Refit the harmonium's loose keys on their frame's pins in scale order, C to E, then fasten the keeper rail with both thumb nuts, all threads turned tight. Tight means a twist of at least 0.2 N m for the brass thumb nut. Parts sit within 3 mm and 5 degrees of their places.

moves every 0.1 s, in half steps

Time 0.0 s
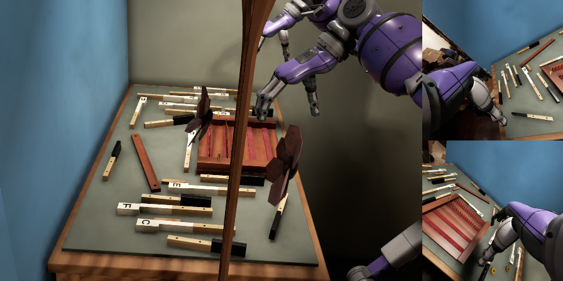C529 R554600570500600500402500482096t515488623i521606624m504606625r487607622e630590611 L549588452500600500598500519096t515512623i521394624m504394625r487393622e610565395

hold
B505498495
B516493484
B531487469
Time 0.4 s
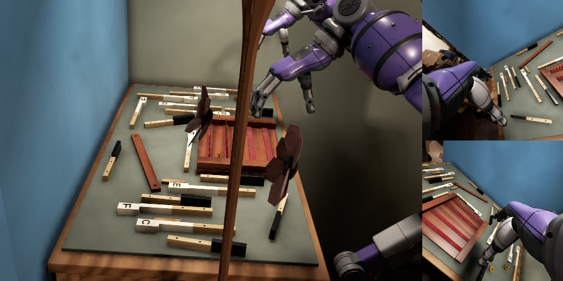C529 R553599574499600500401499484096t515488623i521606624m504606625r487607622e629590613 L545587456499600500599501516096t515512623i521394624m504394625r487393622e606565396

B544481457
B550478451
B547480453
B539483460
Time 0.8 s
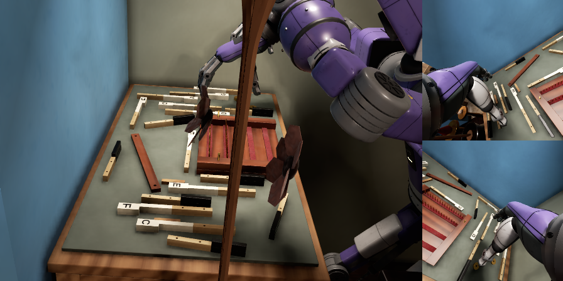C529 R543600596500600500400500498096t515488623i521606624m504606625r487607622e626590623 L519588481500600500600500502096t515512623i521394624m504394625r487393622e573565412

B525489474
B510496490
hold
hold
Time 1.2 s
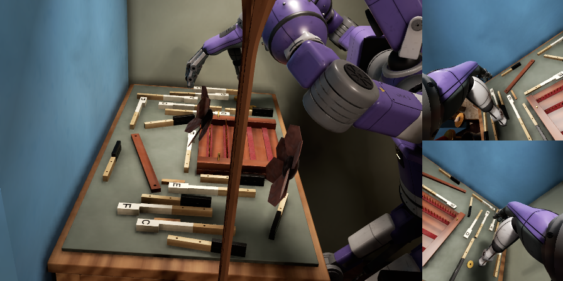C529 R542599601500600500400500501096t515488623i521606624m504606625r487607622e625590627 L514588486500600500600500499096t515512623i521394624m504394625r487393622e562565418

hold
hold
hold
hold
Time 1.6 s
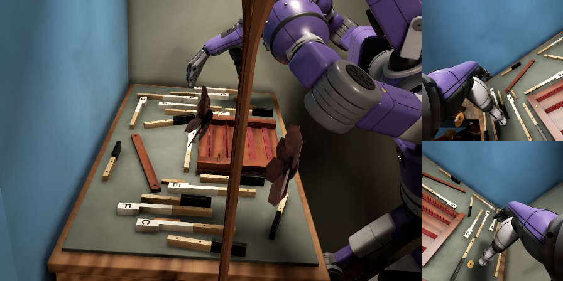C529 R542600601500600500400500501096t515488623i521606624m504606625r487607622e625590626 L514588486500600500600500499096t515512623i521394624m504394625r487393622e563565418

hold
hold
L502506506503498498500
L505514511510498493500
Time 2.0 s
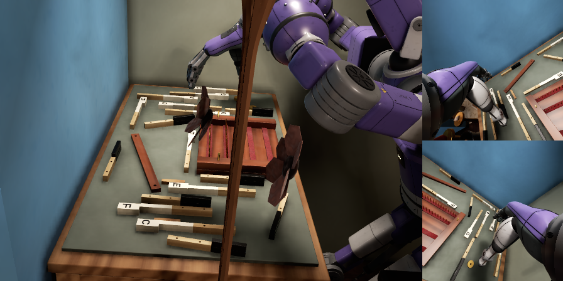C529 R542600601500600500400500501096t515488623i521606624m504606625r487607622e625590627 L515589487501600502600499500096t515512623i521394624m504394625r487393622e563565418

L511522519515496487500e497508500
L514528527521492482500e499506498
L520532535528488474500e497510500
L527538540534484468500e496516498
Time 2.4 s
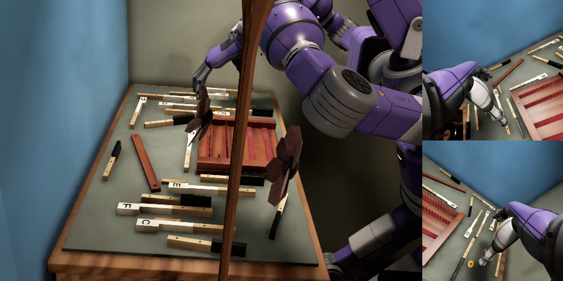C529 R542600601500600500400500501096t515488623i521606624m504606625r487607622e625590627 L519595493516597519598483505096t515512623i521394624m504394625r487393622e562567418

L531540546539480462500e493522500
L538540552541474455500e495524496
L542536558544468445500e493530498
L546530563547462436500e495530496
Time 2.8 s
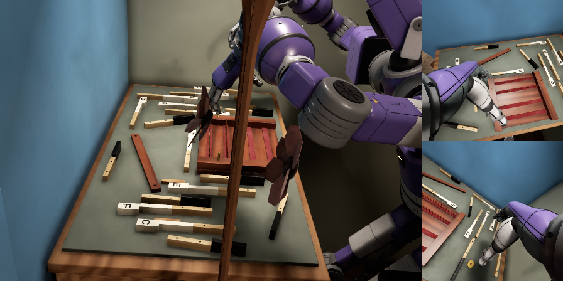C529 R542599601500600500400500501096t515488623i521606624m504606625r487607622e625590627 L529602506540576552584447513096t515512623i521394624m504394625r487393622e561572418

L546522563547456426500e492534499
L541514559544450418500e495534496
L535504558542444408500e496536495
L527496557539438394500e496544495
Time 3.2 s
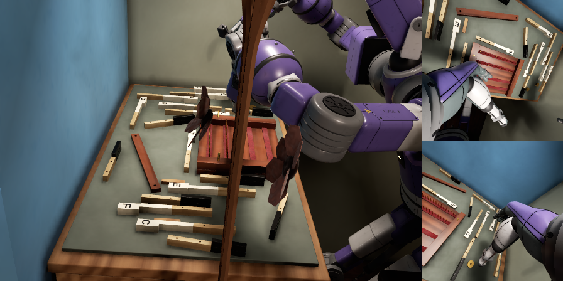C529 R542599601500600500400500501096t515488623i521606624m504606625r487607622e625590627 L537602520545526585530406513096t515512623i521394624m504394625r487393622e560579417

L512490551535436388500e496546498
L497490547529434377500e499544496
L481488539523434369500e499542498
L464490532522436360500e500544497
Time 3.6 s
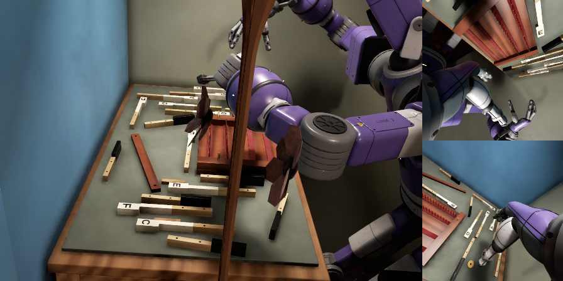C529 R542600601500600500400500501096t515488623i521606624m504606625r487607622e625590627 L534598530500485599442419488096t515512623i521394624m504394625r487393622e559588417

L444490526522438357500e502544499
L427490521523440359500e501534502
L411488520525438361500e499528506
L402488515525436375500e497520510
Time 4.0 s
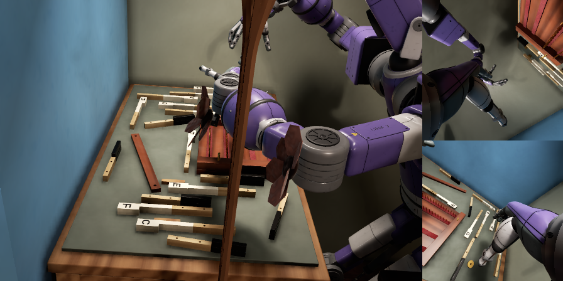C529 R542600601500600500400500501096t515488623i521606624m504606625r487607622e625590627 L516596534446499584416505446096t515512623i521394624m504394625r487393622e559594418

L403484509524438398500e493508515
L411484503518440420500
L423486499510444436500
L436488494504448445500
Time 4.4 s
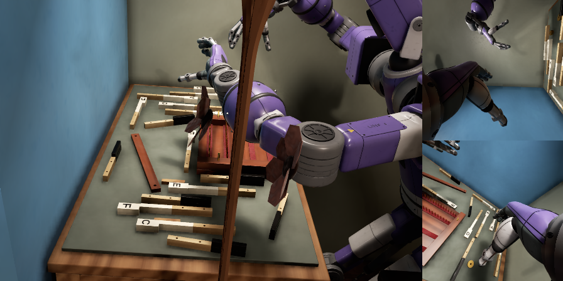C529 R542600601500600500400500501096t515488623i521606624m504606625r487607622e625590627 L497595534424530557461549422096t515512623i521394624m504394625r487393622e557594421

L451494491499452451500e491482519
L468502486494454455500
L483512483489460458500
L493516480488464459500e493478518
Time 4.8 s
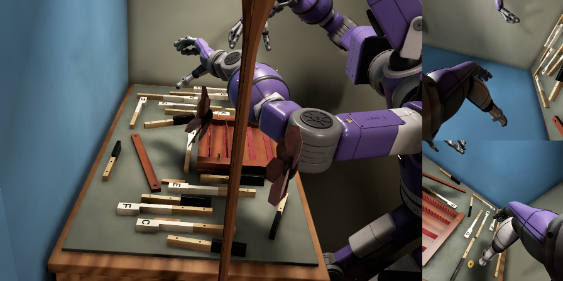C529 R542600601500600500400500501096t515488623i521606624m504606625r487607622e625590627 L491597530424557531504551414096t515512623i521394624m504394625r487393622e556589425

L502524476485466456500e493482520
L513528471484468455500e495484516
L521528465485470456500e497482510
L524530455485470456500e500484503
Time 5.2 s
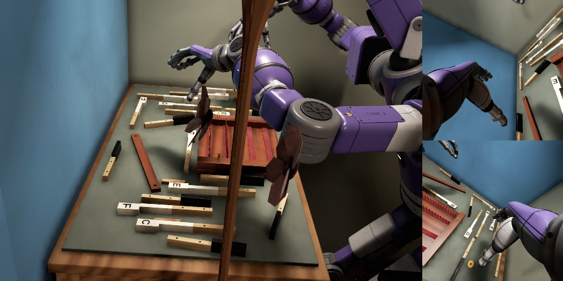C529 R542600601500600500400500501096t515488623i521606624m504606625r487607622e625590627 L494604522443582508538535414096t515512623i521394624m504394625r487393622e555586428

L524530445489470454500e502488496
L523532433493468453500
L521534423498466450500
L515528422506468454500
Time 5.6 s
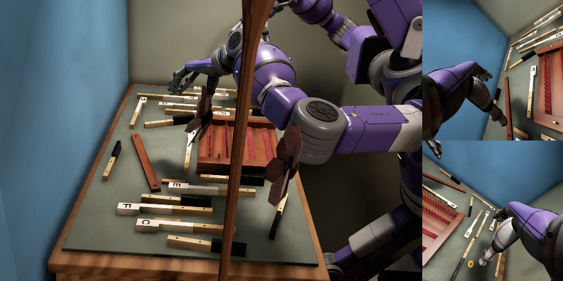C529 R542600601500600500400500501096t515488623i521606624m504606625r487607622e625590627 L500611508473596495565514425096t515512623i521394624m504394625r487393622e556584425

L511522427509468459500
L508520437510472466500
L505514452508478474500
L504510465506484481500
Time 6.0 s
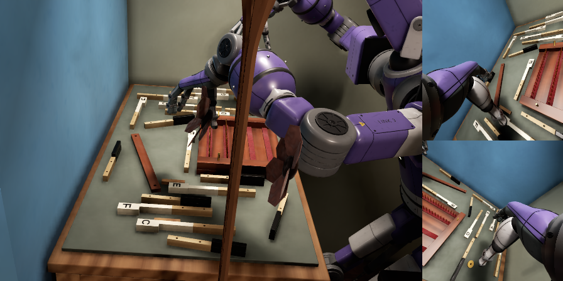C529 R542600601500600500400500501096t515488623i521606624m504606625r487607622e625590627 L503615495497600499580502440096t515512623i521394624m504394625r487393622e559586418

L502504479505490489500
L500502490
hold
L501500502
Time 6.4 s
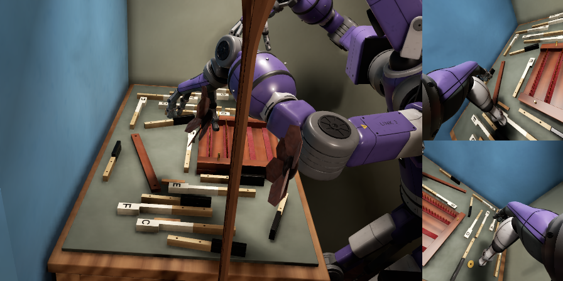C529 R542600601500600500400500501096t515488623i521606624m504606625r487607622e625590627 L503616493500600500581500442096t515512623i521394624m504394625r487393622e559587416

hold
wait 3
Li501500500r500505501
Lm501500500r500528499
Li502500500m502500500r501560477
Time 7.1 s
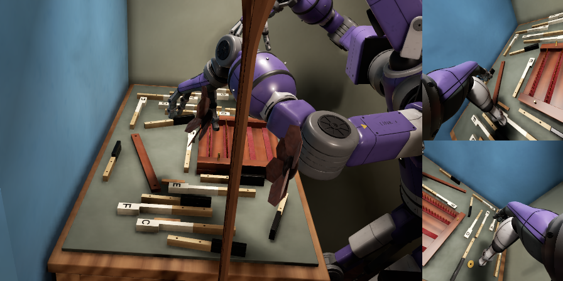C529 R542600601500600500400500501096t515488623i521606624m504606625r487607622e625590627 L503616494500600500581500442096t515512623i522394624m504394625r488397622e559587416

Lr502557452
Lr505531449
Lr502506469
Lr500501492
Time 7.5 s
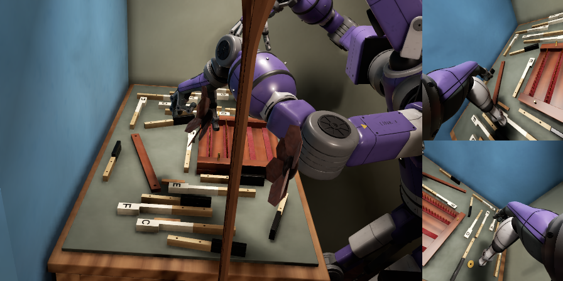C529 R542600601500600500400500501096t515488623i521606624m504606625r487607622e625590627 L503616494500600500581500442096t515512623i523394624m506394625r490460569e559587416

Lr500500497
hold
Ri501500500r500495501
Rm501500500r500472499
Ri502500500m502500500r501440477
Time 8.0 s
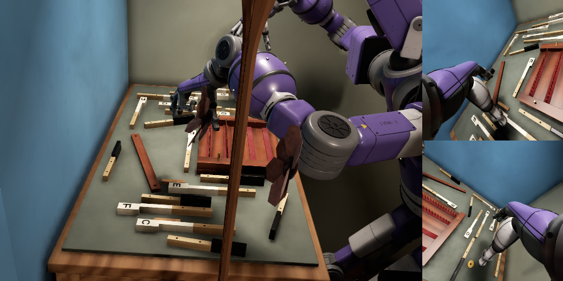C529 R542600601500600500400500501096t515488623i522605624m505606625r487586622e625590627 L503616494500600500581500442096t515512623i523394624m506394625r490460566e559587416

Rr502443452
Rr506470453
Rr502494470
hold
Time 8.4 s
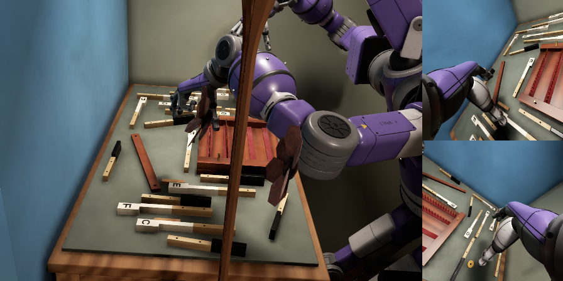C529 R542600601500600500400500501096t515488623i523606624m506606625r490541569e625590627 L503616494500600500581500442096t515512623i523394624m506394625r490460566e559587416

Rr500500495
R498504504500504500500t500504501i500493501m500496500 L499502496500504500500t500496501i500507501m500504500
R493514518500516500500t500510501i500487501m500490500 L499510486500514500500t500490501i500513501m500510500
R486526532501532502500t500511501i501486500m500488500 L497522472501528502500t500489501i501514501m500512500e516514471
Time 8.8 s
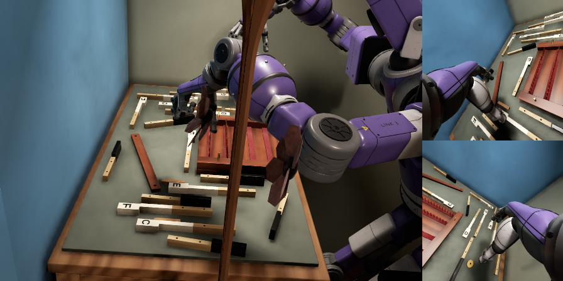C529 R542601602500600500400500506092t515493624i523597626m506602625r490541567e625591627 L503616493500600500579500438092t515507624i523402625m506398625r490460566e560588415

R478540548501550504500t500513500i501489500m500488500 L495534456502546503500t500487500i501512500m500512500
R474548559501560504500t500512500i500488500m500488500 L494542445504556502500t500488500i500511500m500512500
R472552563502564503500t500512500i500487500m500488500 L495544442504560502500t500488500i500511500m500512500
R470554564502564503500t500513500i500488500m500488500 L494546440504562502500t500487500i500512500m500512500
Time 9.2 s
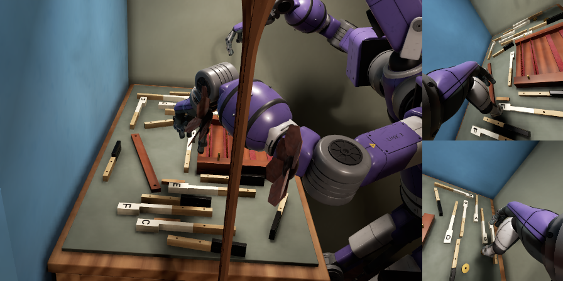C529 R536612615498600501413498549056t515510624i524579625m506583625r490541567e625593626 L502626481498600503546504411056t515490624i524420626m506417625r490460566e564594409

R470552564502564503500t500511500i500488500m500488500 L495544442506562501500t500489500i500512500m500512500
R471554566504566502500t500510500i500488500m500488500 L496544444506560501500t500490500i500513500m500512500
R471554566505566504500t500509500i500495500m500488500 L495542446504556502500t500491500i500506500m500512500
R470552564505566504500t500510500i500496500m500495500 L495538456504546502500t500491500i500506500m500505500
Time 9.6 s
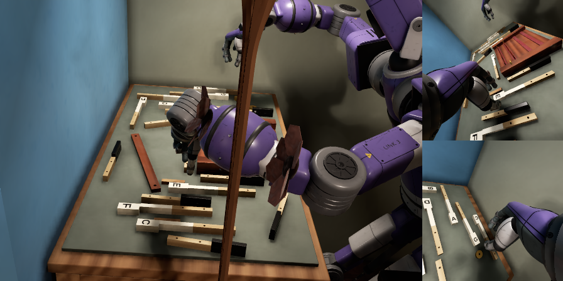C529 R530623629497600504444495583030t515523624i524567625m506568625r490541567e620579626 L501634469500600508507508401030t515477624i524433626m506432625r490460566e564601410

R470552564505566504500t500503500i500498500m500495500 L496530471503534500500t500495500m500505500
R469552562504564502500t500504500 L497522482500520500500t500496500m500504500
R472550560504560502500t500503499i500498499m500497499r500500499 L499516491497510500500t500499500i500502500m500501500
R475544550504552502500t500501500i500499500m501499500 L499512496t500493499i499504499m500503499r500500499
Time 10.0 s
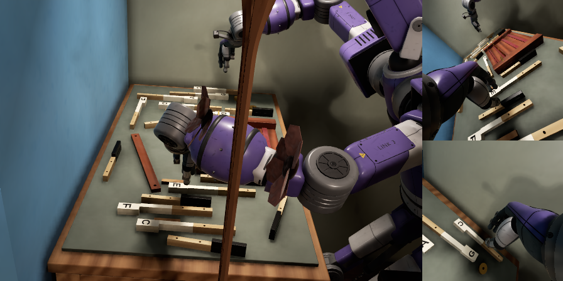C529 R525633642499600508486492599021t515528624i524564625m506565625r490541566e604566619 L500639466501600508493508401022t515472624i524437626m506435625r490460566e562602413

R480538537504540502500t500501500 L502508499500500500500t500499500i500500499m500501500r500499500
R487528522503526500500 Lt500499500i500499500r500500501
R494518512 L500500500r500500501
R498510504500504500500
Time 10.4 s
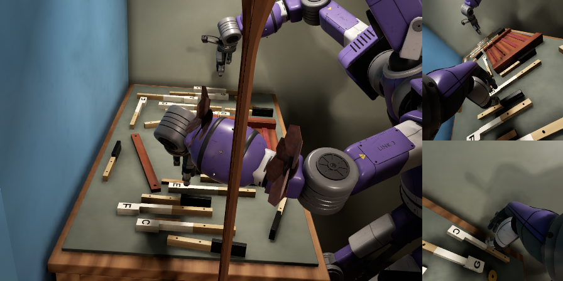C529 R522639647500600509502491600021t515529624i524564625m507565625r490541566e593567614 L500640466501600509494509401019t515470624i524436625m506436625r490460566e563603413

R501508502
R500504500
R500502500
hold
hold
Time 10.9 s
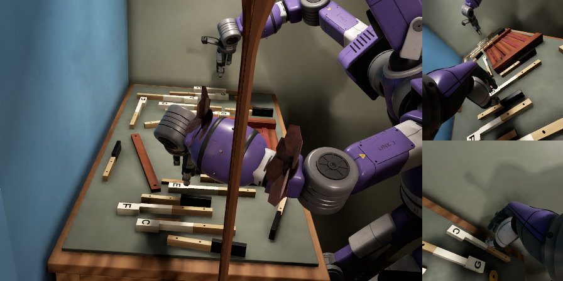C529 R522640647500600509503491600021t515529624i524564625m507565625r490541566e593567614 L500639466501600509494509401019t515470624i524436626m506436625r490460566e562603413

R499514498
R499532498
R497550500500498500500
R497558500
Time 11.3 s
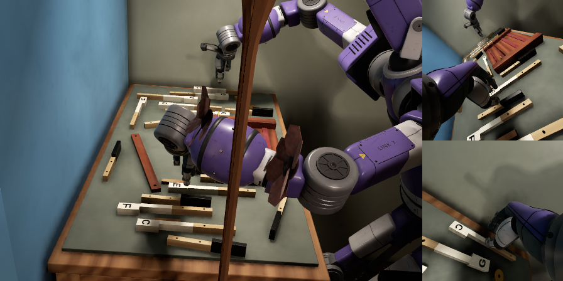C529 R522647646500600509502491600021t515529624i524564625m507565625r490541566e591569613 L500639466501600509494509401019t515470624i524436626m506436625r490460566e562603413

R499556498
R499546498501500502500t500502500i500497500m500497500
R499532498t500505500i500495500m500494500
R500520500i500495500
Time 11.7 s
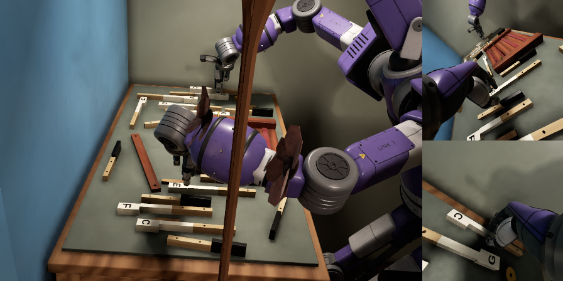C529 R522656646500600509502491600014t515532624i524561626m507561626r490541566e588573612 L500639466501600509494509401019t515470624i524436626m506436625r490460566e562603413

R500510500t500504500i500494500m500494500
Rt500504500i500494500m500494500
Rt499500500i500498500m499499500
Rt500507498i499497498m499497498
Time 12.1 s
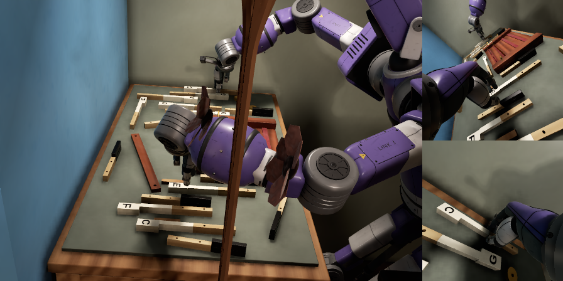C529 R522656646500600509502491600010t515533625i524558626m507557626r490541566e587574612 L500639466501600509494509401019t515470624i524436626m506436625r490460566e562603413

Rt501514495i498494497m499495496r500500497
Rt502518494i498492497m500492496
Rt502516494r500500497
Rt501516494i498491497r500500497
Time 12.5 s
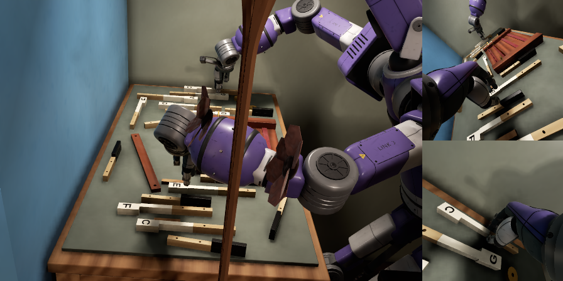C529 R522656646500600509502491600008t515535624i524558625m507557625r490541563e587574612 L500639466501600509494509401019t515470624i524436626m506436625r490460566e562603413

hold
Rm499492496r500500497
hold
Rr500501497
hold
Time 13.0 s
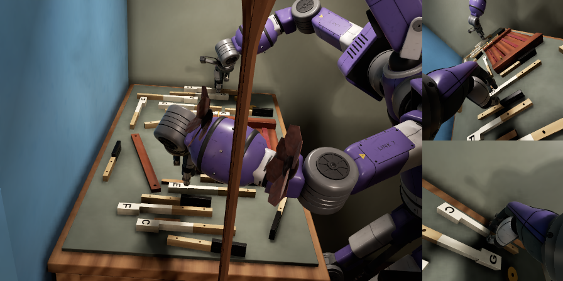C529 R522656646500600509502491600007t515535624i523557625m507557625r490541558e587574612 L500639466501600509494509401019t515470624i524436626m506436625r490460566e562603413

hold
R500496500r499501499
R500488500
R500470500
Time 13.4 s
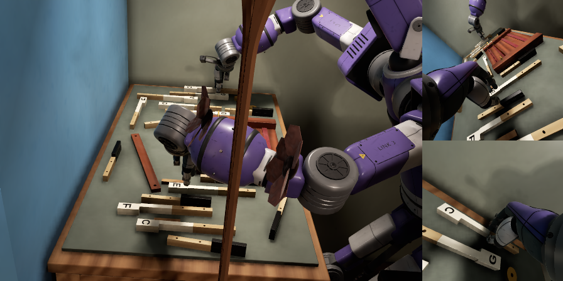C529 R522655646500600509502491600007t515535624i523557625m507557625r490542557e588573612 L500639466501600509494509401019t515470624i524436626m506436625r490460566e562603413

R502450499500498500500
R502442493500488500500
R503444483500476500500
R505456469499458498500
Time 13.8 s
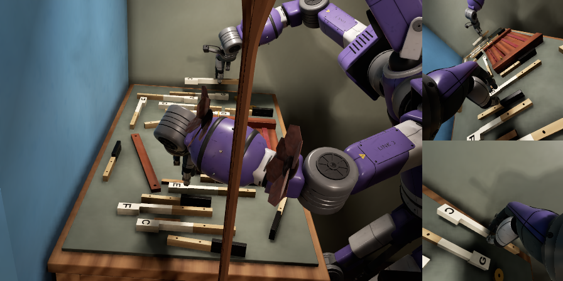C529 R522645645499600509493491599007t515535624i523557625m507557625r489542556e594569615 L500639466501600509494509401019t515470624i524436626m506436625r490460566e562603413

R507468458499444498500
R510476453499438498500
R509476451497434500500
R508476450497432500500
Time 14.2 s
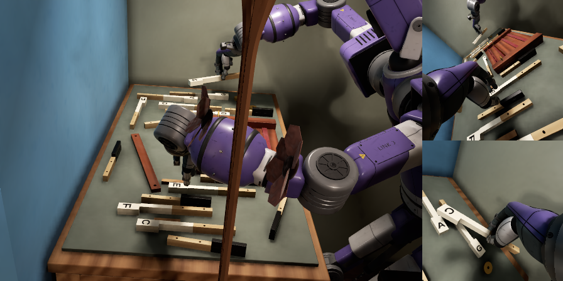C529 R523638635496600507451492587007t515535624i523557625m507557625r489542556e610571622 L500639466501600509494509401019t515470624i524436626m506436625r490460566e562603413

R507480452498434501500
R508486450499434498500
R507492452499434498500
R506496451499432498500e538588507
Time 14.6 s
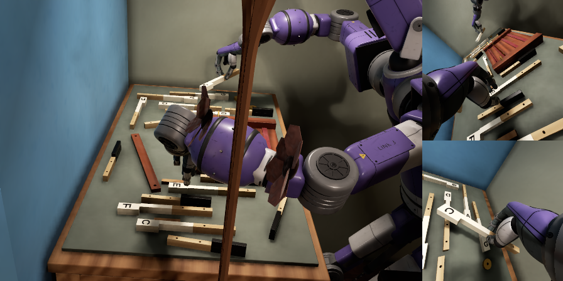C529 R524635626494600505420492560007t515535624i523557625m507557625r489542556e622586626 L500639466501600509494509401019t515470624i524436626m506436625r490460566e562603413

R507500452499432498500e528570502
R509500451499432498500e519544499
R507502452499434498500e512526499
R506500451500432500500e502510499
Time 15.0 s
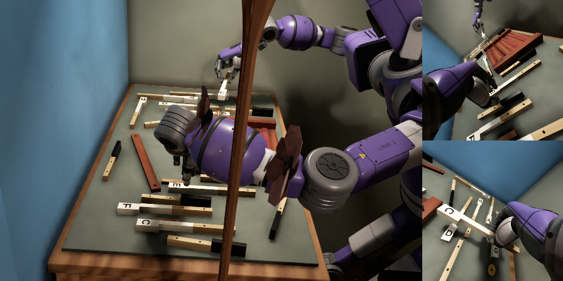C529 R526635614493600501401493510007t515535624i523557625m507557625r489542556e626597626 L500639466501600509494509401019t515470624i524436626m506436625r490460566e562603413

R506500451500432497500e496492501
R506500451500432497500e488474501
R507500452499434498500e481454501
R507500452500432500500e474426499
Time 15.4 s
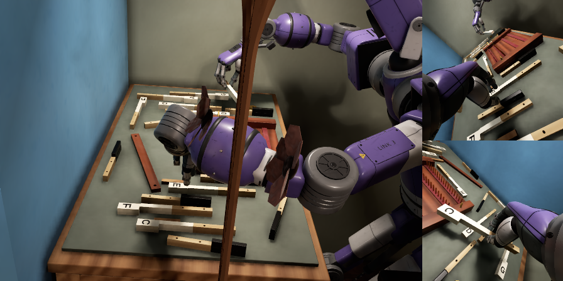C529 R527635604494600498408494462007t515535624i523557625m507557625r489542556e624592626 L500639466501600509494509401019t515470624i524436626m506436625r490460566e562603413

R509502451500432497500e464412494
R506500451500434497500e453416487
R505502449500434497500
R506502451500434500500
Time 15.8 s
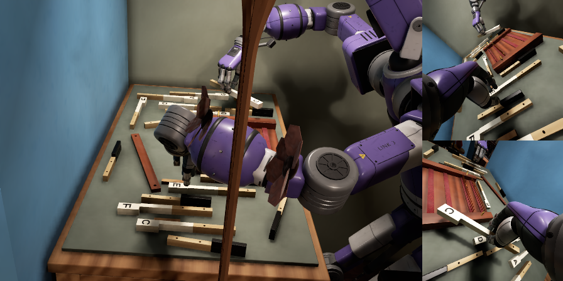C529 R529635593497600497435496424007t515535624i523557625m507557625r489542556e615576624 L500640466501600509494509401019t515470624i524436626m506436625r490460566e562603413

R508500450500432500500
R508500450502434499500
R507500445502436499500
R507502435502446499500
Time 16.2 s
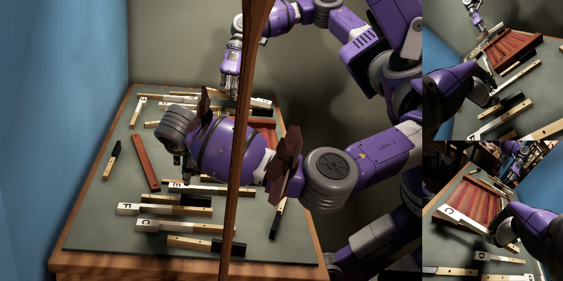C529 R530635583499600497477497403007t515535624i523557625m507557625r489542556e603570619 L500639466501600508494509401019t515470624i524436626m506436625r490460566e562603413

R510502426500458500500
R514502411500474500500
R514502401500488500500
R515502392
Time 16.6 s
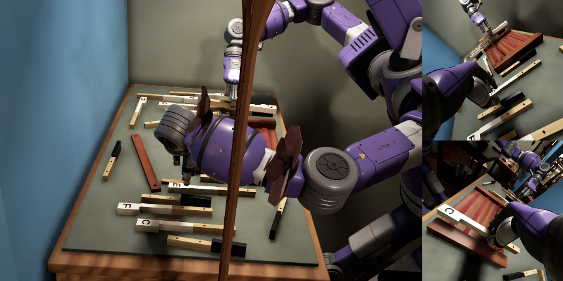C529 R532636564499600497499497400007t515535624i523557625m507557625r489542556e595567615 L500639466501600508494509401019t515470624i524436626m506436625r490460566e562603413

R517502388499498498500e468486476
R518502385
R516500387e458488466
R517500388e458488463
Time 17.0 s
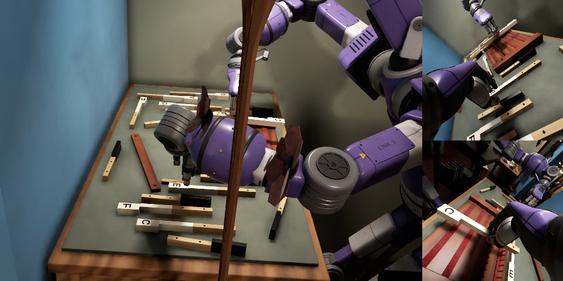C529 R536636541500600497500497400007t515535624i523557625m507557625r489542556e586563608 L500639466501600509494509401019t515470624i524436626m506436625r490460566e562603413

R516502389e454498461
R515502392e452504458
R514502398498502501500e451506454
R511504420e462510466
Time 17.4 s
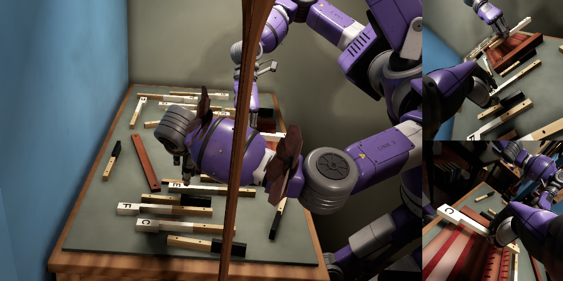C529 R539636518500600497500497400007t515535624i523557625m507557625r489542556e576563599 L500639466501600509494509401019t515470624i524436626m506436625r490460566e562603413

R508506442e471514474
R503508470e485514489
R500510490e493518500
hold
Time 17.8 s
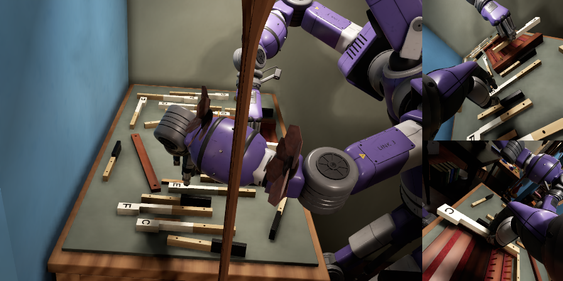C529 R540638510500600497499497400007t515535624i523557625m507557625r489542556e572565596 L500639466501600509494509401019t515470624i524436626m506436625r490460566e562603413

R498504501
R500502500
R500502500
hold
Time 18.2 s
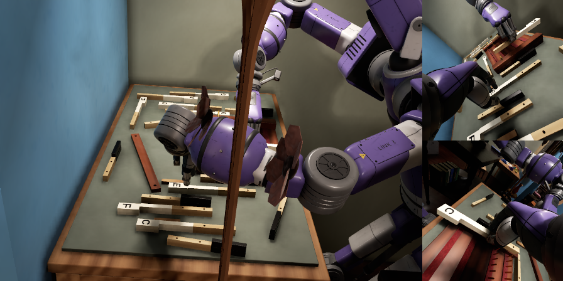C529 R540639510500600497499497400007t515535624i523557625m507557625r489542556e572566596 L500639466501600509494509401019t515470624i524436626m506436625r490460566e562603413

hold
R467498502496498495500
R438496500494498492500
R447498499494498492500
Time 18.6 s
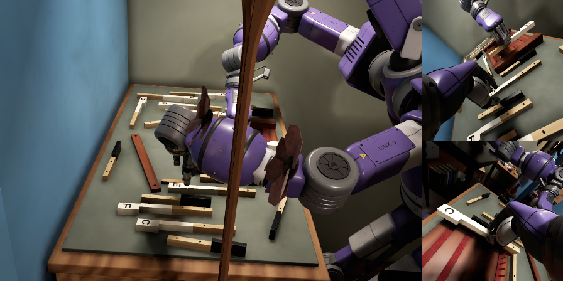C529 R532638510503600494500494400007t515535624i523557625m507557625r489542556e570570595 L500639466501600509494509401019t515470624i524436626m506436625r490460566e563603413

R476502498
R494502499
R498502501
R498504501
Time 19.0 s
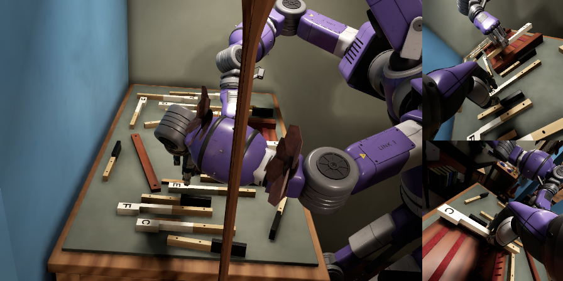C529 R530639510504600493501493400007t515535624i523557625m507557625r489542556e568572593 L500639466501600509494509401019t515470624i524436626m506436625r490460566e562603413

hold
Ri499491497m499493498r500501499
hold
hold
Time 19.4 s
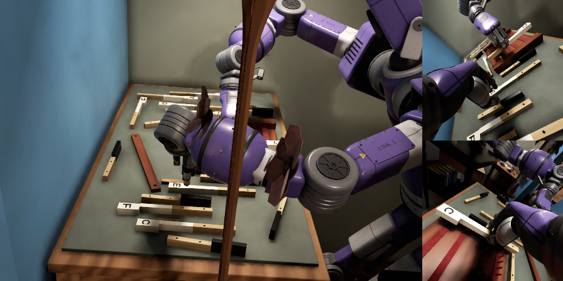C529 R530639510504600493500493400007t515535624i524557626m506557626r489543556e568572593 L500639466501600509494509401019t515470624i524436626m506436625r490460566e562603413

R500502500 L500514500
R500506500 L498528501
R503512500 L500544503e501512502
R501516502 L500552503
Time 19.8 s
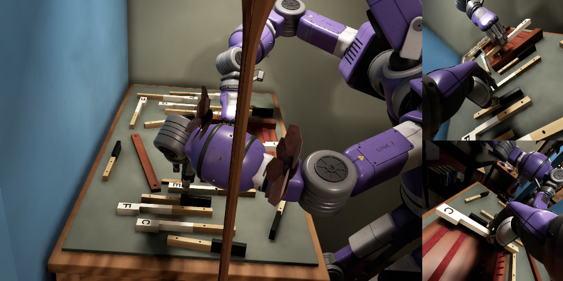C529 R531641510504600493500493400007t515535624i524557626m506557626r489543556e568573593 L500646466501600509494509401019t515470624i524436626m506436625r490460566e563605413

R501518502 L500550500
R500518500 L498540501t500497500i500503500m500503500
R500520500 L500528500t500495500i500505500m500505500
R500522500 L500518500t500495500i500506500m500505500
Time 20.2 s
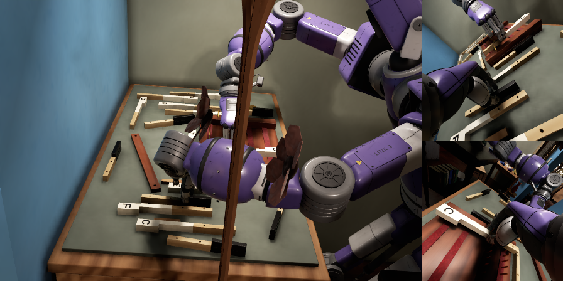C529 R531645510504600493500493400007t515535624i524557626m506557626r489543556e567575593 L500654466501600509494509401012t515467624i524440626m506440625r490460566e563608414

R500520500 Lt500495500i500506500m500505500
R502516499 L500502500t500496500i500506500m500505500
R502510499500502503500 Lt500501500i500501500m500506500
L500502500t500493498i499504498m500502498r500500499
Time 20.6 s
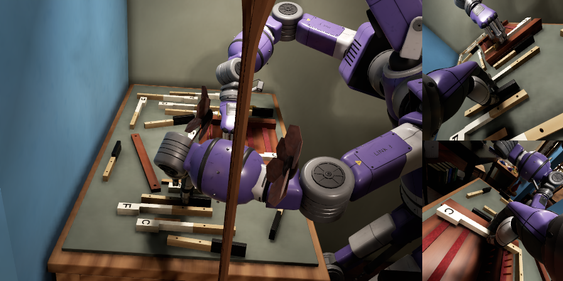C529 R531648510503600493500493400007t515535624i524557626m506557626r489543556e567576593 L500654466501600509494509401008t515467625i524443626m506444626r490460566e563609414

Lt501486495i498506497m500504497r500500497
Lt502480493i498508497m500506496
Lr500500497
Li499509497m499508496r500500497
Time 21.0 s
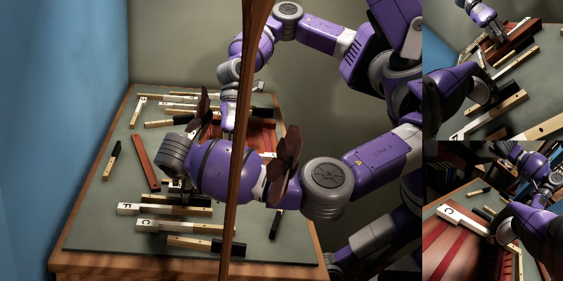C529 R531648510503600493500493400007t515535624i524557626m506557626r489543556e567576593 L500654466501600509494509401006t515464624i523443626m506443625r490460563e563609414

Lr500500497
Lr500500497
Rt501512496i499493497m500494497
Rt500504499i500498499m500498499 Lr500499497
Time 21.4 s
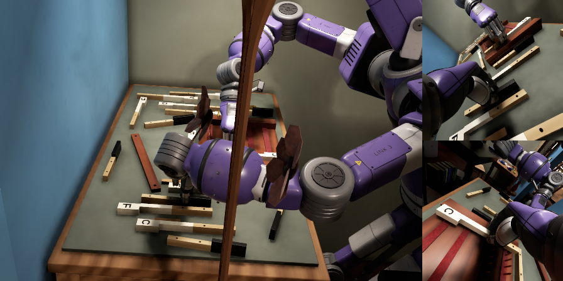C529 R531648510503600493500493400008t515534624i524557625m506557626r489543556e567576593 L500654466501600509494509401006t515464624i524444626m506443625r490460559e563609414

Rt500499500i500501500m500501500
Rt500499500i500502500m500502500
Rt500499500i500502500m500502500 Lr500499498
Rt500499500i500503500m500503500
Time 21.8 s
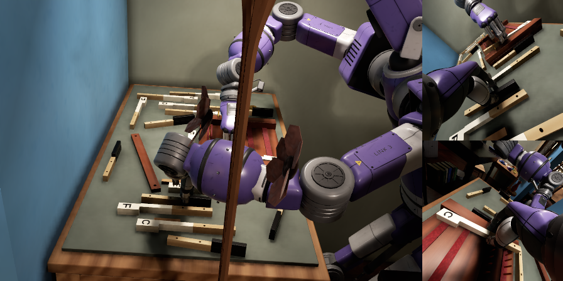C529 R531648510503600493500493400012t515532624i524559625m506559626r489543556e567576593 L500654466501600509494509401006t515464624i524444626m506443625r490458556e563609414

Rt500498499m500503500
Rt500498500i500503500m500503500r500499502
Rt501500500m500502500r500499505
Rr500499505 L500496500
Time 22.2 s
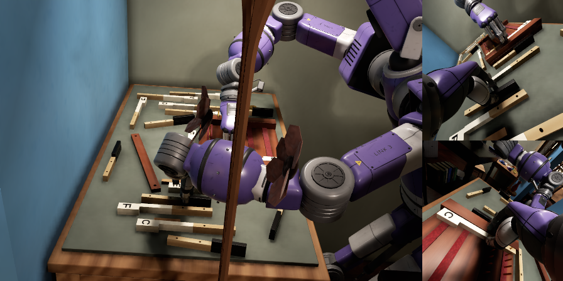C529 R531648510503600493500493400017t515531624i524563625m506563626r489542559e567576593 L500654466501600509494509401006t515464624i524444626m506443625r490458556e563609414

Rr500499505 L500490500
R500494500r501499505 L500472500
R500486500500502500500r501499504 L501456502
R499466508500508500500r500499503 L507442510
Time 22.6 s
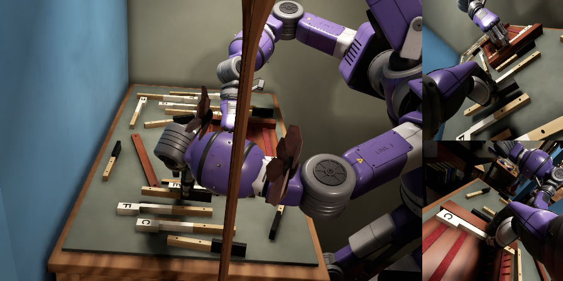C529 R531646510503600493498493400016t515531624i524563625m506563626r490541565e567575593 L500648467501600509494509401006t515464624i524444626m506443625r490458556e563607414

R497450517500516500500t500497501i499502500m500502500 L517436523
R493450538500534500500 L533442545498498501500
R490462554501552502500t500498500i500502500 L547452565e505482484
R488470565501562502500 L558462579497498500500t502483494i497510496r500499500
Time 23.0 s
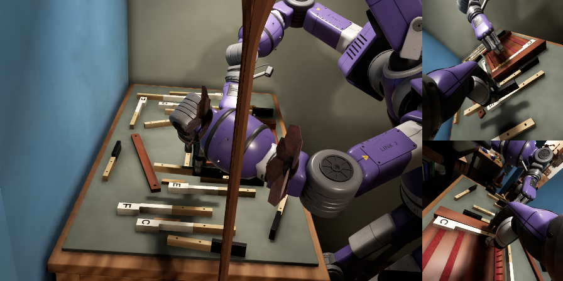C529 R529636519500600493470494405021t515529624i524565625m506565626r490540566e575567599 L508636477500600507495507400006t515464624i524444626m506443625r490458556e564603411

R488478568500564500500e559424519 L560470582497498500500
R487488567500564500500e552412497 L561484584497496500500
R486496562501562502500e540410473 L558492579
R491500546501546502500e527418458 L545500561500498500500
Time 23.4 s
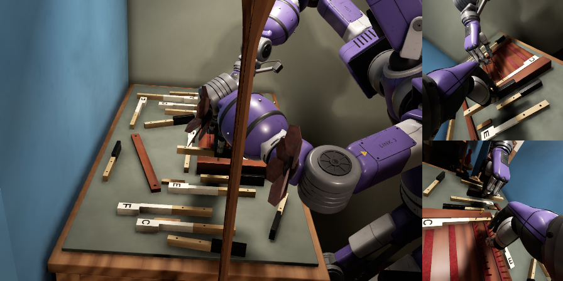C529 R526634533497600493432493427021t515529624i524565625m506565626r490540566e586550600 L520633494500600505497505400006t515465624i523444626m505443625r490457556e563601412

R494498529500528500500e513434453 L528500539
R494500519503520500500e503446450 L518500524500500500500
R500506510500514497500e501486487 L517500523
R505508506499512496500e508572571 L518502524
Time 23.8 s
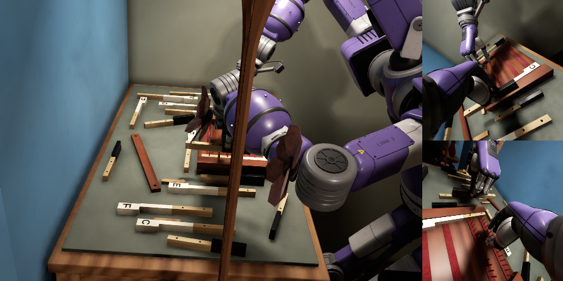C529 R526635535497600494424494436021t515529624i524565625m506565626r490540566e588540593 L525633499500600505497505400006t515465624i523444626m505443625r490457556e562601414

R497500522500520500500e520610605 L516502525
R489494535502524503500e523568565 L517502527500498500500
R488498538502534503500e519534533 L528502539498498501500
R488500548501550502500 L542504554497498500500
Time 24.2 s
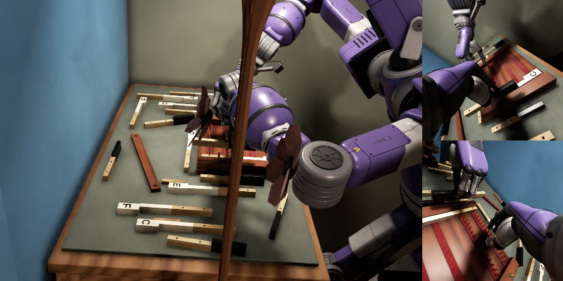C529 R525635543495600496412493453021t515529624i524565625m506565626r490540566e592556608 L530634506499600504498504400006t515465624i523444626m505443625r490457556e561601416

R488502561501560502500 L541506557
R488502568501564502500 L531508546
R488504565500564500500 L517508523
R486504565500566500500 L506510505500498500500
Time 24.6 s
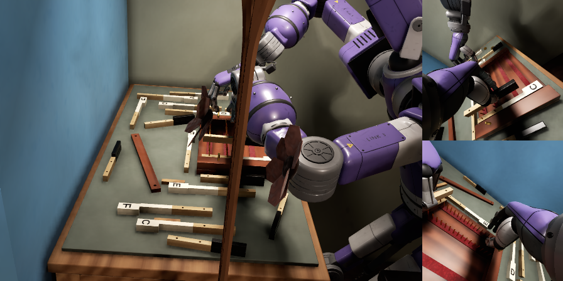C529 R522635557493600498400493497021t515529624i524565625m506565626r490540566e595560612 L535635514500600503499503400006t515465624i523444626m505443625r490457556e558602421

R487504564501564502500 L501508502
R487504567503564500500 L500506500
R487502567502564499500 L500504500
R486502565502566499500
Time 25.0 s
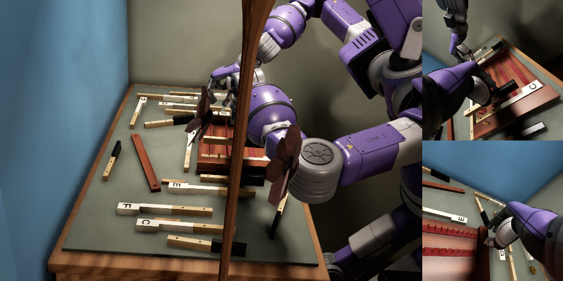C529 R519635571492600502410492542021t515529624i524565625m506565626r490540566e593560611 L536637514500600503499503400006t515465624i523444626m505443625r490457556e559603421

R487504564502566499500 L500500500
R486506565502564499500
R487504567502566499500
R486504565502566499500
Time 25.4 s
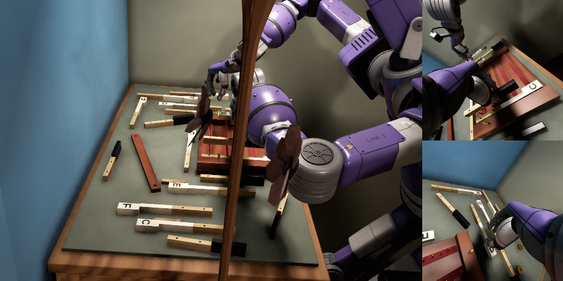C529 R517636583494600505434492575021t515529624i524565625m506565626r490540566e588559608 L536637514500600503499503400006t515465624i523444626m505443625r490457556e559603421

R486502565502564499500
R486504565503562498500
R486504562503560498500
R488504558502558499500
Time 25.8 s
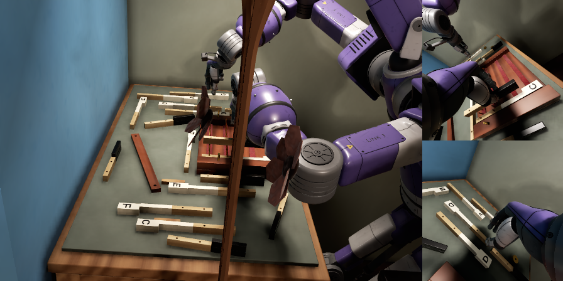C529 R514637598499600508479492597021t515529624i524565625m506565626r490540566e582560603 L536637514500600503499503400006t515465624i523444626m505443625r490457556e559603421

R491504546501546502500
R492508533501534502500
R496510518502518499500
R498510507502508499500
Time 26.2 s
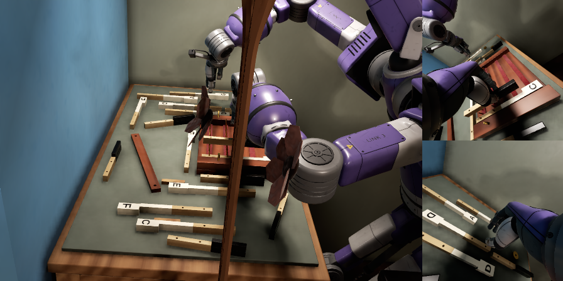C529 R513639604501600509500491600021t515529624i524565625m506565626r490540566e577562600 L536637514500600503499503400006t515465624i523444626m505443625r490457556e559603421

R498508501
R500506500
hold
Lt501483494i499509497m500507497
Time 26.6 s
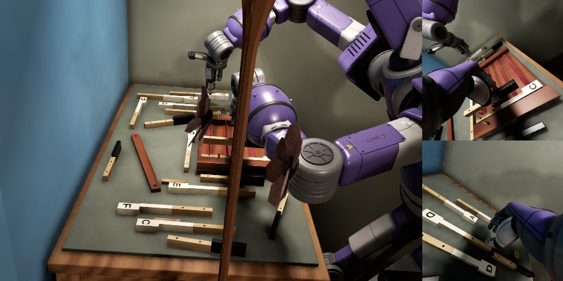C529 R513640604501600509501491600021t515529624i524565625m506565626r490540566e576563599 L536637514500600503499503400006t515465624i523444626m505443625r490457556e559603421

hold
hold
L500502500
L500506500
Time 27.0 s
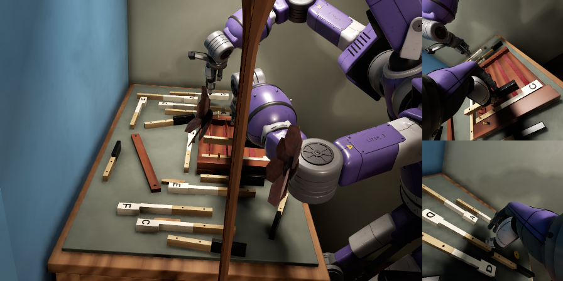C529 R513640604500600509501491600021t515529624i524565625m506565626r490540566e576563599 L536637514500600503499503400006t515464624i524444626m506443625r490457556e559603421

L500510500502500499500
L498514501503500498500
L497514500503500498500
L500516500
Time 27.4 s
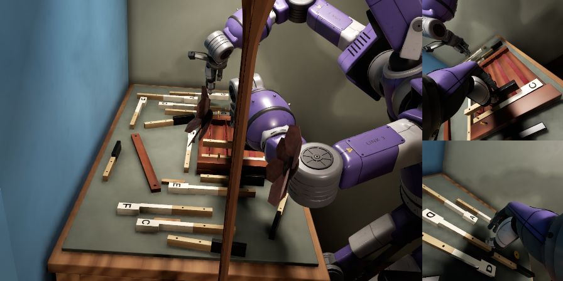C529 R513640604500600509501491600021t515529624i524565625m506565626r490540566e577563599 L535640514501600505499505400006t515464624i524444626m506443625r490457556e559605420

L500518500503498500500
L500520500
L500518500
L500520500
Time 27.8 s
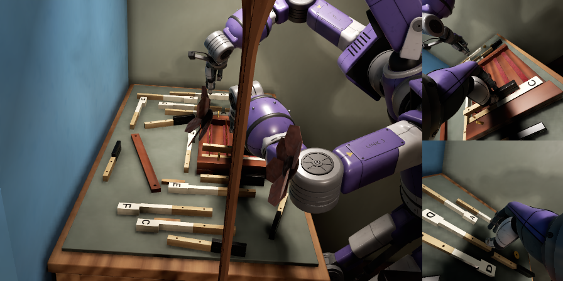C529 R513640604500600509501491600021t515529624i524565625m506565626r490540566e577563599 L535644514501600506500506400006t515464624i524444626m506443625r490457556e560607420

L500520500
L499518498500502500500
L499516498500504500500
L500514500
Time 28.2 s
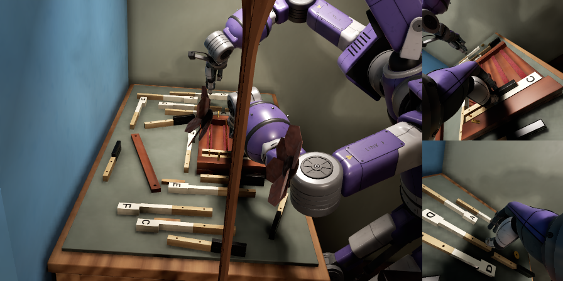C529 R513640604500600509501491600021t515529624i524565625m506565626r490540566e577563599 L535647514501600506499506400006t515464624i524444626m506443625r490457556e561609420

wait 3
Lt501491497i499505498m500504498
Lt499500500i500501500m500501500
Lt500501500i500499500m500499500
Lt500502500i500498500m500498500
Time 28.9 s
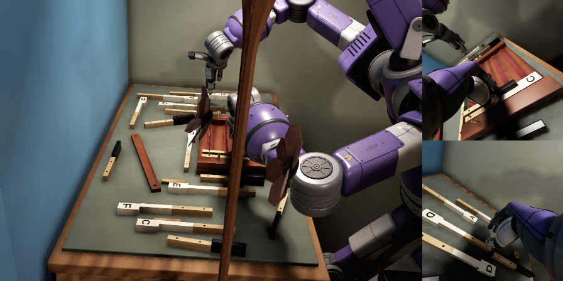C529 R513640605500600509501491600021t515529624i524565625m506565626r490540566e577563599 L535647514501600506499506400008t515466624i524442626m506442626r490457556e561610420

Lt500502500i500498500m500498500
Lt500503500i500498500m500497500
Lt500504500i500498499
Lt500505501
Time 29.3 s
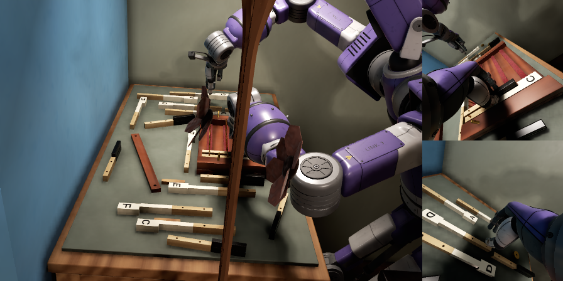C529 R513640604500600509501491600021t515529624i524565625m506565626r490540566e577563599 L535648514501600506498506400012t515466624i524440626m506439626r490457556e561610420

Lt500505501i500499500
Lt500505501
Lt500505501
Lt500505501
Lt500505501
L500500497t500505501
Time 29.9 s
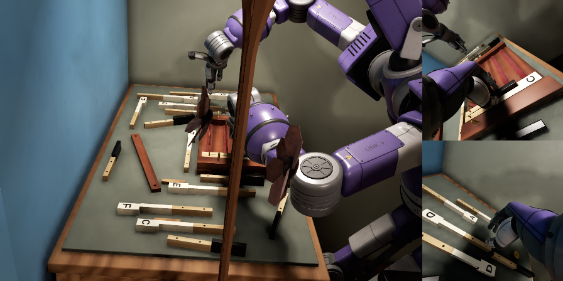C529 R513640604500600509501491600021t515529624i524565625m506565626r490540566e577563599 L535647514501600506498506400015t515469624i524439626m506439626r490457556e561610420

L500490497t500508501i500496500m500497500r500502504
L499474498i499497500r500501505e496480498
Re502506506 L498458501t500501500r500501505
L501452502t500496500r500501505
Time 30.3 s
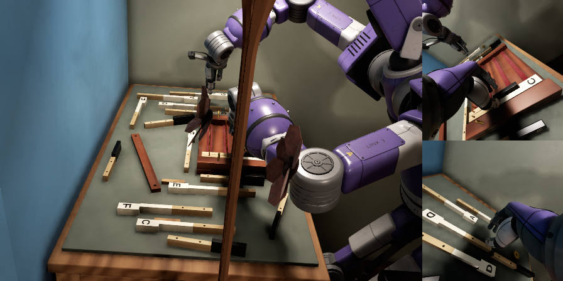C529 R513639604500600509501491600021t515529624i524565625m506565626r490540566e577563600 L535643514501600506499506400024t515475625i524436626m506436626r490458561e560606420

L501456502r500501505
L500470500r500501504
R500500500 L500482500
hold
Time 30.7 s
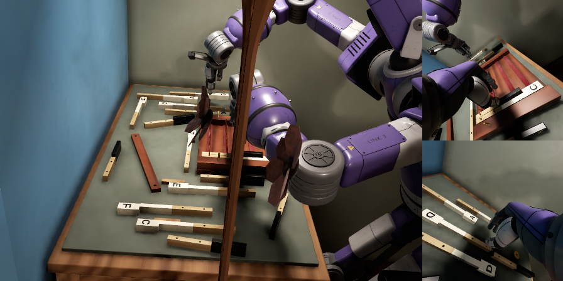C529 R513640605500600509501491600021t515529624i524565625m506565626r490540566e577563600 L535636514501600506499506400020t515471625i523436626m506436626r490460566e559603420

hold
hold
R500486500
R500470500
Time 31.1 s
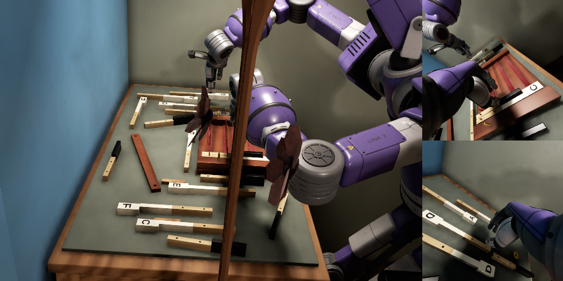C529 R513638605500600509501491600021t515529624i524565625m506565626r490540566e577563600 L535636514501600506498506400020t515471625i523436626m506436626r490460566e559603420

R500452500
R500444500
R500454500
R500470500
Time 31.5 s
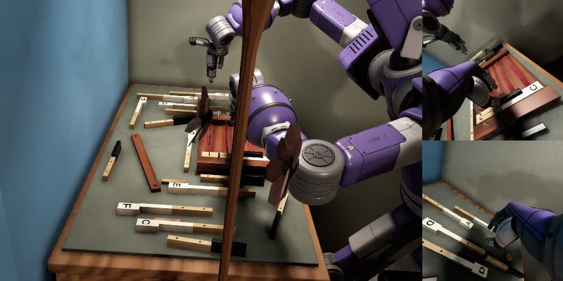C529 R513628605500600509501491600021t515529624i524565625m506565626r490540566e579559600 L535636514501600506498506400020t515471625i523436626m506436626r490460566e559603420

R500486500
hold
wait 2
R502498503
R507494510499498498500
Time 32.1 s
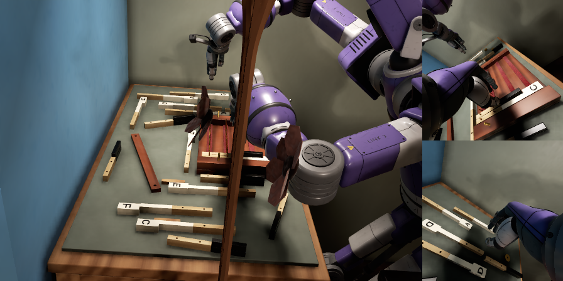C529 R513627605501600509501491600021t515529624i524565625m506565626r490540566e580558600 L535636514501600506498506400020t515471625i523436626m506436626r490460566e559603420

R514488519498496497500
R524482530496494495500
R533478535495494494500e542488527
R542474541493492490500e550488531
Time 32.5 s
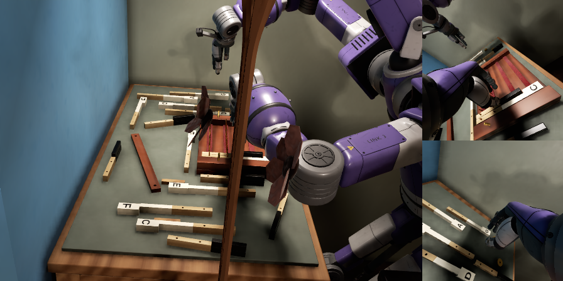C529 R519623611504600506496494600021t515529624i524565625m506565626r490540566e586557605 L535636514501600506498506400020t515471625i523436626m506436626r490460566e559603420

R551476542490488490500e560494538
R556478543486484488500e569500544
R563486538485480486500e575510545 L500500500
R566494529482476486500e577520545
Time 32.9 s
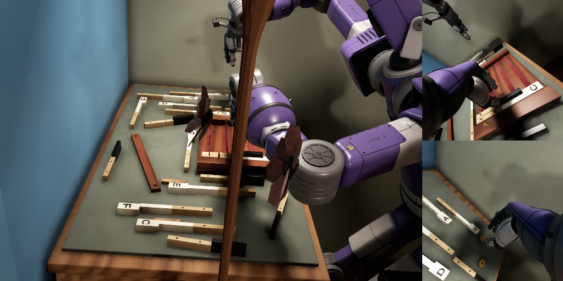C529 R532619619512599497483505598021t515529624i524565625m506565626r490540566e600557613 L535636514501600506498506400020t515471625i523436626m506436626r490460566e559603420

R567504518479470488500e580534545
R562512504475464489500e575546542
R555520487473458490500e566558536
R545524470472452493500e557568530
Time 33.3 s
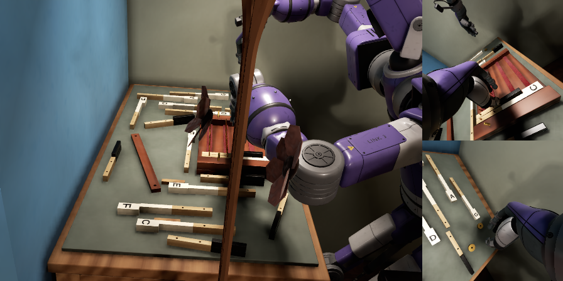C529 R544622618522596484458524587021t515529624i524565625m506565626r490540566e617566622 L535636514501600506498506400020t515471625i523436626m506436626r490460566e559603420

R533528454473446497500e546580526
R524528438474438502500e531590519
R512522425476432505500
R501514410480428510500e498586504 Le500502500
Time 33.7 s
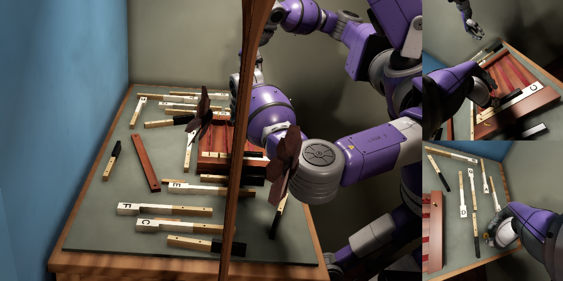C529 R549627603528594479423535554021t515529624i524565625m506565626r490540566e624584626 L535636514501600506498506400020t515471625i523436626m506436626r490460566e559603420

R494508400483426515500e483586497
R490496398489426518500e469580491
R488488395491424521500e457576485
R487480398495428524500e451562481
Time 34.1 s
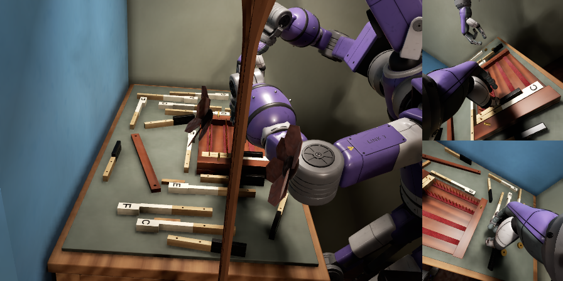C529 R546625582525596487403525504021t515529624i524565625m506565626r490540566e618601625 L535636514501600506498506400020t515471625i523436626m506436626r490460566e559603420

R490476401498432524500e446552477
R493470409500438524500
R495470419500446524500
R498472430502452523500
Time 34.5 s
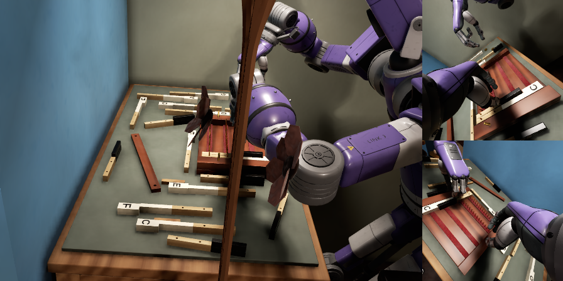C529 R544619564510599496408508462021t515529624i524565625m506565626r490540566e607610620 L535636514501600506498506400020t515471625i523436626m506436626r490460566e559603420

R499476444503460520500
R500482456503470515500
R500486470503480510500
R500492483502488506500
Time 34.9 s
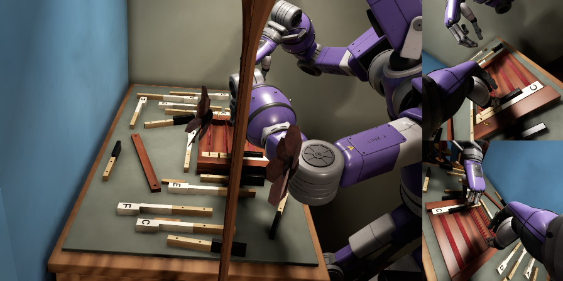C529 R543616556501600500417501444021t515529624i524565625m506565626r490540566e600612617 L535636514501600506498506400020t515471625i523436626m506436626r490460566e559603420

hold
hold
R501500502498502501500 L500500497500502500500
R496502505498514501500 L504498485500514500500
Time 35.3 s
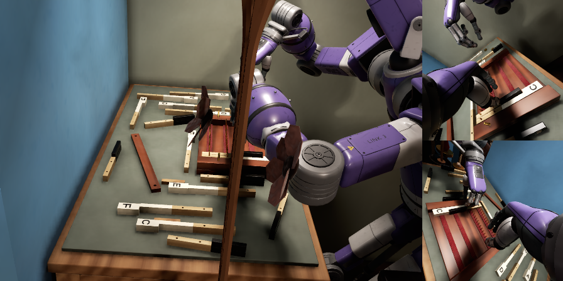C529 R543616556500600500417500445021t515529624i524565625m506565626r490540566e600612617 L536636514501600506497506400020t515471625i523436626m506436626r490460566e559603420

R493504510498528501500 L509494469500528500500
R489508518498544501500 L515492449502546499500
R487510522498558501500 L520492436502560499500
R486512525500566503500 L521494427502566499500
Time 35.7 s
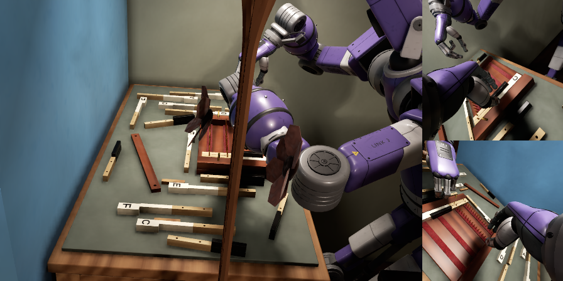C529 R541617560499600499403499476021t515529624i524565625m506565626r490540566e601611618 L539634502503600506463507407020t515471625i523436626m506436626r490460566e561604417

R483510525500566503500e485494496 L523498426500566500500
R483512525501566502500e484478499 L523502426499568498500e501496492
R483512525501566502500e481466501 L523504426499568498500e500492497
R484510526501566504500e479464498 L521504427499568498500e500494497
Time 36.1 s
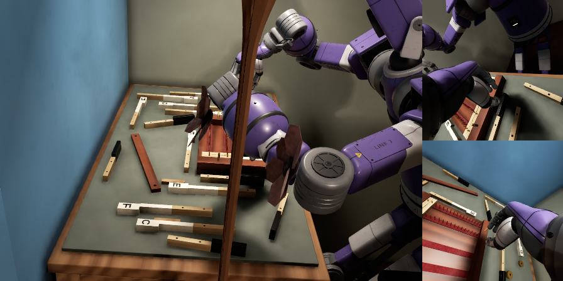C529 R538620565497600500403497524021t515529624i524565625m506565626r490540566e598607618 L543635487506600505424507435020t515471625i523436626m506436626r490460566e562604415

R484510526500564503500e470470492 L522506429499566498500e500496500
R485510523501560502500e466474488 L522506432499562498500e501480492
R485510521501558502500e466460488 L519504434499560498500e501462487
R484510519501558502500e470434492 L519504434499560498500e501452484
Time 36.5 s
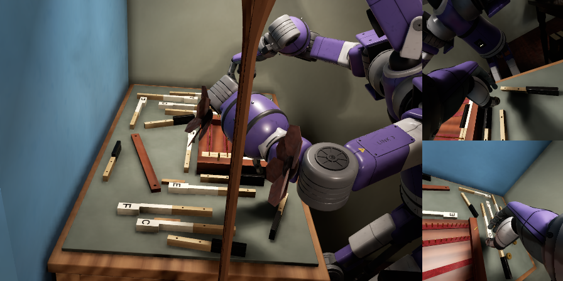C529 R534622570496600502422496563021t515529624i524565625m506565626r490540566e592600616 L548636473508600502404508475020t515471625i523436626m506436626r490460566e562600413

R485510521501556502500e474418492 L520504436499558498500e504452485
R487510522503558500500e475414486 L521504437499558498500e507450482
R487512522503560500500e471416477 L521506437499558498500e508448484
R483512525503564500500e469424471 L518508443499554498500e508452487
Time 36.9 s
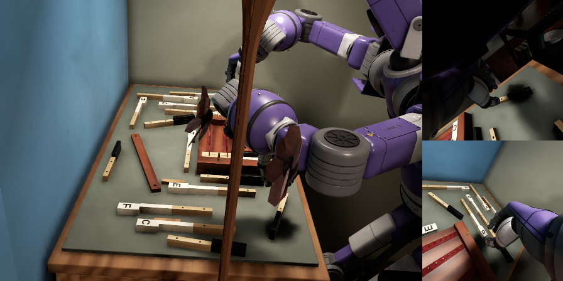C529 R531625575497600505456494589021t515529624i524565625m506565626r490540566e586583613 L552637459509600499402509516020t515471625i523436626m506436626r490460566e564590409

R483510527503564500500e468436466 L513506456500540500500e507460490
R479512533503558500500e472452468 L509508471500526500500e504476495
R472518540503548500500e480466475 L505510486e502486499
R465526553503536500500e487474482 L502512496499504498500e500490500
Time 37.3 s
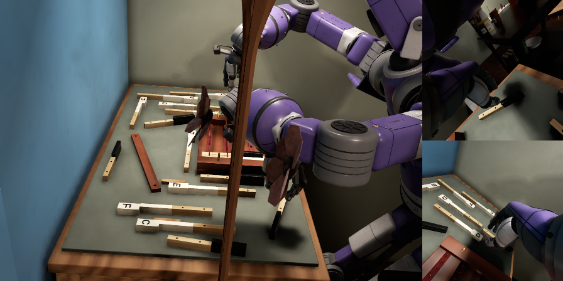C529 R526628582499600507494493600021t515529624i524565625m506565626r490540566e581572607 L554639454509600497406509532020t515471625i523436626m506436626r490460566e565584407

R454532569502522499500e496484491 Le500490503
R449534577500510500500e500500500 L498504501
R449536579
R456534572
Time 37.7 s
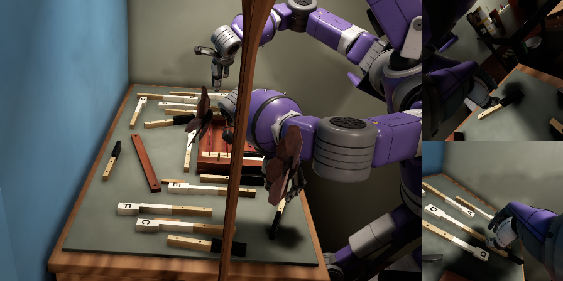C529 R516635598501600508501492600021t515529624i524565625m506565626r490540566e580572606 L553640454509600497406510532020t515471625i523436626m506436626r490460566e565583408

R466530555
R479524533
R491518514
R498512504
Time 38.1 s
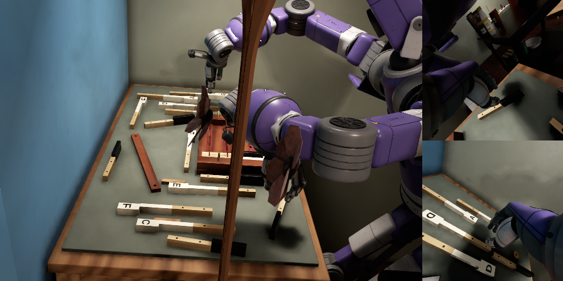C529 R513639604500600508501492600021t515529624i524565625m506565626r490540566e579575606 L553640454509600497406510532020t515471625i523436626m506436626r490460566e565583408

R498508501
R500506500
hold
hold
hold
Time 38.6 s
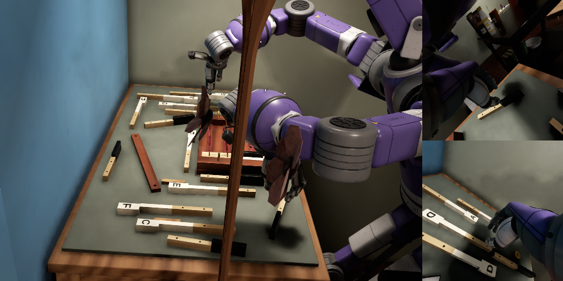C529 R513640604500600508501492600021t515529624i524565625m506565626r490540566e579575606 L553640454509600497406510532020t515471625i523436626m506436626r490460566e565583408

R500514500
R499530498502498499500
R499548498
R499558498503498500500
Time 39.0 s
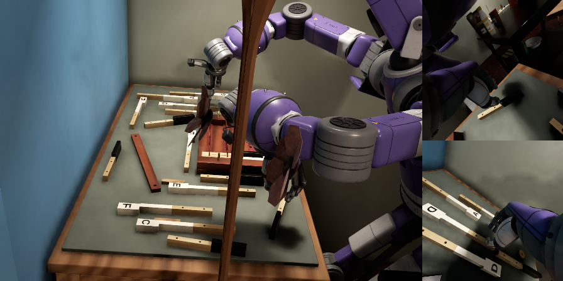C529 R512647604500600509500491600021t515529624i524565625m506565626r490540566e578578606 L553640454509600497406510532020t515471625i523436626m506436626r490460566e565583408

R500556500
R500544500t500503500i500497500m500497500
R500532500t500505500i500495500m500494500
R500518500i500495500
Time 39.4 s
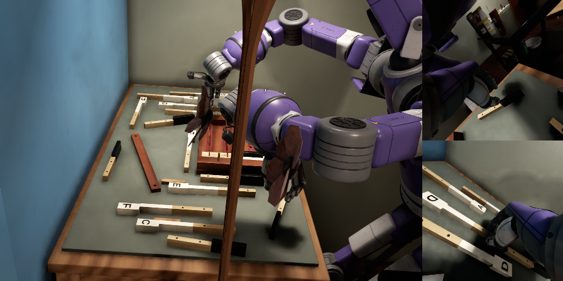C529 R512656604500600509499491600014t515532624i524562626m506561626r490540566e576583605 L553640454509600497406510532020t515471625i523436626m506436626r490460566e565583408

R500508500t500504500i500495500m500494500
Rt500504500i500495500m500494500
Rt500499500i500494500m500499499
Rt500503499i499498499m500497498
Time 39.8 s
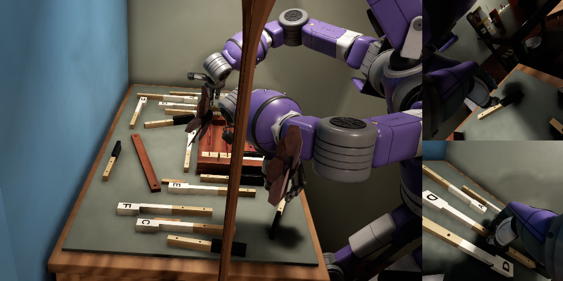C529 R512656604500600509499491600010t515532625i524557626m506558626r490540566e576583605 L553640454509600497406510532020t515471625i523436626m506436626r490460566e565583408

Rt501511497i499496498m500495497r500500498
Rt501518494i498494497m499492497r500500497
Rt502518494i498493497m499492496
Ri498492497m499491496r500500497
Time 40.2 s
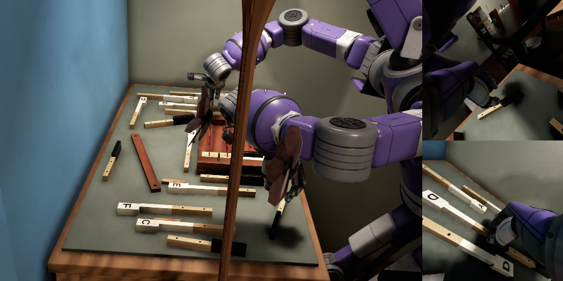C529 R512656604500600509499491600008t515535624i523557625m506557625r490540563e576583605 L553640454509600497406510532020t515471625i523436626m506436626r490460566e565583408

Rr500500497
hold
Rr500501497
hold
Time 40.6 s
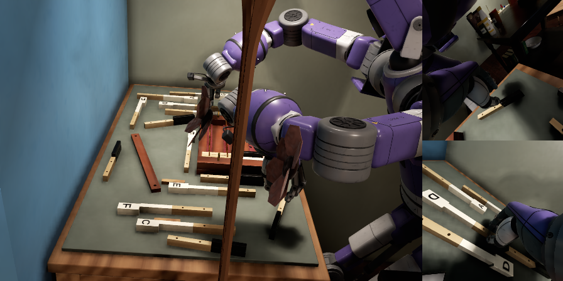C529 R512656604500600509499491600008t515535624i523557625m506557625r490541559e576583605 L553640454509600497406510532020t515471625i523436626m506436626r490460566e565583408

hold
R500498500r500501498
R500490500
R500472500
R500454497t501517494r500501499
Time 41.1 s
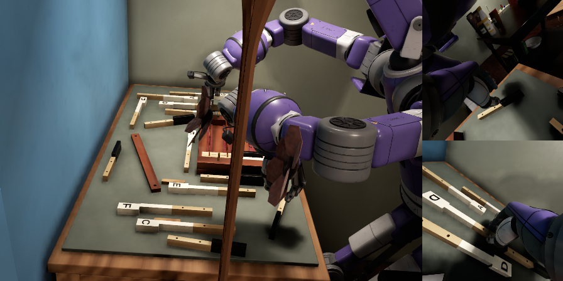C529 R512654604500600509499491600008t515535624i523557625m506557625r490542557e576582605 L553640454509600497406510532020t515471625i523436626m506436626r490460566e565583408

R500440490500492500500
R501436482500480500500e521468512
R505442466498464501500e527466517
R506450451498448501500
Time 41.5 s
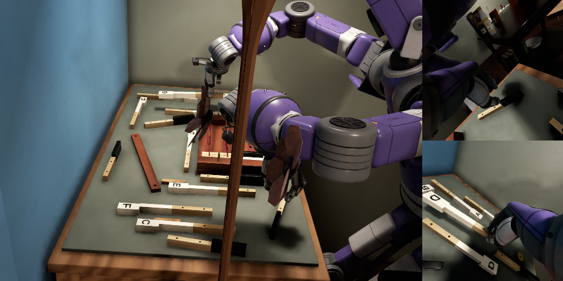C529 R513641600498600509485491599007t515535624i523557625m506557625r490543556e580576608 L553640454509600497406510532020t515471625i523436626m506436626r490460566e565583408

R508460442498440501500
R506470441497438500500
R505484439497436500500
R505492439497436500500e529498519
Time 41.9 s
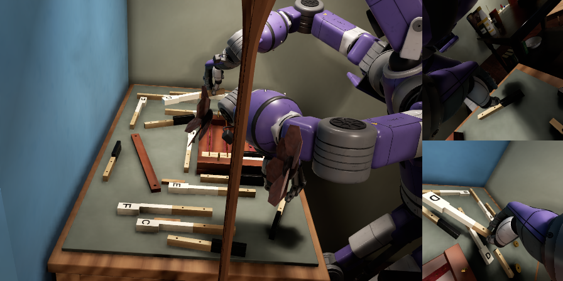C529 R514635588495600506444492582007t515535624i523557625m506557625r490543556e587574612 L553640454509600497406510532020t515471625i523436626m506436626r490460566e565583408

R506500441497436500500e529500519
R506502441497436500500e523506515
R506502441497438500500e525506517
R505502439497436500500e518508511
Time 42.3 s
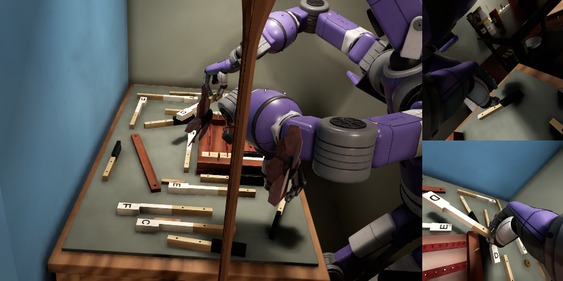C529 R515635575493600503413493549007t515535624i523557625m506557625r490543556e592575616 L553640454509600497406510532020t515471625i523436626m506436626r490460566e565583408

R505502439497436500500e518504511
R505502439497436500500
R505502439496436498500
R504502440496436498500
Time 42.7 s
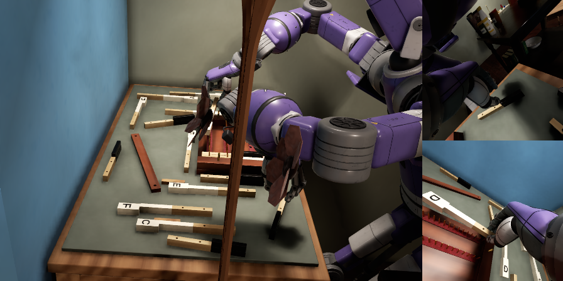C529 R516635562494600499400494504007t515535624i523557625m506557625r490543556e594576617 L553640454509600497406510532020t515471625i523436626m506436626r490460566e565583408

R504500440496436498500m500492497
R505502442496438498500
R504502440498438497500e482488489
R505502439498438497500
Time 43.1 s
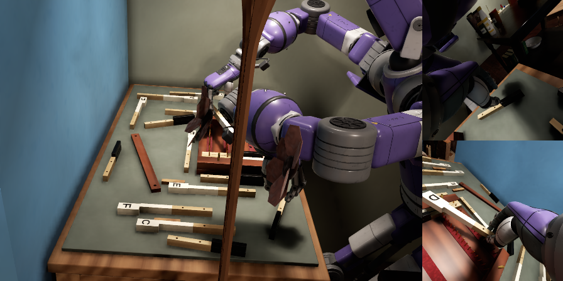C529 R517636549497600495409495459008t515535624i523557625m507557626r490543556e592575615 L553640454509600497406510532020t515471625i523436626m506436626r490460566e565583408

R504500438499436498500
R505502439499436498500
R504502440499436498500
R504502438499434498500
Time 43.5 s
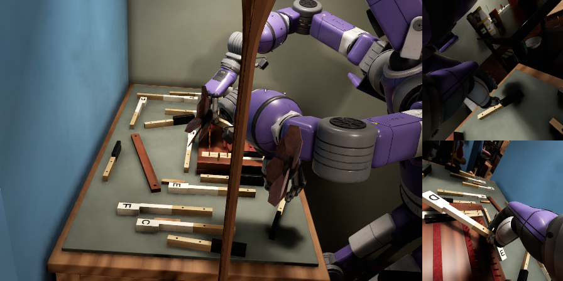C529 R518636537501600494436496423008t515535624i523557625m507557626r490543556e584575610 L553640454509600497406510532020t515471625i523436626m506436626r490460566e565583408

R504502438499434498500
R505502439500438497500e446518453
R505502442500440497500e447514447
R505502446499444498500e451512447
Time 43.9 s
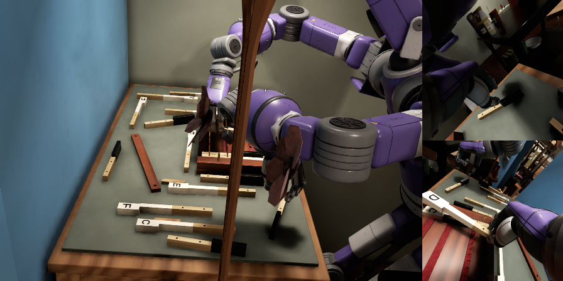C529 R519636524505600496477497403007t515535624i523557625m507557626r490543556e572579601 L553640454509600497406510532020t515471625i523436626m506436626r490460566e565583408

R503504460500458500500e464512457
R501508474500472500500
R501510487500486500500
R501510494
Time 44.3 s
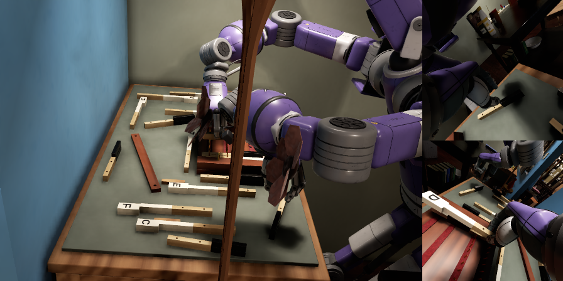C529 R519638518506600497499497400007t515535624i523557625m507557626r490543556e566582594 L553640454509600497406510532020t515471625i523436626m506436626r490460566e565583408

R500508500
hold
hold
R500500500
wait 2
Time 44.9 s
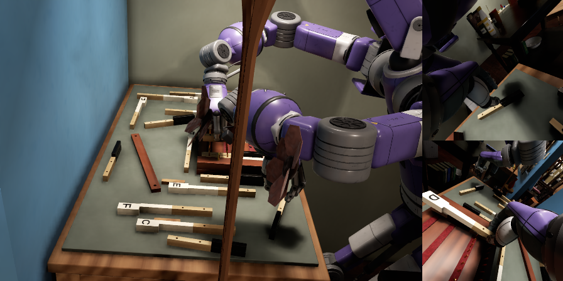C529 R519639518506600497499497400007t515535624i523557625m507557626r490543556e566582594 L553640454509600497406510532020t515471625i523436626m506436626r490460566e565583408

R500502500 L503512500500500503500e498492504
R500504500500498500500 L503528500e498490504
R500508500 L503542500e496502505
R502510499498496501500 L501550502e495514506
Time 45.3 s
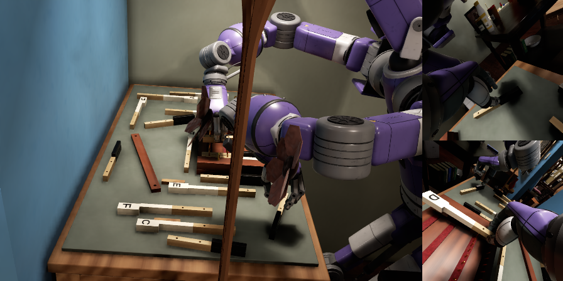C529 R520640518506600497500497400007t515535624i523557625m507557626r490543556e566583594 L554646454508600497406509532020t515471625i523436626m506436626r490460566e564583408

R502514499 L501548502
R502514499497498502500 L501540502t500496500i500504500m500503500
R500510500497498502500 L500526500t500494500i500506500m500506500
R500508500 L500516500t500494500i500506500
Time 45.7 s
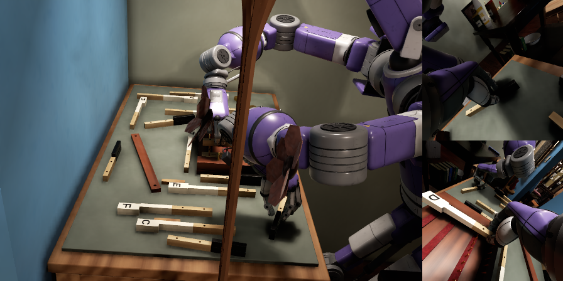C529 R520642517504600495502495400007t515535624i523557625m507557626r490543556e566585594 L554653454508600497406509532012t515467625i524440626m506440626r490460566e564586409

R500512500 L500508500t500494500i500507500m500506500
R500518500500498500500 Lt500494499i500507499m500506499
R500518500500494500500 Lt500496499i500503499m500502499
R500512500500492500500 L500502500t501489496i499505497m500504497r500500498
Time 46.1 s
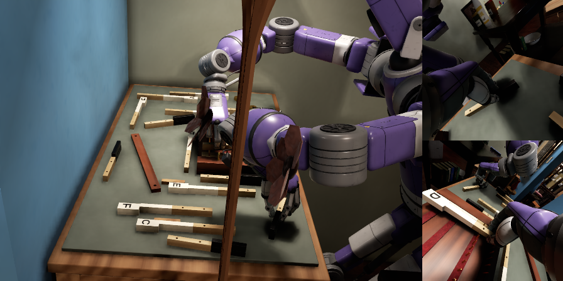C529 R520645517504600495505495400007t515535624i523558625m507557626r490543556e566587594 L554654454508600497406509532007t515466625i524443626m506443626r490460566e563587409

R502512499501494504500 Lt502482493i498508496m500506496r500500497
R503512500500498507500 Lt502481492i498509496m500507496r500500497
R504512502500506507500 Lt502482494r500500497
R501508502499512506500 Lm499508497r500500497
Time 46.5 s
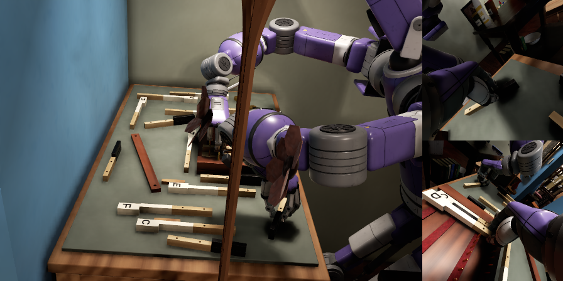C529 R520648517500600495504495400007t515535624i523558625m507557626r490543556e567588594 L554654454508600497406509532006t515464624i524443625m507443625r490460562e563587409

R501504502501510504500 Lt502483494r500500497
hold
R500500500500502500500 Lr500499497
hold
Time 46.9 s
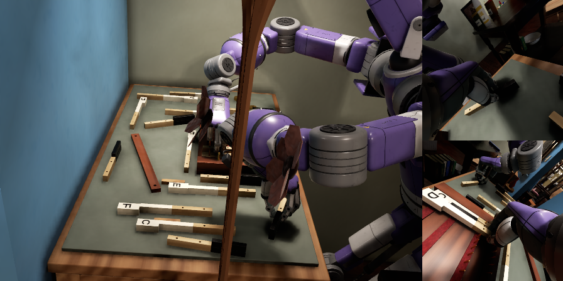C529 R520648517498600495500495400007t515535624i523557625m507557626r490543556e568587596 L554654454508600497406509532006t515464624i524443625m506443625r490459558e564587409

hold
Rt500509497i500496499m499496498 L500496500r500499498
Rt501500500i500500501m500499500 L500488500
Rt500499500i500501500m500501500 L500468500
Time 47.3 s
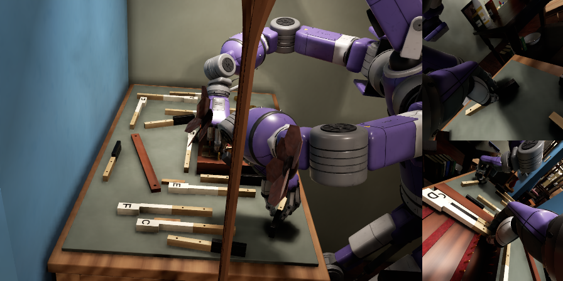C529 R520648517498600495500495400010t515533624i524558626m506558626r490543556e568587596 L554652454508600497406509532006t515464624i524443625m506443625r490458556e564587409

Rt500499500i499502500m500502500 L500448503500498500500
R500496500t500498499i500502499 L496436515501488502500e501468502
R500486500t500498500i500503500m500503500 L491436531501476502500e497464510
R498460501t500498500 L486442552500458500500e493472515
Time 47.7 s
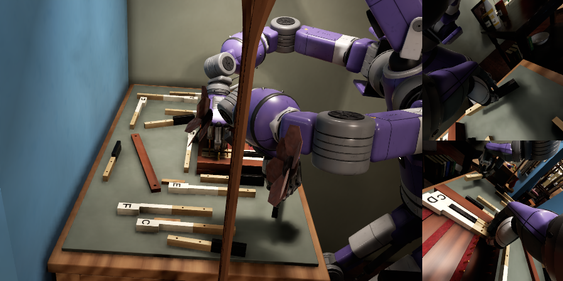C529 R520646517498600495500495400015t515531624i523561626m506561626r490543556e568587596 L553639459507600498402507520006t515464624i524443625m506443625r490458556e564581409

R498432504t500498500i500503500m500505499r500498504e505464504 L479450570501442502500e491480519
R494412509t500498500i500503499r500499505e507456502 L477466577501436502500e490486517
R491398511i500503500r500499505e507454500 L478476578501434502500e492490513
R488392514r500499505e506456498 L477490581501432502500e492496513
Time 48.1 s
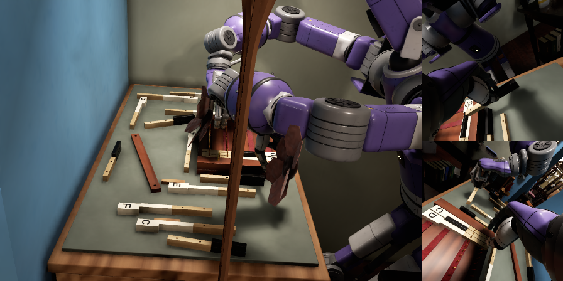C529 R519627519498600495500495400021t515529624i523565625m506565625r490542562e569579597 L548633475506600501404506475006t515464624i524443625m506443625r490458556e562577413

R489394515r500499504e505458494 L477498581501432502500e497498512
R489390515r500499503e503456490 L476502582501432502500e493496510
R487398519e501460487 L476504582500432503500e495496506
R473422534r500500501e502470489 L477504581501432504500e494490509
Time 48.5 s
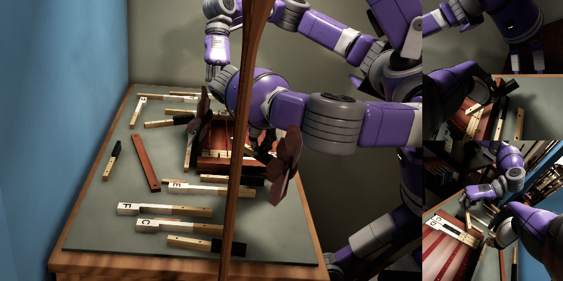C529 R516605523498600495500495400021t515529624i523565626m506565625r490540565e570570595 L544633492504600503427505432006t515464624i524443625m506443625r490458556e561576416

R461452551 L477506581501432504500e497486512
R462478553 L477504581501432502500e496478518
R469494542 L477502581501432502500
R483500525 L477502581500434503500
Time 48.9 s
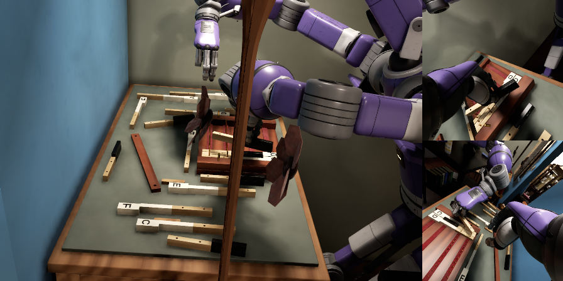C529 R509601533499600495500495400021t515529624i523565626m506565625r490541566e569569593 L539633509501600503467503406006t515464624i524443625m506443625r490458556e559571421

L481504573500440503500
R500500500 L485506558501452502500e497454544
L490510540501466502500e500460537
L493512520500482503500
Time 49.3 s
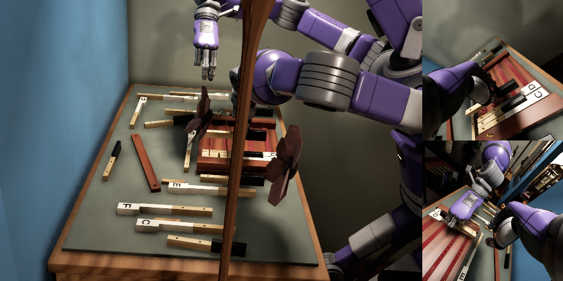C529 R508601533498600495500495400021t515529624i523565626m506565625r490541566e569568593 L536635520500600503498503400006t515464624i524443625m506443625r490458556e559563430

L496512508
L498508501501498502500
L500506500
hold
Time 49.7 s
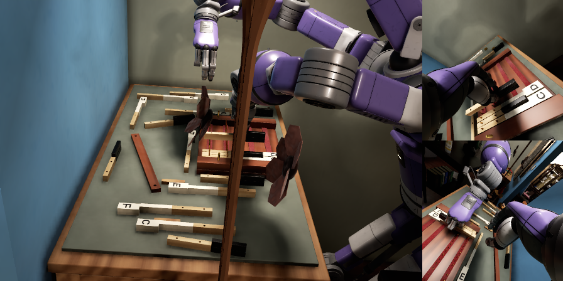C529 R508601533499600495500495400021t515529624i523565626m506565625r490541566e569568593 L536636521499600503499503400006t515464624i524443625m506443625r490458556e558562431

hold
hold
L500504500
L500506500
L499510498501498502500
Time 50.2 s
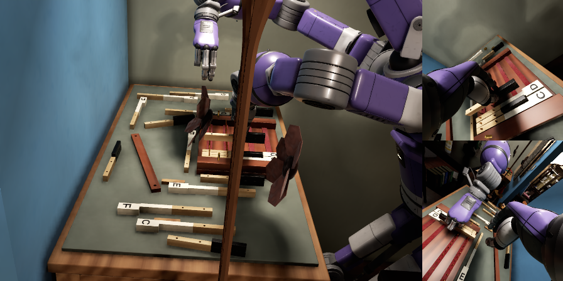C529 R508601533498600495500495400021t515529624i523565626m506565625r490541566e569568593 L536637521499600503499503400006t515464624i524443625m506443625r490458556e558562431

L497512500
L498514501501498502500
L498516501501498502500
L500516500501498502500
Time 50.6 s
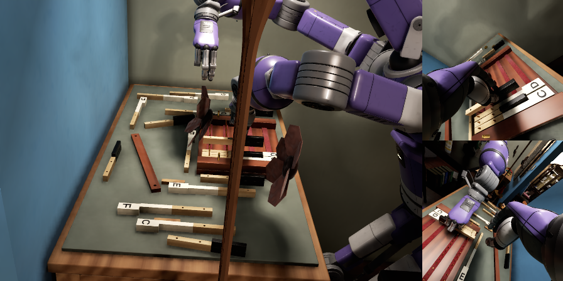C529 R508601533498600495500495400021t515529624i523565626m506565625r490541566e569568593 L535640521497600504501504400006t515464624i524443625m506443625r490458556e558563431

L500518500501498502500
L500520500
L500520500500498500500t503482494m500508496r500499500
L500520500500500500500
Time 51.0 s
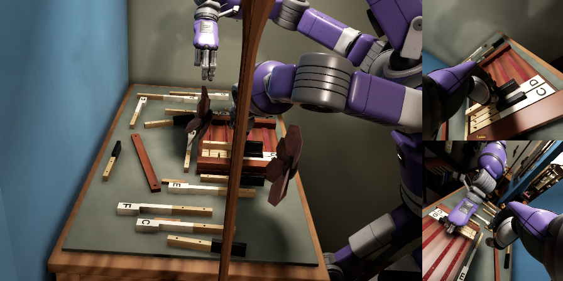C529 R508601533498600495500495400021t515529624i523565626m506565625r490541566e569568593 L535644521497600504502504400006t515464624i524443625m507443625r490457556e557565432

L500520500500502500500
L499516498500504500500e497508502
L499510498e499506498
L500504500500502500500e499506498
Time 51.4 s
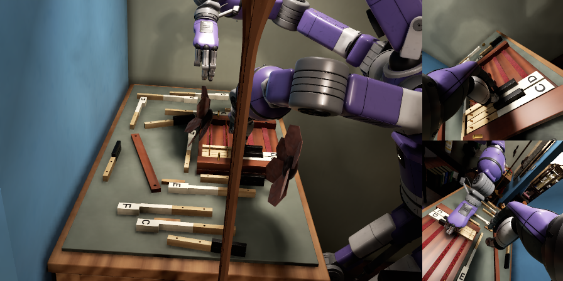C529 R508601533499600495500495400021t515529624i523565626m506565625r490541566e569569593 L535647521497600504500504400006t516464625i524443625m507443625r490457556e557567432

L502502499e499506498
Le500500500
hold
L500500500
hold
Lt502486495i498507498m499506497
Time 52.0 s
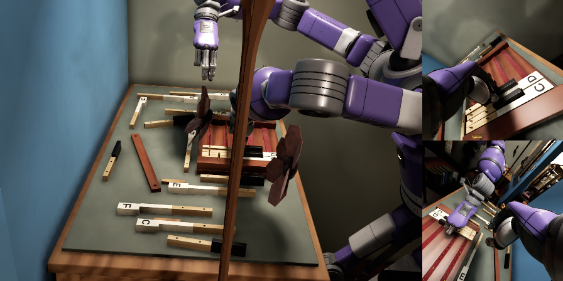C529 R508601533498600495500495400021t515529624i523565626m506565625r490541566e569569593 L535647521497600504500504400006t516464625i524443625m507443625r490457556e556567432

Lt501495499i499502499m500502499
Lt500501500i500499500m500499500
Lt500501500m500499500
Lt500502500i500499500m500498500
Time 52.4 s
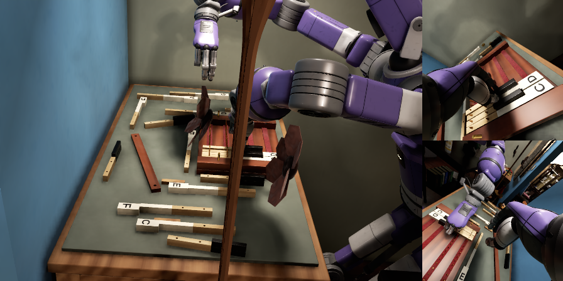C529 R508601533498600495500495400021t515529624i523565626m506565625r490541566e569569593 L535647521497600504500504400009t516465625i524441626m507441626r490457556e556567432

Lt500502500i500498500m500498500
Lt500504500i500497500m500497500
Lt500504500
Lt500504500
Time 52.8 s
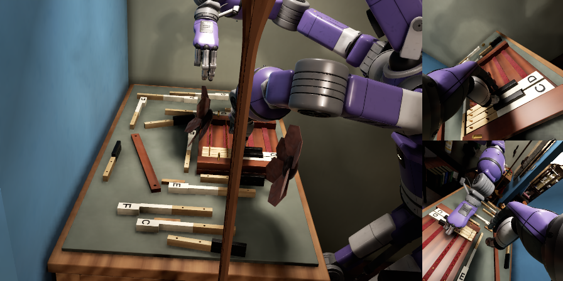C529 R508601533498600495500495400021t515529624i523565626m506565625r490541566e569569593 L535647521497600504500504400014t515467624i524438626m507438626r490457556e556567432

hold
Lt500504500
hold
Lt500504501
L500494500t500505501
L499486498500498500500
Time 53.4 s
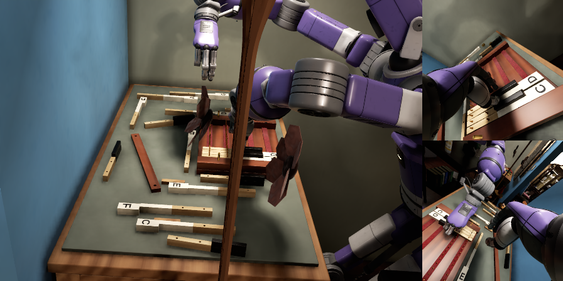C529 R508601533498600495500495400021t515529624i523565626m506565625r490541566e569569593 L535647521497600504500504400016t516469624i524438626m507438626r490457556e556567432

L493466498500492500500
L484452495502480499500t500506501i500497500m500497500r500501502
R500500500 L468450494502462499500t500502500r500502506
L454460491502444499500t500499500r500503507
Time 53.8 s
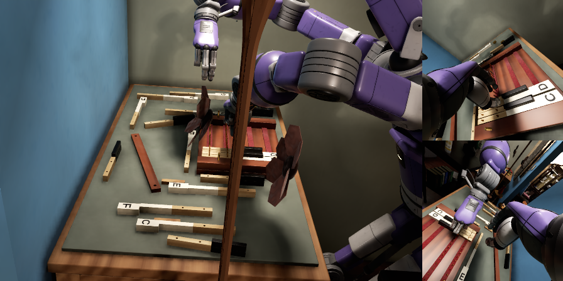C529 R508601533499600495500495400021t515529624i523565626m506565625r490541566e569569593 L532639520497600505515505401023t516474625i524436626m507435626r490458558e560559432

L450474492500438500500r500501506e536404563
L449482491501438502500m499500500r500500504e541406587
L462490493503454500500
L479496495501474502500r500500502
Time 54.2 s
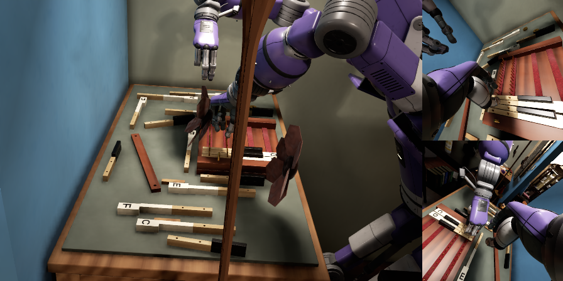C529 R508601534498600495500495400021t515529624i523565626m506565625r490541566e569568593 L522635518496600505554506416022t516472625i524435626m506435626r490459565e567541446

L485500496500482500500e517476544
L486500498500484500500e508490524
L488502497500486500500e496506498
L488502497500486500500e487518475
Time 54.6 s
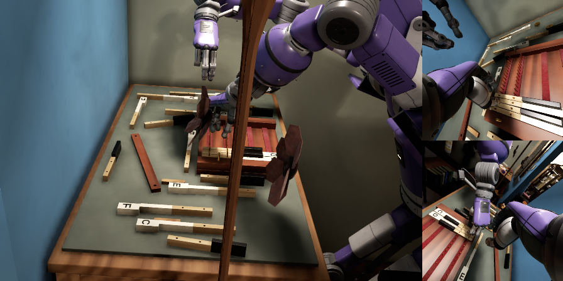C529 R508601533498600495500495400021t515529624i523565626m506565625r490541566e569569593 L519635517495600504563506422022t516472625i524435626m506435626r490459566e569539452

L486500498501484502500
L486500498501484502500
L478502497500474500500e480532473
L461504494500454500500e469552468
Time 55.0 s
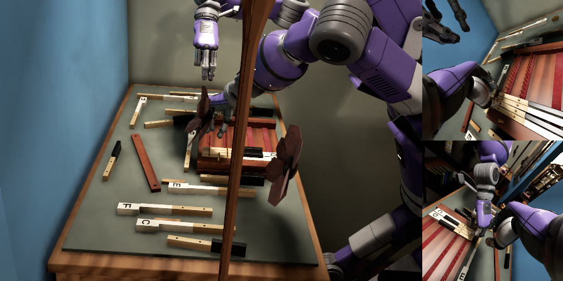C529 R508601533498600495500495400021t515529624i523565626m506565625r490541566e569569593 L515635517494600503575506434022t516472625i524435626m506435626r490459566e565544445

L450506489503440500500e464564474
L445506489504434502500e465568489
L449508491502438503500e469562505
L451508491501440502500e472560516
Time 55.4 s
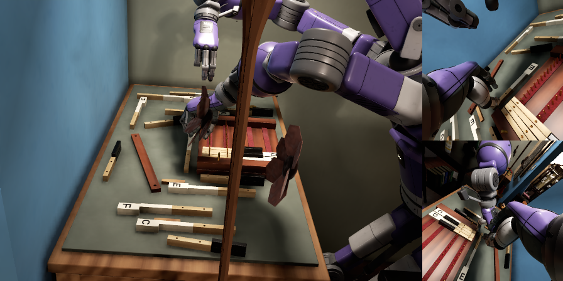C529 R508601533498600495500495400021t515529624i523565626m506565625r490541566e569569593 L504637515492600502596508474022t516472625i524435626m506435626r490459566e558558442

L460508492501450502500e477552519
L471512494500462503500e482548516
L483512497498478501500e488534514
L492512499500490500500
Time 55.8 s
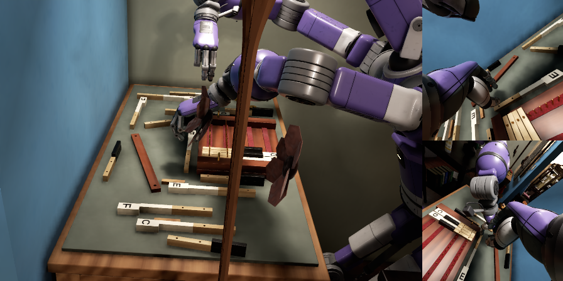C529 R508601533499600495500495400021t515529624i523565626m506565625r490541566e569569593 L499638513492600500600508496022t516472625i524435626m506435626r490459566e554567446

R500498500 L497508500
L500508500
hold
hold
hold
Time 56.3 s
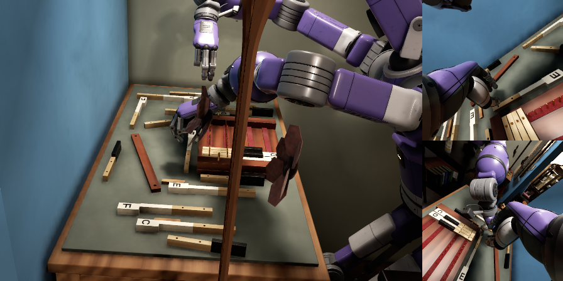C529 R508601533498600495500495400021t515529624i523565626m506565625r490541566e569569593 L498640514492600501600508498022t516472625i524435626m506435626r490459566e554568446

L503514500
L503532500498500501500
L503550500
Re500500500 L502558499e489552498
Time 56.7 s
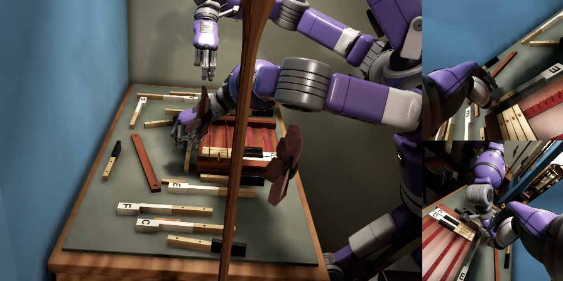C529 R508601533498600495500495400021t515529624i523565626m506565625r490541566e569569593 L499647514491600500600509498022t516472625i524435626m506435626r490459566e553572447

L502556499e491554494
L502548499t499496500i499504500m500504500e494538499
L498530501501500502500t499494500i499506500m500506500
L500520500t500494500i500506500m500506500
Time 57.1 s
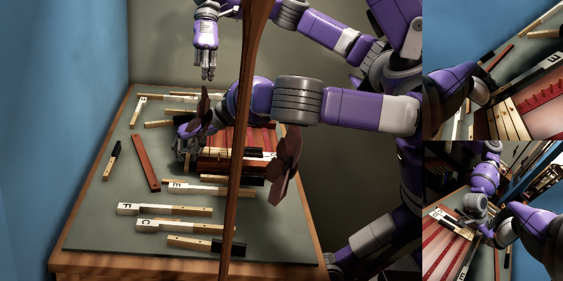C529 R508601533498600495500495400021t515529624i523565626m506565625r490541566e569569593 L499656514491600500600509498013t515468625i523439626m506439626r490459566e551580447

L500510500t500494500i500507500m500506500
Lt500494500i500507500m500506500
Lt500495498i499503498m500502498
Lt501489496i499505497m500504497r500500498
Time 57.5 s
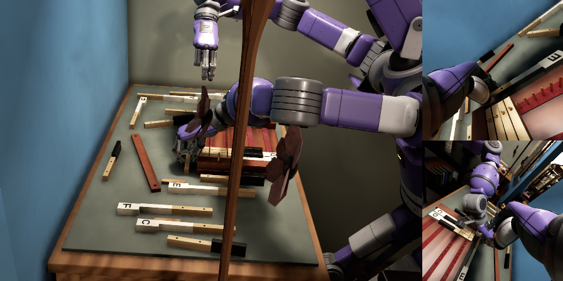C529 R508601533498600495500495400021t515529624i523565626m506565625r490541566e569569593 L499656514491600500600509498009t515466625i524442626m506442626r490459566e551581447

Lt502482493i498508496m500507496r500500497
Lm500508496r500500497
Lt502483494i498510497m499509496r500500497
Lr500500497
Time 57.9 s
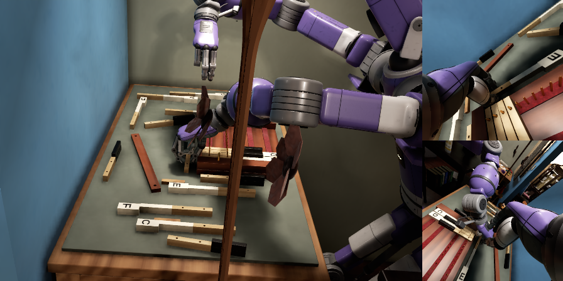C529 R508601533498600495500495400021t515529624i523565626m506565625r490541566e569569593 L499657514491600500600509498007t515464624i524442626m506442625r490459562e551581447

Lr500500497
hold
Lr500499497
hold
hold
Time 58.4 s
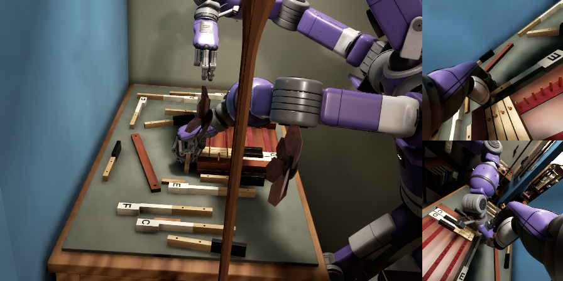C529 R508601533498600495500495400021t515529624i523565626m506565625r490541566e569569593 L499656514491600500600509498007t515465624i524442626m506442625r490459558e551581447

R500500500500514500500 L500496500m500508497r500499498
R500500500500528500500 L500488500
R501500502500546500500 L500468500
R500500500500558500500 L503448500
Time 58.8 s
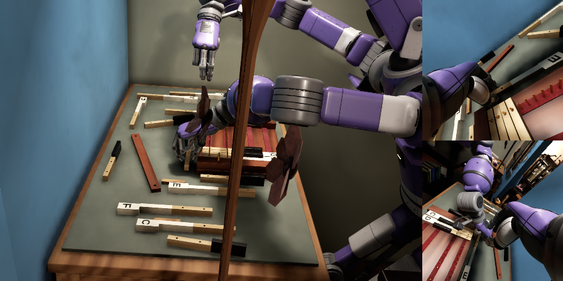C529 R508601533498600496481496402021t515529624i523565626m506565625r490541566e572568597 L499654513491600500600509498007t515465624i524442626m507442625r490458556e551579446

R500498500498564501500e539476533 L511430505e508456494
R502500499498564501500 L523422511e511448495
R503500500498564501500 L542426524500502500500e511450505
R502500499500558500500 L560446531499508498500e509462506
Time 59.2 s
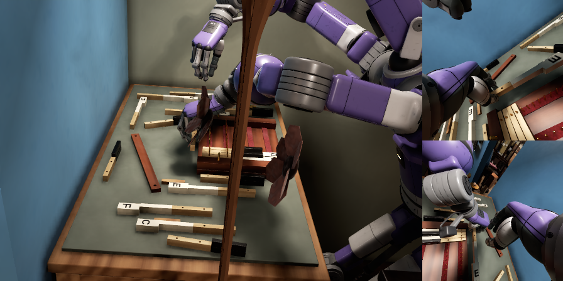C529 R508601533496600497440495420021t515529624i523565626m506565625r490541566e580562602 L504639516490600500599510497007t515465624i524442626m507442625r490458556e553570445

R500498500500544500500 L550472528500528497500e508476484
R499498498500528500500e504496502 L529490516502550496500
R499500498500514500500 L516502508502564496500
L515504507502568496500
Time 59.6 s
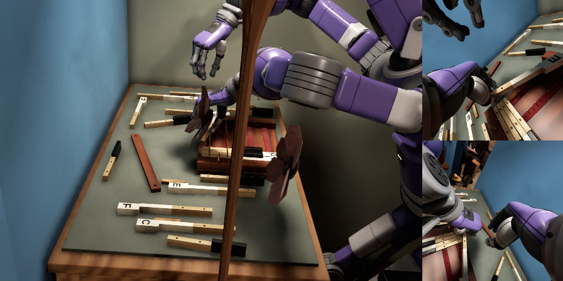C529 R508601533495600498423495436021t515529624i523565626m506565625r490541566e581560603 L512635520493600503594508467007t515465624i524442626m507442625r490458556e555567439

L515502507502568496500e507510455
L515502507502568496500e507506465
L512502506501570494500
L512502506501570494500
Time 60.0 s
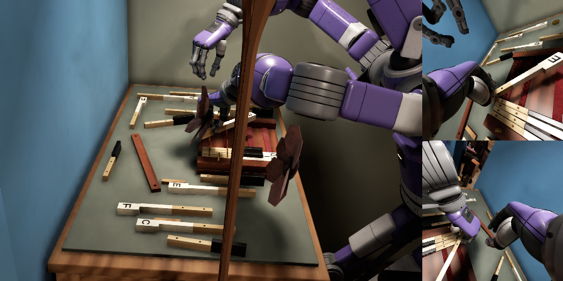C529 R508600533495600498423495436021t515529624i523565626m506565625r490541566e582560603 L515635522498600505568505427007t515465624i524442626m507442625r490458556e556569432

L511502509502568496500
L511502509500566497500
L513502508499564496500
L513504508499562496500
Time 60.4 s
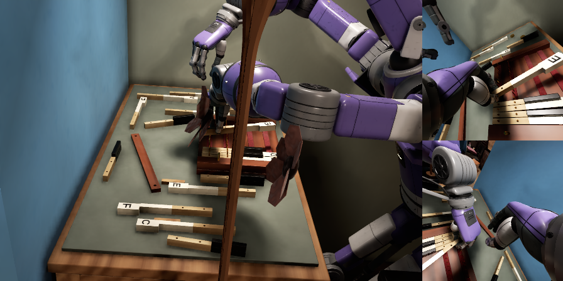C529 R508601533495600498423495436021t515529624i523565626m506565625r490541566e582560603 L518636523503600505527504404007t515465624i524442626m507442625r490458556e554580432

L510506507500550497500
L508508507499536498500
R500500500 L504510502497520500500
L503510500
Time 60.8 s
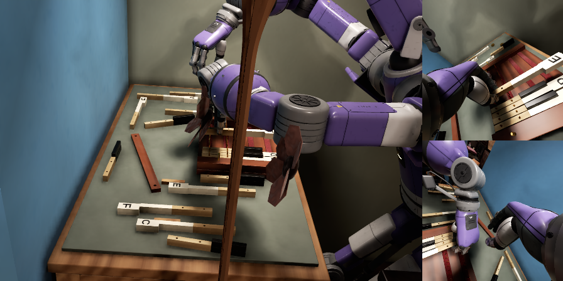C529 R508601533495600498423495436021t515529624i523565626m506565625r490541566e582560603 L520637524506600503500503400007t515465624i524442626m507442625r490458556e552587436

L500508500
L500506500
hold
hold
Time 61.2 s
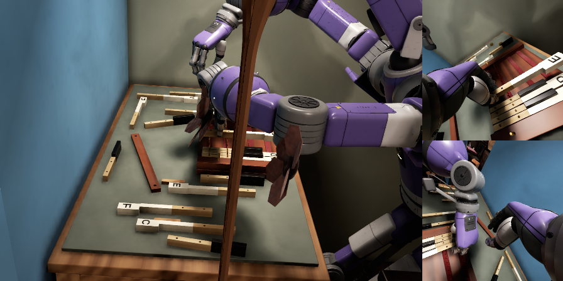C529 R508601533495600498423495436021t515529624i523565626m506565625r490541566e582560603 L520639524506600502500502400007t515465624i524442626m507442625r490458556e552587436

hold
L499504498502500499500
L499508498
L499516498504498499500
L500520500506498498500
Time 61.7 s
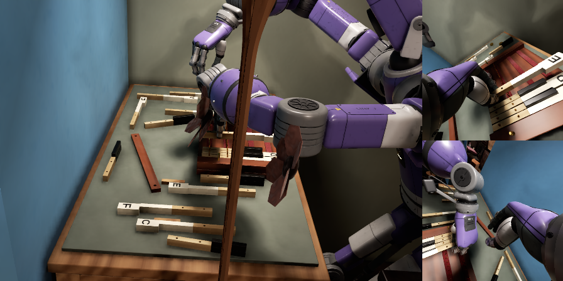C529 R508601533495600498423495436021t515529624i523565626m506565625r490541566e582560603 L520640524506600504500504400007t515465624i524442626m507442625r490458556e552589436

L500518500506498498500e501510494
L500514500
L500516500
L500518500
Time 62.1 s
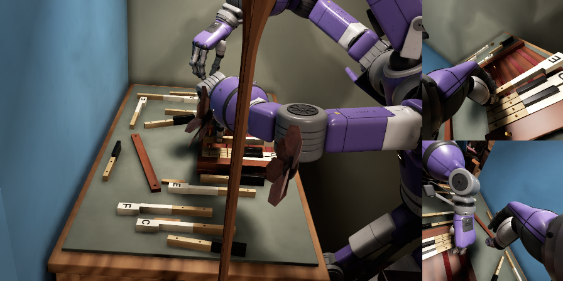C529 R508601533495600498423495436021t515529624i523565626m506565625r490541566e582560603 L520644524507600507501507400007t515465624i524442626m507442625r490458556e553591435

L500516500500496500500
L500512500501494502500
L502510499501494504500
L503510500500498507500
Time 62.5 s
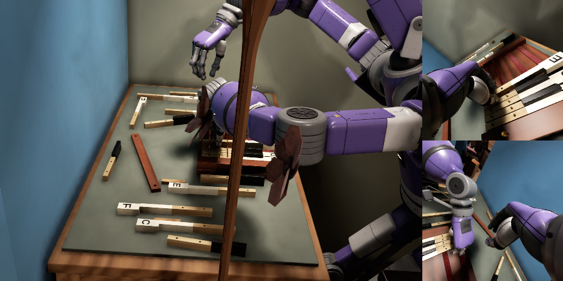C529 R508601533495600498423495436021t515529624i523565626m506565625r490541566e582560603 L520647524505600507504507400007t515465624i524443626m507442626r490458556e553592434

L503508500500506507500
L502504499500512507500
hold
hold
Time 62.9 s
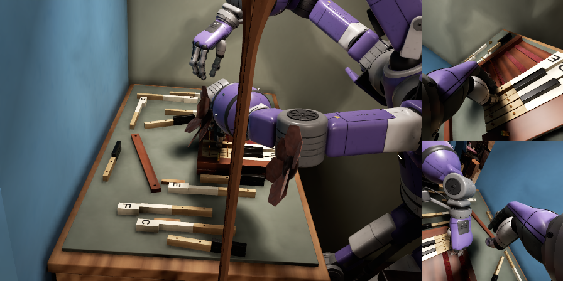C529 R508601533495600498423495436021t515529624i523565626m506565625r490541566e582560603 L520647524501600507499507400007t515464624i524442626m507442626r490458556e553593433

hold
Lt501491497i499505498m500504498
Lt500501500i500501500m500501500
Li500499500m500499500
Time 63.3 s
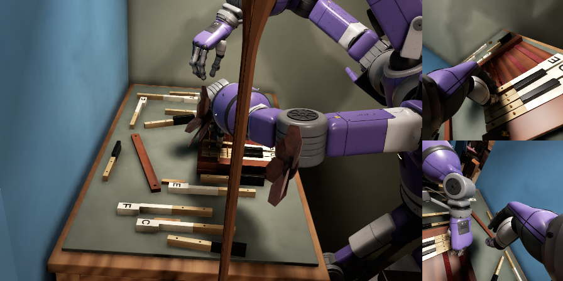C529 R508601533495600498423495436021t515529624i523565626m506565625r490541566e582560603 L520647524501600507499507400009t515465624i524441626m507441626r490458556e553593433

Lt500502500i500499500m500498500
L500504500t500502500i500498500m500498500
Lt500503500i500498500m500498500
Lt500505500i500497499m500497499
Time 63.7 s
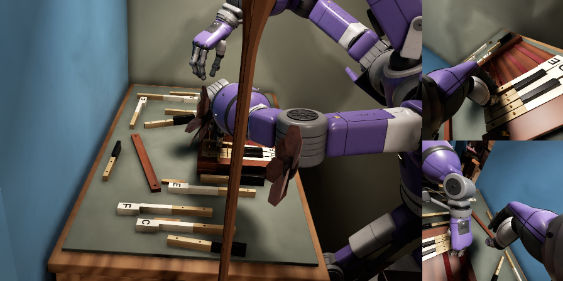C529 R508601533495600498423495436021t515529624i523565626m506565625r490541566e582560603 L520647524501600507499507400012t515466624i524439626m507439626r490458556e553593434

Lt500506501m500498500
Lt500506501
Lt500506501
hold
Lt500506501
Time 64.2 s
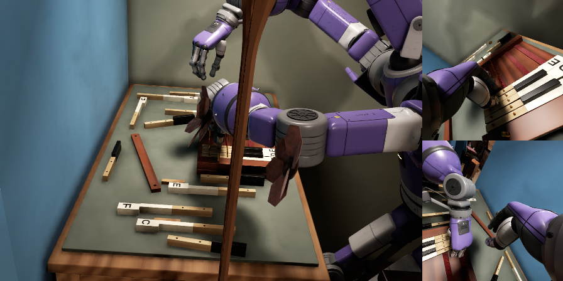C529 R508601534495600498423495436021t515529624i523565626m506565625r490541566e582560603 L520647525501600507499507400017t515469624i524437625m507437626r490458556e553593434

L499498498
L500490497
L499474488
L497452475t500497500r500501504
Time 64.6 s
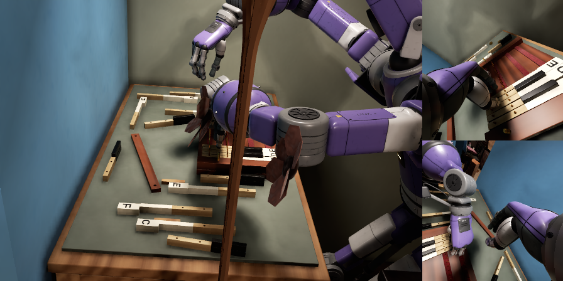C529 R508601533495600498423495436021t515529624i523565626m506565625r490541566e582560603 L520644523501600507499507400022t515474625i524437625m507437626r490458556e553592433

L492442449i499499500m500499499r500502506e512468459
L490448418r500502506e519472441
L488454399i500499500r500501505e526482431
L488456392r500500504e532484429
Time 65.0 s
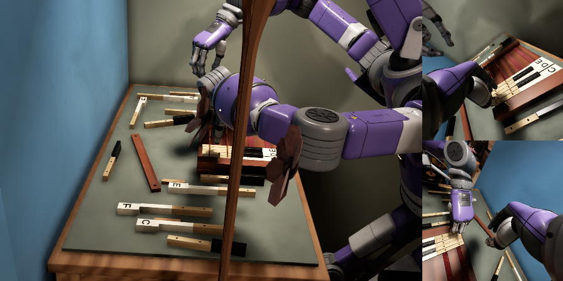C529 R508601533495600498423495436021t515529624i523565626m506565625r490541566e582560603 L517633506501600508499508400019t515471625i524436625m507436625r490460564e557586421

R500504490500498500500 L488456395499502498500
R500514476500492500500 L487456393
R498526450500484500500 L485458395
R497538425497474500500 L485458392e535486452
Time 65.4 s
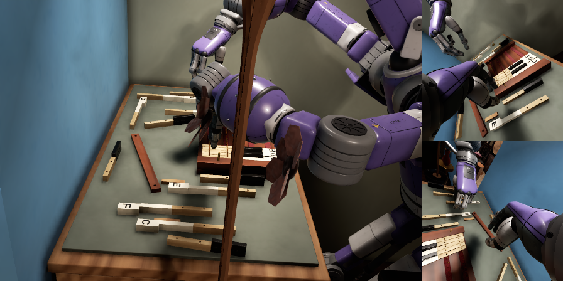C529 R508604526495600497428495430021t515529624i523565626m506565625r490541566e578561600 L515624484501600507498507400019t515470625i524436625m507436625r490460566e564584409

R496542409497470500500 L488458395e530482460
R496546404498468501500 L487454393e531482465
R498546405498468501500 L488456395
R496546406498468501500 L487454393
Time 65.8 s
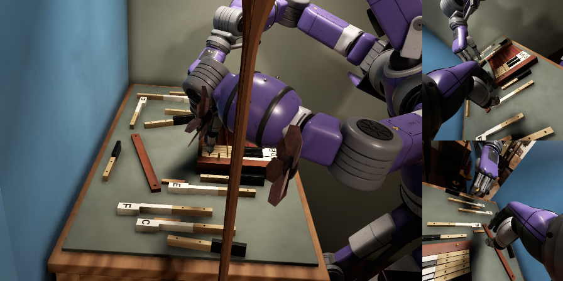C529 R507614506496600495447494416021t515529624i523565626m506565625r490541566e568565590 L512614461501600507498507400019t515470625i524436625m507436625r490460566e570581401

R496550406497468500500e453536435 L487460393
R496546404497468502500e454536427 L485456395
R496544406498470501500e461538427 L487458398
R496546404497468500500e463548418 L488456399
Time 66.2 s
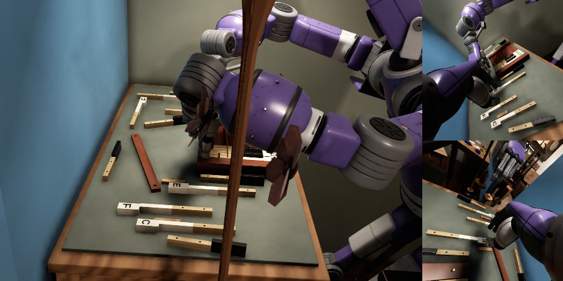C529 R506623486497600494467493406021t515529624i523565626m506565625r490541566e558573575 L509605439501600508498508400019t515470625i524436625m507436625r490460566e573579398

R496546404497468500500e468550412 L489466414
R496546406498468501500e476554409 L490478443
R497544411498470501500e482548401 L495486469
R498544420497474500500e490546405
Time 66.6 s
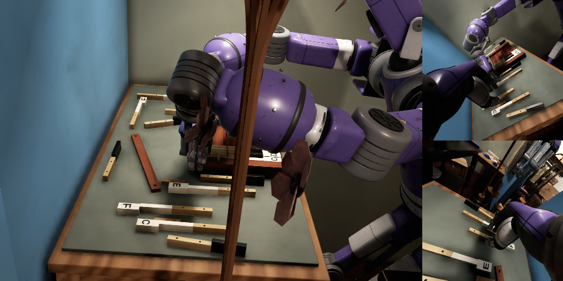C529 R505633467500600492489492401021t515529624i523565626m506565625r490541566e552584555 L507601428501600507498507400019t515470625i524436625m507436625r490460566e572576400

R498534432498478501500e498534412
R499530454500484500500
R497518472498492501500 L498498501
R497516490
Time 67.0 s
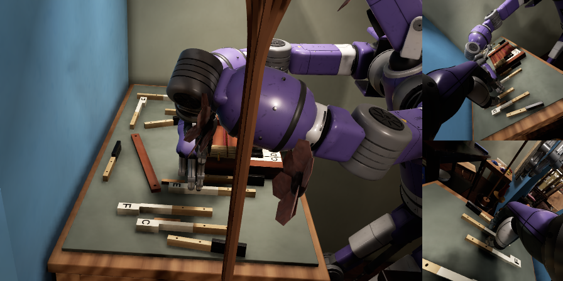C529 R505638458501600491499491400021t515529624i523565626m506565625r490541566e552590541 L507601428501600507498507400019t515470625i524436625m507436625r490460566e572575400

R499510498
R500506500 L500500500
hold
hold
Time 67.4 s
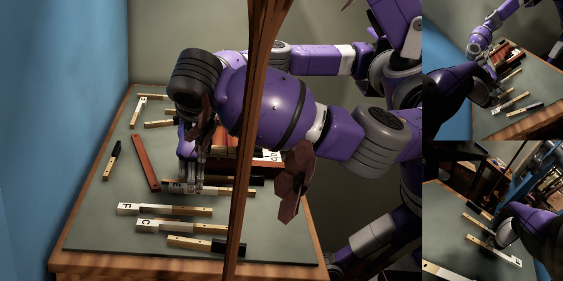C529 R505640458500600491499491400021t515529624i523565626m506565625r490541566e552591540 L507601428501600507498507400019t515470625i524436625m507436625r490460566e572575401

hold
R498514501500498500500
R498532501
R500552500
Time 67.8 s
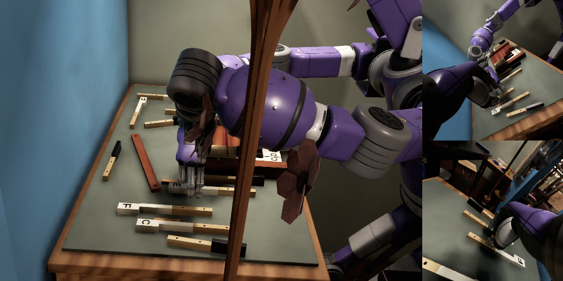C529 R505644458500600491500491400021t515529624i523565626m506565625r490541566e552593540 L507601428501600507498507400019t515470625i524436625m507436625r490460566e572575401

R500558500501500502500
R501558502
R500544500t500502500i500497500m500498500
R500532500t500504500i500494500m500496500
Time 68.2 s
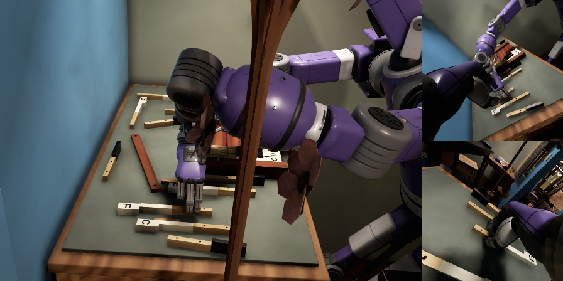C529 R505655458500600491500491400019t515530624i523564626m506564625r490541566e553599539 L507601428501600507498507400019t515470625i524436625m507436625r490460566e572575401

R500520500m500496500
R500510500t500504500i500494499m500495500
Rt500503500i500494499m500495500
Rt500501500i500496500m500495500
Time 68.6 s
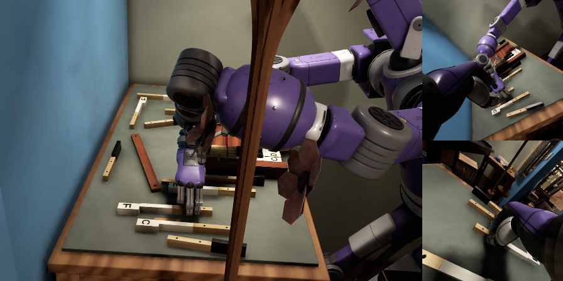C529 R505656458500600491500491400010t515533624i524558626m506558625r490541566e553601538 L507601428501600507498507400019t515470625i524436625m507436625r490460566e572575401

Ri500499500m499500500
Rt501507498i499498499m500498499
Rt501514495i499495497m500495497r500500497
Rt502517494i498492497m500492496
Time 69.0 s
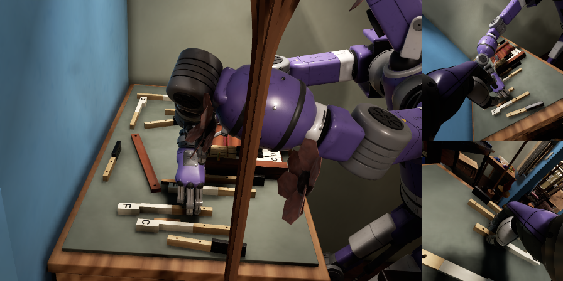C529 R505657458500600491500491400008t515535624i524558625m507558625r490541564e553601538 L507601428501600507498507400019t515470625i524436625m507436625r490460566e572575401

Rr500500497
Ri499491497r500500497
hold
Rr500501497
hold
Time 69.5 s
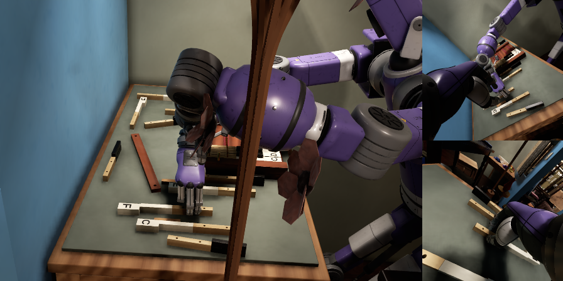C529 R505657458500600491500491400008t515535624i524557625m507558625r490541560e553601538 L507601428501600507498507400019t515470625i524436625m507436625r490460566e572575401

Rr500501497
hold
hold
R500496500r500501498
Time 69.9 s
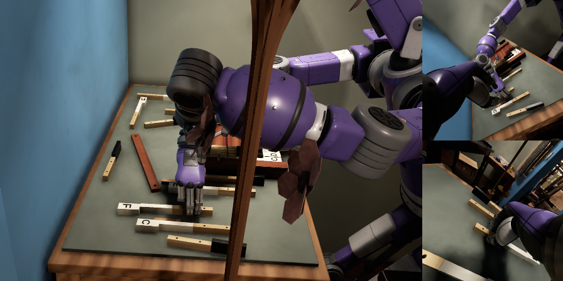C529 R505656458500600491500491400008t515535624i524557625m507558625r490542557e553601538 L507601428501600507498507400019t515470625i524436625m507436625r490460566e572575401

R500490500
R500472500e495478504
R501454502e494466509
R500440507500508500500e494458529
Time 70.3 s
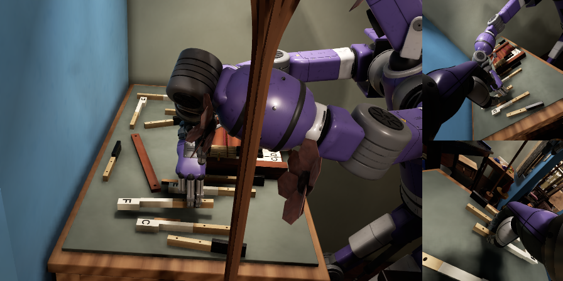C529 R505650458500600491499491400008t515535624i524557625m507558625r490543556e552597539 L507601428501600507498507400019t515470625i524436625m507436625r490460566e572575401

R503436515500520500500e493450548
R504440529501538502500
R507446540501552502500
R513460548500560500500
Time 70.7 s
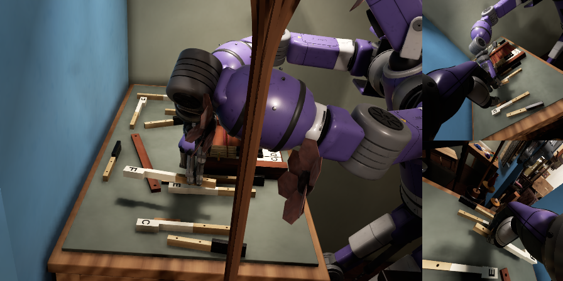C529 R506638465496600493470492405008t515535624i524557625m507558625r490543556e552584552 L507601428501600507498507400019t515470625i524436625m507436625r490460566e572575401

R513470548500564500500e520390545
R513484548502564499500e529386519
R511494546502562499500e524420510
R511500546500562497500e514466519
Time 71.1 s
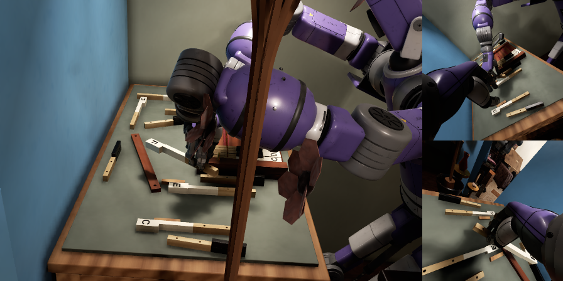C529 R508635474493600496436493424008t515535624i524557625m507558625r490543556e557563559 L507601428501600507498507400019t515470625i524436625m507436625r490460566e572575401

R510500547502564499500e507490520
R508498549502566499500e505490511
R507498547501566502500e506484498
R509500546503566500500e505484489
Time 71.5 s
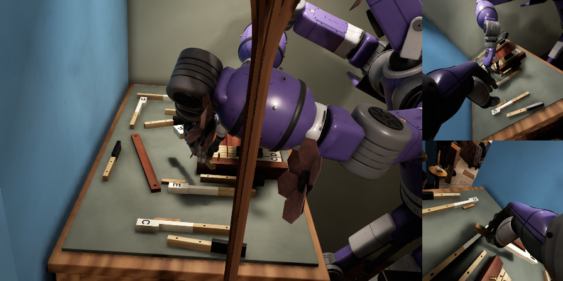C529 R510635486493600500406493465008t515535624i524557625m507558625r490543556e558560562 L507601428501600507498507400019t515470625i524436625m507436625r490460566e571575401

R510502547502566499500e504484485
R510500547502564499500e498500487
R509502550503566498500e493514490
R511504549503566498500e493512488
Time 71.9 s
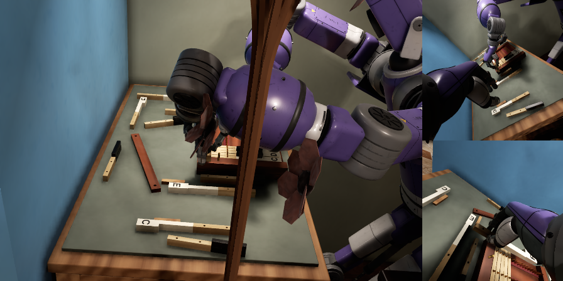C529 R513635496494600503401494511008t515535624i524557625m507558625r490543556e558560560 L507601428501600507498507400019t515470625i524436625m507436625r490460566e572575401

R510502547503566498500e496502478
R510502547502564496500e497500480
R510502547502564496500e497502482
R510502547502564496500e497504485
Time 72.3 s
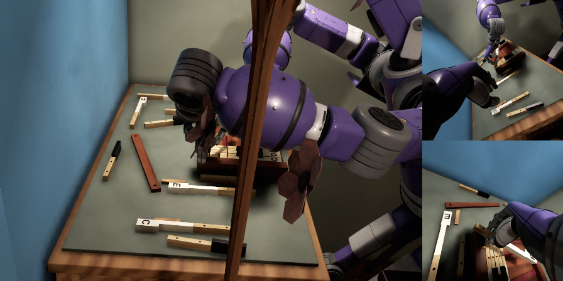C529 R515635506497600506416495554008t515535624i524557625m507558625r490543556e558560557 L507601428501600507498507400019t515470625i524436625m507436625r490460566e572575401

R511502549502566496500
R511502549502566496500
R510502547500564497500
R508502549500564497500e497508500
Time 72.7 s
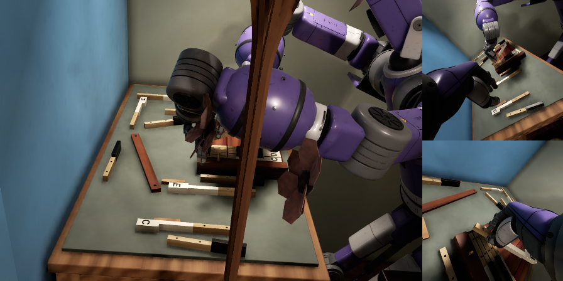C529 R517636516502600506450496586008t515535624i524557625m507558625r490543556e557562556 L507601428501600507498507400019t515470625i524436625m507436625r490460566e572575401

R509502550500564497500e499500496
R509502546500560497500e499502498
R509502543500556497500
R506504535500544497500
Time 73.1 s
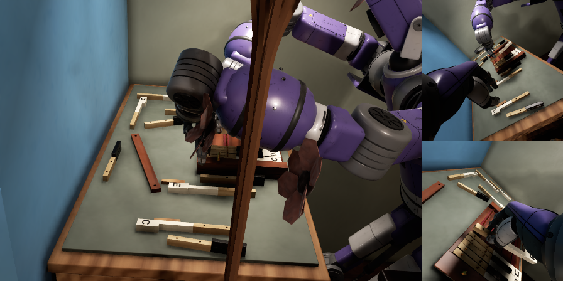C529 R519636525505600504485497599008t515535624i524557625m507558625r490543556e556563557 L507601428501600507498507400019t515470625i524436625m507436625r490460566e572575401

R503508525500530500500
R502510513500516500500
R501510504
R500506500
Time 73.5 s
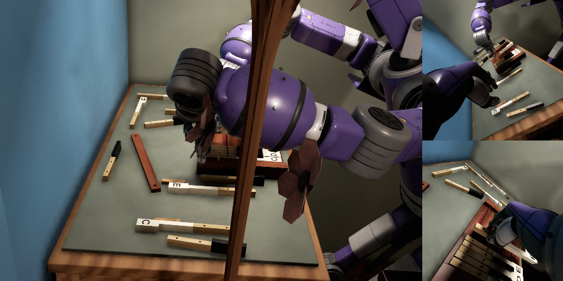C529 R519638528506600503499497600008t515535624i524557625m507558625r490543556e556565559 L507601428501600507498507400019t515470625i524436625m507436625r490460566e572575401

R499504498500500500500
hold
R500502500
hold
hold
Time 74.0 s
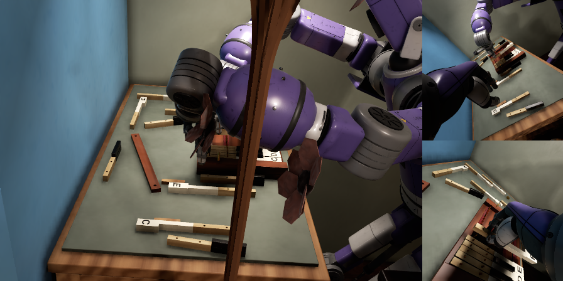C529 R519639528506600503500497600008t515535624i524557625m507558625r490543556e556566559 L507601428501600507498507400019t515470625i524436625m507436625r490460566e572575401

R502502499502502499500
R502504499
R502510499502502499500
R502512499502502499500
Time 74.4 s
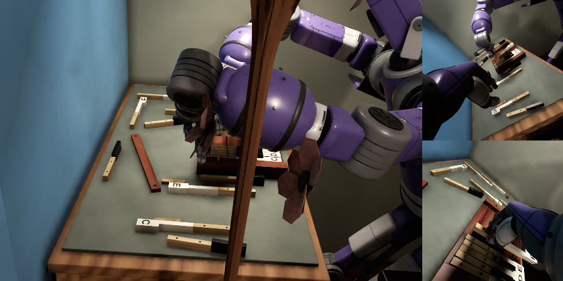C529 R520640528507600504501496600008t515535624i524557625m507558625r490543556e555566558 L507601428501600507498507400019t515470625i524436625m507436625r490460566e572575401

R502514499503502498500
R500514497504502499500
R500512497
R502510499502502499500
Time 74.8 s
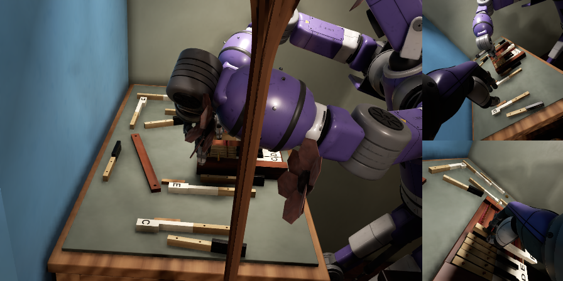C529 R520643528507600506502494600008t515535624i524557625m507558625r490543556e555569556 L507601428501600507498507400019t515470625i524436625m507436625r490460566e572575401

R501512502t503515495i497491496
R500518500
R500516500500496500500
R502514499501494502500
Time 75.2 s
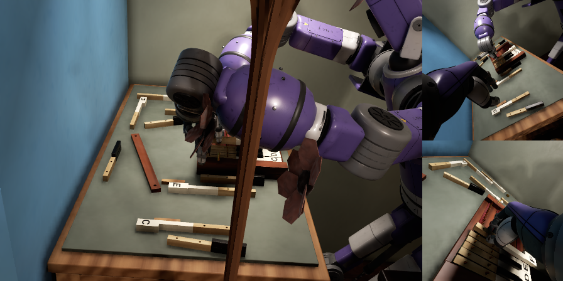C529 R520645528508599506502493600008t516535624i523557625m507557625r490543556e554570556 L507601428501600507498507400019t515470625i524436625m507436625r490460566e572575401

R503512500499494506500
R503510500499498508500
R503508500499506508500
R503506500501512504500
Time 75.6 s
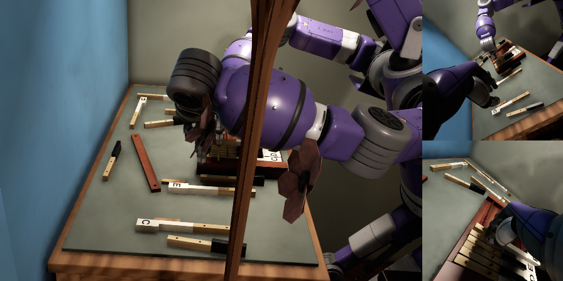C529 R520647528503600506501494600008t516535624i523557625m507557625r490543556e554571556 L507601428501600507498507400019t515470625i524436625m507436625r490460566e572575401

hold
R502500499501504502500
hold
R500502500500500500500
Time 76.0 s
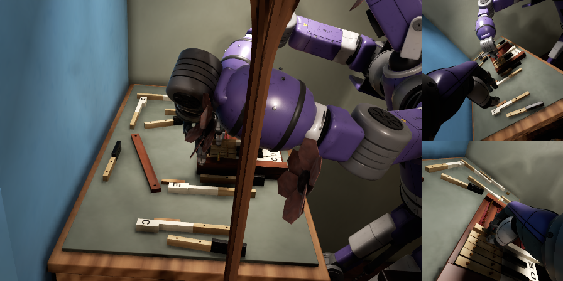C529 R520648528502600507505493600008t516535624i523557625m507557625r490543556e554571556 L507601428501600507498507400019t515470625i524436625m507436625r490460566e572575401

Rt501515495i499492497
hold
R503500500
R503496500
R500490500e503488498
R500480500
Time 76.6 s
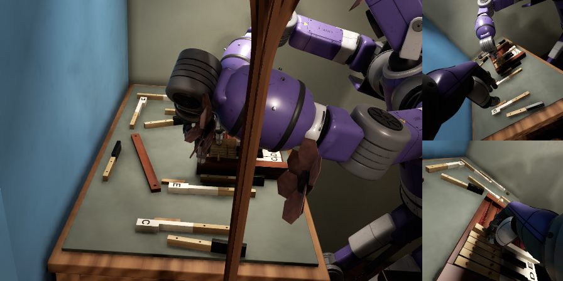C529 R520647528502600506505493600008t515535624i523557625m507557625r490543556e554570556 L507601428501600507498507400019t515470625i524436625m507436625r490460566e571575401

R502472499
R500468500
R500470500
R500474500
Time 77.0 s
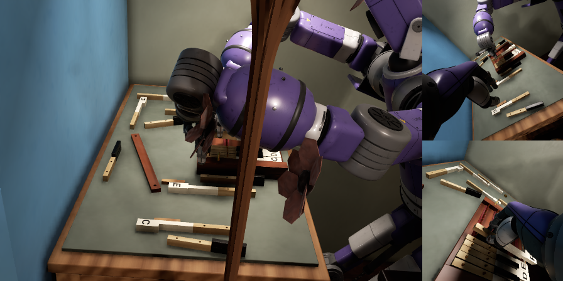C529 R520640528502600507505493600008t515535624i523557625m507557625r490543556e555567556 L507601428501600507498507400019t515470625i524436625m507436625r490460566e571576401

R500478500
R500484500
R500490500
R500494500
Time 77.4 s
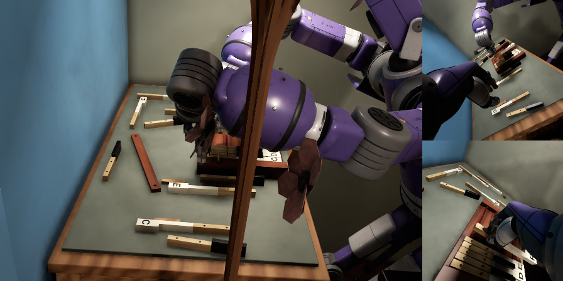C529 R520637528502600507505493600008t515535624i523557625m507557625r490543556e556565557 L507601428501600507498507400019t515470625i524436625m507436625r490460566e571576401

hold
hold
hold
R498504501499500498500
R498510501498498497500
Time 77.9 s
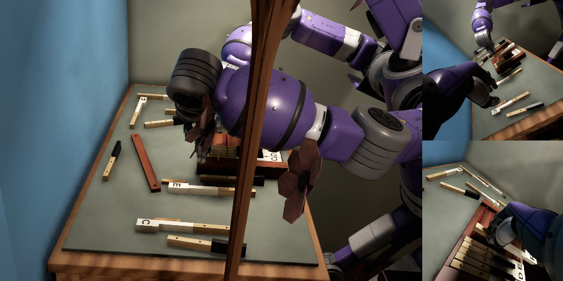C529 R520638528502600506505494600008t515535624i523557625m507557625r490543556e556565557 L507601428501600507498507400019t515470625i524436625m507436625r490460566e571576401

R497518500498496494500
R497522500497496492500
R497520500497496492500
R496516501498496494500
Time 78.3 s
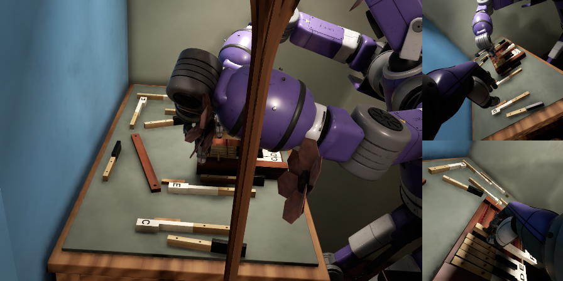C529 R520642528507600504502496600008t515535624i523557625m507557625r490543556e555568557 L507601428501600507498507400019t515470625i524436625m507436625r490460566e571576401

R497518500
R500520500
R500516500498496501500
R500512500498494501500
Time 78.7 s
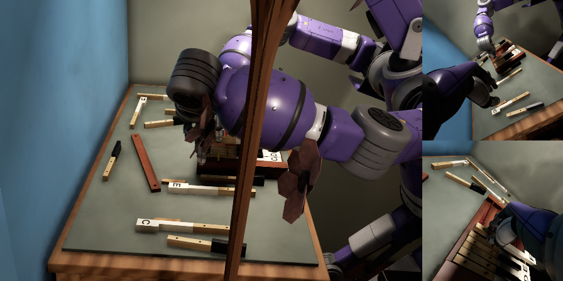C529 R520645528508600504499496600008t515535624i523557625m507557625r490543556e554570557 L507601428501600507498507400019t515470625i524436625m507436625r490460566e571576401

R503510500499494506500
R503514500500498507500e501496502
R503510500500506507500e500496497
R502508499500512507500
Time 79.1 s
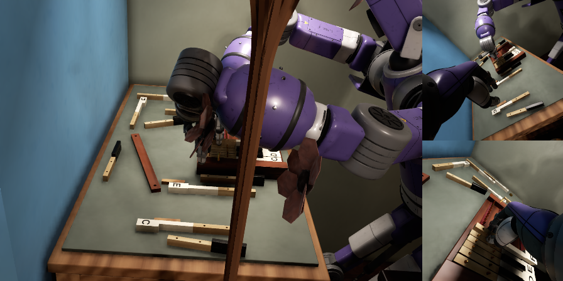C529 R520647528503600504501496600008t515535624i523557625m507557625r490543556e554570557 L507601428501600507498507400019t515470625i524436625m507436625r490460566e572575401

R500506500500510503500
R500502500
hold
hold
Rt500508498i500496499m499496498
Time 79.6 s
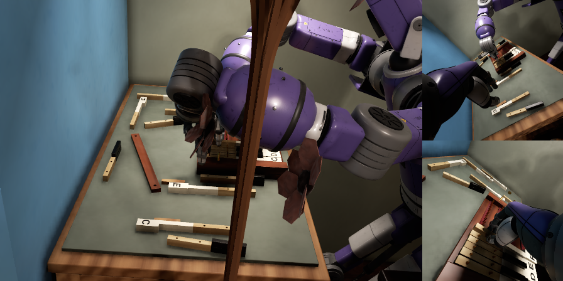C529 R520648528502600504504496600008t515535624i523557625m507557625r490543556e554570557 L507601428501600507498507400019t515470625i524436625m507436625r490460566e572575401

Rt499500500i500499500m500499500
Rt500499500i500501500m500501500
Rt500498500i499502500m500501500
Rt500498500i500502500m500502500
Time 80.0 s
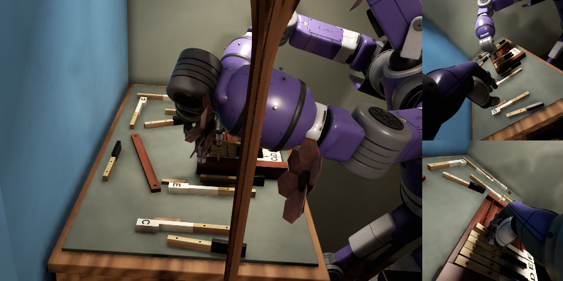C529 R520648528502600504504496600011t515533624i523559625m507559625r490543556e554570557 L507601428501600507498507400019t515470625i524436625m507436625r490460566e572575401

hold
hold
Rt500498500
Rm500500499
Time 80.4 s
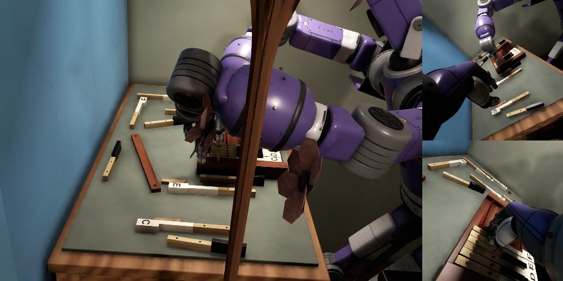C529 R520648528502600504504496600013t515532623i523560625m507560625r490543556e554570557 L507601428501600507498507400019t515470625i524436625m507436625r490460566e572575401

Rt501497500
R500498500
R500494500
R498476501i500501500m500502501r500500501
R495450504t500501501i500502500r500499505
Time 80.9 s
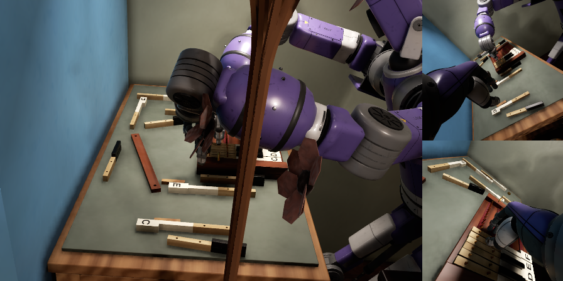C529 R520645528502600504504496600016t515530624i523560625m507561625r490543556e554569557 L507601428501600507498507400019t515470625i524436625m507436625r490460566e572575401

R485426506t500499500i500504500m500504500r500497506
R471420514t500499500i500504500m500503500r500498507
R457434522r500499505
R446466527r500500504e504490495
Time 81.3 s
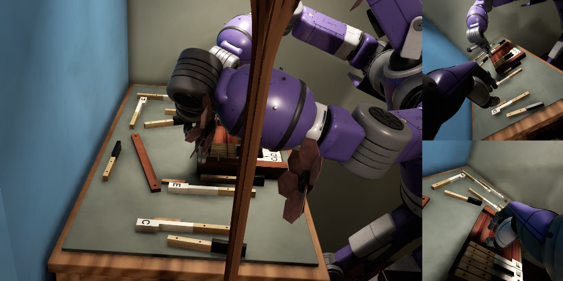C529 R513630531503600503504496600020t515529624i523564625m507565625r490540564e557563559 L507601428501600507498507400019t515470625i524436625m507436625r490460566e572575401

R454490521
R475498510
hold
hold
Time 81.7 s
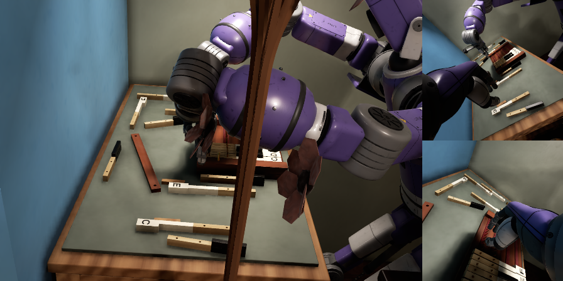C529 R508629533503600504504496600021t515529624i523565625m507565625r490540566e556563558 L507601428501600507498507400019t515470625i524436625m507436625r490460566e572575401

hold
B500499500
B500494500
R501500502 B500487500
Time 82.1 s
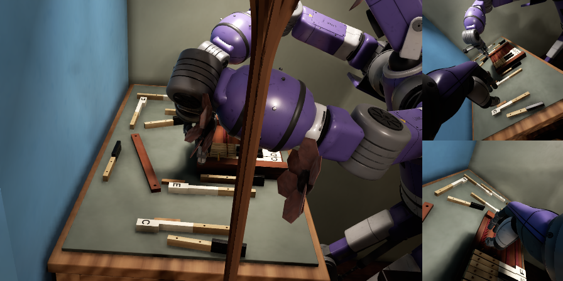C529 R508629534502600504504496600021t515529624i523565625m507565625r490540566e556563558 L507601429501600507498507400019t515470625i524436625m507436625r490460566e572575401

B500480501
B500475501
B501470501
B501467500
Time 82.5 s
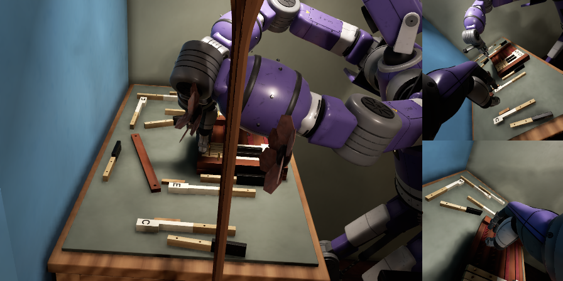C529 R508629545502600504504496600021t515529624i523565625m507565625r490540566e556563568 L507601440501600507498507400019t515470625i524436625m507436625r490460566e572575411

B501465500
B500464500
B500464501
B501466501
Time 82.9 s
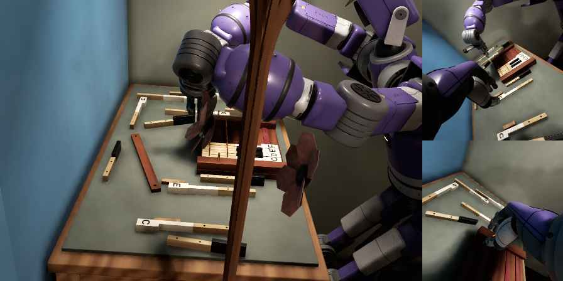C529 R508629561502600504504496600021t515529624i523565625m507565625r490540566e556563583 L507601455501600507498507400019t515470625i524436625m507436625r490460566e572575426

B501471501
B501476500
B500481500
B500486500
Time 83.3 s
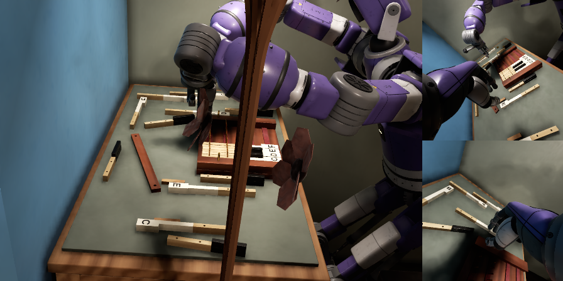C529 R508630570502600504504496600021t515529624i523565625m507565625r490540566e556563594 L507601465501600507498507400019t515470625i524436625m507436625r490460566e571575437

B500493500
hold
hold
hold
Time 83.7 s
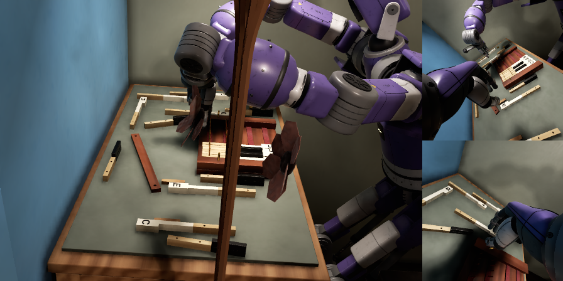C529 R508630571502600504503496600021t515529624i523565625m507565625r490540566e556563596 L507601465501600507498507400019t515470625i524436625m507436625r490460566e571575438

hold
hold
hold
hold
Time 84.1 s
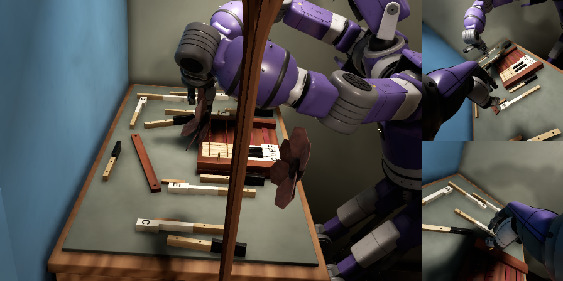C529 R508630571502600504504496600021t515529624i523565625m507565625r490540566e556563596 L507601466501600507498507400019t515470625i524436625m507436625r490460566e571575438

hold
hold
hold
hold
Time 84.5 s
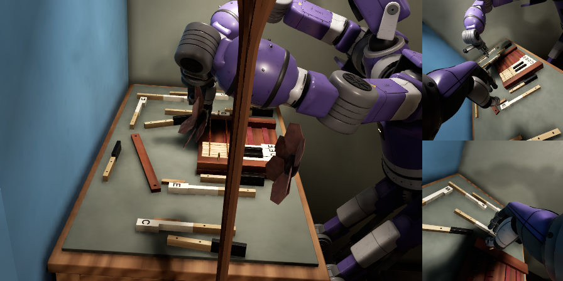C529 R508630571502600504504496600021t515529624i523565625m507565625r490540566e556563596 L507601466501600507498507400019t515470625i524436625m507436625r490460566e571575438

hold
hold
R494502519 L510514510
R485506541500498500500 L524532522503500500500
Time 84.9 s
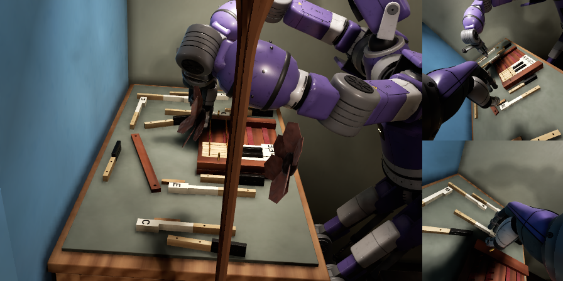C529 R507630574502600504503496600021t515529624i523565625m507565625r490540566e556563596 L508603467501600507498507400019t515470625i524436625m507436625r490460566e572576437

R475510570503498500500 L540552538507500500500
R469512590503496500500 L551564549510498500500
R464512600501496502500e509504550 L559572556510498500500
R464512600502496503500 L559574556508500501500
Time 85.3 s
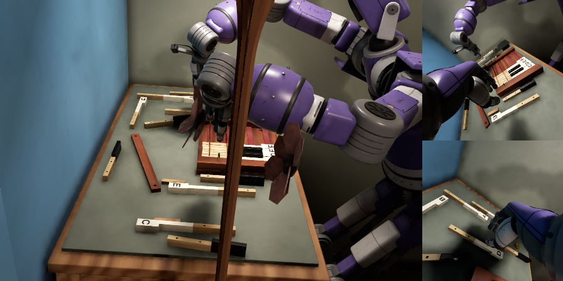C529 R500632592502600505501495600021t515529624i523565625m507565625r490540566e557565606 L519616477501599512499512401019t515470625i524436625m507436625r490460566e582584428

R462512604 L560576555510500500500e550528466
R464514603504496502500 L559576556510498500500
R463514602504496502500 L556572553510498500500
R463514599504496502500e507530537 L550568548510500500500
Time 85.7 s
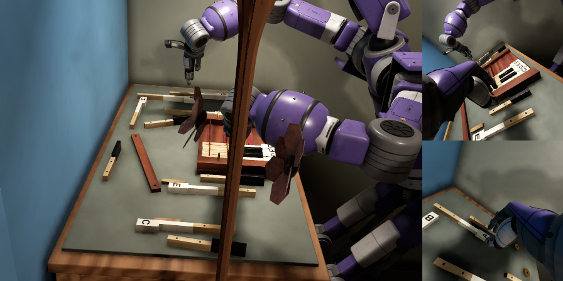C529 R493635614501600507498493600021t515529624i523565625m507565625r490540566e559568614 L531631489500598518500518402019t515470625i524436625m507436625r490460566e591590422

R466512592 L538552534
R470512584501496502500 L525540524504500499500
R477512564e502532523 L513524511
R485512543502498503500 L505516504
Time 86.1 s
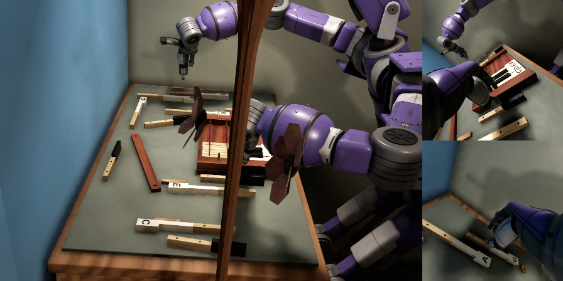C529 R488638629501600508496492600021t515529624i523565625m507565625r490540566e560575620 L536639493500598521500521402019t515470625i524436625m507436625r490460566e593593420

R491512519 L501508502
R496510508 L500506500
R498508501
R500506500
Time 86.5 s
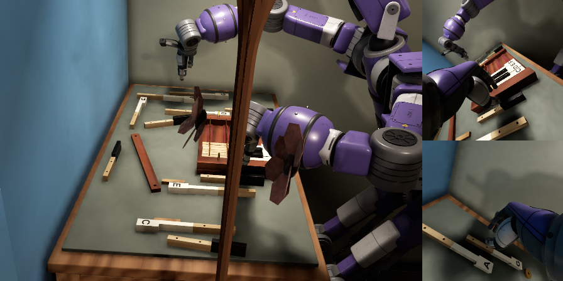C529 R487639631499600509496491600021t515529624i523565625m507565625r490540566e560577620 L536640493500598521500521402019t515470625i524436625m507436625r490460566e594594420

hold
hold
hold
L498512501
L498528501
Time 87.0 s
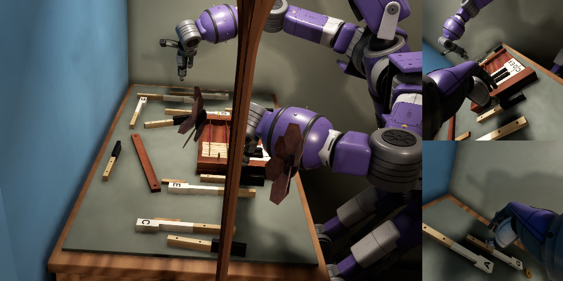C529 R487640631499600509496491600021t515529624i523565625m507565625r490540566e560577620 L535641493500598521500521402019t515470625i524436625m507436625r490460566e593594420

L498544501
L498550501
L499548498
L499540498500500503500t500496500i500503500m499502500e497506502
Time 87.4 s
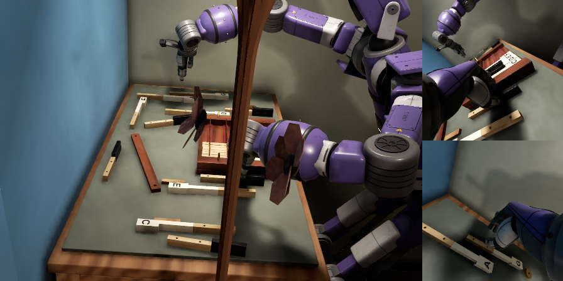C529 R487640631499600509496491600021t515529624i523565625m507565625r490540566e560577620 L535651493500598521500521402019t515470625i524436625m507436625r490460566e593597421

L500526500t500494500i500505500m499504500
L501518502t500494500i500505500m500503501
L500518500499500498500t500494500i500505500
Lt499495500i500505500m500503501
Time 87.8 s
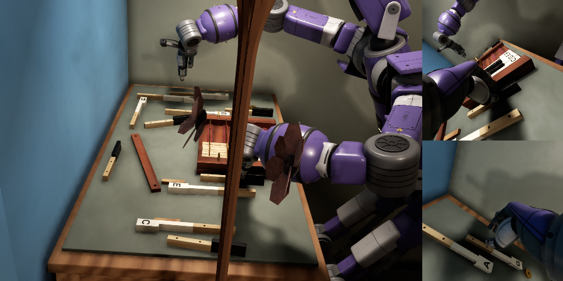C529 R487640631499600509496491600021t515529624i523565625m507565625r490540566e560577620 L535652494499597523499523403007t516463625i524441626m507440625r490460566e593597421

Lt499494500i500506500m500503501
L502520499t500500499i499500499m500504500
Li499500499m500505500
hold
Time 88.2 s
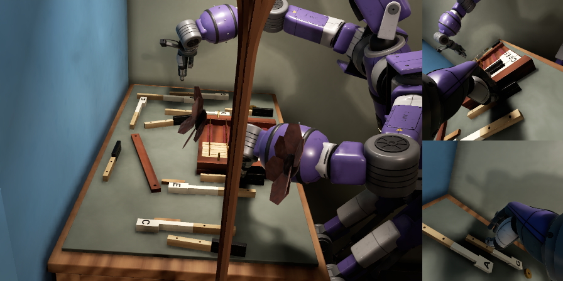C529 R487640631499600509496491600021t515529624i523565625m507565625r490540566e560577620 L535652494498597523499523403005t515463624i524442625m507442625r490460566e593597421

Lm500505500
Lm499506500
Lt500501500
Lm500505500
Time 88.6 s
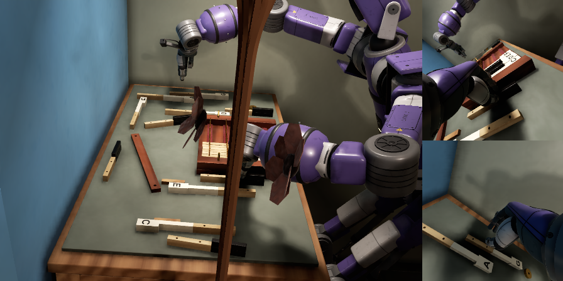C529 R487640631499600509496491600021t515529624i523565625m507565625r490540566e560577620 L535652494498597523499523403006t515466625i524442625m506446624r490460566e593597421

Lt500495499i500502500m500501500
L502516496t501490498i499503499m500501500r500500498
L500508497r500500497
L502488499
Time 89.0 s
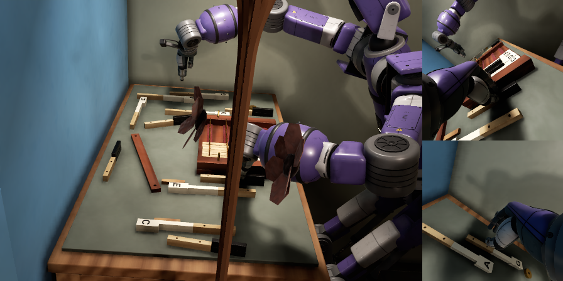C529 R487640631499600509496491600021t515529624i523565625m507565625r490540566e560577620 L535652493499598521499521402004t515464625i523444625m506445624r490460563e593597421

L501464502r500499498
L501438514496500498500t500493498i500502500m500504499
L501424529493500500500t500494497i500503499m499506497r500499498
L499422553488500501500t500493498i500505499m499507497r500500498
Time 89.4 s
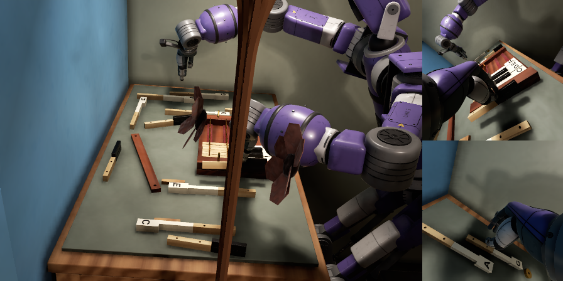C529 R487640631499600509496491600021t515529624i523565625m507565625r490540566e560577620 L535639497499598518499518402000t515460623i523445625m506444626r490458561e592594421

L500428574486500501500t501492497m499508496r500500498e450462529
L500454592486500501500t501491497i499505498r500500498e436464542
L498478603487500499500t501490497m500509496e429470552
L500498604m500510495r500499498e431484555
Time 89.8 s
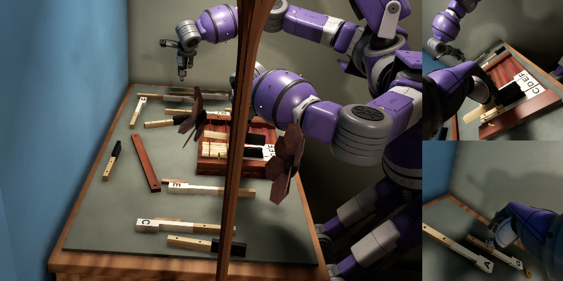C529 R487640631499600509496491600021t515529624i523565625m507565625r490540566e560577620 L535631517500600508499508400000t516458623i523448624m507444626r490458559e579587429

L500504599498500501500t500489496m499511494
L501510576
L499508550t500489495i500503499m499513493r500499498
L499510523t501488495i499504499m500510495
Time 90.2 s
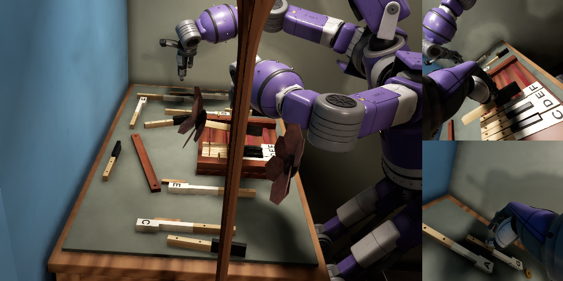C529 R487640631499600509496491600021t515529624i523565625m507565625r490540566e560577620 L535633531499600507499507400000t516457623i523449624m506444627r490457557e570586439

L500510507
L500508500
L500506500
hold
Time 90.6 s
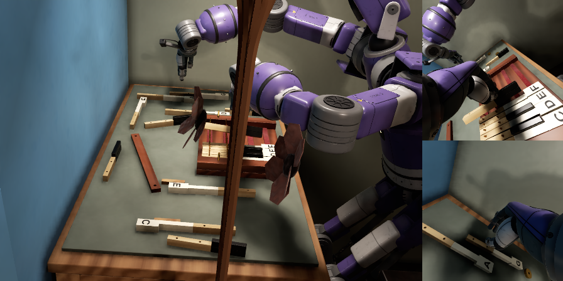C529 R487640631499600509496491600021t515529624i523565625m507565625r490540566e560577620 L535634531499600508499508400000t516457623i522448624m507443627r490457556e569587439

hold
hold
L502498489
L501496477504502499500
L500494460509504499500
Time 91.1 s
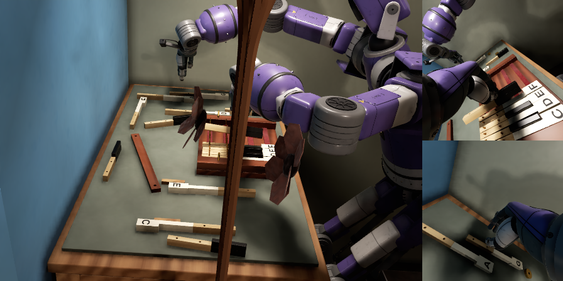C529 R487640631499600509496491600021t515529624i523565625m507565625r490540566e560577620 L535634529499600509499509400000t516457623i522448624m507443627r490457556e571588438

L499494444512506499500
L498496432513508498500e545516457
L500498428515508497500e544518463
L499500424519508496500e547518463
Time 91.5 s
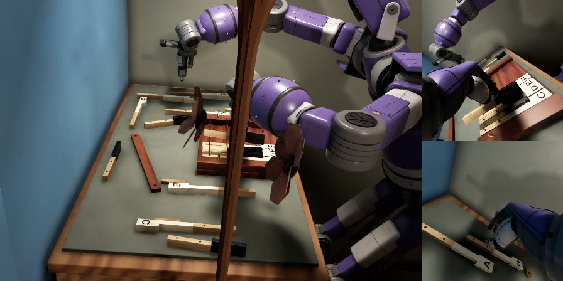C529 R487640631499600509496491600021t515529624i523565625m507565625r490540566e560577621 L535633516501598518494519402000t516457623i522448624m507443627r490457556e579592429

L498500422519508496500
L498502420519510496500
L498502422516510495500
L499502424516510495500
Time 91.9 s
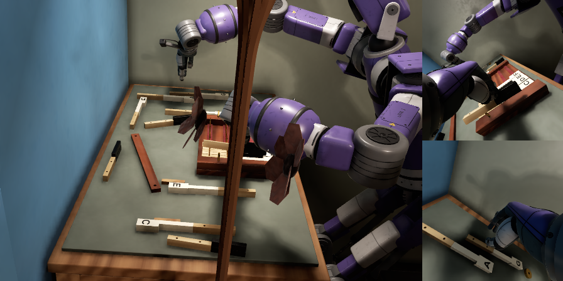C529 R487640631499600509496491600021t515529624i523565625m507565625r490540566e560577621 L535633500506595532488532406000t516457623i522448624m507443627r490457556e588595424

L499502424516510495500
L499504424516508495500e514504492
L499506427515508494500
L498510430514508495500
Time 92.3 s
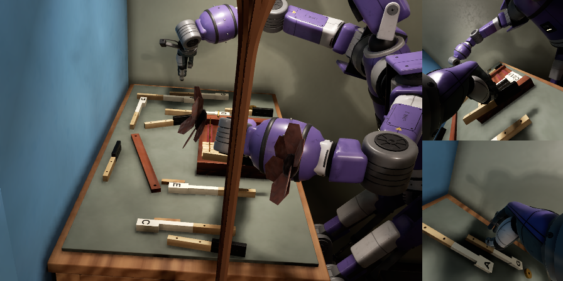C529 R487640631499600509496491600021t515529624i523565625m507565625r490540566e560577621 L535633485511590543484544412000t516457623i522448624m507443627r490457556e591597422

L500518438511506495500
L499526444508504497500
L499530448506504498500
L499530451503504498500
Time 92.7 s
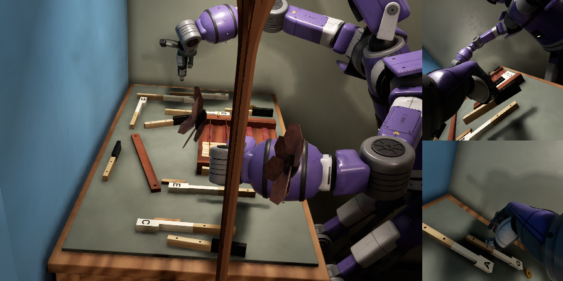C529 R487640631499600509496491600021t515529624i523565625m507565625r490540566e560577621 L535637473514586549482551416000t516457623i522448624m507443627r490457556e591600422

L499532451503502498500
L499530454503502498500
L499528458503502498500e485506511
L499520468502502499500
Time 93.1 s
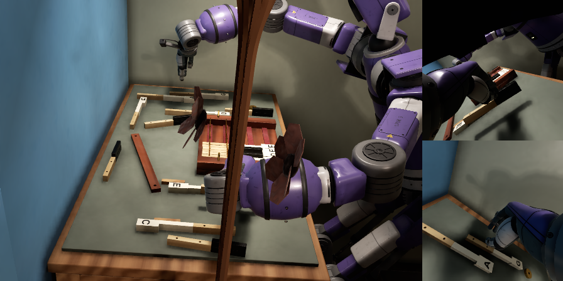C529 R487640631499600509496491600021t515529624i523565625m507565625r490540566e560577621 L534644463517584551482554418000t516457623i522448624m507443627r490457556e588603424

L499512481500502500500
L500508490m499511494
hold
hold
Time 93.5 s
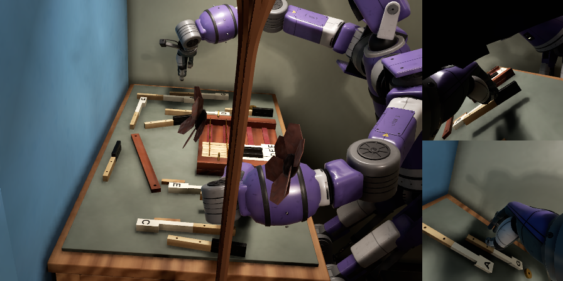C529 R487640631499600509496491600021t515529624i523565625m507565625r490540566e560577620 L534645460517584551481554418000t516457623i522448624m506444627r490457556e587603425

hold
L493504500500502500500
L486508501500504500500
L474514502502506499500
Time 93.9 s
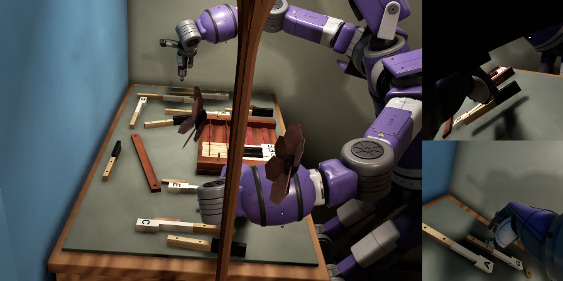C529 R487640631499600509496491600021t515529624i523565625m507565625r490540566e560577620 L532647460518584551479554418000t516457623i522448624m506444627r490457556e585604427

L468516501502508499500
L468518501500508500500
L476518500499506498500
L488518501499504498500
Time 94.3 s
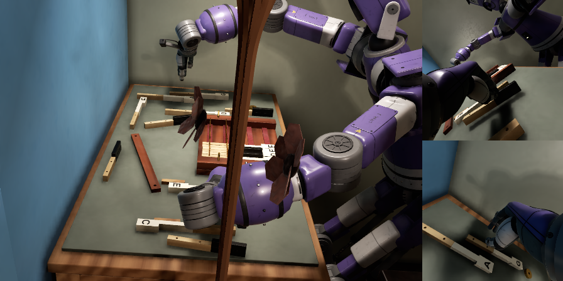C529 R487640631499600509496491600021t515529624i523565625m507565625r490540566e560577620 L527650460521583551476555420000t516457623i522448624m506444627r490457556e574607437

L497516500t501491497i500504499m499509496
Lt500497499i500501500m500503499
L500504500t500501500i500499500m500499500
Lt500501500m500498500
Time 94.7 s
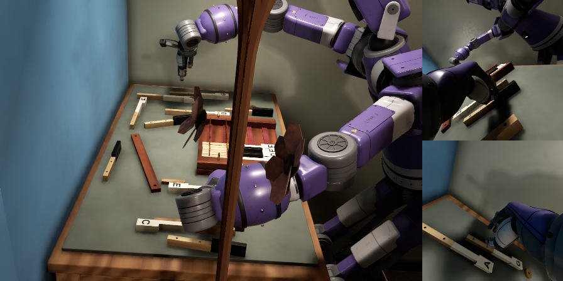C529 R487640631499600509496491600021t515529624i523565625m507565625r490540566e560577620 L527652460522583551476555420000t516458623i523447625m506443627r490457556e573608439

Lt500502500i500498500m500497500
Lt500503500i500497500m500497500
Lt500506500i500495500m500496499r500502504
Lt500506501r500501505
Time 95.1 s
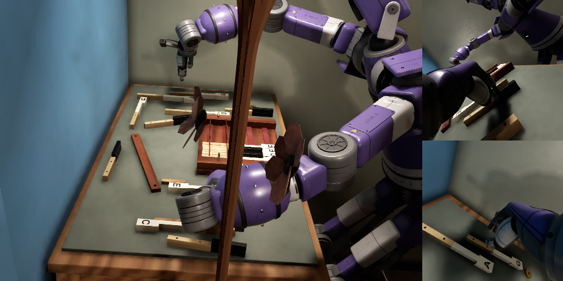C529 R487640631499600509496491600021t515529624i523565625m507565625r490540566e560577620 L527652460522584550476555420006t515462623i523443625m506439626r490458558e573608439

Lt500505501i501496501m500499499r500502506
Lt500503501r500501505
Lt500502501r500501504
Li500499500r500501503
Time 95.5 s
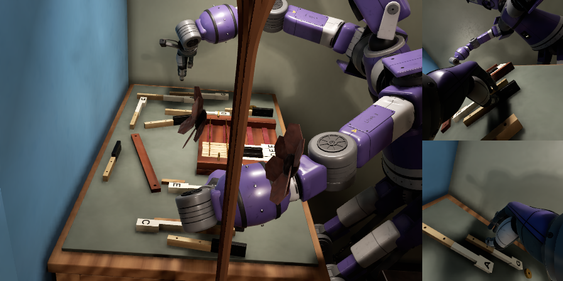C529 R487640631499600509496491600021t515529624i523565625m507565625r490540566e560577620 L527652460522584550476555420012t515467624i524440625m506439625r490460565e573608439

Lt500501500
Lr500500501
Lt500503500i500498500m500498500
Lt500504500i500497500m500497500
Lt500503500i500497500
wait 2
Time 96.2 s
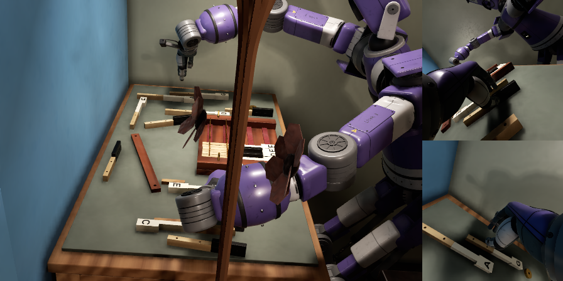C529 R487640631499600509496491600021t515529624i523565625m507565625r490540566e560577620 L527652460522584550476555420019t515470624i524436625m506436626r490460566e573608439

hold
L500496500498500501500
L501484502492500503500
L502470503486500505500
L504462505474494509500
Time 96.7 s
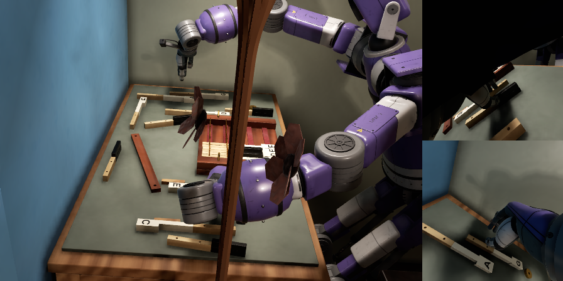C529 R487640631499600509496491600021t515529624i523565625m507565625r490540566e560577620 L527649461520586546475550417020t515471624i524436625m506436626r490460566e576605435

L505458506463488514500
L509462509456484517500e565444443
L508466511454482519500
L506474508463484514500
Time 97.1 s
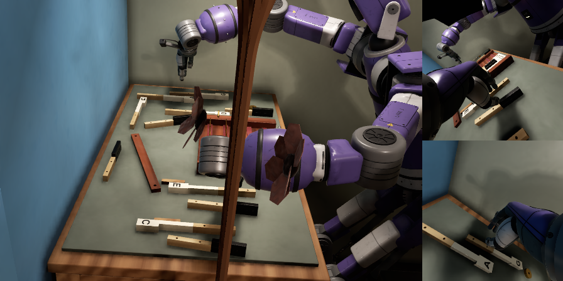C529 R487640631499600509496491600021t515529624i523565625m507565625r490540566e560577620 L528642461506598519480520404020t515471624i524436625m506436626r490460566e588595423

L504484505479490508500
L500494503490494503500
hold
L500500500500500500500
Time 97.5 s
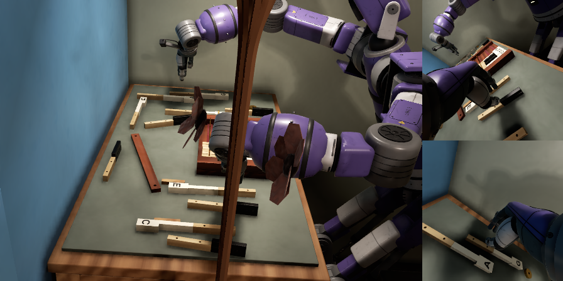C529 R487640631499600509496491600021t515529624i523565625m507565625r490540566e560577620 L528640462501600508485508402020t515471624i524436625m506436626r490460566e591592422

hold
L500502500
L501514502500496500500
L501528504500494500500
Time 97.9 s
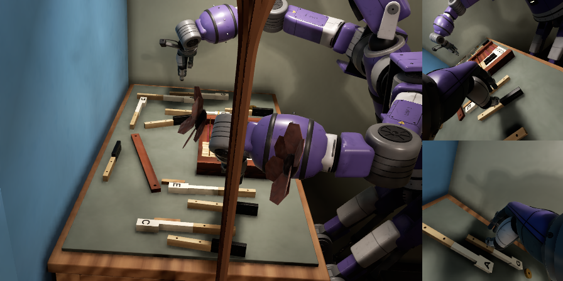C529 R487640631499600509496491600021t515529624i523565625m507565625r490540566e560577620 L528641462501600509485509401020t515471624i524436625m506436626r490460566e591593421

L502542506500490500500
L502548506501490502500
L502548503
L500538500t500497500i500503500m500503500
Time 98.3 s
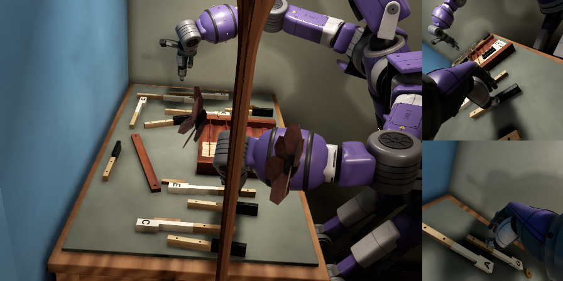C529 R487640631499600509496491600021t515529624i523565625m507565625r490540566e560577620 L528650463500600509491509401020t515471624i524436625m506436626r490460566e593596421

L498528501t500495500i500505500m500505500
L500518500t500495500i500505500m500505500
L500508500500498500500t500495500i500505500m500506500
Lt500496500i500505500m500506500
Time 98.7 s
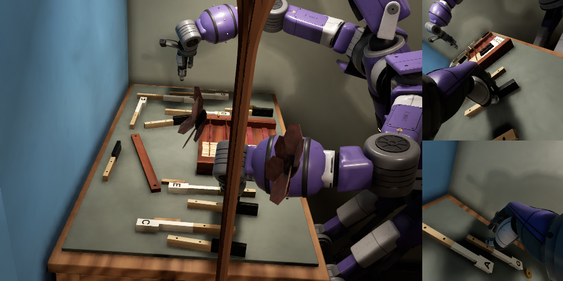C529 R487640631499600509496491600021t515529624i523565625m507565625r490540566e560577620 L528654463500600509491509401009t515466625i524441626m506441626r490460566e593597421

L500500500t500501500i500506500m500503500
Lt500495498i499502499m500502498
Lt501487496i499504498m500504497r500500498
Lt502481493i498506497m500507496r500500497
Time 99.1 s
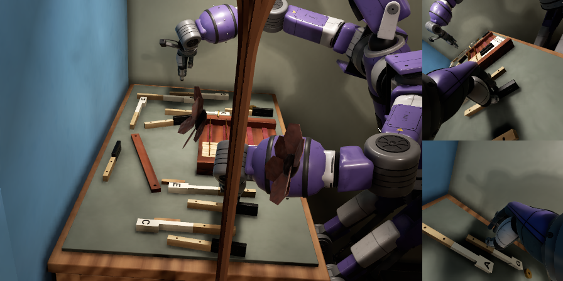C529 R487640631499600509496491600021t515529624i523565625m507565625r490540566e560577620 L528654463500600509492509401007t515465624i524443626m506443625r490460565e593597421

Lt502482494i499507497r500500497
Li498509497m499509496r500500497
Lr500500497
Lr500500497
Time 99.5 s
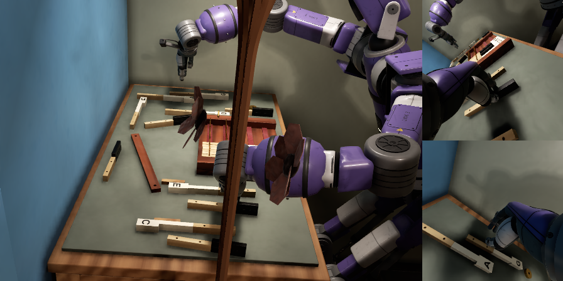C529 R487640631499600509496491600021t515529624i523565625m507565625r490540566e560577620 L528654463500600509492509401006t515464624i523443626m506443625r490460561e593597421

Lr500500497
L500496500
L500490500r500499498
L500474500
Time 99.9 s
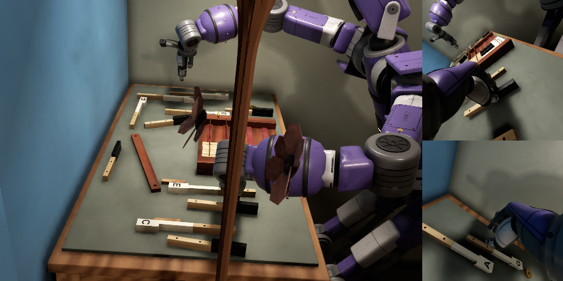C529 R487640631499600509496491600021t515529624i523565625m507565625r490540566e560577620 L528653463500600509492509401006t515464624i523443626m506443625r490459558e593597421

L501458502
L501444512r500499499e500480497
L502438526e499476498
L505442551e496480501
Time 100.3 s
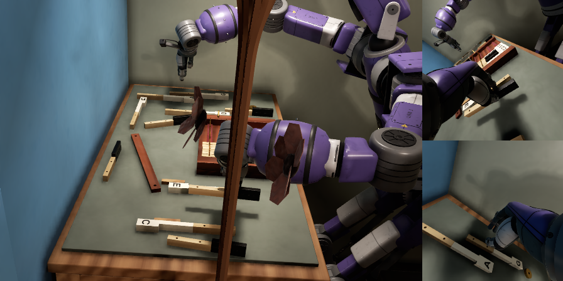C529 R487640631499600509496491600021t515529624i523565625m507565625r490540566e560577620 L528643465500600509492509401006t515464624i523443626m506443625r490458557e593593420

L508452576497498500500r500499499e492482503
L510462595497496500500
L512470601
L511480603500498500500
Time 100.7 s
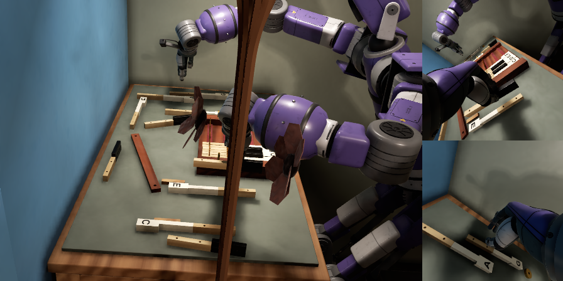C529 R487640631499600509496491600021t515529624i523565625m507565625r490540566e560577621 L530634483500600507493507400006t515464624i523443626m506443625r490457556e590591422

L512490605498496501500
L511496603498496501500e460492527
L512500605498496501500e457490529
L511502606e452492535
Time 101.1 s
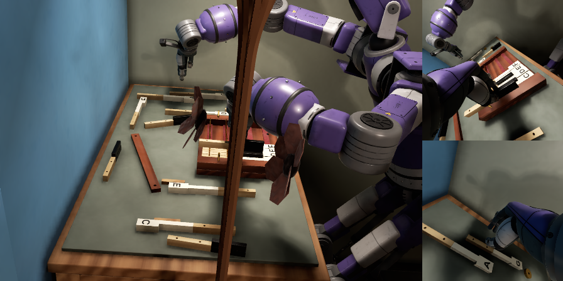C529 R487639631499600509496491600021t515529624i523565625m507565625r490540566e560577620 L533633505500600505496505400006t515464624i523443626m506443625r490457556e582589427

L511504606500498500500
L510500599498496501500
L511506586
L506506562
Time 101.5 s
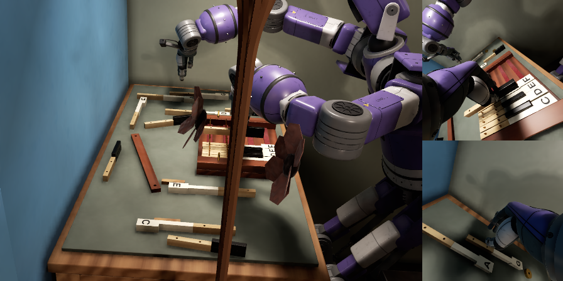C529 R487640631499600509496491600021t515529624i523565625m507565625r490540566e560577621 L536634525499600504498504400006t515464624i523443626m506443625r490457556e571588437

L505508544
L503510520
L502510506
L500506500e502494499
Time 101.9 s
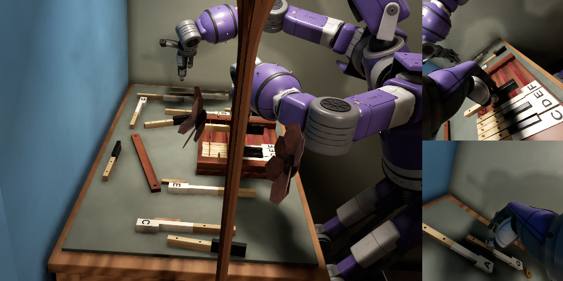C529 R487640631499600509496491600021t515529624i523565625m507565625r490540566e560577621 L536636531499600504498504400006t515464624i523443626m506443625r490457556e568589440

L500504500e502494499
hold
hold
hold
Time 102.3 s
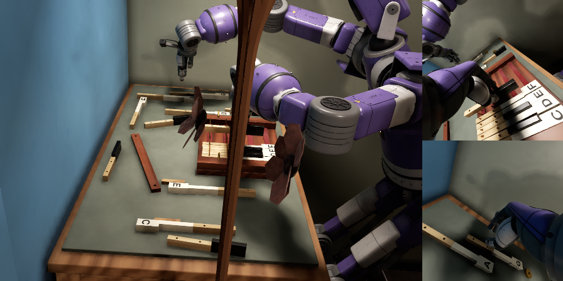C529 R487640631499600509496491600021t515529624i523565625m507565625r490540566e560577620 L536636531499600504498504400006t515464624i523443626m506443625r490457556e568588440

Lt501483494i499509496m499507497
R500502500 L499500498
R500514500 L499502498
R500530500 L499506498
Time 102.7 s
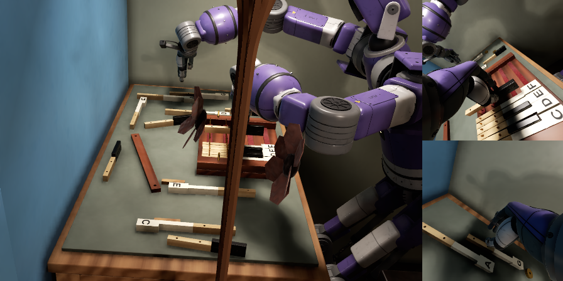C529 R487642631499600509496491600021t515529624i523565625m507565625r490540566e560578620 L536636531499600504498504400006t515464624i524443625m506443625r490457556e568588440

R502548499 L498510501502498499500
R502558499502498499500 L496512501
R502558499 L497514500502500499500
R500546500500500500500t500501500i500498500m500497500 L497514500
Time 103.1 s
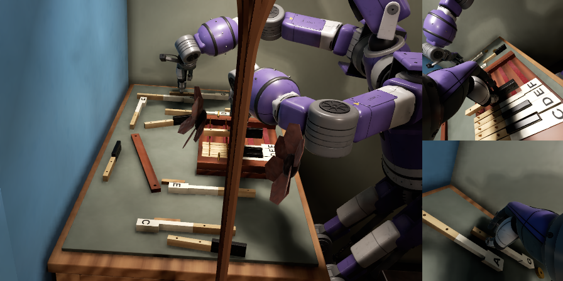C529 R487653631500600510495490599021t515529624i523565625m507565625r490540566e558584620 L536639531500600505499505400006t515464624i524443625m506443625r490457556e568590440

R500532500t500504500i500496500m500495500 L498516501502500499500
R500518500m500495500 L500520500
R500510500i500496500m500495500 L500522500
Rt500503500i500496500m500495500 L500520500
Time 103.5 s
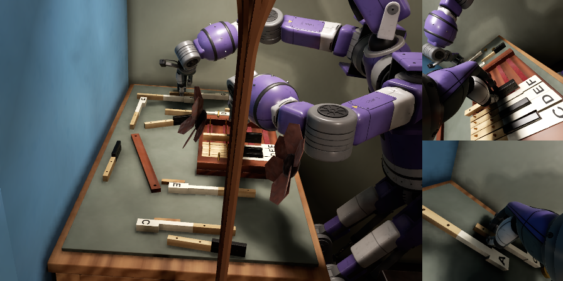C529 R487656631500600509496491599012t515533624i523560625m507559625r490540566e558587619 L535643531501600506499506400006t515464624i524443625m506443625r490457556e568592440

Ri500496500m500495500 L500522500
Rt500498500i500495500m500500499 L500520500
Rt500502500i500499500m499498499 L500518500501502502500
Rt500510498i499497499m499495498r500500498 L500514500
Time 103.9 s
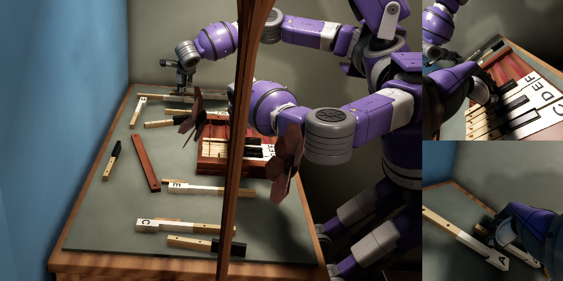C529 R487656631500600509496491599010t515532624i524557626m506557625r490540566e558587619 L535647531500600506498506400006t515464624i524443625m506443625r490457556e568595440

Rt501517495i499495498m499492497r500500497 L500508497
Rt502517494i499493497m500491496
Rt502517494i499492497m500489496r500500497 L500502500
Rr500500497
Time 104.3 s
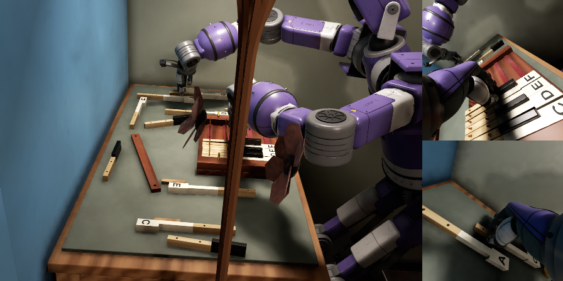C529 R487656631500600509496491599007t516534624i524557625m507557626r490540562e558587619 L535648531500600506498506400006t515464624i524443625m506443625r490457556e569595440

Ri498492497
Rt501517494m498490495r500501497
hold
hold
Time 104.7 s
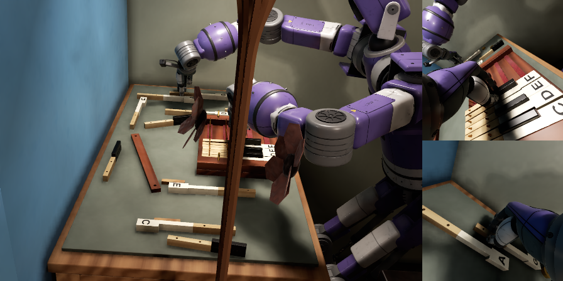C529 R487656631500600509496491599007t515534624i523557625m506556626r490541559e558587619 L535648531500600506498506400006t515464624i524443625m506443625r490457556e569595440

R500496500r500501498 Lt501492497i499505498m500504498
R500490500e499488498 Lt500501500i500501500m500501500
R500470500 Li500499500m500499500
R500450497r500501498 Lt500502500i500498500m500498500
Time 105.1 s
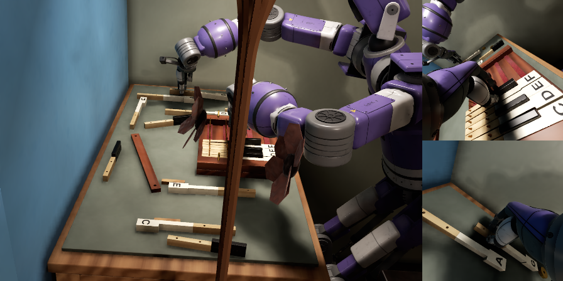C529 R487652631500600509496491599007t515534624i523557625m506556626r490542557e558584619 L535648531500600506498506400008t515465624i524441626m506441626r490457556e569595440

R505436484 L500494497t500502500i500498499m500498499
R511436465499500498500 L499482496t500503500i500498499m500498499
R521442437 L500462483500502500500i500498500m500498500e507478490
R530454416498502497500e500462483 L500450463t500503500i500497500m500496500r500501503e517474480
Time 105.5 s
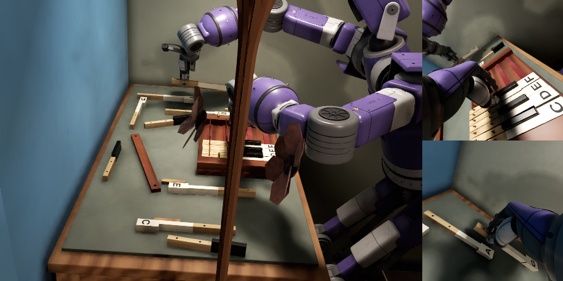C529 R490640622500600509495491600007t515534624i523557625m506556626r490543555e559577620 L535642529500600506497506400014t515468624i524439625m506439625r490457556e569593439

R534464401e496466474 L496450431502504499500t500503500i500497500r500502506e536480461
R535472395498502497500e491474467 L496460404502506499500r500503507e549490452
R537486394e487486462 L496474389502508499500r500501505e557496449
R537494394498502497500e487494458 L496482389500508500500m501500500r500500504
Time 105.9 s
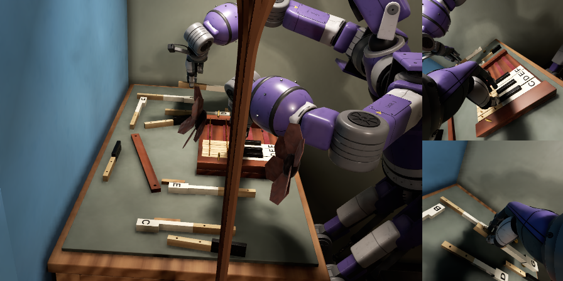C529 R497635600501600508496493600007t515534624i523557625m506556626r490543555e558571614 L535635509501600507493507401019t515470624i524436625m506436625r490460564e579590430

R537500394498502497500e483498450 L495492388500508500500
R537500391498502497500e483498443 L494498383500508500500r500500502
R538502393498502497500e486488433 L495504385502508499500
R538506393498502497500e491486430 L495506385
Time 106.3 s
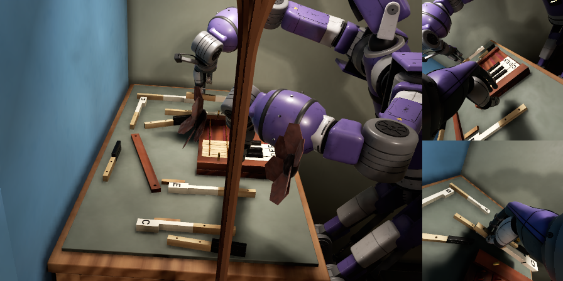C529 R505635578503600506498494600007t516534624i523557625m506556626r490543555e555570603 L533634485501600509488509401019t515470624i524436625m507436625r490460566e589591423

R537502391498502497500e490496425 L495506385499504498500
R537500391498502497500e491506427 L495506382
R538502393498502497500e495508425 L495506382499502498500
R537502394498502497500t500517494m500490495e497516425 L495504385
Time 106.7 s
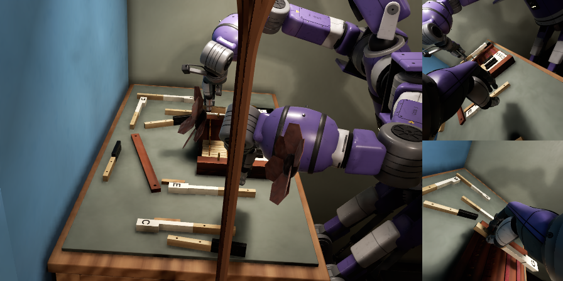C529 R513635555504600505499495600007t515534624i523557625m506556626r490543555e553570587 L532635461501600509486509401019t515470624i524436625m507436625r490460566e595591419

R536504397498502497500e497528425 L495506385
R534504404498502497500e498534432 L495506385
R525504425 L494504390
R518510450499500498500 L494506398
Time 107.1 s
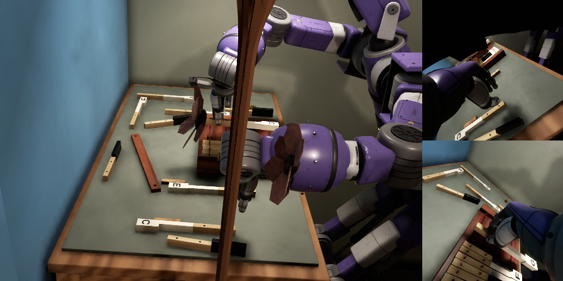C529 R519636537506600504500496600007t515534624i523557625m506556626r490543555e553575573 L531636437501600509486509401019t515470624i524436625m507436625r490460566e595591419

R508510474 L495508419
R505510489 L498510442
R500508497 L498512470
R500506500 L497512490
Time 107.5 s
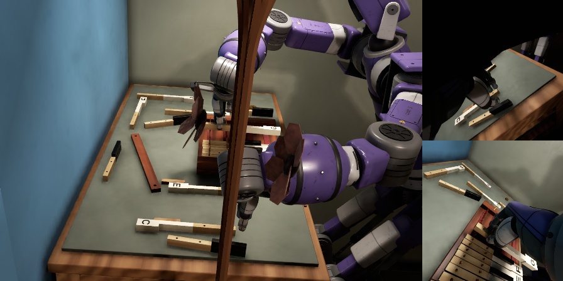C529 R520638534506600503500497600007t515534624i523557625m506556626r490543555e554577570 L530638427501600509486509401019t515470624i524436625m507436625r490460566e591592422

L499510498
L499506498498500501500
hold
hold
hold
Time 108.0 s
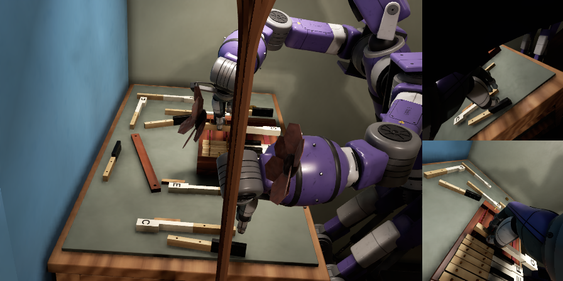C529 R520638534506600503500497600007t515534624i523557625m506556626r490543555e554577570 L530639427501600508486508401019t515470624i524436625m507436625r490460566e590592422

R500504500 L498514501
R498508501500498497500 L497528500
R498514501502496496500 L496544498
R498516501503494498500 L496552498502502499500
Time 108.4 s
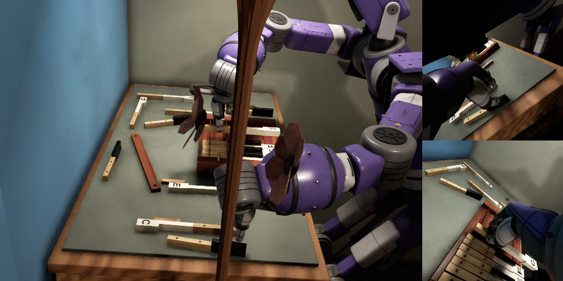C529 R520640535508600504498496600007t515534624i523557625m506556626r490543555e553578569 L530646426501600508486508401019t515470624i524436625m507436625r490460566e590594422

R500516500503494498500 L497550500
R500514500 L500540500t500499500i499501500m500502500
R500516500e497520500 L500526500t500496500i499503500m500505500
R500518500500498500500e497522502 L500518500
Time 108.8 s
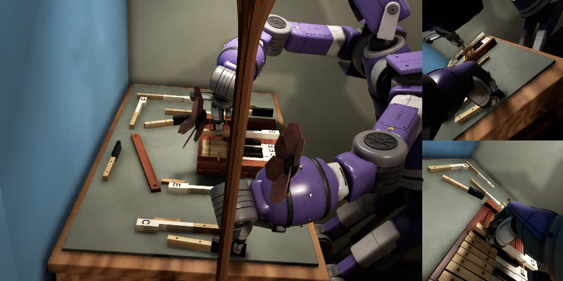C529 R520644535509599506496495600007t515534624i523557625m506556626r490543555e553581569 L529653426502600509485509402014t515468624i523438625m507439625r490460566e588598424

R498516501500496500500e497518502 Li500503500m500505500
R500512500501494502500e499510506 L500504500t500497500i500503500m500505500
R503510500499496506500e496510508 Li500503500m500505500
R503512500499500508500e496512508 Lt500502501i500503501m499500500
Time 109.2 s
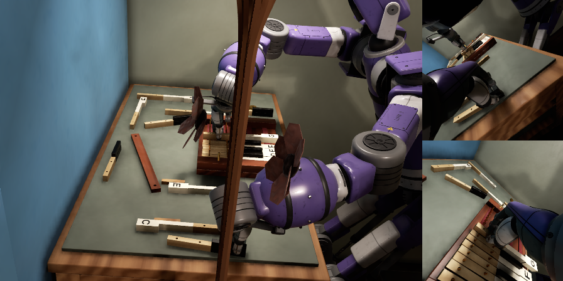C529 R520646535506600506493495600007t515534624i523557625m506556626r490543555e553584570 L529654426501600509485509402009t515466624i523442625m507443626r490460566e587598424

R503510500500506507500 Lt500502500i500503500
R503506500501510504500 Li500505500m500499499
R500502500500508503500 Li500506500
Lt500495499i500501499m500502499
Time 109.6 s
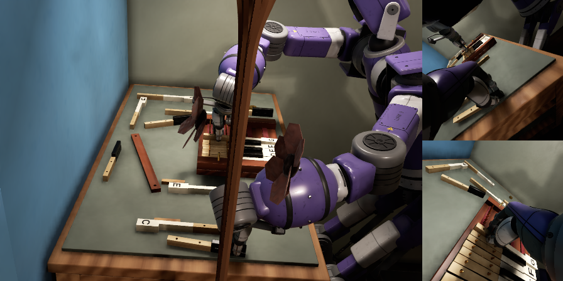C529 R520648535503600506499494600007t515534624i523557625m506556626r490543555e553586570 L529654426502600509485509402010t515469624i524445626m506442625r490460566e587598424

Lt501488497i499503498m500505498r500500498
Lt502482495i498505497m499508497r500500497
Lt502483495i498508497r500500497
Lm499508497r500500497
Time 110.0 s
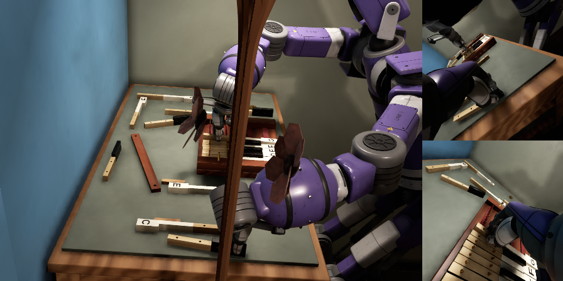C529 R520648535503600506499494600007t515534624i523557625m506556626r490543555e553586570 L529654426502600509485509402006t515465624i523444625m506444625r490459563e587598424

Rt500513496i499495498m499492496 Li498509497r500500497
Rt500504499i500498500m500497499 L500496500i498509496r500500497
Rt500499500i500501500m500501500 L500488500m500508496r500500497
Rt500499500i500501500m500501500 L500470500
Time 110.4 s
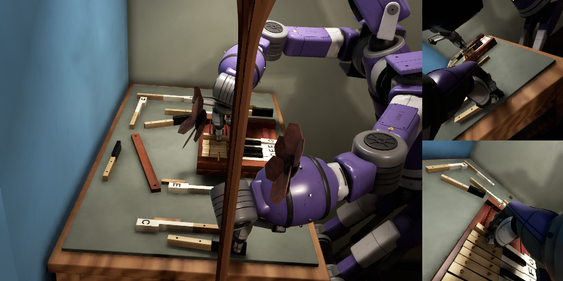C529 R520648535503600506499494600010t515533624i523558625m506558626r490543555e553586570 L530652426502600509485509401006t515465624i523444625m506444625r490459559e588598424

Rt500498500i500502500m500502500 L500452503r500499497e508474494
R500494500t500498500i500502500m500502500 L502438516
R500484503t500497500i500503500m500503500 L506436535
R496464515r500500501e499466513 L510444565i499508497r500499499
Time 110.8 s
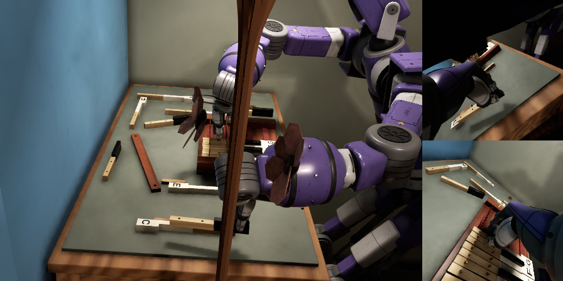C529 R520645535503600506498495600016t515530624i523561625m506560626r490543555e553585571 L530640431501600508485508401006t515465624i523444625m506444625r490458556e591593422

R490448534t500499500i500502500m500503499r500499505e498450528 L513452589
R480450564501500502500t500495500i500507500m500508499e499442553 L514462604
R472462590t500495500i500508500m500508499r500499505e503434565 L515472608e511496492
R468472605i500506500m500506500r500499505e508440571 L514484611e516494495
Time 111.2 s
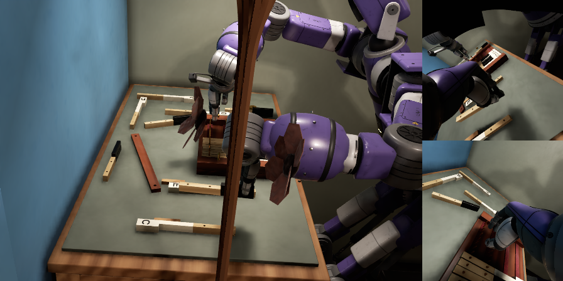C529 R515636550502600506499494600028t515526624i523568625m506568625r490542561e553573580 L533633453502600508485508401006t515465624i524444625m506444625r490458556e597591419

R468482605t500498500r500499505e506462572 L516494610
R468492605501502502500r500499504e505484575 L516500610
R466500609e507492574 L515502613
R467504608 L514504614501498502500
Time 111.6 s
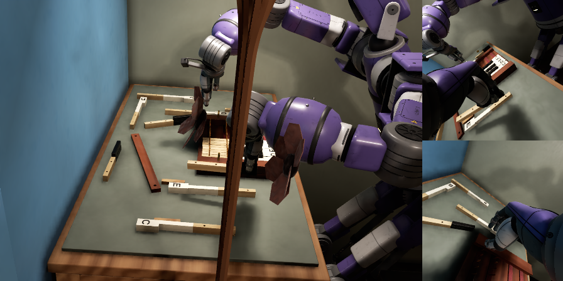C529 R508635573502600507499493600030t515524624i523569625m506570625r490540566e554568596 L537633476501600508485508401006t515465624i524444625m506444625r490458556e596590419

R466506609503500500500 L515502615500496503500
R466506606 L515502613500494503500
R467506608501500502500 L515502613500492503500
R466506609 L517504614500492503500e458496523
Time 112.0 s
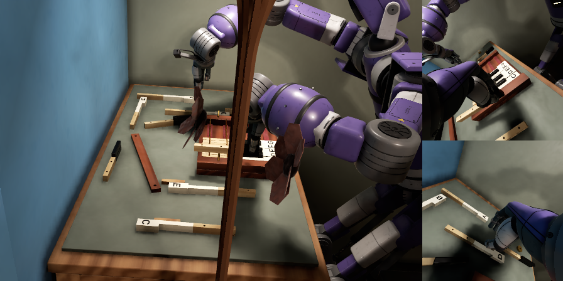C529 R502636595501600507499493600030t515524624i523569625m506570625r490540566e557569610 L541633499499600506490506401006t515465624i524444625m506444625r490458556e590591422

R467506608501502502500 L517502614500492503500e449490532
R470506604502502503500 L515502615498492501500e441490541
R471506596 L514502614498492501500e435490550
R477510577 L516504610498492504500
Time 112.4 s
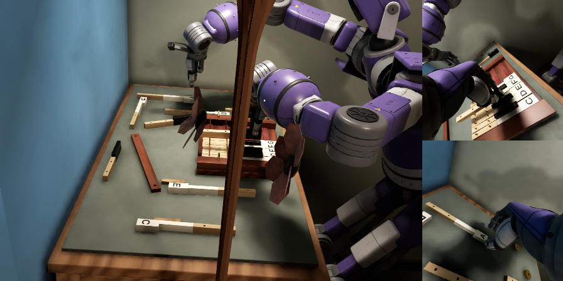C529 R496637616500600508501492600030t515524624i523569625m506570625r490540566e560571619 L544634523498600504495504400006t515465624i524444625m506444625r490458556e578589431

R483510552 L514502601498492504500
R492510526 L511504579500494503500
R497510510 L506506552501496502500
R498508501 L503510528
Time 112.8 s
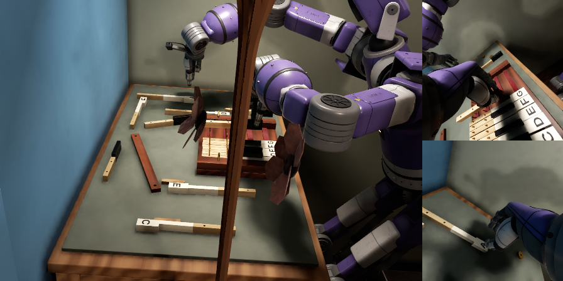C529 R494640621500600508500492600030t515524624i523569625m506570625r490540566e561573621 L546635537497600503499503400006t515465624i524444625m506444625r490458556e568587441

L501510512500498500500
L500508503
L500506500
R500502500
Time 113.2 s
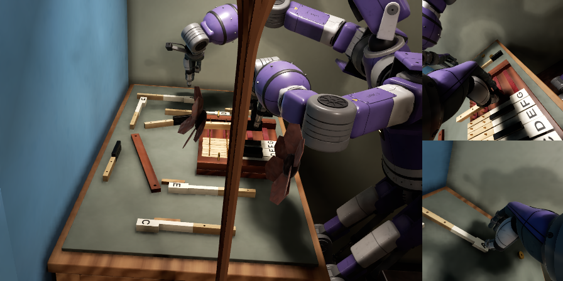C529 R494640621500600508500492600030t515524624i523569625m506570625r490540566e561573621 L546637538497600503500503400006t515465624i524444625m506444625r490458556e567588442

hold
hold
hold
R502514499 L500502500498500501500
R502530499 L500508500497500502500
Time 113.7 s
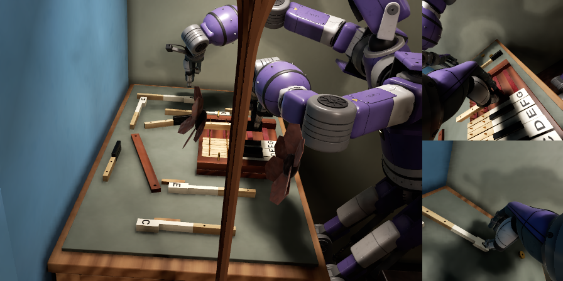C529 R494642621500600508500492600030t515524624i523569625m506570625r490540566e561574621 L547637538496600502500502400006t515465624i524444625m506444625r490458556e567588442

R500548500503500500500 L500512503495500504500
R500556500 L500516503494498505500e495492506
R502556499 L501520502495498504500e494494509
R500544500t500503500i500497500m500497500 L501520502497498502500
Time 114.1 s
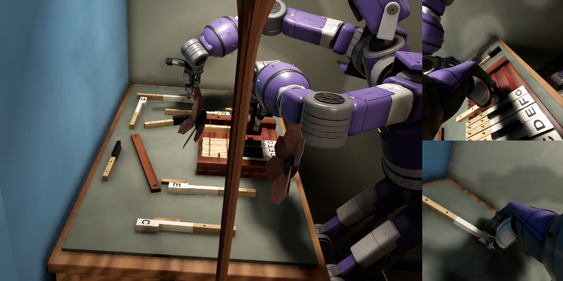C529 R494653621500600509500491600030t515524624i523569625m506570625r490540566e559580620 L546641538494600499501499400006t515465624i524444625m506444625r490458556e566587443

R500530500t500505500i500495500m500495500 L500522500
R500518500t500505500i500495500m500495500 L498522501
R500510500t500505500i500495500m500495500 L500524500
Rt500504500i500495500m500495500e502514506 L500522500498502501500m499509495r500499500
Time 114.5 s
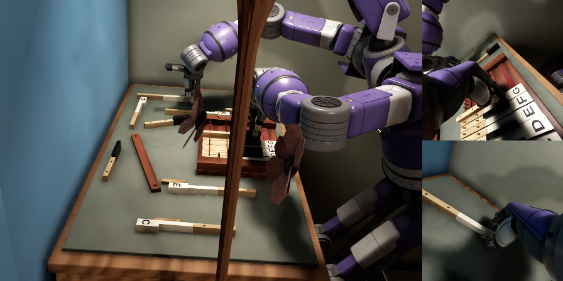C529 R494656621500600509500491600020t515529625i524564626m506564626r490540566e558582619 L546645538493600498501498400006t515465624i524444625m506444625r490458556e566589444

Rt500502499i500498499m500499499 L500518497
Rt501509497i499496498m500497498r500500498 L500514497500502500500
Rt502516495i499494498m500494497r500500497 L499508498
Rt502517495i499492498m500493497
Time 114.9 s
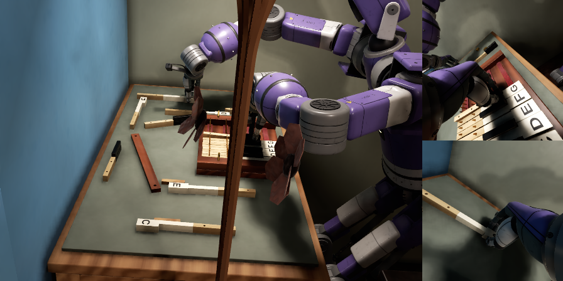C529 R494656621500600509500491600018t515531624i524563625m507564625r490540564e559584620 L546648538493600498500498400006t515465624i524445625m506444624r490457556e566591444

Rm499492497r500500497
Ri499491497r500500497
hold
Rr500501497
hold
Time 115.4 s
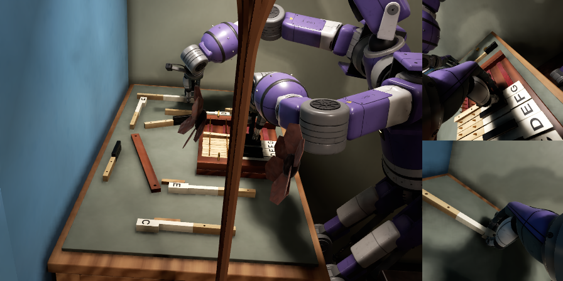C529 R494656621500600509500491600018t515530624i524563625m506563625r490541560e559584620 L546648538493600498500498400006t515465624i524445625m506444624r490457556e566591444

hold
R500496500r500501497 Lt500492498i499504499m500504498
R500490500 Lt499500500i500501500m500501500
R500470500 Lt500501500i500499500m500499500
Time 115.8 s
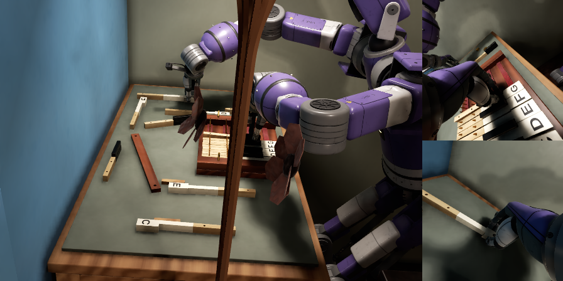C529 R494655621500600509500491600018t515530624i524563625m506563625r490542556e559583620 L546648538493600498500498400007t515466625i524444625m506444625r490457556e566591444

R500450497 Lt500501500i500498500m500498500
R502434486 L500498500t500502500i500498500m500498500
R509432469e504460495 L502494499i500498500m500498500e502500499
R515434442e500458483 L502474499e502486496
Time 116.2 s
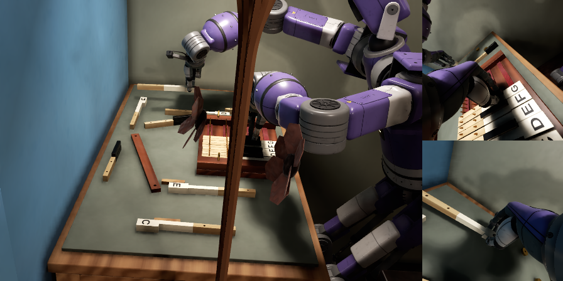C529 R495643618500600509500491600018t515530624i524563625m506563625r490542556e560577621 L546647538493600498500498400012t515469625i524442625m506441625r490457556e566591444

R521444420e494464472 L496452495t500501500i500498500m500498500e502474499
R525456405e490474463 L488434484500498500500t500502500i500496500m500496500r500502504e509466491
R528462396e487480455 L476424470500494500500i500496500m500496500r500503506
R529476394e487476445 L463440453500492500500i500497500r500503507
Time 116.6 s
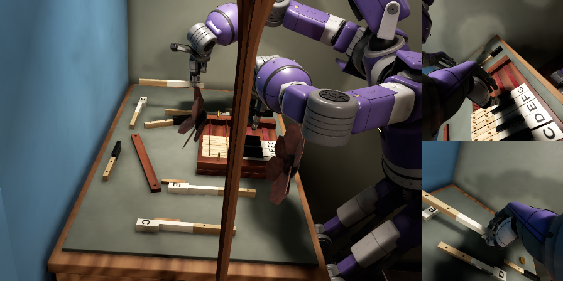C529 R499634602499600509500491600017t515530624i524563625m506563625r490542556e558571614 L545637536493600498501498400016t515470625i524439625m506438625r490458558e568585441

R530482392e487474435 L454460444500490500500i500498500r500501505
R528486393e491468427 L457482447500492500500r500500504
R527490401e493474426 L468496459499494498500
R520490426e496482444 L481500477
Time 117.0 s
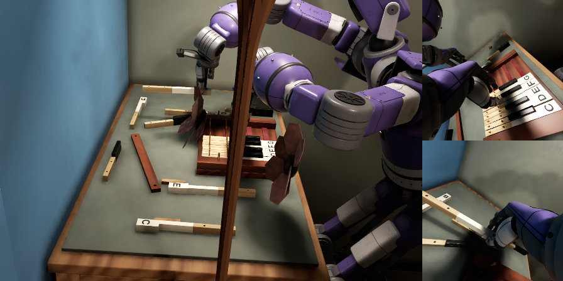C529 R506630578499600510500490600017t515530624i524563625m506563625r490542556e556565599 L535629524494600498507498400019t515471625i524436625m506437625r490460565e572584436

R513496453 Lm500499500
R506498478
hold
hold
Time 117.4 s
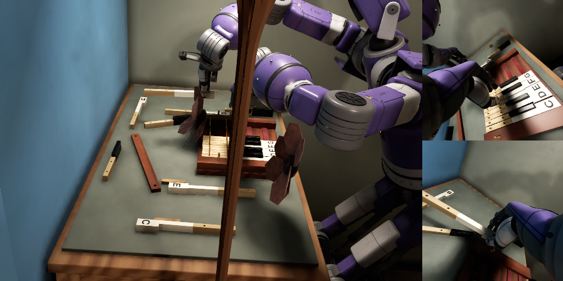C529 R507629571500600509501491600017t515530624i524563625m506563625r490542556e555564595 L535629524494600497508498400020t515471625i524436625m506436625r490460566e572584436

hold
B500501498
B499505494
B497510487
B496516479
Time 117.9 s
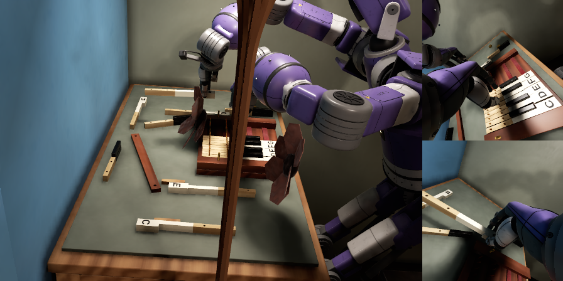C529 R508630572500600509502491600017t515530624i524563625m506563625r490542556e557564595 L535629524494600497506498400020t515471625i524436625m506436625r490460566e571584436

B494521472
B493525467
B493529462
B493532457
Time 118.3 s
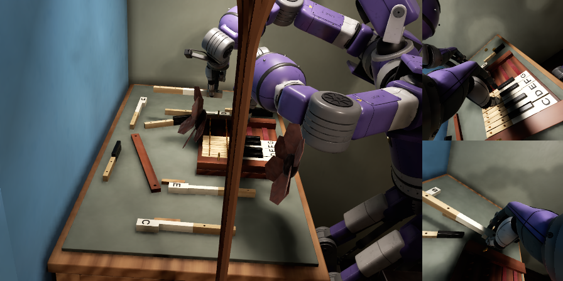C529 R515629575501600509512491599017t515530624i524563625m506563625r490542556e565564593 L537629524493600498497498400020t515471625i524436625m506436625r490460566e564584433

B492535453
B491537450
B491538449
B491539449
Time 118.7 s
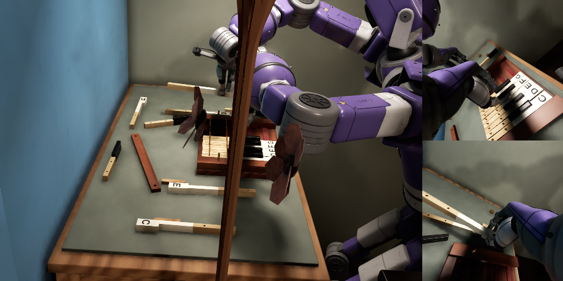C529 R524629578502600509525491596017t515530624i524563625m506563625r490542556e577564588 L539629525493600499483498402020t515471625i524436625m506436625r490460566e553584431

B491539449
B492537451
B492534454
B492532457
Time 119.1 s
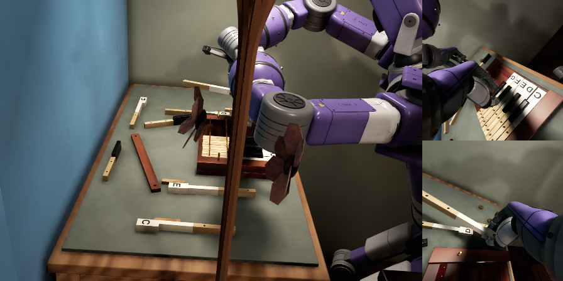C529 R534629579503600509539491592017t515530624i524563625m506563625r490542556e588564582 L541629525493600500468498405020t515471625i524436625m506436625r490460566e541584429

B493528462
B494525466
B495520474
B496515480
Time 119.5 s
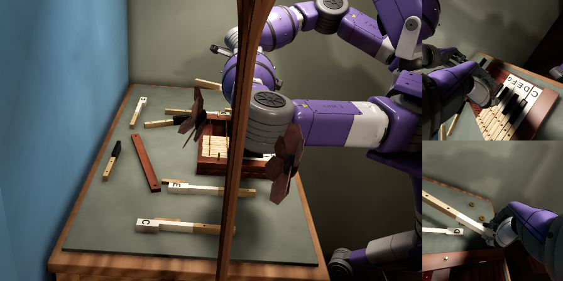C529 R541629579504600508548491587017t515530624i524563625m506563625r490542556e595564577 L542629524493600501459498409020t515471625i524436625m506436625r490460566e534584430

Rt501517495m500493498r500501500 B497509487
B499504494
hold
hold
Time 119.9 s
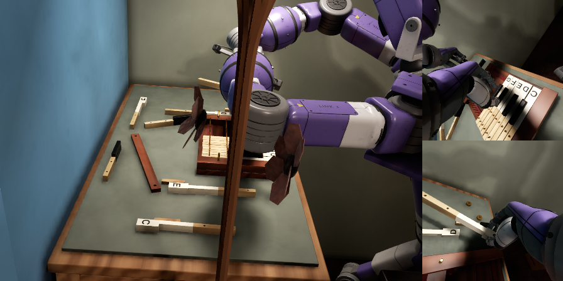C529 R543629579504600508550491586017t514531624i524563625m506563625r490543556e596564576 L543629525493600501457498410020t515471625i524436625m506436625r490460566e532584430

hold
hold
L480502497500488500500
R500500497 L456504495502474499500
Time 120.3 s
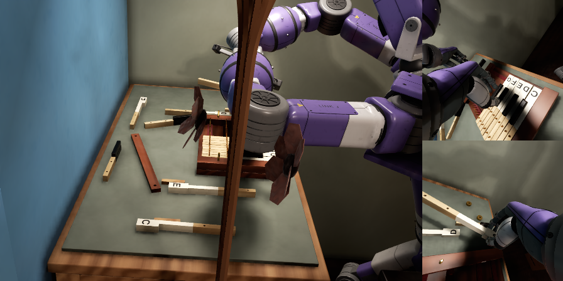C529 R543629580504600508550491586017t514531624i524563625m506563625r490543556e596564576 L542629525493600501460498409020t515471625i524436625m506436625r490460566e532584430

R506504481500492500500 L426506490503456498500
R515506459500484503500 L406508487503444498500
R525510432498474504500 L396508487503438498500
R532514412496466505500 L395508485503436498500e505492486
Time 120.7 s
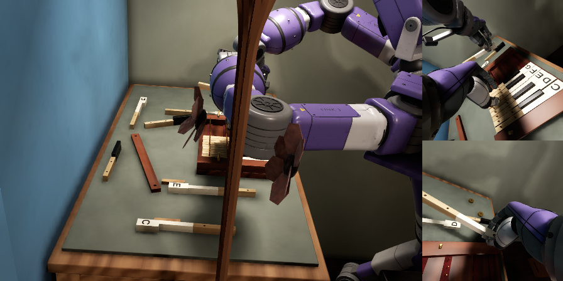C529 R546631572502600508541492591017t514531624i524563625m506563625r490543556e598563577 L524631522495600500495500400020t515471625i524436625m506436625r490460566e533585425

R534516401496460505500 L393508486504436499500
R534516401496460505500 L393506486503436500500
R533516406495462504500e492486479 L393508486504436502500
R530516419495468504500 L396508487504436502500
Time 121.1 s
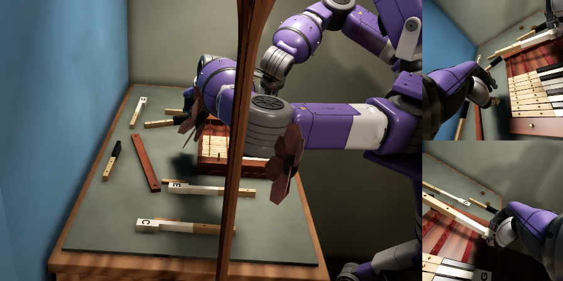C529 R552634551496600506514495599017t514531624i524563625m506563625r490543556e597560574 L502633520496600501540502408020t515471625i524436625m506436625r490460566e533584425

R522514439497476502500 L396508487504436502500
R514514458498484501500 L395508488504436502500
R506512481497492500500 L395508488504436502500e489500543
R502510493 L395508488502436503500e489496553
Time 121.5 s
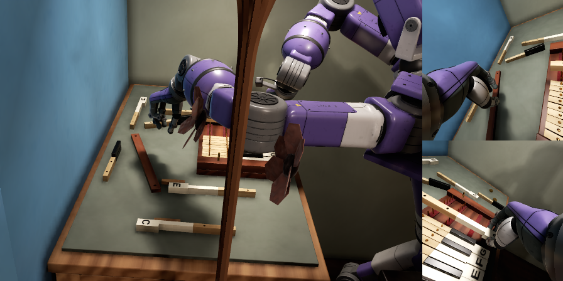C529 R556637541494600504501496600017t514531624i524563625m506563625r490543556e595560571 L480635517496600502577504436020t515471625i524436625m506436625r490460566e531584432

R500508500 L395508488504436505500e489500560
R500506500 L397510488504436505500e490504571
L402510488502440506500
L414506491501448504500
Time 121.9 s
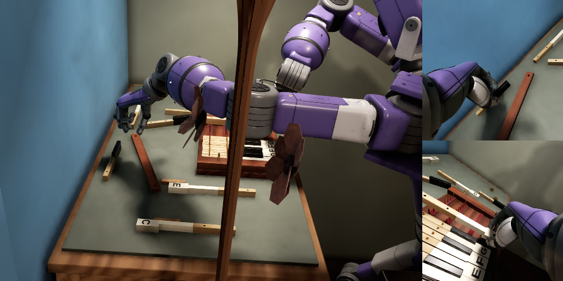C529 R556638541494600503501497600017t514531624i524563625m506563625r490543556e595561571 L459636514493600502597507475020t515471625i524436625m506436625r490460566e530585446

L434510494501458504500
Rt503516495 L455510496501472504500
L476510498500484503500
L493510500
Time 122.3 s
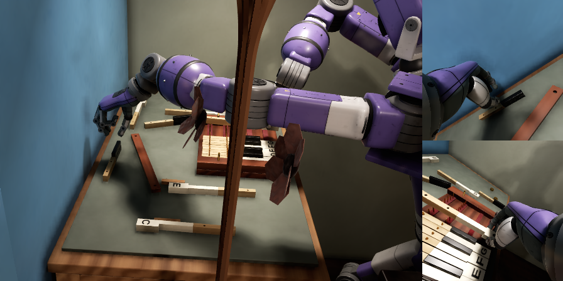C529 R556638541494600503501497600017t515530624i524563625m506563625r490543556e595561571 L448638513492600501600508497020t515471625i524436625m506436625r490460566e530587458

L498508501
L500504500
L500502500
hold
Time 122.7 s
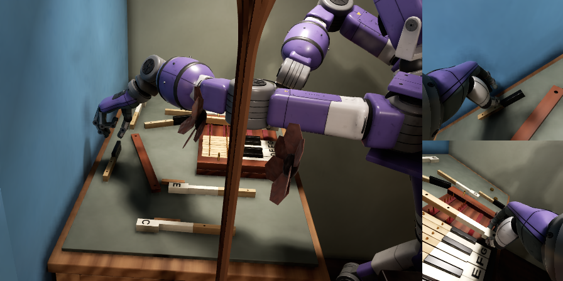C529 R556638541494600503501497600017t515530624i524563625m506563625r490543556e595561571 L448640513491600500600509498020t515471625i524436625m506436625r490460566e530588459

hold
hold
R500502500 L501512502
R500506500502500499500 L501528502
R499512498503500498500 L502544503500502500500
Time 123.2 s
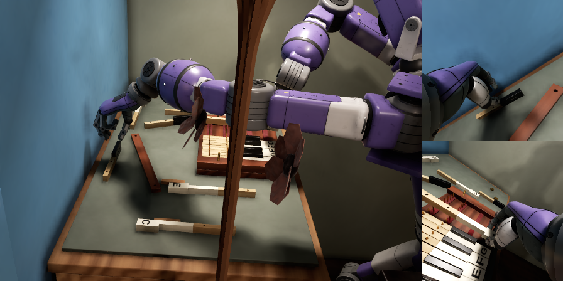C529 R556639541495600503501497600017t515530624i524563625m506563625r490543556e594561571 L448642513491600500600509498020t515471625i524436625m506436625r490460566e530589459

R500514497505500496500 L501552502
R500514497504500495500 L501546502
R502516499 L501538502t500496500i500503500m500502500
R500518500502500499500 L500526500t500494500i500505500m500504500
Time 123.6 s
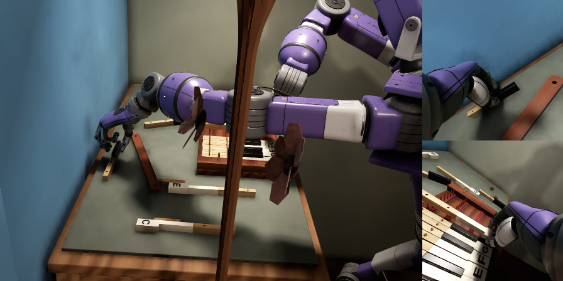C529 R556642541498600506500494600017t515530624i524563625m506563625r490543556e592563569 L448652514491600500600509497019t515470625i524437625m506436625r490460566e530594460

R500518500 L500518500t500494500i500505500
R500518500 Lt500495500i500505500m500504500
R500518500 Lt500495500i500505500m500504500
R500516500500500497500 L500500500t500500499i499500500m500504501
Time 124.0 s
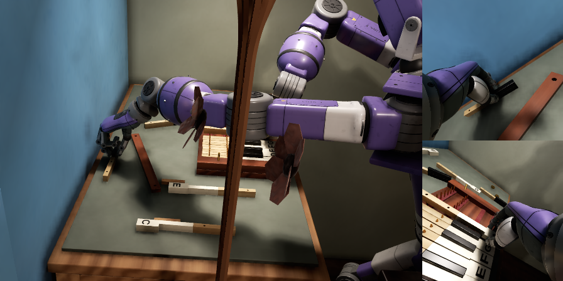C529 R556646541498600506500494600017t515530624i524563625m506563625r490543556e591566569 L448654514491600500600509497008t515465625i524441626m506441625r490460566e531596460

R499512498499500496500 Lt500497499i499502499m501500500
R499508498499500496500 L500502500t501490497i499505498m500502498r500500499
R497504500499500496500 Lt502483495i499508498m500505497r500500497
Lt502481493i498510497m499508496
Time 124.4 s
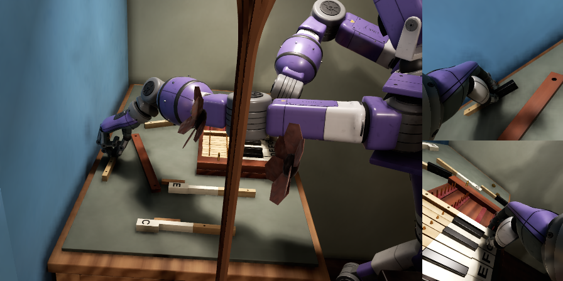C529 R556648541501600506500494600017t515530624i524563625m506563625r490543556e590567568 L448654514491600500600509497007t515463624i524442626m506441625r490460564e531596460

Lr500500497
Lt502483494i498510496r500500497
hold
Lr500500497
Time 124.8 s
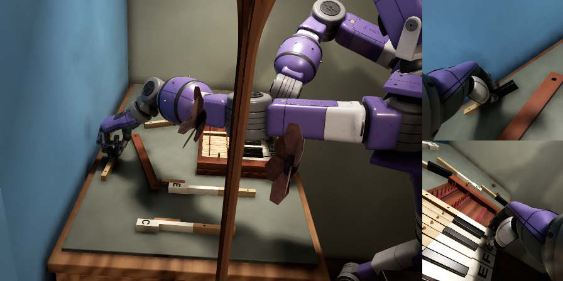C529 R555648541501600506500494600017t515530624i524563625m506563625r490543556e590567568 L448654514491600500600509497006t514463624i524442626m506441625r490460560e531596460

hold
R500502500t501513496i498494498m500495497 Lr500499497
Rt500504499i499498499m500498499 L500496500
Rt500499500i500501500m500501500 L500492500
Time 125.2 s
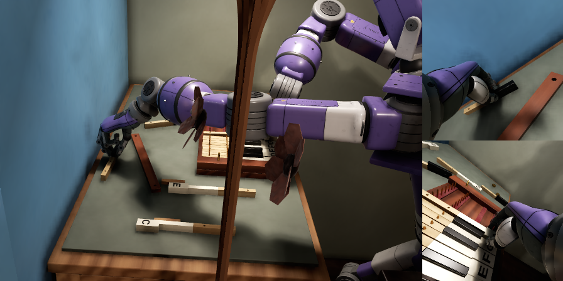C529 R555648541501600506500494600019t515530624i523564625m506564625r490543556e590567568 L448654514491600500600509497006t514463624i524442626m506441625r490459557e531596460

Rt500498500i501501500m500501500 L500476500r500499499
Rt500498500i501501500m500501500 L500460500e496472495
R502500499t500497500i500502500m500502500 L500442500
R502494499t500496500i500502500m500502500 L500436500t503483494r499499499
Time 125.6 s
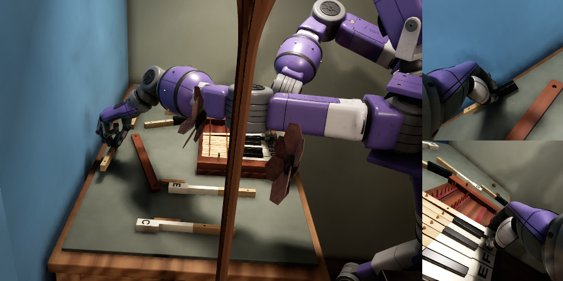C529 R556648541501600506500494600023t515528624i524566625m506566625r490543556e590567568 L448645514491600501600509497006t514463624i524442626m506441625r490458556e530591459

R500472500 L500434500
R500448503t500499500m499500500r500497510 L500442500
R504428512t501505499i499497499m500497499e524454510 L502456499
R507420522t500501500i500498500m500498500e533446515 L500472500
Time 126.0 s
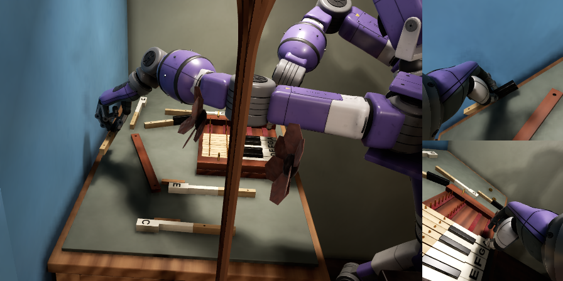C529 R556636542501600506500494600022t515528623i524565625m506565625r490540565e593562569 L448634514491600500600509497006t514463624i524442626m506441625r489457556e530586458

R510438537t500503500i500499500m500499500e537460527 L500486500
R513466548t501508499i499497500m500497499r500500498
R509488536502500499500t500499500i499500500m501500500r501500500
Rt500503499i500497499m500497499r500500499
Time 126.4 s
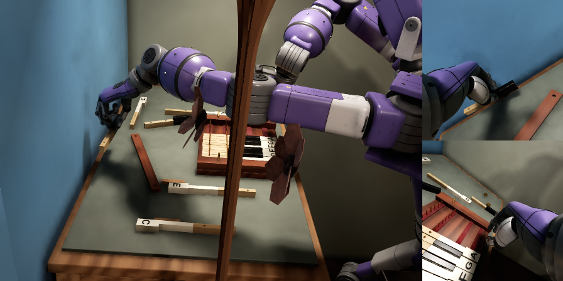C529 R558629550501600506500494600018t515531623i523564625m507564625r490540565e600556575 L449633514491600500600509497006t514463624i524442626m506441625r489457556e530585458

R500500500t499496501i501501500m500502501r500500501
Rr500500501
Ri500502501m500502501 B500500501
B501498508
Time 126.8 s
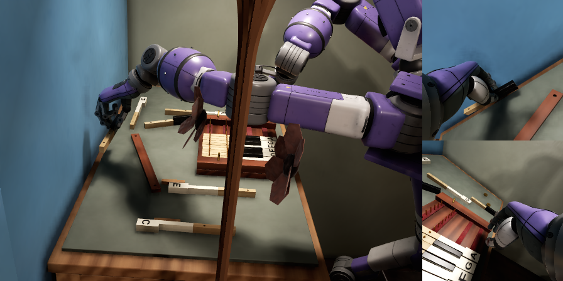C529 R558629549501600506500494600021t515529624i524565625m506565625r490540566e600556575 L448633513491600500600509497006t514463624i524442626m506441625r489457556e530585458

B502494520
B503491535
B504487549
B505485561
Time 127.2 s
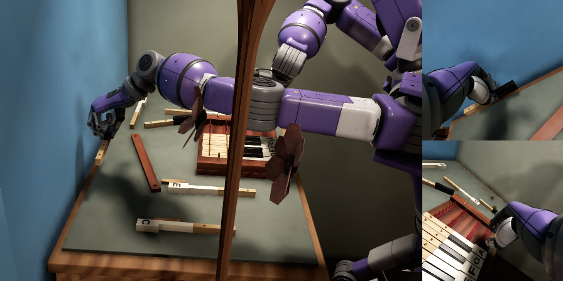C529 R552629543501600507489493599021t515529624i524565626m506565625r490540566e592556574 L447633495491600499599509509006t514463624i524442626m506441625r489457556e533585451

B506482570
B507482574
B507481574
B507482573
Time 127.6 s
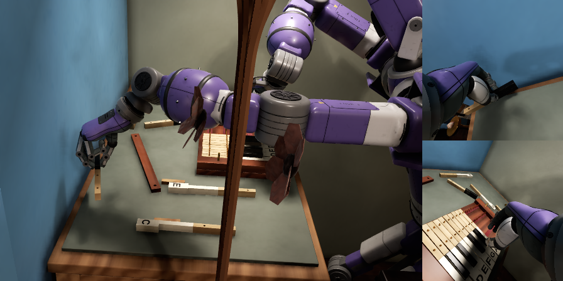C529 R542629530499600507468493595021t515529624i524565626m506565625r490540566e575556568 L450633460492600498595509529006t514463624i524442626m506441625r489457556e543585436

B506483569
B506485561
B505487551
B503490538
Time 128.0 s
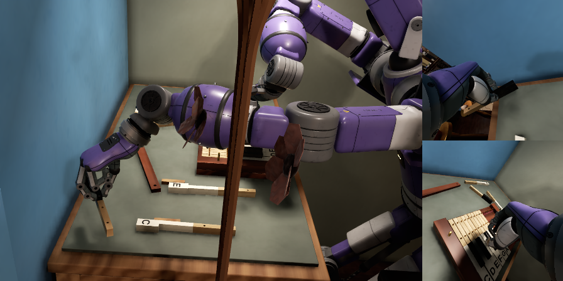C529 R536629518498600507453493588021t515529624i524565626m506565625r490540566e562556561 L457633434492600496589509545006t514463624i524442626m506441625r489457556e554585425

B502494524
hold
hold
hold
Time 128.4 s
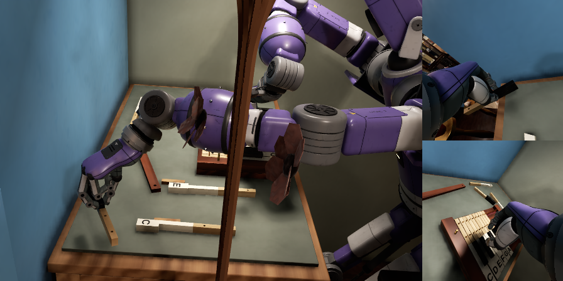C529 R535629515498600506450493586021t515529624i524565626m506565625r490540566e559556559 L458633429492600496588509547006t514463624i524442626m506441625r489457556e557585422

hold
R484502512500494500500 L511498519500510500500
R462504526501486502500 L527498540500520500500
R436506542502478503500 L544498564500532500500
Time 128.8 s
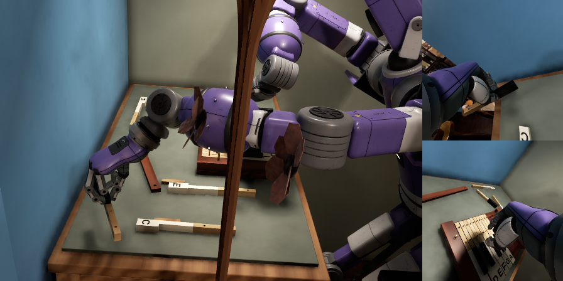C529 R530630519497600507445493583021t515529624i524565626m506565625r490540566e559556562 L462633435492600497592509539006t514463624i524442626m506441625r489457556e558584419

R420506553502472503500 L556498583500542497500
R410508560502468503500e511508559 L561498594500548497500e523492461
R407508563504466505500e514508557 L562498596500550497500i499509497m500509496e520492470
R406508561504466505500e514512557 L562500596500550497500e515494477
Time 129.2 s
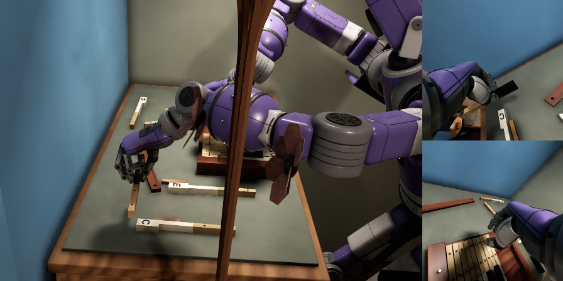C529 R511632531494599508427490568022t515529624i524565626m506565625r490540566e561558573 L475632454492600499599508506006t514463624i524442626m506441625r489457556e563583411

R410508560504466505500e515518554 L563502593502550496500e511500487
R409508562502466506500e515520551 L562500596500550497500e506500495
R409508562500466507500e513520545 L561502594500548497500
R407508563500466507500 L561502597500550497500
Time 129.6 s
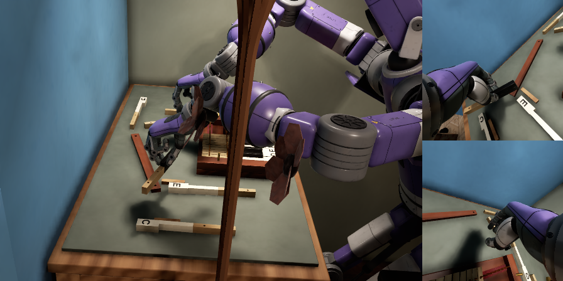C529 R492634544489599507413487548022t515529624i524565626m506565625r490540566e564562583 L488633473493600501595507471006t515463624i525443626m507441625r489457556e564583409

R409508559502466506500e507540540 L561502594500548497500
R409508559502468506500e503550535 L561502594500548497500
R407508563500468507500e500544524 L562502596500550497500
R406508564499466506500e498534511 L562502596500550497500
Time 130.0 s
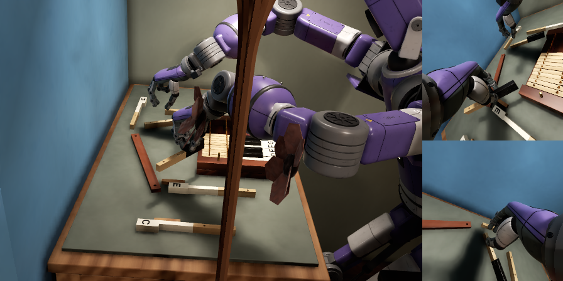C529 R474635557485599506405484527022t515529624i524565626m506565625r490540566e565571590 L501633493495600503579505439006t515463624i525443626m507441625r489457556e562583412

R407508563499466506500 L562502596500550497500
R412508557499468508500 L561502594499548498500
R421508551499472508500 L561502594499548498500e475502548
R438508540499478506500 L561502594500548500500e476498552
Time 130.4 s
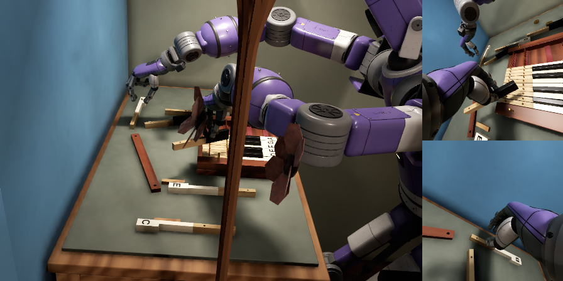C529 R458637567481598502402481508022t515529624i524565626m506565625r490540566e561579587 L513633510497600503557504418006t515463624i525443626m507441625r489457556e558584420

R457508526498484504500 L561500594500548500500
R475508513 L562500596499550498500
R491512504500498503500 L562502596499548498500
R497506500 L558502589500546500500
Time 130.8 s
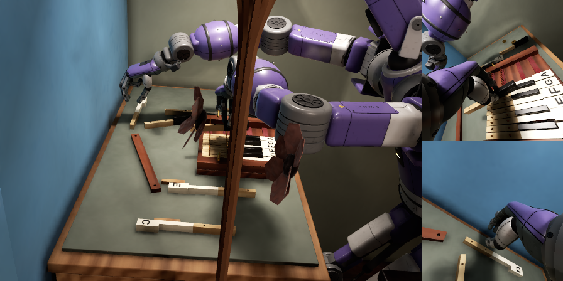C529 R452639571479598500402479501022t515529624i524565626m506565625r490540566e559585584 L528634532498600503522503402006t515463624i525443626m507441625r489457556e553585434

R500504500 L553502580500540500500
L543506563500532500500e489510560
L529506543502522499500e493506542
L514508522502512499500
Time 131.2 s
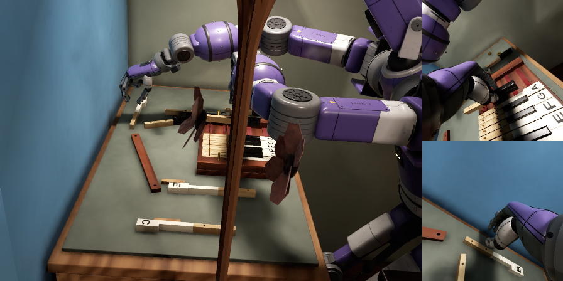C529 R452640571479598500402479501022t515529624i524565626m506565625r490540566e559586584 L536635544499600503500503400006t515463624i525443626m507441625r489457556e551588446

L504508509
L500508500t504483494
L499506498
L500504500
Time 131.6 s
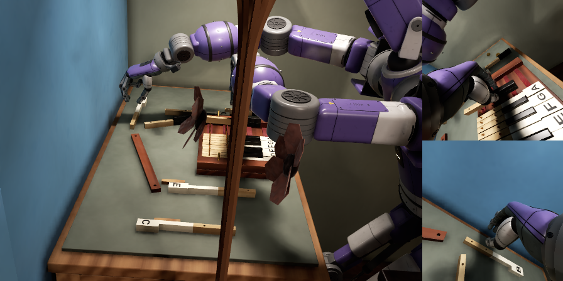C529 R452640571479598500402479501022t515529624i524565626m506565625r490540566e559585584 L536636545499600503500503400006t515463624i525442626m507442625r489457556e551589447

L500502500
hold
hold
R500516500 L500502500
R501532502 L500506500
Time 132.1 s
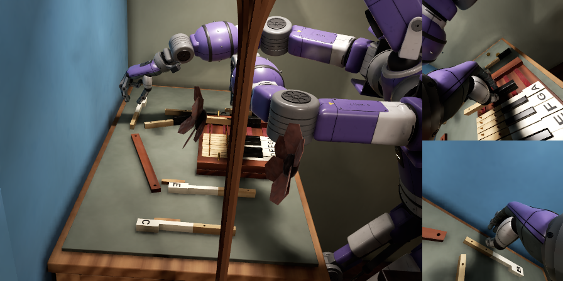C529 R452640571479598500402479501022t515529624i524565626m506565625r490540566e559586584 L536636545499600503500503400006t516463624i525442626m507442625r489457556e551589447

R501550502 L500510500502498499500
R498558501 L500512500503496498500
R500558500 L502514499503496498500
R500546500t500503500i500497500m500497500 L502516499502496499500
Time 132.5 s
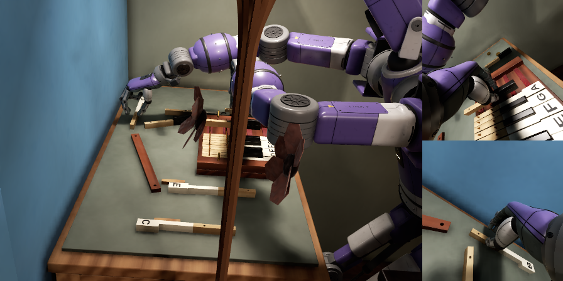C529 R452652571479598500402479501022t515529624i524565626m506565625r490540566e558592582 L536639545500600505502505400006t516463624i525442626m507442625r489457556e551591446

R501532502t500505500i500495500m500495500e495510489 L500518500
R500522500i500494500m500495500e497506490 L501520502500498500500
R498508501t500504500i500494500m500495500 L500518500
Rt500504500i500494500m500495500 L500520500
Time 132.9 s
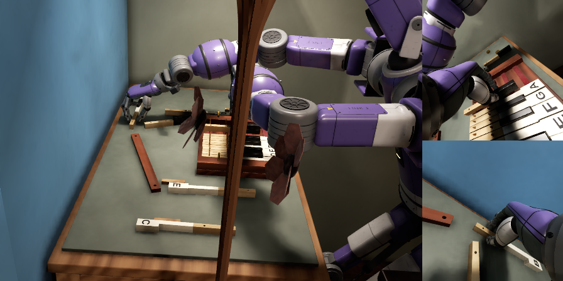C529 R452657571479598500402479501011t515533624i524559626m506560626r490540566e558594581 L536643545501600505503505400006t516463624i525442626m507442625r489457556e551593446

Rt500499500i500499499m500494499 L500520500
Rt500503499i499497499m500498499 L500518500500502500500
Rt501511497i499494498m500496498r500500498 L499514498
Rt502518494i499492497m499494496r500500497 L499510498500502500500
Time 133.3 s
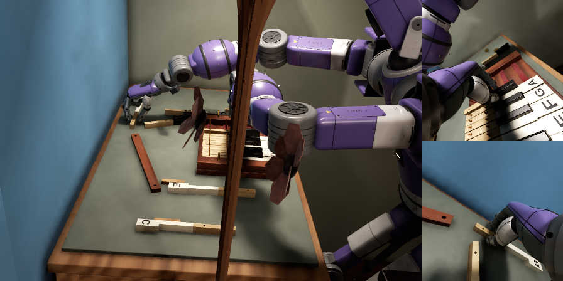C529 R452657571479598500402479501009t515533624i524557626m507557626r490540565e558594581 L536646545501600505503505400006t516463624i525442626m507442625r489457556e551595446

Ri499491497m499493496r500500497 L500506497500502500500
Rt502518494i498491497m499492497r500500497
Rm500492497r500500497 L500500500
Rr500500497
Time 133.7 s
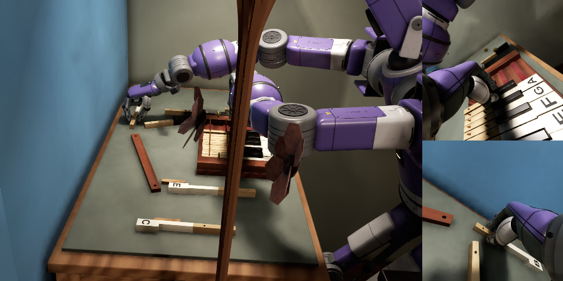C529 R452657571479598500402479501008t515535624i524557626m506557625r490540561e558594581 L536647544501600505502505400006t516463624i525442626m507442625r489457556e551596446

Rr500500497
hold
Rr500501498
hold
Lt502487496i498507498m499507497
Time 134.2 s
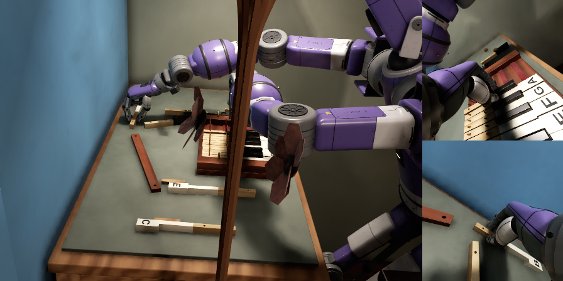C529 R452657571479598500402479501008t515535624i524557626m507557625r490541558e558594581 L536647544501600505502505400006t516463624i525442626m507442625r489457556e551596446

R500496500r500501499 Lt500496499i499502499m500502499
R500490500 Lt500501500i500499500m500499500
R500470500 Lt500501500
R503452498502502499500r500501499 L500498500t500501500i500498500m500498500
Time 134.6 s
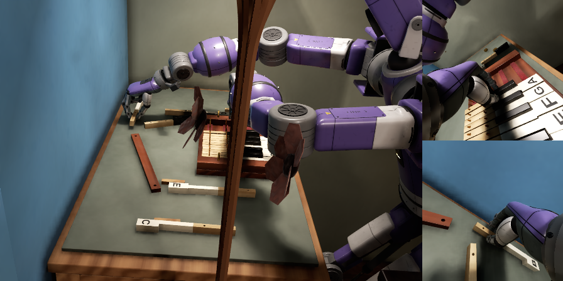C529 R452653571479598500402479501008t515535624i524557626m507557626r490542557e558593581 L536647544501600505502505400010t515465625i524441626m507440625r489457556e551596446

R515436494502510499500 L500492500t500502500i500497500m500498500
R533436488500520497500 L500482497500498500500t501503500i500497500m500497500
R556444481501536494500e522434533 L498466487500490500500m500498500r500501502
R573454474501550494500e522442526 L497454475500478500500t500501500i499500500m500501500r501502506
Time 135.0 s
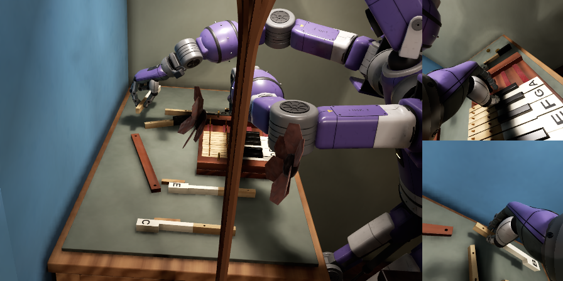C529 R461641568482598504404481519008t515535624i524557626m507557626r490543556e561581587 L536642543500600505506505400015t516468625i524438626m507437625r489458557e551594445

R585462467501560494500 L494454455500460500500t499504499i499497499m500498500r501503507
R594468466501564494500 L490460435501444502500r500502506
R597484466501566492500 L489472424501436502500i500497500r500500504e518456430
R598492465501568492500e489472468 L488480422500432500500t500501500r500500503e520464436
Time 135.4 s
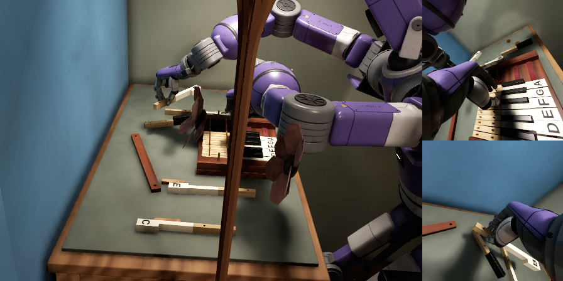C529 R480635562488599511422484560008t515535624i524557626m507557626r490543556e563572588 L534635529497600506545506411021t515472624i524435625m507436625r490460564e553584432

R600502467500568490500e484480462 L488490422502432499500e520478446
R595502468499566491500e484486462 L486496426500434500500m499499500r500500501
R598506465496568491500e485496466 L487504425500432500500
R598502465497568492500e485498466 L487502425500432500500
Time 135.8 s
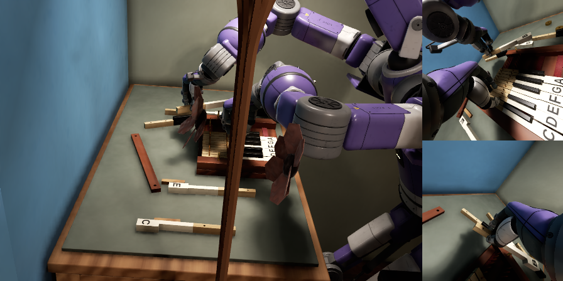C529 R500635555497599512458489590008t515535624i524557626m507557626r490543556e561569582 L531634514495600505581507442022t515472624i524434625m506435625r490460566e557581422

R595506468496564491500e488498469 L489504424500432500500
R589506470496558491500e492490471 L487504425498432501500
R571506475497548492500e496482474 L486502426498434501500
R553508481496536495500e497480475 L487502425497432500500
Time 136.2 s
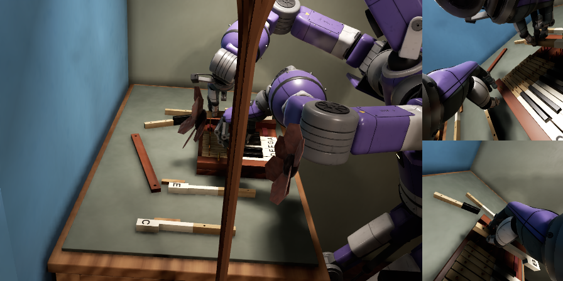C529 R517636549504600509494492599008t515535624i524557626m507557626r490543556e559567577 L528635498492600502599508486022t515472624i524435625m506435625r490460566e559581418

R531510488498522497500e498488484 L486504423497432500500
R514512495 L487504425497432500500
R503510500 L487504425499434498500
R500508500 L487504425499432498500
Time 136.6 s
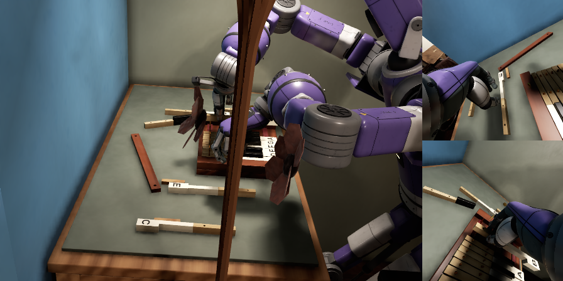C529 R520638549506600507500493600008t515535624i524557626m507557626r490543556e559565575 L525635482492600499594508533022t515472624i524435625m506435625r490460566e560582416

L487506425497432500500e500488503
L487506425497432500500e502458506
Re501498502 L487504425497432500500e506444508
L486502423499432498500e508444507
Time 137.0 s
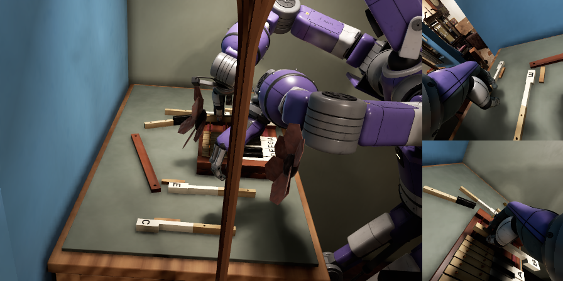C529 R520639548506600507500493600008t515535624i524557626m507557626r490543556e559566575 L522636466494600494567508574022t515472624i524435625m506435625r490460566e561576416

L487504425499434498500e507450510
L486500426497434500500e505458511
L487502428497436500500e505472506
L486502431497438500500e501494502
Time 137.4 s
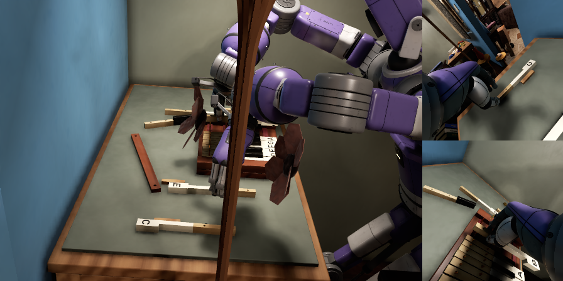C529 R520639548506600507500493600008t515535624i524557626m507557626r490543556e559566575 L519637450497600492526509596022t515472624i524435625m506435625r490460566e562567418

L490504443500450500500e500504497
L492508459500464500500e499510496
L495510476500480500500
L499510491499492498500
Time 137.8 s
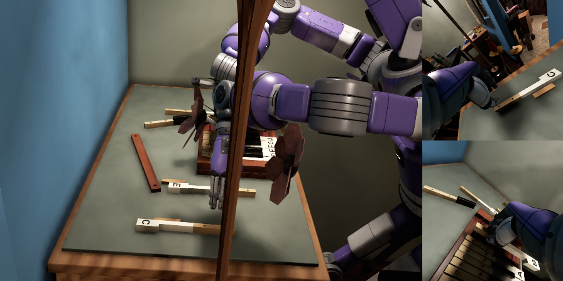C529 R520639548506600507500493600008t515535624i524557626m507557626r490543556e559566575 L518638443500600491504509600022t515472624i524435625m506435625r490460566e562569417

L502510499
L501506502
hold
hold
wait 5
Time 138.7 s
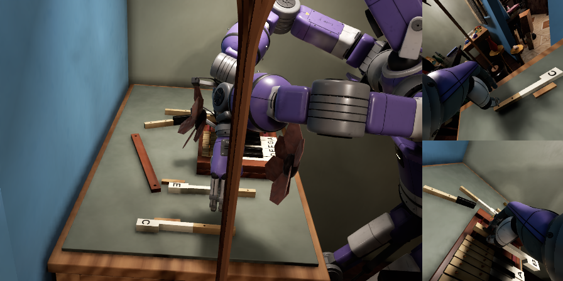C529 R520639548506600507500493600008t515535624i524557626m507557626r490543556e559566575 L518639443500600491504509600022t515472624i524435625m506435625r490460566e562570417

R500504500502500499500 L500516500
R502508499504500499500 L501532502
R500514497 L501552502
R500516497506498501500 L500560503
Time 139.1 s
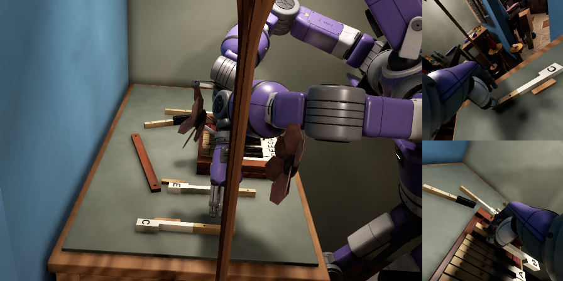C529 R520640548506599509500491600008t515535624i524557626m507557626r490543556e558567573 L518645443500600491504509600022t515472624i524435625m506435625r490460566e561573418

R500514500507498500500 L500556503501500502500
R502514499 L501548502t500498500i500503500m500502500
R502516499503500500500 L501534502t500495500i500505500m500504500
R502518499 L500522500i500505500m500504500
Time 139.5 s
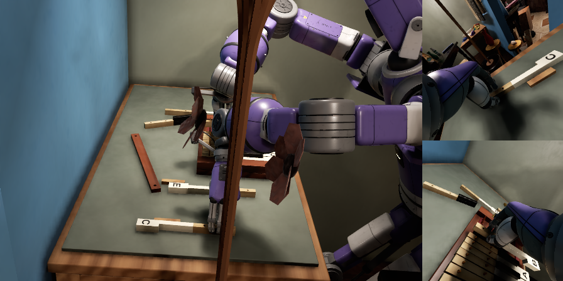C529 R520643548506599513499487599008t515535624i524557626m507557626r490543556e557569571 L518655443500600491504509600019t515470624i524436626m506436625r490460566e559579419

R500516500500496500500 Lt500496500i500506500m500505500
R500512500498494501500 Lt500496500i500506500m500505500
R503510500499494506500 L500500500t500496500i500506500m500505500
R503510500500498507500 Lt500501500i500500499m500505500
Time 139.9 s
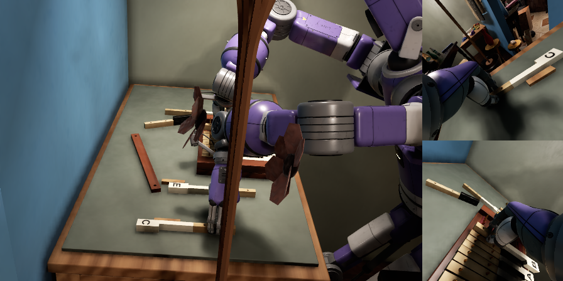C529 R520646548504599513496487599007t515535624i524557626m507557626r490543556e557570572 L518656443499600491504509600009t515466625i524442626m506442626r490460566e559580419

R502508499500506507500 Lt500494498i499505498m500502499
R502504499499512506500 Lt501487495i498507497m500504497r500500497
R500500500500510503500 Lt502481493i498510497m500506496
Lr500500497
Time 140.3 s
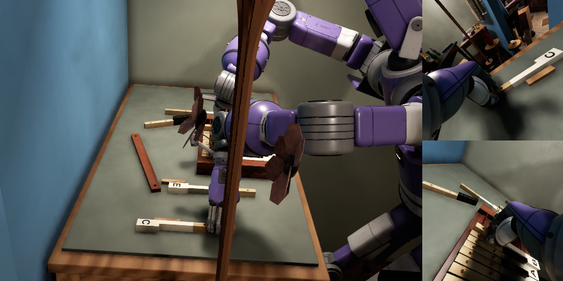C529 R520647548501599513502487599007t515535624i524557626m507557626r490543556e556571572 L518657443499600491504509600007t515465624i524443626m506443625r490460564e559580419

Lt502484495r500500497
hold
Lr500500497
hold
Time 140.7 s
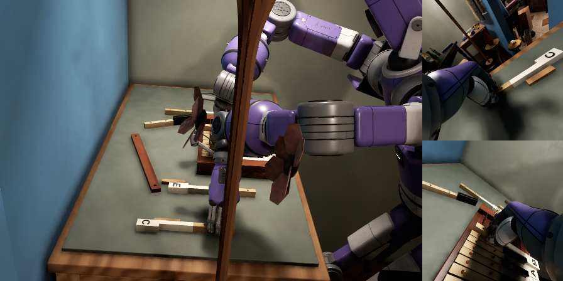C529 R520647548501599513502487599007t515535624i524557626m507557626r490543556e556571572 L518657443499600491504509600007t515465624i524443626m506443625r490460560e559580419

Lr500499497
Ri499492497m499491495
Rt501513496i499494498m499493497
Rt500504499i500498499m500498499 L500496500r500499499
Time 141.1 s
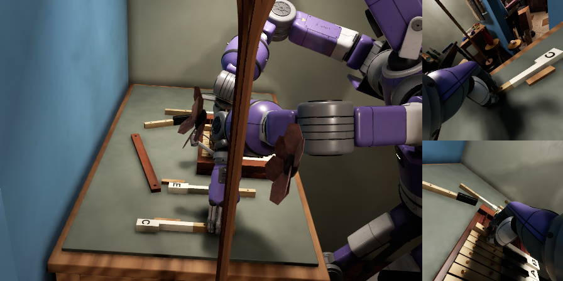C529 R520647548501599513502487599008t515534624i524557626m507557626r490543556e556571572 L518656443499600491504509600007t515465624i524443626m506443625r490459557e559580419

Rt500499500i500501500m500501500 L500488500e501486502
Rt500499500i500501500m500501500 L500468500
Rt500499500i499502500m500502500 L501450504500502500500r500499499
R500494500t500498500i499503500m500502500 L501438514500512500500
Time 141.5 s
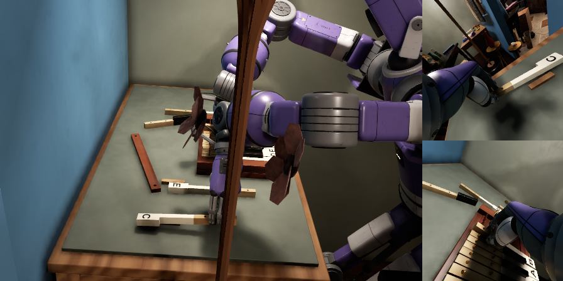C529 R520647548501599513502487599012t515533624i524559626m507560626r490543556e556571572 L518649444499600491505509600007t515465624i524443626m507443625r490458556e560576418

R501482502t500496500i500503500m500503500 L501436529500524500500
R505458511t500497500i500504500m500503500r500499502 L501442552500542500500
R510436525t500499500r500499505e523456528 L502450570501558502500e505460514
R517422547i500502500m500502500r500499505 L503464579501566502500e503466515
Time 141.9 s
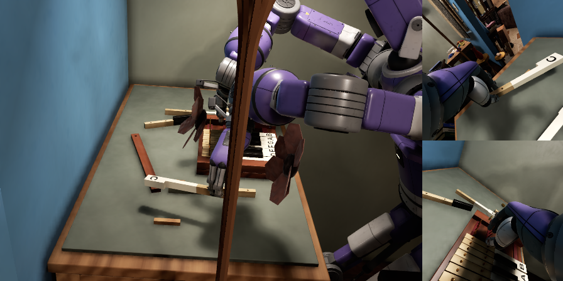C529 R522637551500599513502487599019t515530624i524563626m507563626r490542559e559566575 L518637456496600493537508592007t515465624i524443626m507443625r490457556e561568419

R524416564r500499506 L503474582501568502500e502472516
R528418572500500500500r500499505 L502488580503566500500e499484516
R528418572r500499504 L501496579503566500500e500488510
R528418572 L501500579503566500500
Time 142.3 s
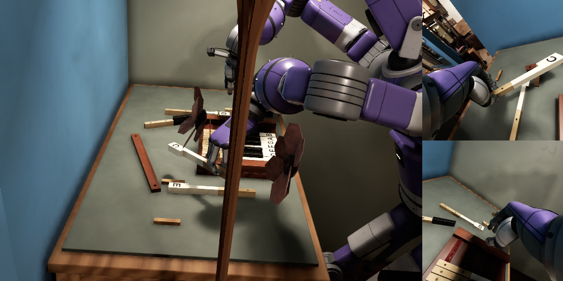C529 R527620566500599513502487599019t515530624i524564626m507564626r490540565e570556589 L519635473493600496576508564007t515465624i524443626m507443625r490457556e561564422

R529418573 L500500582503568500500
R526422570 L501500579502566499500
R523428565e562472541 L501502579502566499500e498500504
R518444551e550470525 L499502580503568498500e498500504
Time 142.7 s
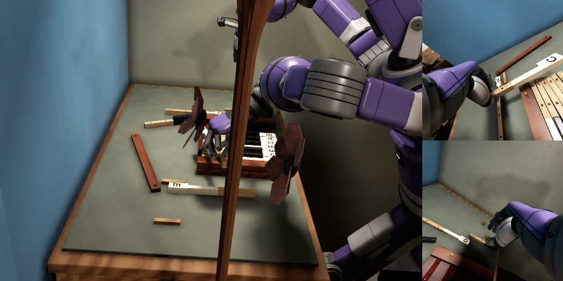C529 R533604580500599512502488599019t515530624i524564626m507564626r490540566e584551600 L519636490493600500598507521007t515465624i524443626m507443625r490457556e560564424

R512464531e534478512 L501502579504568499500e497504502
R505484514 L499502580504568499500e495510504
R501494504 L497502581503568498500e493510510
L497500581503568498500e491510514
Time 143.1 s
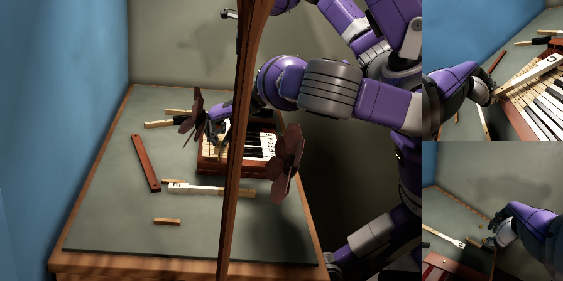C529 R534601583500599513502487599019t515530624i524564626m507564626r490540566e588548602 L519636504495600504597506478007t515465624i524443626m507443625r490457556e559565426

R500500500500498500500 L499500580503566498500e488512521
L499502577502566499500e487510529
R500500500500500500500 L497504581502568499500e486508538
L497502581503566498500e483514545
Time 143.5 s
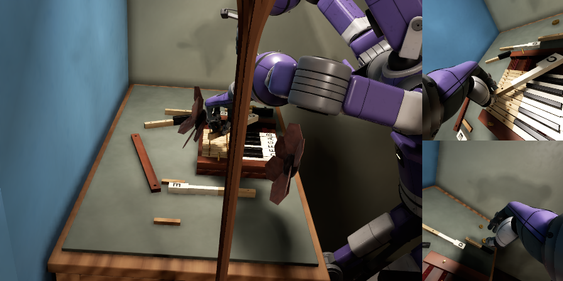C529 R534600583500599513502487599019t515530624i524564626m507564626r490540566e588548602 L520636523499600505572504431007t515465624i524443626m507443625r490457556e557566433

L497502581502566496500e479530550
L497500584500568497500e476554555
R500502500 L497502581500568497500e476570562
L498502578500564497500
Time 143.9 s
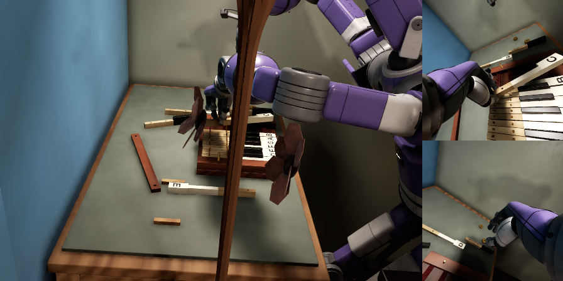C529 R534601583500599513502487599019t515530624i524564626m507564626r490540566e588548602 L520636540504600504532503405007t515465624i524443626m507443625r490457556e552576445

L500502574502562499500
R500500500 L501504559500550500500
L501508542500536500500
L499510523501518502500
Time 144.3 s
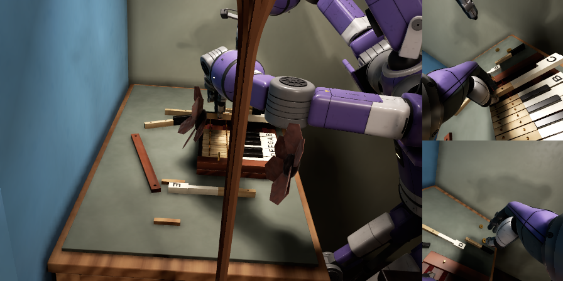C529 R534601583500599513502487599019t515530624i524564626m507564626r490540566e588548602 L520637551506600503501503400007t515465624i524443626m507443625r490457556e551587461

L500512507501506502500
L500508500
hold
L500502500
hold
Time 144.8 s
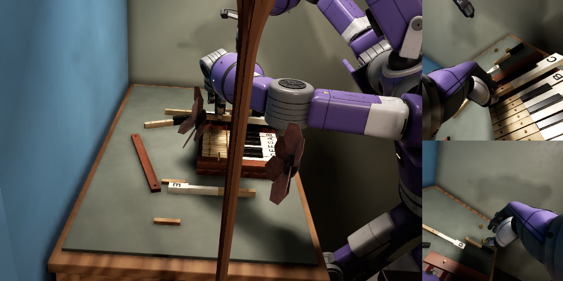C529 R534601583500599513502487599019t515530624i524564626m507564626r490540566e588548602 L520639552505600503500503400007t515465624i524443626m507443625r490457556e551589462

hold
hold
L498504501500500497500
L498508501
L498512501502500496500
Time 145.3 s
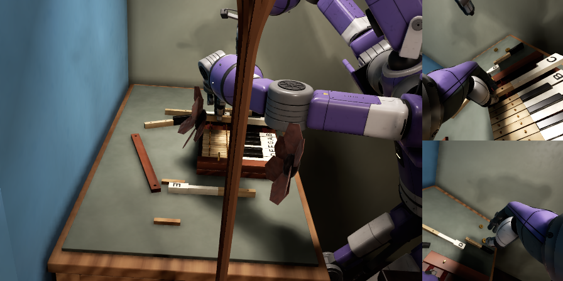C529 R534601583500599513502487599019t515530624i524564626m507564626r490540566e588548602 L520640552507600503500503400007t515465624i524443626m507443625r490457556e551590463

L497514500504500495500
L497514500504498495500
L499514498502498496500t503483494
L500516500
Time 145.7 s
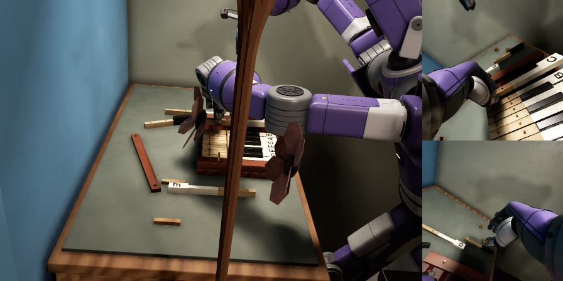C529 R534601583500599513502487599019t515530624i524564626m507564626r490540566e588548602 L520643552510599506501505400007t515465624i524443626m507443625r490457556e551593463

L500518500
L500516500500496500500
L500512500500492500500
L502512499501494504500e497492490
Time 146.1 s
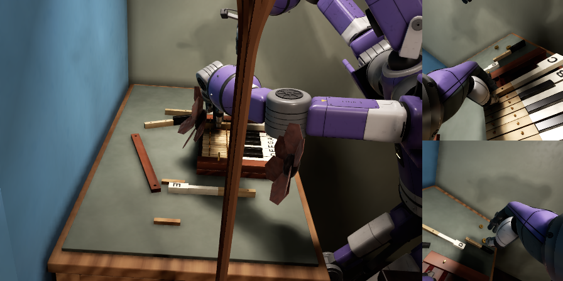C529 R534601583500599513502487599019t515530624i524564626m507564626r490540566e588548602 L520646552510599506505505400007t515465624i524443626m507442625r490457556e551594462

L503512500500498507500e499492488
L503508500500506507500
L502504499499512506500
L500502500500510503500
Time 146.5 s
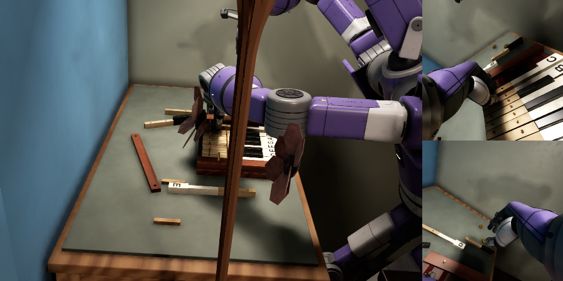C529 R534601583500599513502487599019t515530624i524564626m507564626r490540566e588548602 L520648552505600506499506400007t515465624i524443626m507442625r490457556e551594461

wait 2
Lt502488496i499507497m499505498
Lt501496499i500502499m500502499
Lt500501500i500499500m500499500
Lt500501500m500499500
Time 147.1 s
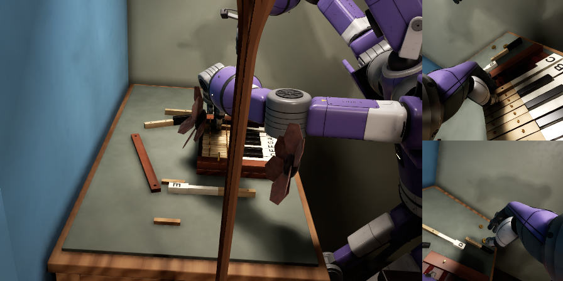C529 R534601583500599513502487599019t515530624i524564626m507564626r490540566e588548602 L520648552505600506499506400008t516465624i525442626m506442625r490457556e551594462

Lt500502500i499499500m500498500
Lt500503500i499498500m500498500
Lt500504500i500497500m500497500
Lt500504500m500498500
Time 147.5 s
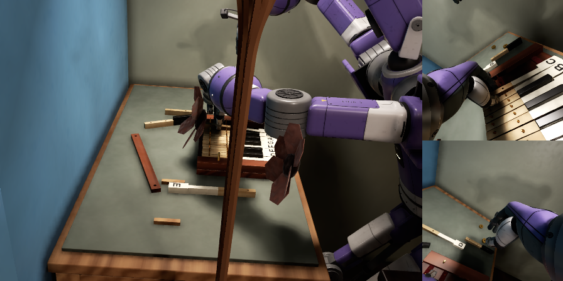C529 R534601583500599513502487599019t515530624i524564626m507564626r490540566e588548602 L520648552505600506499506400014t516468624i524439626m506438625r490457556e551594462

Lt500504501i500499500
Lt500504501
L500500500
L500496500t500504501
L499488498
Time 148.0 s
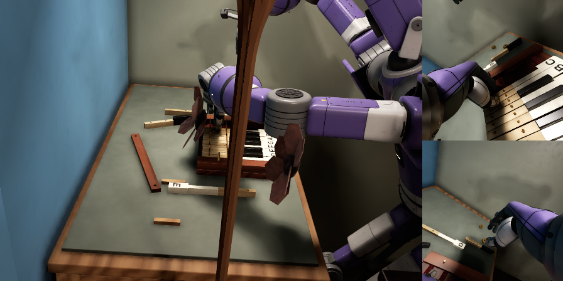C529 R534601583500599513502487599019t515530624i524564626m507564626r490540566e588548602 L520647552505600506499506400018t516471624i524438626m506438625r490457556e551594462

L498466494500494500500t500501500i500499500r500500501
L495450486500484500500t500501500i500496500m500497500r500501505
L490448473501464502500t500504500i500492499m500493500r500503506
L487460458501448502500i500494499r500502507e503426436
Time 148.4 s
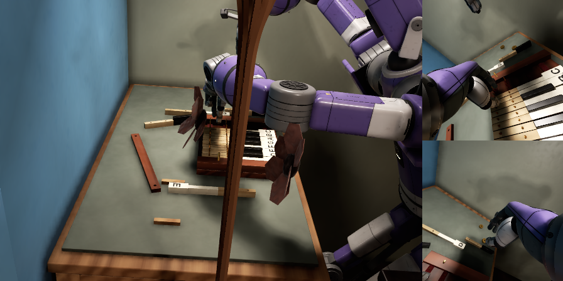C529 R534601583500599513502487599019t515530624i524564626m507564626r490540566e588548602 L518638548503600507517506402026t516474625i524432625m506433625r490460561e551587456

L485470452501440502500r500501505
L483478450500436500500i500499500
L485488452500436500500r500500502
L483494450500434500500
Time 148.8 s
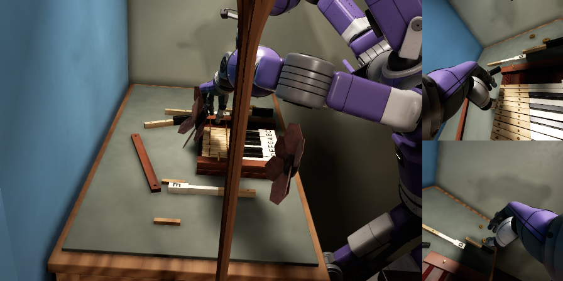C529 R534601583500599513502487599019t515530624i524564626m507564626r490540566e588548602 L515634537499600507558506419030t515476625i524431625m506431625r490460566e553569447

L483502450500436500500e513458491
R497502500 L483502450500436500500e507484485
R485512496500496500500 L482502451500434500500
R468524494500492500500e479518495 L483502453498436501500
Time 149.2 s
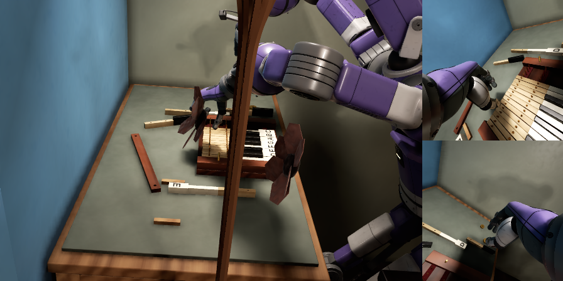C529 R532602583500599513500487599019t515530624i524564626m507564626r490540566e587548602 L511634527496600506588507454030t515476625i524431625m506431625r490460566e555564444

R447542492500486500500e464532492 L482504451498436501500
R430556489497482500500 L482504451498434501500
R421562486497482500500 L482502451498434501500
R417564484498480501500 L483504453497434500500e500492527
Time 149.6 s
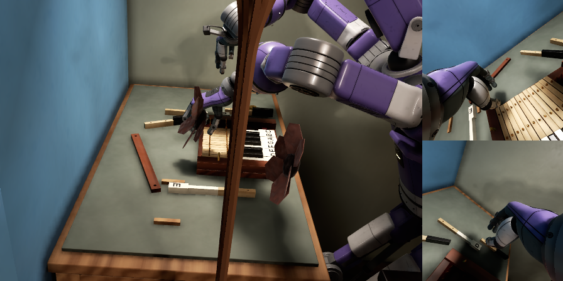C529 R518614580500599512488489599019t515530624i524564626m507564626r490540566e579555598 L507635516492600503600508498030t515476625i524431625m506431625r490460566e556562446

R418564486497480502500 L483504453497436500500e500494530
R418564486497480502500 L483502453497434500500e498500531
R418564486498480501500 L482504451497436500500e496508528
R419564485498478501500 L482504451497436500500e496510528
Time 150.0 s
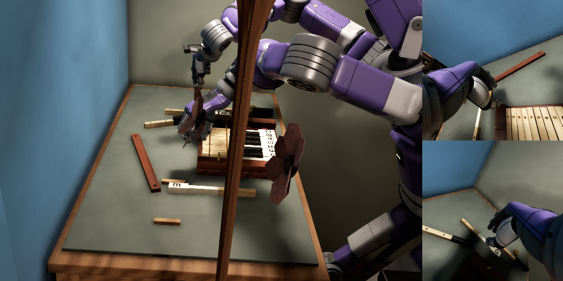C529 R501627577499600510474490596019t515530624i524564626m507564626r490540566e569561591 L503636506492600498590508543030t515476625i524431625m506431625r490460566e555562451

R425560485497480502500 L483504450497434500500e494516529
R435552488497484502500e469550478 L485504452499434498500e494518529
R452540493500488503500 L482504451499436498500e494520526
R469532495500492503500 L481504450497436500500e494524526
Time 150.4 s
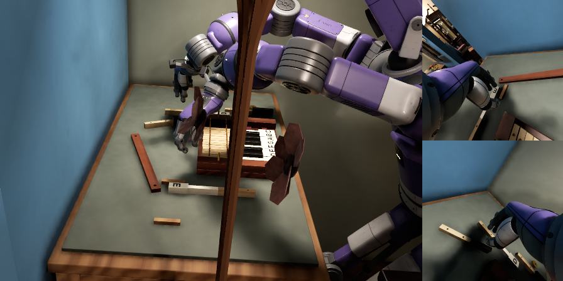C529 R489637575497600508465491593019t515530624i524564626m507564626r490540566e562570586 L499636496495600494561508579030t515476625i524431625m506431625r490460566e554565456

R483520497 L482504451497436500500e494528529
R494512499500498500500 L483502453497438500500e493534528
L483504456497442500500e491548521
R500504500 L484506457498446501500
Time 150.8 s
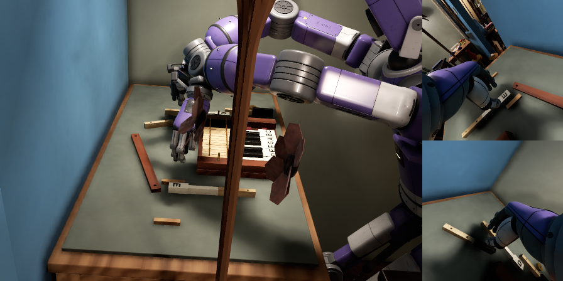C529 R487639575497600508463491593019t515530624i524564626m507564626r490540566e561572584 L495637486498600492521509597030t515476625i524431625m506431625r490460566e553573462

R500502500 L489508468500458500500e492550516
L492508479500470500500e495542514
L496510488499486498500e498530507
L498510497e500518503
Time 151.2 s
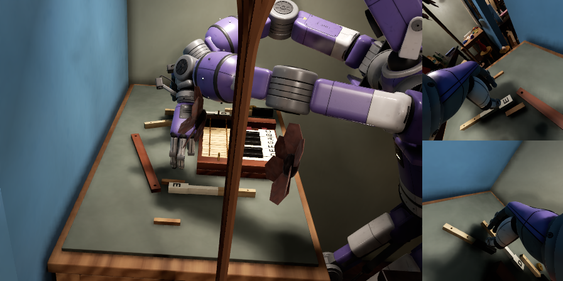C529 R487640575497600508463491593019t515530624i524564626m507564626r490540566e561573585 L494639482501600491503509600030t515476625i524431625m506431625r490460566e552581464

L499508498498500501500e499514498
L500506500e499510496
hold
hold
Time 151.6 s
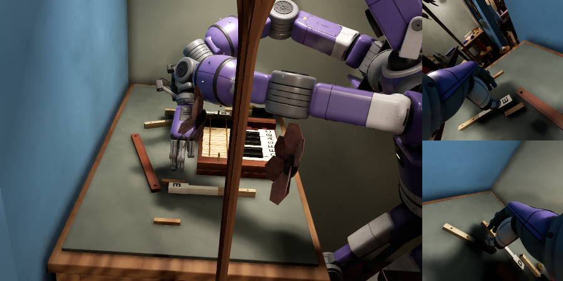C529 R487640575497600508463491593019t515530624i524564626m507564626r490540566e561573585 L494640482500600491503509600030t515476625i524431625m506431625r490460566e552584464

hold
hold
R499514498
R498528497500498500500
R498542497500496500500
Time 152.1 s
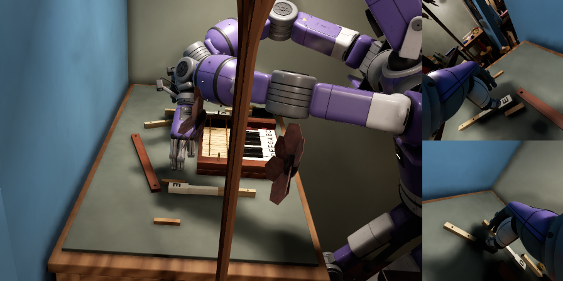C529 R487642575497600508463491592019t515530624i524564626m507564626r490540566e561574584 L494640482500600491503509600030t515476625i524431625m506431625r490460566e552584464

R496548495
R498548497
R499540498t500503500i500496500m499496500
R500526500t500505500i500494500m499494500
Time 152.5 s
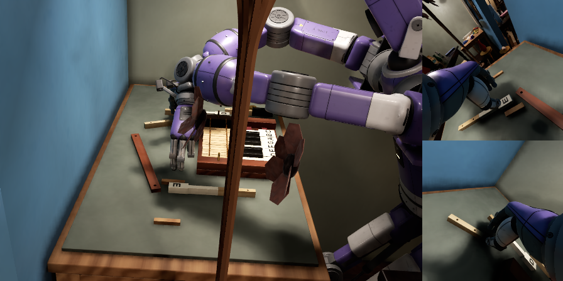C529 R487652574497600508462491592018t515531624i524563626m507563626r490540566e559579583 L494640482500600491503509600030t515476625i524431625m506431625r490460566e552584464

R500516500t500505500i500494500m500493500
R500508500t500505500i500493499m500494499
Rt501500500i500493500m500493499
Rt500502499i500498499m500498499
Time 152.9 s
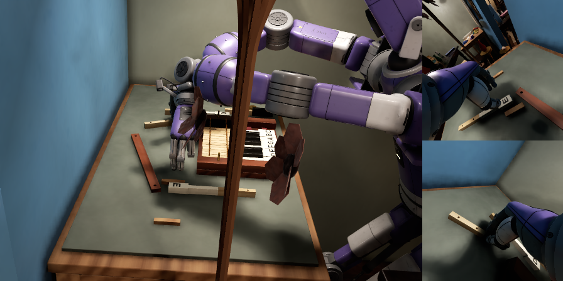C529 R487654574497600508462491592008t515533625i524556626m506556626r490540566e559581583 L494640482500600491503509600030t515476625i524431625m506431625r490460566e552584464

Rt501510497i499497498m500496498r500500499
Rt502518494i498495497m499495497r500500497
Rt502520493i498492497m499492496
Rr500500497
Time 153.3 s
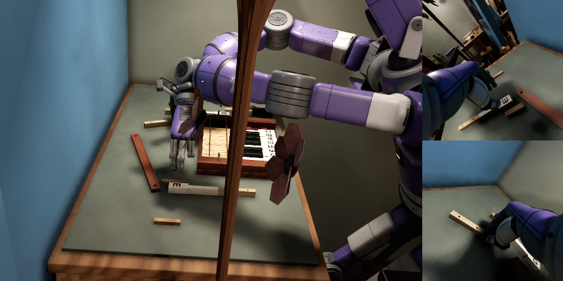C529 R487654574497600508462491592006t515535624i524556625m506556626r490540563e559581583 L494640482500600491503509600030t515476625i524431625m506431625r490460566e552584464

R500500500r500500497
hold
Rr500500497
hold
R500496500r500501497
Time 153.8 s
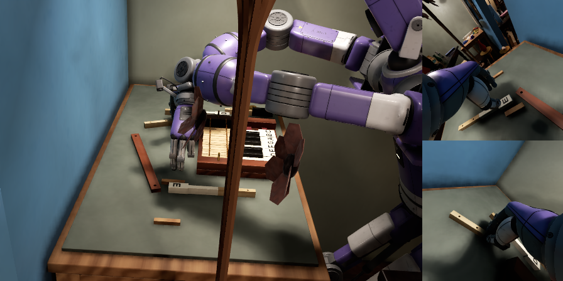C529 R487654574497600508462491592006t515535624i524556626m506556626r490540559e559581583 L494640482500600491503509600030t515476625i524431625m506431625r490460566e552584464

R500490500
R500470500
R502450499r500501499e508468507
R515438494500502500500e510460507
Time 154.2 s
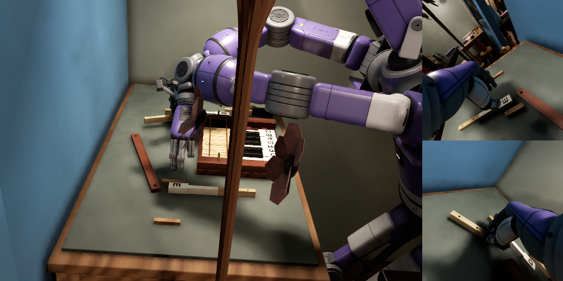C529 R487648574497600508462491592006t515535624i524556626m506556626r490542557e560577584 L494640482500600491503509600030t515476625i524431625m506431625r490460566e551584464

R533436488500506500500e517460517
R558440478497514500500t501517494r499501499e521456519
R580450471497520500500
R594466466496522498500
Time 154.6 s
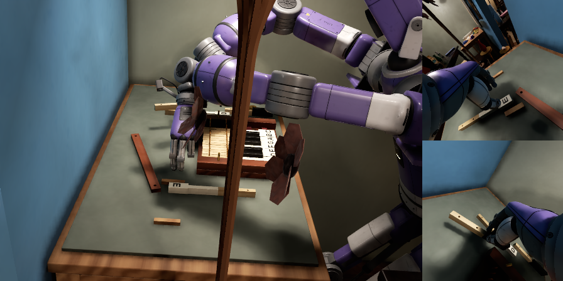C529 R498636570497600507470492595006t515535624i524556625m506556626r489543556e564569588 L494640482500600491503509600030t515476625i524431625m506431625r490460566e551584464

R597478464496524498500
R600490461496526498500e511488512
R605500461496526498500e509490509
R603504462496524498500e505494504
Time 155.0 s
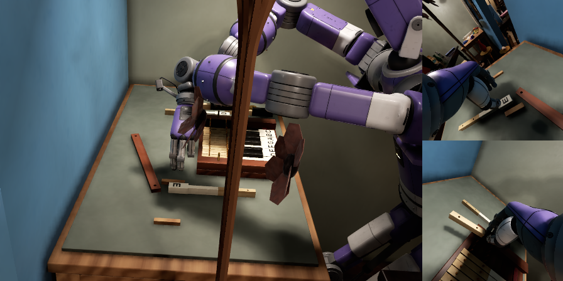C529 R519633562497600505487495599006t515535624i524556625m506556626r489543556e567565591 L494640482500600491503509600030t515476625i524431625m506431625r490460566e552583464

R594508466498522497500e503488498
R572508472499518498500e501478487
R552510479499514498500e499482488
R527512490
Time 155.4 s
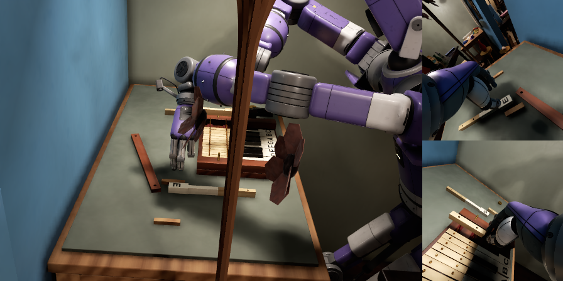C529 R534635556498600504499496600006t515535624i524556625m506556626r489543556e568562590 L494640482500600491503509600030t515476625i524431625m506431625r490460566e552583464

R512512496
R502510499
hold
R500502500
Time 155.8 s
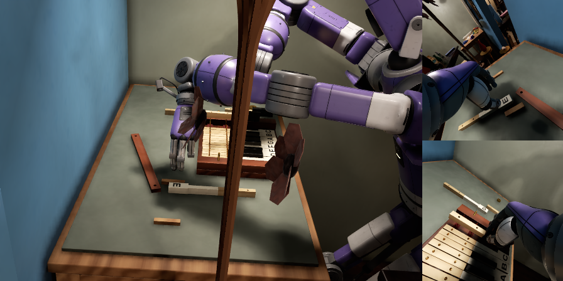C529 R536636555499600503500497600006t515535624i524556625m506556626r489543556e567563589 L494640482500600491503509600030t515476625i524431625m506431625r490460566e552583464

R500502500
hold
hold
R500502500
R500504500
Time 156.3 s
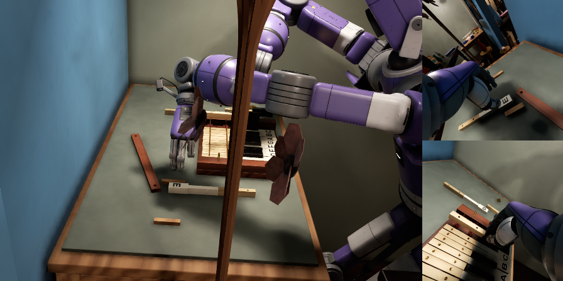C529 R536637555499600503500497600006t515535624i524556625m506556626r489543556e567563589 L494640482500600491503509600030t515476625i524431625m506431625r490460566e552583464

R500510500502500499500
R500514500
R500516500504500499500
R500514500
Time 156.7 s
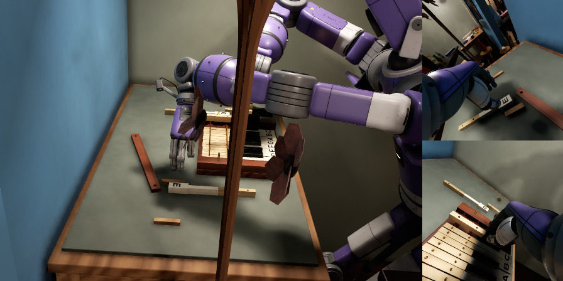C529 R536639555500600505500495600006t515535624i524556625m506556626r489543556e566565588 L494640482500600491503509600030t515476625i524431625m506431625r490460566e552583464

R500516500502498499500
R500518500
R500520500
R500520500
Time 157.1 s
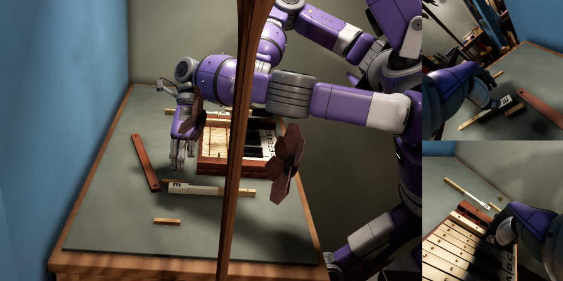C529 R536643555500600506499494600006t515535624i524556625m506556626r489543556e565567588 L494640482500600491503509600030t515476625i524431625m506431625r490460566e552583464

R502520499
R502520499500502500500
R500516500
R500512500500502500500
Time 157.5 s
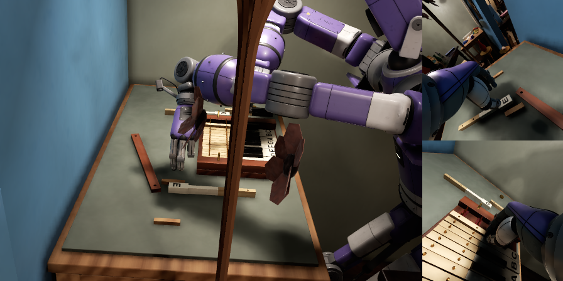C529 R536647555500600506500494600006t515535624i524556625m506556626r489543556e564569587 L494640482500600491503509600030t515476625i524431625m506431625r490460566e552583464

hold
R499502498
Ri498491496
hold
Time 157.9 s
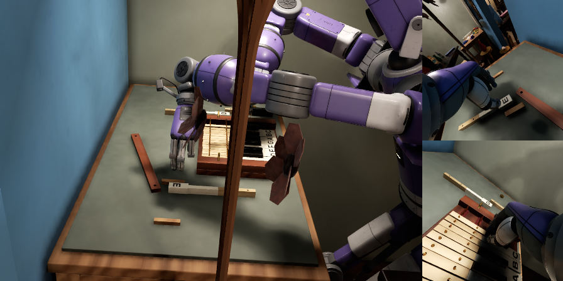C529 R536648555500600506501494600006t514535624i524556625m506556626r489543556e563569587 L494640482500600491503509600030t515476625i524431625m506431625r490460566e552583464

hold
Rt501509497i499495498m500496498
Rt500501500i500500501m500499500
Rt500499500i500501500m500501500
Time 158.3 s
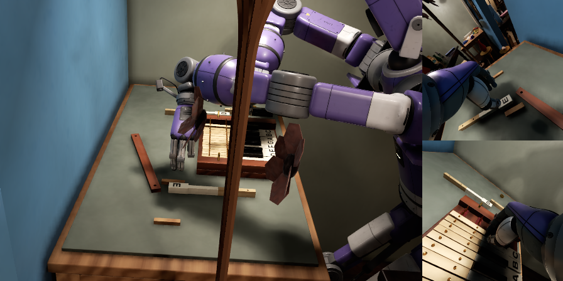C529 R536648555500600506501494600007t514535624i524557626m506557626r489543556e563569587 L494640482500600491503509600030t515476625i524431625m506431625r490460566e552583464

Rt500498500i500501500m500501500
R500502500t500497500i500501499m500502499
Rt500496500i500502499m500502499
Rt500496500i500502499m500502499
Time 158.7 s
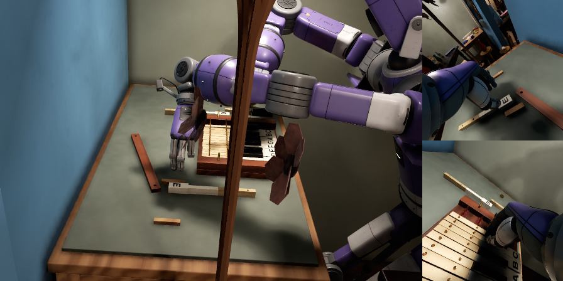C529 R536648555500600506501494600011t514534624i524559625m506560625r489543556e563569587 L494640482500600491503509600030t515476625i524431625m506431625r490460566e552583464

Rt500495500i500502500m500501500
Rt500496501
Rt500496501
R500496500
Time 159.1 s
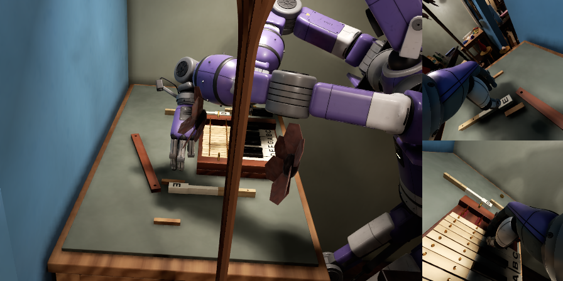C529 R536648555500600506501494600015t514531624i524561625m506561625r489543556e563569587 L494640482500600491503509600030t515476625i524431625m506431625r490460566e552583464

R500490500
R498474501500494500500t500499500i500501500m500502500r500499502e508478501
R500458503500486500500t500503500r500499505
R499454506500470500500t501497500i500507500m500507500r501497506
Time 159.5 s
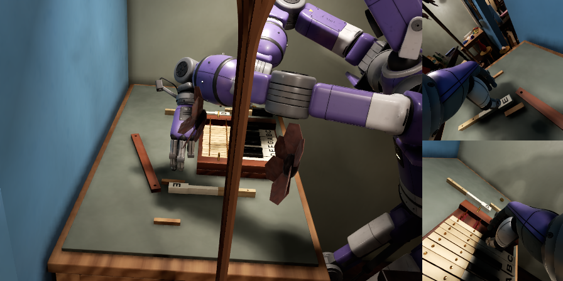C529 R536641555500600505494494600017t514530624i524562625m506563625r489542559e565566588 L494640482500600491503509600030t515476625i524431625m506431625r490460566e551584464

R497468510500450500500t501495500i500508500m500507500r501498506
R495478514501438502500i500506500r500499505
R496482515501434502500t500497500r500500504e544486550
R496482515500432500500m500501500e552502561
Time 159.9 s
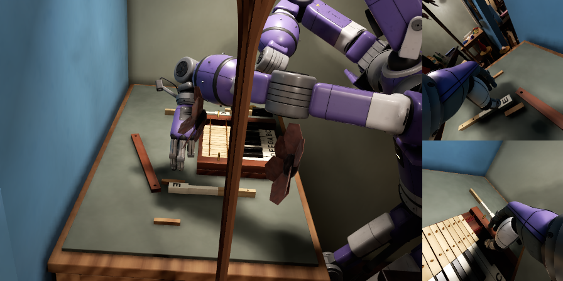C529 R535637558497600505451494587030t515525624i524569625m506569625r490540565e573562596 L494640482500600491503509600030t515476625i524431625m506431625r490460566e552584464

R495484514500434500500e556524570
R495486514500434500500e561542574
R496490515501434502500e569556578
R496496515500434503500e578554569
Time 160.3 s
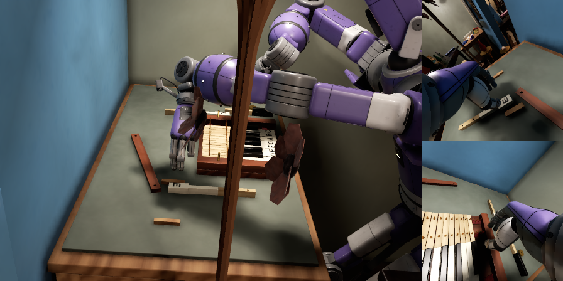C529 R534634561494600504417493555030t515524624i524569625m506569625r490540566e585569611 L494640482500600491503509600030t515476625i524431625m506431625r490460566e552583464

R496500515498432501500e586552563
R496502515500432500500e586546553
R495500516501434502500
R495504514498434501500
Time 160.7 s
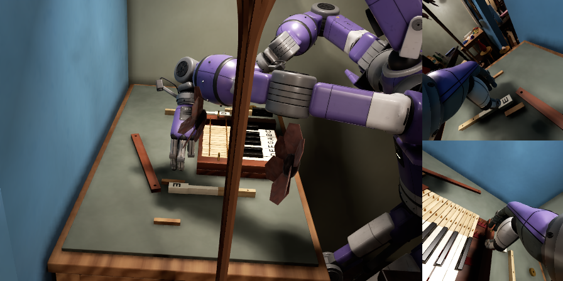C529 R533634564493600501401493509030t515524624i524569625m506569625r490540566e603579622 L494640482500600491503509600030t515476625i524431625m506431625r490460566e552583464

R495502514498434501500
R496502515499434498500
R495502516499434498500
R493502515498434501500
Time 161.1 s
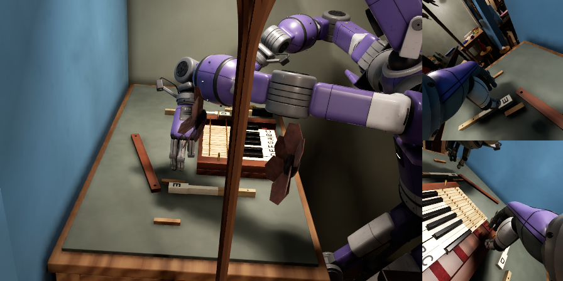C529 R532634567494600497407493463030t515524624i524569625m506569625r490540566e614585626 L494640482500600491503509600030t515476625i524431625m506431625r490460566e552583464

R493504515498434501500
R493502515498432501500
R493500515498432501500
R493502515498432501500
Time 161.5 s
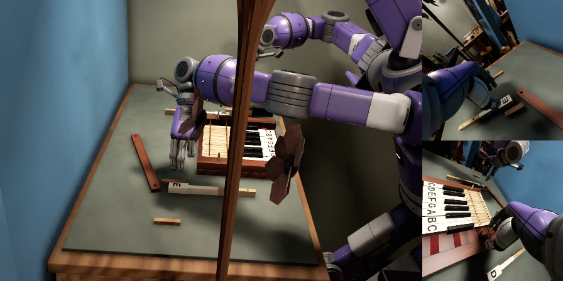C529 R531635570495600494435492425030t515524624i524569625m506569625r490540566e613585626 L494640482500600491503509600030t515476625i524431625m506431625r490460566e552583464

R495502514500432500500
R494500512498432501500
R494500512498432501500
R491502521498440501500e446490477
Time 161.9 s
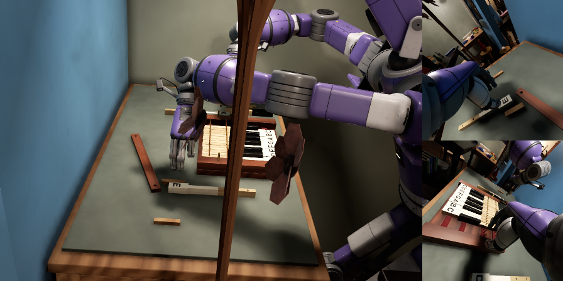C529 R529635573498600491478491403030t515524624i524569625m506569625r490540566e604584623 L494640482500600491503509600030t515476625i524431625m506431625r490460566e552583464

R484504536501450502500e448488476
R479508555501466502500e453494480
R471510576502482499500e461498481
R472512577502492499500
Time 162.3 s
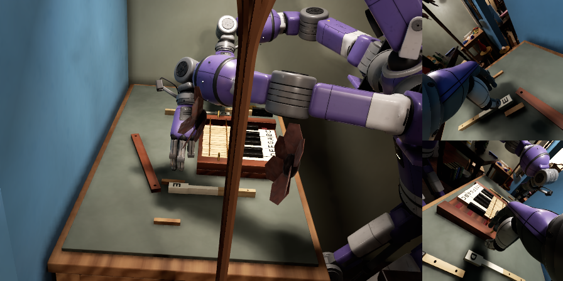C529 R525637586500600491499491400030t515524624i524569625m506569625r490540566e594582619 L494640482500600491503509600030t515476625i524431625m506431625r490460566e551584464

R476512562
R486514538
R493512518
R498510504
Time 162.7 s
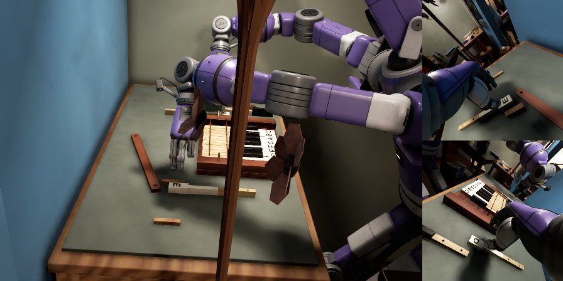C529 R522639592500600491500491400030t515524624i524569625m506569625r490540566e590584617 L494640482500600491503509600030t515476625i524431625m506431625r490460566e552584464

R498506501
R500504500
hold
hold
hold
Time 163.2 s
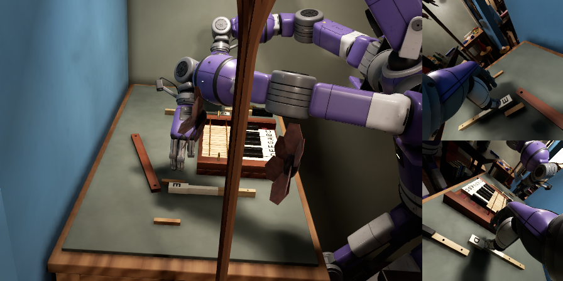C529 R522640592500600491500491400030t515524624i524569625m506569625r490540566e590584617 L494640482500600491503509600030t515476625i524431625m506431625r490460566e552584464

R500514500
R500532500
R500550500
R500558500
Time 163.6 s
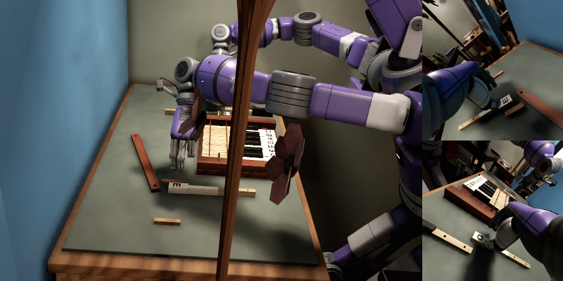C529 R522647592500600491500491400030t515524624i524569625m506569625r490540566e590586617 L494640482500600491503509600030t515476625i524431625m506431625r490460566e552584464

R500554500
R500546500t500503500i500498500m500497500
R500532500t500505500i500496500m500495500
R500520500i500496500m500495500
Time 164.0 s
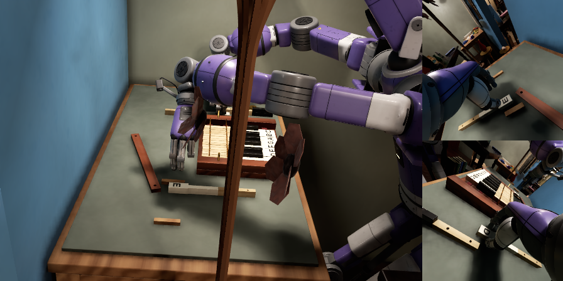C529 R522656592500600491500491400024t515528624i524567625m506566625r490540566e588590616 L494640482500600491503509600030t515476625i524431625m506431625r490460566e552584464

R500508500t500504500i500496500m500495500e499496498
Rt500504500i500496500m500495500
R500500500t500499500i500496500m500499499
Rt500501500i499500500m500498499
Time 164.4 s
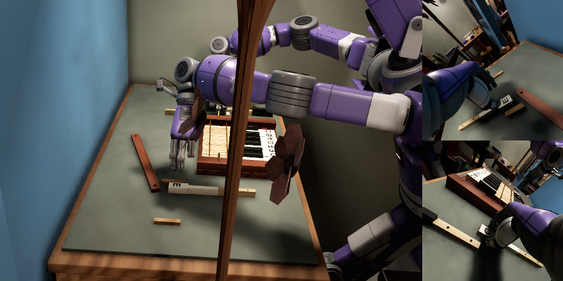C529 R522657592500600491500491400021t515528625i524563626m506563626r490540566e588590616 L494640482500600491503509600030t515476625i524431625m506431625r490460566e552584464

Rt501508498i499498499m500495498r500500499
Rt501515496i499495499m500493498r500500497
Rt502518495i499492498m499491497
Rt501517495r500500497
Ri499492497m499490496r500500497
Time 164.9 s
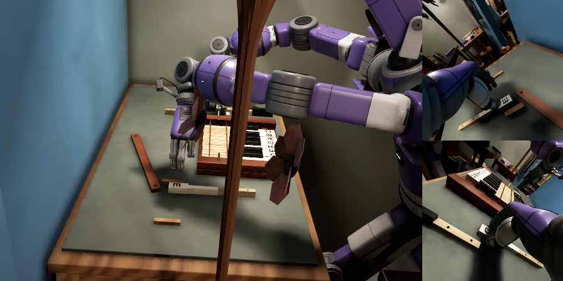C529 R522657592500600491500491400018t515530624i523563625m506563626r490540563e588590616 L494640482500600491503509600030t515476625i524431625m506431625r490460566e552584464

hold
Rt501517494r500500497
hold
Rr500501497
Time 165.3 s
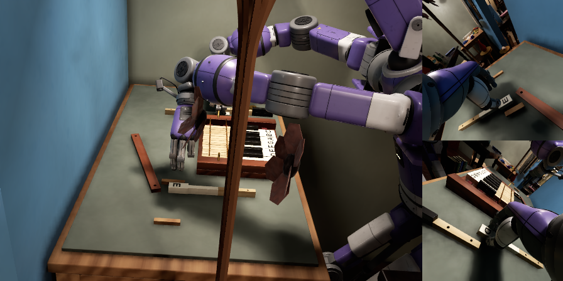C529 R522657592500600491500491400017t515530624i523563625m506562625r490540559e588590616 L494640482500600491503509600030t515476625i524431625m506431625r490460566e552584464

hold
hold
R500496500t501517495r500501499
R500490500
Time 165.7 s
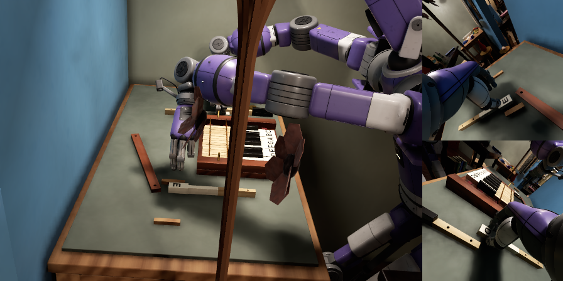C529 R522656592500600491500491400017t515530624i523563625m506562625r490542557e588590616 L494640482500600491503509600030t515476625i524431625m506431625r490460566e552584464

R500474500
R502456499i499493498r500501499
R510440493501500502500
R520434480
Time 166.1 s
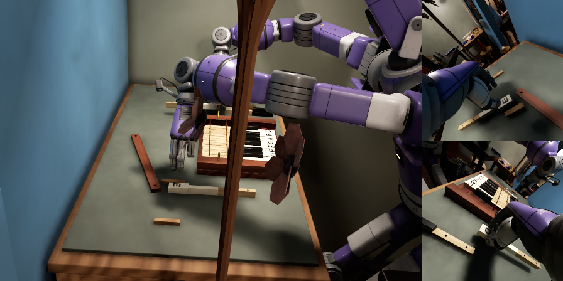C529 R523646591499600492500492400017t515530624i523563625m506562625r490543556e590587617 L494640482500600491503509600030t515476625i524431625m506431625r490460566e552584464

R537436463502500503500
R554444445504500505500
R566458434506500505500e567488528 Le500498500
R572472430506500505500e564496523
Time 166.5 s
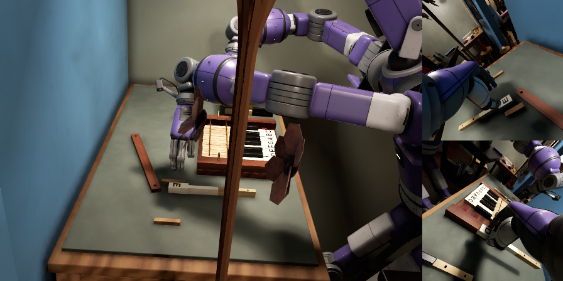C529 R535636580495600496500496400017t515530624i523563625m506562625r490543556e602584623 L494640482500600491503509600030t515476625i524431625m506431625r490460566e552583464

R576488425504500505500e556506519
R576500425
R573506427
R563506437
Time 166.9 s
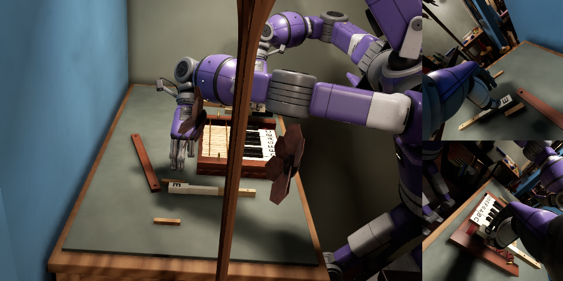C529 R550636565494600497500497400017t515530624i523563625m506562625r490543556e612585626 L494640482500600491503509600030t515476625i524431625m506431625r490460566e552583464

R548508450
R532508466
R518510484
R506510495
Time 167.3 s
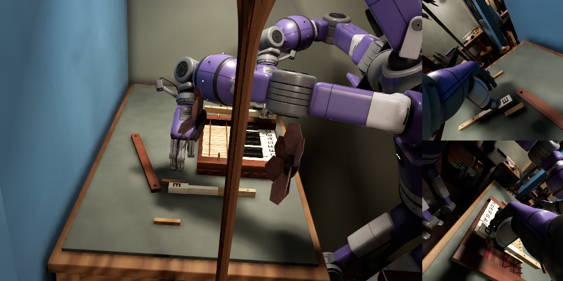C529 R555638559494600497500497400017t515530624i523563625m506562625r490543556e615587626 L494640482500600491503509600030t515476625i524431625m506431625r490460566e552583464

R500508500
R500506500
hold
R500500500
hold
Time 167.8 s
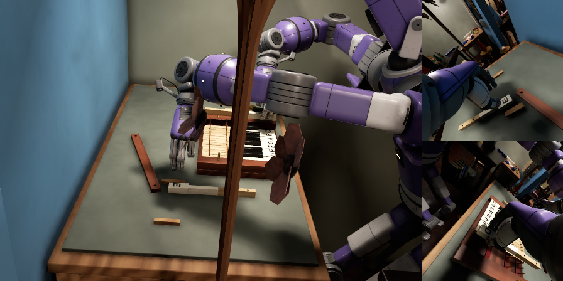C529 R556639559494600497500497400017t515530624i523563625m506562625r490543556e615587626 L494640482500600491503509600030t515476625i524431625m506431625r490460566e552583464

hold
R500504500
R500508500499498498500
R500512500
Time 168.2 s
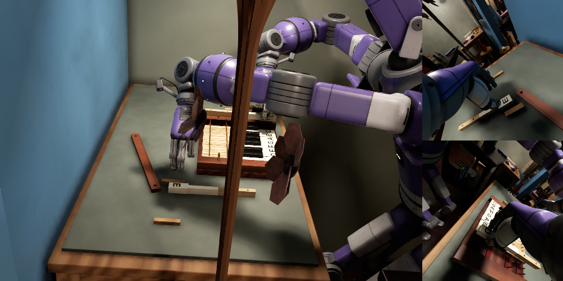C529 R556640559495600496501496400017t515530624i523563625m506562625r490543556e615587626 L494640482500600491503509600030t515476625i524431625m506431625r490460566e552583464

R500516503496498498500
R500518503496498498500
R500520503497496500500
R501522502t500517495m500491497
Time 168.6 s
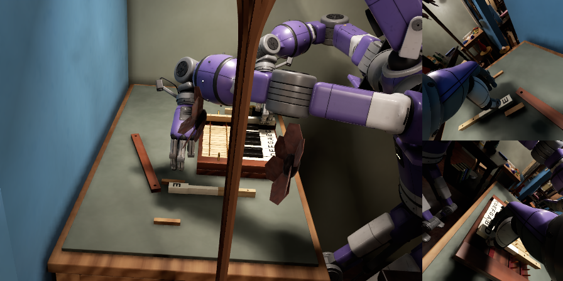C529 R556644559496600494503494400017t515530624i523563625m506562625r490543556e614588626 L494640482500600491503509600030t515476625i524431625m506431625r490460566e552583464

R501522502
R500518500502500499500
R499516498500502497500
R498512497501504494500
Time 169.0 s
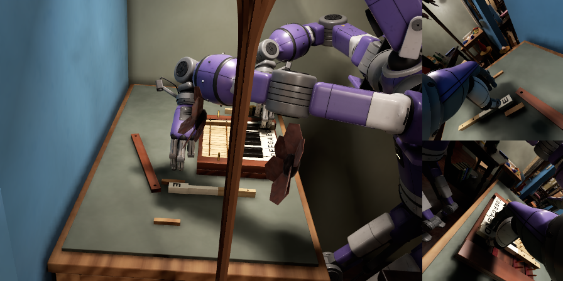C529 R556647559497600494502494400017t515530624i523563625m506562626r490543556e613588626 L494640482500600491503509600030t515476625i524431625m506431625r490460566e552583464

R498508497
R499502496500502497500
hold
hold
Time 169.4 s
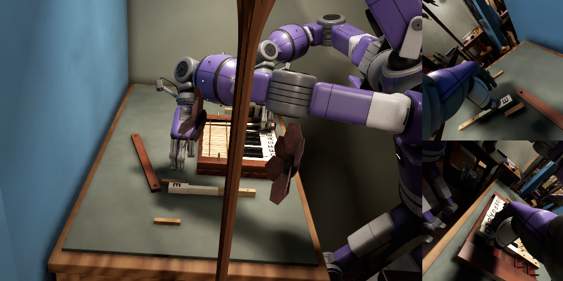C529 R555648558499600495500495400017t515530624i523562625m506562626r490543556e612588626 L494640482500600491503509600030t515476625i524431625m506431625r490460566e552583464

hold
R500502500t500509498i500496499m500495498
Rt500501500i500499500m500499500
Rt500499500i500501500m500501500
Rt500499500i500502500m500502500
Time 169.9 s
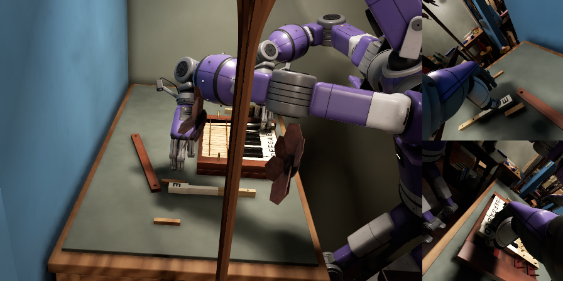C529 R555648558499600494500494400020t515528625i524563625m506562626r490543556e612588626 L494640482500600491503509600030t515476625i524431625m506431625r490460566e552583464

Rt500499499i500503500m500503500
R500500500t500498499i500503500m500504500
Rm500504501
Rt500499500m500504501
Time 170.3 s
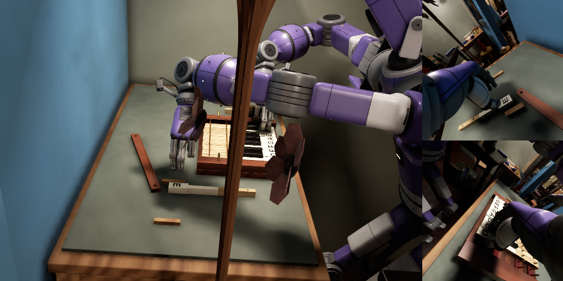C529 R555648558499600495500495400025t515526624i524566625m506566626r490543556e612588626 L494640482500600491503509600030t515476625i524431625m506431625r490460566e552583464

Rm500502500
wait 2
R500498500m500501500r500499504
R500488500t500499500i500502500m500502500r500498506
R500470500i500503500r500497507
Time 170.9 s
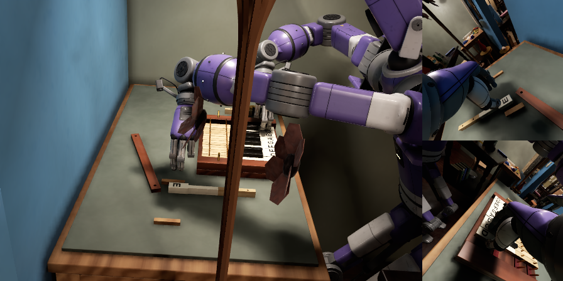C529 R555647558499600495500495400027t515525624i524567625m506569626r490541559e612588626 L494640482500600491503509600030t515476625i524431625m506431625r490460566e552583464

R500456500r500499505
R500450500r500500504
R500458500
R500470500
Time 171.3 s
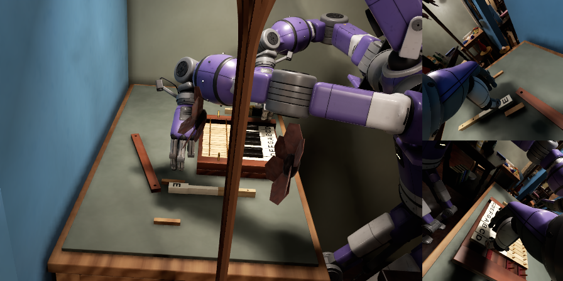C529 R555638558499600495500495400030t515525624i524569625m506570626r490540565e613587626 L494640482500600491503509600030t515476625i524431625m506431625r490460566e552583464

R500484500
R500494500
hold
hold
hold
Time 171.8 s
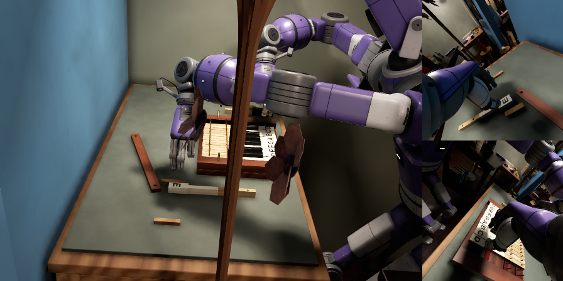C529 R555636558499600495500495400030t515525624i524569625m506570626r490540566e613586626 L494640482500600491503509600030t515476625i524431625m506431625r490460566e552583464

hold
hold
Re500510500 Le502500499
hold
Re500516500 Le501500502
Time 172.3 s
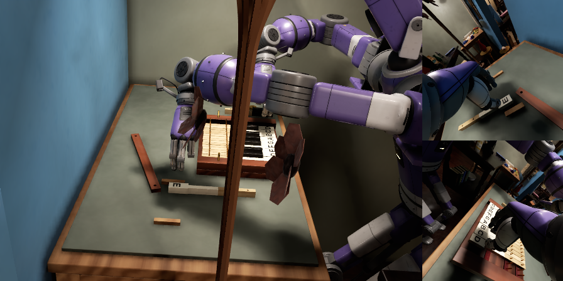C529 R555636558499600495500495400030t515525624i524569625m506570626r490540566e613588626 L494640482500600491503509600030t515476625i524431625m506431625r490460566e552583464

hold
Re500516500 Le502500499
hold
Re500516500 Le502500499
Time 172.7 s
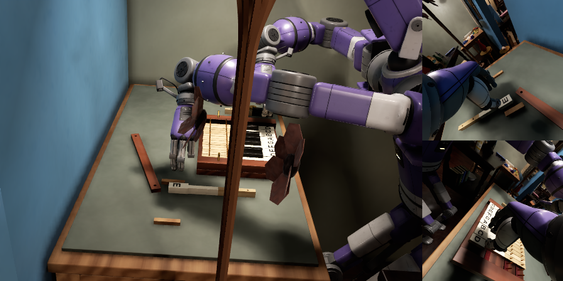C529 R555636558499600494500494400030t515525624i524569625m506570626r490540566e613591626 L494640482500600491503509600030t515476625i524431625m506431625r490460566e552583464

hold
Re499516498
R498498501
Re498516497
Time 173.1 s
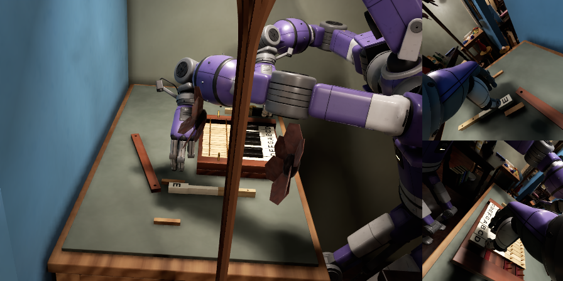C529 R555636558499600494500494400030t515525624i524569625m506570626r490540566e613593626 L494640482500600491503509600030t515476625i524431625m506431625r490460566e551584464

Re500524497
Re496528495
Re500528497
Re496530495
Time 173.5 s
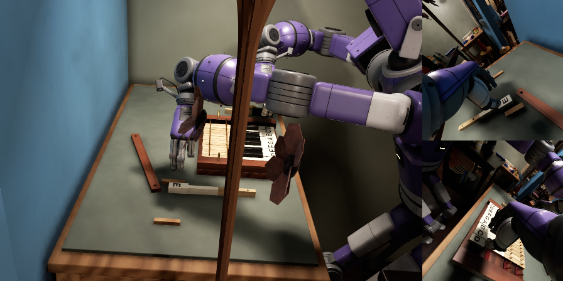C529 R555636558499600494500494400030t515525624i524569625m506570626r490540566e613598625 L494640482500600491503509600030t515476625i524431625m506431625r490460566e552583464

Re495536494
Re493544490
Re492554486
Re487562479
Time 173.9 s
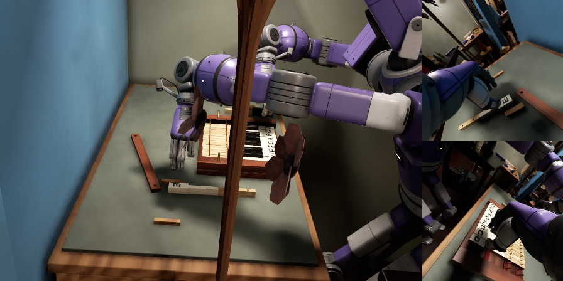C529 R555636558499600494500494400030t515525624i524569625m506570626r490540566e612607623 L494640482500600491503509600030t515476625i524431625m506431625r490460566e552583464

Re487556479
hold
hold
hold
hold
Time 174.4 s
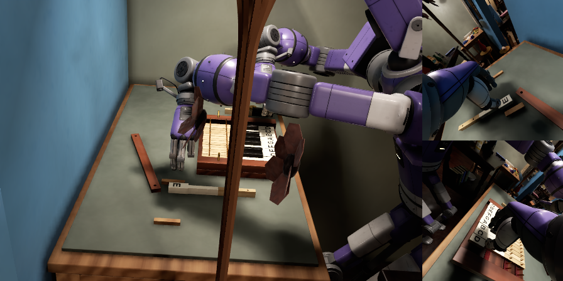C529 R555636558499600494500494400030t515525624i524569625m506570626r490540566e611614621 L494640482500600491503509600030t515476625i524431625m506431625r490460566e552583464

R498498521t500504500i500496500m500494499
R497494547
R497494577497500500500i500496500m500496500
R496494600i500499500m500499500
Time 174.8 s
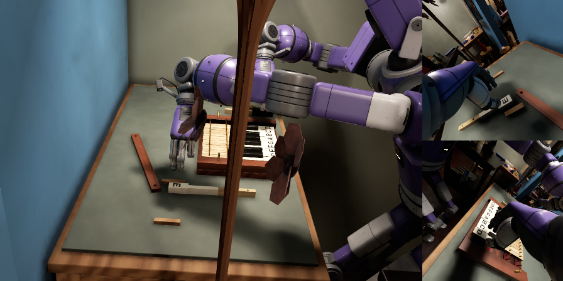C529 R555635567499600493500493400022t515528624i524566625m506564625r490540566e615610623 L494640482500600491503509600030t515476625i524431625m506431625r490460566e552583464

R494502611499500498500t501507498i500497499m500497499r500500499e534476512
R496508610499500498500t500499500i500501500m500499500r500500501
R495512605t501504499i500498499m500497499r500500499
R496512597500500500500t500498502i500500501m500502501r500500501
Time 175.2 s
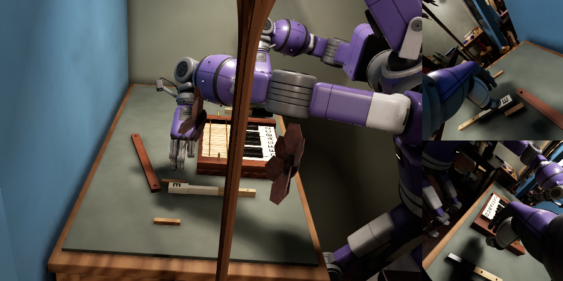C529 R554636590499600491500491400018t515531623i524564625m506562625r490540566e621607625 L494640482500600491503509600030t515476625i524431625m506431625r490460566e552583464

R497514574t500502500i500499500m500499500r500499500
R498514551t501509498i499496499m500496499r500500498
R499512526502500499500t500499500i500500501m500501500r500500501
R500512510i500501501r500500501
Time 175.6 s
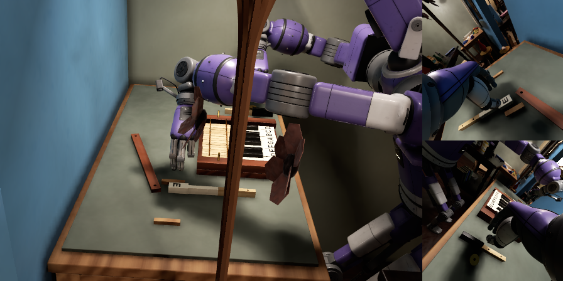C529 R554638602499600491500491400011t516536623i523562625m506561624r490540565e621607625 L494640482500600491503509600030t515476625i524431625m506431625r490460566e552583464

hold
R500506500i500501500
R499502498500500500500
hold
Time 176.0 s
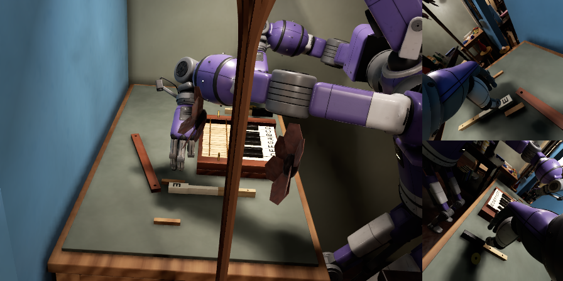C529 R554640602500600491500491400019t515530624i523564626m506564625r490540566e621608625 L494640482500600491503509600030t515476625i524431625m506431625r490460566e552583464

R498500501t500499500
hold
R500502500
R500512500
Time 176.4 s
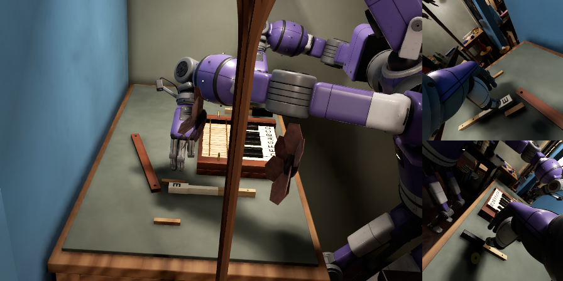C529 R554640602500600491500491400020t515530624i523564626m506564625r490540566e621608625 L494640482500600491503509600030t515476625i524431625m506431625r490460566e552583464

R500526500
R500542500500502500500
R500550500
R501548502
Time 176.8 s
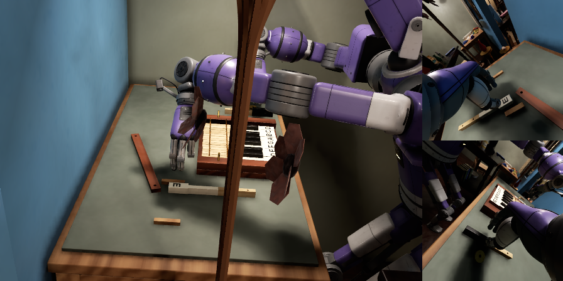C529 R554648602500600491499491400020t515529624i523564626m506564625r490540566e622612624 L494640482500600491503509600030t515476625i524431625m506431625r490460566e552583464

R500538500t500502500i500496499m500498500
R500526500t500504500i500494499m500496500
R500516500i500495500m500496500
Rt500504500i500497500m500495500
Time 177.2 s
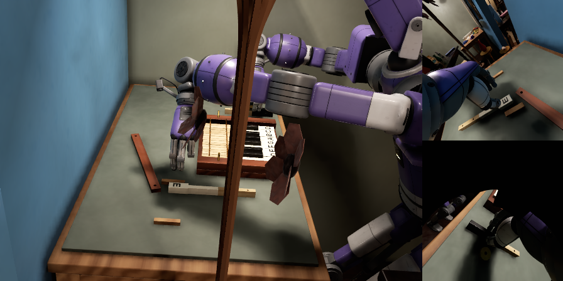C529 R554653602500600491499491400014t515532624i523560625m506561625r490540566e622614623 L494640482500600491503509600030t515476625i524431625m506431625r490460566e552583464

Rt500503500i500496500m500495500
R500500500t500503500i500496500m500495500
Rt500501500i500501500m500499500
Rt501508498i499498499m500498499r500500499
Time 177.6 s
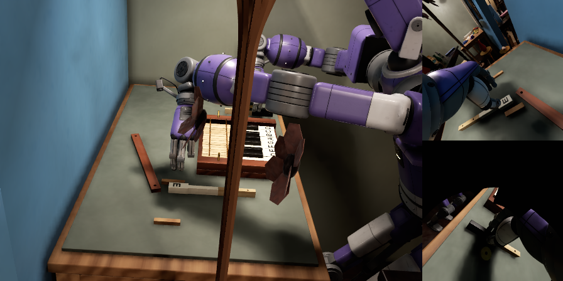C529 R554654602500600491499491400009t515533625i524557626m507557626r490540566e622614623 L494640482500600491503509600030t515476625i524431625m506431625r490460566e552583464

Rt501514495i499495498m499495497r500500497
Rt502517494i499492497m499492496
Rt501515494r500500497
Rt501515495i498491497m500491496r500500497
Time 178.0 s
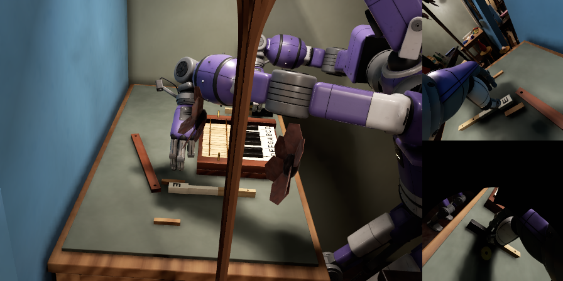C529 R554654602500600491499491400006t515536624i524557625m506557625r490540563e622615623 L494640482500600491503509600030t515476625i524431625m506431625r490460566e552583464

Rr500500497
Rr500500497
R500496500
R500490500t501516494r500501497
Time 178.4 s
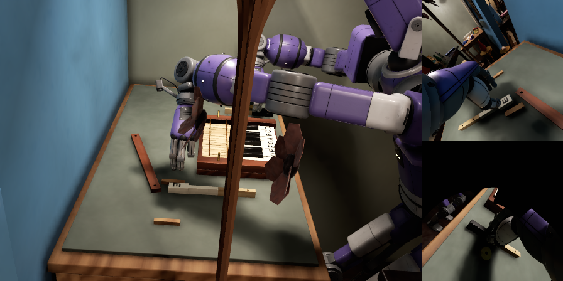C529 R554654602500600491499491400006t515535624i523557625m507556625r490540559e622614623 L494640482500600491503509600030t515476625i524431625m506431625r490460566e552583464

R500476500
R499460498
R496444491r500501499e493470508
R492436479
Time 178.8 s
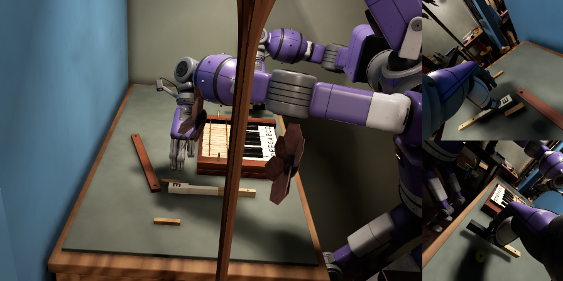C529 R553646601500600491499491400006t515536624i523557625m507557625r490541557e621611624 L494640482500600491503509600030t515476625i524431625m506431625r490460566e552583464

R482438459502500499500
R473446436r500501499
R465458422503500500500
R462472414
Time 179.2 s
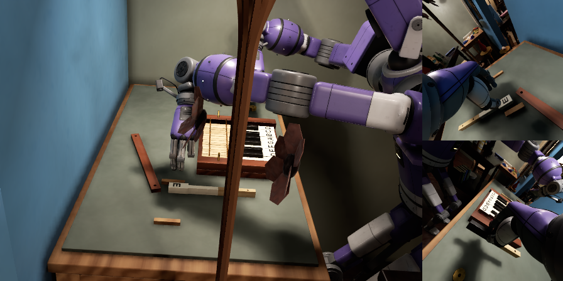C529 R548635589500600493499493400006t515536624i523557625m507557625r490543556e614609623 L494640482500600491503509600030t515476625i524431625m506431625r490460566e552583464

R460488408503500500500
R459498406504500502500
R461504412
R466506423501500502500
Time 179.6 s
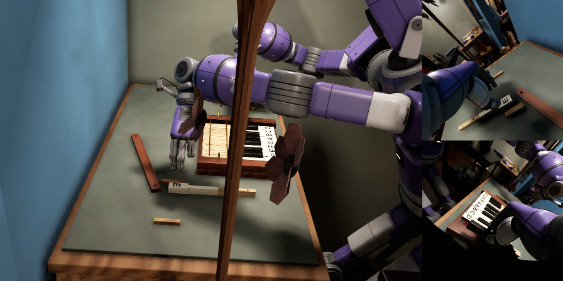C529 R540634571500600496499496400006t515536624i523557625m507557625r490543556e600616616 L494640482500600491503509600030t515476625i524431625m506431625r490460566e552583464

R476508443
R484510462501500502500
R493510483
R498508494
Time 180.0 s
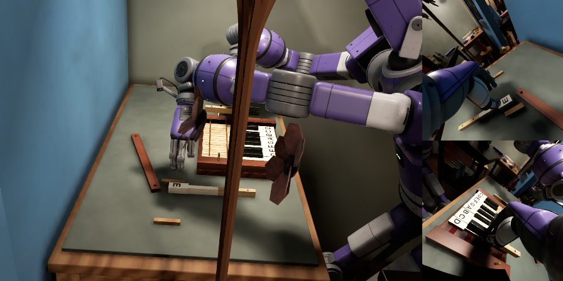C529 R536635562499600497499497400006t515536624i523557625m507557625r490543556e593619612 L494640482500600491503509600030t515476625i524431625m506431625r490460566e552583464

R500506500
R500504500
hold
hold
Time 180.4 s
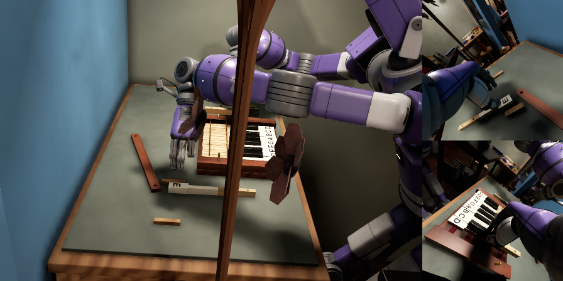C529 R536636562499600497499497400006t515536624i523557625m507557625r490543556e594620612 L494640482500600491503509600030t515476625i524431625m506431625r490460566e552583464

hold
R500504500 L503514500e500516493
R500506500 L507530500500498500500e499530488
R500510500497498500500 L510550497502496499500
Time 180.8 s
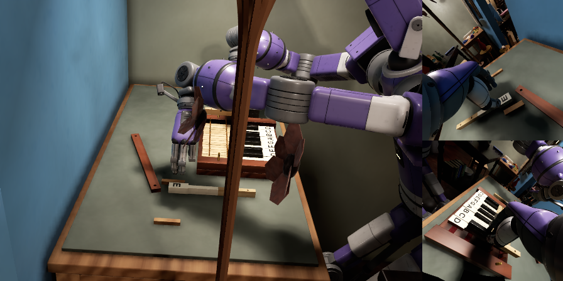C529 R536637562499600497499497400006t515536624i523557625m507557625r490543556e594620612 L495644482500600491502509600030t515476625i524431625m506431625r490460566e551586463

R500512500 L512560496500494500500
R500514500497496500500 L510558500500496500500
R500516500497498500500 L506546501t500497500i500502500m500502500
R500516500497498500500 L502530499t500494500i500504500m500505500
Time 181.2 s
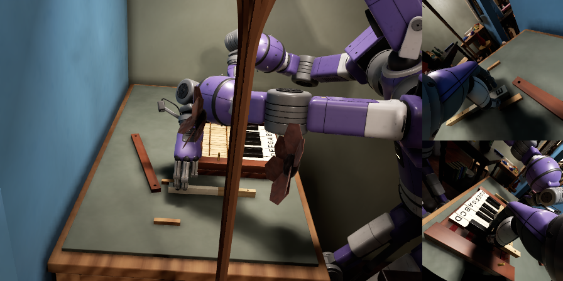C529 R536640562500600494501494400006t515536624i523557625m507557625r490543556e595621612 L497654481500600491500509600027t516474625i524432625m506432625r490460566e551593463

R500518500 L500520500i500504500
R500520500 L502514499t500495500i500505500m500505500
R498522501 L500514497t500495500i500505500m499500500
R497518500 Li500505500m500499500
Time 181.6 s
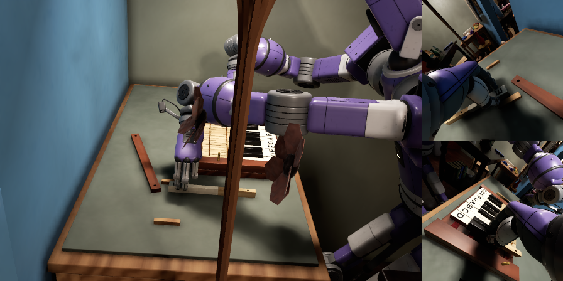C529 R536644562500600494502494400006t515536624i523557625m507557625r490543556e596623612 L497655482500600492500508600020t515471625i524437626m506435625r490460566e551594463

R499516498502502499500 Lt500499500i500501500m500501500e502516499
R499512498 Lt500492498i499503499m500504499r500500499
R499508498500502500500 Lr500500497
R499504498 Lt501491498m500504499
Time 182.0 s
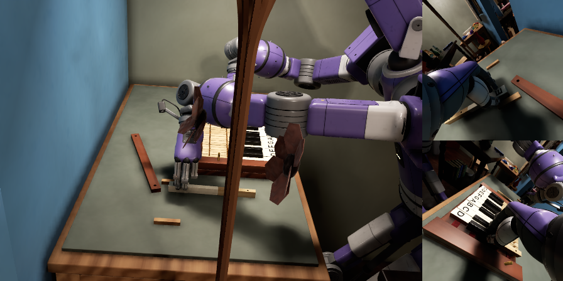C529 R536647562500600494500494400006t515536624i523557625m507557625r490543556e597624612 L497655482500600492500508600018t515470625i523438625m506437625r490460564e551595462

Li500503499r500500497
Lt501491498i500504499m500504499r500499498
Lt501489498i499505499r500499498
Lt501488497m500505499r500499498
Lt501487496i499506498m500506498r500499498
hold
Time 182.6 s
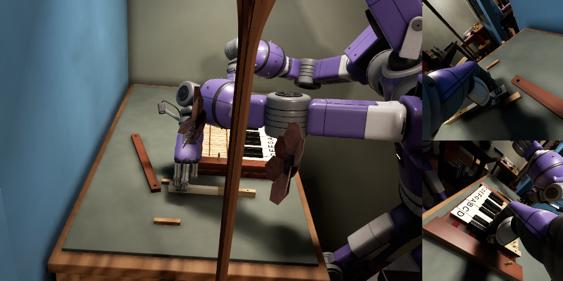C529 R536647562500600494500494400006t515536624i523557625m507557625r490543556e597624612 L497655482500600491500509600017t515470624i523438625m507437625r490458560e551595463

Lt501485496i499507498m499507498r500499498
Rt502512496i499495498m499493497 Lt502484496i499507498m499507498r500500498
Rt500504499i500498499m499498499 L500506497t502483495i499508498m499507497r500500498
Rt500499500i500501500m500501500 L500498497t502482494m500508497r500499498
Rt500499500i500501500 L500478497
Rt500499500i500502500m501502500 L500454500
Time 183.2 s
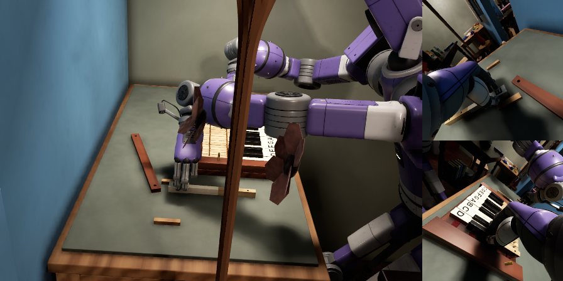C529 R536647562500600494500494400010t515534624i523558625m507558625r490543556e597624612 L497654481500600491500509600012t516466623i523440625m506438625r490457557e551594462

R500492500t500498500i500502500m500502500 L500432500t501486496i499506498m499509496r500500499
R501482504500502500500i500502500m500502500 L500422500e501442494
R500466524500514500500t500493500i500508500m500508500r500499503 L502424503500504500500e502434496
R502452550502528499500t500489500i500512500m500512500r500499505 L507430510500510500500e505430496
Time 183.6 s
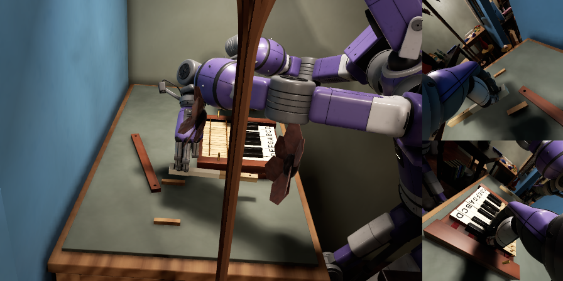C529 R536643563500600494497494400016t515531624i523562625m507562625r490542556e598622613 L497639482500600491501509600012t515465623i523439625m506437626r490457556e551584461

R503456579502542499500t500491500m499510500r500499505 L517448523502524499500e506436488
R505466598503552500500r500499506 L525462534502538499500e508446477
R505478612503558500500r500499505 L535478548500552497500e507460475
R505486612502558499500r500499504 L540490555500560497500e505470479
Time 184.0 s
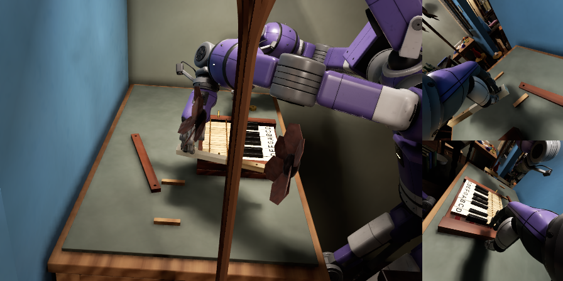C529 R537635583498600496462496408035t515522624i523572625m506572625r490541564e612611622 L502630488498600492526508596012t515465623i523439625m506437626r490457556e552572457

R503496609503558498500e568468522 L541498559500562497500e505476479
R502502608504556499500e551508505 L540498558502562499500t502488496i499507497m500511495e504478482
R503510609503558498500 L541500559500564497500e505482484
R504510614503560498500 L544502560500566497500e505484486
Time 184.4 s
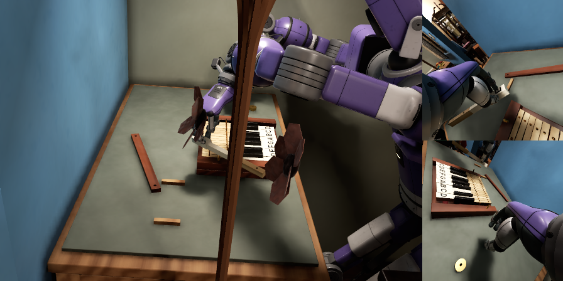C529 R538635606498600498428497431035t515522624i523572625m506572625r490540566e623609625 L510630500496600493566508574012t515465624i523440625m506437626r490457556e553568453

R505510612503560498500 L544502560500566497500
R505510605503556498500 L542500561500566497500
R504512584502544496500 L542500561500566497500
R502514560500532497500 L542502561500564497500
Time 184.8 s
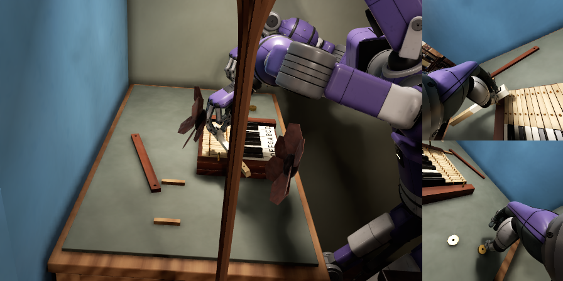C529 R539637625499600500408499460035t515522624i523572625m506572625r490540566e628613624 L518630512495600495591507540012t515466624i523440625m506437626r490457556e554566451

R502514533502518499500 L541502559500564497500
R501514514 L541502559499566498500
R500510503 L544500560500566500500
R500506500 L544500560502564499500
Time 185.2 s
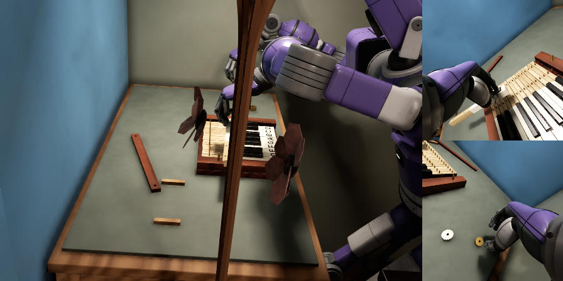C529 R539639632500600500404500471035t515522624i523572625m506572625r490540566e628615623 L528631526493600497599506488012t515466624i523440625m506437626r490457556e554566450

L541502559500564497500e499502496
L541502559499566498500e500502503
R500502500 L541502559499566498500e498506504
L542500561499566498500e497508510
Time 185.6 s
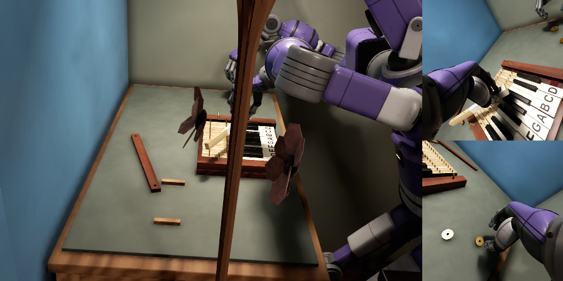C529 R539640632500600500404500471035t515522624i523572625m506572625r490540566e628615623 L538631538494600499582505443012t515466624i523440625m506437626r490457556e554567451

L541500559500564500500
L541502559500566500500i500507498m499512494
L542502561500566500500
L541500559500564500500
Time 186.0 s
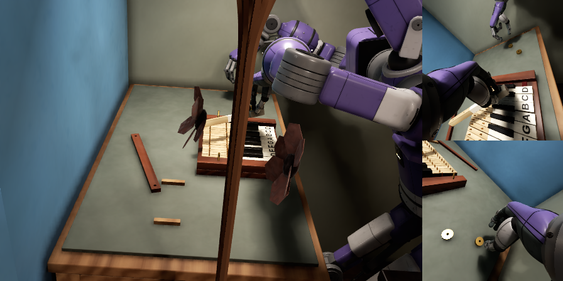C529 R539640632500600500404500471035t515522624i523572625m506572625r490540566e628615623 L546631551493600501547504412012t515466624i524440625m506437626r490457556e553570455

L541502559500564500500
L535504554500558500500
L529510543500546500500
L520516530500532500500e496542525
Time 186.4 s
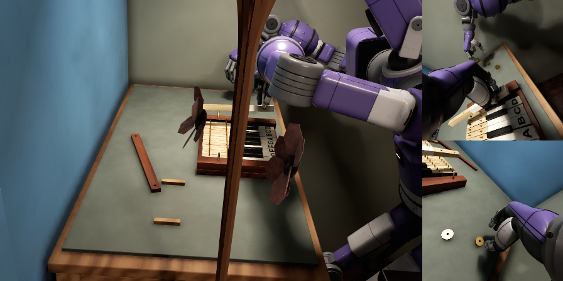C529 R539640632500600500404500471035t515522624i523572625m506572625r490540566e628615623 L554632562494600503508503400012t515466624i524440625m506438626r490457556e552575462

L512520516500518500500e495548514
L504524505500508500500e496542508
L501520502e497530500
L500514500e498526501
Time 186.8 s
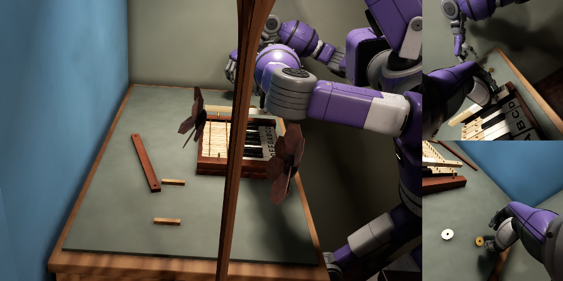C529 R539640632500600500404500471035t515522624i523572625m506572625r490540566e628615623 L556636564495600504499503400012t515466624i524440625m506438626r490457556e552584464

hold
hold
L500500500
hold
L500500500501500502500
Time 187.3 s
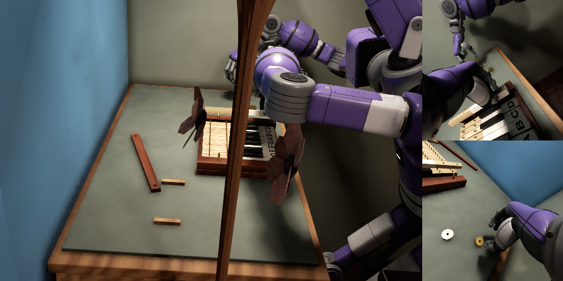C529 R539640632500600500404500471035t515522624i523572625m506572625r490540566e628615623 L556637564495600503499503400012t515466624i524440625m506438626r490457556e551586464

L499496496516500501500
L500492490531500502500
L499496486543498501500
L501500487544498500500
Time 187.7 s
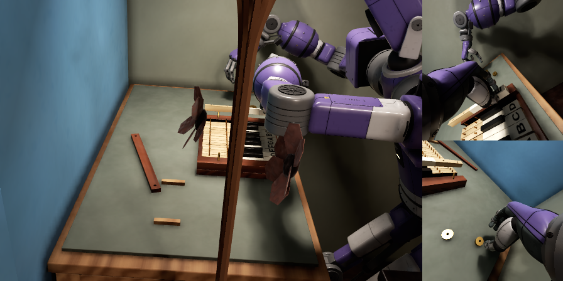C529 R539640632500600500404500471035t515522624i523572625m506572625r490540566e628615623 L556636563493597522500522402012t516466624i524440625m506438626r490457556e551591455

L501504492533500501500
R500500500 L502504496516500501500
L500504500506500501500
L500504500
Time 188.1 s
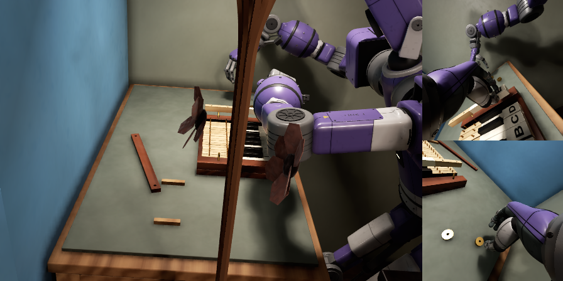C529 R539640632500600500404500471035t515522624i523572625m506572625r490540566e628615623 L556637563493593537500537407012t516466624i524440625m506438626r490457556e551600448

hold
L500502500t502488497i498506498m499512493
hold
hold
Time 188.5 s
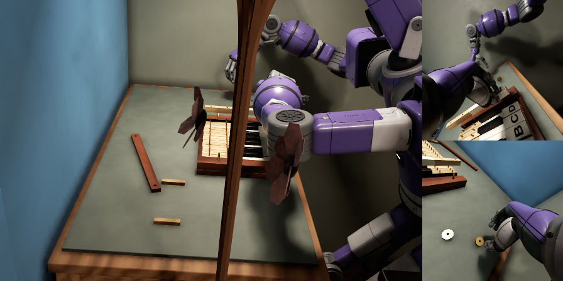C529 R539640632500600500404500471035t515522624i523572625m506572625r490540566e628615623 L556637563493593537500537407013t516467624i523440625m505439625r490457556e551600448

hold
L500504500
L500508500502502499500t500486495m501510495
L500514500
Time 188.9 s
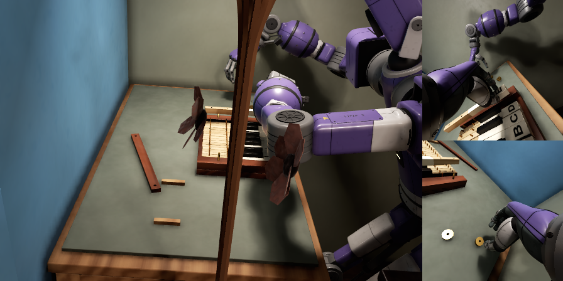C529 R539640632500600500404500471035t515522624i523572625m506572625r490540566e628615623 L556638563494593537499537407013t516467624i523440625m505439624r490457556e552600448

L500516500
L502518499
L500520500502500499500
L500522500
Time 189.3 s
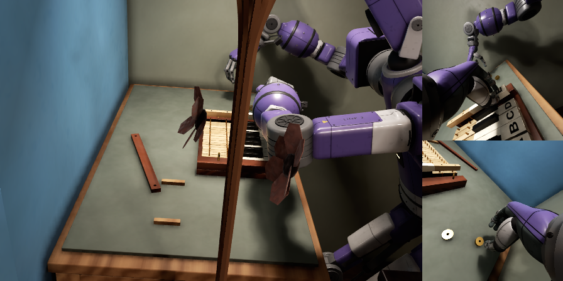C529 R539640632500600500404500471035t515522624i523572625m506572625r490540566e628615623 L556642563494592538499538407012t516467624i523440625m506438625r490457556e552603448

L500522500
L500518500
L498514501500500497500
L497510500499500496500
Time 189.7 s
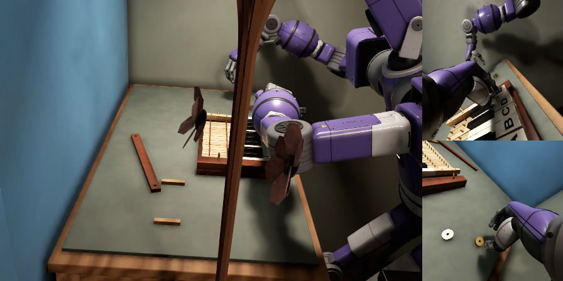C529 R539640632500600500404500471035t515522624i523572625m506572625r490540566e628615623 L556646563495592538500538408012t516467624i523441625m506438625r490457556e553606448

L499504498499502496500
hold
Lt500487496i500504499m499512494
hold
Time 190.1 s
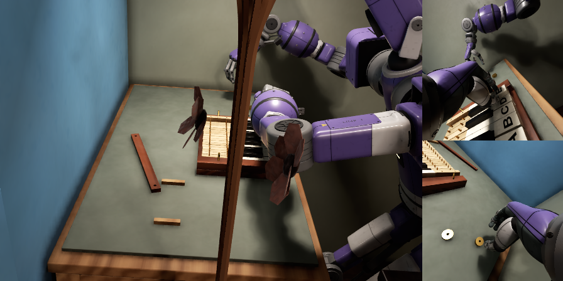C529 R539640632500600500404500471035t515522624i523572625m506572625r490540566e628615623 L556646563498592538500538408012t516467624i523441625m506438625r490457556e552605448

hold
Lt500493498i500502499m500506497
Lt501500500i499500500m501500500
Lt500501500i500499500m500499500
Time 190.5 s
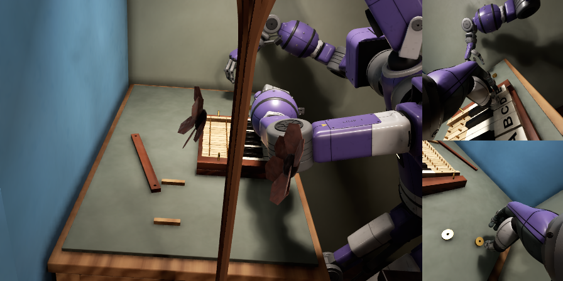C529 R539640632500600500404500471035t515522624i523572625m506572625r490540566e628615623 L556646563497592538500538408013t516467624i523440625m507438625r490457556e552605448

Lt500502500i500498500m500498500
Lt500503500i500498500m500497500
L500502500t500505500i500495500m500495500r500501503
Li500495500m500497500r500501505
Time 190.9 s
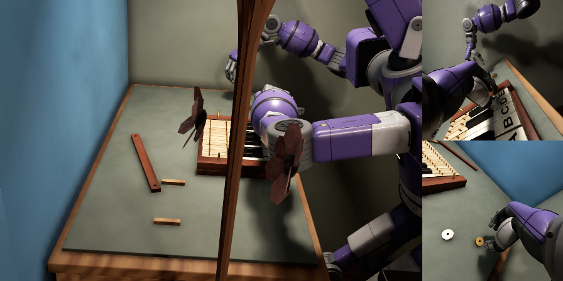C529 R539640632500600500404500471035t515522624i523572625m506572625r490540566e628615623 L556646563497592538500538408019t516470624i523437625m507434625r490457556e552605448

Lt499504500r500501505
Lr500501504
Lt499505501
Lr500501501
Lt499506501
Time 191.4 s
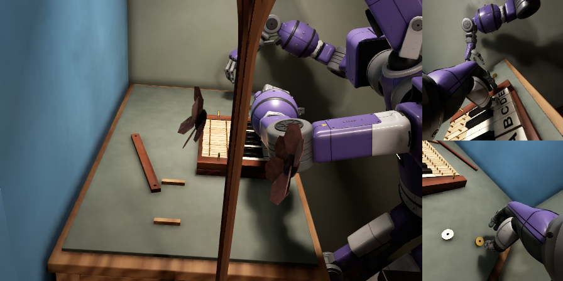C529 R539640632500600500404500471035t515522624i523572625m506572625r490540566e628615623 L556646563497592538500538408023t515472624i523434625m507433625r490459562e552605448

L500498500
L500492500t500506501
L490478493499494498500
L474460482499482498500t500501500r500500501e498482484
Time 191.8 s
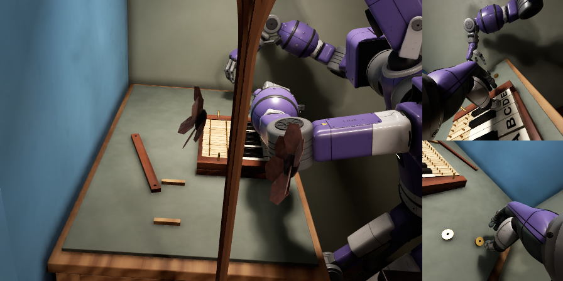C529 R539640632500600500404500471035t515522624i523572625m506572625r490540566e628615623 L554643562497593537503537407029t515477625i523433625m507433625r490459562e552604448

L451452467496468498500t500501500i500497500m500497500r500500502
L431460454493454498500t500499500r500500503
L420470445490446497500i501497500
L412478441490440497500
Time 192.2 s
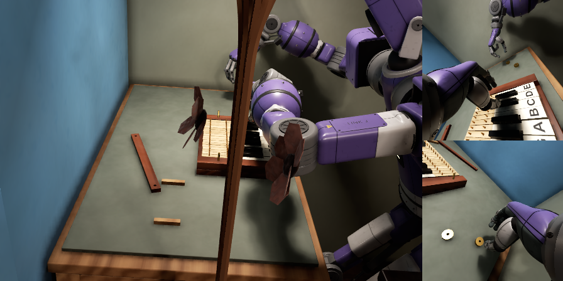C529 R539640632500600500404500471035t515522624i523572625m506572625r490540566e628615623 L539635552487595530534532412031t515476624i524430625m507430625r490459565e553602441

L409488440492440496500e502490479
L408498438492440496500e501492487
L407502437491440494500t500501500e501496494
L408504438492440493500e500496503
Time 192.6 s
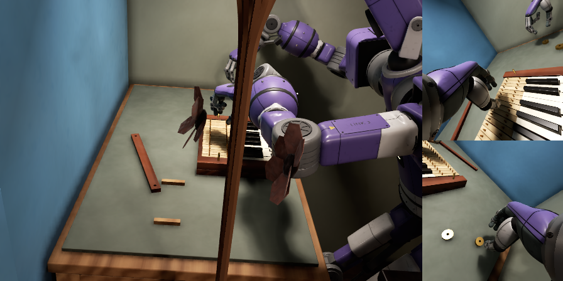C529 R539640632500600500404500471035t515522624i523572625m506572625r490540566e628615623 L520635539481597518569526433031t515476624i524430625m507430625r490459566e553601438

L406506440494438492500e497492510
L405506438494438492500
L408504438494440492500
L409506440496440491500
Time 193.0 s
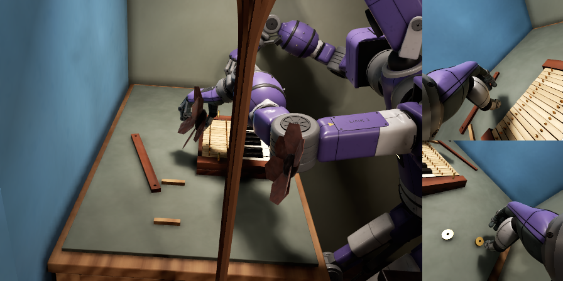C529 R539640632500600500404500471035t515522624i523572625m506572625r490540566e628615623 L501636525482598506593519468032t515477624i524430625m507430625r490459566e552600441

L406506440499440491500
L405506438499438491500e493486542
L410506442499442491500e494482549
L414506444500446493500
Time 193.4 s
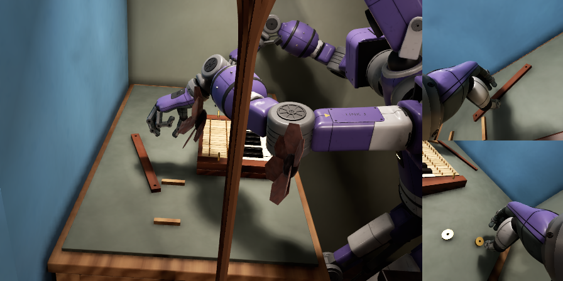C529 R539640632500600500404500471035t515522624i523572625m506572625r490540566e628615623 L481637513488599499599512510032t515477624i524430625m507430625r490459566e551597449

L429508453501454494500
L444510464499464496500
L467510479500480497500
L484510492500492500500
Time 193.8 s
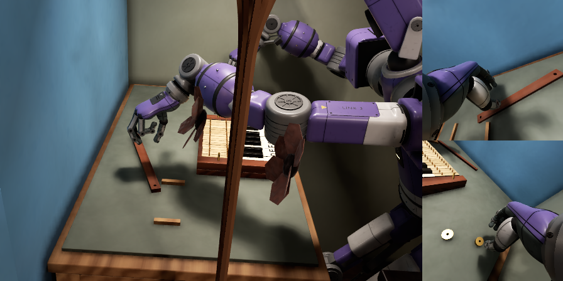C529 R539640632500600500404500471035t515522624i523572625m506572625r490540566e628615623 L472638506492600498595508532032t515477624i524430625m507430625r490459566e551596459

L496510498
L501508502
L501504502
hold
hold
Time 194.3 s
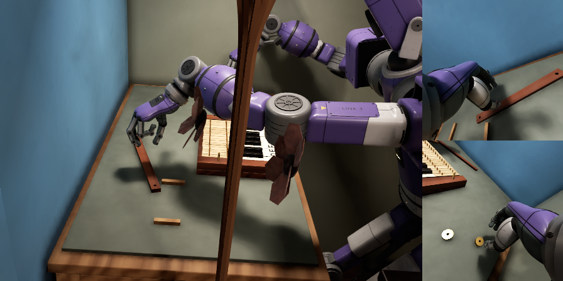C529 R539640632500600500404500471035t515522624i523572625m506572625r490540566e628615623 L471640506492600498594509532032t515477624i524430625m507430625r490459566e551597460

L500516500
L501534502
L501554502
L502564503
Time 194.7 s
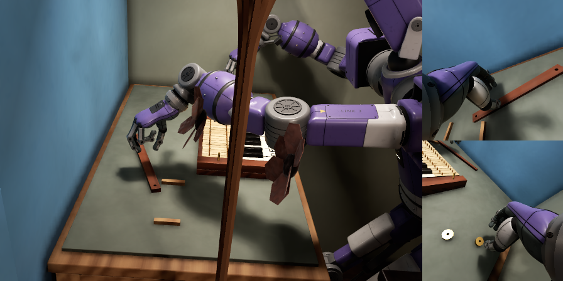C529 R539640632500600500404500471035t515522624i523572625m506572625r490540566e628615623 L471644506492600498594509532032t515477624i524430625m507430625r490459566e552600460

L503564500
L500550500t500497500i500501500m500502500
L500534500t500494500i500503500m500504500e502508506
L500522500m500504501
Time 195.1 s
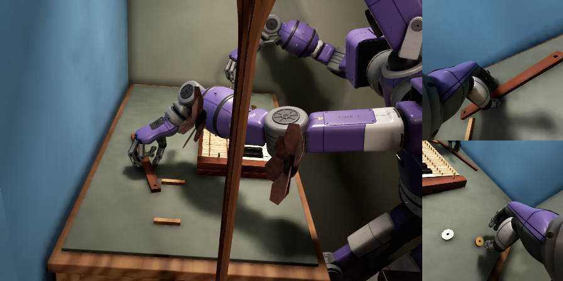C529 R539640632500600500404500471035t515522624i523572625m506572625r490540566e628615623 L472657506492600498594508532028t515474624i524431625m507432625r490459566e553605461

Lt500495500i500504500m500504500
Lt500495500m500505500
L499508498t500495500i500504501m500501500
Lt500499500
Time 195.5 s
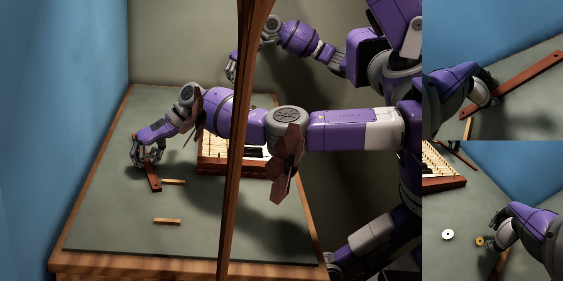C529 R539640632500600500404500471035t515522624i523572625m506572625r490540566e628615623 L472657506492600498594509532022t515472625i524435625m507435626r490459566e553605462

Lt500499499i500505500
Lt501491498i499503499m500505499
Lt501484496i499505498m499508498r500500497
Lt502478493i498507497m499509496
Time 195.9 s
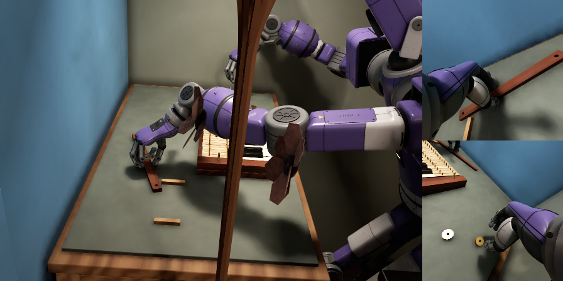C529 R539640632500600500404500471035t515522624i523572625m506572625r490540566e628615623 L472657506492600498594508532020t514472625i524437626m506437626r490459565e553605462

Lt502479494r500500497
Lr500500497
L498506497m500508497
L498502497r500500497
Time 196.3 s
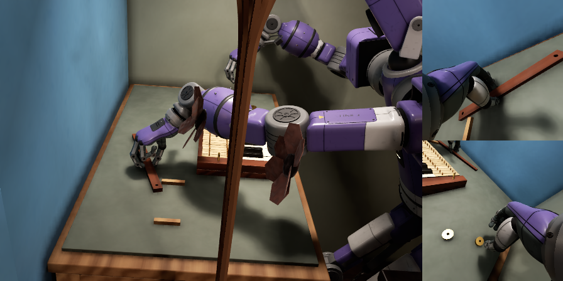C529 R539640632500600500404500471035t515522624i523572625m506572625r490540566e628615623 L472657507492600498594508532019t514471625i523437625m506437625r490459561e553605462

L498496497
L498474497r500499497
L503450500
L516432508500502500500
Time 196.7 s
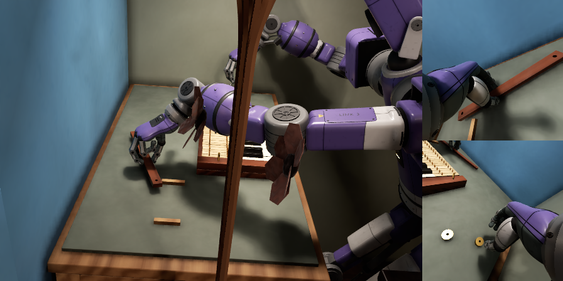C529 R539640632500600500404500471035t515522624i523572625m506572625r490540566e628615623 L472652506492600498594509532019t515470625i523436625m506437625r490458557e552603460

L533432518499506498500i499508498r500499499
L557436530500512497500
L577446541500516497500e496480468
L591460550500518497500e498486474
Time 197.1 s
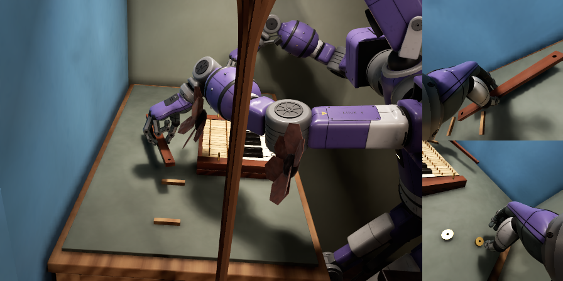C529 R539640632500600500404500471035t515522624i523572625m506572625r490540566e628615623 L482639512492600498596508525019t515470625i523436625m506437625r490458556e551598455

L595472552499520496500e499492486
R500500500 L598490552501520494500e500502493
L602498554501520494500e501506502
L599506554501520494500e501510509
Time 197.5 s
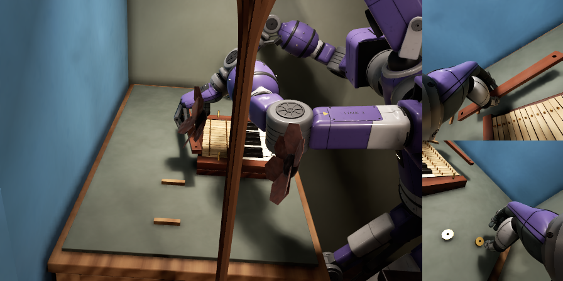C529 R539640632500600500404500471035t515522624i523572625m506572625r490540566e628615623 L503636522494600499599506512019t515470625i523436625m506437625r490457556e551598453

L592506552501520494500e501506514
L571510540499516496500e501508514
L550510528499510496500
L528510514
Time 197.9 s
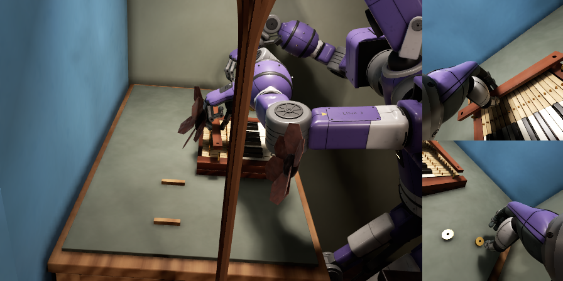C529 R539640632500600500404500471035t515522624i523572625m506572625r490540566e628615623 L518638530496600500600504500019t515470625i523436625m506437625r490458556e551600455

L512510506
L501508502
L500506500500502500500
hold
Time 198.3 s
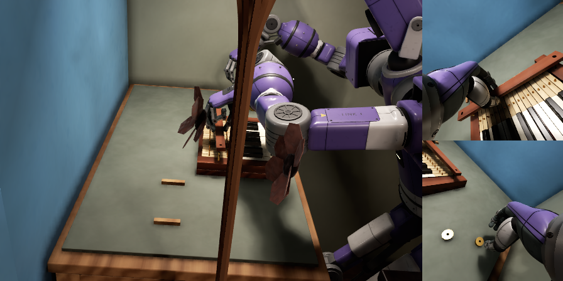C529 R539640632500600500404500471035t515522624i523572625m506572625r490540566e628615623 L520639531497600500600503499019t515470625i523436625m506437625r490458556e551601456

L499500498500500500500
hold
hold
R500516500 L501500502501500502500
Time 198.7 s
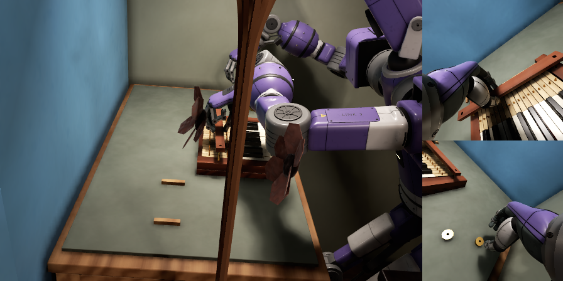C529 R539640632500600500404500471035t515522624i523572625m506572625r490540566e628615623 L520639531497600500600503499019t515470625i523436625m506437625r490458556e551601456

R502534499500502500500 L500502500502502503500t501482494r500499499
R502552499 L502504499504502505500
R502562499 L502504499505502504500
R502560499 L502506499505502504500
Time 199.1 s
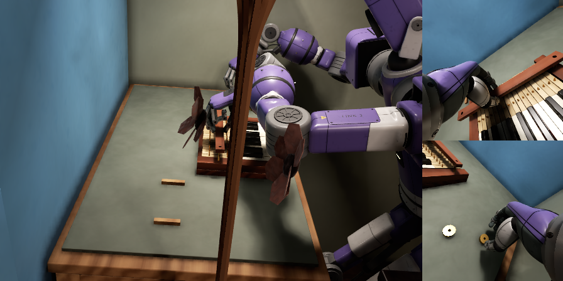C529 R539649631500600500404500472035t515522624i523572625m506572625r490540566e630619621 L520640531495600502600506498019t515470624i523436625m506437625r490457556e552602454

R500550500t500503500i500498500m500497500 L499508498502502503500
R500532500t500505500i500496500m500495500 L502510499501502502500
R500522500i500496500m500495500 L500512500
Rt500504500i500495500m500495500 L500514500
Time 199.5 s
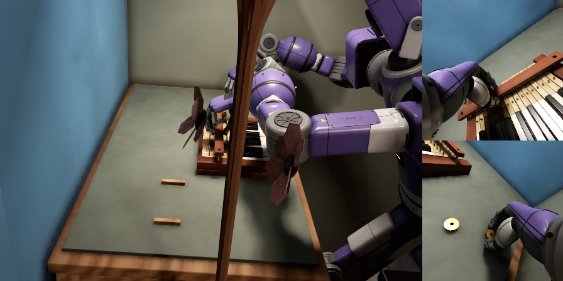C529 R539657631500600500404500472027t515526624i523568625m506567625r490540566e631623620 L520642531493600504600507497019t515470624i523436625m506437625r490457556e552603453

Rt500504500i500496500m500495500 L500514500
Rt500499500i500495500m500495500 L500512500
R500500500i500495500m500499500 L500512500
Ri500495500 L500510500
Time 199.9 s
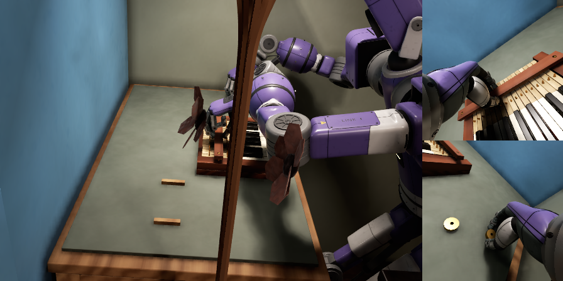C529 R539658631500600500404500472023t515525624i523563625m506563626r490540566e631623620 L520645531493600504600507497019t515470624i523436625m506437625r490457556e552605453

Rt500501500i500499500m500498499 L500508500
Rt501508498i500498499m500495498
Rt501512498i499496499m500494498r500500497
Rt501513497i499495498
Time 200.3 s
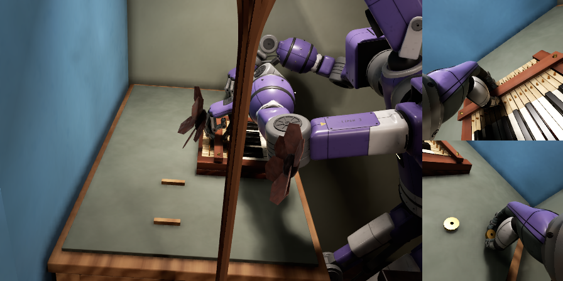C529 R539658631500600500404500472021t515526624i524562625m506562625r490540565e631623620 L520646531493600504600507497019t515470624i523436625m506437625r490457556e552606453

Rm500494498r500500497
Rt501512497i499494498r500500497
hold
Rt501513497m499493497r500500497 Lt500486496i500506498m500507497
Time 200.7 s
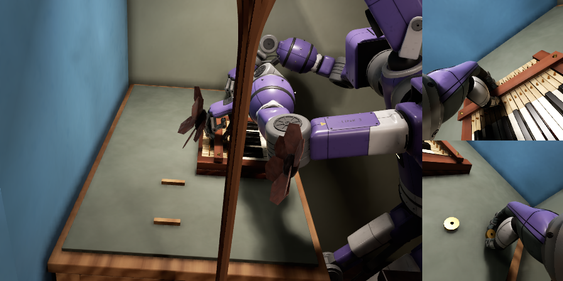C529 R539658631500600500404500472020t515527624i523562625m507562625r490540561e631623620 L520646531493600504600507497019t515470624i523436625m506437625r490457556e552606453

R500496500r500501497 Lt500495499i500502499m500502499
R500488500 Lt500501500i500499500m500499500
R500468500t501514496r500501498 Lt500501500i499499500m500499500
R500450497i499493498r500501498 Lt500501500i500498500m500498500
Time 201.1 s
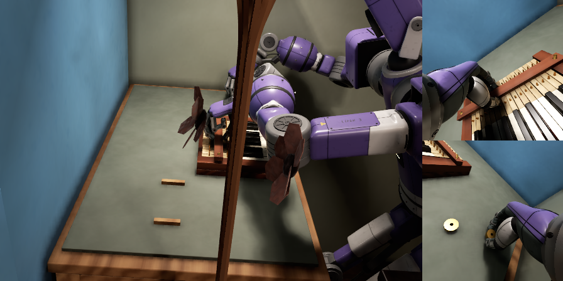C529 R539656631500600500404500472020t515527624i523562625m506562625r490541558e630622620 L520646531493600504600507497022t515472625i524435625m507435625r490457556e552606453

R497436482 L500498500t500502500i500497500m500498500
R493434460t501514496m500492497r500501499 L500492497t500503500i500497500m500497500
R489442431t501515496 L498474487500508500500r500502504
R487452408t501516496 L493458470500520500500m500498500r500503506
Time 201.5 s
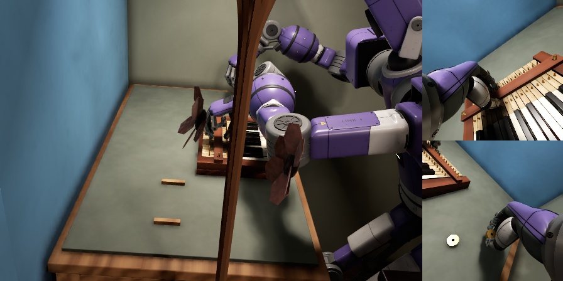C529 R538642624500600500404500472020t515527624i524562625m506562625r490542556e629617622 L520643530493600504600507495028t514475625i523432625m507432625r490457556e552605451

R485462395i499492498 L488454442500538500500t501503500i500497500m500497500r500503507e504470408
R484472390 L484460417500552500500m500497500r500501506e516472377
R482484387i499492497 L482468407500560500500r500500504
R483492389e476440515 L483474409502560499500
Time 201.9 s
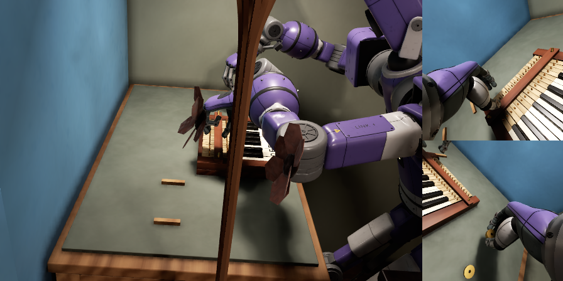C529 R534636601500600501404501472019t515528624i524562625m506562625r490543556e625611624 L516635516494600506593507463034t515478625i523429625m507429625r490460565e555599429

R486498406e475434513 L485482422502552499500r500500501
R489502424e477446509 L487490435502542499500
R490504435e469494498 L488496447499538498500
R489502427498504501500e450552482 L485494439499542498500
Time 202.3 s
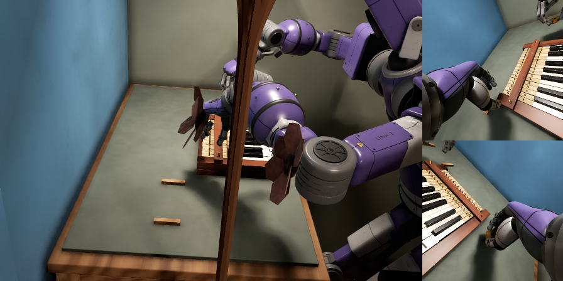C529 R532636584500600501404500472019t515527624i524561625m506562625r490543556e620601626 L514632501497600507575507434034t515478625i523429625m507429625r490460566e562598413

R485502405497508500500 L483494423500550500500
R481500390498516501500 L481494410500556500500
R481500385500528500500 L482492407500560500500
R483502386500540500500e384558419 L482492411500560500500
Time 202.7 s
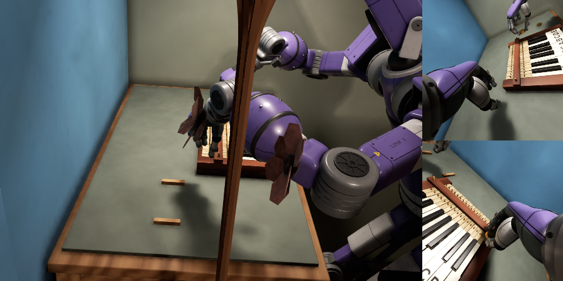C529 R529636566500600500402500480019t515527624i524561625m506562625r490543556e601618616 L510631487499600507550507414034t515478625i523429625m507429625r490460566e568598405

R482500384500550500500e375544400 L482494414500558500500
R482500384500556500500e378516398 L485496432500548500500
R483500381500558500500e379486392 L490496453500534500500
R485500387500554500500e388436404 L497496475499520498500
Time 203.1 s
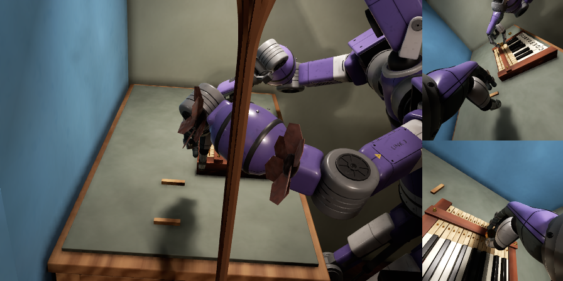C529 R525637538500600499402501521019t515527624i524561625m506562625r490543556e575622596 L507630470502600508513508401034t515478625i523429625m507429625r490460566e567599405

R487500393500550500500e398392418 L499498488
R486502406500548500500e417376420
R485502405500550500500e430386400
R486502406500548500500e446406386
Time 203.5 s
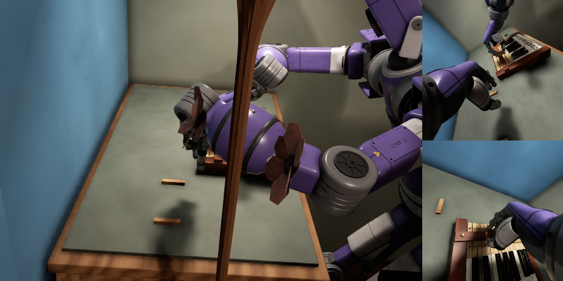C529 R521637517500600500416500554019t515527624i524561625m506562625r490543556e557600577 L507629468503600507509507401034t515478625i523429625m507429625r490460566e567598406

R488502422498540501500e466438396
R491504447498526501500e484466430
R497508472498514501500e493482460
R500510490e498490487
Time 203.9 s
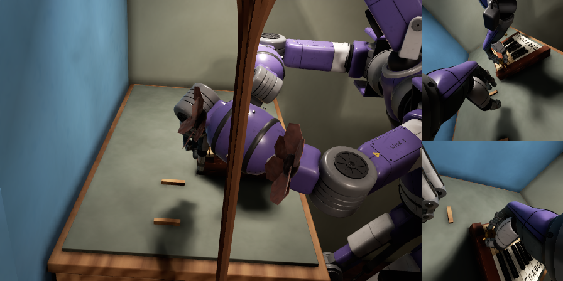C529 R519638505500600500430500571019t515527624i524561625m506562625r490543556e552590560 L507629468503600507509507401034t515478625i523429625m507429625r490460566e567598406

R499508498e500490500
Re500490500
R500500500
hold
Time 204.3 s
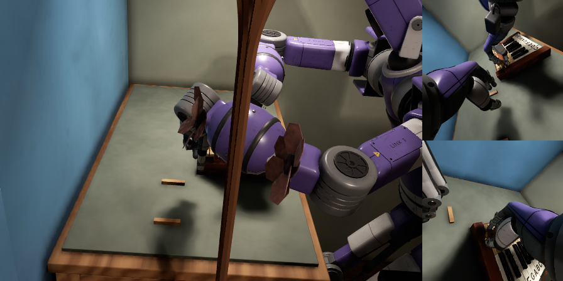C529 R519639504499600500430500571019t515527624i524561625m506562625r490543556e552589560 L507629468503600507509507401034t515478625i523429625m507429625r490460566e567598406

hold
hold
R500502500500500497500e500492500
R500504500e500486500
R500504500500500497500e499488496
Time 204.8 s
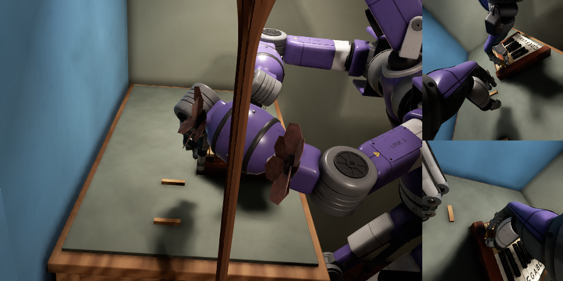C529 R519640505501600500430500571019t515527624i524561625m506562625r490543556e551587560 L507629468503600507509507401034t515478625i523429625m507429625r490460566e567598406

R500504500502500499500e500486493
R500508500503500498500e500486497
R500508500e500488493
R502512499e500488497
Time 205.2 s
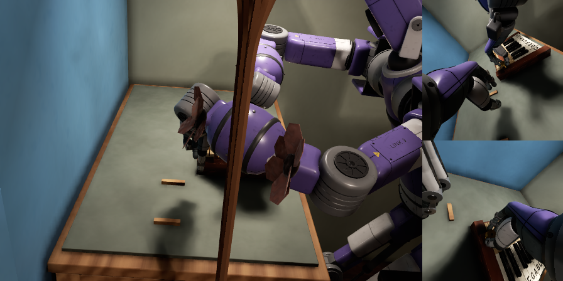C529 R519641505502600501430500571019t515527624i524561625m506562625r490543556e551585559 L507629468503600507509507401034t515478625i523429625m507429625r490460566e567598406

R502512499e500490497
R500512500e500490497
R500508500e500490497
hold
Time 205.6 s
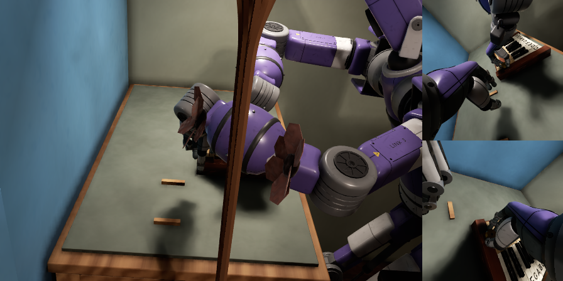C529 R519644505502600501430500571019t515528624i524562625m506562625r490543556e552583558 L507629468503600507509507401034t515478625i523429625m507429625r490460566e567598406

hold
R500502500499500498500
hold
hold
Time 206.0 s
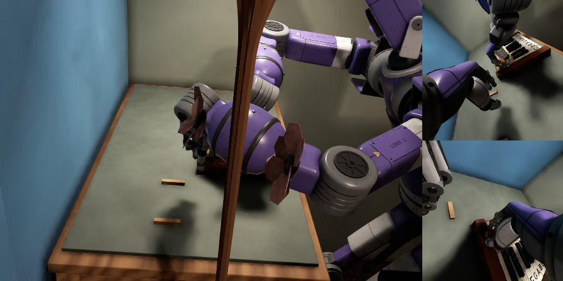C529 R519644505502600501430501571019t515528624i524562625m506562625r490543556e552582558 L507629468503600507509507401034t515478625i523429625m507429625r490460566e567598406

Rt500508498i499496499m500496498
Rt499500500i500499500m500499500
Rt500499500i500501500m500501500
Rt500499500i500502500m500502500
Rt500498500i500502500m500502500
Rt500497500i500503500m500503500
Rt500496500i500505500m500506500r500499504
Rt500499500m500505500r500499505
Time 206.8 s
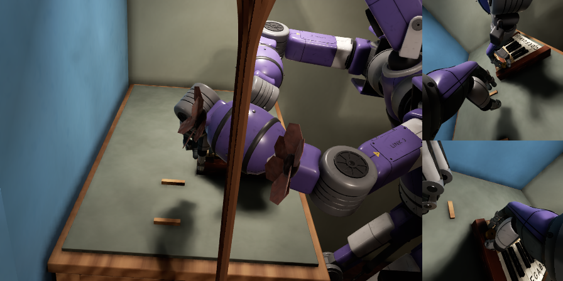C529 R519644504502600501430501571031t515523624i524568625m506569625r490542558e552583558 L507629468503600507509507401034t515478625i523429625m507429625r490460566e567598406

Rr500499505
Ri499501500r500499505
Ri499501500r500499505
hold
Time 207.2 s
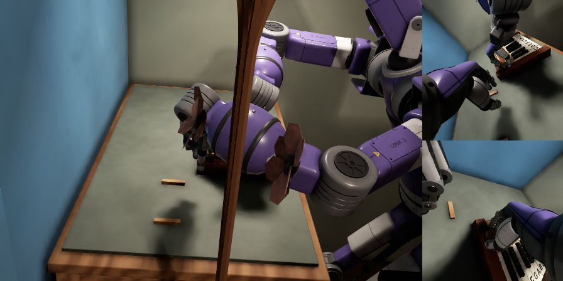C529 R519644504502600501430501571032t515523624i523570625m506570626r490540565e552583558 L507629468503600507509507401034t515478625i523429625m507429625r490460566e567598406

R500498500
R500496500e500488497
R500486500t500498500i500502500m500502500e502480499
R500470500e503470498
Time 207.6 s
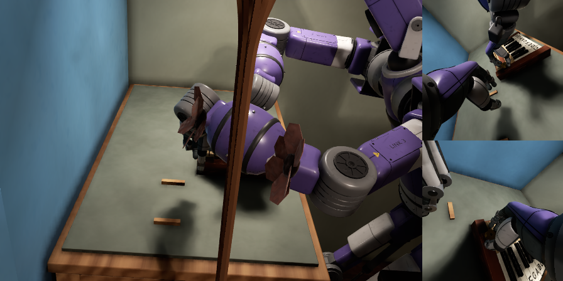C529 R519643504502600501430501571033t515523624i523570625m506571626r490540566e552581558 L507629468503600507509507401034t515478625i523429625m507429625r490460566e567598406

R500462500m500501500e506460501
R501466502e504462499
R500478500e505476496
R500490500e503486500
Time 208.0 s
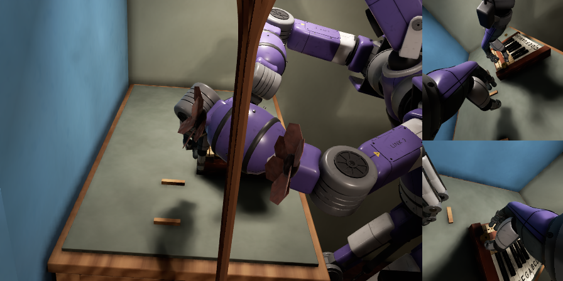C529 R519636505502600501430501571035t515522624i523572625m506572626r490540566e553573558 L507630468503600507509507401034t515478625i523429625m507429625r490460566e567598406

hold
hold
hold
hold
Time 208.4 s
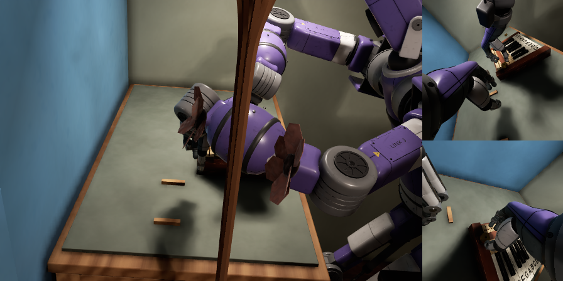C529 R520636505502600501430501571035t515522624i523572625m506572626r490540566e553573558 L507629468503600507509507401034t515478625i523429625m507429625r490460566e567598406

R500498520500490500500
R497494544500480500500
R495492575500468500500
R494490594500458500500
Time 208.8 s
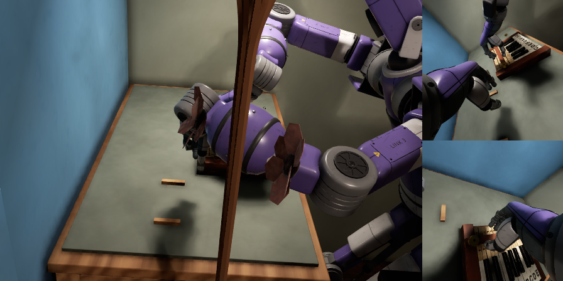C529 R519635516502600501419501558035t515522624i523572625m506572626r490540566e555572569 L507629468503600507509507401034t515478625i523429625m507429625r490460566e567598406

R495492608500452500500e555492636
R495494608498452501500e570496632
R495496608498452501500
R493498606500452500500
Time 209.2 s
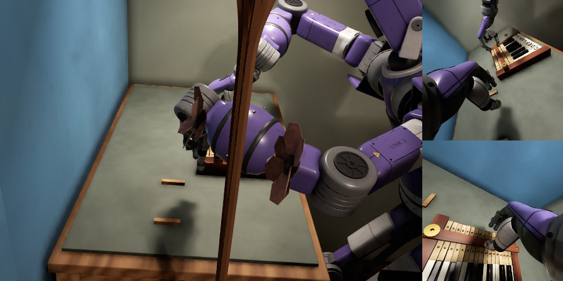C529 R518633538501600501404501527035t515522624i523572625m506572626r490540566e569572597 L507629468503600507509507401034t515478625i523429625m507429625r490460566e567598406

R495500608500450500500
R496502610500450500500
R505502605500452500500e601528574
R514502604500450500500e606526564
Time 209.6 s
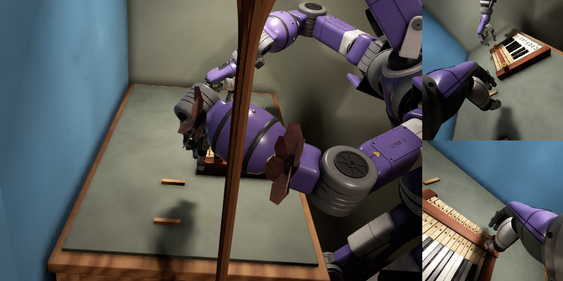C529 R518633560500600502400500491035t515522624i523572625m506572626r490540566e591579617 L507629468503600507509507401034t515478625i523429625m507429625r490460566e567598406

R526502597500450500500e601528550
R538504593500450500500
R549504588500450500500
R558506586499448498500
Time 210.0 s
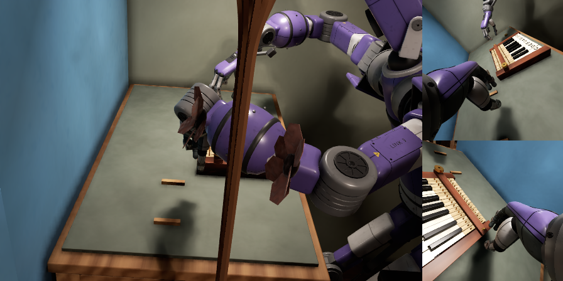C529 R525634577500600501408500461035t515522624i523572625m506572626r490540566e611585625 L507629468503600507509507401034t515478625i523429625m507429625r490460566e567598406

R564506587499446498500
R565506586500448500500
R567508588500446500500
R565508586500446497500
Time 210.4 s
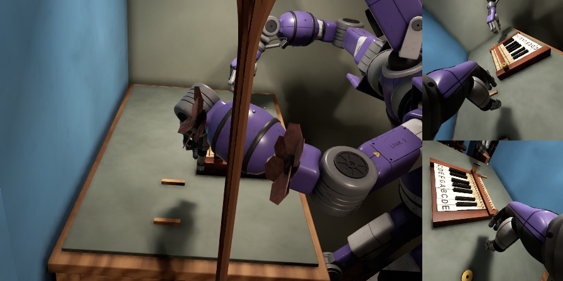C529 R541636598498600500432499426035t515522624i523572625m506572626r490540566e627591627 L507629468503600507509507401034t515478625i523429625m507429625r490460566e567598406

R559508578500450497500
R554508570500456497500
R539508553500468497500
R526510536502478496500
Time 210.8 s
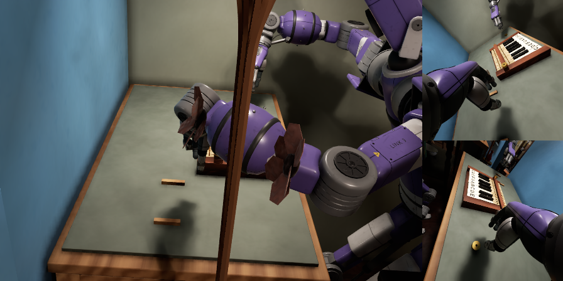C529 R551637611499600499455499411035t515522624i523572625m506572626r490540566e632592627 L507629468503600507509507401034t515478625i523429625m507429625r490460566e567598406

R513512518503488498500
R505510506502494499500
R501508502
hold
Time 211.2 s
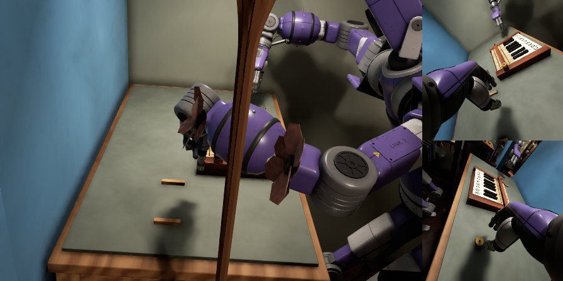C529 R552639612499600500458500409035t515522624i523572625m506572626r490540566e632592627 L507629468503600507509507401034t515478625i523429625m507429625r490460566e567598406

hold
hold
R500516500
R500536500e500506497
R500556500e496510498
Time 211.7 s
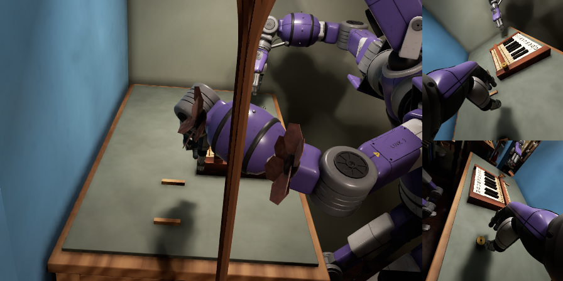C529 R552643612500600500458500409035t515522624i523572625m506572626r490540566e631592627 L507629468503600507509507401034t515478625i523429625m507429625r490460566e567598406

R500562500502500499500
R500562500
R502550499t500503500i500498500m500497500
R500534500t500505500i500495500m500495500
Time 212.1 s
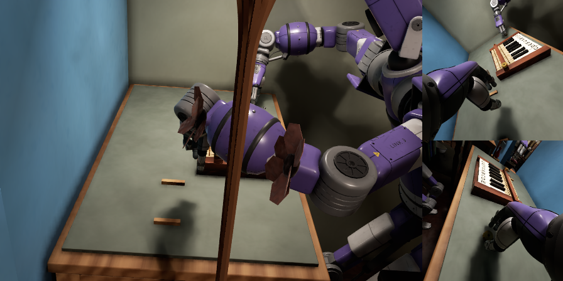C529 R552655612501600501458501409034t515522624i523571625m506571626r490540566e630593627 L507629468503600507509507401034t515478625i523429625m507429625r490460566e567598406

R501522502t500505500m500495500
Rt500505500i500495500m500494500
R500504500t500504500i500495500m500494500
Rt500504500i500495500m500494500
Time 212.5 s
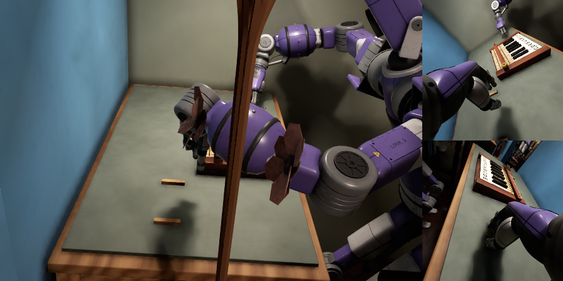C529 R552658612500600501458501409023t515527624i523566625m506565626r490540566e629593627 L507629468503600507509507401034t515478625i523429625m507429625r490460566e567598406

Rt500501500i500499500m500498499
Rt501508498i500498499m500496498r500500499
Rt501514496i499495498m500494497r500500497
Rt501518494i499492497m500491496
Rr500500497
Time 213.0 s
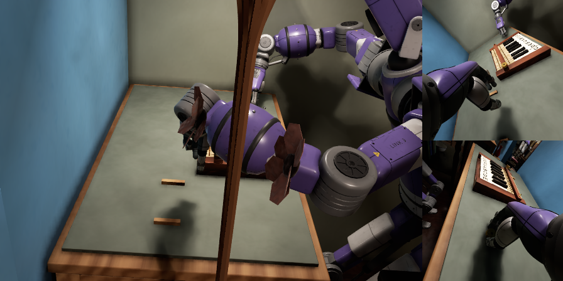C529 R552658612500600501458501409020t515529624i524564625m506564625r490540563e629593627 L507629468503600507509507401034t515478625i523429625m507429625r490460566e567598406

Ri499492498m499490496r500500497
hold
Rr500500497
R500496500
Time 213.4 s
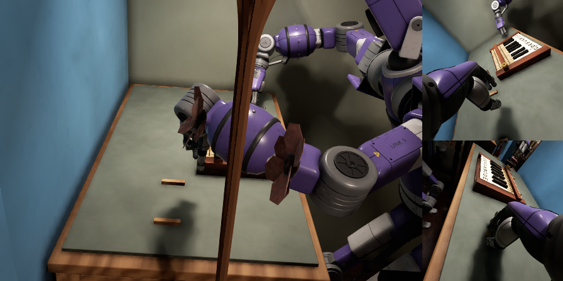C529 R552658612500600501458501409019t515530624i524564625m506564625r490541560e629593627 L507629468503600507509507401034t515478625i523429625m507429625r490460566e567598406

R500488500r500501497
R500470500
R498452497
R491438487500492500500i499491498m500491497r500501499
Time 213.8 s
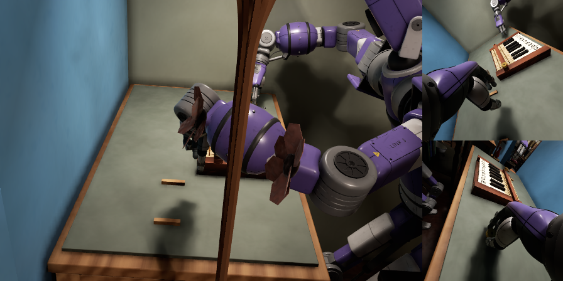C529 R552652612500600501458501409019t515530624i524564625m506564625r490541557e631593627 L507629468503600507509507401034t515478625i523429625m507429625r490460566e567598406

R478434474500482500500
R462438451499468498500
R447446435499458498500
R437458420500450500500
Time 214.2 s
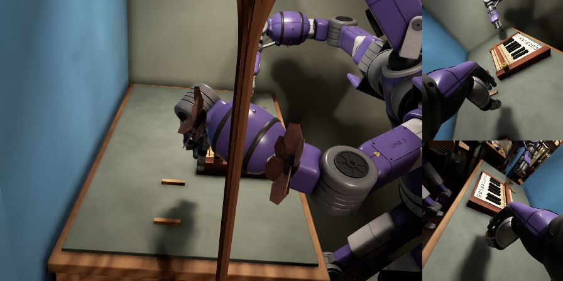C529 R545639603500600500478501402019t515530624i524564626m506564626r490542556e619588627 L507629468503600507509507401034t515478625i523429625m507429625r490460566e567598406

R434476417500450500500e387464471
R435492414500466500500e398468466
R432500411500482500500e410474462
R437506417e420484462
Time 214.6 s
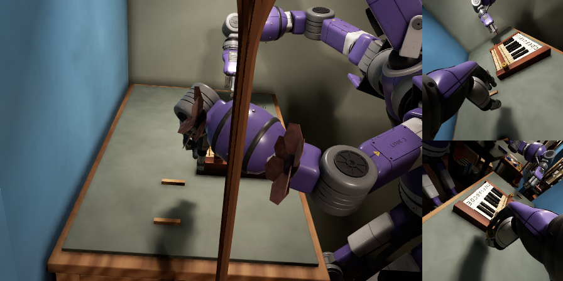C529 R531637585501600501504501400019t515530624i524564626m506564626r490542556e597582620 L507629468503600507509507401034t515478625i523429625m507429625r490460566e567598406

R440506425e433488462
R453508443
R468510459
R485510479
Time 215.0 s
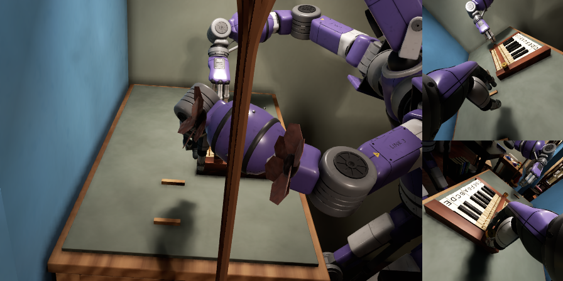C529 R521638573501600501504501400019t515530624i524564626m506564626r490542556e586580614 L507629468503600507509507401034t515478625i523429625m507429625r490460566e567598406

R494508492
R499508498
R500506500
hold
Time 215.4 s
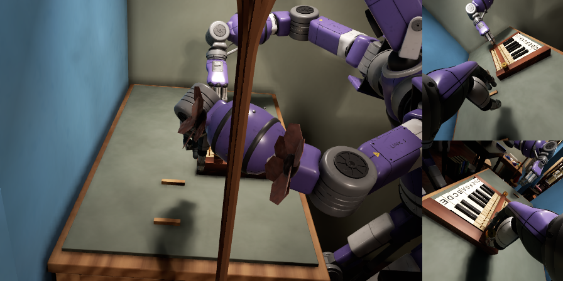C529 R520640571500600501504501400019t515530624i524564626m506564626r490542556e585581613 L507629468503600507509507401034t515478625i523429625m507429625r490460566e567598406

Rt502516495i498491497r499501499
hold
hold
hold
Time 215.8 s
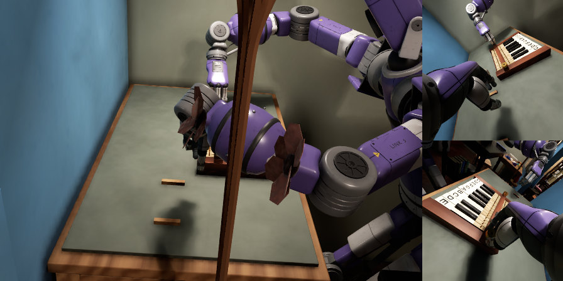C529 R520640572500600501504501400019t515529624i524563625m506563626r489543555e585581613 L507629468503600507509507401034t515478625i523429625m507429625r490460566e567598406

R501502502
R501504502498500501500
R501504502
R501504502
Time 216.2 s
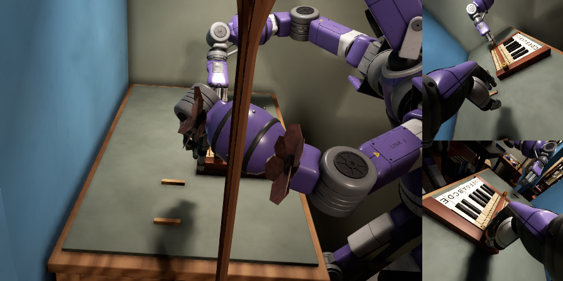C529 R520641572500600500504500400019t515529624i524563625m506563626r489543555e585581614 L507629468503600507509507401034t515478625i523429625m507429625r490460566e567598406

R501506502
R500510500499500498500
R500512500
R500512500
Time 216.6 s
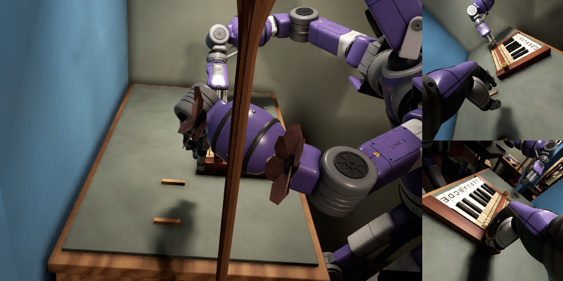C529 R520643572501600499504499400019t515529624i524563625m506563626r489543555e585582614 L507629468503600507509507401034t515478625i523429625m507429625r490460566e567598406

R498510501
hold
hold
R501500502
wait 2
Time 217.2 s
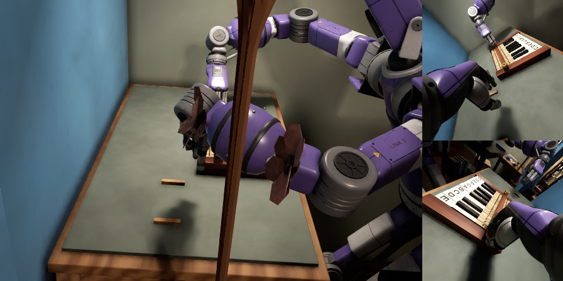C529 R520644572501600499504499400019t515529624i524564625m506563626r489543555e585583613 L507629468503600507509507401034t515478625i523429625m507429625r490460566e567598406

L504502509500488500500t500501500i500499500m500499500
L507502520498474501500
L511504532498456501500
L515504541498442501500
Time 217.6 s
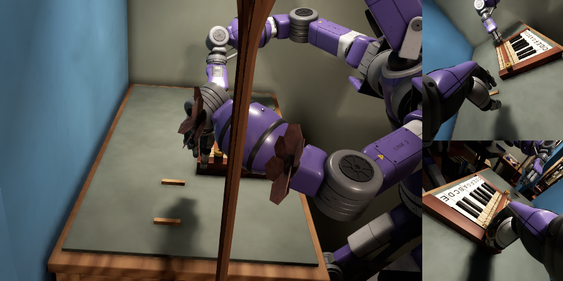C529 R520644572501600499504499400019t515529624i524564625m506563626r489543555e585583613 L508630472502600506527506404036t515479625i523428625m507428626r490460566e569599403

L517504544498436501500
L517502547498436501500
L516504545499436498500e495482504
L517506547499434498500
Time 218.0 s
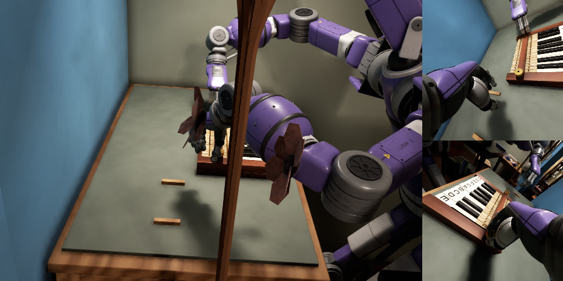C529 R520644572501600499504499400019t515529624i524564625m506563626r489543555e585583613 L511631481499600505567504426036t515479625i523428625m507428626r490460566e571596401

L517504547497434500500
L516504545497434500500
L514502547499434498500
L514506547499434498500
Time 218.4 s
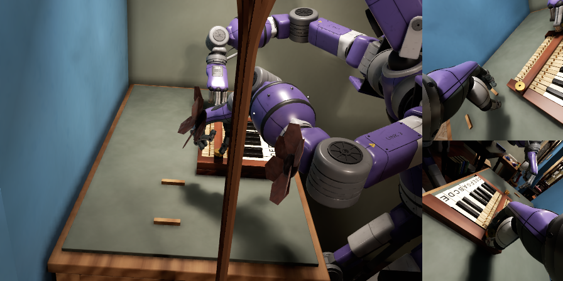C529 R520644572501600499504499400019t515529624i524564625m506563626r489543555e585583613 L515632490498600502593503464036t515479625i523428625m507428626r490460566e564595410

L514506547499434498500e453494581
L514504547499436498500e455492587
L515504544498438497500e460496594
L515506541498442497500e468490588
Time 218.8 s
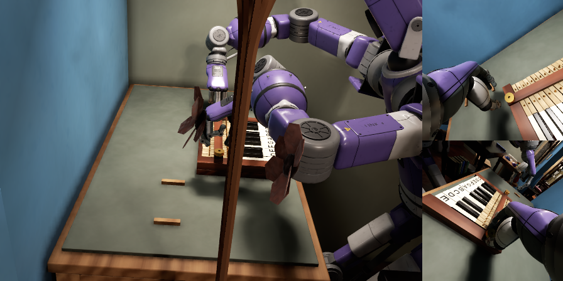C529 R520644572501600499504499400019t515529624i524564625m506563626r489543555e585583613 L518633500499600501600501509036t515479625i523428625m507428626r490460566e555594427

L511508532499454498500e479476570
L505510521499470498500e487472544
L503510510499484498500e494478522
L504510505e497486510
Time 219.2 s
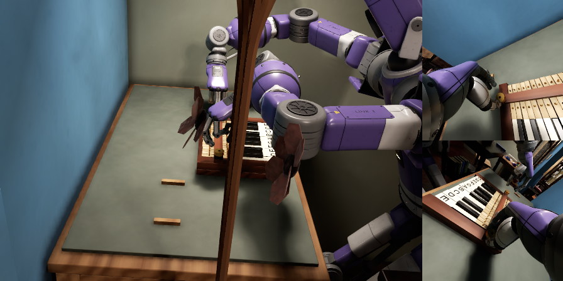C529 R520644572501600499504499400019t515529624i524564625m506564626r489543555e585583613 L520635505500600500594500533036t515479625i523428625m507428626r490460566e552590438

L501506502
L500506500
hold
hold
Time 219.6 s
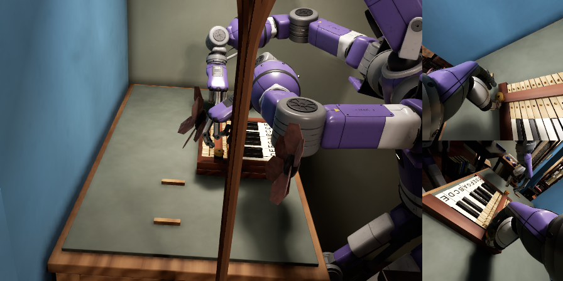C529 R520644572501600499504499400019t515529624i524564625m506564626r489543555e585583614 L520636505500600500594500533036t515479625i523428625m507428626r490460566e552589438

hold
L500506500
L500512500
L500520500
L501524502
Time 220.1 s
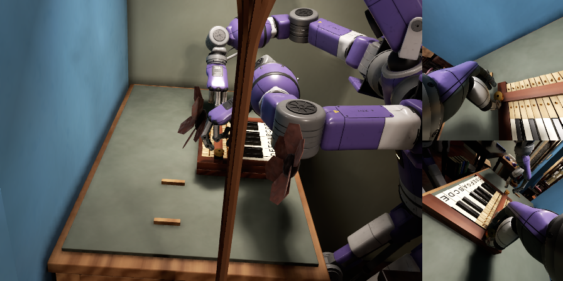C529 R520644572501600499504499400019t515529624i524564625m506564626r489543555e585583614 L520638505500600500594500533036t515479625i523428625m507428626r490460566e552591438

L501524502
L500522500
L500518500
L500512500
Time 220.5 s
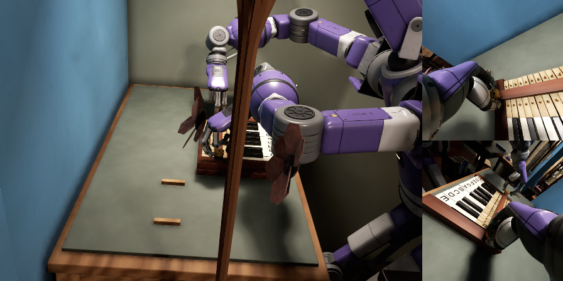C529 R520644572501600499504499400019t515529624i524564625m506564626r489543555e585583614 L520643505500600500594500533036t515479625i523428625m507428626r490460566e552593438

hold
Rt502516496i498490497m500491496
hold
hold
R500498500t502514496i498491497m500492497 Lt500494500i500505500m500506500
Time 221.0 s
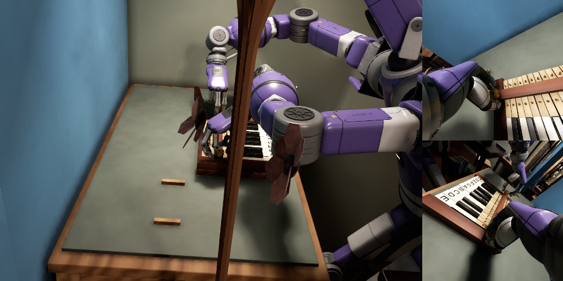C529 R520644572501600499504499400019t515529624i523564625m506564626r489543555e585583614 L520644505500600500594500533035t515478625i523428625m507428626r490460566e552594438

R499498498501502502500t501513497 L500500500500502497500
Rt501512497i499492497m500493497 Lt500494500i500505500m500506500
R500498500500508500500 L500500500500508500500t500495500i500505500m500506500
R498498501500538500500t501512497i499493498e529492519 L500500500500542500500t500495500i500505500m500506500e509490461
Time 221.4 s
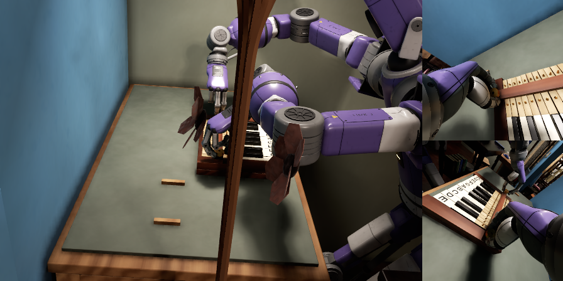C529 R520644572500600500499500400020t515529624i523563625m506563626r489543555e585583614 L520644505501600500596499528022t515472625i523435626m507435626r490460566e552594437

R498498501500572500500 L500500500500580500500t500500499i500505500m500501500
R500498500500590500500m500494498 L500500500500600500500t500496499i500501500m500502499e527490416
R500500500500592500500t501511497 L500500500502602499500t499491498i500502499m500504498r500500499
R498500501500586500500 L500500500503596500500t500487497i499505498m500506497r500500497
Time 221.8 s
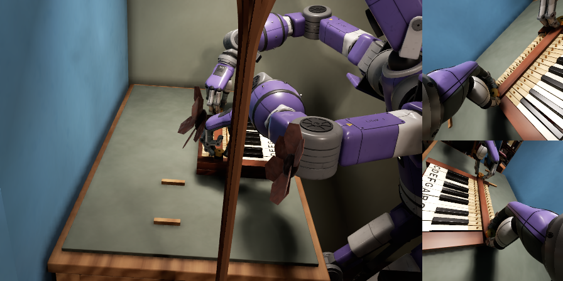C529 R520644572501600501441501420020t515529624i523564625m507564626r489543555e597581620 L520644505501600499592499460021t516472625i524436626m507436626r490460565e557592423

R500500500498582501500 L500500500503592500500t500486496i499506498m499507497e525498447
R500500500498580501500 L500500500503588500500r500500497e516486468
R500500500500578500500e516514508 L500500500502586499500t500488497r500500497e508486484
R500500500500578500500 L499498498502588499500
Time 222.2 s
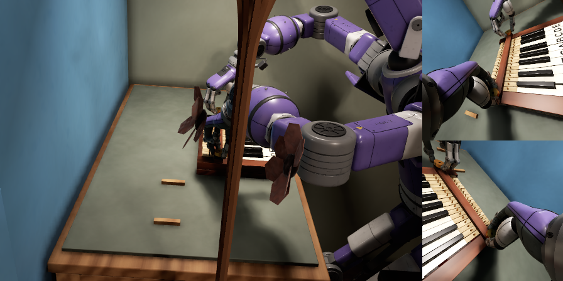C529 R520644572501600500407501464020t515529624i523563625m507564626r489543555e603581623 L520644505501600499551499414019t516471624i524436625m506436625r490460561e560590415

R500500503500582500500 L497498500502590499500t499488497r500500497
R498498501501582502500 L498500501503590500500
R498500501501588502500 L500500500501596502500r500499497
R498498501500592500500 L500500500500602500500
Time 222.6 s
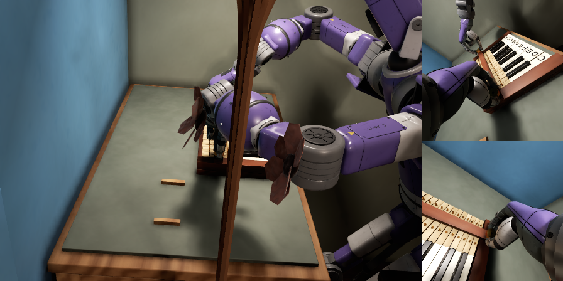C529 R520644572500600500403500523020t515528624i523564625m507563626r489543555e598582621 L520644504500600500486500401019t516470625i524436625m506436625r490459558e558595420

R498498501500594500500 L498500501500606500500
R500498500500592500500 L498498501500604500500r500499499e469498600
R500498500500594500500 L501498502500604500500e471480610
R500500500502590499500t501509498i500495499m500496498e429480443 L501498502499600498500t498491497i499505498m501505498
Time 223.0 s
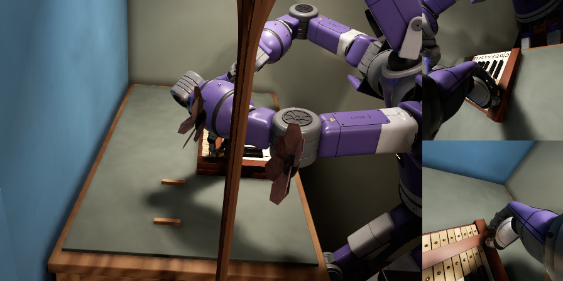C529 R520644572500600499438501578020t515528624i523563625m507563626r489543555e583579612 L519644505500600501423501436019t516471625i524436625m506436625r490458556e552596440

R500498500502560499500t500504499i500498499m500498499 L501498502499566498500t499496499i500502499m500502499
R500498500502520499500t501500500i500501500m500501500 L501500502497522500500t500501500i500499500m499500500r500501501
R500500500500462500500t501499500i499502500m500501500 L500500500497464502500t500501500m499499500
R500500500500414500500t501499500i499502500m500502500 L500500500497416500500t500501500i500498500m500498500
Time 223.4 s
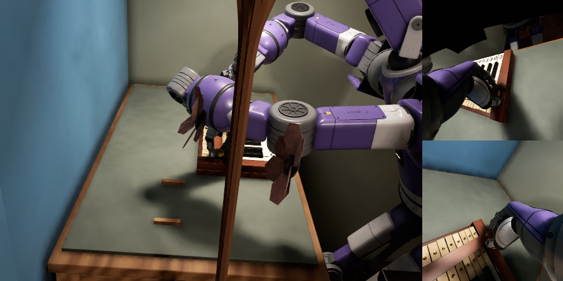C529 R520644572500600500437500578024t515526625i523565625m507565626r489543555e580578609 L519644505500600500422500437023t516473625i524434625m505435626r490459557e551595447

R501500502500390500500t500498500i500503500m500502500e586510563 L502500499499392498500t500502500i500498500m500497500e525502378
R501500502500384500500t500497500i500503500m500503500 L502498499500386500500t500503500i500497500m500496500
R503500500498388501500 L502498499500390500500i500498500
R502500499497398500500t500499500i500501500m500503500r500499502 L502500499502396499500r500500503
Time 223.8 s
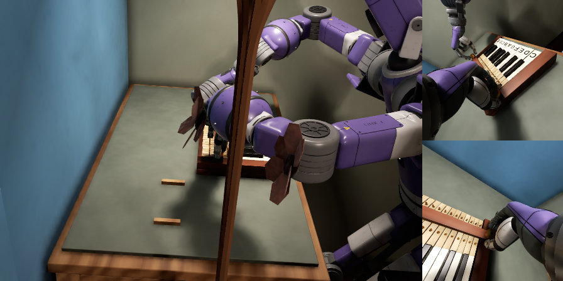C529 R520644572501600500401501510030t515523625i523568625m507568626r489543555e597581620 L519644505500600499490499401029t516475625i524431625m505431626r490459557e556594424

R500500500497404500500t500501500r500499505 L502500499502404499500t499500500m501500500r500501505e526462441
R500500500498412501500i501501500m500501500 L500500500500414500500r500501506
R498500501497418502500r501499505 L500500500501420502500r500500505
R498500501498420501500r501499505 L503502500500420500500e506482488
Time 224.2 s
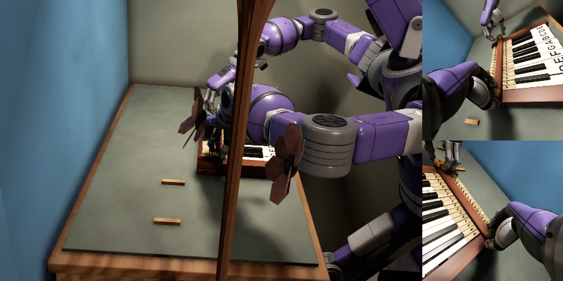C529 R520644572501600501410501457030t515524625i524569625m507569626r490542561e603583623 L519644505500600499543499410029t515475625i524431625m506431626r490460564e560586416

R498498501498420501500r500499504 L502500499500420500500r500500502
R498498501498418501500r500499503 L498498501500418500500
R497498500498412501500 L498498501500410500500
R499500498500396500500e435526468 L500500503500396500500
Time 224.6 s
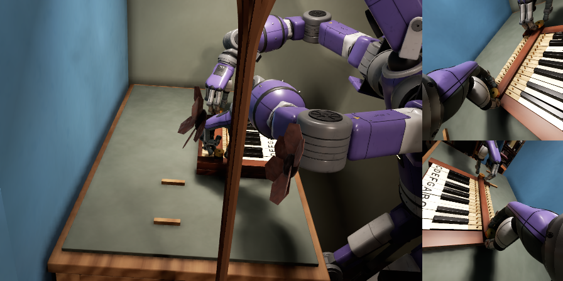C529 R520643572500600501458501409030t515524625i524569625m507569626r490540566e597585621 L520644504501600500591499458029t515475625i524431625m506431626r490460566e558586419

R499500498498386501500 L498500501498386501500e467500581
R500502500497386500500 L498500501498386501500
R499498498500382500500 L500500500498382501500e471504606
R502504499502384499500t500502499m500498499 L502504499497384500500t500498500i500501500m500502500e478504605
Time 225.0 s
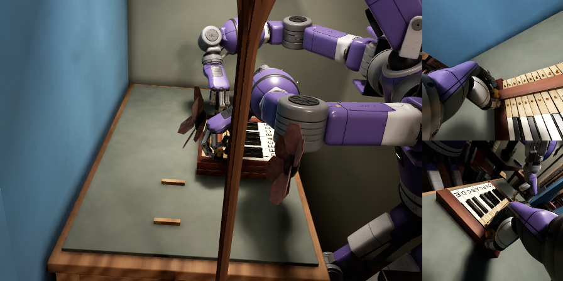C529 R520644572500600499538499408030t515524625i524569625m507569626r490540566e580588610 L519644505500600501593499538029t515475625i524431625m506432626r490460566e552587436

R500500500503386500500t500506499i500496500m500494499 L503500500496386498500t500494500i500505500m500506500e486478609
R500500500503386500500t500505500 L503500500498384497500e495456608
R500502503504420499500t500499500i500496500m500495500 L500500500497418500500t500499500i500505500m500506500
Ri500495500m500501500 Li500505500m500501499
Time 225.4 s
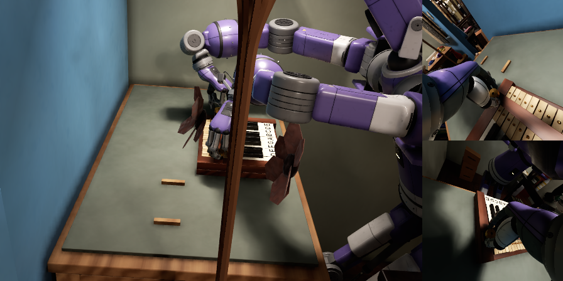C529 R520644571500600499587499451023t516526624i524565625m507564625r490540566e566588596 L519644505500600500549500587022t514474625i524437625m506436626r490460566e551582455

R500500500503524500500t499502500i500499500m499500500e509494513 L503500500499524498500i500505500m500500499e502486489
R501500502503576500500t500507499i499498499m499498499 L501500502499576498500t501495499i499501500m500503499
R500500503502606499500t500511498i499496499m500495499r500500497 L501500502500606500500t500490498i499502499m500506499r500500499
R501500502500616500500t501512497i499495498m500494498e577500578 L502500499502616499500t500486497i499504498m500507498r500500497e511478403
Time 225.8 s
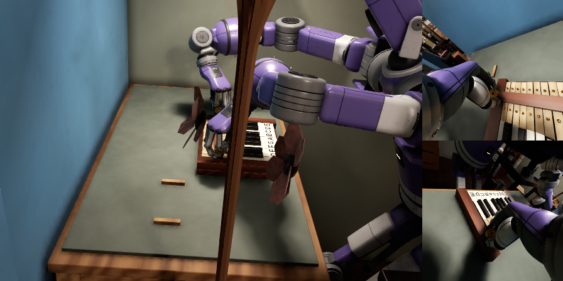C529 R520644572500600500549500413021t514529624i524565625m506564625r490540564e573588604 L519644505500600500587500549020t516472625i524437626m506437626r490460565e552578447

R500500500500616500500t502510497r500500497 L502500499502614499500t500486496i499506498m500508497
R501500502498616501500t503511497i499494498m500494498r500500497 L502500499502614499500t499487496r500500497e524490398
R500498500498616501500e591492560 L502500499502614499500r500500497
R500498500498612501500r500500497 L502500499502610499500
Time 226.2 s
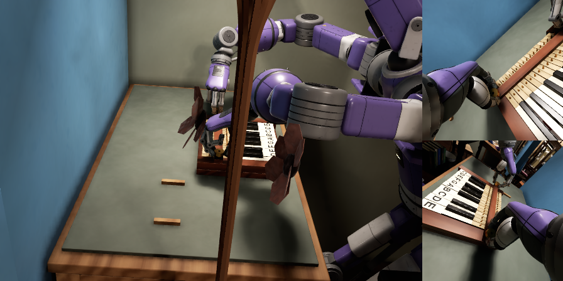C529 R520644572500600501470501405020t515529624i524564625m506564625r490540560e591587617 L520644505501600499595499469019t516471624i524437626m507436626r490460561e556576427

R500500500498602501500 L500500497502600499500t498488497r500500497
R503500500498590501500i499494499r500501497 L500500497502590499500
R502500499498580501500 L499500498502580499500r500499497
R502500499500578500500 L499500498502576499500
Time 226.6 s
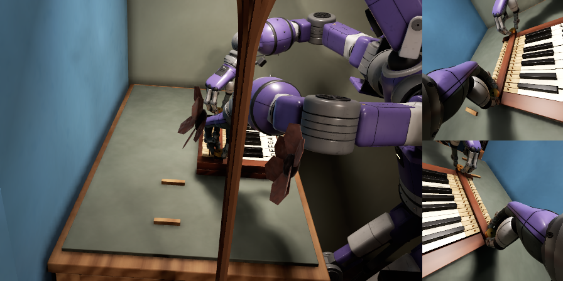C529 R520644572500600500419500442020t515529624i524564625m506563625r490541557e602586623 L520644505500600499558499418020t515471624i524437626m507436626r490459558e560577418

R502500499500576500500r500501499e512492506 L499500498502574499500
R500500500500574500500 L497500500502572499500m499509497r500499499
R500500500500580500500 L497500500500578497500
R499500498500590500500r500501499 L497500500500590497500
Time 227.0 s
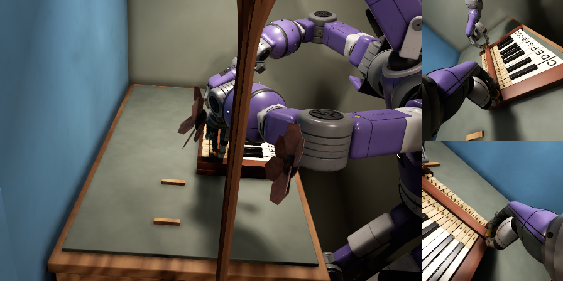C529 R520644572501600499400501494020t515529624i524564625m506564625r490542556e602585623 L520644505499600499506499400019t516472625i524437626m506437626r490458556e559585418

R499500498500600500500 L497500500500600497500t498488497r500499499
R499500498502608499500 L497500500500606497500
R497500500502612499500e409486447 L497498500500612497500e469516607
R497500500502616499500 L497498500500616497500
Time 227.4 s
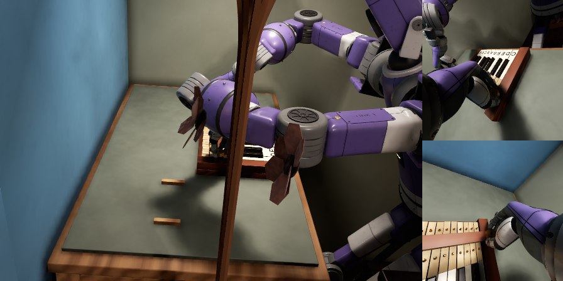C529 R520644572500600498424501565020t514528624i524563625m506563625r490543556e589584616 L520644505499600500434500425019t516471625i524437626m506437626r490457555e553593434

R497498500503602500500t502507499i499497499m500496499 L498498501500602497500t498493498i499504499m500505498
R499500498504560499500t501502500i500499500m500499500 L498500501500558497500t499499500i500501500m500502500
R499500498502522499500t501500500i500502500m500501500 L501500502499520498500t500501500i500499500m500500499
R500500500t501500500i500503500m500502500 Lt500502500m500499500
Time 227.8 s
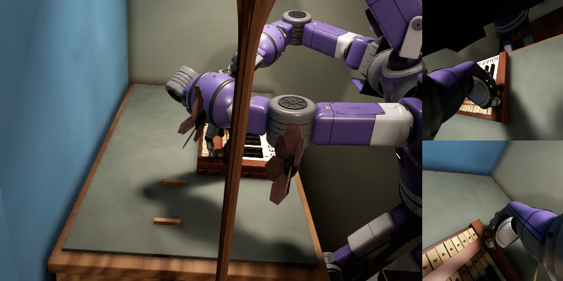C529 R520644572499600499454500589023t514527625i524565625m506564625r490543556e578584608 L520644505500600501411500454022t516473625i524435626m506436626r490457555e551593450

Rt501499500i500503500m500503500 L500500500t500502500i500499500m500498500
Rt501498500i500503500m500503500 Lt500502500i500498500m500497500
Rt501498499 Lt500503500i500496500m500496500
hold
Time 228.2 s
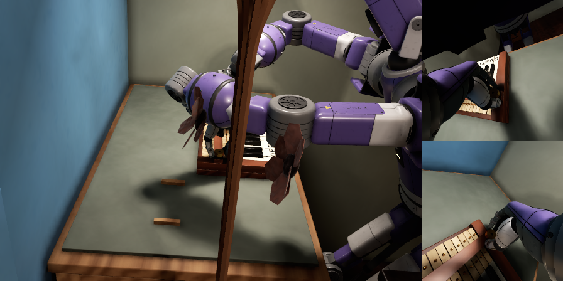C529 R520644572500600499453500588028t514525624i524568625m506567625r490543556e578584608 L519644504500600500412500453029t516476625i524432626m506432626r490457555e551593450

Rt501500500i500501500m500501500r500499502 Lt499501500r500501504
R500500500500486500500m500501500r500499505 L501500502500486500500m500499499r500501505e501494482
R500500500500444500500m500501500r500499505e541494532 L500500500500446500500t499499499r500501505
R500500500500406500500r500499506 L499500498500406500500m501500500r500501505
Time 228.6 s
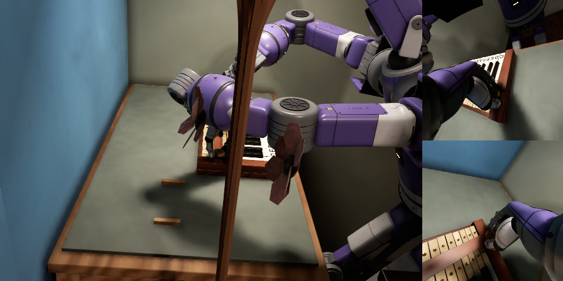C529 R520644572500600499433500574029t515524624i524569625m506568625r490542561e581584611 L519644505500600499426500433030t515476624i524431626m506430625r490459561e551592445

R502498499500388500500r500499505 L500498497500386500500t500499500r500501505
R503504500500386500500r500499504 L502502499500386500500m500501500r500501504e531492386
R501500502498392501500e581510543 L500498500503392500500
R501500502498398501500 L501498502503400500500e528450433
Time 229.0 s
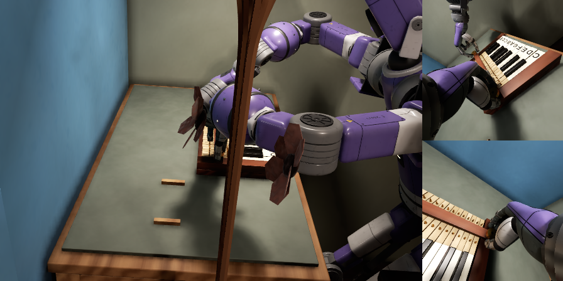C529 R520644572501600500400501504029t515525624i524569625m506569625r490540565e598586621 L519644505500600499496499400029t515475625i524431626m506431626r490460566e556590423

R500496500498410501500 L500496500503412500500
R501500502498422501500 L500502500500422500500e514438482
R498498501498426501500 L500500500500426500500
R498498501498428501500 L503498500500428500500e506460501
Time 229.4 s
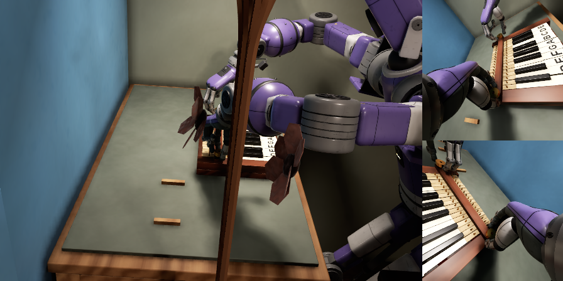C529 R520644572501600500413501450029t515525624i524569625m506569625r490540565e603586623 L520644504501600499549499413029t515475625i524431626m506431625r490460566e560577418

R498500501498424501500r500500501 L503498500502424499500
R498500501498422501500 L500500500501422502500
R500500500500412500500 L498500501501412502500
R500500500500398500500 L497500502500398500500
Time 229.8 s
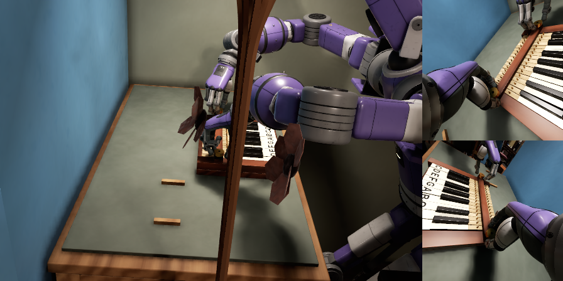C529 R520644572500600500457500410029t515525624i524569625m506569625r490540566e598587621 L520644504501600500590499456029t515475625i524431626m506431625r490460566e559575421

R499500498500390500500 L497498502500388500500
R499500498500386500500 L498500501498384501500e468500592
R499500498500382500500 L500500500498382501500
R500500500500384500500m500499500e410498424 L500500500497384500500t500499500i500502500m500501500e475508605
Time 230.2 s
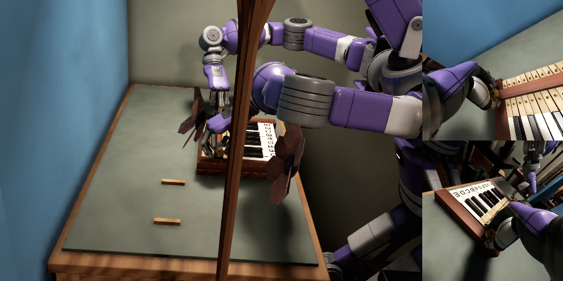C529 R520644572499600499536499407029t515525624i524569625m506569625r490540566e581590611 L519644505500600501593499536029t515475625i524431626m506431625r490460566e553576438

R500502500502384499500t500505500i500495500m500495500 L501500502497384500500t500494500i500507500m500505500
R500500500503384500500m500495500e429488420 L501500502496384498500m500505500e489520597
R502500499503414498500t500505500i500495500m500495500 L503500500498414497500t500500499i500507500m500505500e498508571
R500498500504460499500t500501500i500499500m500499500 L503500500499460498500t501501499i500507499m500501499e502492536
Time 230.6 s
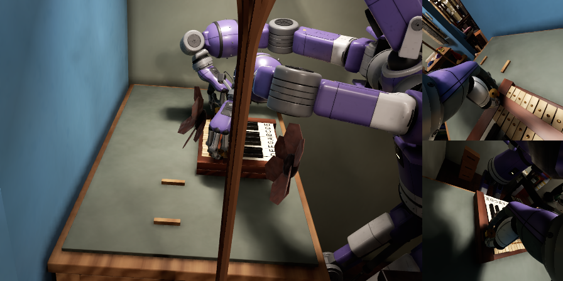C529 R520644571500600498587499451022t516528625i524565626m506564626r490540566e567588596 L519644505500600500549499587022t514474625i524438626m506436626r490460566e551578456

R501498502504518499500t500505499i499497499m500498499r500500499 L503500500500518500500t501493499i499503499m500502499
R501500502503572500500t500509497i499495498m500496498r500500497 L503500500500572500500t501488498i499503498m500503498r500500498
R501500502500604500500t500510497e557500568 L503500500499604498500t501485497i498505498m500505498r500500497
R501498502500614500500t501510497m500495498r500500497 L502500499500614500500i499507498r500500497
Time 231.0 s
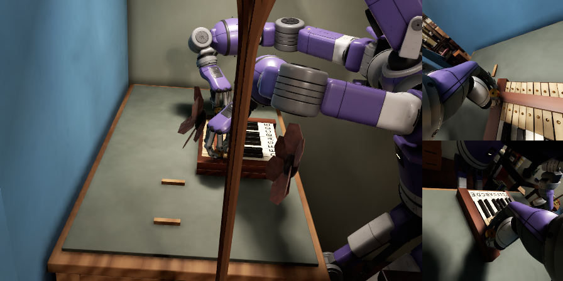C529 R520644572500600500551500414021t514529624i524564625m507564625r490541564e573589603 L520644505500600500586500551019t516471624i524437626m506436625r490460563e552575448

R500498500500616500500t503511498r500500497 L502500499502614499500t499488497m500505498r500500497
R500498500500618500500i499495499m499494498r500500497e592494572 L500500497502616499500r500500497e523496396
R501498502498614501500r500500497 L500500497500614500500r500500497
R501500502498612501500 L500500497500612500500
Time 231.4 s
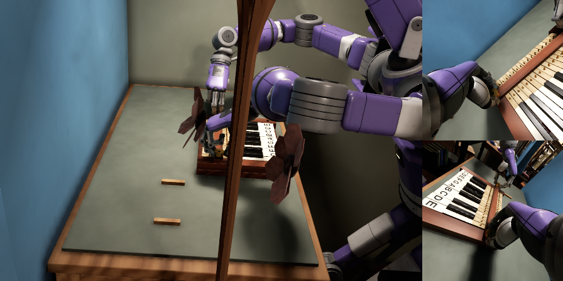C529 R520644572500600501472501404020t515530624i524565625m506564625r490541560e590588617 L520644505501600499596499471019t515471624i525438626m506436625r490460560e556574428

R500500500498604501500t502510497r500501497e553500528 L500500497502604499500r500499497e527500436
R502500499498590501500e552492524 L499500498502590499500
R502500499498578501500 L499500498503578500500
R502500499498576501500m500496498r500501498 L498500497503574500500m500506498r500499499
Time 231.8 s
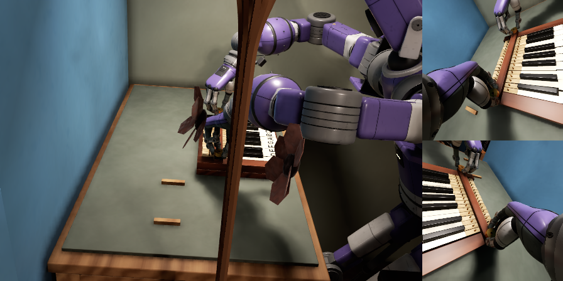C529 R520644572501600500420501440020t515529624i524564625m506563625r490542557e602586623 L520644505500600499560499420019t515471624i525438626m506435625r490459557e560573419

R502500499500574500500 L496500498502572499500e499538488
R500498500500572500500 L497498500502572499500e492566496
R499500498500574500500 L497500500502576499500r500499499
R499500498500586500500 L497500500503588500500
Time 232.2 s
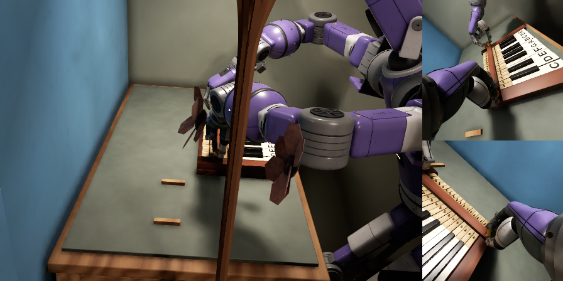C529 R520644572501600500401501488020t515529624i524564625m506564625r490542556e603586623 L520644505500600499511499401019t515471625i525438626m506436625r490457556e559584418

R499498498501598502500 L497498500502598499500
R497498500501606502500 L497500500502606499500e469534577
R497498500500612500500e413488452 L497500500502612499500
R497498500502616499500 L498498501502616499500
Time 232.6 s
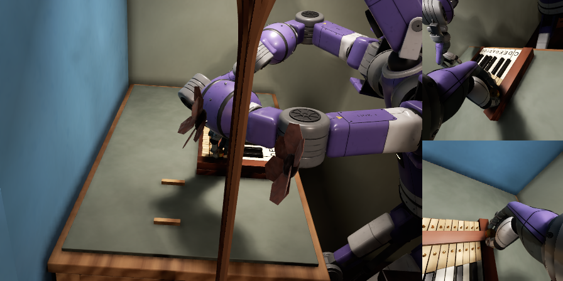C529 R520644572500600499421501561020t515529624i524564625m506563625r490542556e590585617 L520644504500600500439500421019t515471624i525438626m506436625r490457556e553592432

R497498500502612499500t502509498i499496499m500497499r500501500 L498498501502612499500t499491498i498506498m500505499
R499498498502574499500t501504500i500499500m500499500 L498498501502574499500t500496499i499502499m500502499
R500498500502524499500t501500500i500501500m500501500r500499500e479494481 L500500503500524500500t500501500i500499500m500500499
R500500500502464499500t501500500i500502500m500501500r500499500 L500500503498464501500t500501500m500499500e504494462
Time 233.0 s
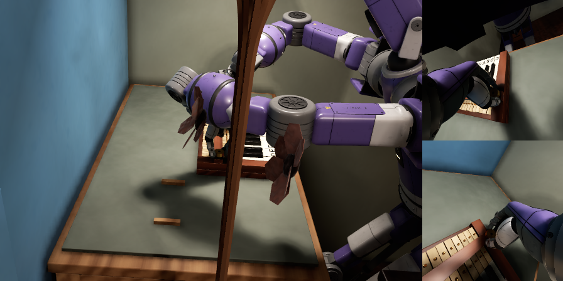C529 R520644572500600499449500586023t514527625i524564625m506564625r490542556e578585609 L520644505500600500414500449022t516473625i525436626m506435625r490457556e551593449

R500500500500416500500t501499500i500503500m500502500 L500500500500416500500t499502500i500499500m500498500
R501502502500392500500t501499500i500503500m500503500 L500500500500392500500t499502500i500498500m500497500e523494382
R501500502500386500500t500498499i500503500 L500498500502386499500t500504500i500496500m500496500
R501500502500392500500 L500498500502392499500t500502500e532474408
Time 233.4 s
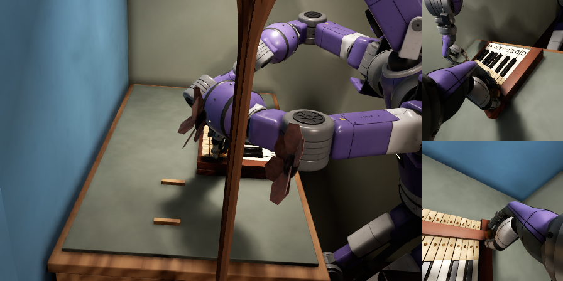C529 R520644572500600500404500528028t515525624i524568625m506567625r490542556e593586619 L519644505500600499472499404029t515475625i525433626m506431625r490457556e554591429

R501500502500396500500m500501500r500500502 L500500500502396499500i500496499m500499500r500501504e532454425
R502500499498408501500r500499504 L500498500503408500500i499498499r500501505
R500502500497418500500m501501500r500498506 L500500500503418500500i499500500m500501500r500501505e517438475
R498500501497426500500t500501501r500498506 L500498500503428500500i499501500r500501505
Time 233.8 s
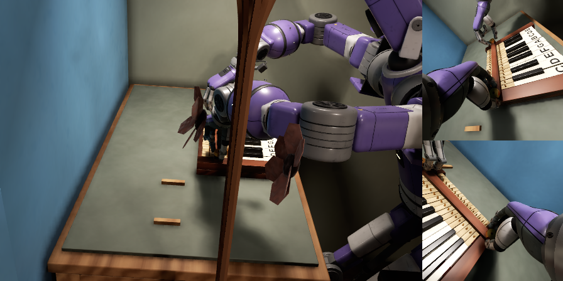C529 R520644572501600500406501466029t515524624i524568625m506568625r490540561e603587623 L519644505500600499534499406030t515476625i524430626m506431625r490458561e559581418

R498500501498428501500r500499505 L502500499500430500500r500501505
R500500500498428501500m500501500r500500504e489496495 L503500500500428500500r500501504e504474505
R500498500500426500500 L501500502500426500500
R498498501500422500500 L498500501500422500500
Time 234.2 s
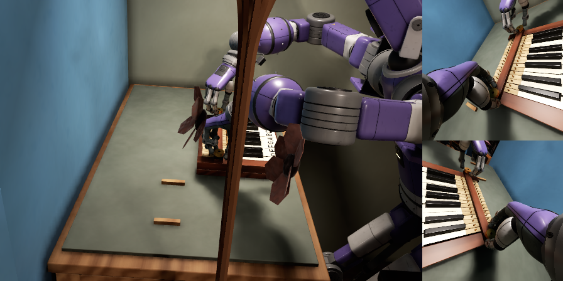C529 R520644572500600500436501424029t515525625i524568625m506569625r490540566e601587622 L520644504501600499576499435029t515476625i524431625m506431625r490460566e560574419

R500502500500408500500 L498500501500408500500
R500500500498394501500 L498500501500392500500e473502564
R499500498498386501500 L498498501498386501500
R499500498500384500500 L497498500498384501500e472498600
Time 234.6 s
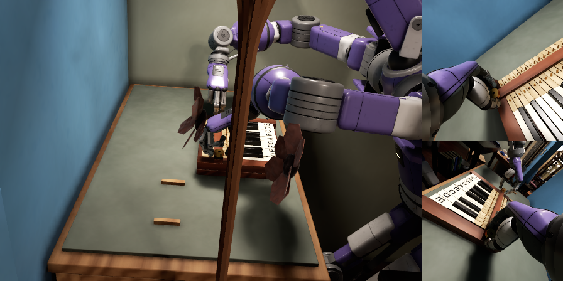C529 R520644572499600499496499400029t515525625i524568625m506569625r490540566e588588616 L520644505501600500600499496029t515476625i524431625m506431625r490460566e555574431

R500502500502386499500 L500502500498384501500
R500500500502386499500t500505500i500497500m500497500 L500500500497384500500t500496500i500503500m500503500e483514599
R502500499502384499500t500506500i500495500m500495500e421492419 L501500502497384500500t500494500i500505500m500505500
R500500500503394500500t500506500i500495500m500495500 L501500502497396500500t500494500i500505500m500505500
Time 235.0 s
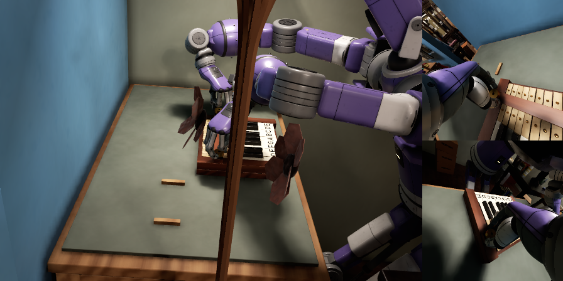C529 R520644572500600498577499436023t516528625i524565625m506566625r490540566e570589601 L519644505500600501564500577023t514473625i524435625m506435625r490460566e552577451

R500498500503434500500t500501499i500495500m500495500 L503500500499434498500t501500500i500505500m500505500
R500500500504486499500t500505499i500499500m500499500 L502502499499486498500i500505500m500500499
R500500500504546499500t500509498i499497499m500498499r500500499 L502502499499548498500t501494499i500501500m500502499e502484472
R501500502503592500500t500514496i499495498m500497498r500500497 L501500502500592500500t501488498i499501499m500503499r500500499
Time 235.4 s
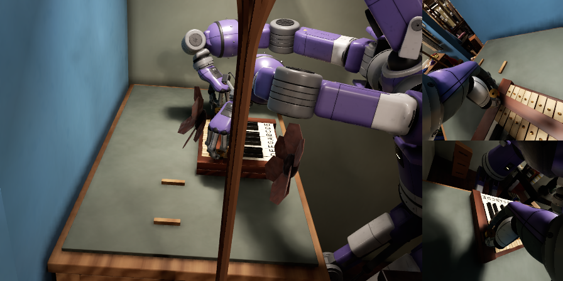C529 R520644572500600500574500433021t515529625i524565626m506565625r490540565e568589598 L519644505500600500567500574021t516473625i524437626m506436625r490460566e551578454

R501500502500612500500t501514496i499494498m500495498e567500575 L503500500500610500500t500485496i499503498m500505498r500500497e506472414
R500500500500614500500r500500497 L502500499500614500500t499486496i499505498m500506498
R500500500500616500500t503512497r500500497 L500500497502616499500r500500497
R500500500500616500500 L500498497502614499500r500500497
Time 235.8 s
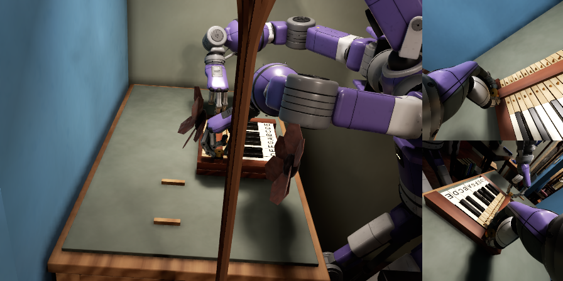C529 R520644572500600501502501400020t514530624i524564625m506565625r490540561e583589613 L520644505501600500600499502020t516471625i524437625m506436625r490460562e554575435

R500498500498614501500t503512497r500500497e590490556 L500500497502614499500e533494409
R500498500498610501500 L499500498500612500500t498488497r500500497
R502500499498594501500r500501497e544494523 L499500498502594499500e523484453
R502500499498582501500 L499500498502582499500r500499497
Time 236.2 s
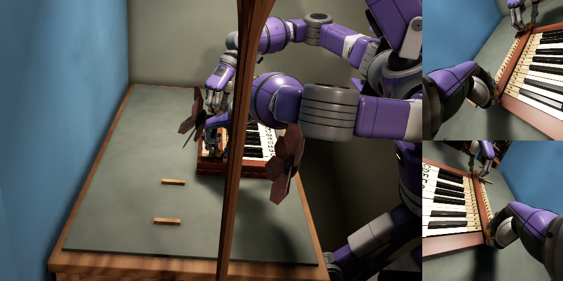C529 R520644572501600501435501424020t515529625i524564625m506564625r490541558e599587621 L520644505501600499576499435020t515471625i524437625m506435625r490459559e559573421

R500500500498574501500 L499500498502574499500
R500500500498572501500r500501499 L498498497503572500500
R499500498500572500500 L496498498503572500500r500499499e498550487
R499500498500574500500 L497500500502574499500
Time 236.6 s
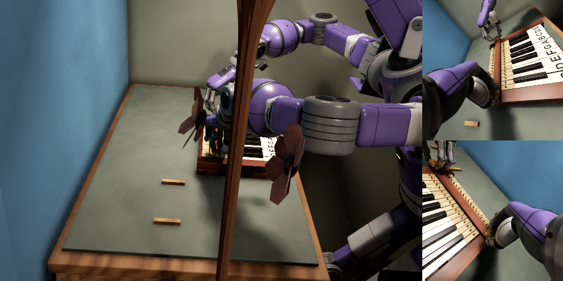C529 R520644572501600500406500467020t515529625i524564625m506564625r490542557e604587623 L520644505500600499533499406020t515471625i524437625m506435625r490458557e560578418

R499500498500580500500t503513497r500501499 L496500498502578499500
R499500498500590500500 L497500500502590499500r500499499
R497500500500600500500 L497500500502600499500
R497500500502608499500e424492464 L497498500502608499500
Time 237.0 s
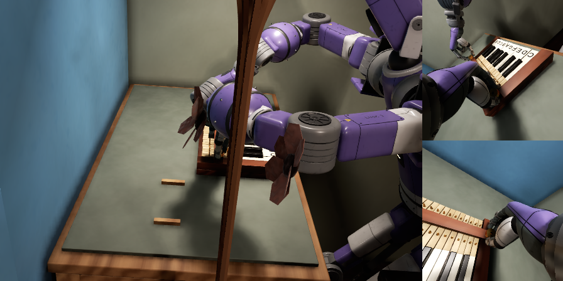C529 R520644572500600499405501532020t515529625i524564625m506564625r490543556e597587621 L520644504500600499468499405020t515471625i524436625m506435625r490457556e556590425

R497500500502612499500 L497498502502612499500
R497500500502614499500e405490438 L497500502502614499500e472504627
R498498501502598499500t502508498i499497499m500497499 L500498503502598499500t499493498i500504499m500504498
R498498501503556498500t501502500i500499500m500499500 L500498503500556500500t500499500i500501500m500501500
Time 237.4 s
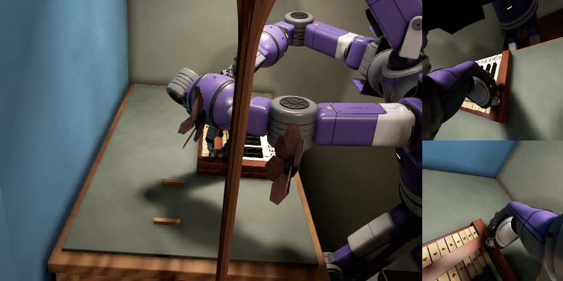C529 R520644572499600499450501587021t514528625i524564625m506564625r490543556e580585610 L520644504500600501413501451020t515471625i524436625m506435625r490457556e551592447

R498500501t501500500i500501500m500501500 Lt500501500i500499500m500499500
R500500500502504499500t501500500i500502500m500502500 Lt499501500i499498500m500498500
Rt501499500i500503500m500503500 Lt499502500i499498500m500498500
Rt501498500i500503500m500503500 Lt499502500i500497500m500497500
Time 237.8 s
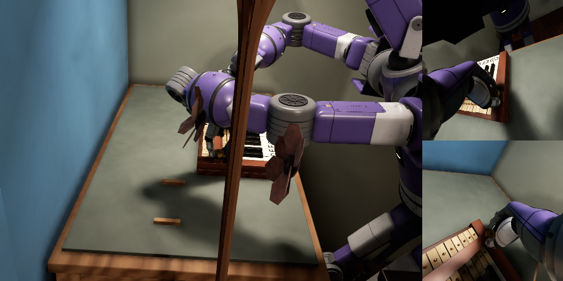C529 R520644572500600500453500588026t514526625i524566625m506567625r490543556e578585608 L519644505500600500412500453025t516474625i523434626m506433626r490457556e551592450

Rt501497499i500503500m500503500 Lt499503500i500497500
Rt501497499 Lr500501502
Rr500499502 Lr500501505
R500500500500482500500t500499500r500499505 L500500500499484498500r500501505
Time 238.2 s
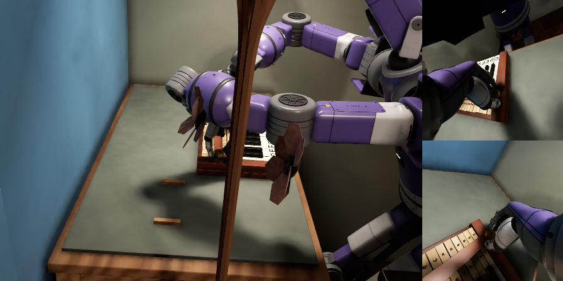C529 R520644572500600500453500588031t515523624i524569625m506569625r490542557e578585608 L520644505500600500412500452030t515476625i524431625m506431626r490458559e551592450

R500500500500440500500t500501500r500497506 L500502500499442498500t500500499r500501505
R500500500500402500500r500498506 L499502498500402500500r500501505e518498385
R502500499500388500500t500502500r500499505e591504560 L500500497501388502500t500499500r500501504
R502498499498388501500 L502498499500388500500r500501503
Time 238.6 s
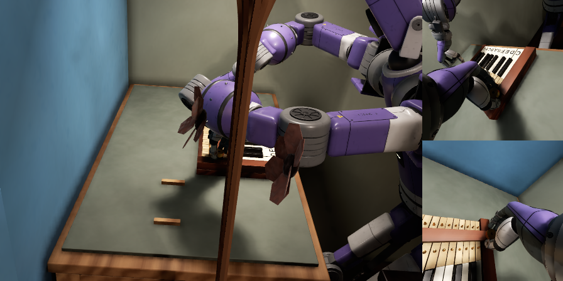C529 R520644571501600500408501539030t515524624i524569625m506569625r490540564e590586617 L519644504500600499461499408029t515475624i524431625m506431626r490459565e553591432

R501498502498394501500 L501498502502394499500
R501502502498402501500r500500501 L501502502503402500500e529450434
R498500501498414501500e537500517 L500498500501414502500
R498498501498422501500 L502498499501422502500
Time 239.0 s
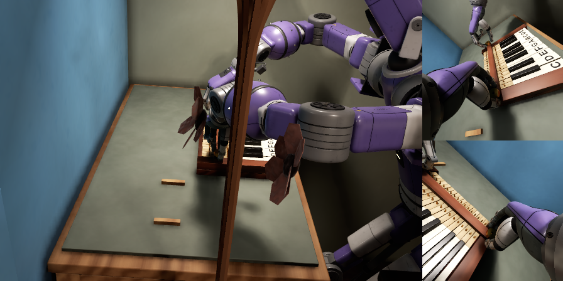C529 R520644572501600501404501473029t515525624i524569625m506569625r490540566e603587623 L519644505500600499527499404029t515475625i524431625m506431626r490460566e559581419

R498496501497428500500 L500498500503428500500
R500500500497430500500 L502500499502430499500e505460506
R498500501498428501500 L503502500499428498500e498498504
R498500501498426501500 L501500502500426500500e491528504
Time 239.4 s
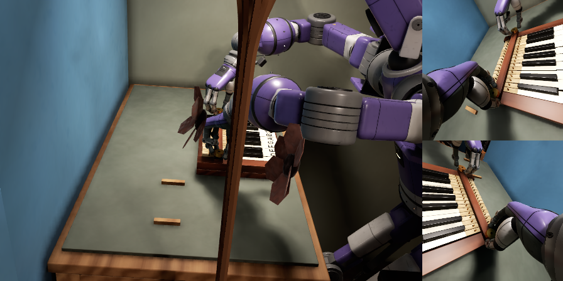C529 R520644572500600500429500430029t515525624i524569625m506569625r490540566e602587623 L520644505501600499570499429029t515475625i524431625m506431626r490460566e560574419

R500500500500416500500 L497502500500416500500
R499498498500400500500 L496498501501400502500
R499498498498388501500 L497498502498388501500
R499500498498384501500 L498500501498384501500e470502594
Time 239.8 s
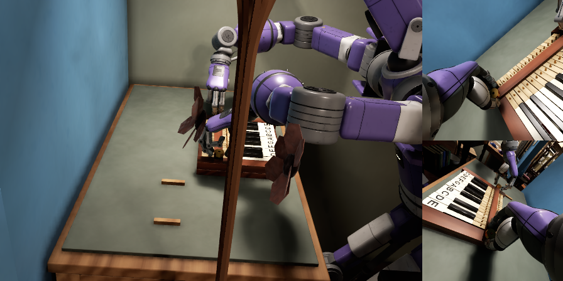C529 R520644572500600500493500400029t515525624i524569625m506569625r490540566e590589617 L519644505501600500600499493029t515475625i524431625m506431626r490460566e556578427

R500502500500386500500 L500500500498384501500
R499500498502384499500 L500500500497382500500e478504605
R500502500502382499500t500505500i500495500m500495500e417496420 L500502500497382500500t500494500i500505500m500506500e488506605
R500500500503384500500 L503500500497384500500e493502599
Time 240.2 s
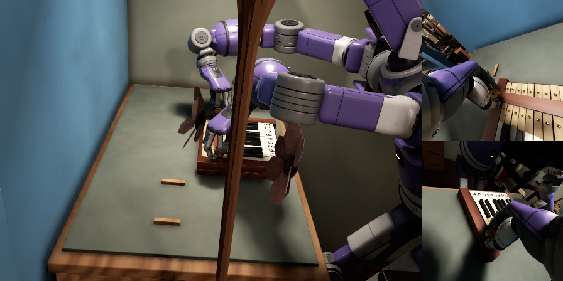C529 R520644572499600498569499428024t515527624i524566625m506566625r490540566e572590603 L519644505500600501572499569025t514474625i524434626m506434626r490460566e551579447

R500498500503410500500t500505500i500495500m500495500 L503500500497412500500t500499500i500506500m500506500e499494577
R500502500504452499500t500501500i500499500m500499500 L502502499499454498500t501500499i500506500m500501499
R500500503504512499500t500506498i499498499m500498499 L500500500499512498500t501494499i500502500m500502499
R501500502503568498500t500510497i499496499m500496498r500500497 L501500502499566498500t501488497i499502498m500504498r500500498
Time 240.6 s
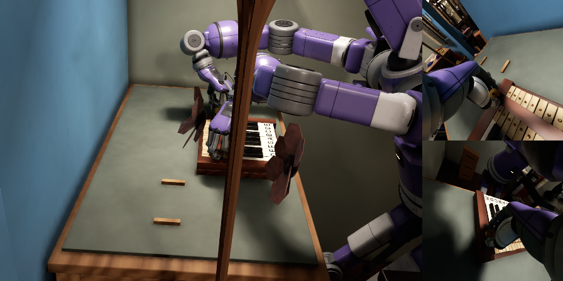C529 R520644572500600500581500441021t515529624i524565625m506565626r490540566e567589597 L519644505500600500559500581021t515473625i524437626m506436625r490460566e551578456

R501500502502602499500t500512497i499494499m500494498e557500565 L501500502500602500500t501485496i499503498m500505498r500500497
R501500502500614500500t501511497i499495499r500500497 L502500499500614500500t500488497r500500497
R500500500500614500500t502511497i499494498r500500497 L500500497502614499500t500488497r500500497
R500500500500616500500t503511497e592494572 L499500498502614499500t500488497i499505499m500506498r500500497
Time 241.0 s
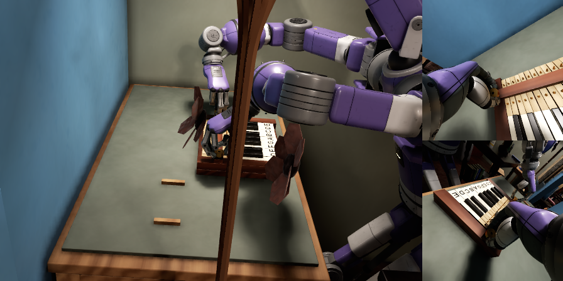C529 R520644572500600501515500401020t514529624i524564625m507564625r490540561e580590611 L520644505501600500599499514020t516471624i524436625m507436625r490460562e553574439

R500500500500616500500r500500497 L499500498502614499500t499487497r500500497
R501500502498616501500 L499500498502614499500r500500497
R500500500498606501500m499494498r500501497e554500530 L499500498502604499500i499506498r500499497e527498436
R500500500498590501500e556490526 L499500498503590500500
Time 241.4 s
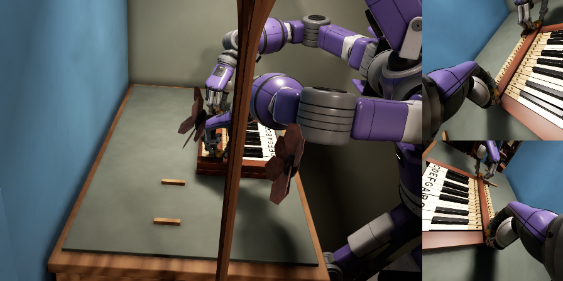C529 R520644572501600501440501420020t515529624i524564625m506563625r490541558e597588621 L520644505501600499580499440020t515471625i524436625m507436625r490459558e558575422

R502500499500580503500 L499500498503580500500
R502500499500574503500i499495499m500495498r500501499 L499500498502572499500r500499499
R500500500500574500500 L497500500502572499500
R500500500500572500500 L497500500502570499500e494562495
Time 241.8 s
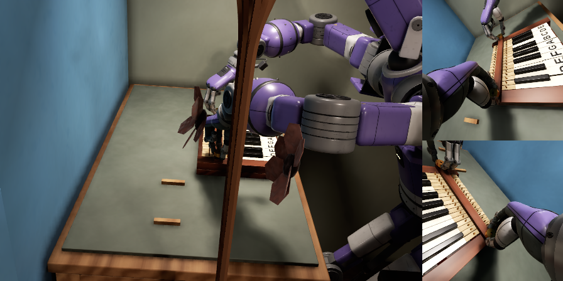C529 R520644572501600500408501461020t515529624i524564625m506563625r490542557e604587623 L520644505500600499539499408020t515471625i524436625m507436625r490458557e560577418

R500500500500574500500r500501499 L497500500502574499500t499488497r499499499
R499500498500586500500 L497500500502586499500
R499500498500596500500 L497500500502596499500
R497500500500604500500 L498500501502602499500e471536573
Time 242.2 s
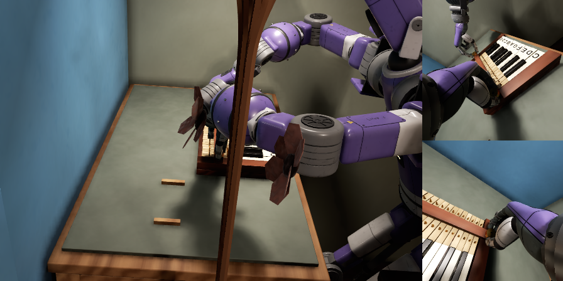C529 R520644572501600500401501513020t515529624i524564625m506564625r490543556e599587621 L520644504500600499486499401020t515471625i524436625m507436625r489457556e557590422

R497500500500612500500 L498500501500610497500
R497500500500616500500 L498500501499616498500
R498500501502614499500t502510498i499496499m500496499e408494436 L498500501499614498500t498490497i499505499e477500631
R500498500502576499500t501504499i500499499m500499499 L500500503499576498500t499496499i500502499m500503499
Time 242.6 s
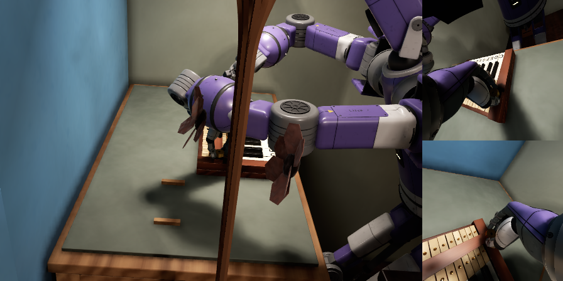C529 R520644572500600499447501585020t514528624i524563625m506563625r490543556e582587612 L520644504500600500415500447020t515471625i524436625m507435626r489457556e551593444

Rt501500500i500501500m500501500 L500500503499532498500t500501500i500499500m500499500
R500500500502470499500t501499500i500502500m500501500 L501500502499470498500t500501500i500499500
R498500501502420499500t501499500i500502500m500502500 L500500500497418500500t499502500i500498500m500498500e513500406
R500500500502392499500t501499500i500503500m500502500 L502500499498390501500t500502500i500498500m500497500
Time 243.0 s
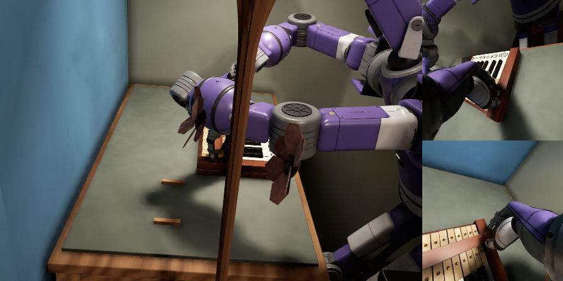C529 R520644572500600500425500566025t515525625i524566625m506565625r490543556e584587613 L519644505500600499435499424025t515473625i524433625m507433626r489457556e552593441

R502500499500386500500t500498499i500503500m500503500e590502556 L502498499500386500500t500503500i500497500m500496500e529486384
R503502500500388500500 L500498500502390499500t500503500r500500501
R501502502497396500500t499499500m500502500r500499503 L500498500502396499500i500499500m500499500r500502504e530454426
R501500502497406500500i500501500r500499505 L501500502503406500500r500501505
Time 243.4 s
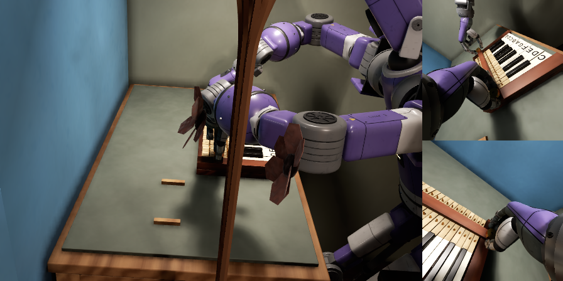C529 R520644572501600500400501495029t515524624i524568625m506568625r490542558e600587622 L519644504500600499505499400030t515476625i524431625m507430626r489458559e557588421

R500498503498416501500r500499505 L500500500503416500500t500500499r501501505e519434471
R498500501498424501500t500501500r500499506 L501500502502424499500r501501505
R498500501498426501500r500499505 L500498500500426500500t500499500r500501504
R498500501497428500500 L503500500500428500500r500501503e501484502
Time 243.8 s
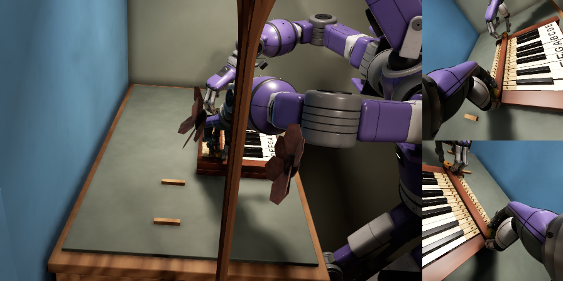C529 R520644572500600500418500443029t515525624i524569625m506569625r490540565e603588623 L520644505501600499557499418030t515476624i524431625m507430626r490460565e560575418

R500500500499426498500 L500500500500424500500
R499500498500418500500r500500501 L497500500500418500500r500500501
R500500500498404501500 L497498502500406500500e479500543
R500500500498390501500 L500500503500390500500e471498568
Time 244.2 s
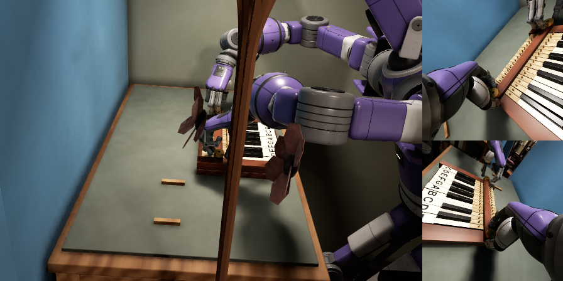C529 R520644572500600500468500405029t515525624i524569625m506569625r490540566e596589620 L520644505502600500594499467029t515475625i524431625m507430626r490460566e558576423

R497500500498386501500 L498500501498384501500
R499500498500386500500 L498500501498384501500e472496600
R499500498500382500500 L500502500497382500500
R500500500503382500500t500503500i500497500m500496500e412496421 L500500500497382500500t500495500i500504500m500505500
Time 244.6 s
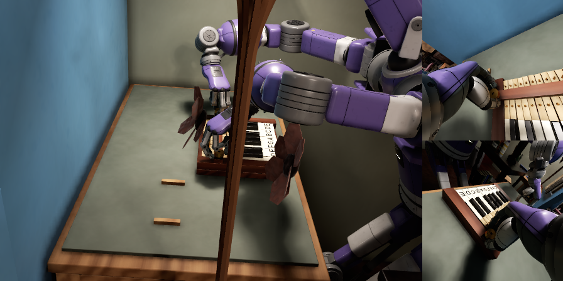C529 R520644572499600498548499412029t515525624i524569625m506568625r490540566e578591608 L519644505500600501588499548029t515475625i524432625m507431626r490460566e553576441

R500502500503384500500t500504500i500496500m500495500 L503500500497384500500t500494500i500505500m500506500
R500500500503398500500t500504500i500496500m500495500 L503500500497400500500t500499500i500505500m500506500e496512582
R500500500503438498500t500504500i500496500m500495500 L503502500496438498500i500505500m500506500e502494553
R501498502504494499500t500499500i500496500m500501500 L500500500499494498500t501496499i500501500m499502499
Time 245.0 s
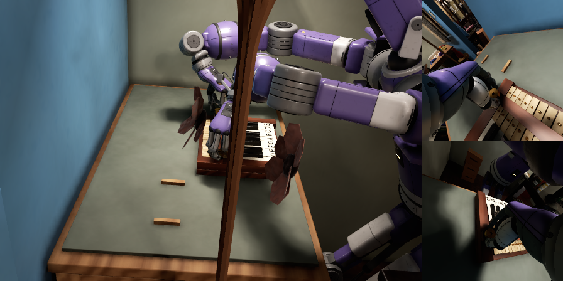C529 R520644571500600499587499451022t515528625i524565626m506564626r490540566e566590596 L519644505500600500549500587022t514474625i524437626m507437626r490460566e551578457

R501500502504552499500t500503499i499499499m500499499e524496530 L501500502500552500500t501490498i499502499m499503498r500500499e501478467
R500500503503594500500t501508498i499497499m500496498r500500498 L501500502500594500500t502486496i499503498m499504497r500500497
R500500503500614500500t502513497i499496499m500494498r500500497 L502500499500612500500t501486496i499505498
R501500502500616500500t502511497i499495499r500500497e582498579 L502500499502614499500t500488497m500505498r500500497
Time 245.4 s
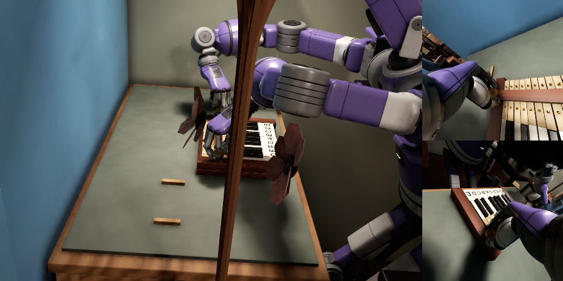C529 R520644572500600500540500409020t514529624i524565625m506564625r490541564e575591605 L520644505500600500592500540019t516471624i524436625m506436625r490460563e552574446

R501500502500618500500i499494498m500494498r500500497 L499498498502618499500r500500497
R501500502500616500500r500500497 L499498498500616500500t498489497
R501500502498616501500r500500497 L499498498500612500500r500500497
R501500502498608501500i499495499r500500497e579490541 L499500498502606499500e531498430
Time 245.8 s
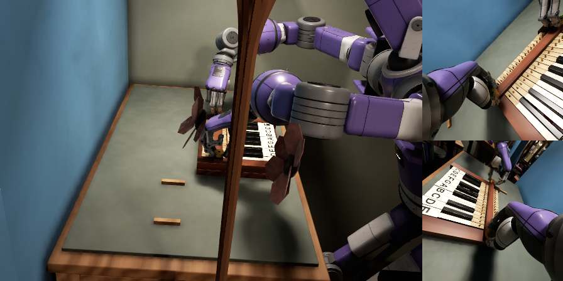C529 R520644572500600501460501408020t515529624i524564625m506563625r490541560e593590619 L520644505501600499592499460020t515471624i524436625m506436625r490460559e557575426

R502500499498596501500 L499500498502594499500r500499497
R502500499498582501500r500501497 L499498498503582500500
R500500500498576501500 L499500498502574499500
R500500500500574500500 L497498500502572499500m500506498r500499499
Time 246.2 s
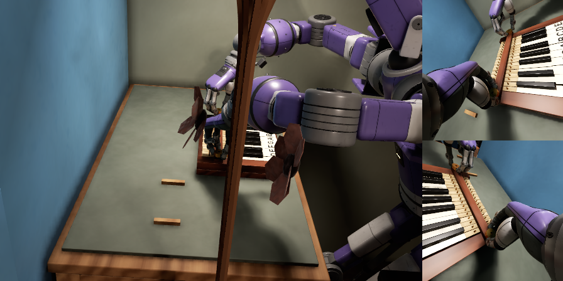C529 R520644572501600500416501446020t515529624i524564625m506563625r490541557e603588623 L520644505500600499554499416020t515471624i524436625m506436625r490459557e560574419

R502500499500574500500r500501499 L497498500502572499500e496556491
R502500499500574500500 L497498500502574499500
R500500500500580500500 L497498500502580499500t498489497r500499499
R499500498501592502500 L497498500502592499500
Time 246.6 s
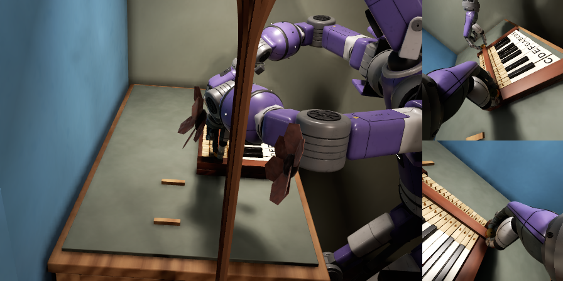C529 R520644572501600499400501499020t515529624i524564625m506563625r490542556e602589623 L520644505500600499501499400020t515471624i524436625m506436625r490457556e558586419

R499500498501602502500 L497498500503602498500
R499500498500610500500e421494459 L498498501503610498500e469528590
R499500498502614499500e405486445 L498498501502614499500
R497500500502614499500 L498498501500616500500
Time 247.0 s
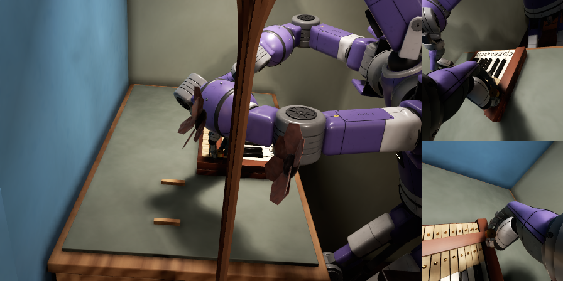C529 R520644572500600499429501570020t514528624i524564625m506563625r490542556e587588615 L520644504500600500430500429020t514471624i524436625m506436626r490457556e552593436

R499498498502588499500t501506499i500498499m500498499e427496444 L500498503499590498500t499495499i499503499m500503499
R500500500502548499500t501501500i500501500m500501500 L500498503499548498500t500501500i500501500m500501500
Rt501500500i500502500m500501500 Lt500501500i500499500m500499500
Rt501499500i500502500m500502500 Lt499501500i500498500m500498500
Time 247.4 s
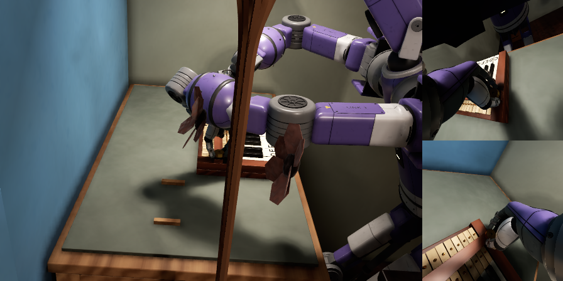C529 R520644572500600500453500589023t513526624i524565625m506564625r490542556e578587609 L520644504500600500411500454023t515473624i524435625m506435626r490457556e551593450

Rt501499500i500503500m500502500 Lt499502500i500498500m500497500
Rt501498500m500502500 Lt500502500i500497500m500497500
Li500498500
R500500500500476500500m500501500 L500500500500474500500r500501504
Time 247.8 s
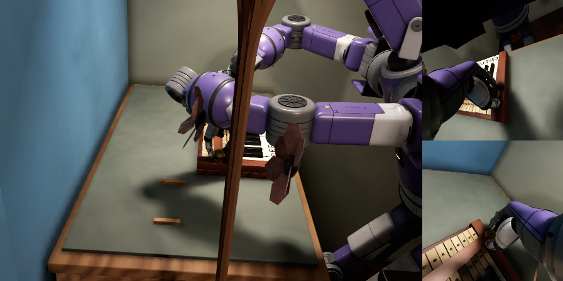C529 R520644572500600500453500588027t514525624i524568625m506566625r490542556e578587609 L519644505500600500412500453027t514474624i524432625m506432626r490457556e551593450

R500500500500432500500t501501500i500501500m500502500r500499503 L500502500500430500500r500501505e510498419
R500500500500398500500m500502500r500499505 L500500497500398500500i500499500r500501505
R502500499500384500500m500502500r500499505 L502500499500386500500r500501505e529488380
R503500500500388500500r500499504 L501500502502390499500r500501504
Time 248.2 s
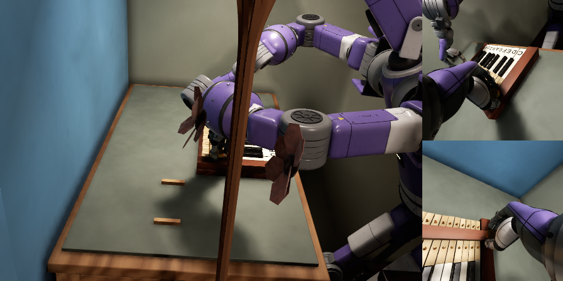C529 R520644572501600500406501535028t515525624i524568625m506568625r490541561e592588618 L519644505500600499465499406028t515475624i524431625m506432626r490459563e554592431

R501500502498396501500r500499503 L500500500502396499500r500501503e533462416
R500500500498404501500r500499503 L499500498503404500500m501499500
R500500500498416501500t500499500r500500503 L500500497501416502500e521436465
R498500501497426500500 L502500499503424500500r500500501
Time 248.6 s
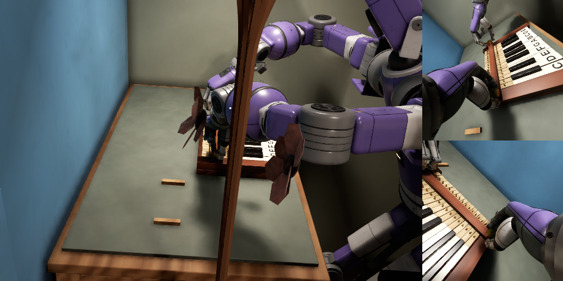C529 R520644572501600501405501470029t515525624i524568625m506569625r490540565e603588623 L519644504500600499529499404029t515475624i524431625m507431626r490460565e559582418

R498500501497430500500 L501500502502428499500
R500500500498430501500r500500501 L501500502502430499500e504466505
R500500500498426501500 L501500502500428500500e495506504
R498498501498426501500e472498488 L500500500500426500500e491532504
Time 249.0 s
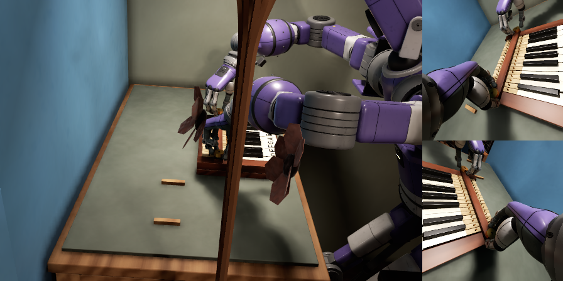C529 R520644572500600500431500428029t515525624i524568625m506569625r490540566e602589623 L520645505501600500572499431029t515475624i524431625m507431626r490460566e560575418

R499500498500416500500 L497498500500416500500
R499498498500400500500 L498498501498400501500
R500502500500390500500 L498500501498390501500
R498500501498388501500e413504445 L498500501498388501500e467502591
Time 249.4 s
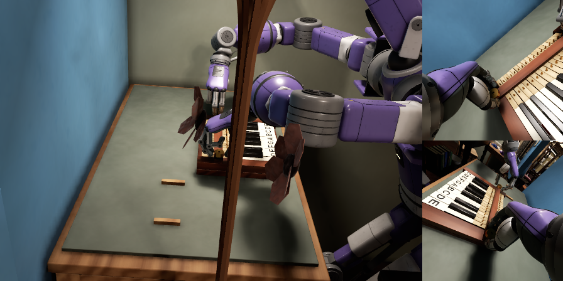C529 R520644572500600500496500400029t515525624i524568625m506569625r490540566e590590617 L519644505501600501600499496029t515475624i524431625m507431626r490460566e556579427

R499500498500384500500 L500500500498384501500e472496604
R499500498502386499500e410498424 L500500500497384500500t500499500m500501500e481496606
R502500499502382499500t500505500i500496500m500495500 L501502502497382500500t500495500i500505500m500506500
R500498500503384500500 L501500502499384498500e493504599
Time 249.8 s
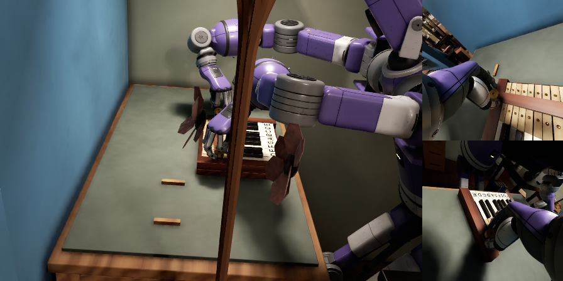C529 R520644572500600498571499429025t515527624i524566625m506566625r490540566e572590603 L519644505500600501571499571024t514473625i524434625m507434626r490460566e551580448

R500502500503412500500i500496500m500495500 L503504500499412498500t501500500i500505500m500506500e499500573
R500500500504460499500t500499500m500495500 L502498499497460500500i500505500m500501500
R501500502504518499500t500503499m500499499 L503500500499518498500i500505500
R501500502502572499500t500508498i499497499m500498498r500500498 L501500502499572498500t500496499i499500500m499503499e503478453
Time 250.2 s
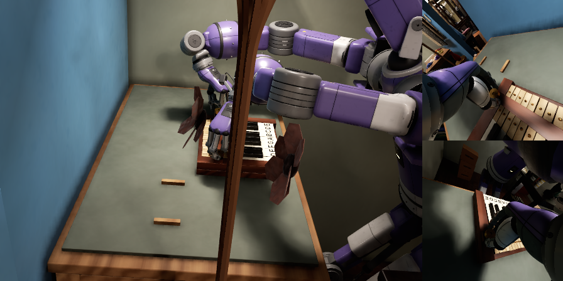C529 R520644571500600500584500446022t515527624i524565625m506563626r490540566e567590597 L519644504500600500554500584023t515475625i525437626m507436626r490460566e551579455

R501500504500604500500t501513497i499495499m500497498r500500497 L501500502500604500500t500492498i499502498m499505498r500500499
R501500502500616500500t502511497r500500497e578498579 L501500502500616500500t500488497i499505498m500507497r500500497
R501500502500616500500i499494498m500495498r500500497 L502500499502614499500t500488497i499506498
R503500500499620498500r500500497 L502498499502616499500r500500497
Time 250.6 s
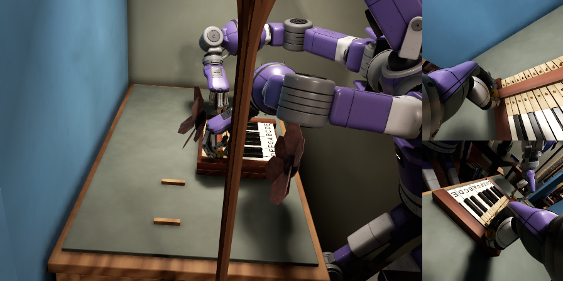C529 R520644572500600501512501401020t514529624i524565625m506564625r490540562e581590611 L519644505501600499599499511020t516472624i524437625m507437625r490460563e553575438

R503500500499618498500r500500497e595492562 L502498499502614499500r500500497e526504400
R501500502498612501500t503510498m500495499r500500497 L502500499502610499500m499507498
R502500499498604501500 L502500499502604499500r500500497e526500434
R502500499498592501500r500501497 L502500499503590498500
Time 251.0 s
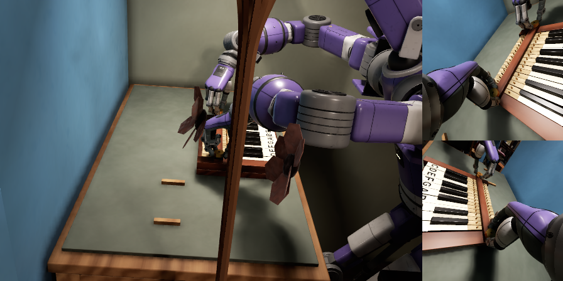C529 R520644572501600500440501420020t515529624i524565625m506563625r490540559e598589621 L520644505500600499579499439020t516471624i524437625m506436626r490460559e558576421

R502500499498582501500 L499500498503578498500t499490498i499507498m500508497r500499497
R502500499500578500500 L499500498502576499500
R502500499500576500500m500496499r500501499 L499498498502574499500
R502500499500574500500 L497500500502572499500r500499499e493560500
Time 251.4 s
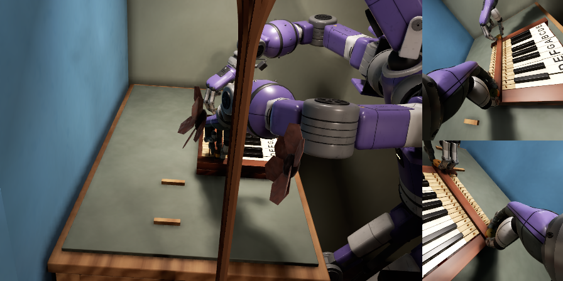C529 R520644572501600500407501464020t515529624i524565625m506563625r490542556e603588623 L520644505500600499536499407020t516472624i524437625m506437626r490459557e560579417

R502500499501582502500 L497500500502580499500e488588511
R500500497501594502500 L499500498500594497500
R499500498501606502500 L499500498500606497500
R499500498501614502500 L500500500502614496500
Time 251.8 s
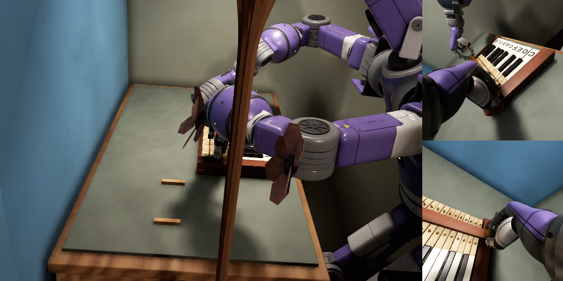C529 R520644572501600499405501532020t515529624i524565625m506563625r490542556e597588621 L520644505499600499468499405020t516472624i524437625m506437626r490458556e556593424

R499500498500616500500e411498449 L500500500502614496500
R497500500500616500500e404490436 L500500500500614497500t498490497r500499499
R497500500503600500500t502507498i499497499m500498499r500501500 L500498500499598498500t499494498i499504499m500504498r500499500e481486616
R499498498504556499500t501502500i500501500m500499500r500501500 L500498500499556498500t500499500i500501500m500501500r500501500
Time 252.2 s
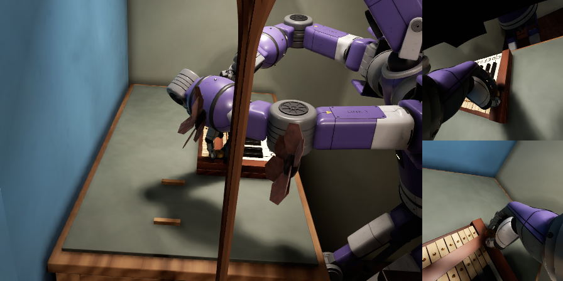C529 R520644572500600499451501587021t514528624i523564625m506563625r490543556e580587610 L520644505500600501413500451021t516472624i524437625m506436626r490457556e551595447

R497500500503500500500t501500500m500501500r500499500 L500498500499506498500t500501500i500499500m500499500r500501501
R497502500500442500500t501499500i500502500m500502500r500499500 L502502499499458498500t500502500i500499500m500499500
R500500500500404500500t501499500i500503500m500503500 L500500500497426500500t500502500i500498500m500498500e510502419
R500500500500388500500t501499500i500503500m500503500 L500500500499414498500t500502500i500497500m500498500
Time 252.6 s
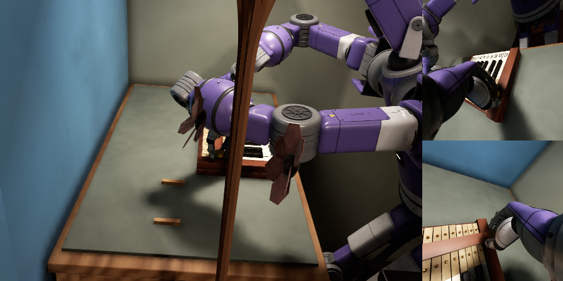C529 R520644572501600500418501557026t515526625i523567625m506566625r490542556e586587614 L519644505500600499433499425025t515474624i524434626m506434626r490458557e552594441

R500500500500386500500i500501500 L500500500502414499500i500497500m500497500
R500500500498392501500 L500500500502420499500m500497500e524492421
R501500502498396501500m500501500r500500501 L500500500502422499500
R501500502498404501500m500502500r500499503 L500500500502428499500
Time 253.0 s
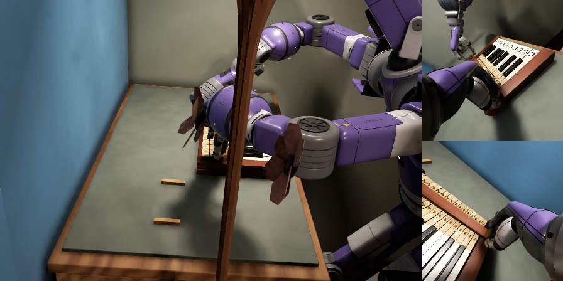C529 R520644572501600501401501485027t515525625i523568625m506568625r490542557e601588622 L519644505500600500484500401029t515475624i524432626m506431626r490458557e556593425

R500500500498410501500r500499505 L503500500502434499500m500499500r500501503
R500500500498414501500i500501501r500499506e503496500 L500500500500436500500e515464467
R498498501497414500500r500499506 L500500500500436500500r500501503
R498498501497414500500 L500500500500436500500r500501503
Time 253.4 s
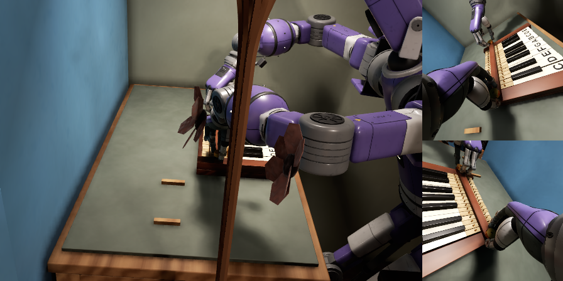C529 R520644572501600501428501431029t515525625i523569626m506569625r490540564e602588623 L520644505500600500530499404029t515476624i524432626m506431626r490459560e559586417

R499500498498410501500 L500500500500434500500r500500503
R499500498498400501500r500500501 L500500500500428500500i499500500r500500503e504488495
R499500498498394501500 L500500500500422500500
R499500498500390500500r500500501e415504448 L500500500500416500500m500501500r500500502
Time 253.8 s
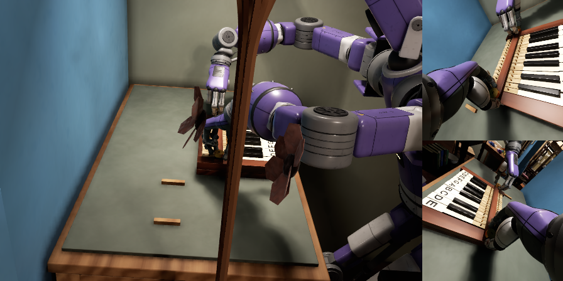C529 R520644572500600499492499400029t515525625i523569626m506569625r490540565e591590617 L520644504501600500574499433029t515476624i523432626m506431626r490459563e560583417

R500500500500386500500 L498500501500414500500
R500498500500386500500 L498500501500414500500
R500500500502382499500t500506500i500494500m500495500e417498420 L498500501500414500500t500495500i500505500m500505500r500500502
R500502500503384500500 L500500500498414501500m500505500
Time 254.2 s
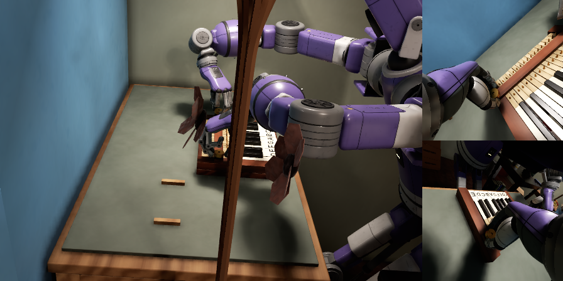C529 R520644572499600498568499426024t516527625i524566626m506566625r490540566e573591604 L519644505501600501599499487024t515474625i523434626m506434626r490459566e556583425

R500500500503404500500t500506500i500493500m500495500 L500500500498428501500t500495500i500506500m500506500
R500500500504448499500t499500499i500498499m500495500 L501500502498462501500t500501500m500506500e489500535
R498500501504504499500t499504499i500497499m500499500e499494498 L501500502499504498500t501497499i500502499m500502499
R498500501504562499500t499509498i499495499m500498499r500500499e530496535 L501502502499546498500t502491498i500503499m500502498r500500499
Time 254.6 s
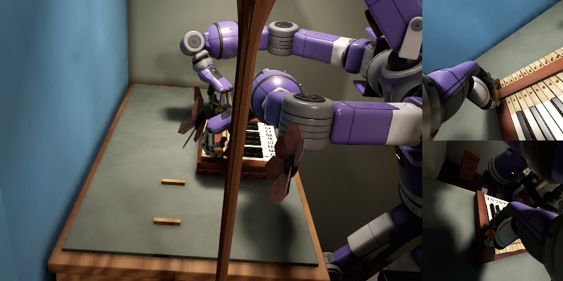C529 R520644572500600499582500443022t516528625i524564626m506564626r490540566e567590596 L519644505501600500600499504021t515473625i524437626m506437626r490459566e554584432

R500500503503600500500t500513497i499493498m500496498r500500497 L503502500500574500500t502487497i499505498m500504497r500500497
R501500502500614500500t502514496i499492497m500494497 L502500499500586500500t501487497i499506498m500505498e526496434
R500500500500618500500r500500497 L500500500502588499500r500500497
R500500500500618500500r500500497e593494573 L500500500502586499500t500489497m500506498r500500497
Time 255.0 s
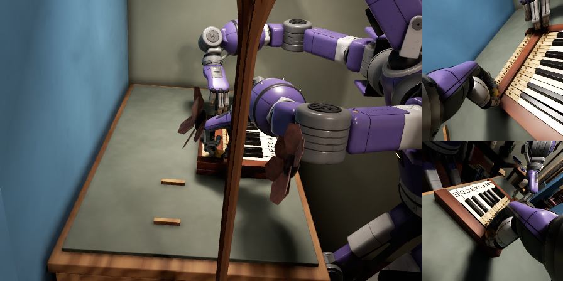C529 R520644572500600501515501401020t515529624i525563625m507564625r490540562e580591610 L520645505501600500584499446020t516471624i524437625m506437625r490459563e558583420

R500500500498614501500r500500497 L500500500502582499500
R501500502498610501500 L500500500502580499500r500500497
R501500502498602501500t503513497m499494498r500501497 L500500500501576502500
R500500500498596501500e560488528 L500500500501572502500r500499497
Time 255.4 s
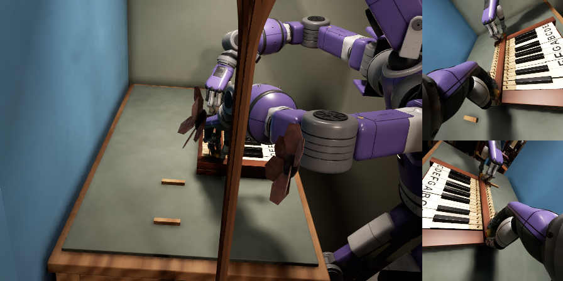C529 R520644572501600500442501418020t515529624i525564625m506564625r490541559e597589621 L520644505500600500543500410020t515471624i524436625m506437625r490459559e560584416

R500500500498590501500 L500500500500568500500
R500500500500586500500t503513497r500501498 L500500500502564499500
R500500500500584500500 L500500500502564499500r500499498
R500500500500588500500 L500500500500566500500e483522537
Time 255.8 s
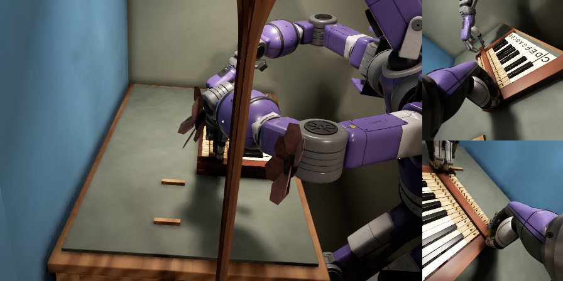C529 R520644572501600500406501466020t515529625i525563625m506564625r490542556e604588623 L520645505501600500498500400020t516471624i524436625m506437625r490458557e558591419

R500500500500594500500r499501499 L500500500498570501500
R500500500501604502500 L500500500501578502500
R498500501501608502500 L500500500500580500500
R498500501500614500500t506513497 L500500500500584500500e477502587
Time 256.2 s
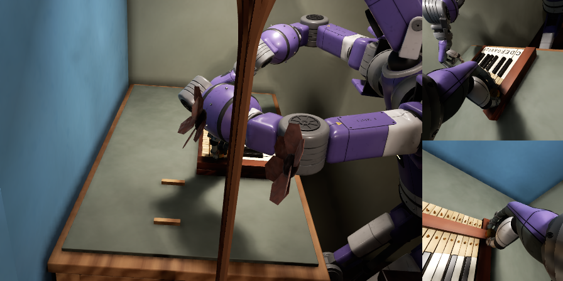C529 R520644572500600499408501538019t513529625i525563625m506563625r489543556e596588620 L519645505501600500446501416019t517471624i524436625m506437625r490457556e554595432

R498500501500616500500 L500500500500586500500
R498500501502618499500t508512497i498493499m500495498e406494435 L500500500500586500500t497490497m500504498r500499500
R498498497503586500500t504506499i499497500m500499500 L502500499498562501500t498496499i500503499m500502499
R499500498t500501500i500501500m500501501 L502498499498528501500t498500500i500499500m500499500r500501500
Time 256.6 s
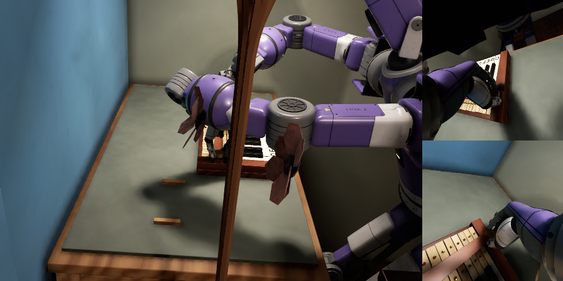C529 R520644572499600499452500588020t510528625i525563626m506563625r489543556e579587610 L520644505501600501412501453020t519472624i524437625m506437625r490457556e551594449

R499500498502508499500t502500500i500502499m500502500 Lt498501500m500498500r500501500
Rt502499500i500502500m500502500 Lt498501500i500498500m500498500
Rt502498500i500503500m500503500 Lt499502500i500497500m500498500
Rt501497500i500504500m500504500 L498502501t499502500i500496500m500497500
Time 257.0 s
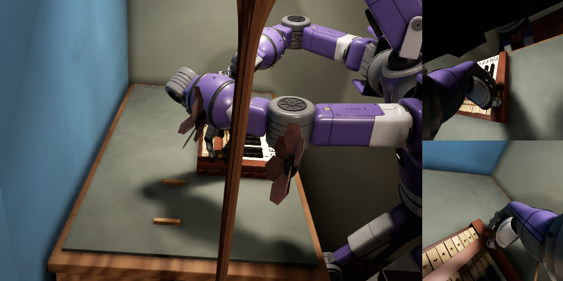C529 R520644572500600500453500588026t512526625i525566625m506566625r489543556e578588609 L520644505501600500412501453025t517474625i524434625m506434625r490458556e551594450

Rt501497500m500503500 Lm500498500
Rr500499502 Lt499501500m500498500r500501504
Rt502501500i499500500r500499505 L500500500500498500500t498500500m500498500r500502506
R500500500500486500500t502500499i499501500m500501500r500499506 L500500500500470500500t498501500i500499500m500498500r500502508
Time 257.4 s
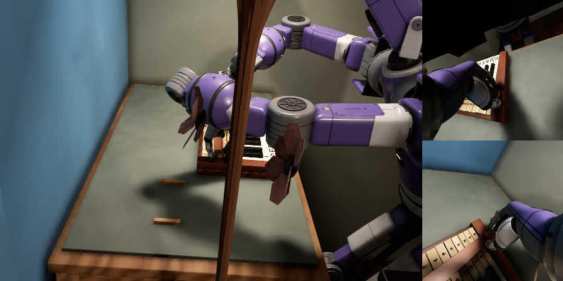C529 R520644572500600500452500588030t514524625i524568625m506569625r489542559e578588609 L520644505501600500413501452029t516476625i524431625m506431625r490459561e551594450

R500500500500466500500r501499506 L499500498500428500500e509500414
R500500500500452500500r501499505 L500500497500400500500r500500504
R502500499500448500500 L500498497500392500500
R501500502500448500500 L502498499500392500500e532486398
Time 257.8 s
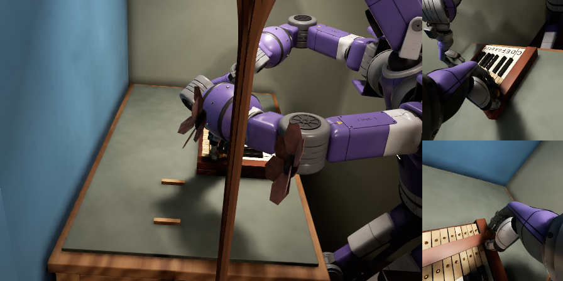C529 R520644572500600500426500567031t514524624i524569625m506569625r490541565e584588613 L519645505500600499464499407030t515476625i524431625m506431625r490460566e554594431

R501500502500448500500r500500501 L500500500501392502500
R500500500498454501500 L501500502503404500500e529454434
R500500500498458501500 L501500502503412500500
R500500500500462500500 L500500500503420500500e513442481
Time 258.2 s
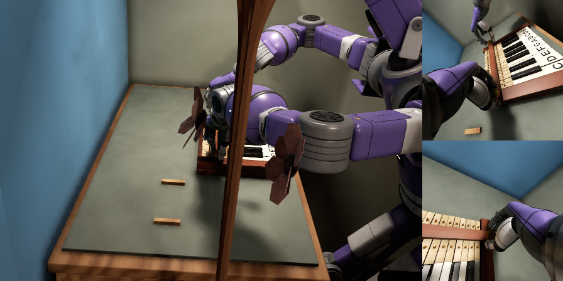C529 R520644572500600500408500539031t515524624i524569625m506569625r490541566e592588618 L519645505500600499530499405030t515476625i524431625m506431625r490460566e559586418

R500500500499464498500e528494514 L502500499503424500500e509464489
R500500500499464498500 L503500500502424499500e503484498
R498500501498462501500 L501500502500420500500
R500502500498456501500 L498500501500410500500
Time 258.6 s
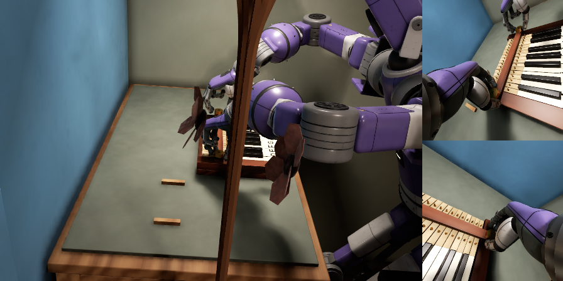C529 R520644571500600500401500513031t515524624i524569625m506569625r490541566e598587621 L520645505501600500576499435030t515476625i524431625m506431625r490460566e560580417

R501502502500452500500 L498500501500400500500
R501498502500452500500 L498500501498396501500e471502566
R500500500500450500500 L498500501498392501500
R498500501498448501500 L498498501498392501500e471498593
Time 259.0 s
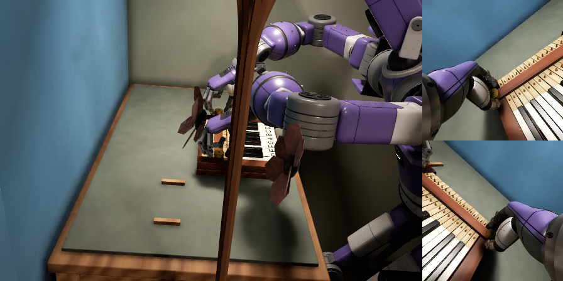C529 R520644572500600500403500477031t515524624i524569625m506569625r490541566e603588623 L519644505500600501600500504030t515476625i524431625m506431625r490460566e555581429

R498500501498452501500t500502500i500498500m500496500 L500500500497402500500t500496500i500503500m500503500
R498502501500472500500t500504500i500496500m500495500 L502502499497440500500t500494500i500505500m500504500
Rm500495500 L502506499t500494500m500505500
R502502499500500500500t500503501i500496501m500495500 Lt500497500i500505500m500505500
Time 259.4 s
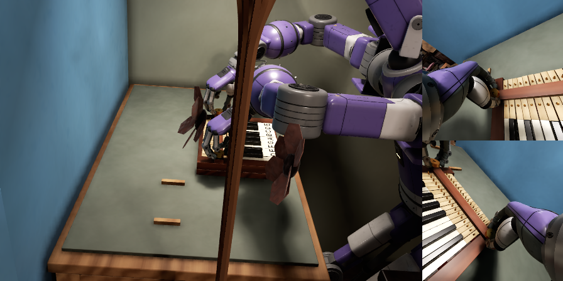C529 R520645572500600500408500461024t514526624i524566625m506564625r490541566e604588623 L520645505500600501592500539022t515473625i524435625m506435625r490460566e552582440

Rt500498500i500496500m500495500 Lt500500499i500505500m501505500
Rt501498500i500494500m500499500 Lt500497499i499500500m501500500
Rt501508498i499496498m500496498 L501502502499508498500t501485496i499504498m500504498r500500499
Rt502520495i498491497m500491496r500500498 L503502500500534500500t502474492i498509497m499508496r500500497
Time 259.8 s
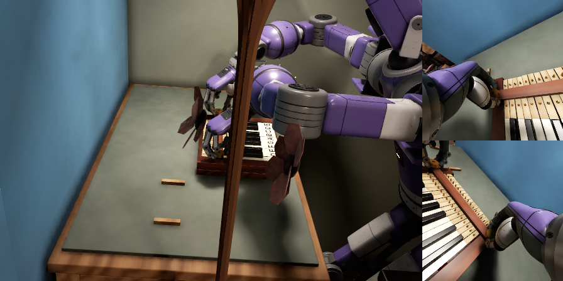C529 R520645572500600499408500462021t515527624i524563625m506562625r490541566e604588623 L520645505501600500594500534020t516471624i524436625m506436625r490460565e552582440

Rt503529491i498487495m499487494r500500497 L500502500500560500500t503469488i498514495m499513494e513490446
Rt502520494i498489496m499490495 L499502498502572499500r500500497
R500500500500502500500r500500497 L498500501502574499500t498472489i498515495r500500497
Rr500500497 L498500501502576499500
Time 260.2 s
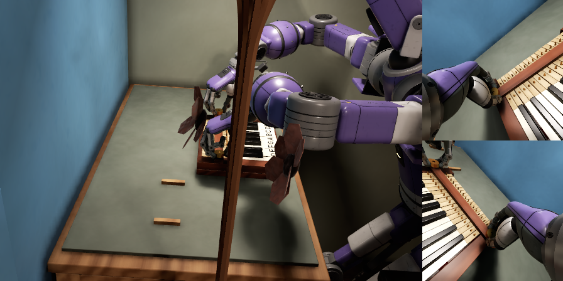C529 R520645572500600500407500462019t514529624i523563625m505562625r490541562e604588623 L520645505501600500599499485017t522469624i523437625m505439624r490460561e555581429

R500500500500508500500t503519494 L500500503501570502500t494472489m500510496r500500497e519500449
R500502500502532499500i499489497r500500497 L501500502501542502500
R500500500502558499500 Lt489473489r500499497
R498500501500574500500t505522492i498488496m500488495r500501497 L500500503502504499500t487474489i498516494
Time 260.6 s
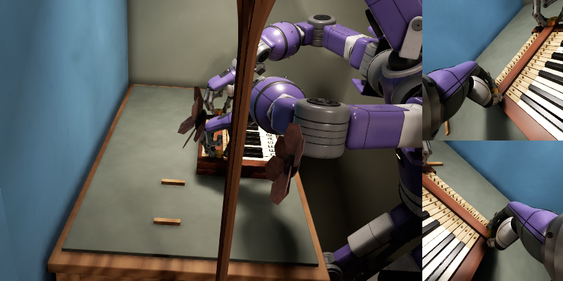C529 R520645571501600500401501489019t511529624i524562625m505563625r490541558e603588623 L520645504500600500592500461015t525468624i523436625m504440624r490459558e557581422

R500500503500576500500t508525491i497487495m500486494e465494486 Lt486474489m501509496r500499498
R500500500500576500500t509522493i497489496m500488495 Lt485474489r500499499
R498500501501568502500t511524492i497487496m500487495r499501499 L500500503500502500500
R500500503500542500500t514527490i497487495m500485493 Lt483474488r500499499
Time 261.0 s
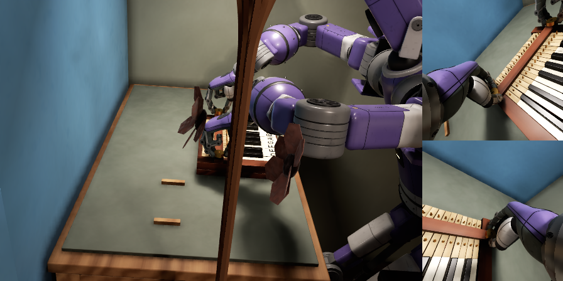C529 R520645572500600500407500538016t507530623i524562625m506560624r490542556e595588620 L519645505500600500592500460016t524468624i523436625m505439624r490458556e557581422

R500500497500516500500t510519494i498490497m500491496r500501499 Lt491481493i499511496m501506497
R500500497t503505499i499497499m500499499r501500500 Lt497494499i500503499m500503499
Rt500499500i500501500m499502501r501499501 Lt501500500i501499500m500501500r500501501
Rt501498500i500501500m499503500 Lt501501500i500498500m499500500
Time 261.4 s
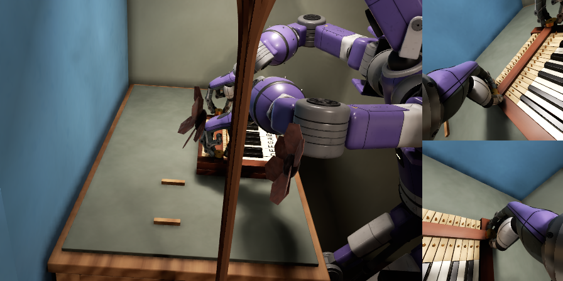C529 R520645572500600500409500540019t506529623i525563625m506562625r490542557e593588619 L519645505500600500592500460018t525470624i523436625m505438625r490458556e557581422

Rt501497500i500502500m500503500 Lt500501499i500497500m500499499
Rt501497500i500502500m500503500 Lt499502499i500497500m500498499
Rt503495500i499505499m500505500r500500502 Lt497505500i500495500m500495500r500500502
Rt505497501i499505500m500505500r500499505 Lt493506501i501497500m501493501r500501505
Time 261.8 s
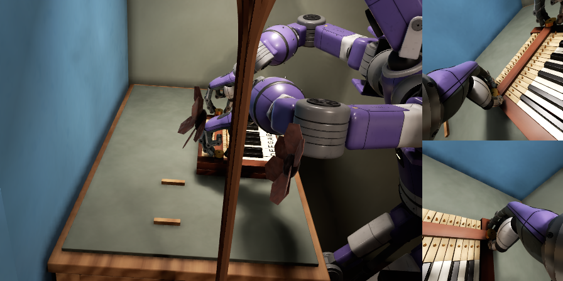C529 R520645572500600500409500540028t508525623i524567625m506567625r491541558e593588619 L519645505500600500591500459026t524474624i523431625m504434624r490459558e557581422

Rt506498501r500499506 Lt492504501m501495501r500501506
Rt505500501r500499506 Lr500501506
Lt496500500m501500500
R500500500500488500500 L500500500500488500500r500500502
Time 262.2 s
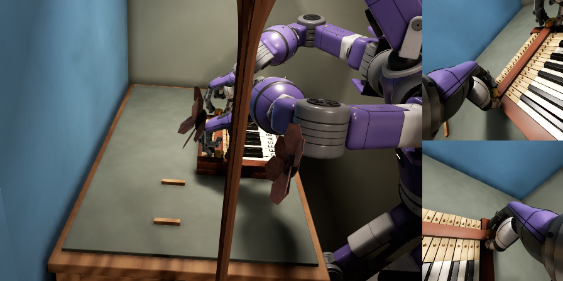C529 R520645572500600500408500540031t514524624i524569625m506570625r491540565e593588619 L519645505500600500592500460031t516477624i524430625m506431625r490460565e557581422

R500500500500450500500t501500500 L500500500499450498500m501500500r500500501
R500500500499412498500r499500501 L501500502499412498500r500500501e475496568
R502500503500402500500 L501500502498402501500
R500500503498406501500 L501500502498406501500
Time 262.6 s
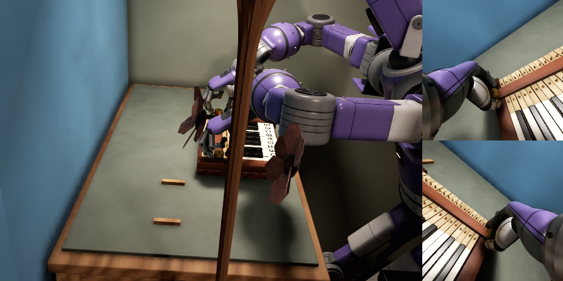C529 R520645572501600501401501484031t515524624i524569625m506570625r490540566e601588622 L520645505501600500599499516031t515476624i524430625m507431625r490460566e554581432

R498500501498430501500t500504500i500496500m501496500 L500500500498430501500t500495500i500504500m500504500e484506563
R497498500497466502500 L500500500498466501500
Rt500504500i500495500m500496500 Lt500495500i500504500m500504500
Rt500504500i500495500m500496500 L500498500t499501500i500504500m500504500
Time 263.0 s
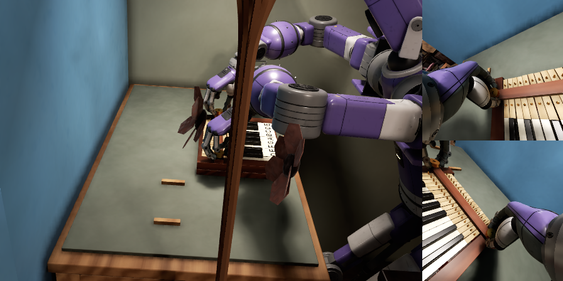C529 R520645572500600499408500461024t515527624i524566626m506565625r490540566e604589623 L520645505500600500592500538023t516473625i524434625m507434625r490460566e552582440

Rt500499500i501500500m500496500 Li500504500m500499500
R500500500i500500499m500495500 Lt500499500i499500500m500501500
Rt501508498i499496499m500498499 L500500500500516500500t501487497i499504499m499505498r500500499
Rt502519495i498490498m499494497r500500497 L500500500500544500500t502478493i499509497m499510496r500500497
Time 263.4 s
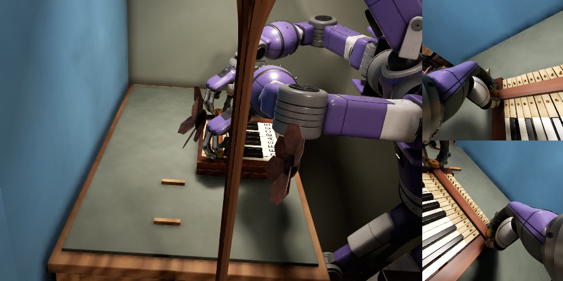C529 R520645572500600499408500462022t515528624i524564625m507564625r490540566e604589623 L520645505501600500595500531021t516472624i523436625m506435625r490460565e552582440

Rt502522493i498488497m499491495 L502500499500566500500t501482495m500509497e515490442
Rr500500497 L499500498500574500500t500480494i499509497m500510496r500500497
R500500500502502499500m500491496r500500497 L499498498502576499500t498478492i498511496m500510496r500500497
R500500500 L500498500503574500500t497475491i498512496m500510496
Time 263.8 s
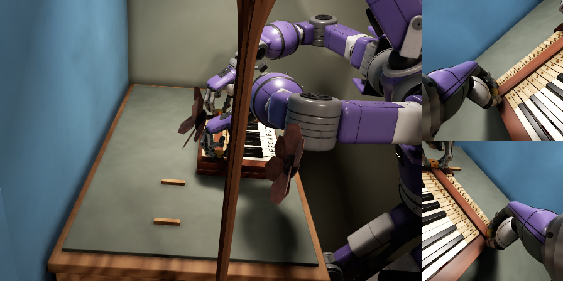C529 R520645572500600500407500462019t514529624i523564625m506563625r490540562e604588623 L520645505501600499598499480017t522469624i524436625m506438624r490460561e555581428

R500502500502516499500t503520494r500501497 L500498500503560500500t495473489i498514495m500510495r500500497
R500502500500544500500r500501497 L500498500501532502500t492474490e509496481
R500500500500566500500e484496495 L501500502500510500500t489475490r500499497
R500500503500574500500t506523492i498489496m499489496r500501497 Lm500509496
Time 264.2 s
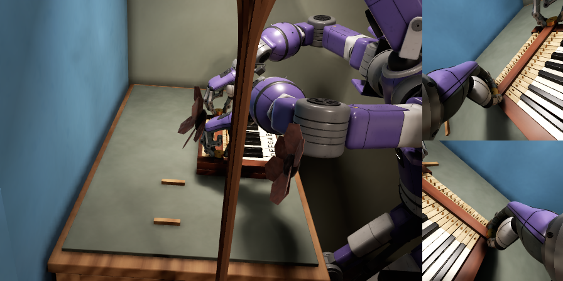C529 R520645571500600499400500494019t510529624i524563625m506564625r490541558e603589623 L520645505500600500592500460016t524469624i523436625m505438624r490459558e557581422

R498500501502576499500t508526491i498487496m499487495 Lt487475490r500499498
R498500501502576499500t510528489i498486495m499486494r500501498 L500500500502502499500
R498500501501560502500r500501499e453492477 Lt486475489r500499499
R501500502501532502500t515528489
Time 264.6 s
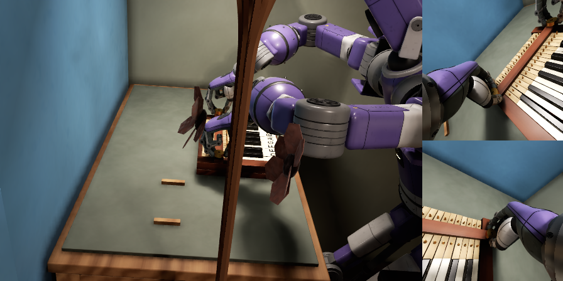C529 R520645572499600500408500539015t507531623i525561625m505560624r490543556e594588619 L520645505500600500592500461016t524469624i523436625m505438624r490458556e557581422

Rt508514497i498493498m500495498 Lt494487496i500507498m500505498
R499498498t500499500i500499500m500502501r500499500 Lt501500500i500501500m500501500r500501500
Rt500498500i499500500m500503501 Lt500501500i500499500m500499500
Rt501498500i500501499m500503500 Lt499501500i500498500m500498500
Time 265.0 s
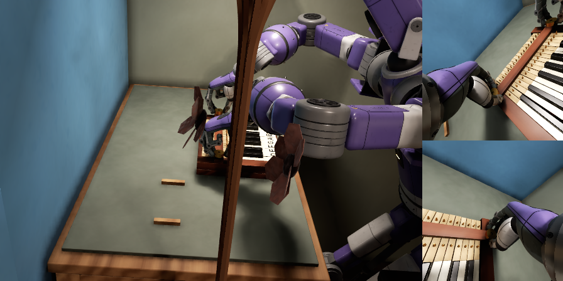C529 R520645572500600500408500540018t505529623i525563625m505563625r490542556e593587619 L519645505500600500592500460019t525470624i523435625m505437624r490459556e557581422

Rt501498500i500502500m500503500 Lt499502500i500497500m500498500
Rt501497500i500502500m500503500 L500500500t499503500i500497500m500497500
Rt504495501i499506500m501504500r500499504 Lt499504500m500496500
Rt506496501i499505500m501504500r500499505 Lt498504500m500497500r500500502
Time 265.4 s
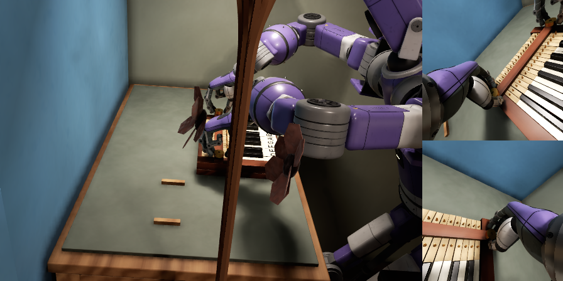C529 R520645572500600500408500540028t508525623i525567625m506567625r490541558e593587619 L520645505500600500592500460027t524474624i523432625m505433624r490459556e557581422

Rt506498501r500499507 Lt495502500i500499500m501498500r500501505
Rt505500501r500499506 Lt494501500m501498500r500501505
Lt494501500m501498501r500501506
R500500500500478500500t502500500r500500502 L500500500500476500500r500500505
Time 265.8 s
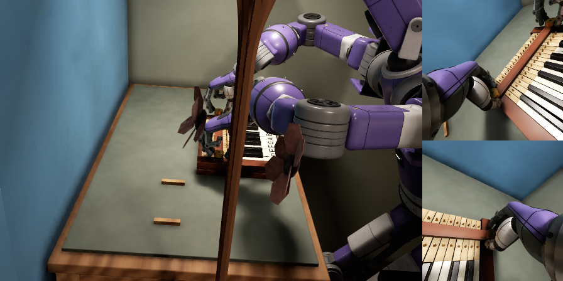C529 R520645572500600500408500539031t514524625i524569625m506569625r490540565e593587619 L519645505501600500592500461030t517476624i523431625m506430625r490460563e557581422

R500502500499438498500 L500500500499438498500t497501500i501499500
R501502502499410498500r500500501 L501500502499412498500e475500570
R500500503498406501500 L500498503498406501500r500500501
R498498501500420503500t500504500i500497500m500497500 L501500502498420501500t500497500i500504500m500504500e481498576
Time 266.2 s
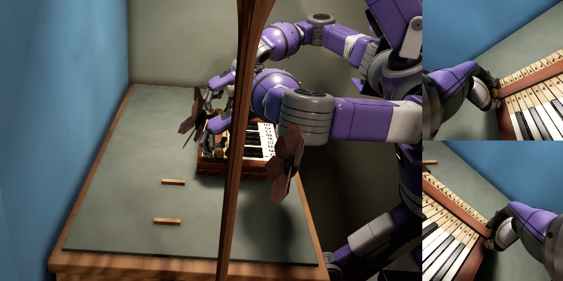C529 R520645572501600500402501480031t515524624i524569625m506569625r490540566e602588623 L520645505501600501598499520031t515476624i524430625m506430625r490460566e553582433

R500498500500452503500i500496500m500496500 L502502499498452501500t500496500m500505500
R500498500498486501500t500504500i500496500m500496500 Li500505500m500505500
Rt500499500i500496500m500496500 Lt500497500i500505500m500505500
Ri500496500m500496500 Lt499502500i500505500m500505500
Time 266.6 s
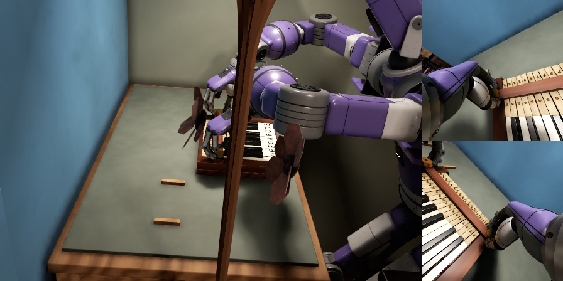C529 R520645572500600500405500468024t515526624i524565625m506564625r490540566e604587623 L520645505500600500595500532023t516473624i524436626m506435626r490460566e552581439

Ri499500500m500496500 Lt500499500i499501500m500502499
Rt500503500i499499500m500499500 L501500502500508500500t501486497i499505498m500506497r500500498
Rt501515497i499494498m500495498r500500498 L501500502500530500500t502474492i498510496m500510495r500500497
Rt502523493i499489497m499492496r500500497 L500500500500550500500t503471489i498513495m499514493r500500497
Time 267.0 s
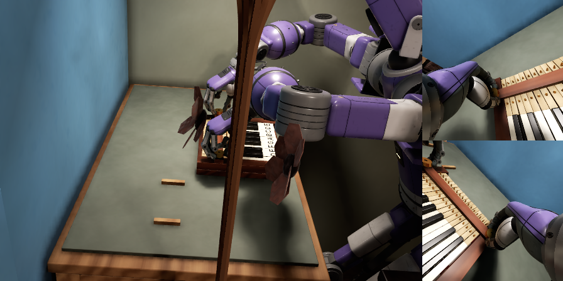C529 R520645572500600500405500468020t515528624i524564625m506563625r490540565e604587623 L520645505500600500598500519019t516471624i524437625m506436625r490460564e553581437

Rt502520494m499491496 L500500500500560500500t502473490r500500497
Rt503521493i498488496m500489495r500500497 L500500500502562499500i498514495m499514494r500500497
R499500498500502500500i498488496m500489496r500500497 L500498500502562499500t498475491m500512496r500500497e518496447
R500500500500508500500t503522493 L500498500502554499500t496473490i498515495r500499497
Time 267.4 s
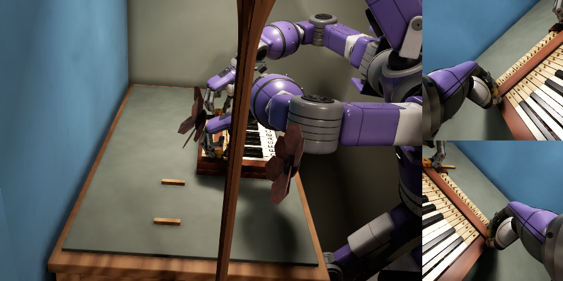C529 R520645572500600500405500469019t514528624i524563625m506562625r490540561e604588623 L520645504501600500597499475016t523470624i524436625m505440624r490460560e556581426

R500500500500530500500t504523492i498488496r500501497 L500498503501532502500t494474490r500499497
R500500500500550500500t505526491i497486496m500488495 L500498503501512502500t491474490i498516495m501510495
R500500500500560500500t506528489i497486495m499487494r500501497 Lt490474489r500499498
R500500500502562499500t507529489m499486493
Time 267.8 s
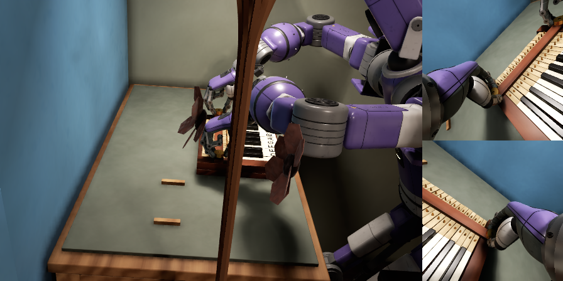C529 R520645571500600499400500503018t510529624i524561625m506562625r490541558e601588622 L519645504500600500594500467016t524469624i524437625m505440625r490458557e557581423

R500500503502564499500t509529489m499485493r500501498 Lt488474489r500499499
R500500503500556500500t512528489e463492483
R500500503500534500500t515528490r500501499 Lt487474489r500499499
L501500502500502500500
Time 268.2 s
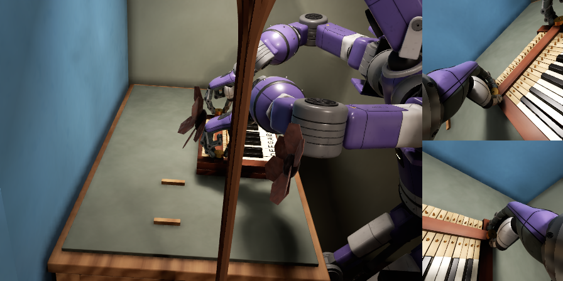C529 R520645571499600500405499533017t505530623i524559624m507564626r490542556e595587619 L519645504500600500594500467016t523469624i524437625m505440625r490457556e557581423

Rt519528489m498482492r500501500 Lt485474489i498515495
hold
Rt514519495i498493498m498488495 Lt492482494i499510497m500507497
Rt503505499i499498499m500497499 Lt498496499i499502499m500502499
R502500506499504498500t500499500i500501500m500501500r500499500 Lt501501500i500499500m500499500
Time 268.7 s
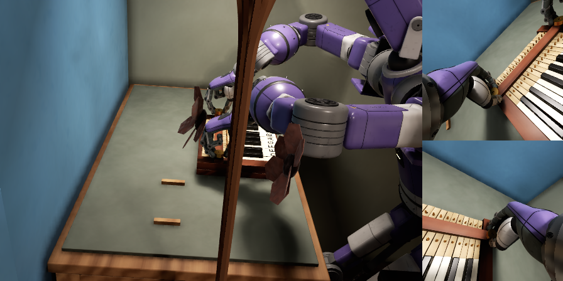C529 R520645571499600500405499533018t506530623i525561625m507564625r490543556e595587619 L519645504500600500594500467017t523470624i524436626m505439625r490457555e557581423

R501500504t500498500i500501500m501502500 Lt500501500i500499500
Rt500498500i500501500m500503500 Lt499502500i500498500m500498500
Rt500498500i500501499m500504500 L501500502t499502500i500498500m500498500
Rt502495500i499505500m500505500r500499502 Lt497505500i500495500m501494500r500501503
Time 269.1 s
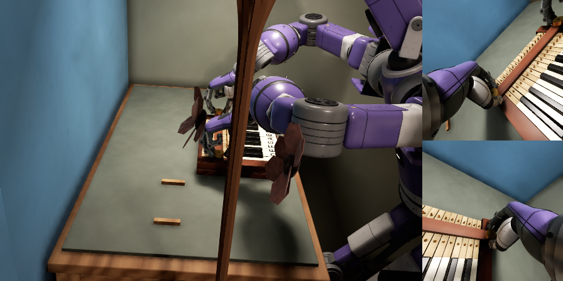C529 R520645572500600500406500534023t506527623i525563625m507567625r490542556e595587619 L520645505500600500594500466022t523473624i524434626m505436625r490457555e557581423

Rt505496501i499507500m499503500r500499505 Lt495504500m501493500r500501505
Rt507498501r500499505 Lt494502500r500501505
Rt506500501r500499506 Lt495501500i499500500m501498500r500501506
Ri500500501r500499505 Lr500501505
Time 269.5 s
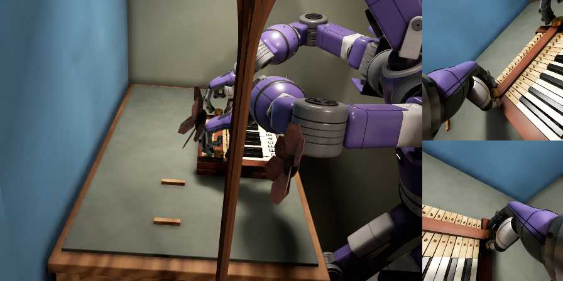C529 R520645572500600500406500534032t513523624i524570625m506570625r490541562e595587619 L520645505500600500594500466031t517476624i524430626m506430625r490458562e557581423

Rt502500500 Lt498500500r500501504
Lr500501502
Rt501500500
Rr500500501
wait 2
R500484500t500497500i500504500m500503500 L500484500t500504500i500495500m500496500
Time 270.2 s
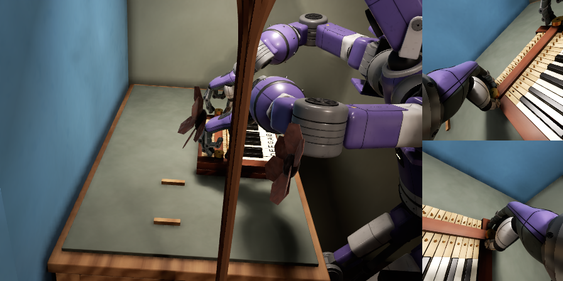C529 R520645572500600499406500534031t515524624i524569626m506570625r490540566e595587619 L520645505500600500594500466031t515476624i523430626m507430625r490460566e557581423

R502466499t500491500i500509500m500509500 L500464500t500510500i500490500m500491500
R508440501i500509500m500509500 L507440500
R517422503 L516422498
R532416504e512488503 L532414496t500502500e516444491
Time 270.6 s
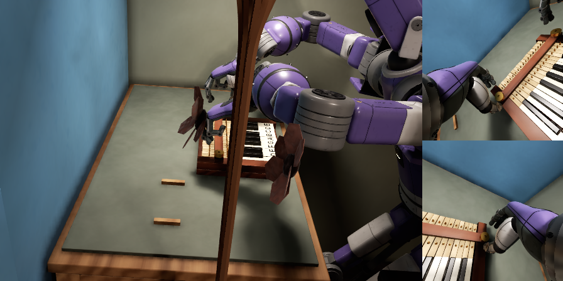C529 R521634572500600499406500534049t515515624i524579626m506579625r490540566e597584620 L521634504500600500594500466049t515485624i523421626m507421625r490460566e558576422

R545424504e531480512 L546424496e519444489
R555454507 L555454494
R555480507 L555480494
R535500504 L535498497
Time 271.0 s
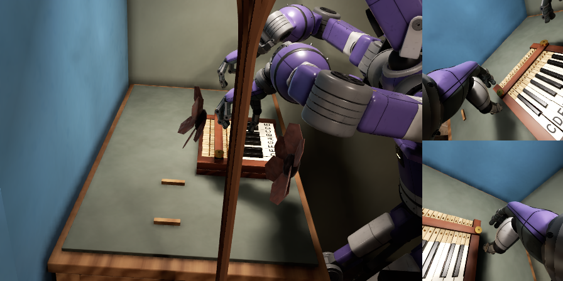C529 R532623573499600499406500534050t515515624i524579626m506580625r490540566e604583623 L532623503500600500594500466050t515486624i523421626m507421625r490460566e561568419

hold
hold
R500500500
L500500500
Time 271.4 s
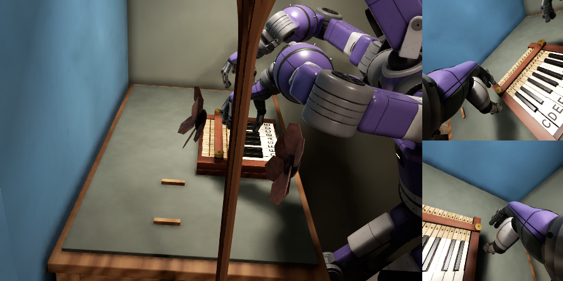C529 R533623573500600499406500534050t515515624i524579626m506580625r490540566e605583624 L533623503500600500594500466050t515486624i523421626m507421625r490460566e562568419

hold
hold
hold
hold
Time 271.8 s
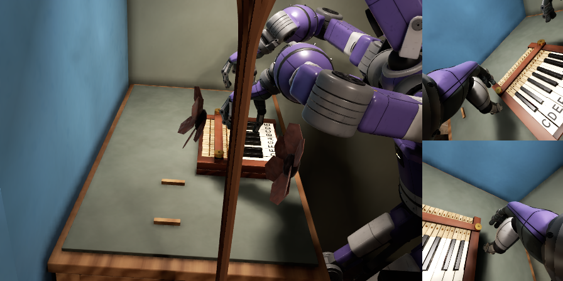C529 R534623573500600499406500534050t515515624i524579626m506580625r490540566e605583624 L533623503500600500594500466050t515486624i523421626m507421625r490460566e562568419

hold
hold
hold
hold
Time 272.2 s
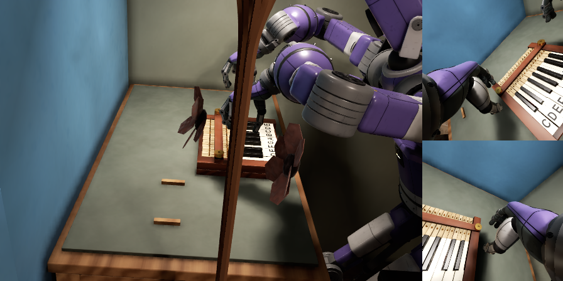C529 R534623573500600499406500534050t515515624i524579626m506580625r490540566e605583624 L533623503500600500594500466050t515486624i523421626m507421625r490460566e562568419

done
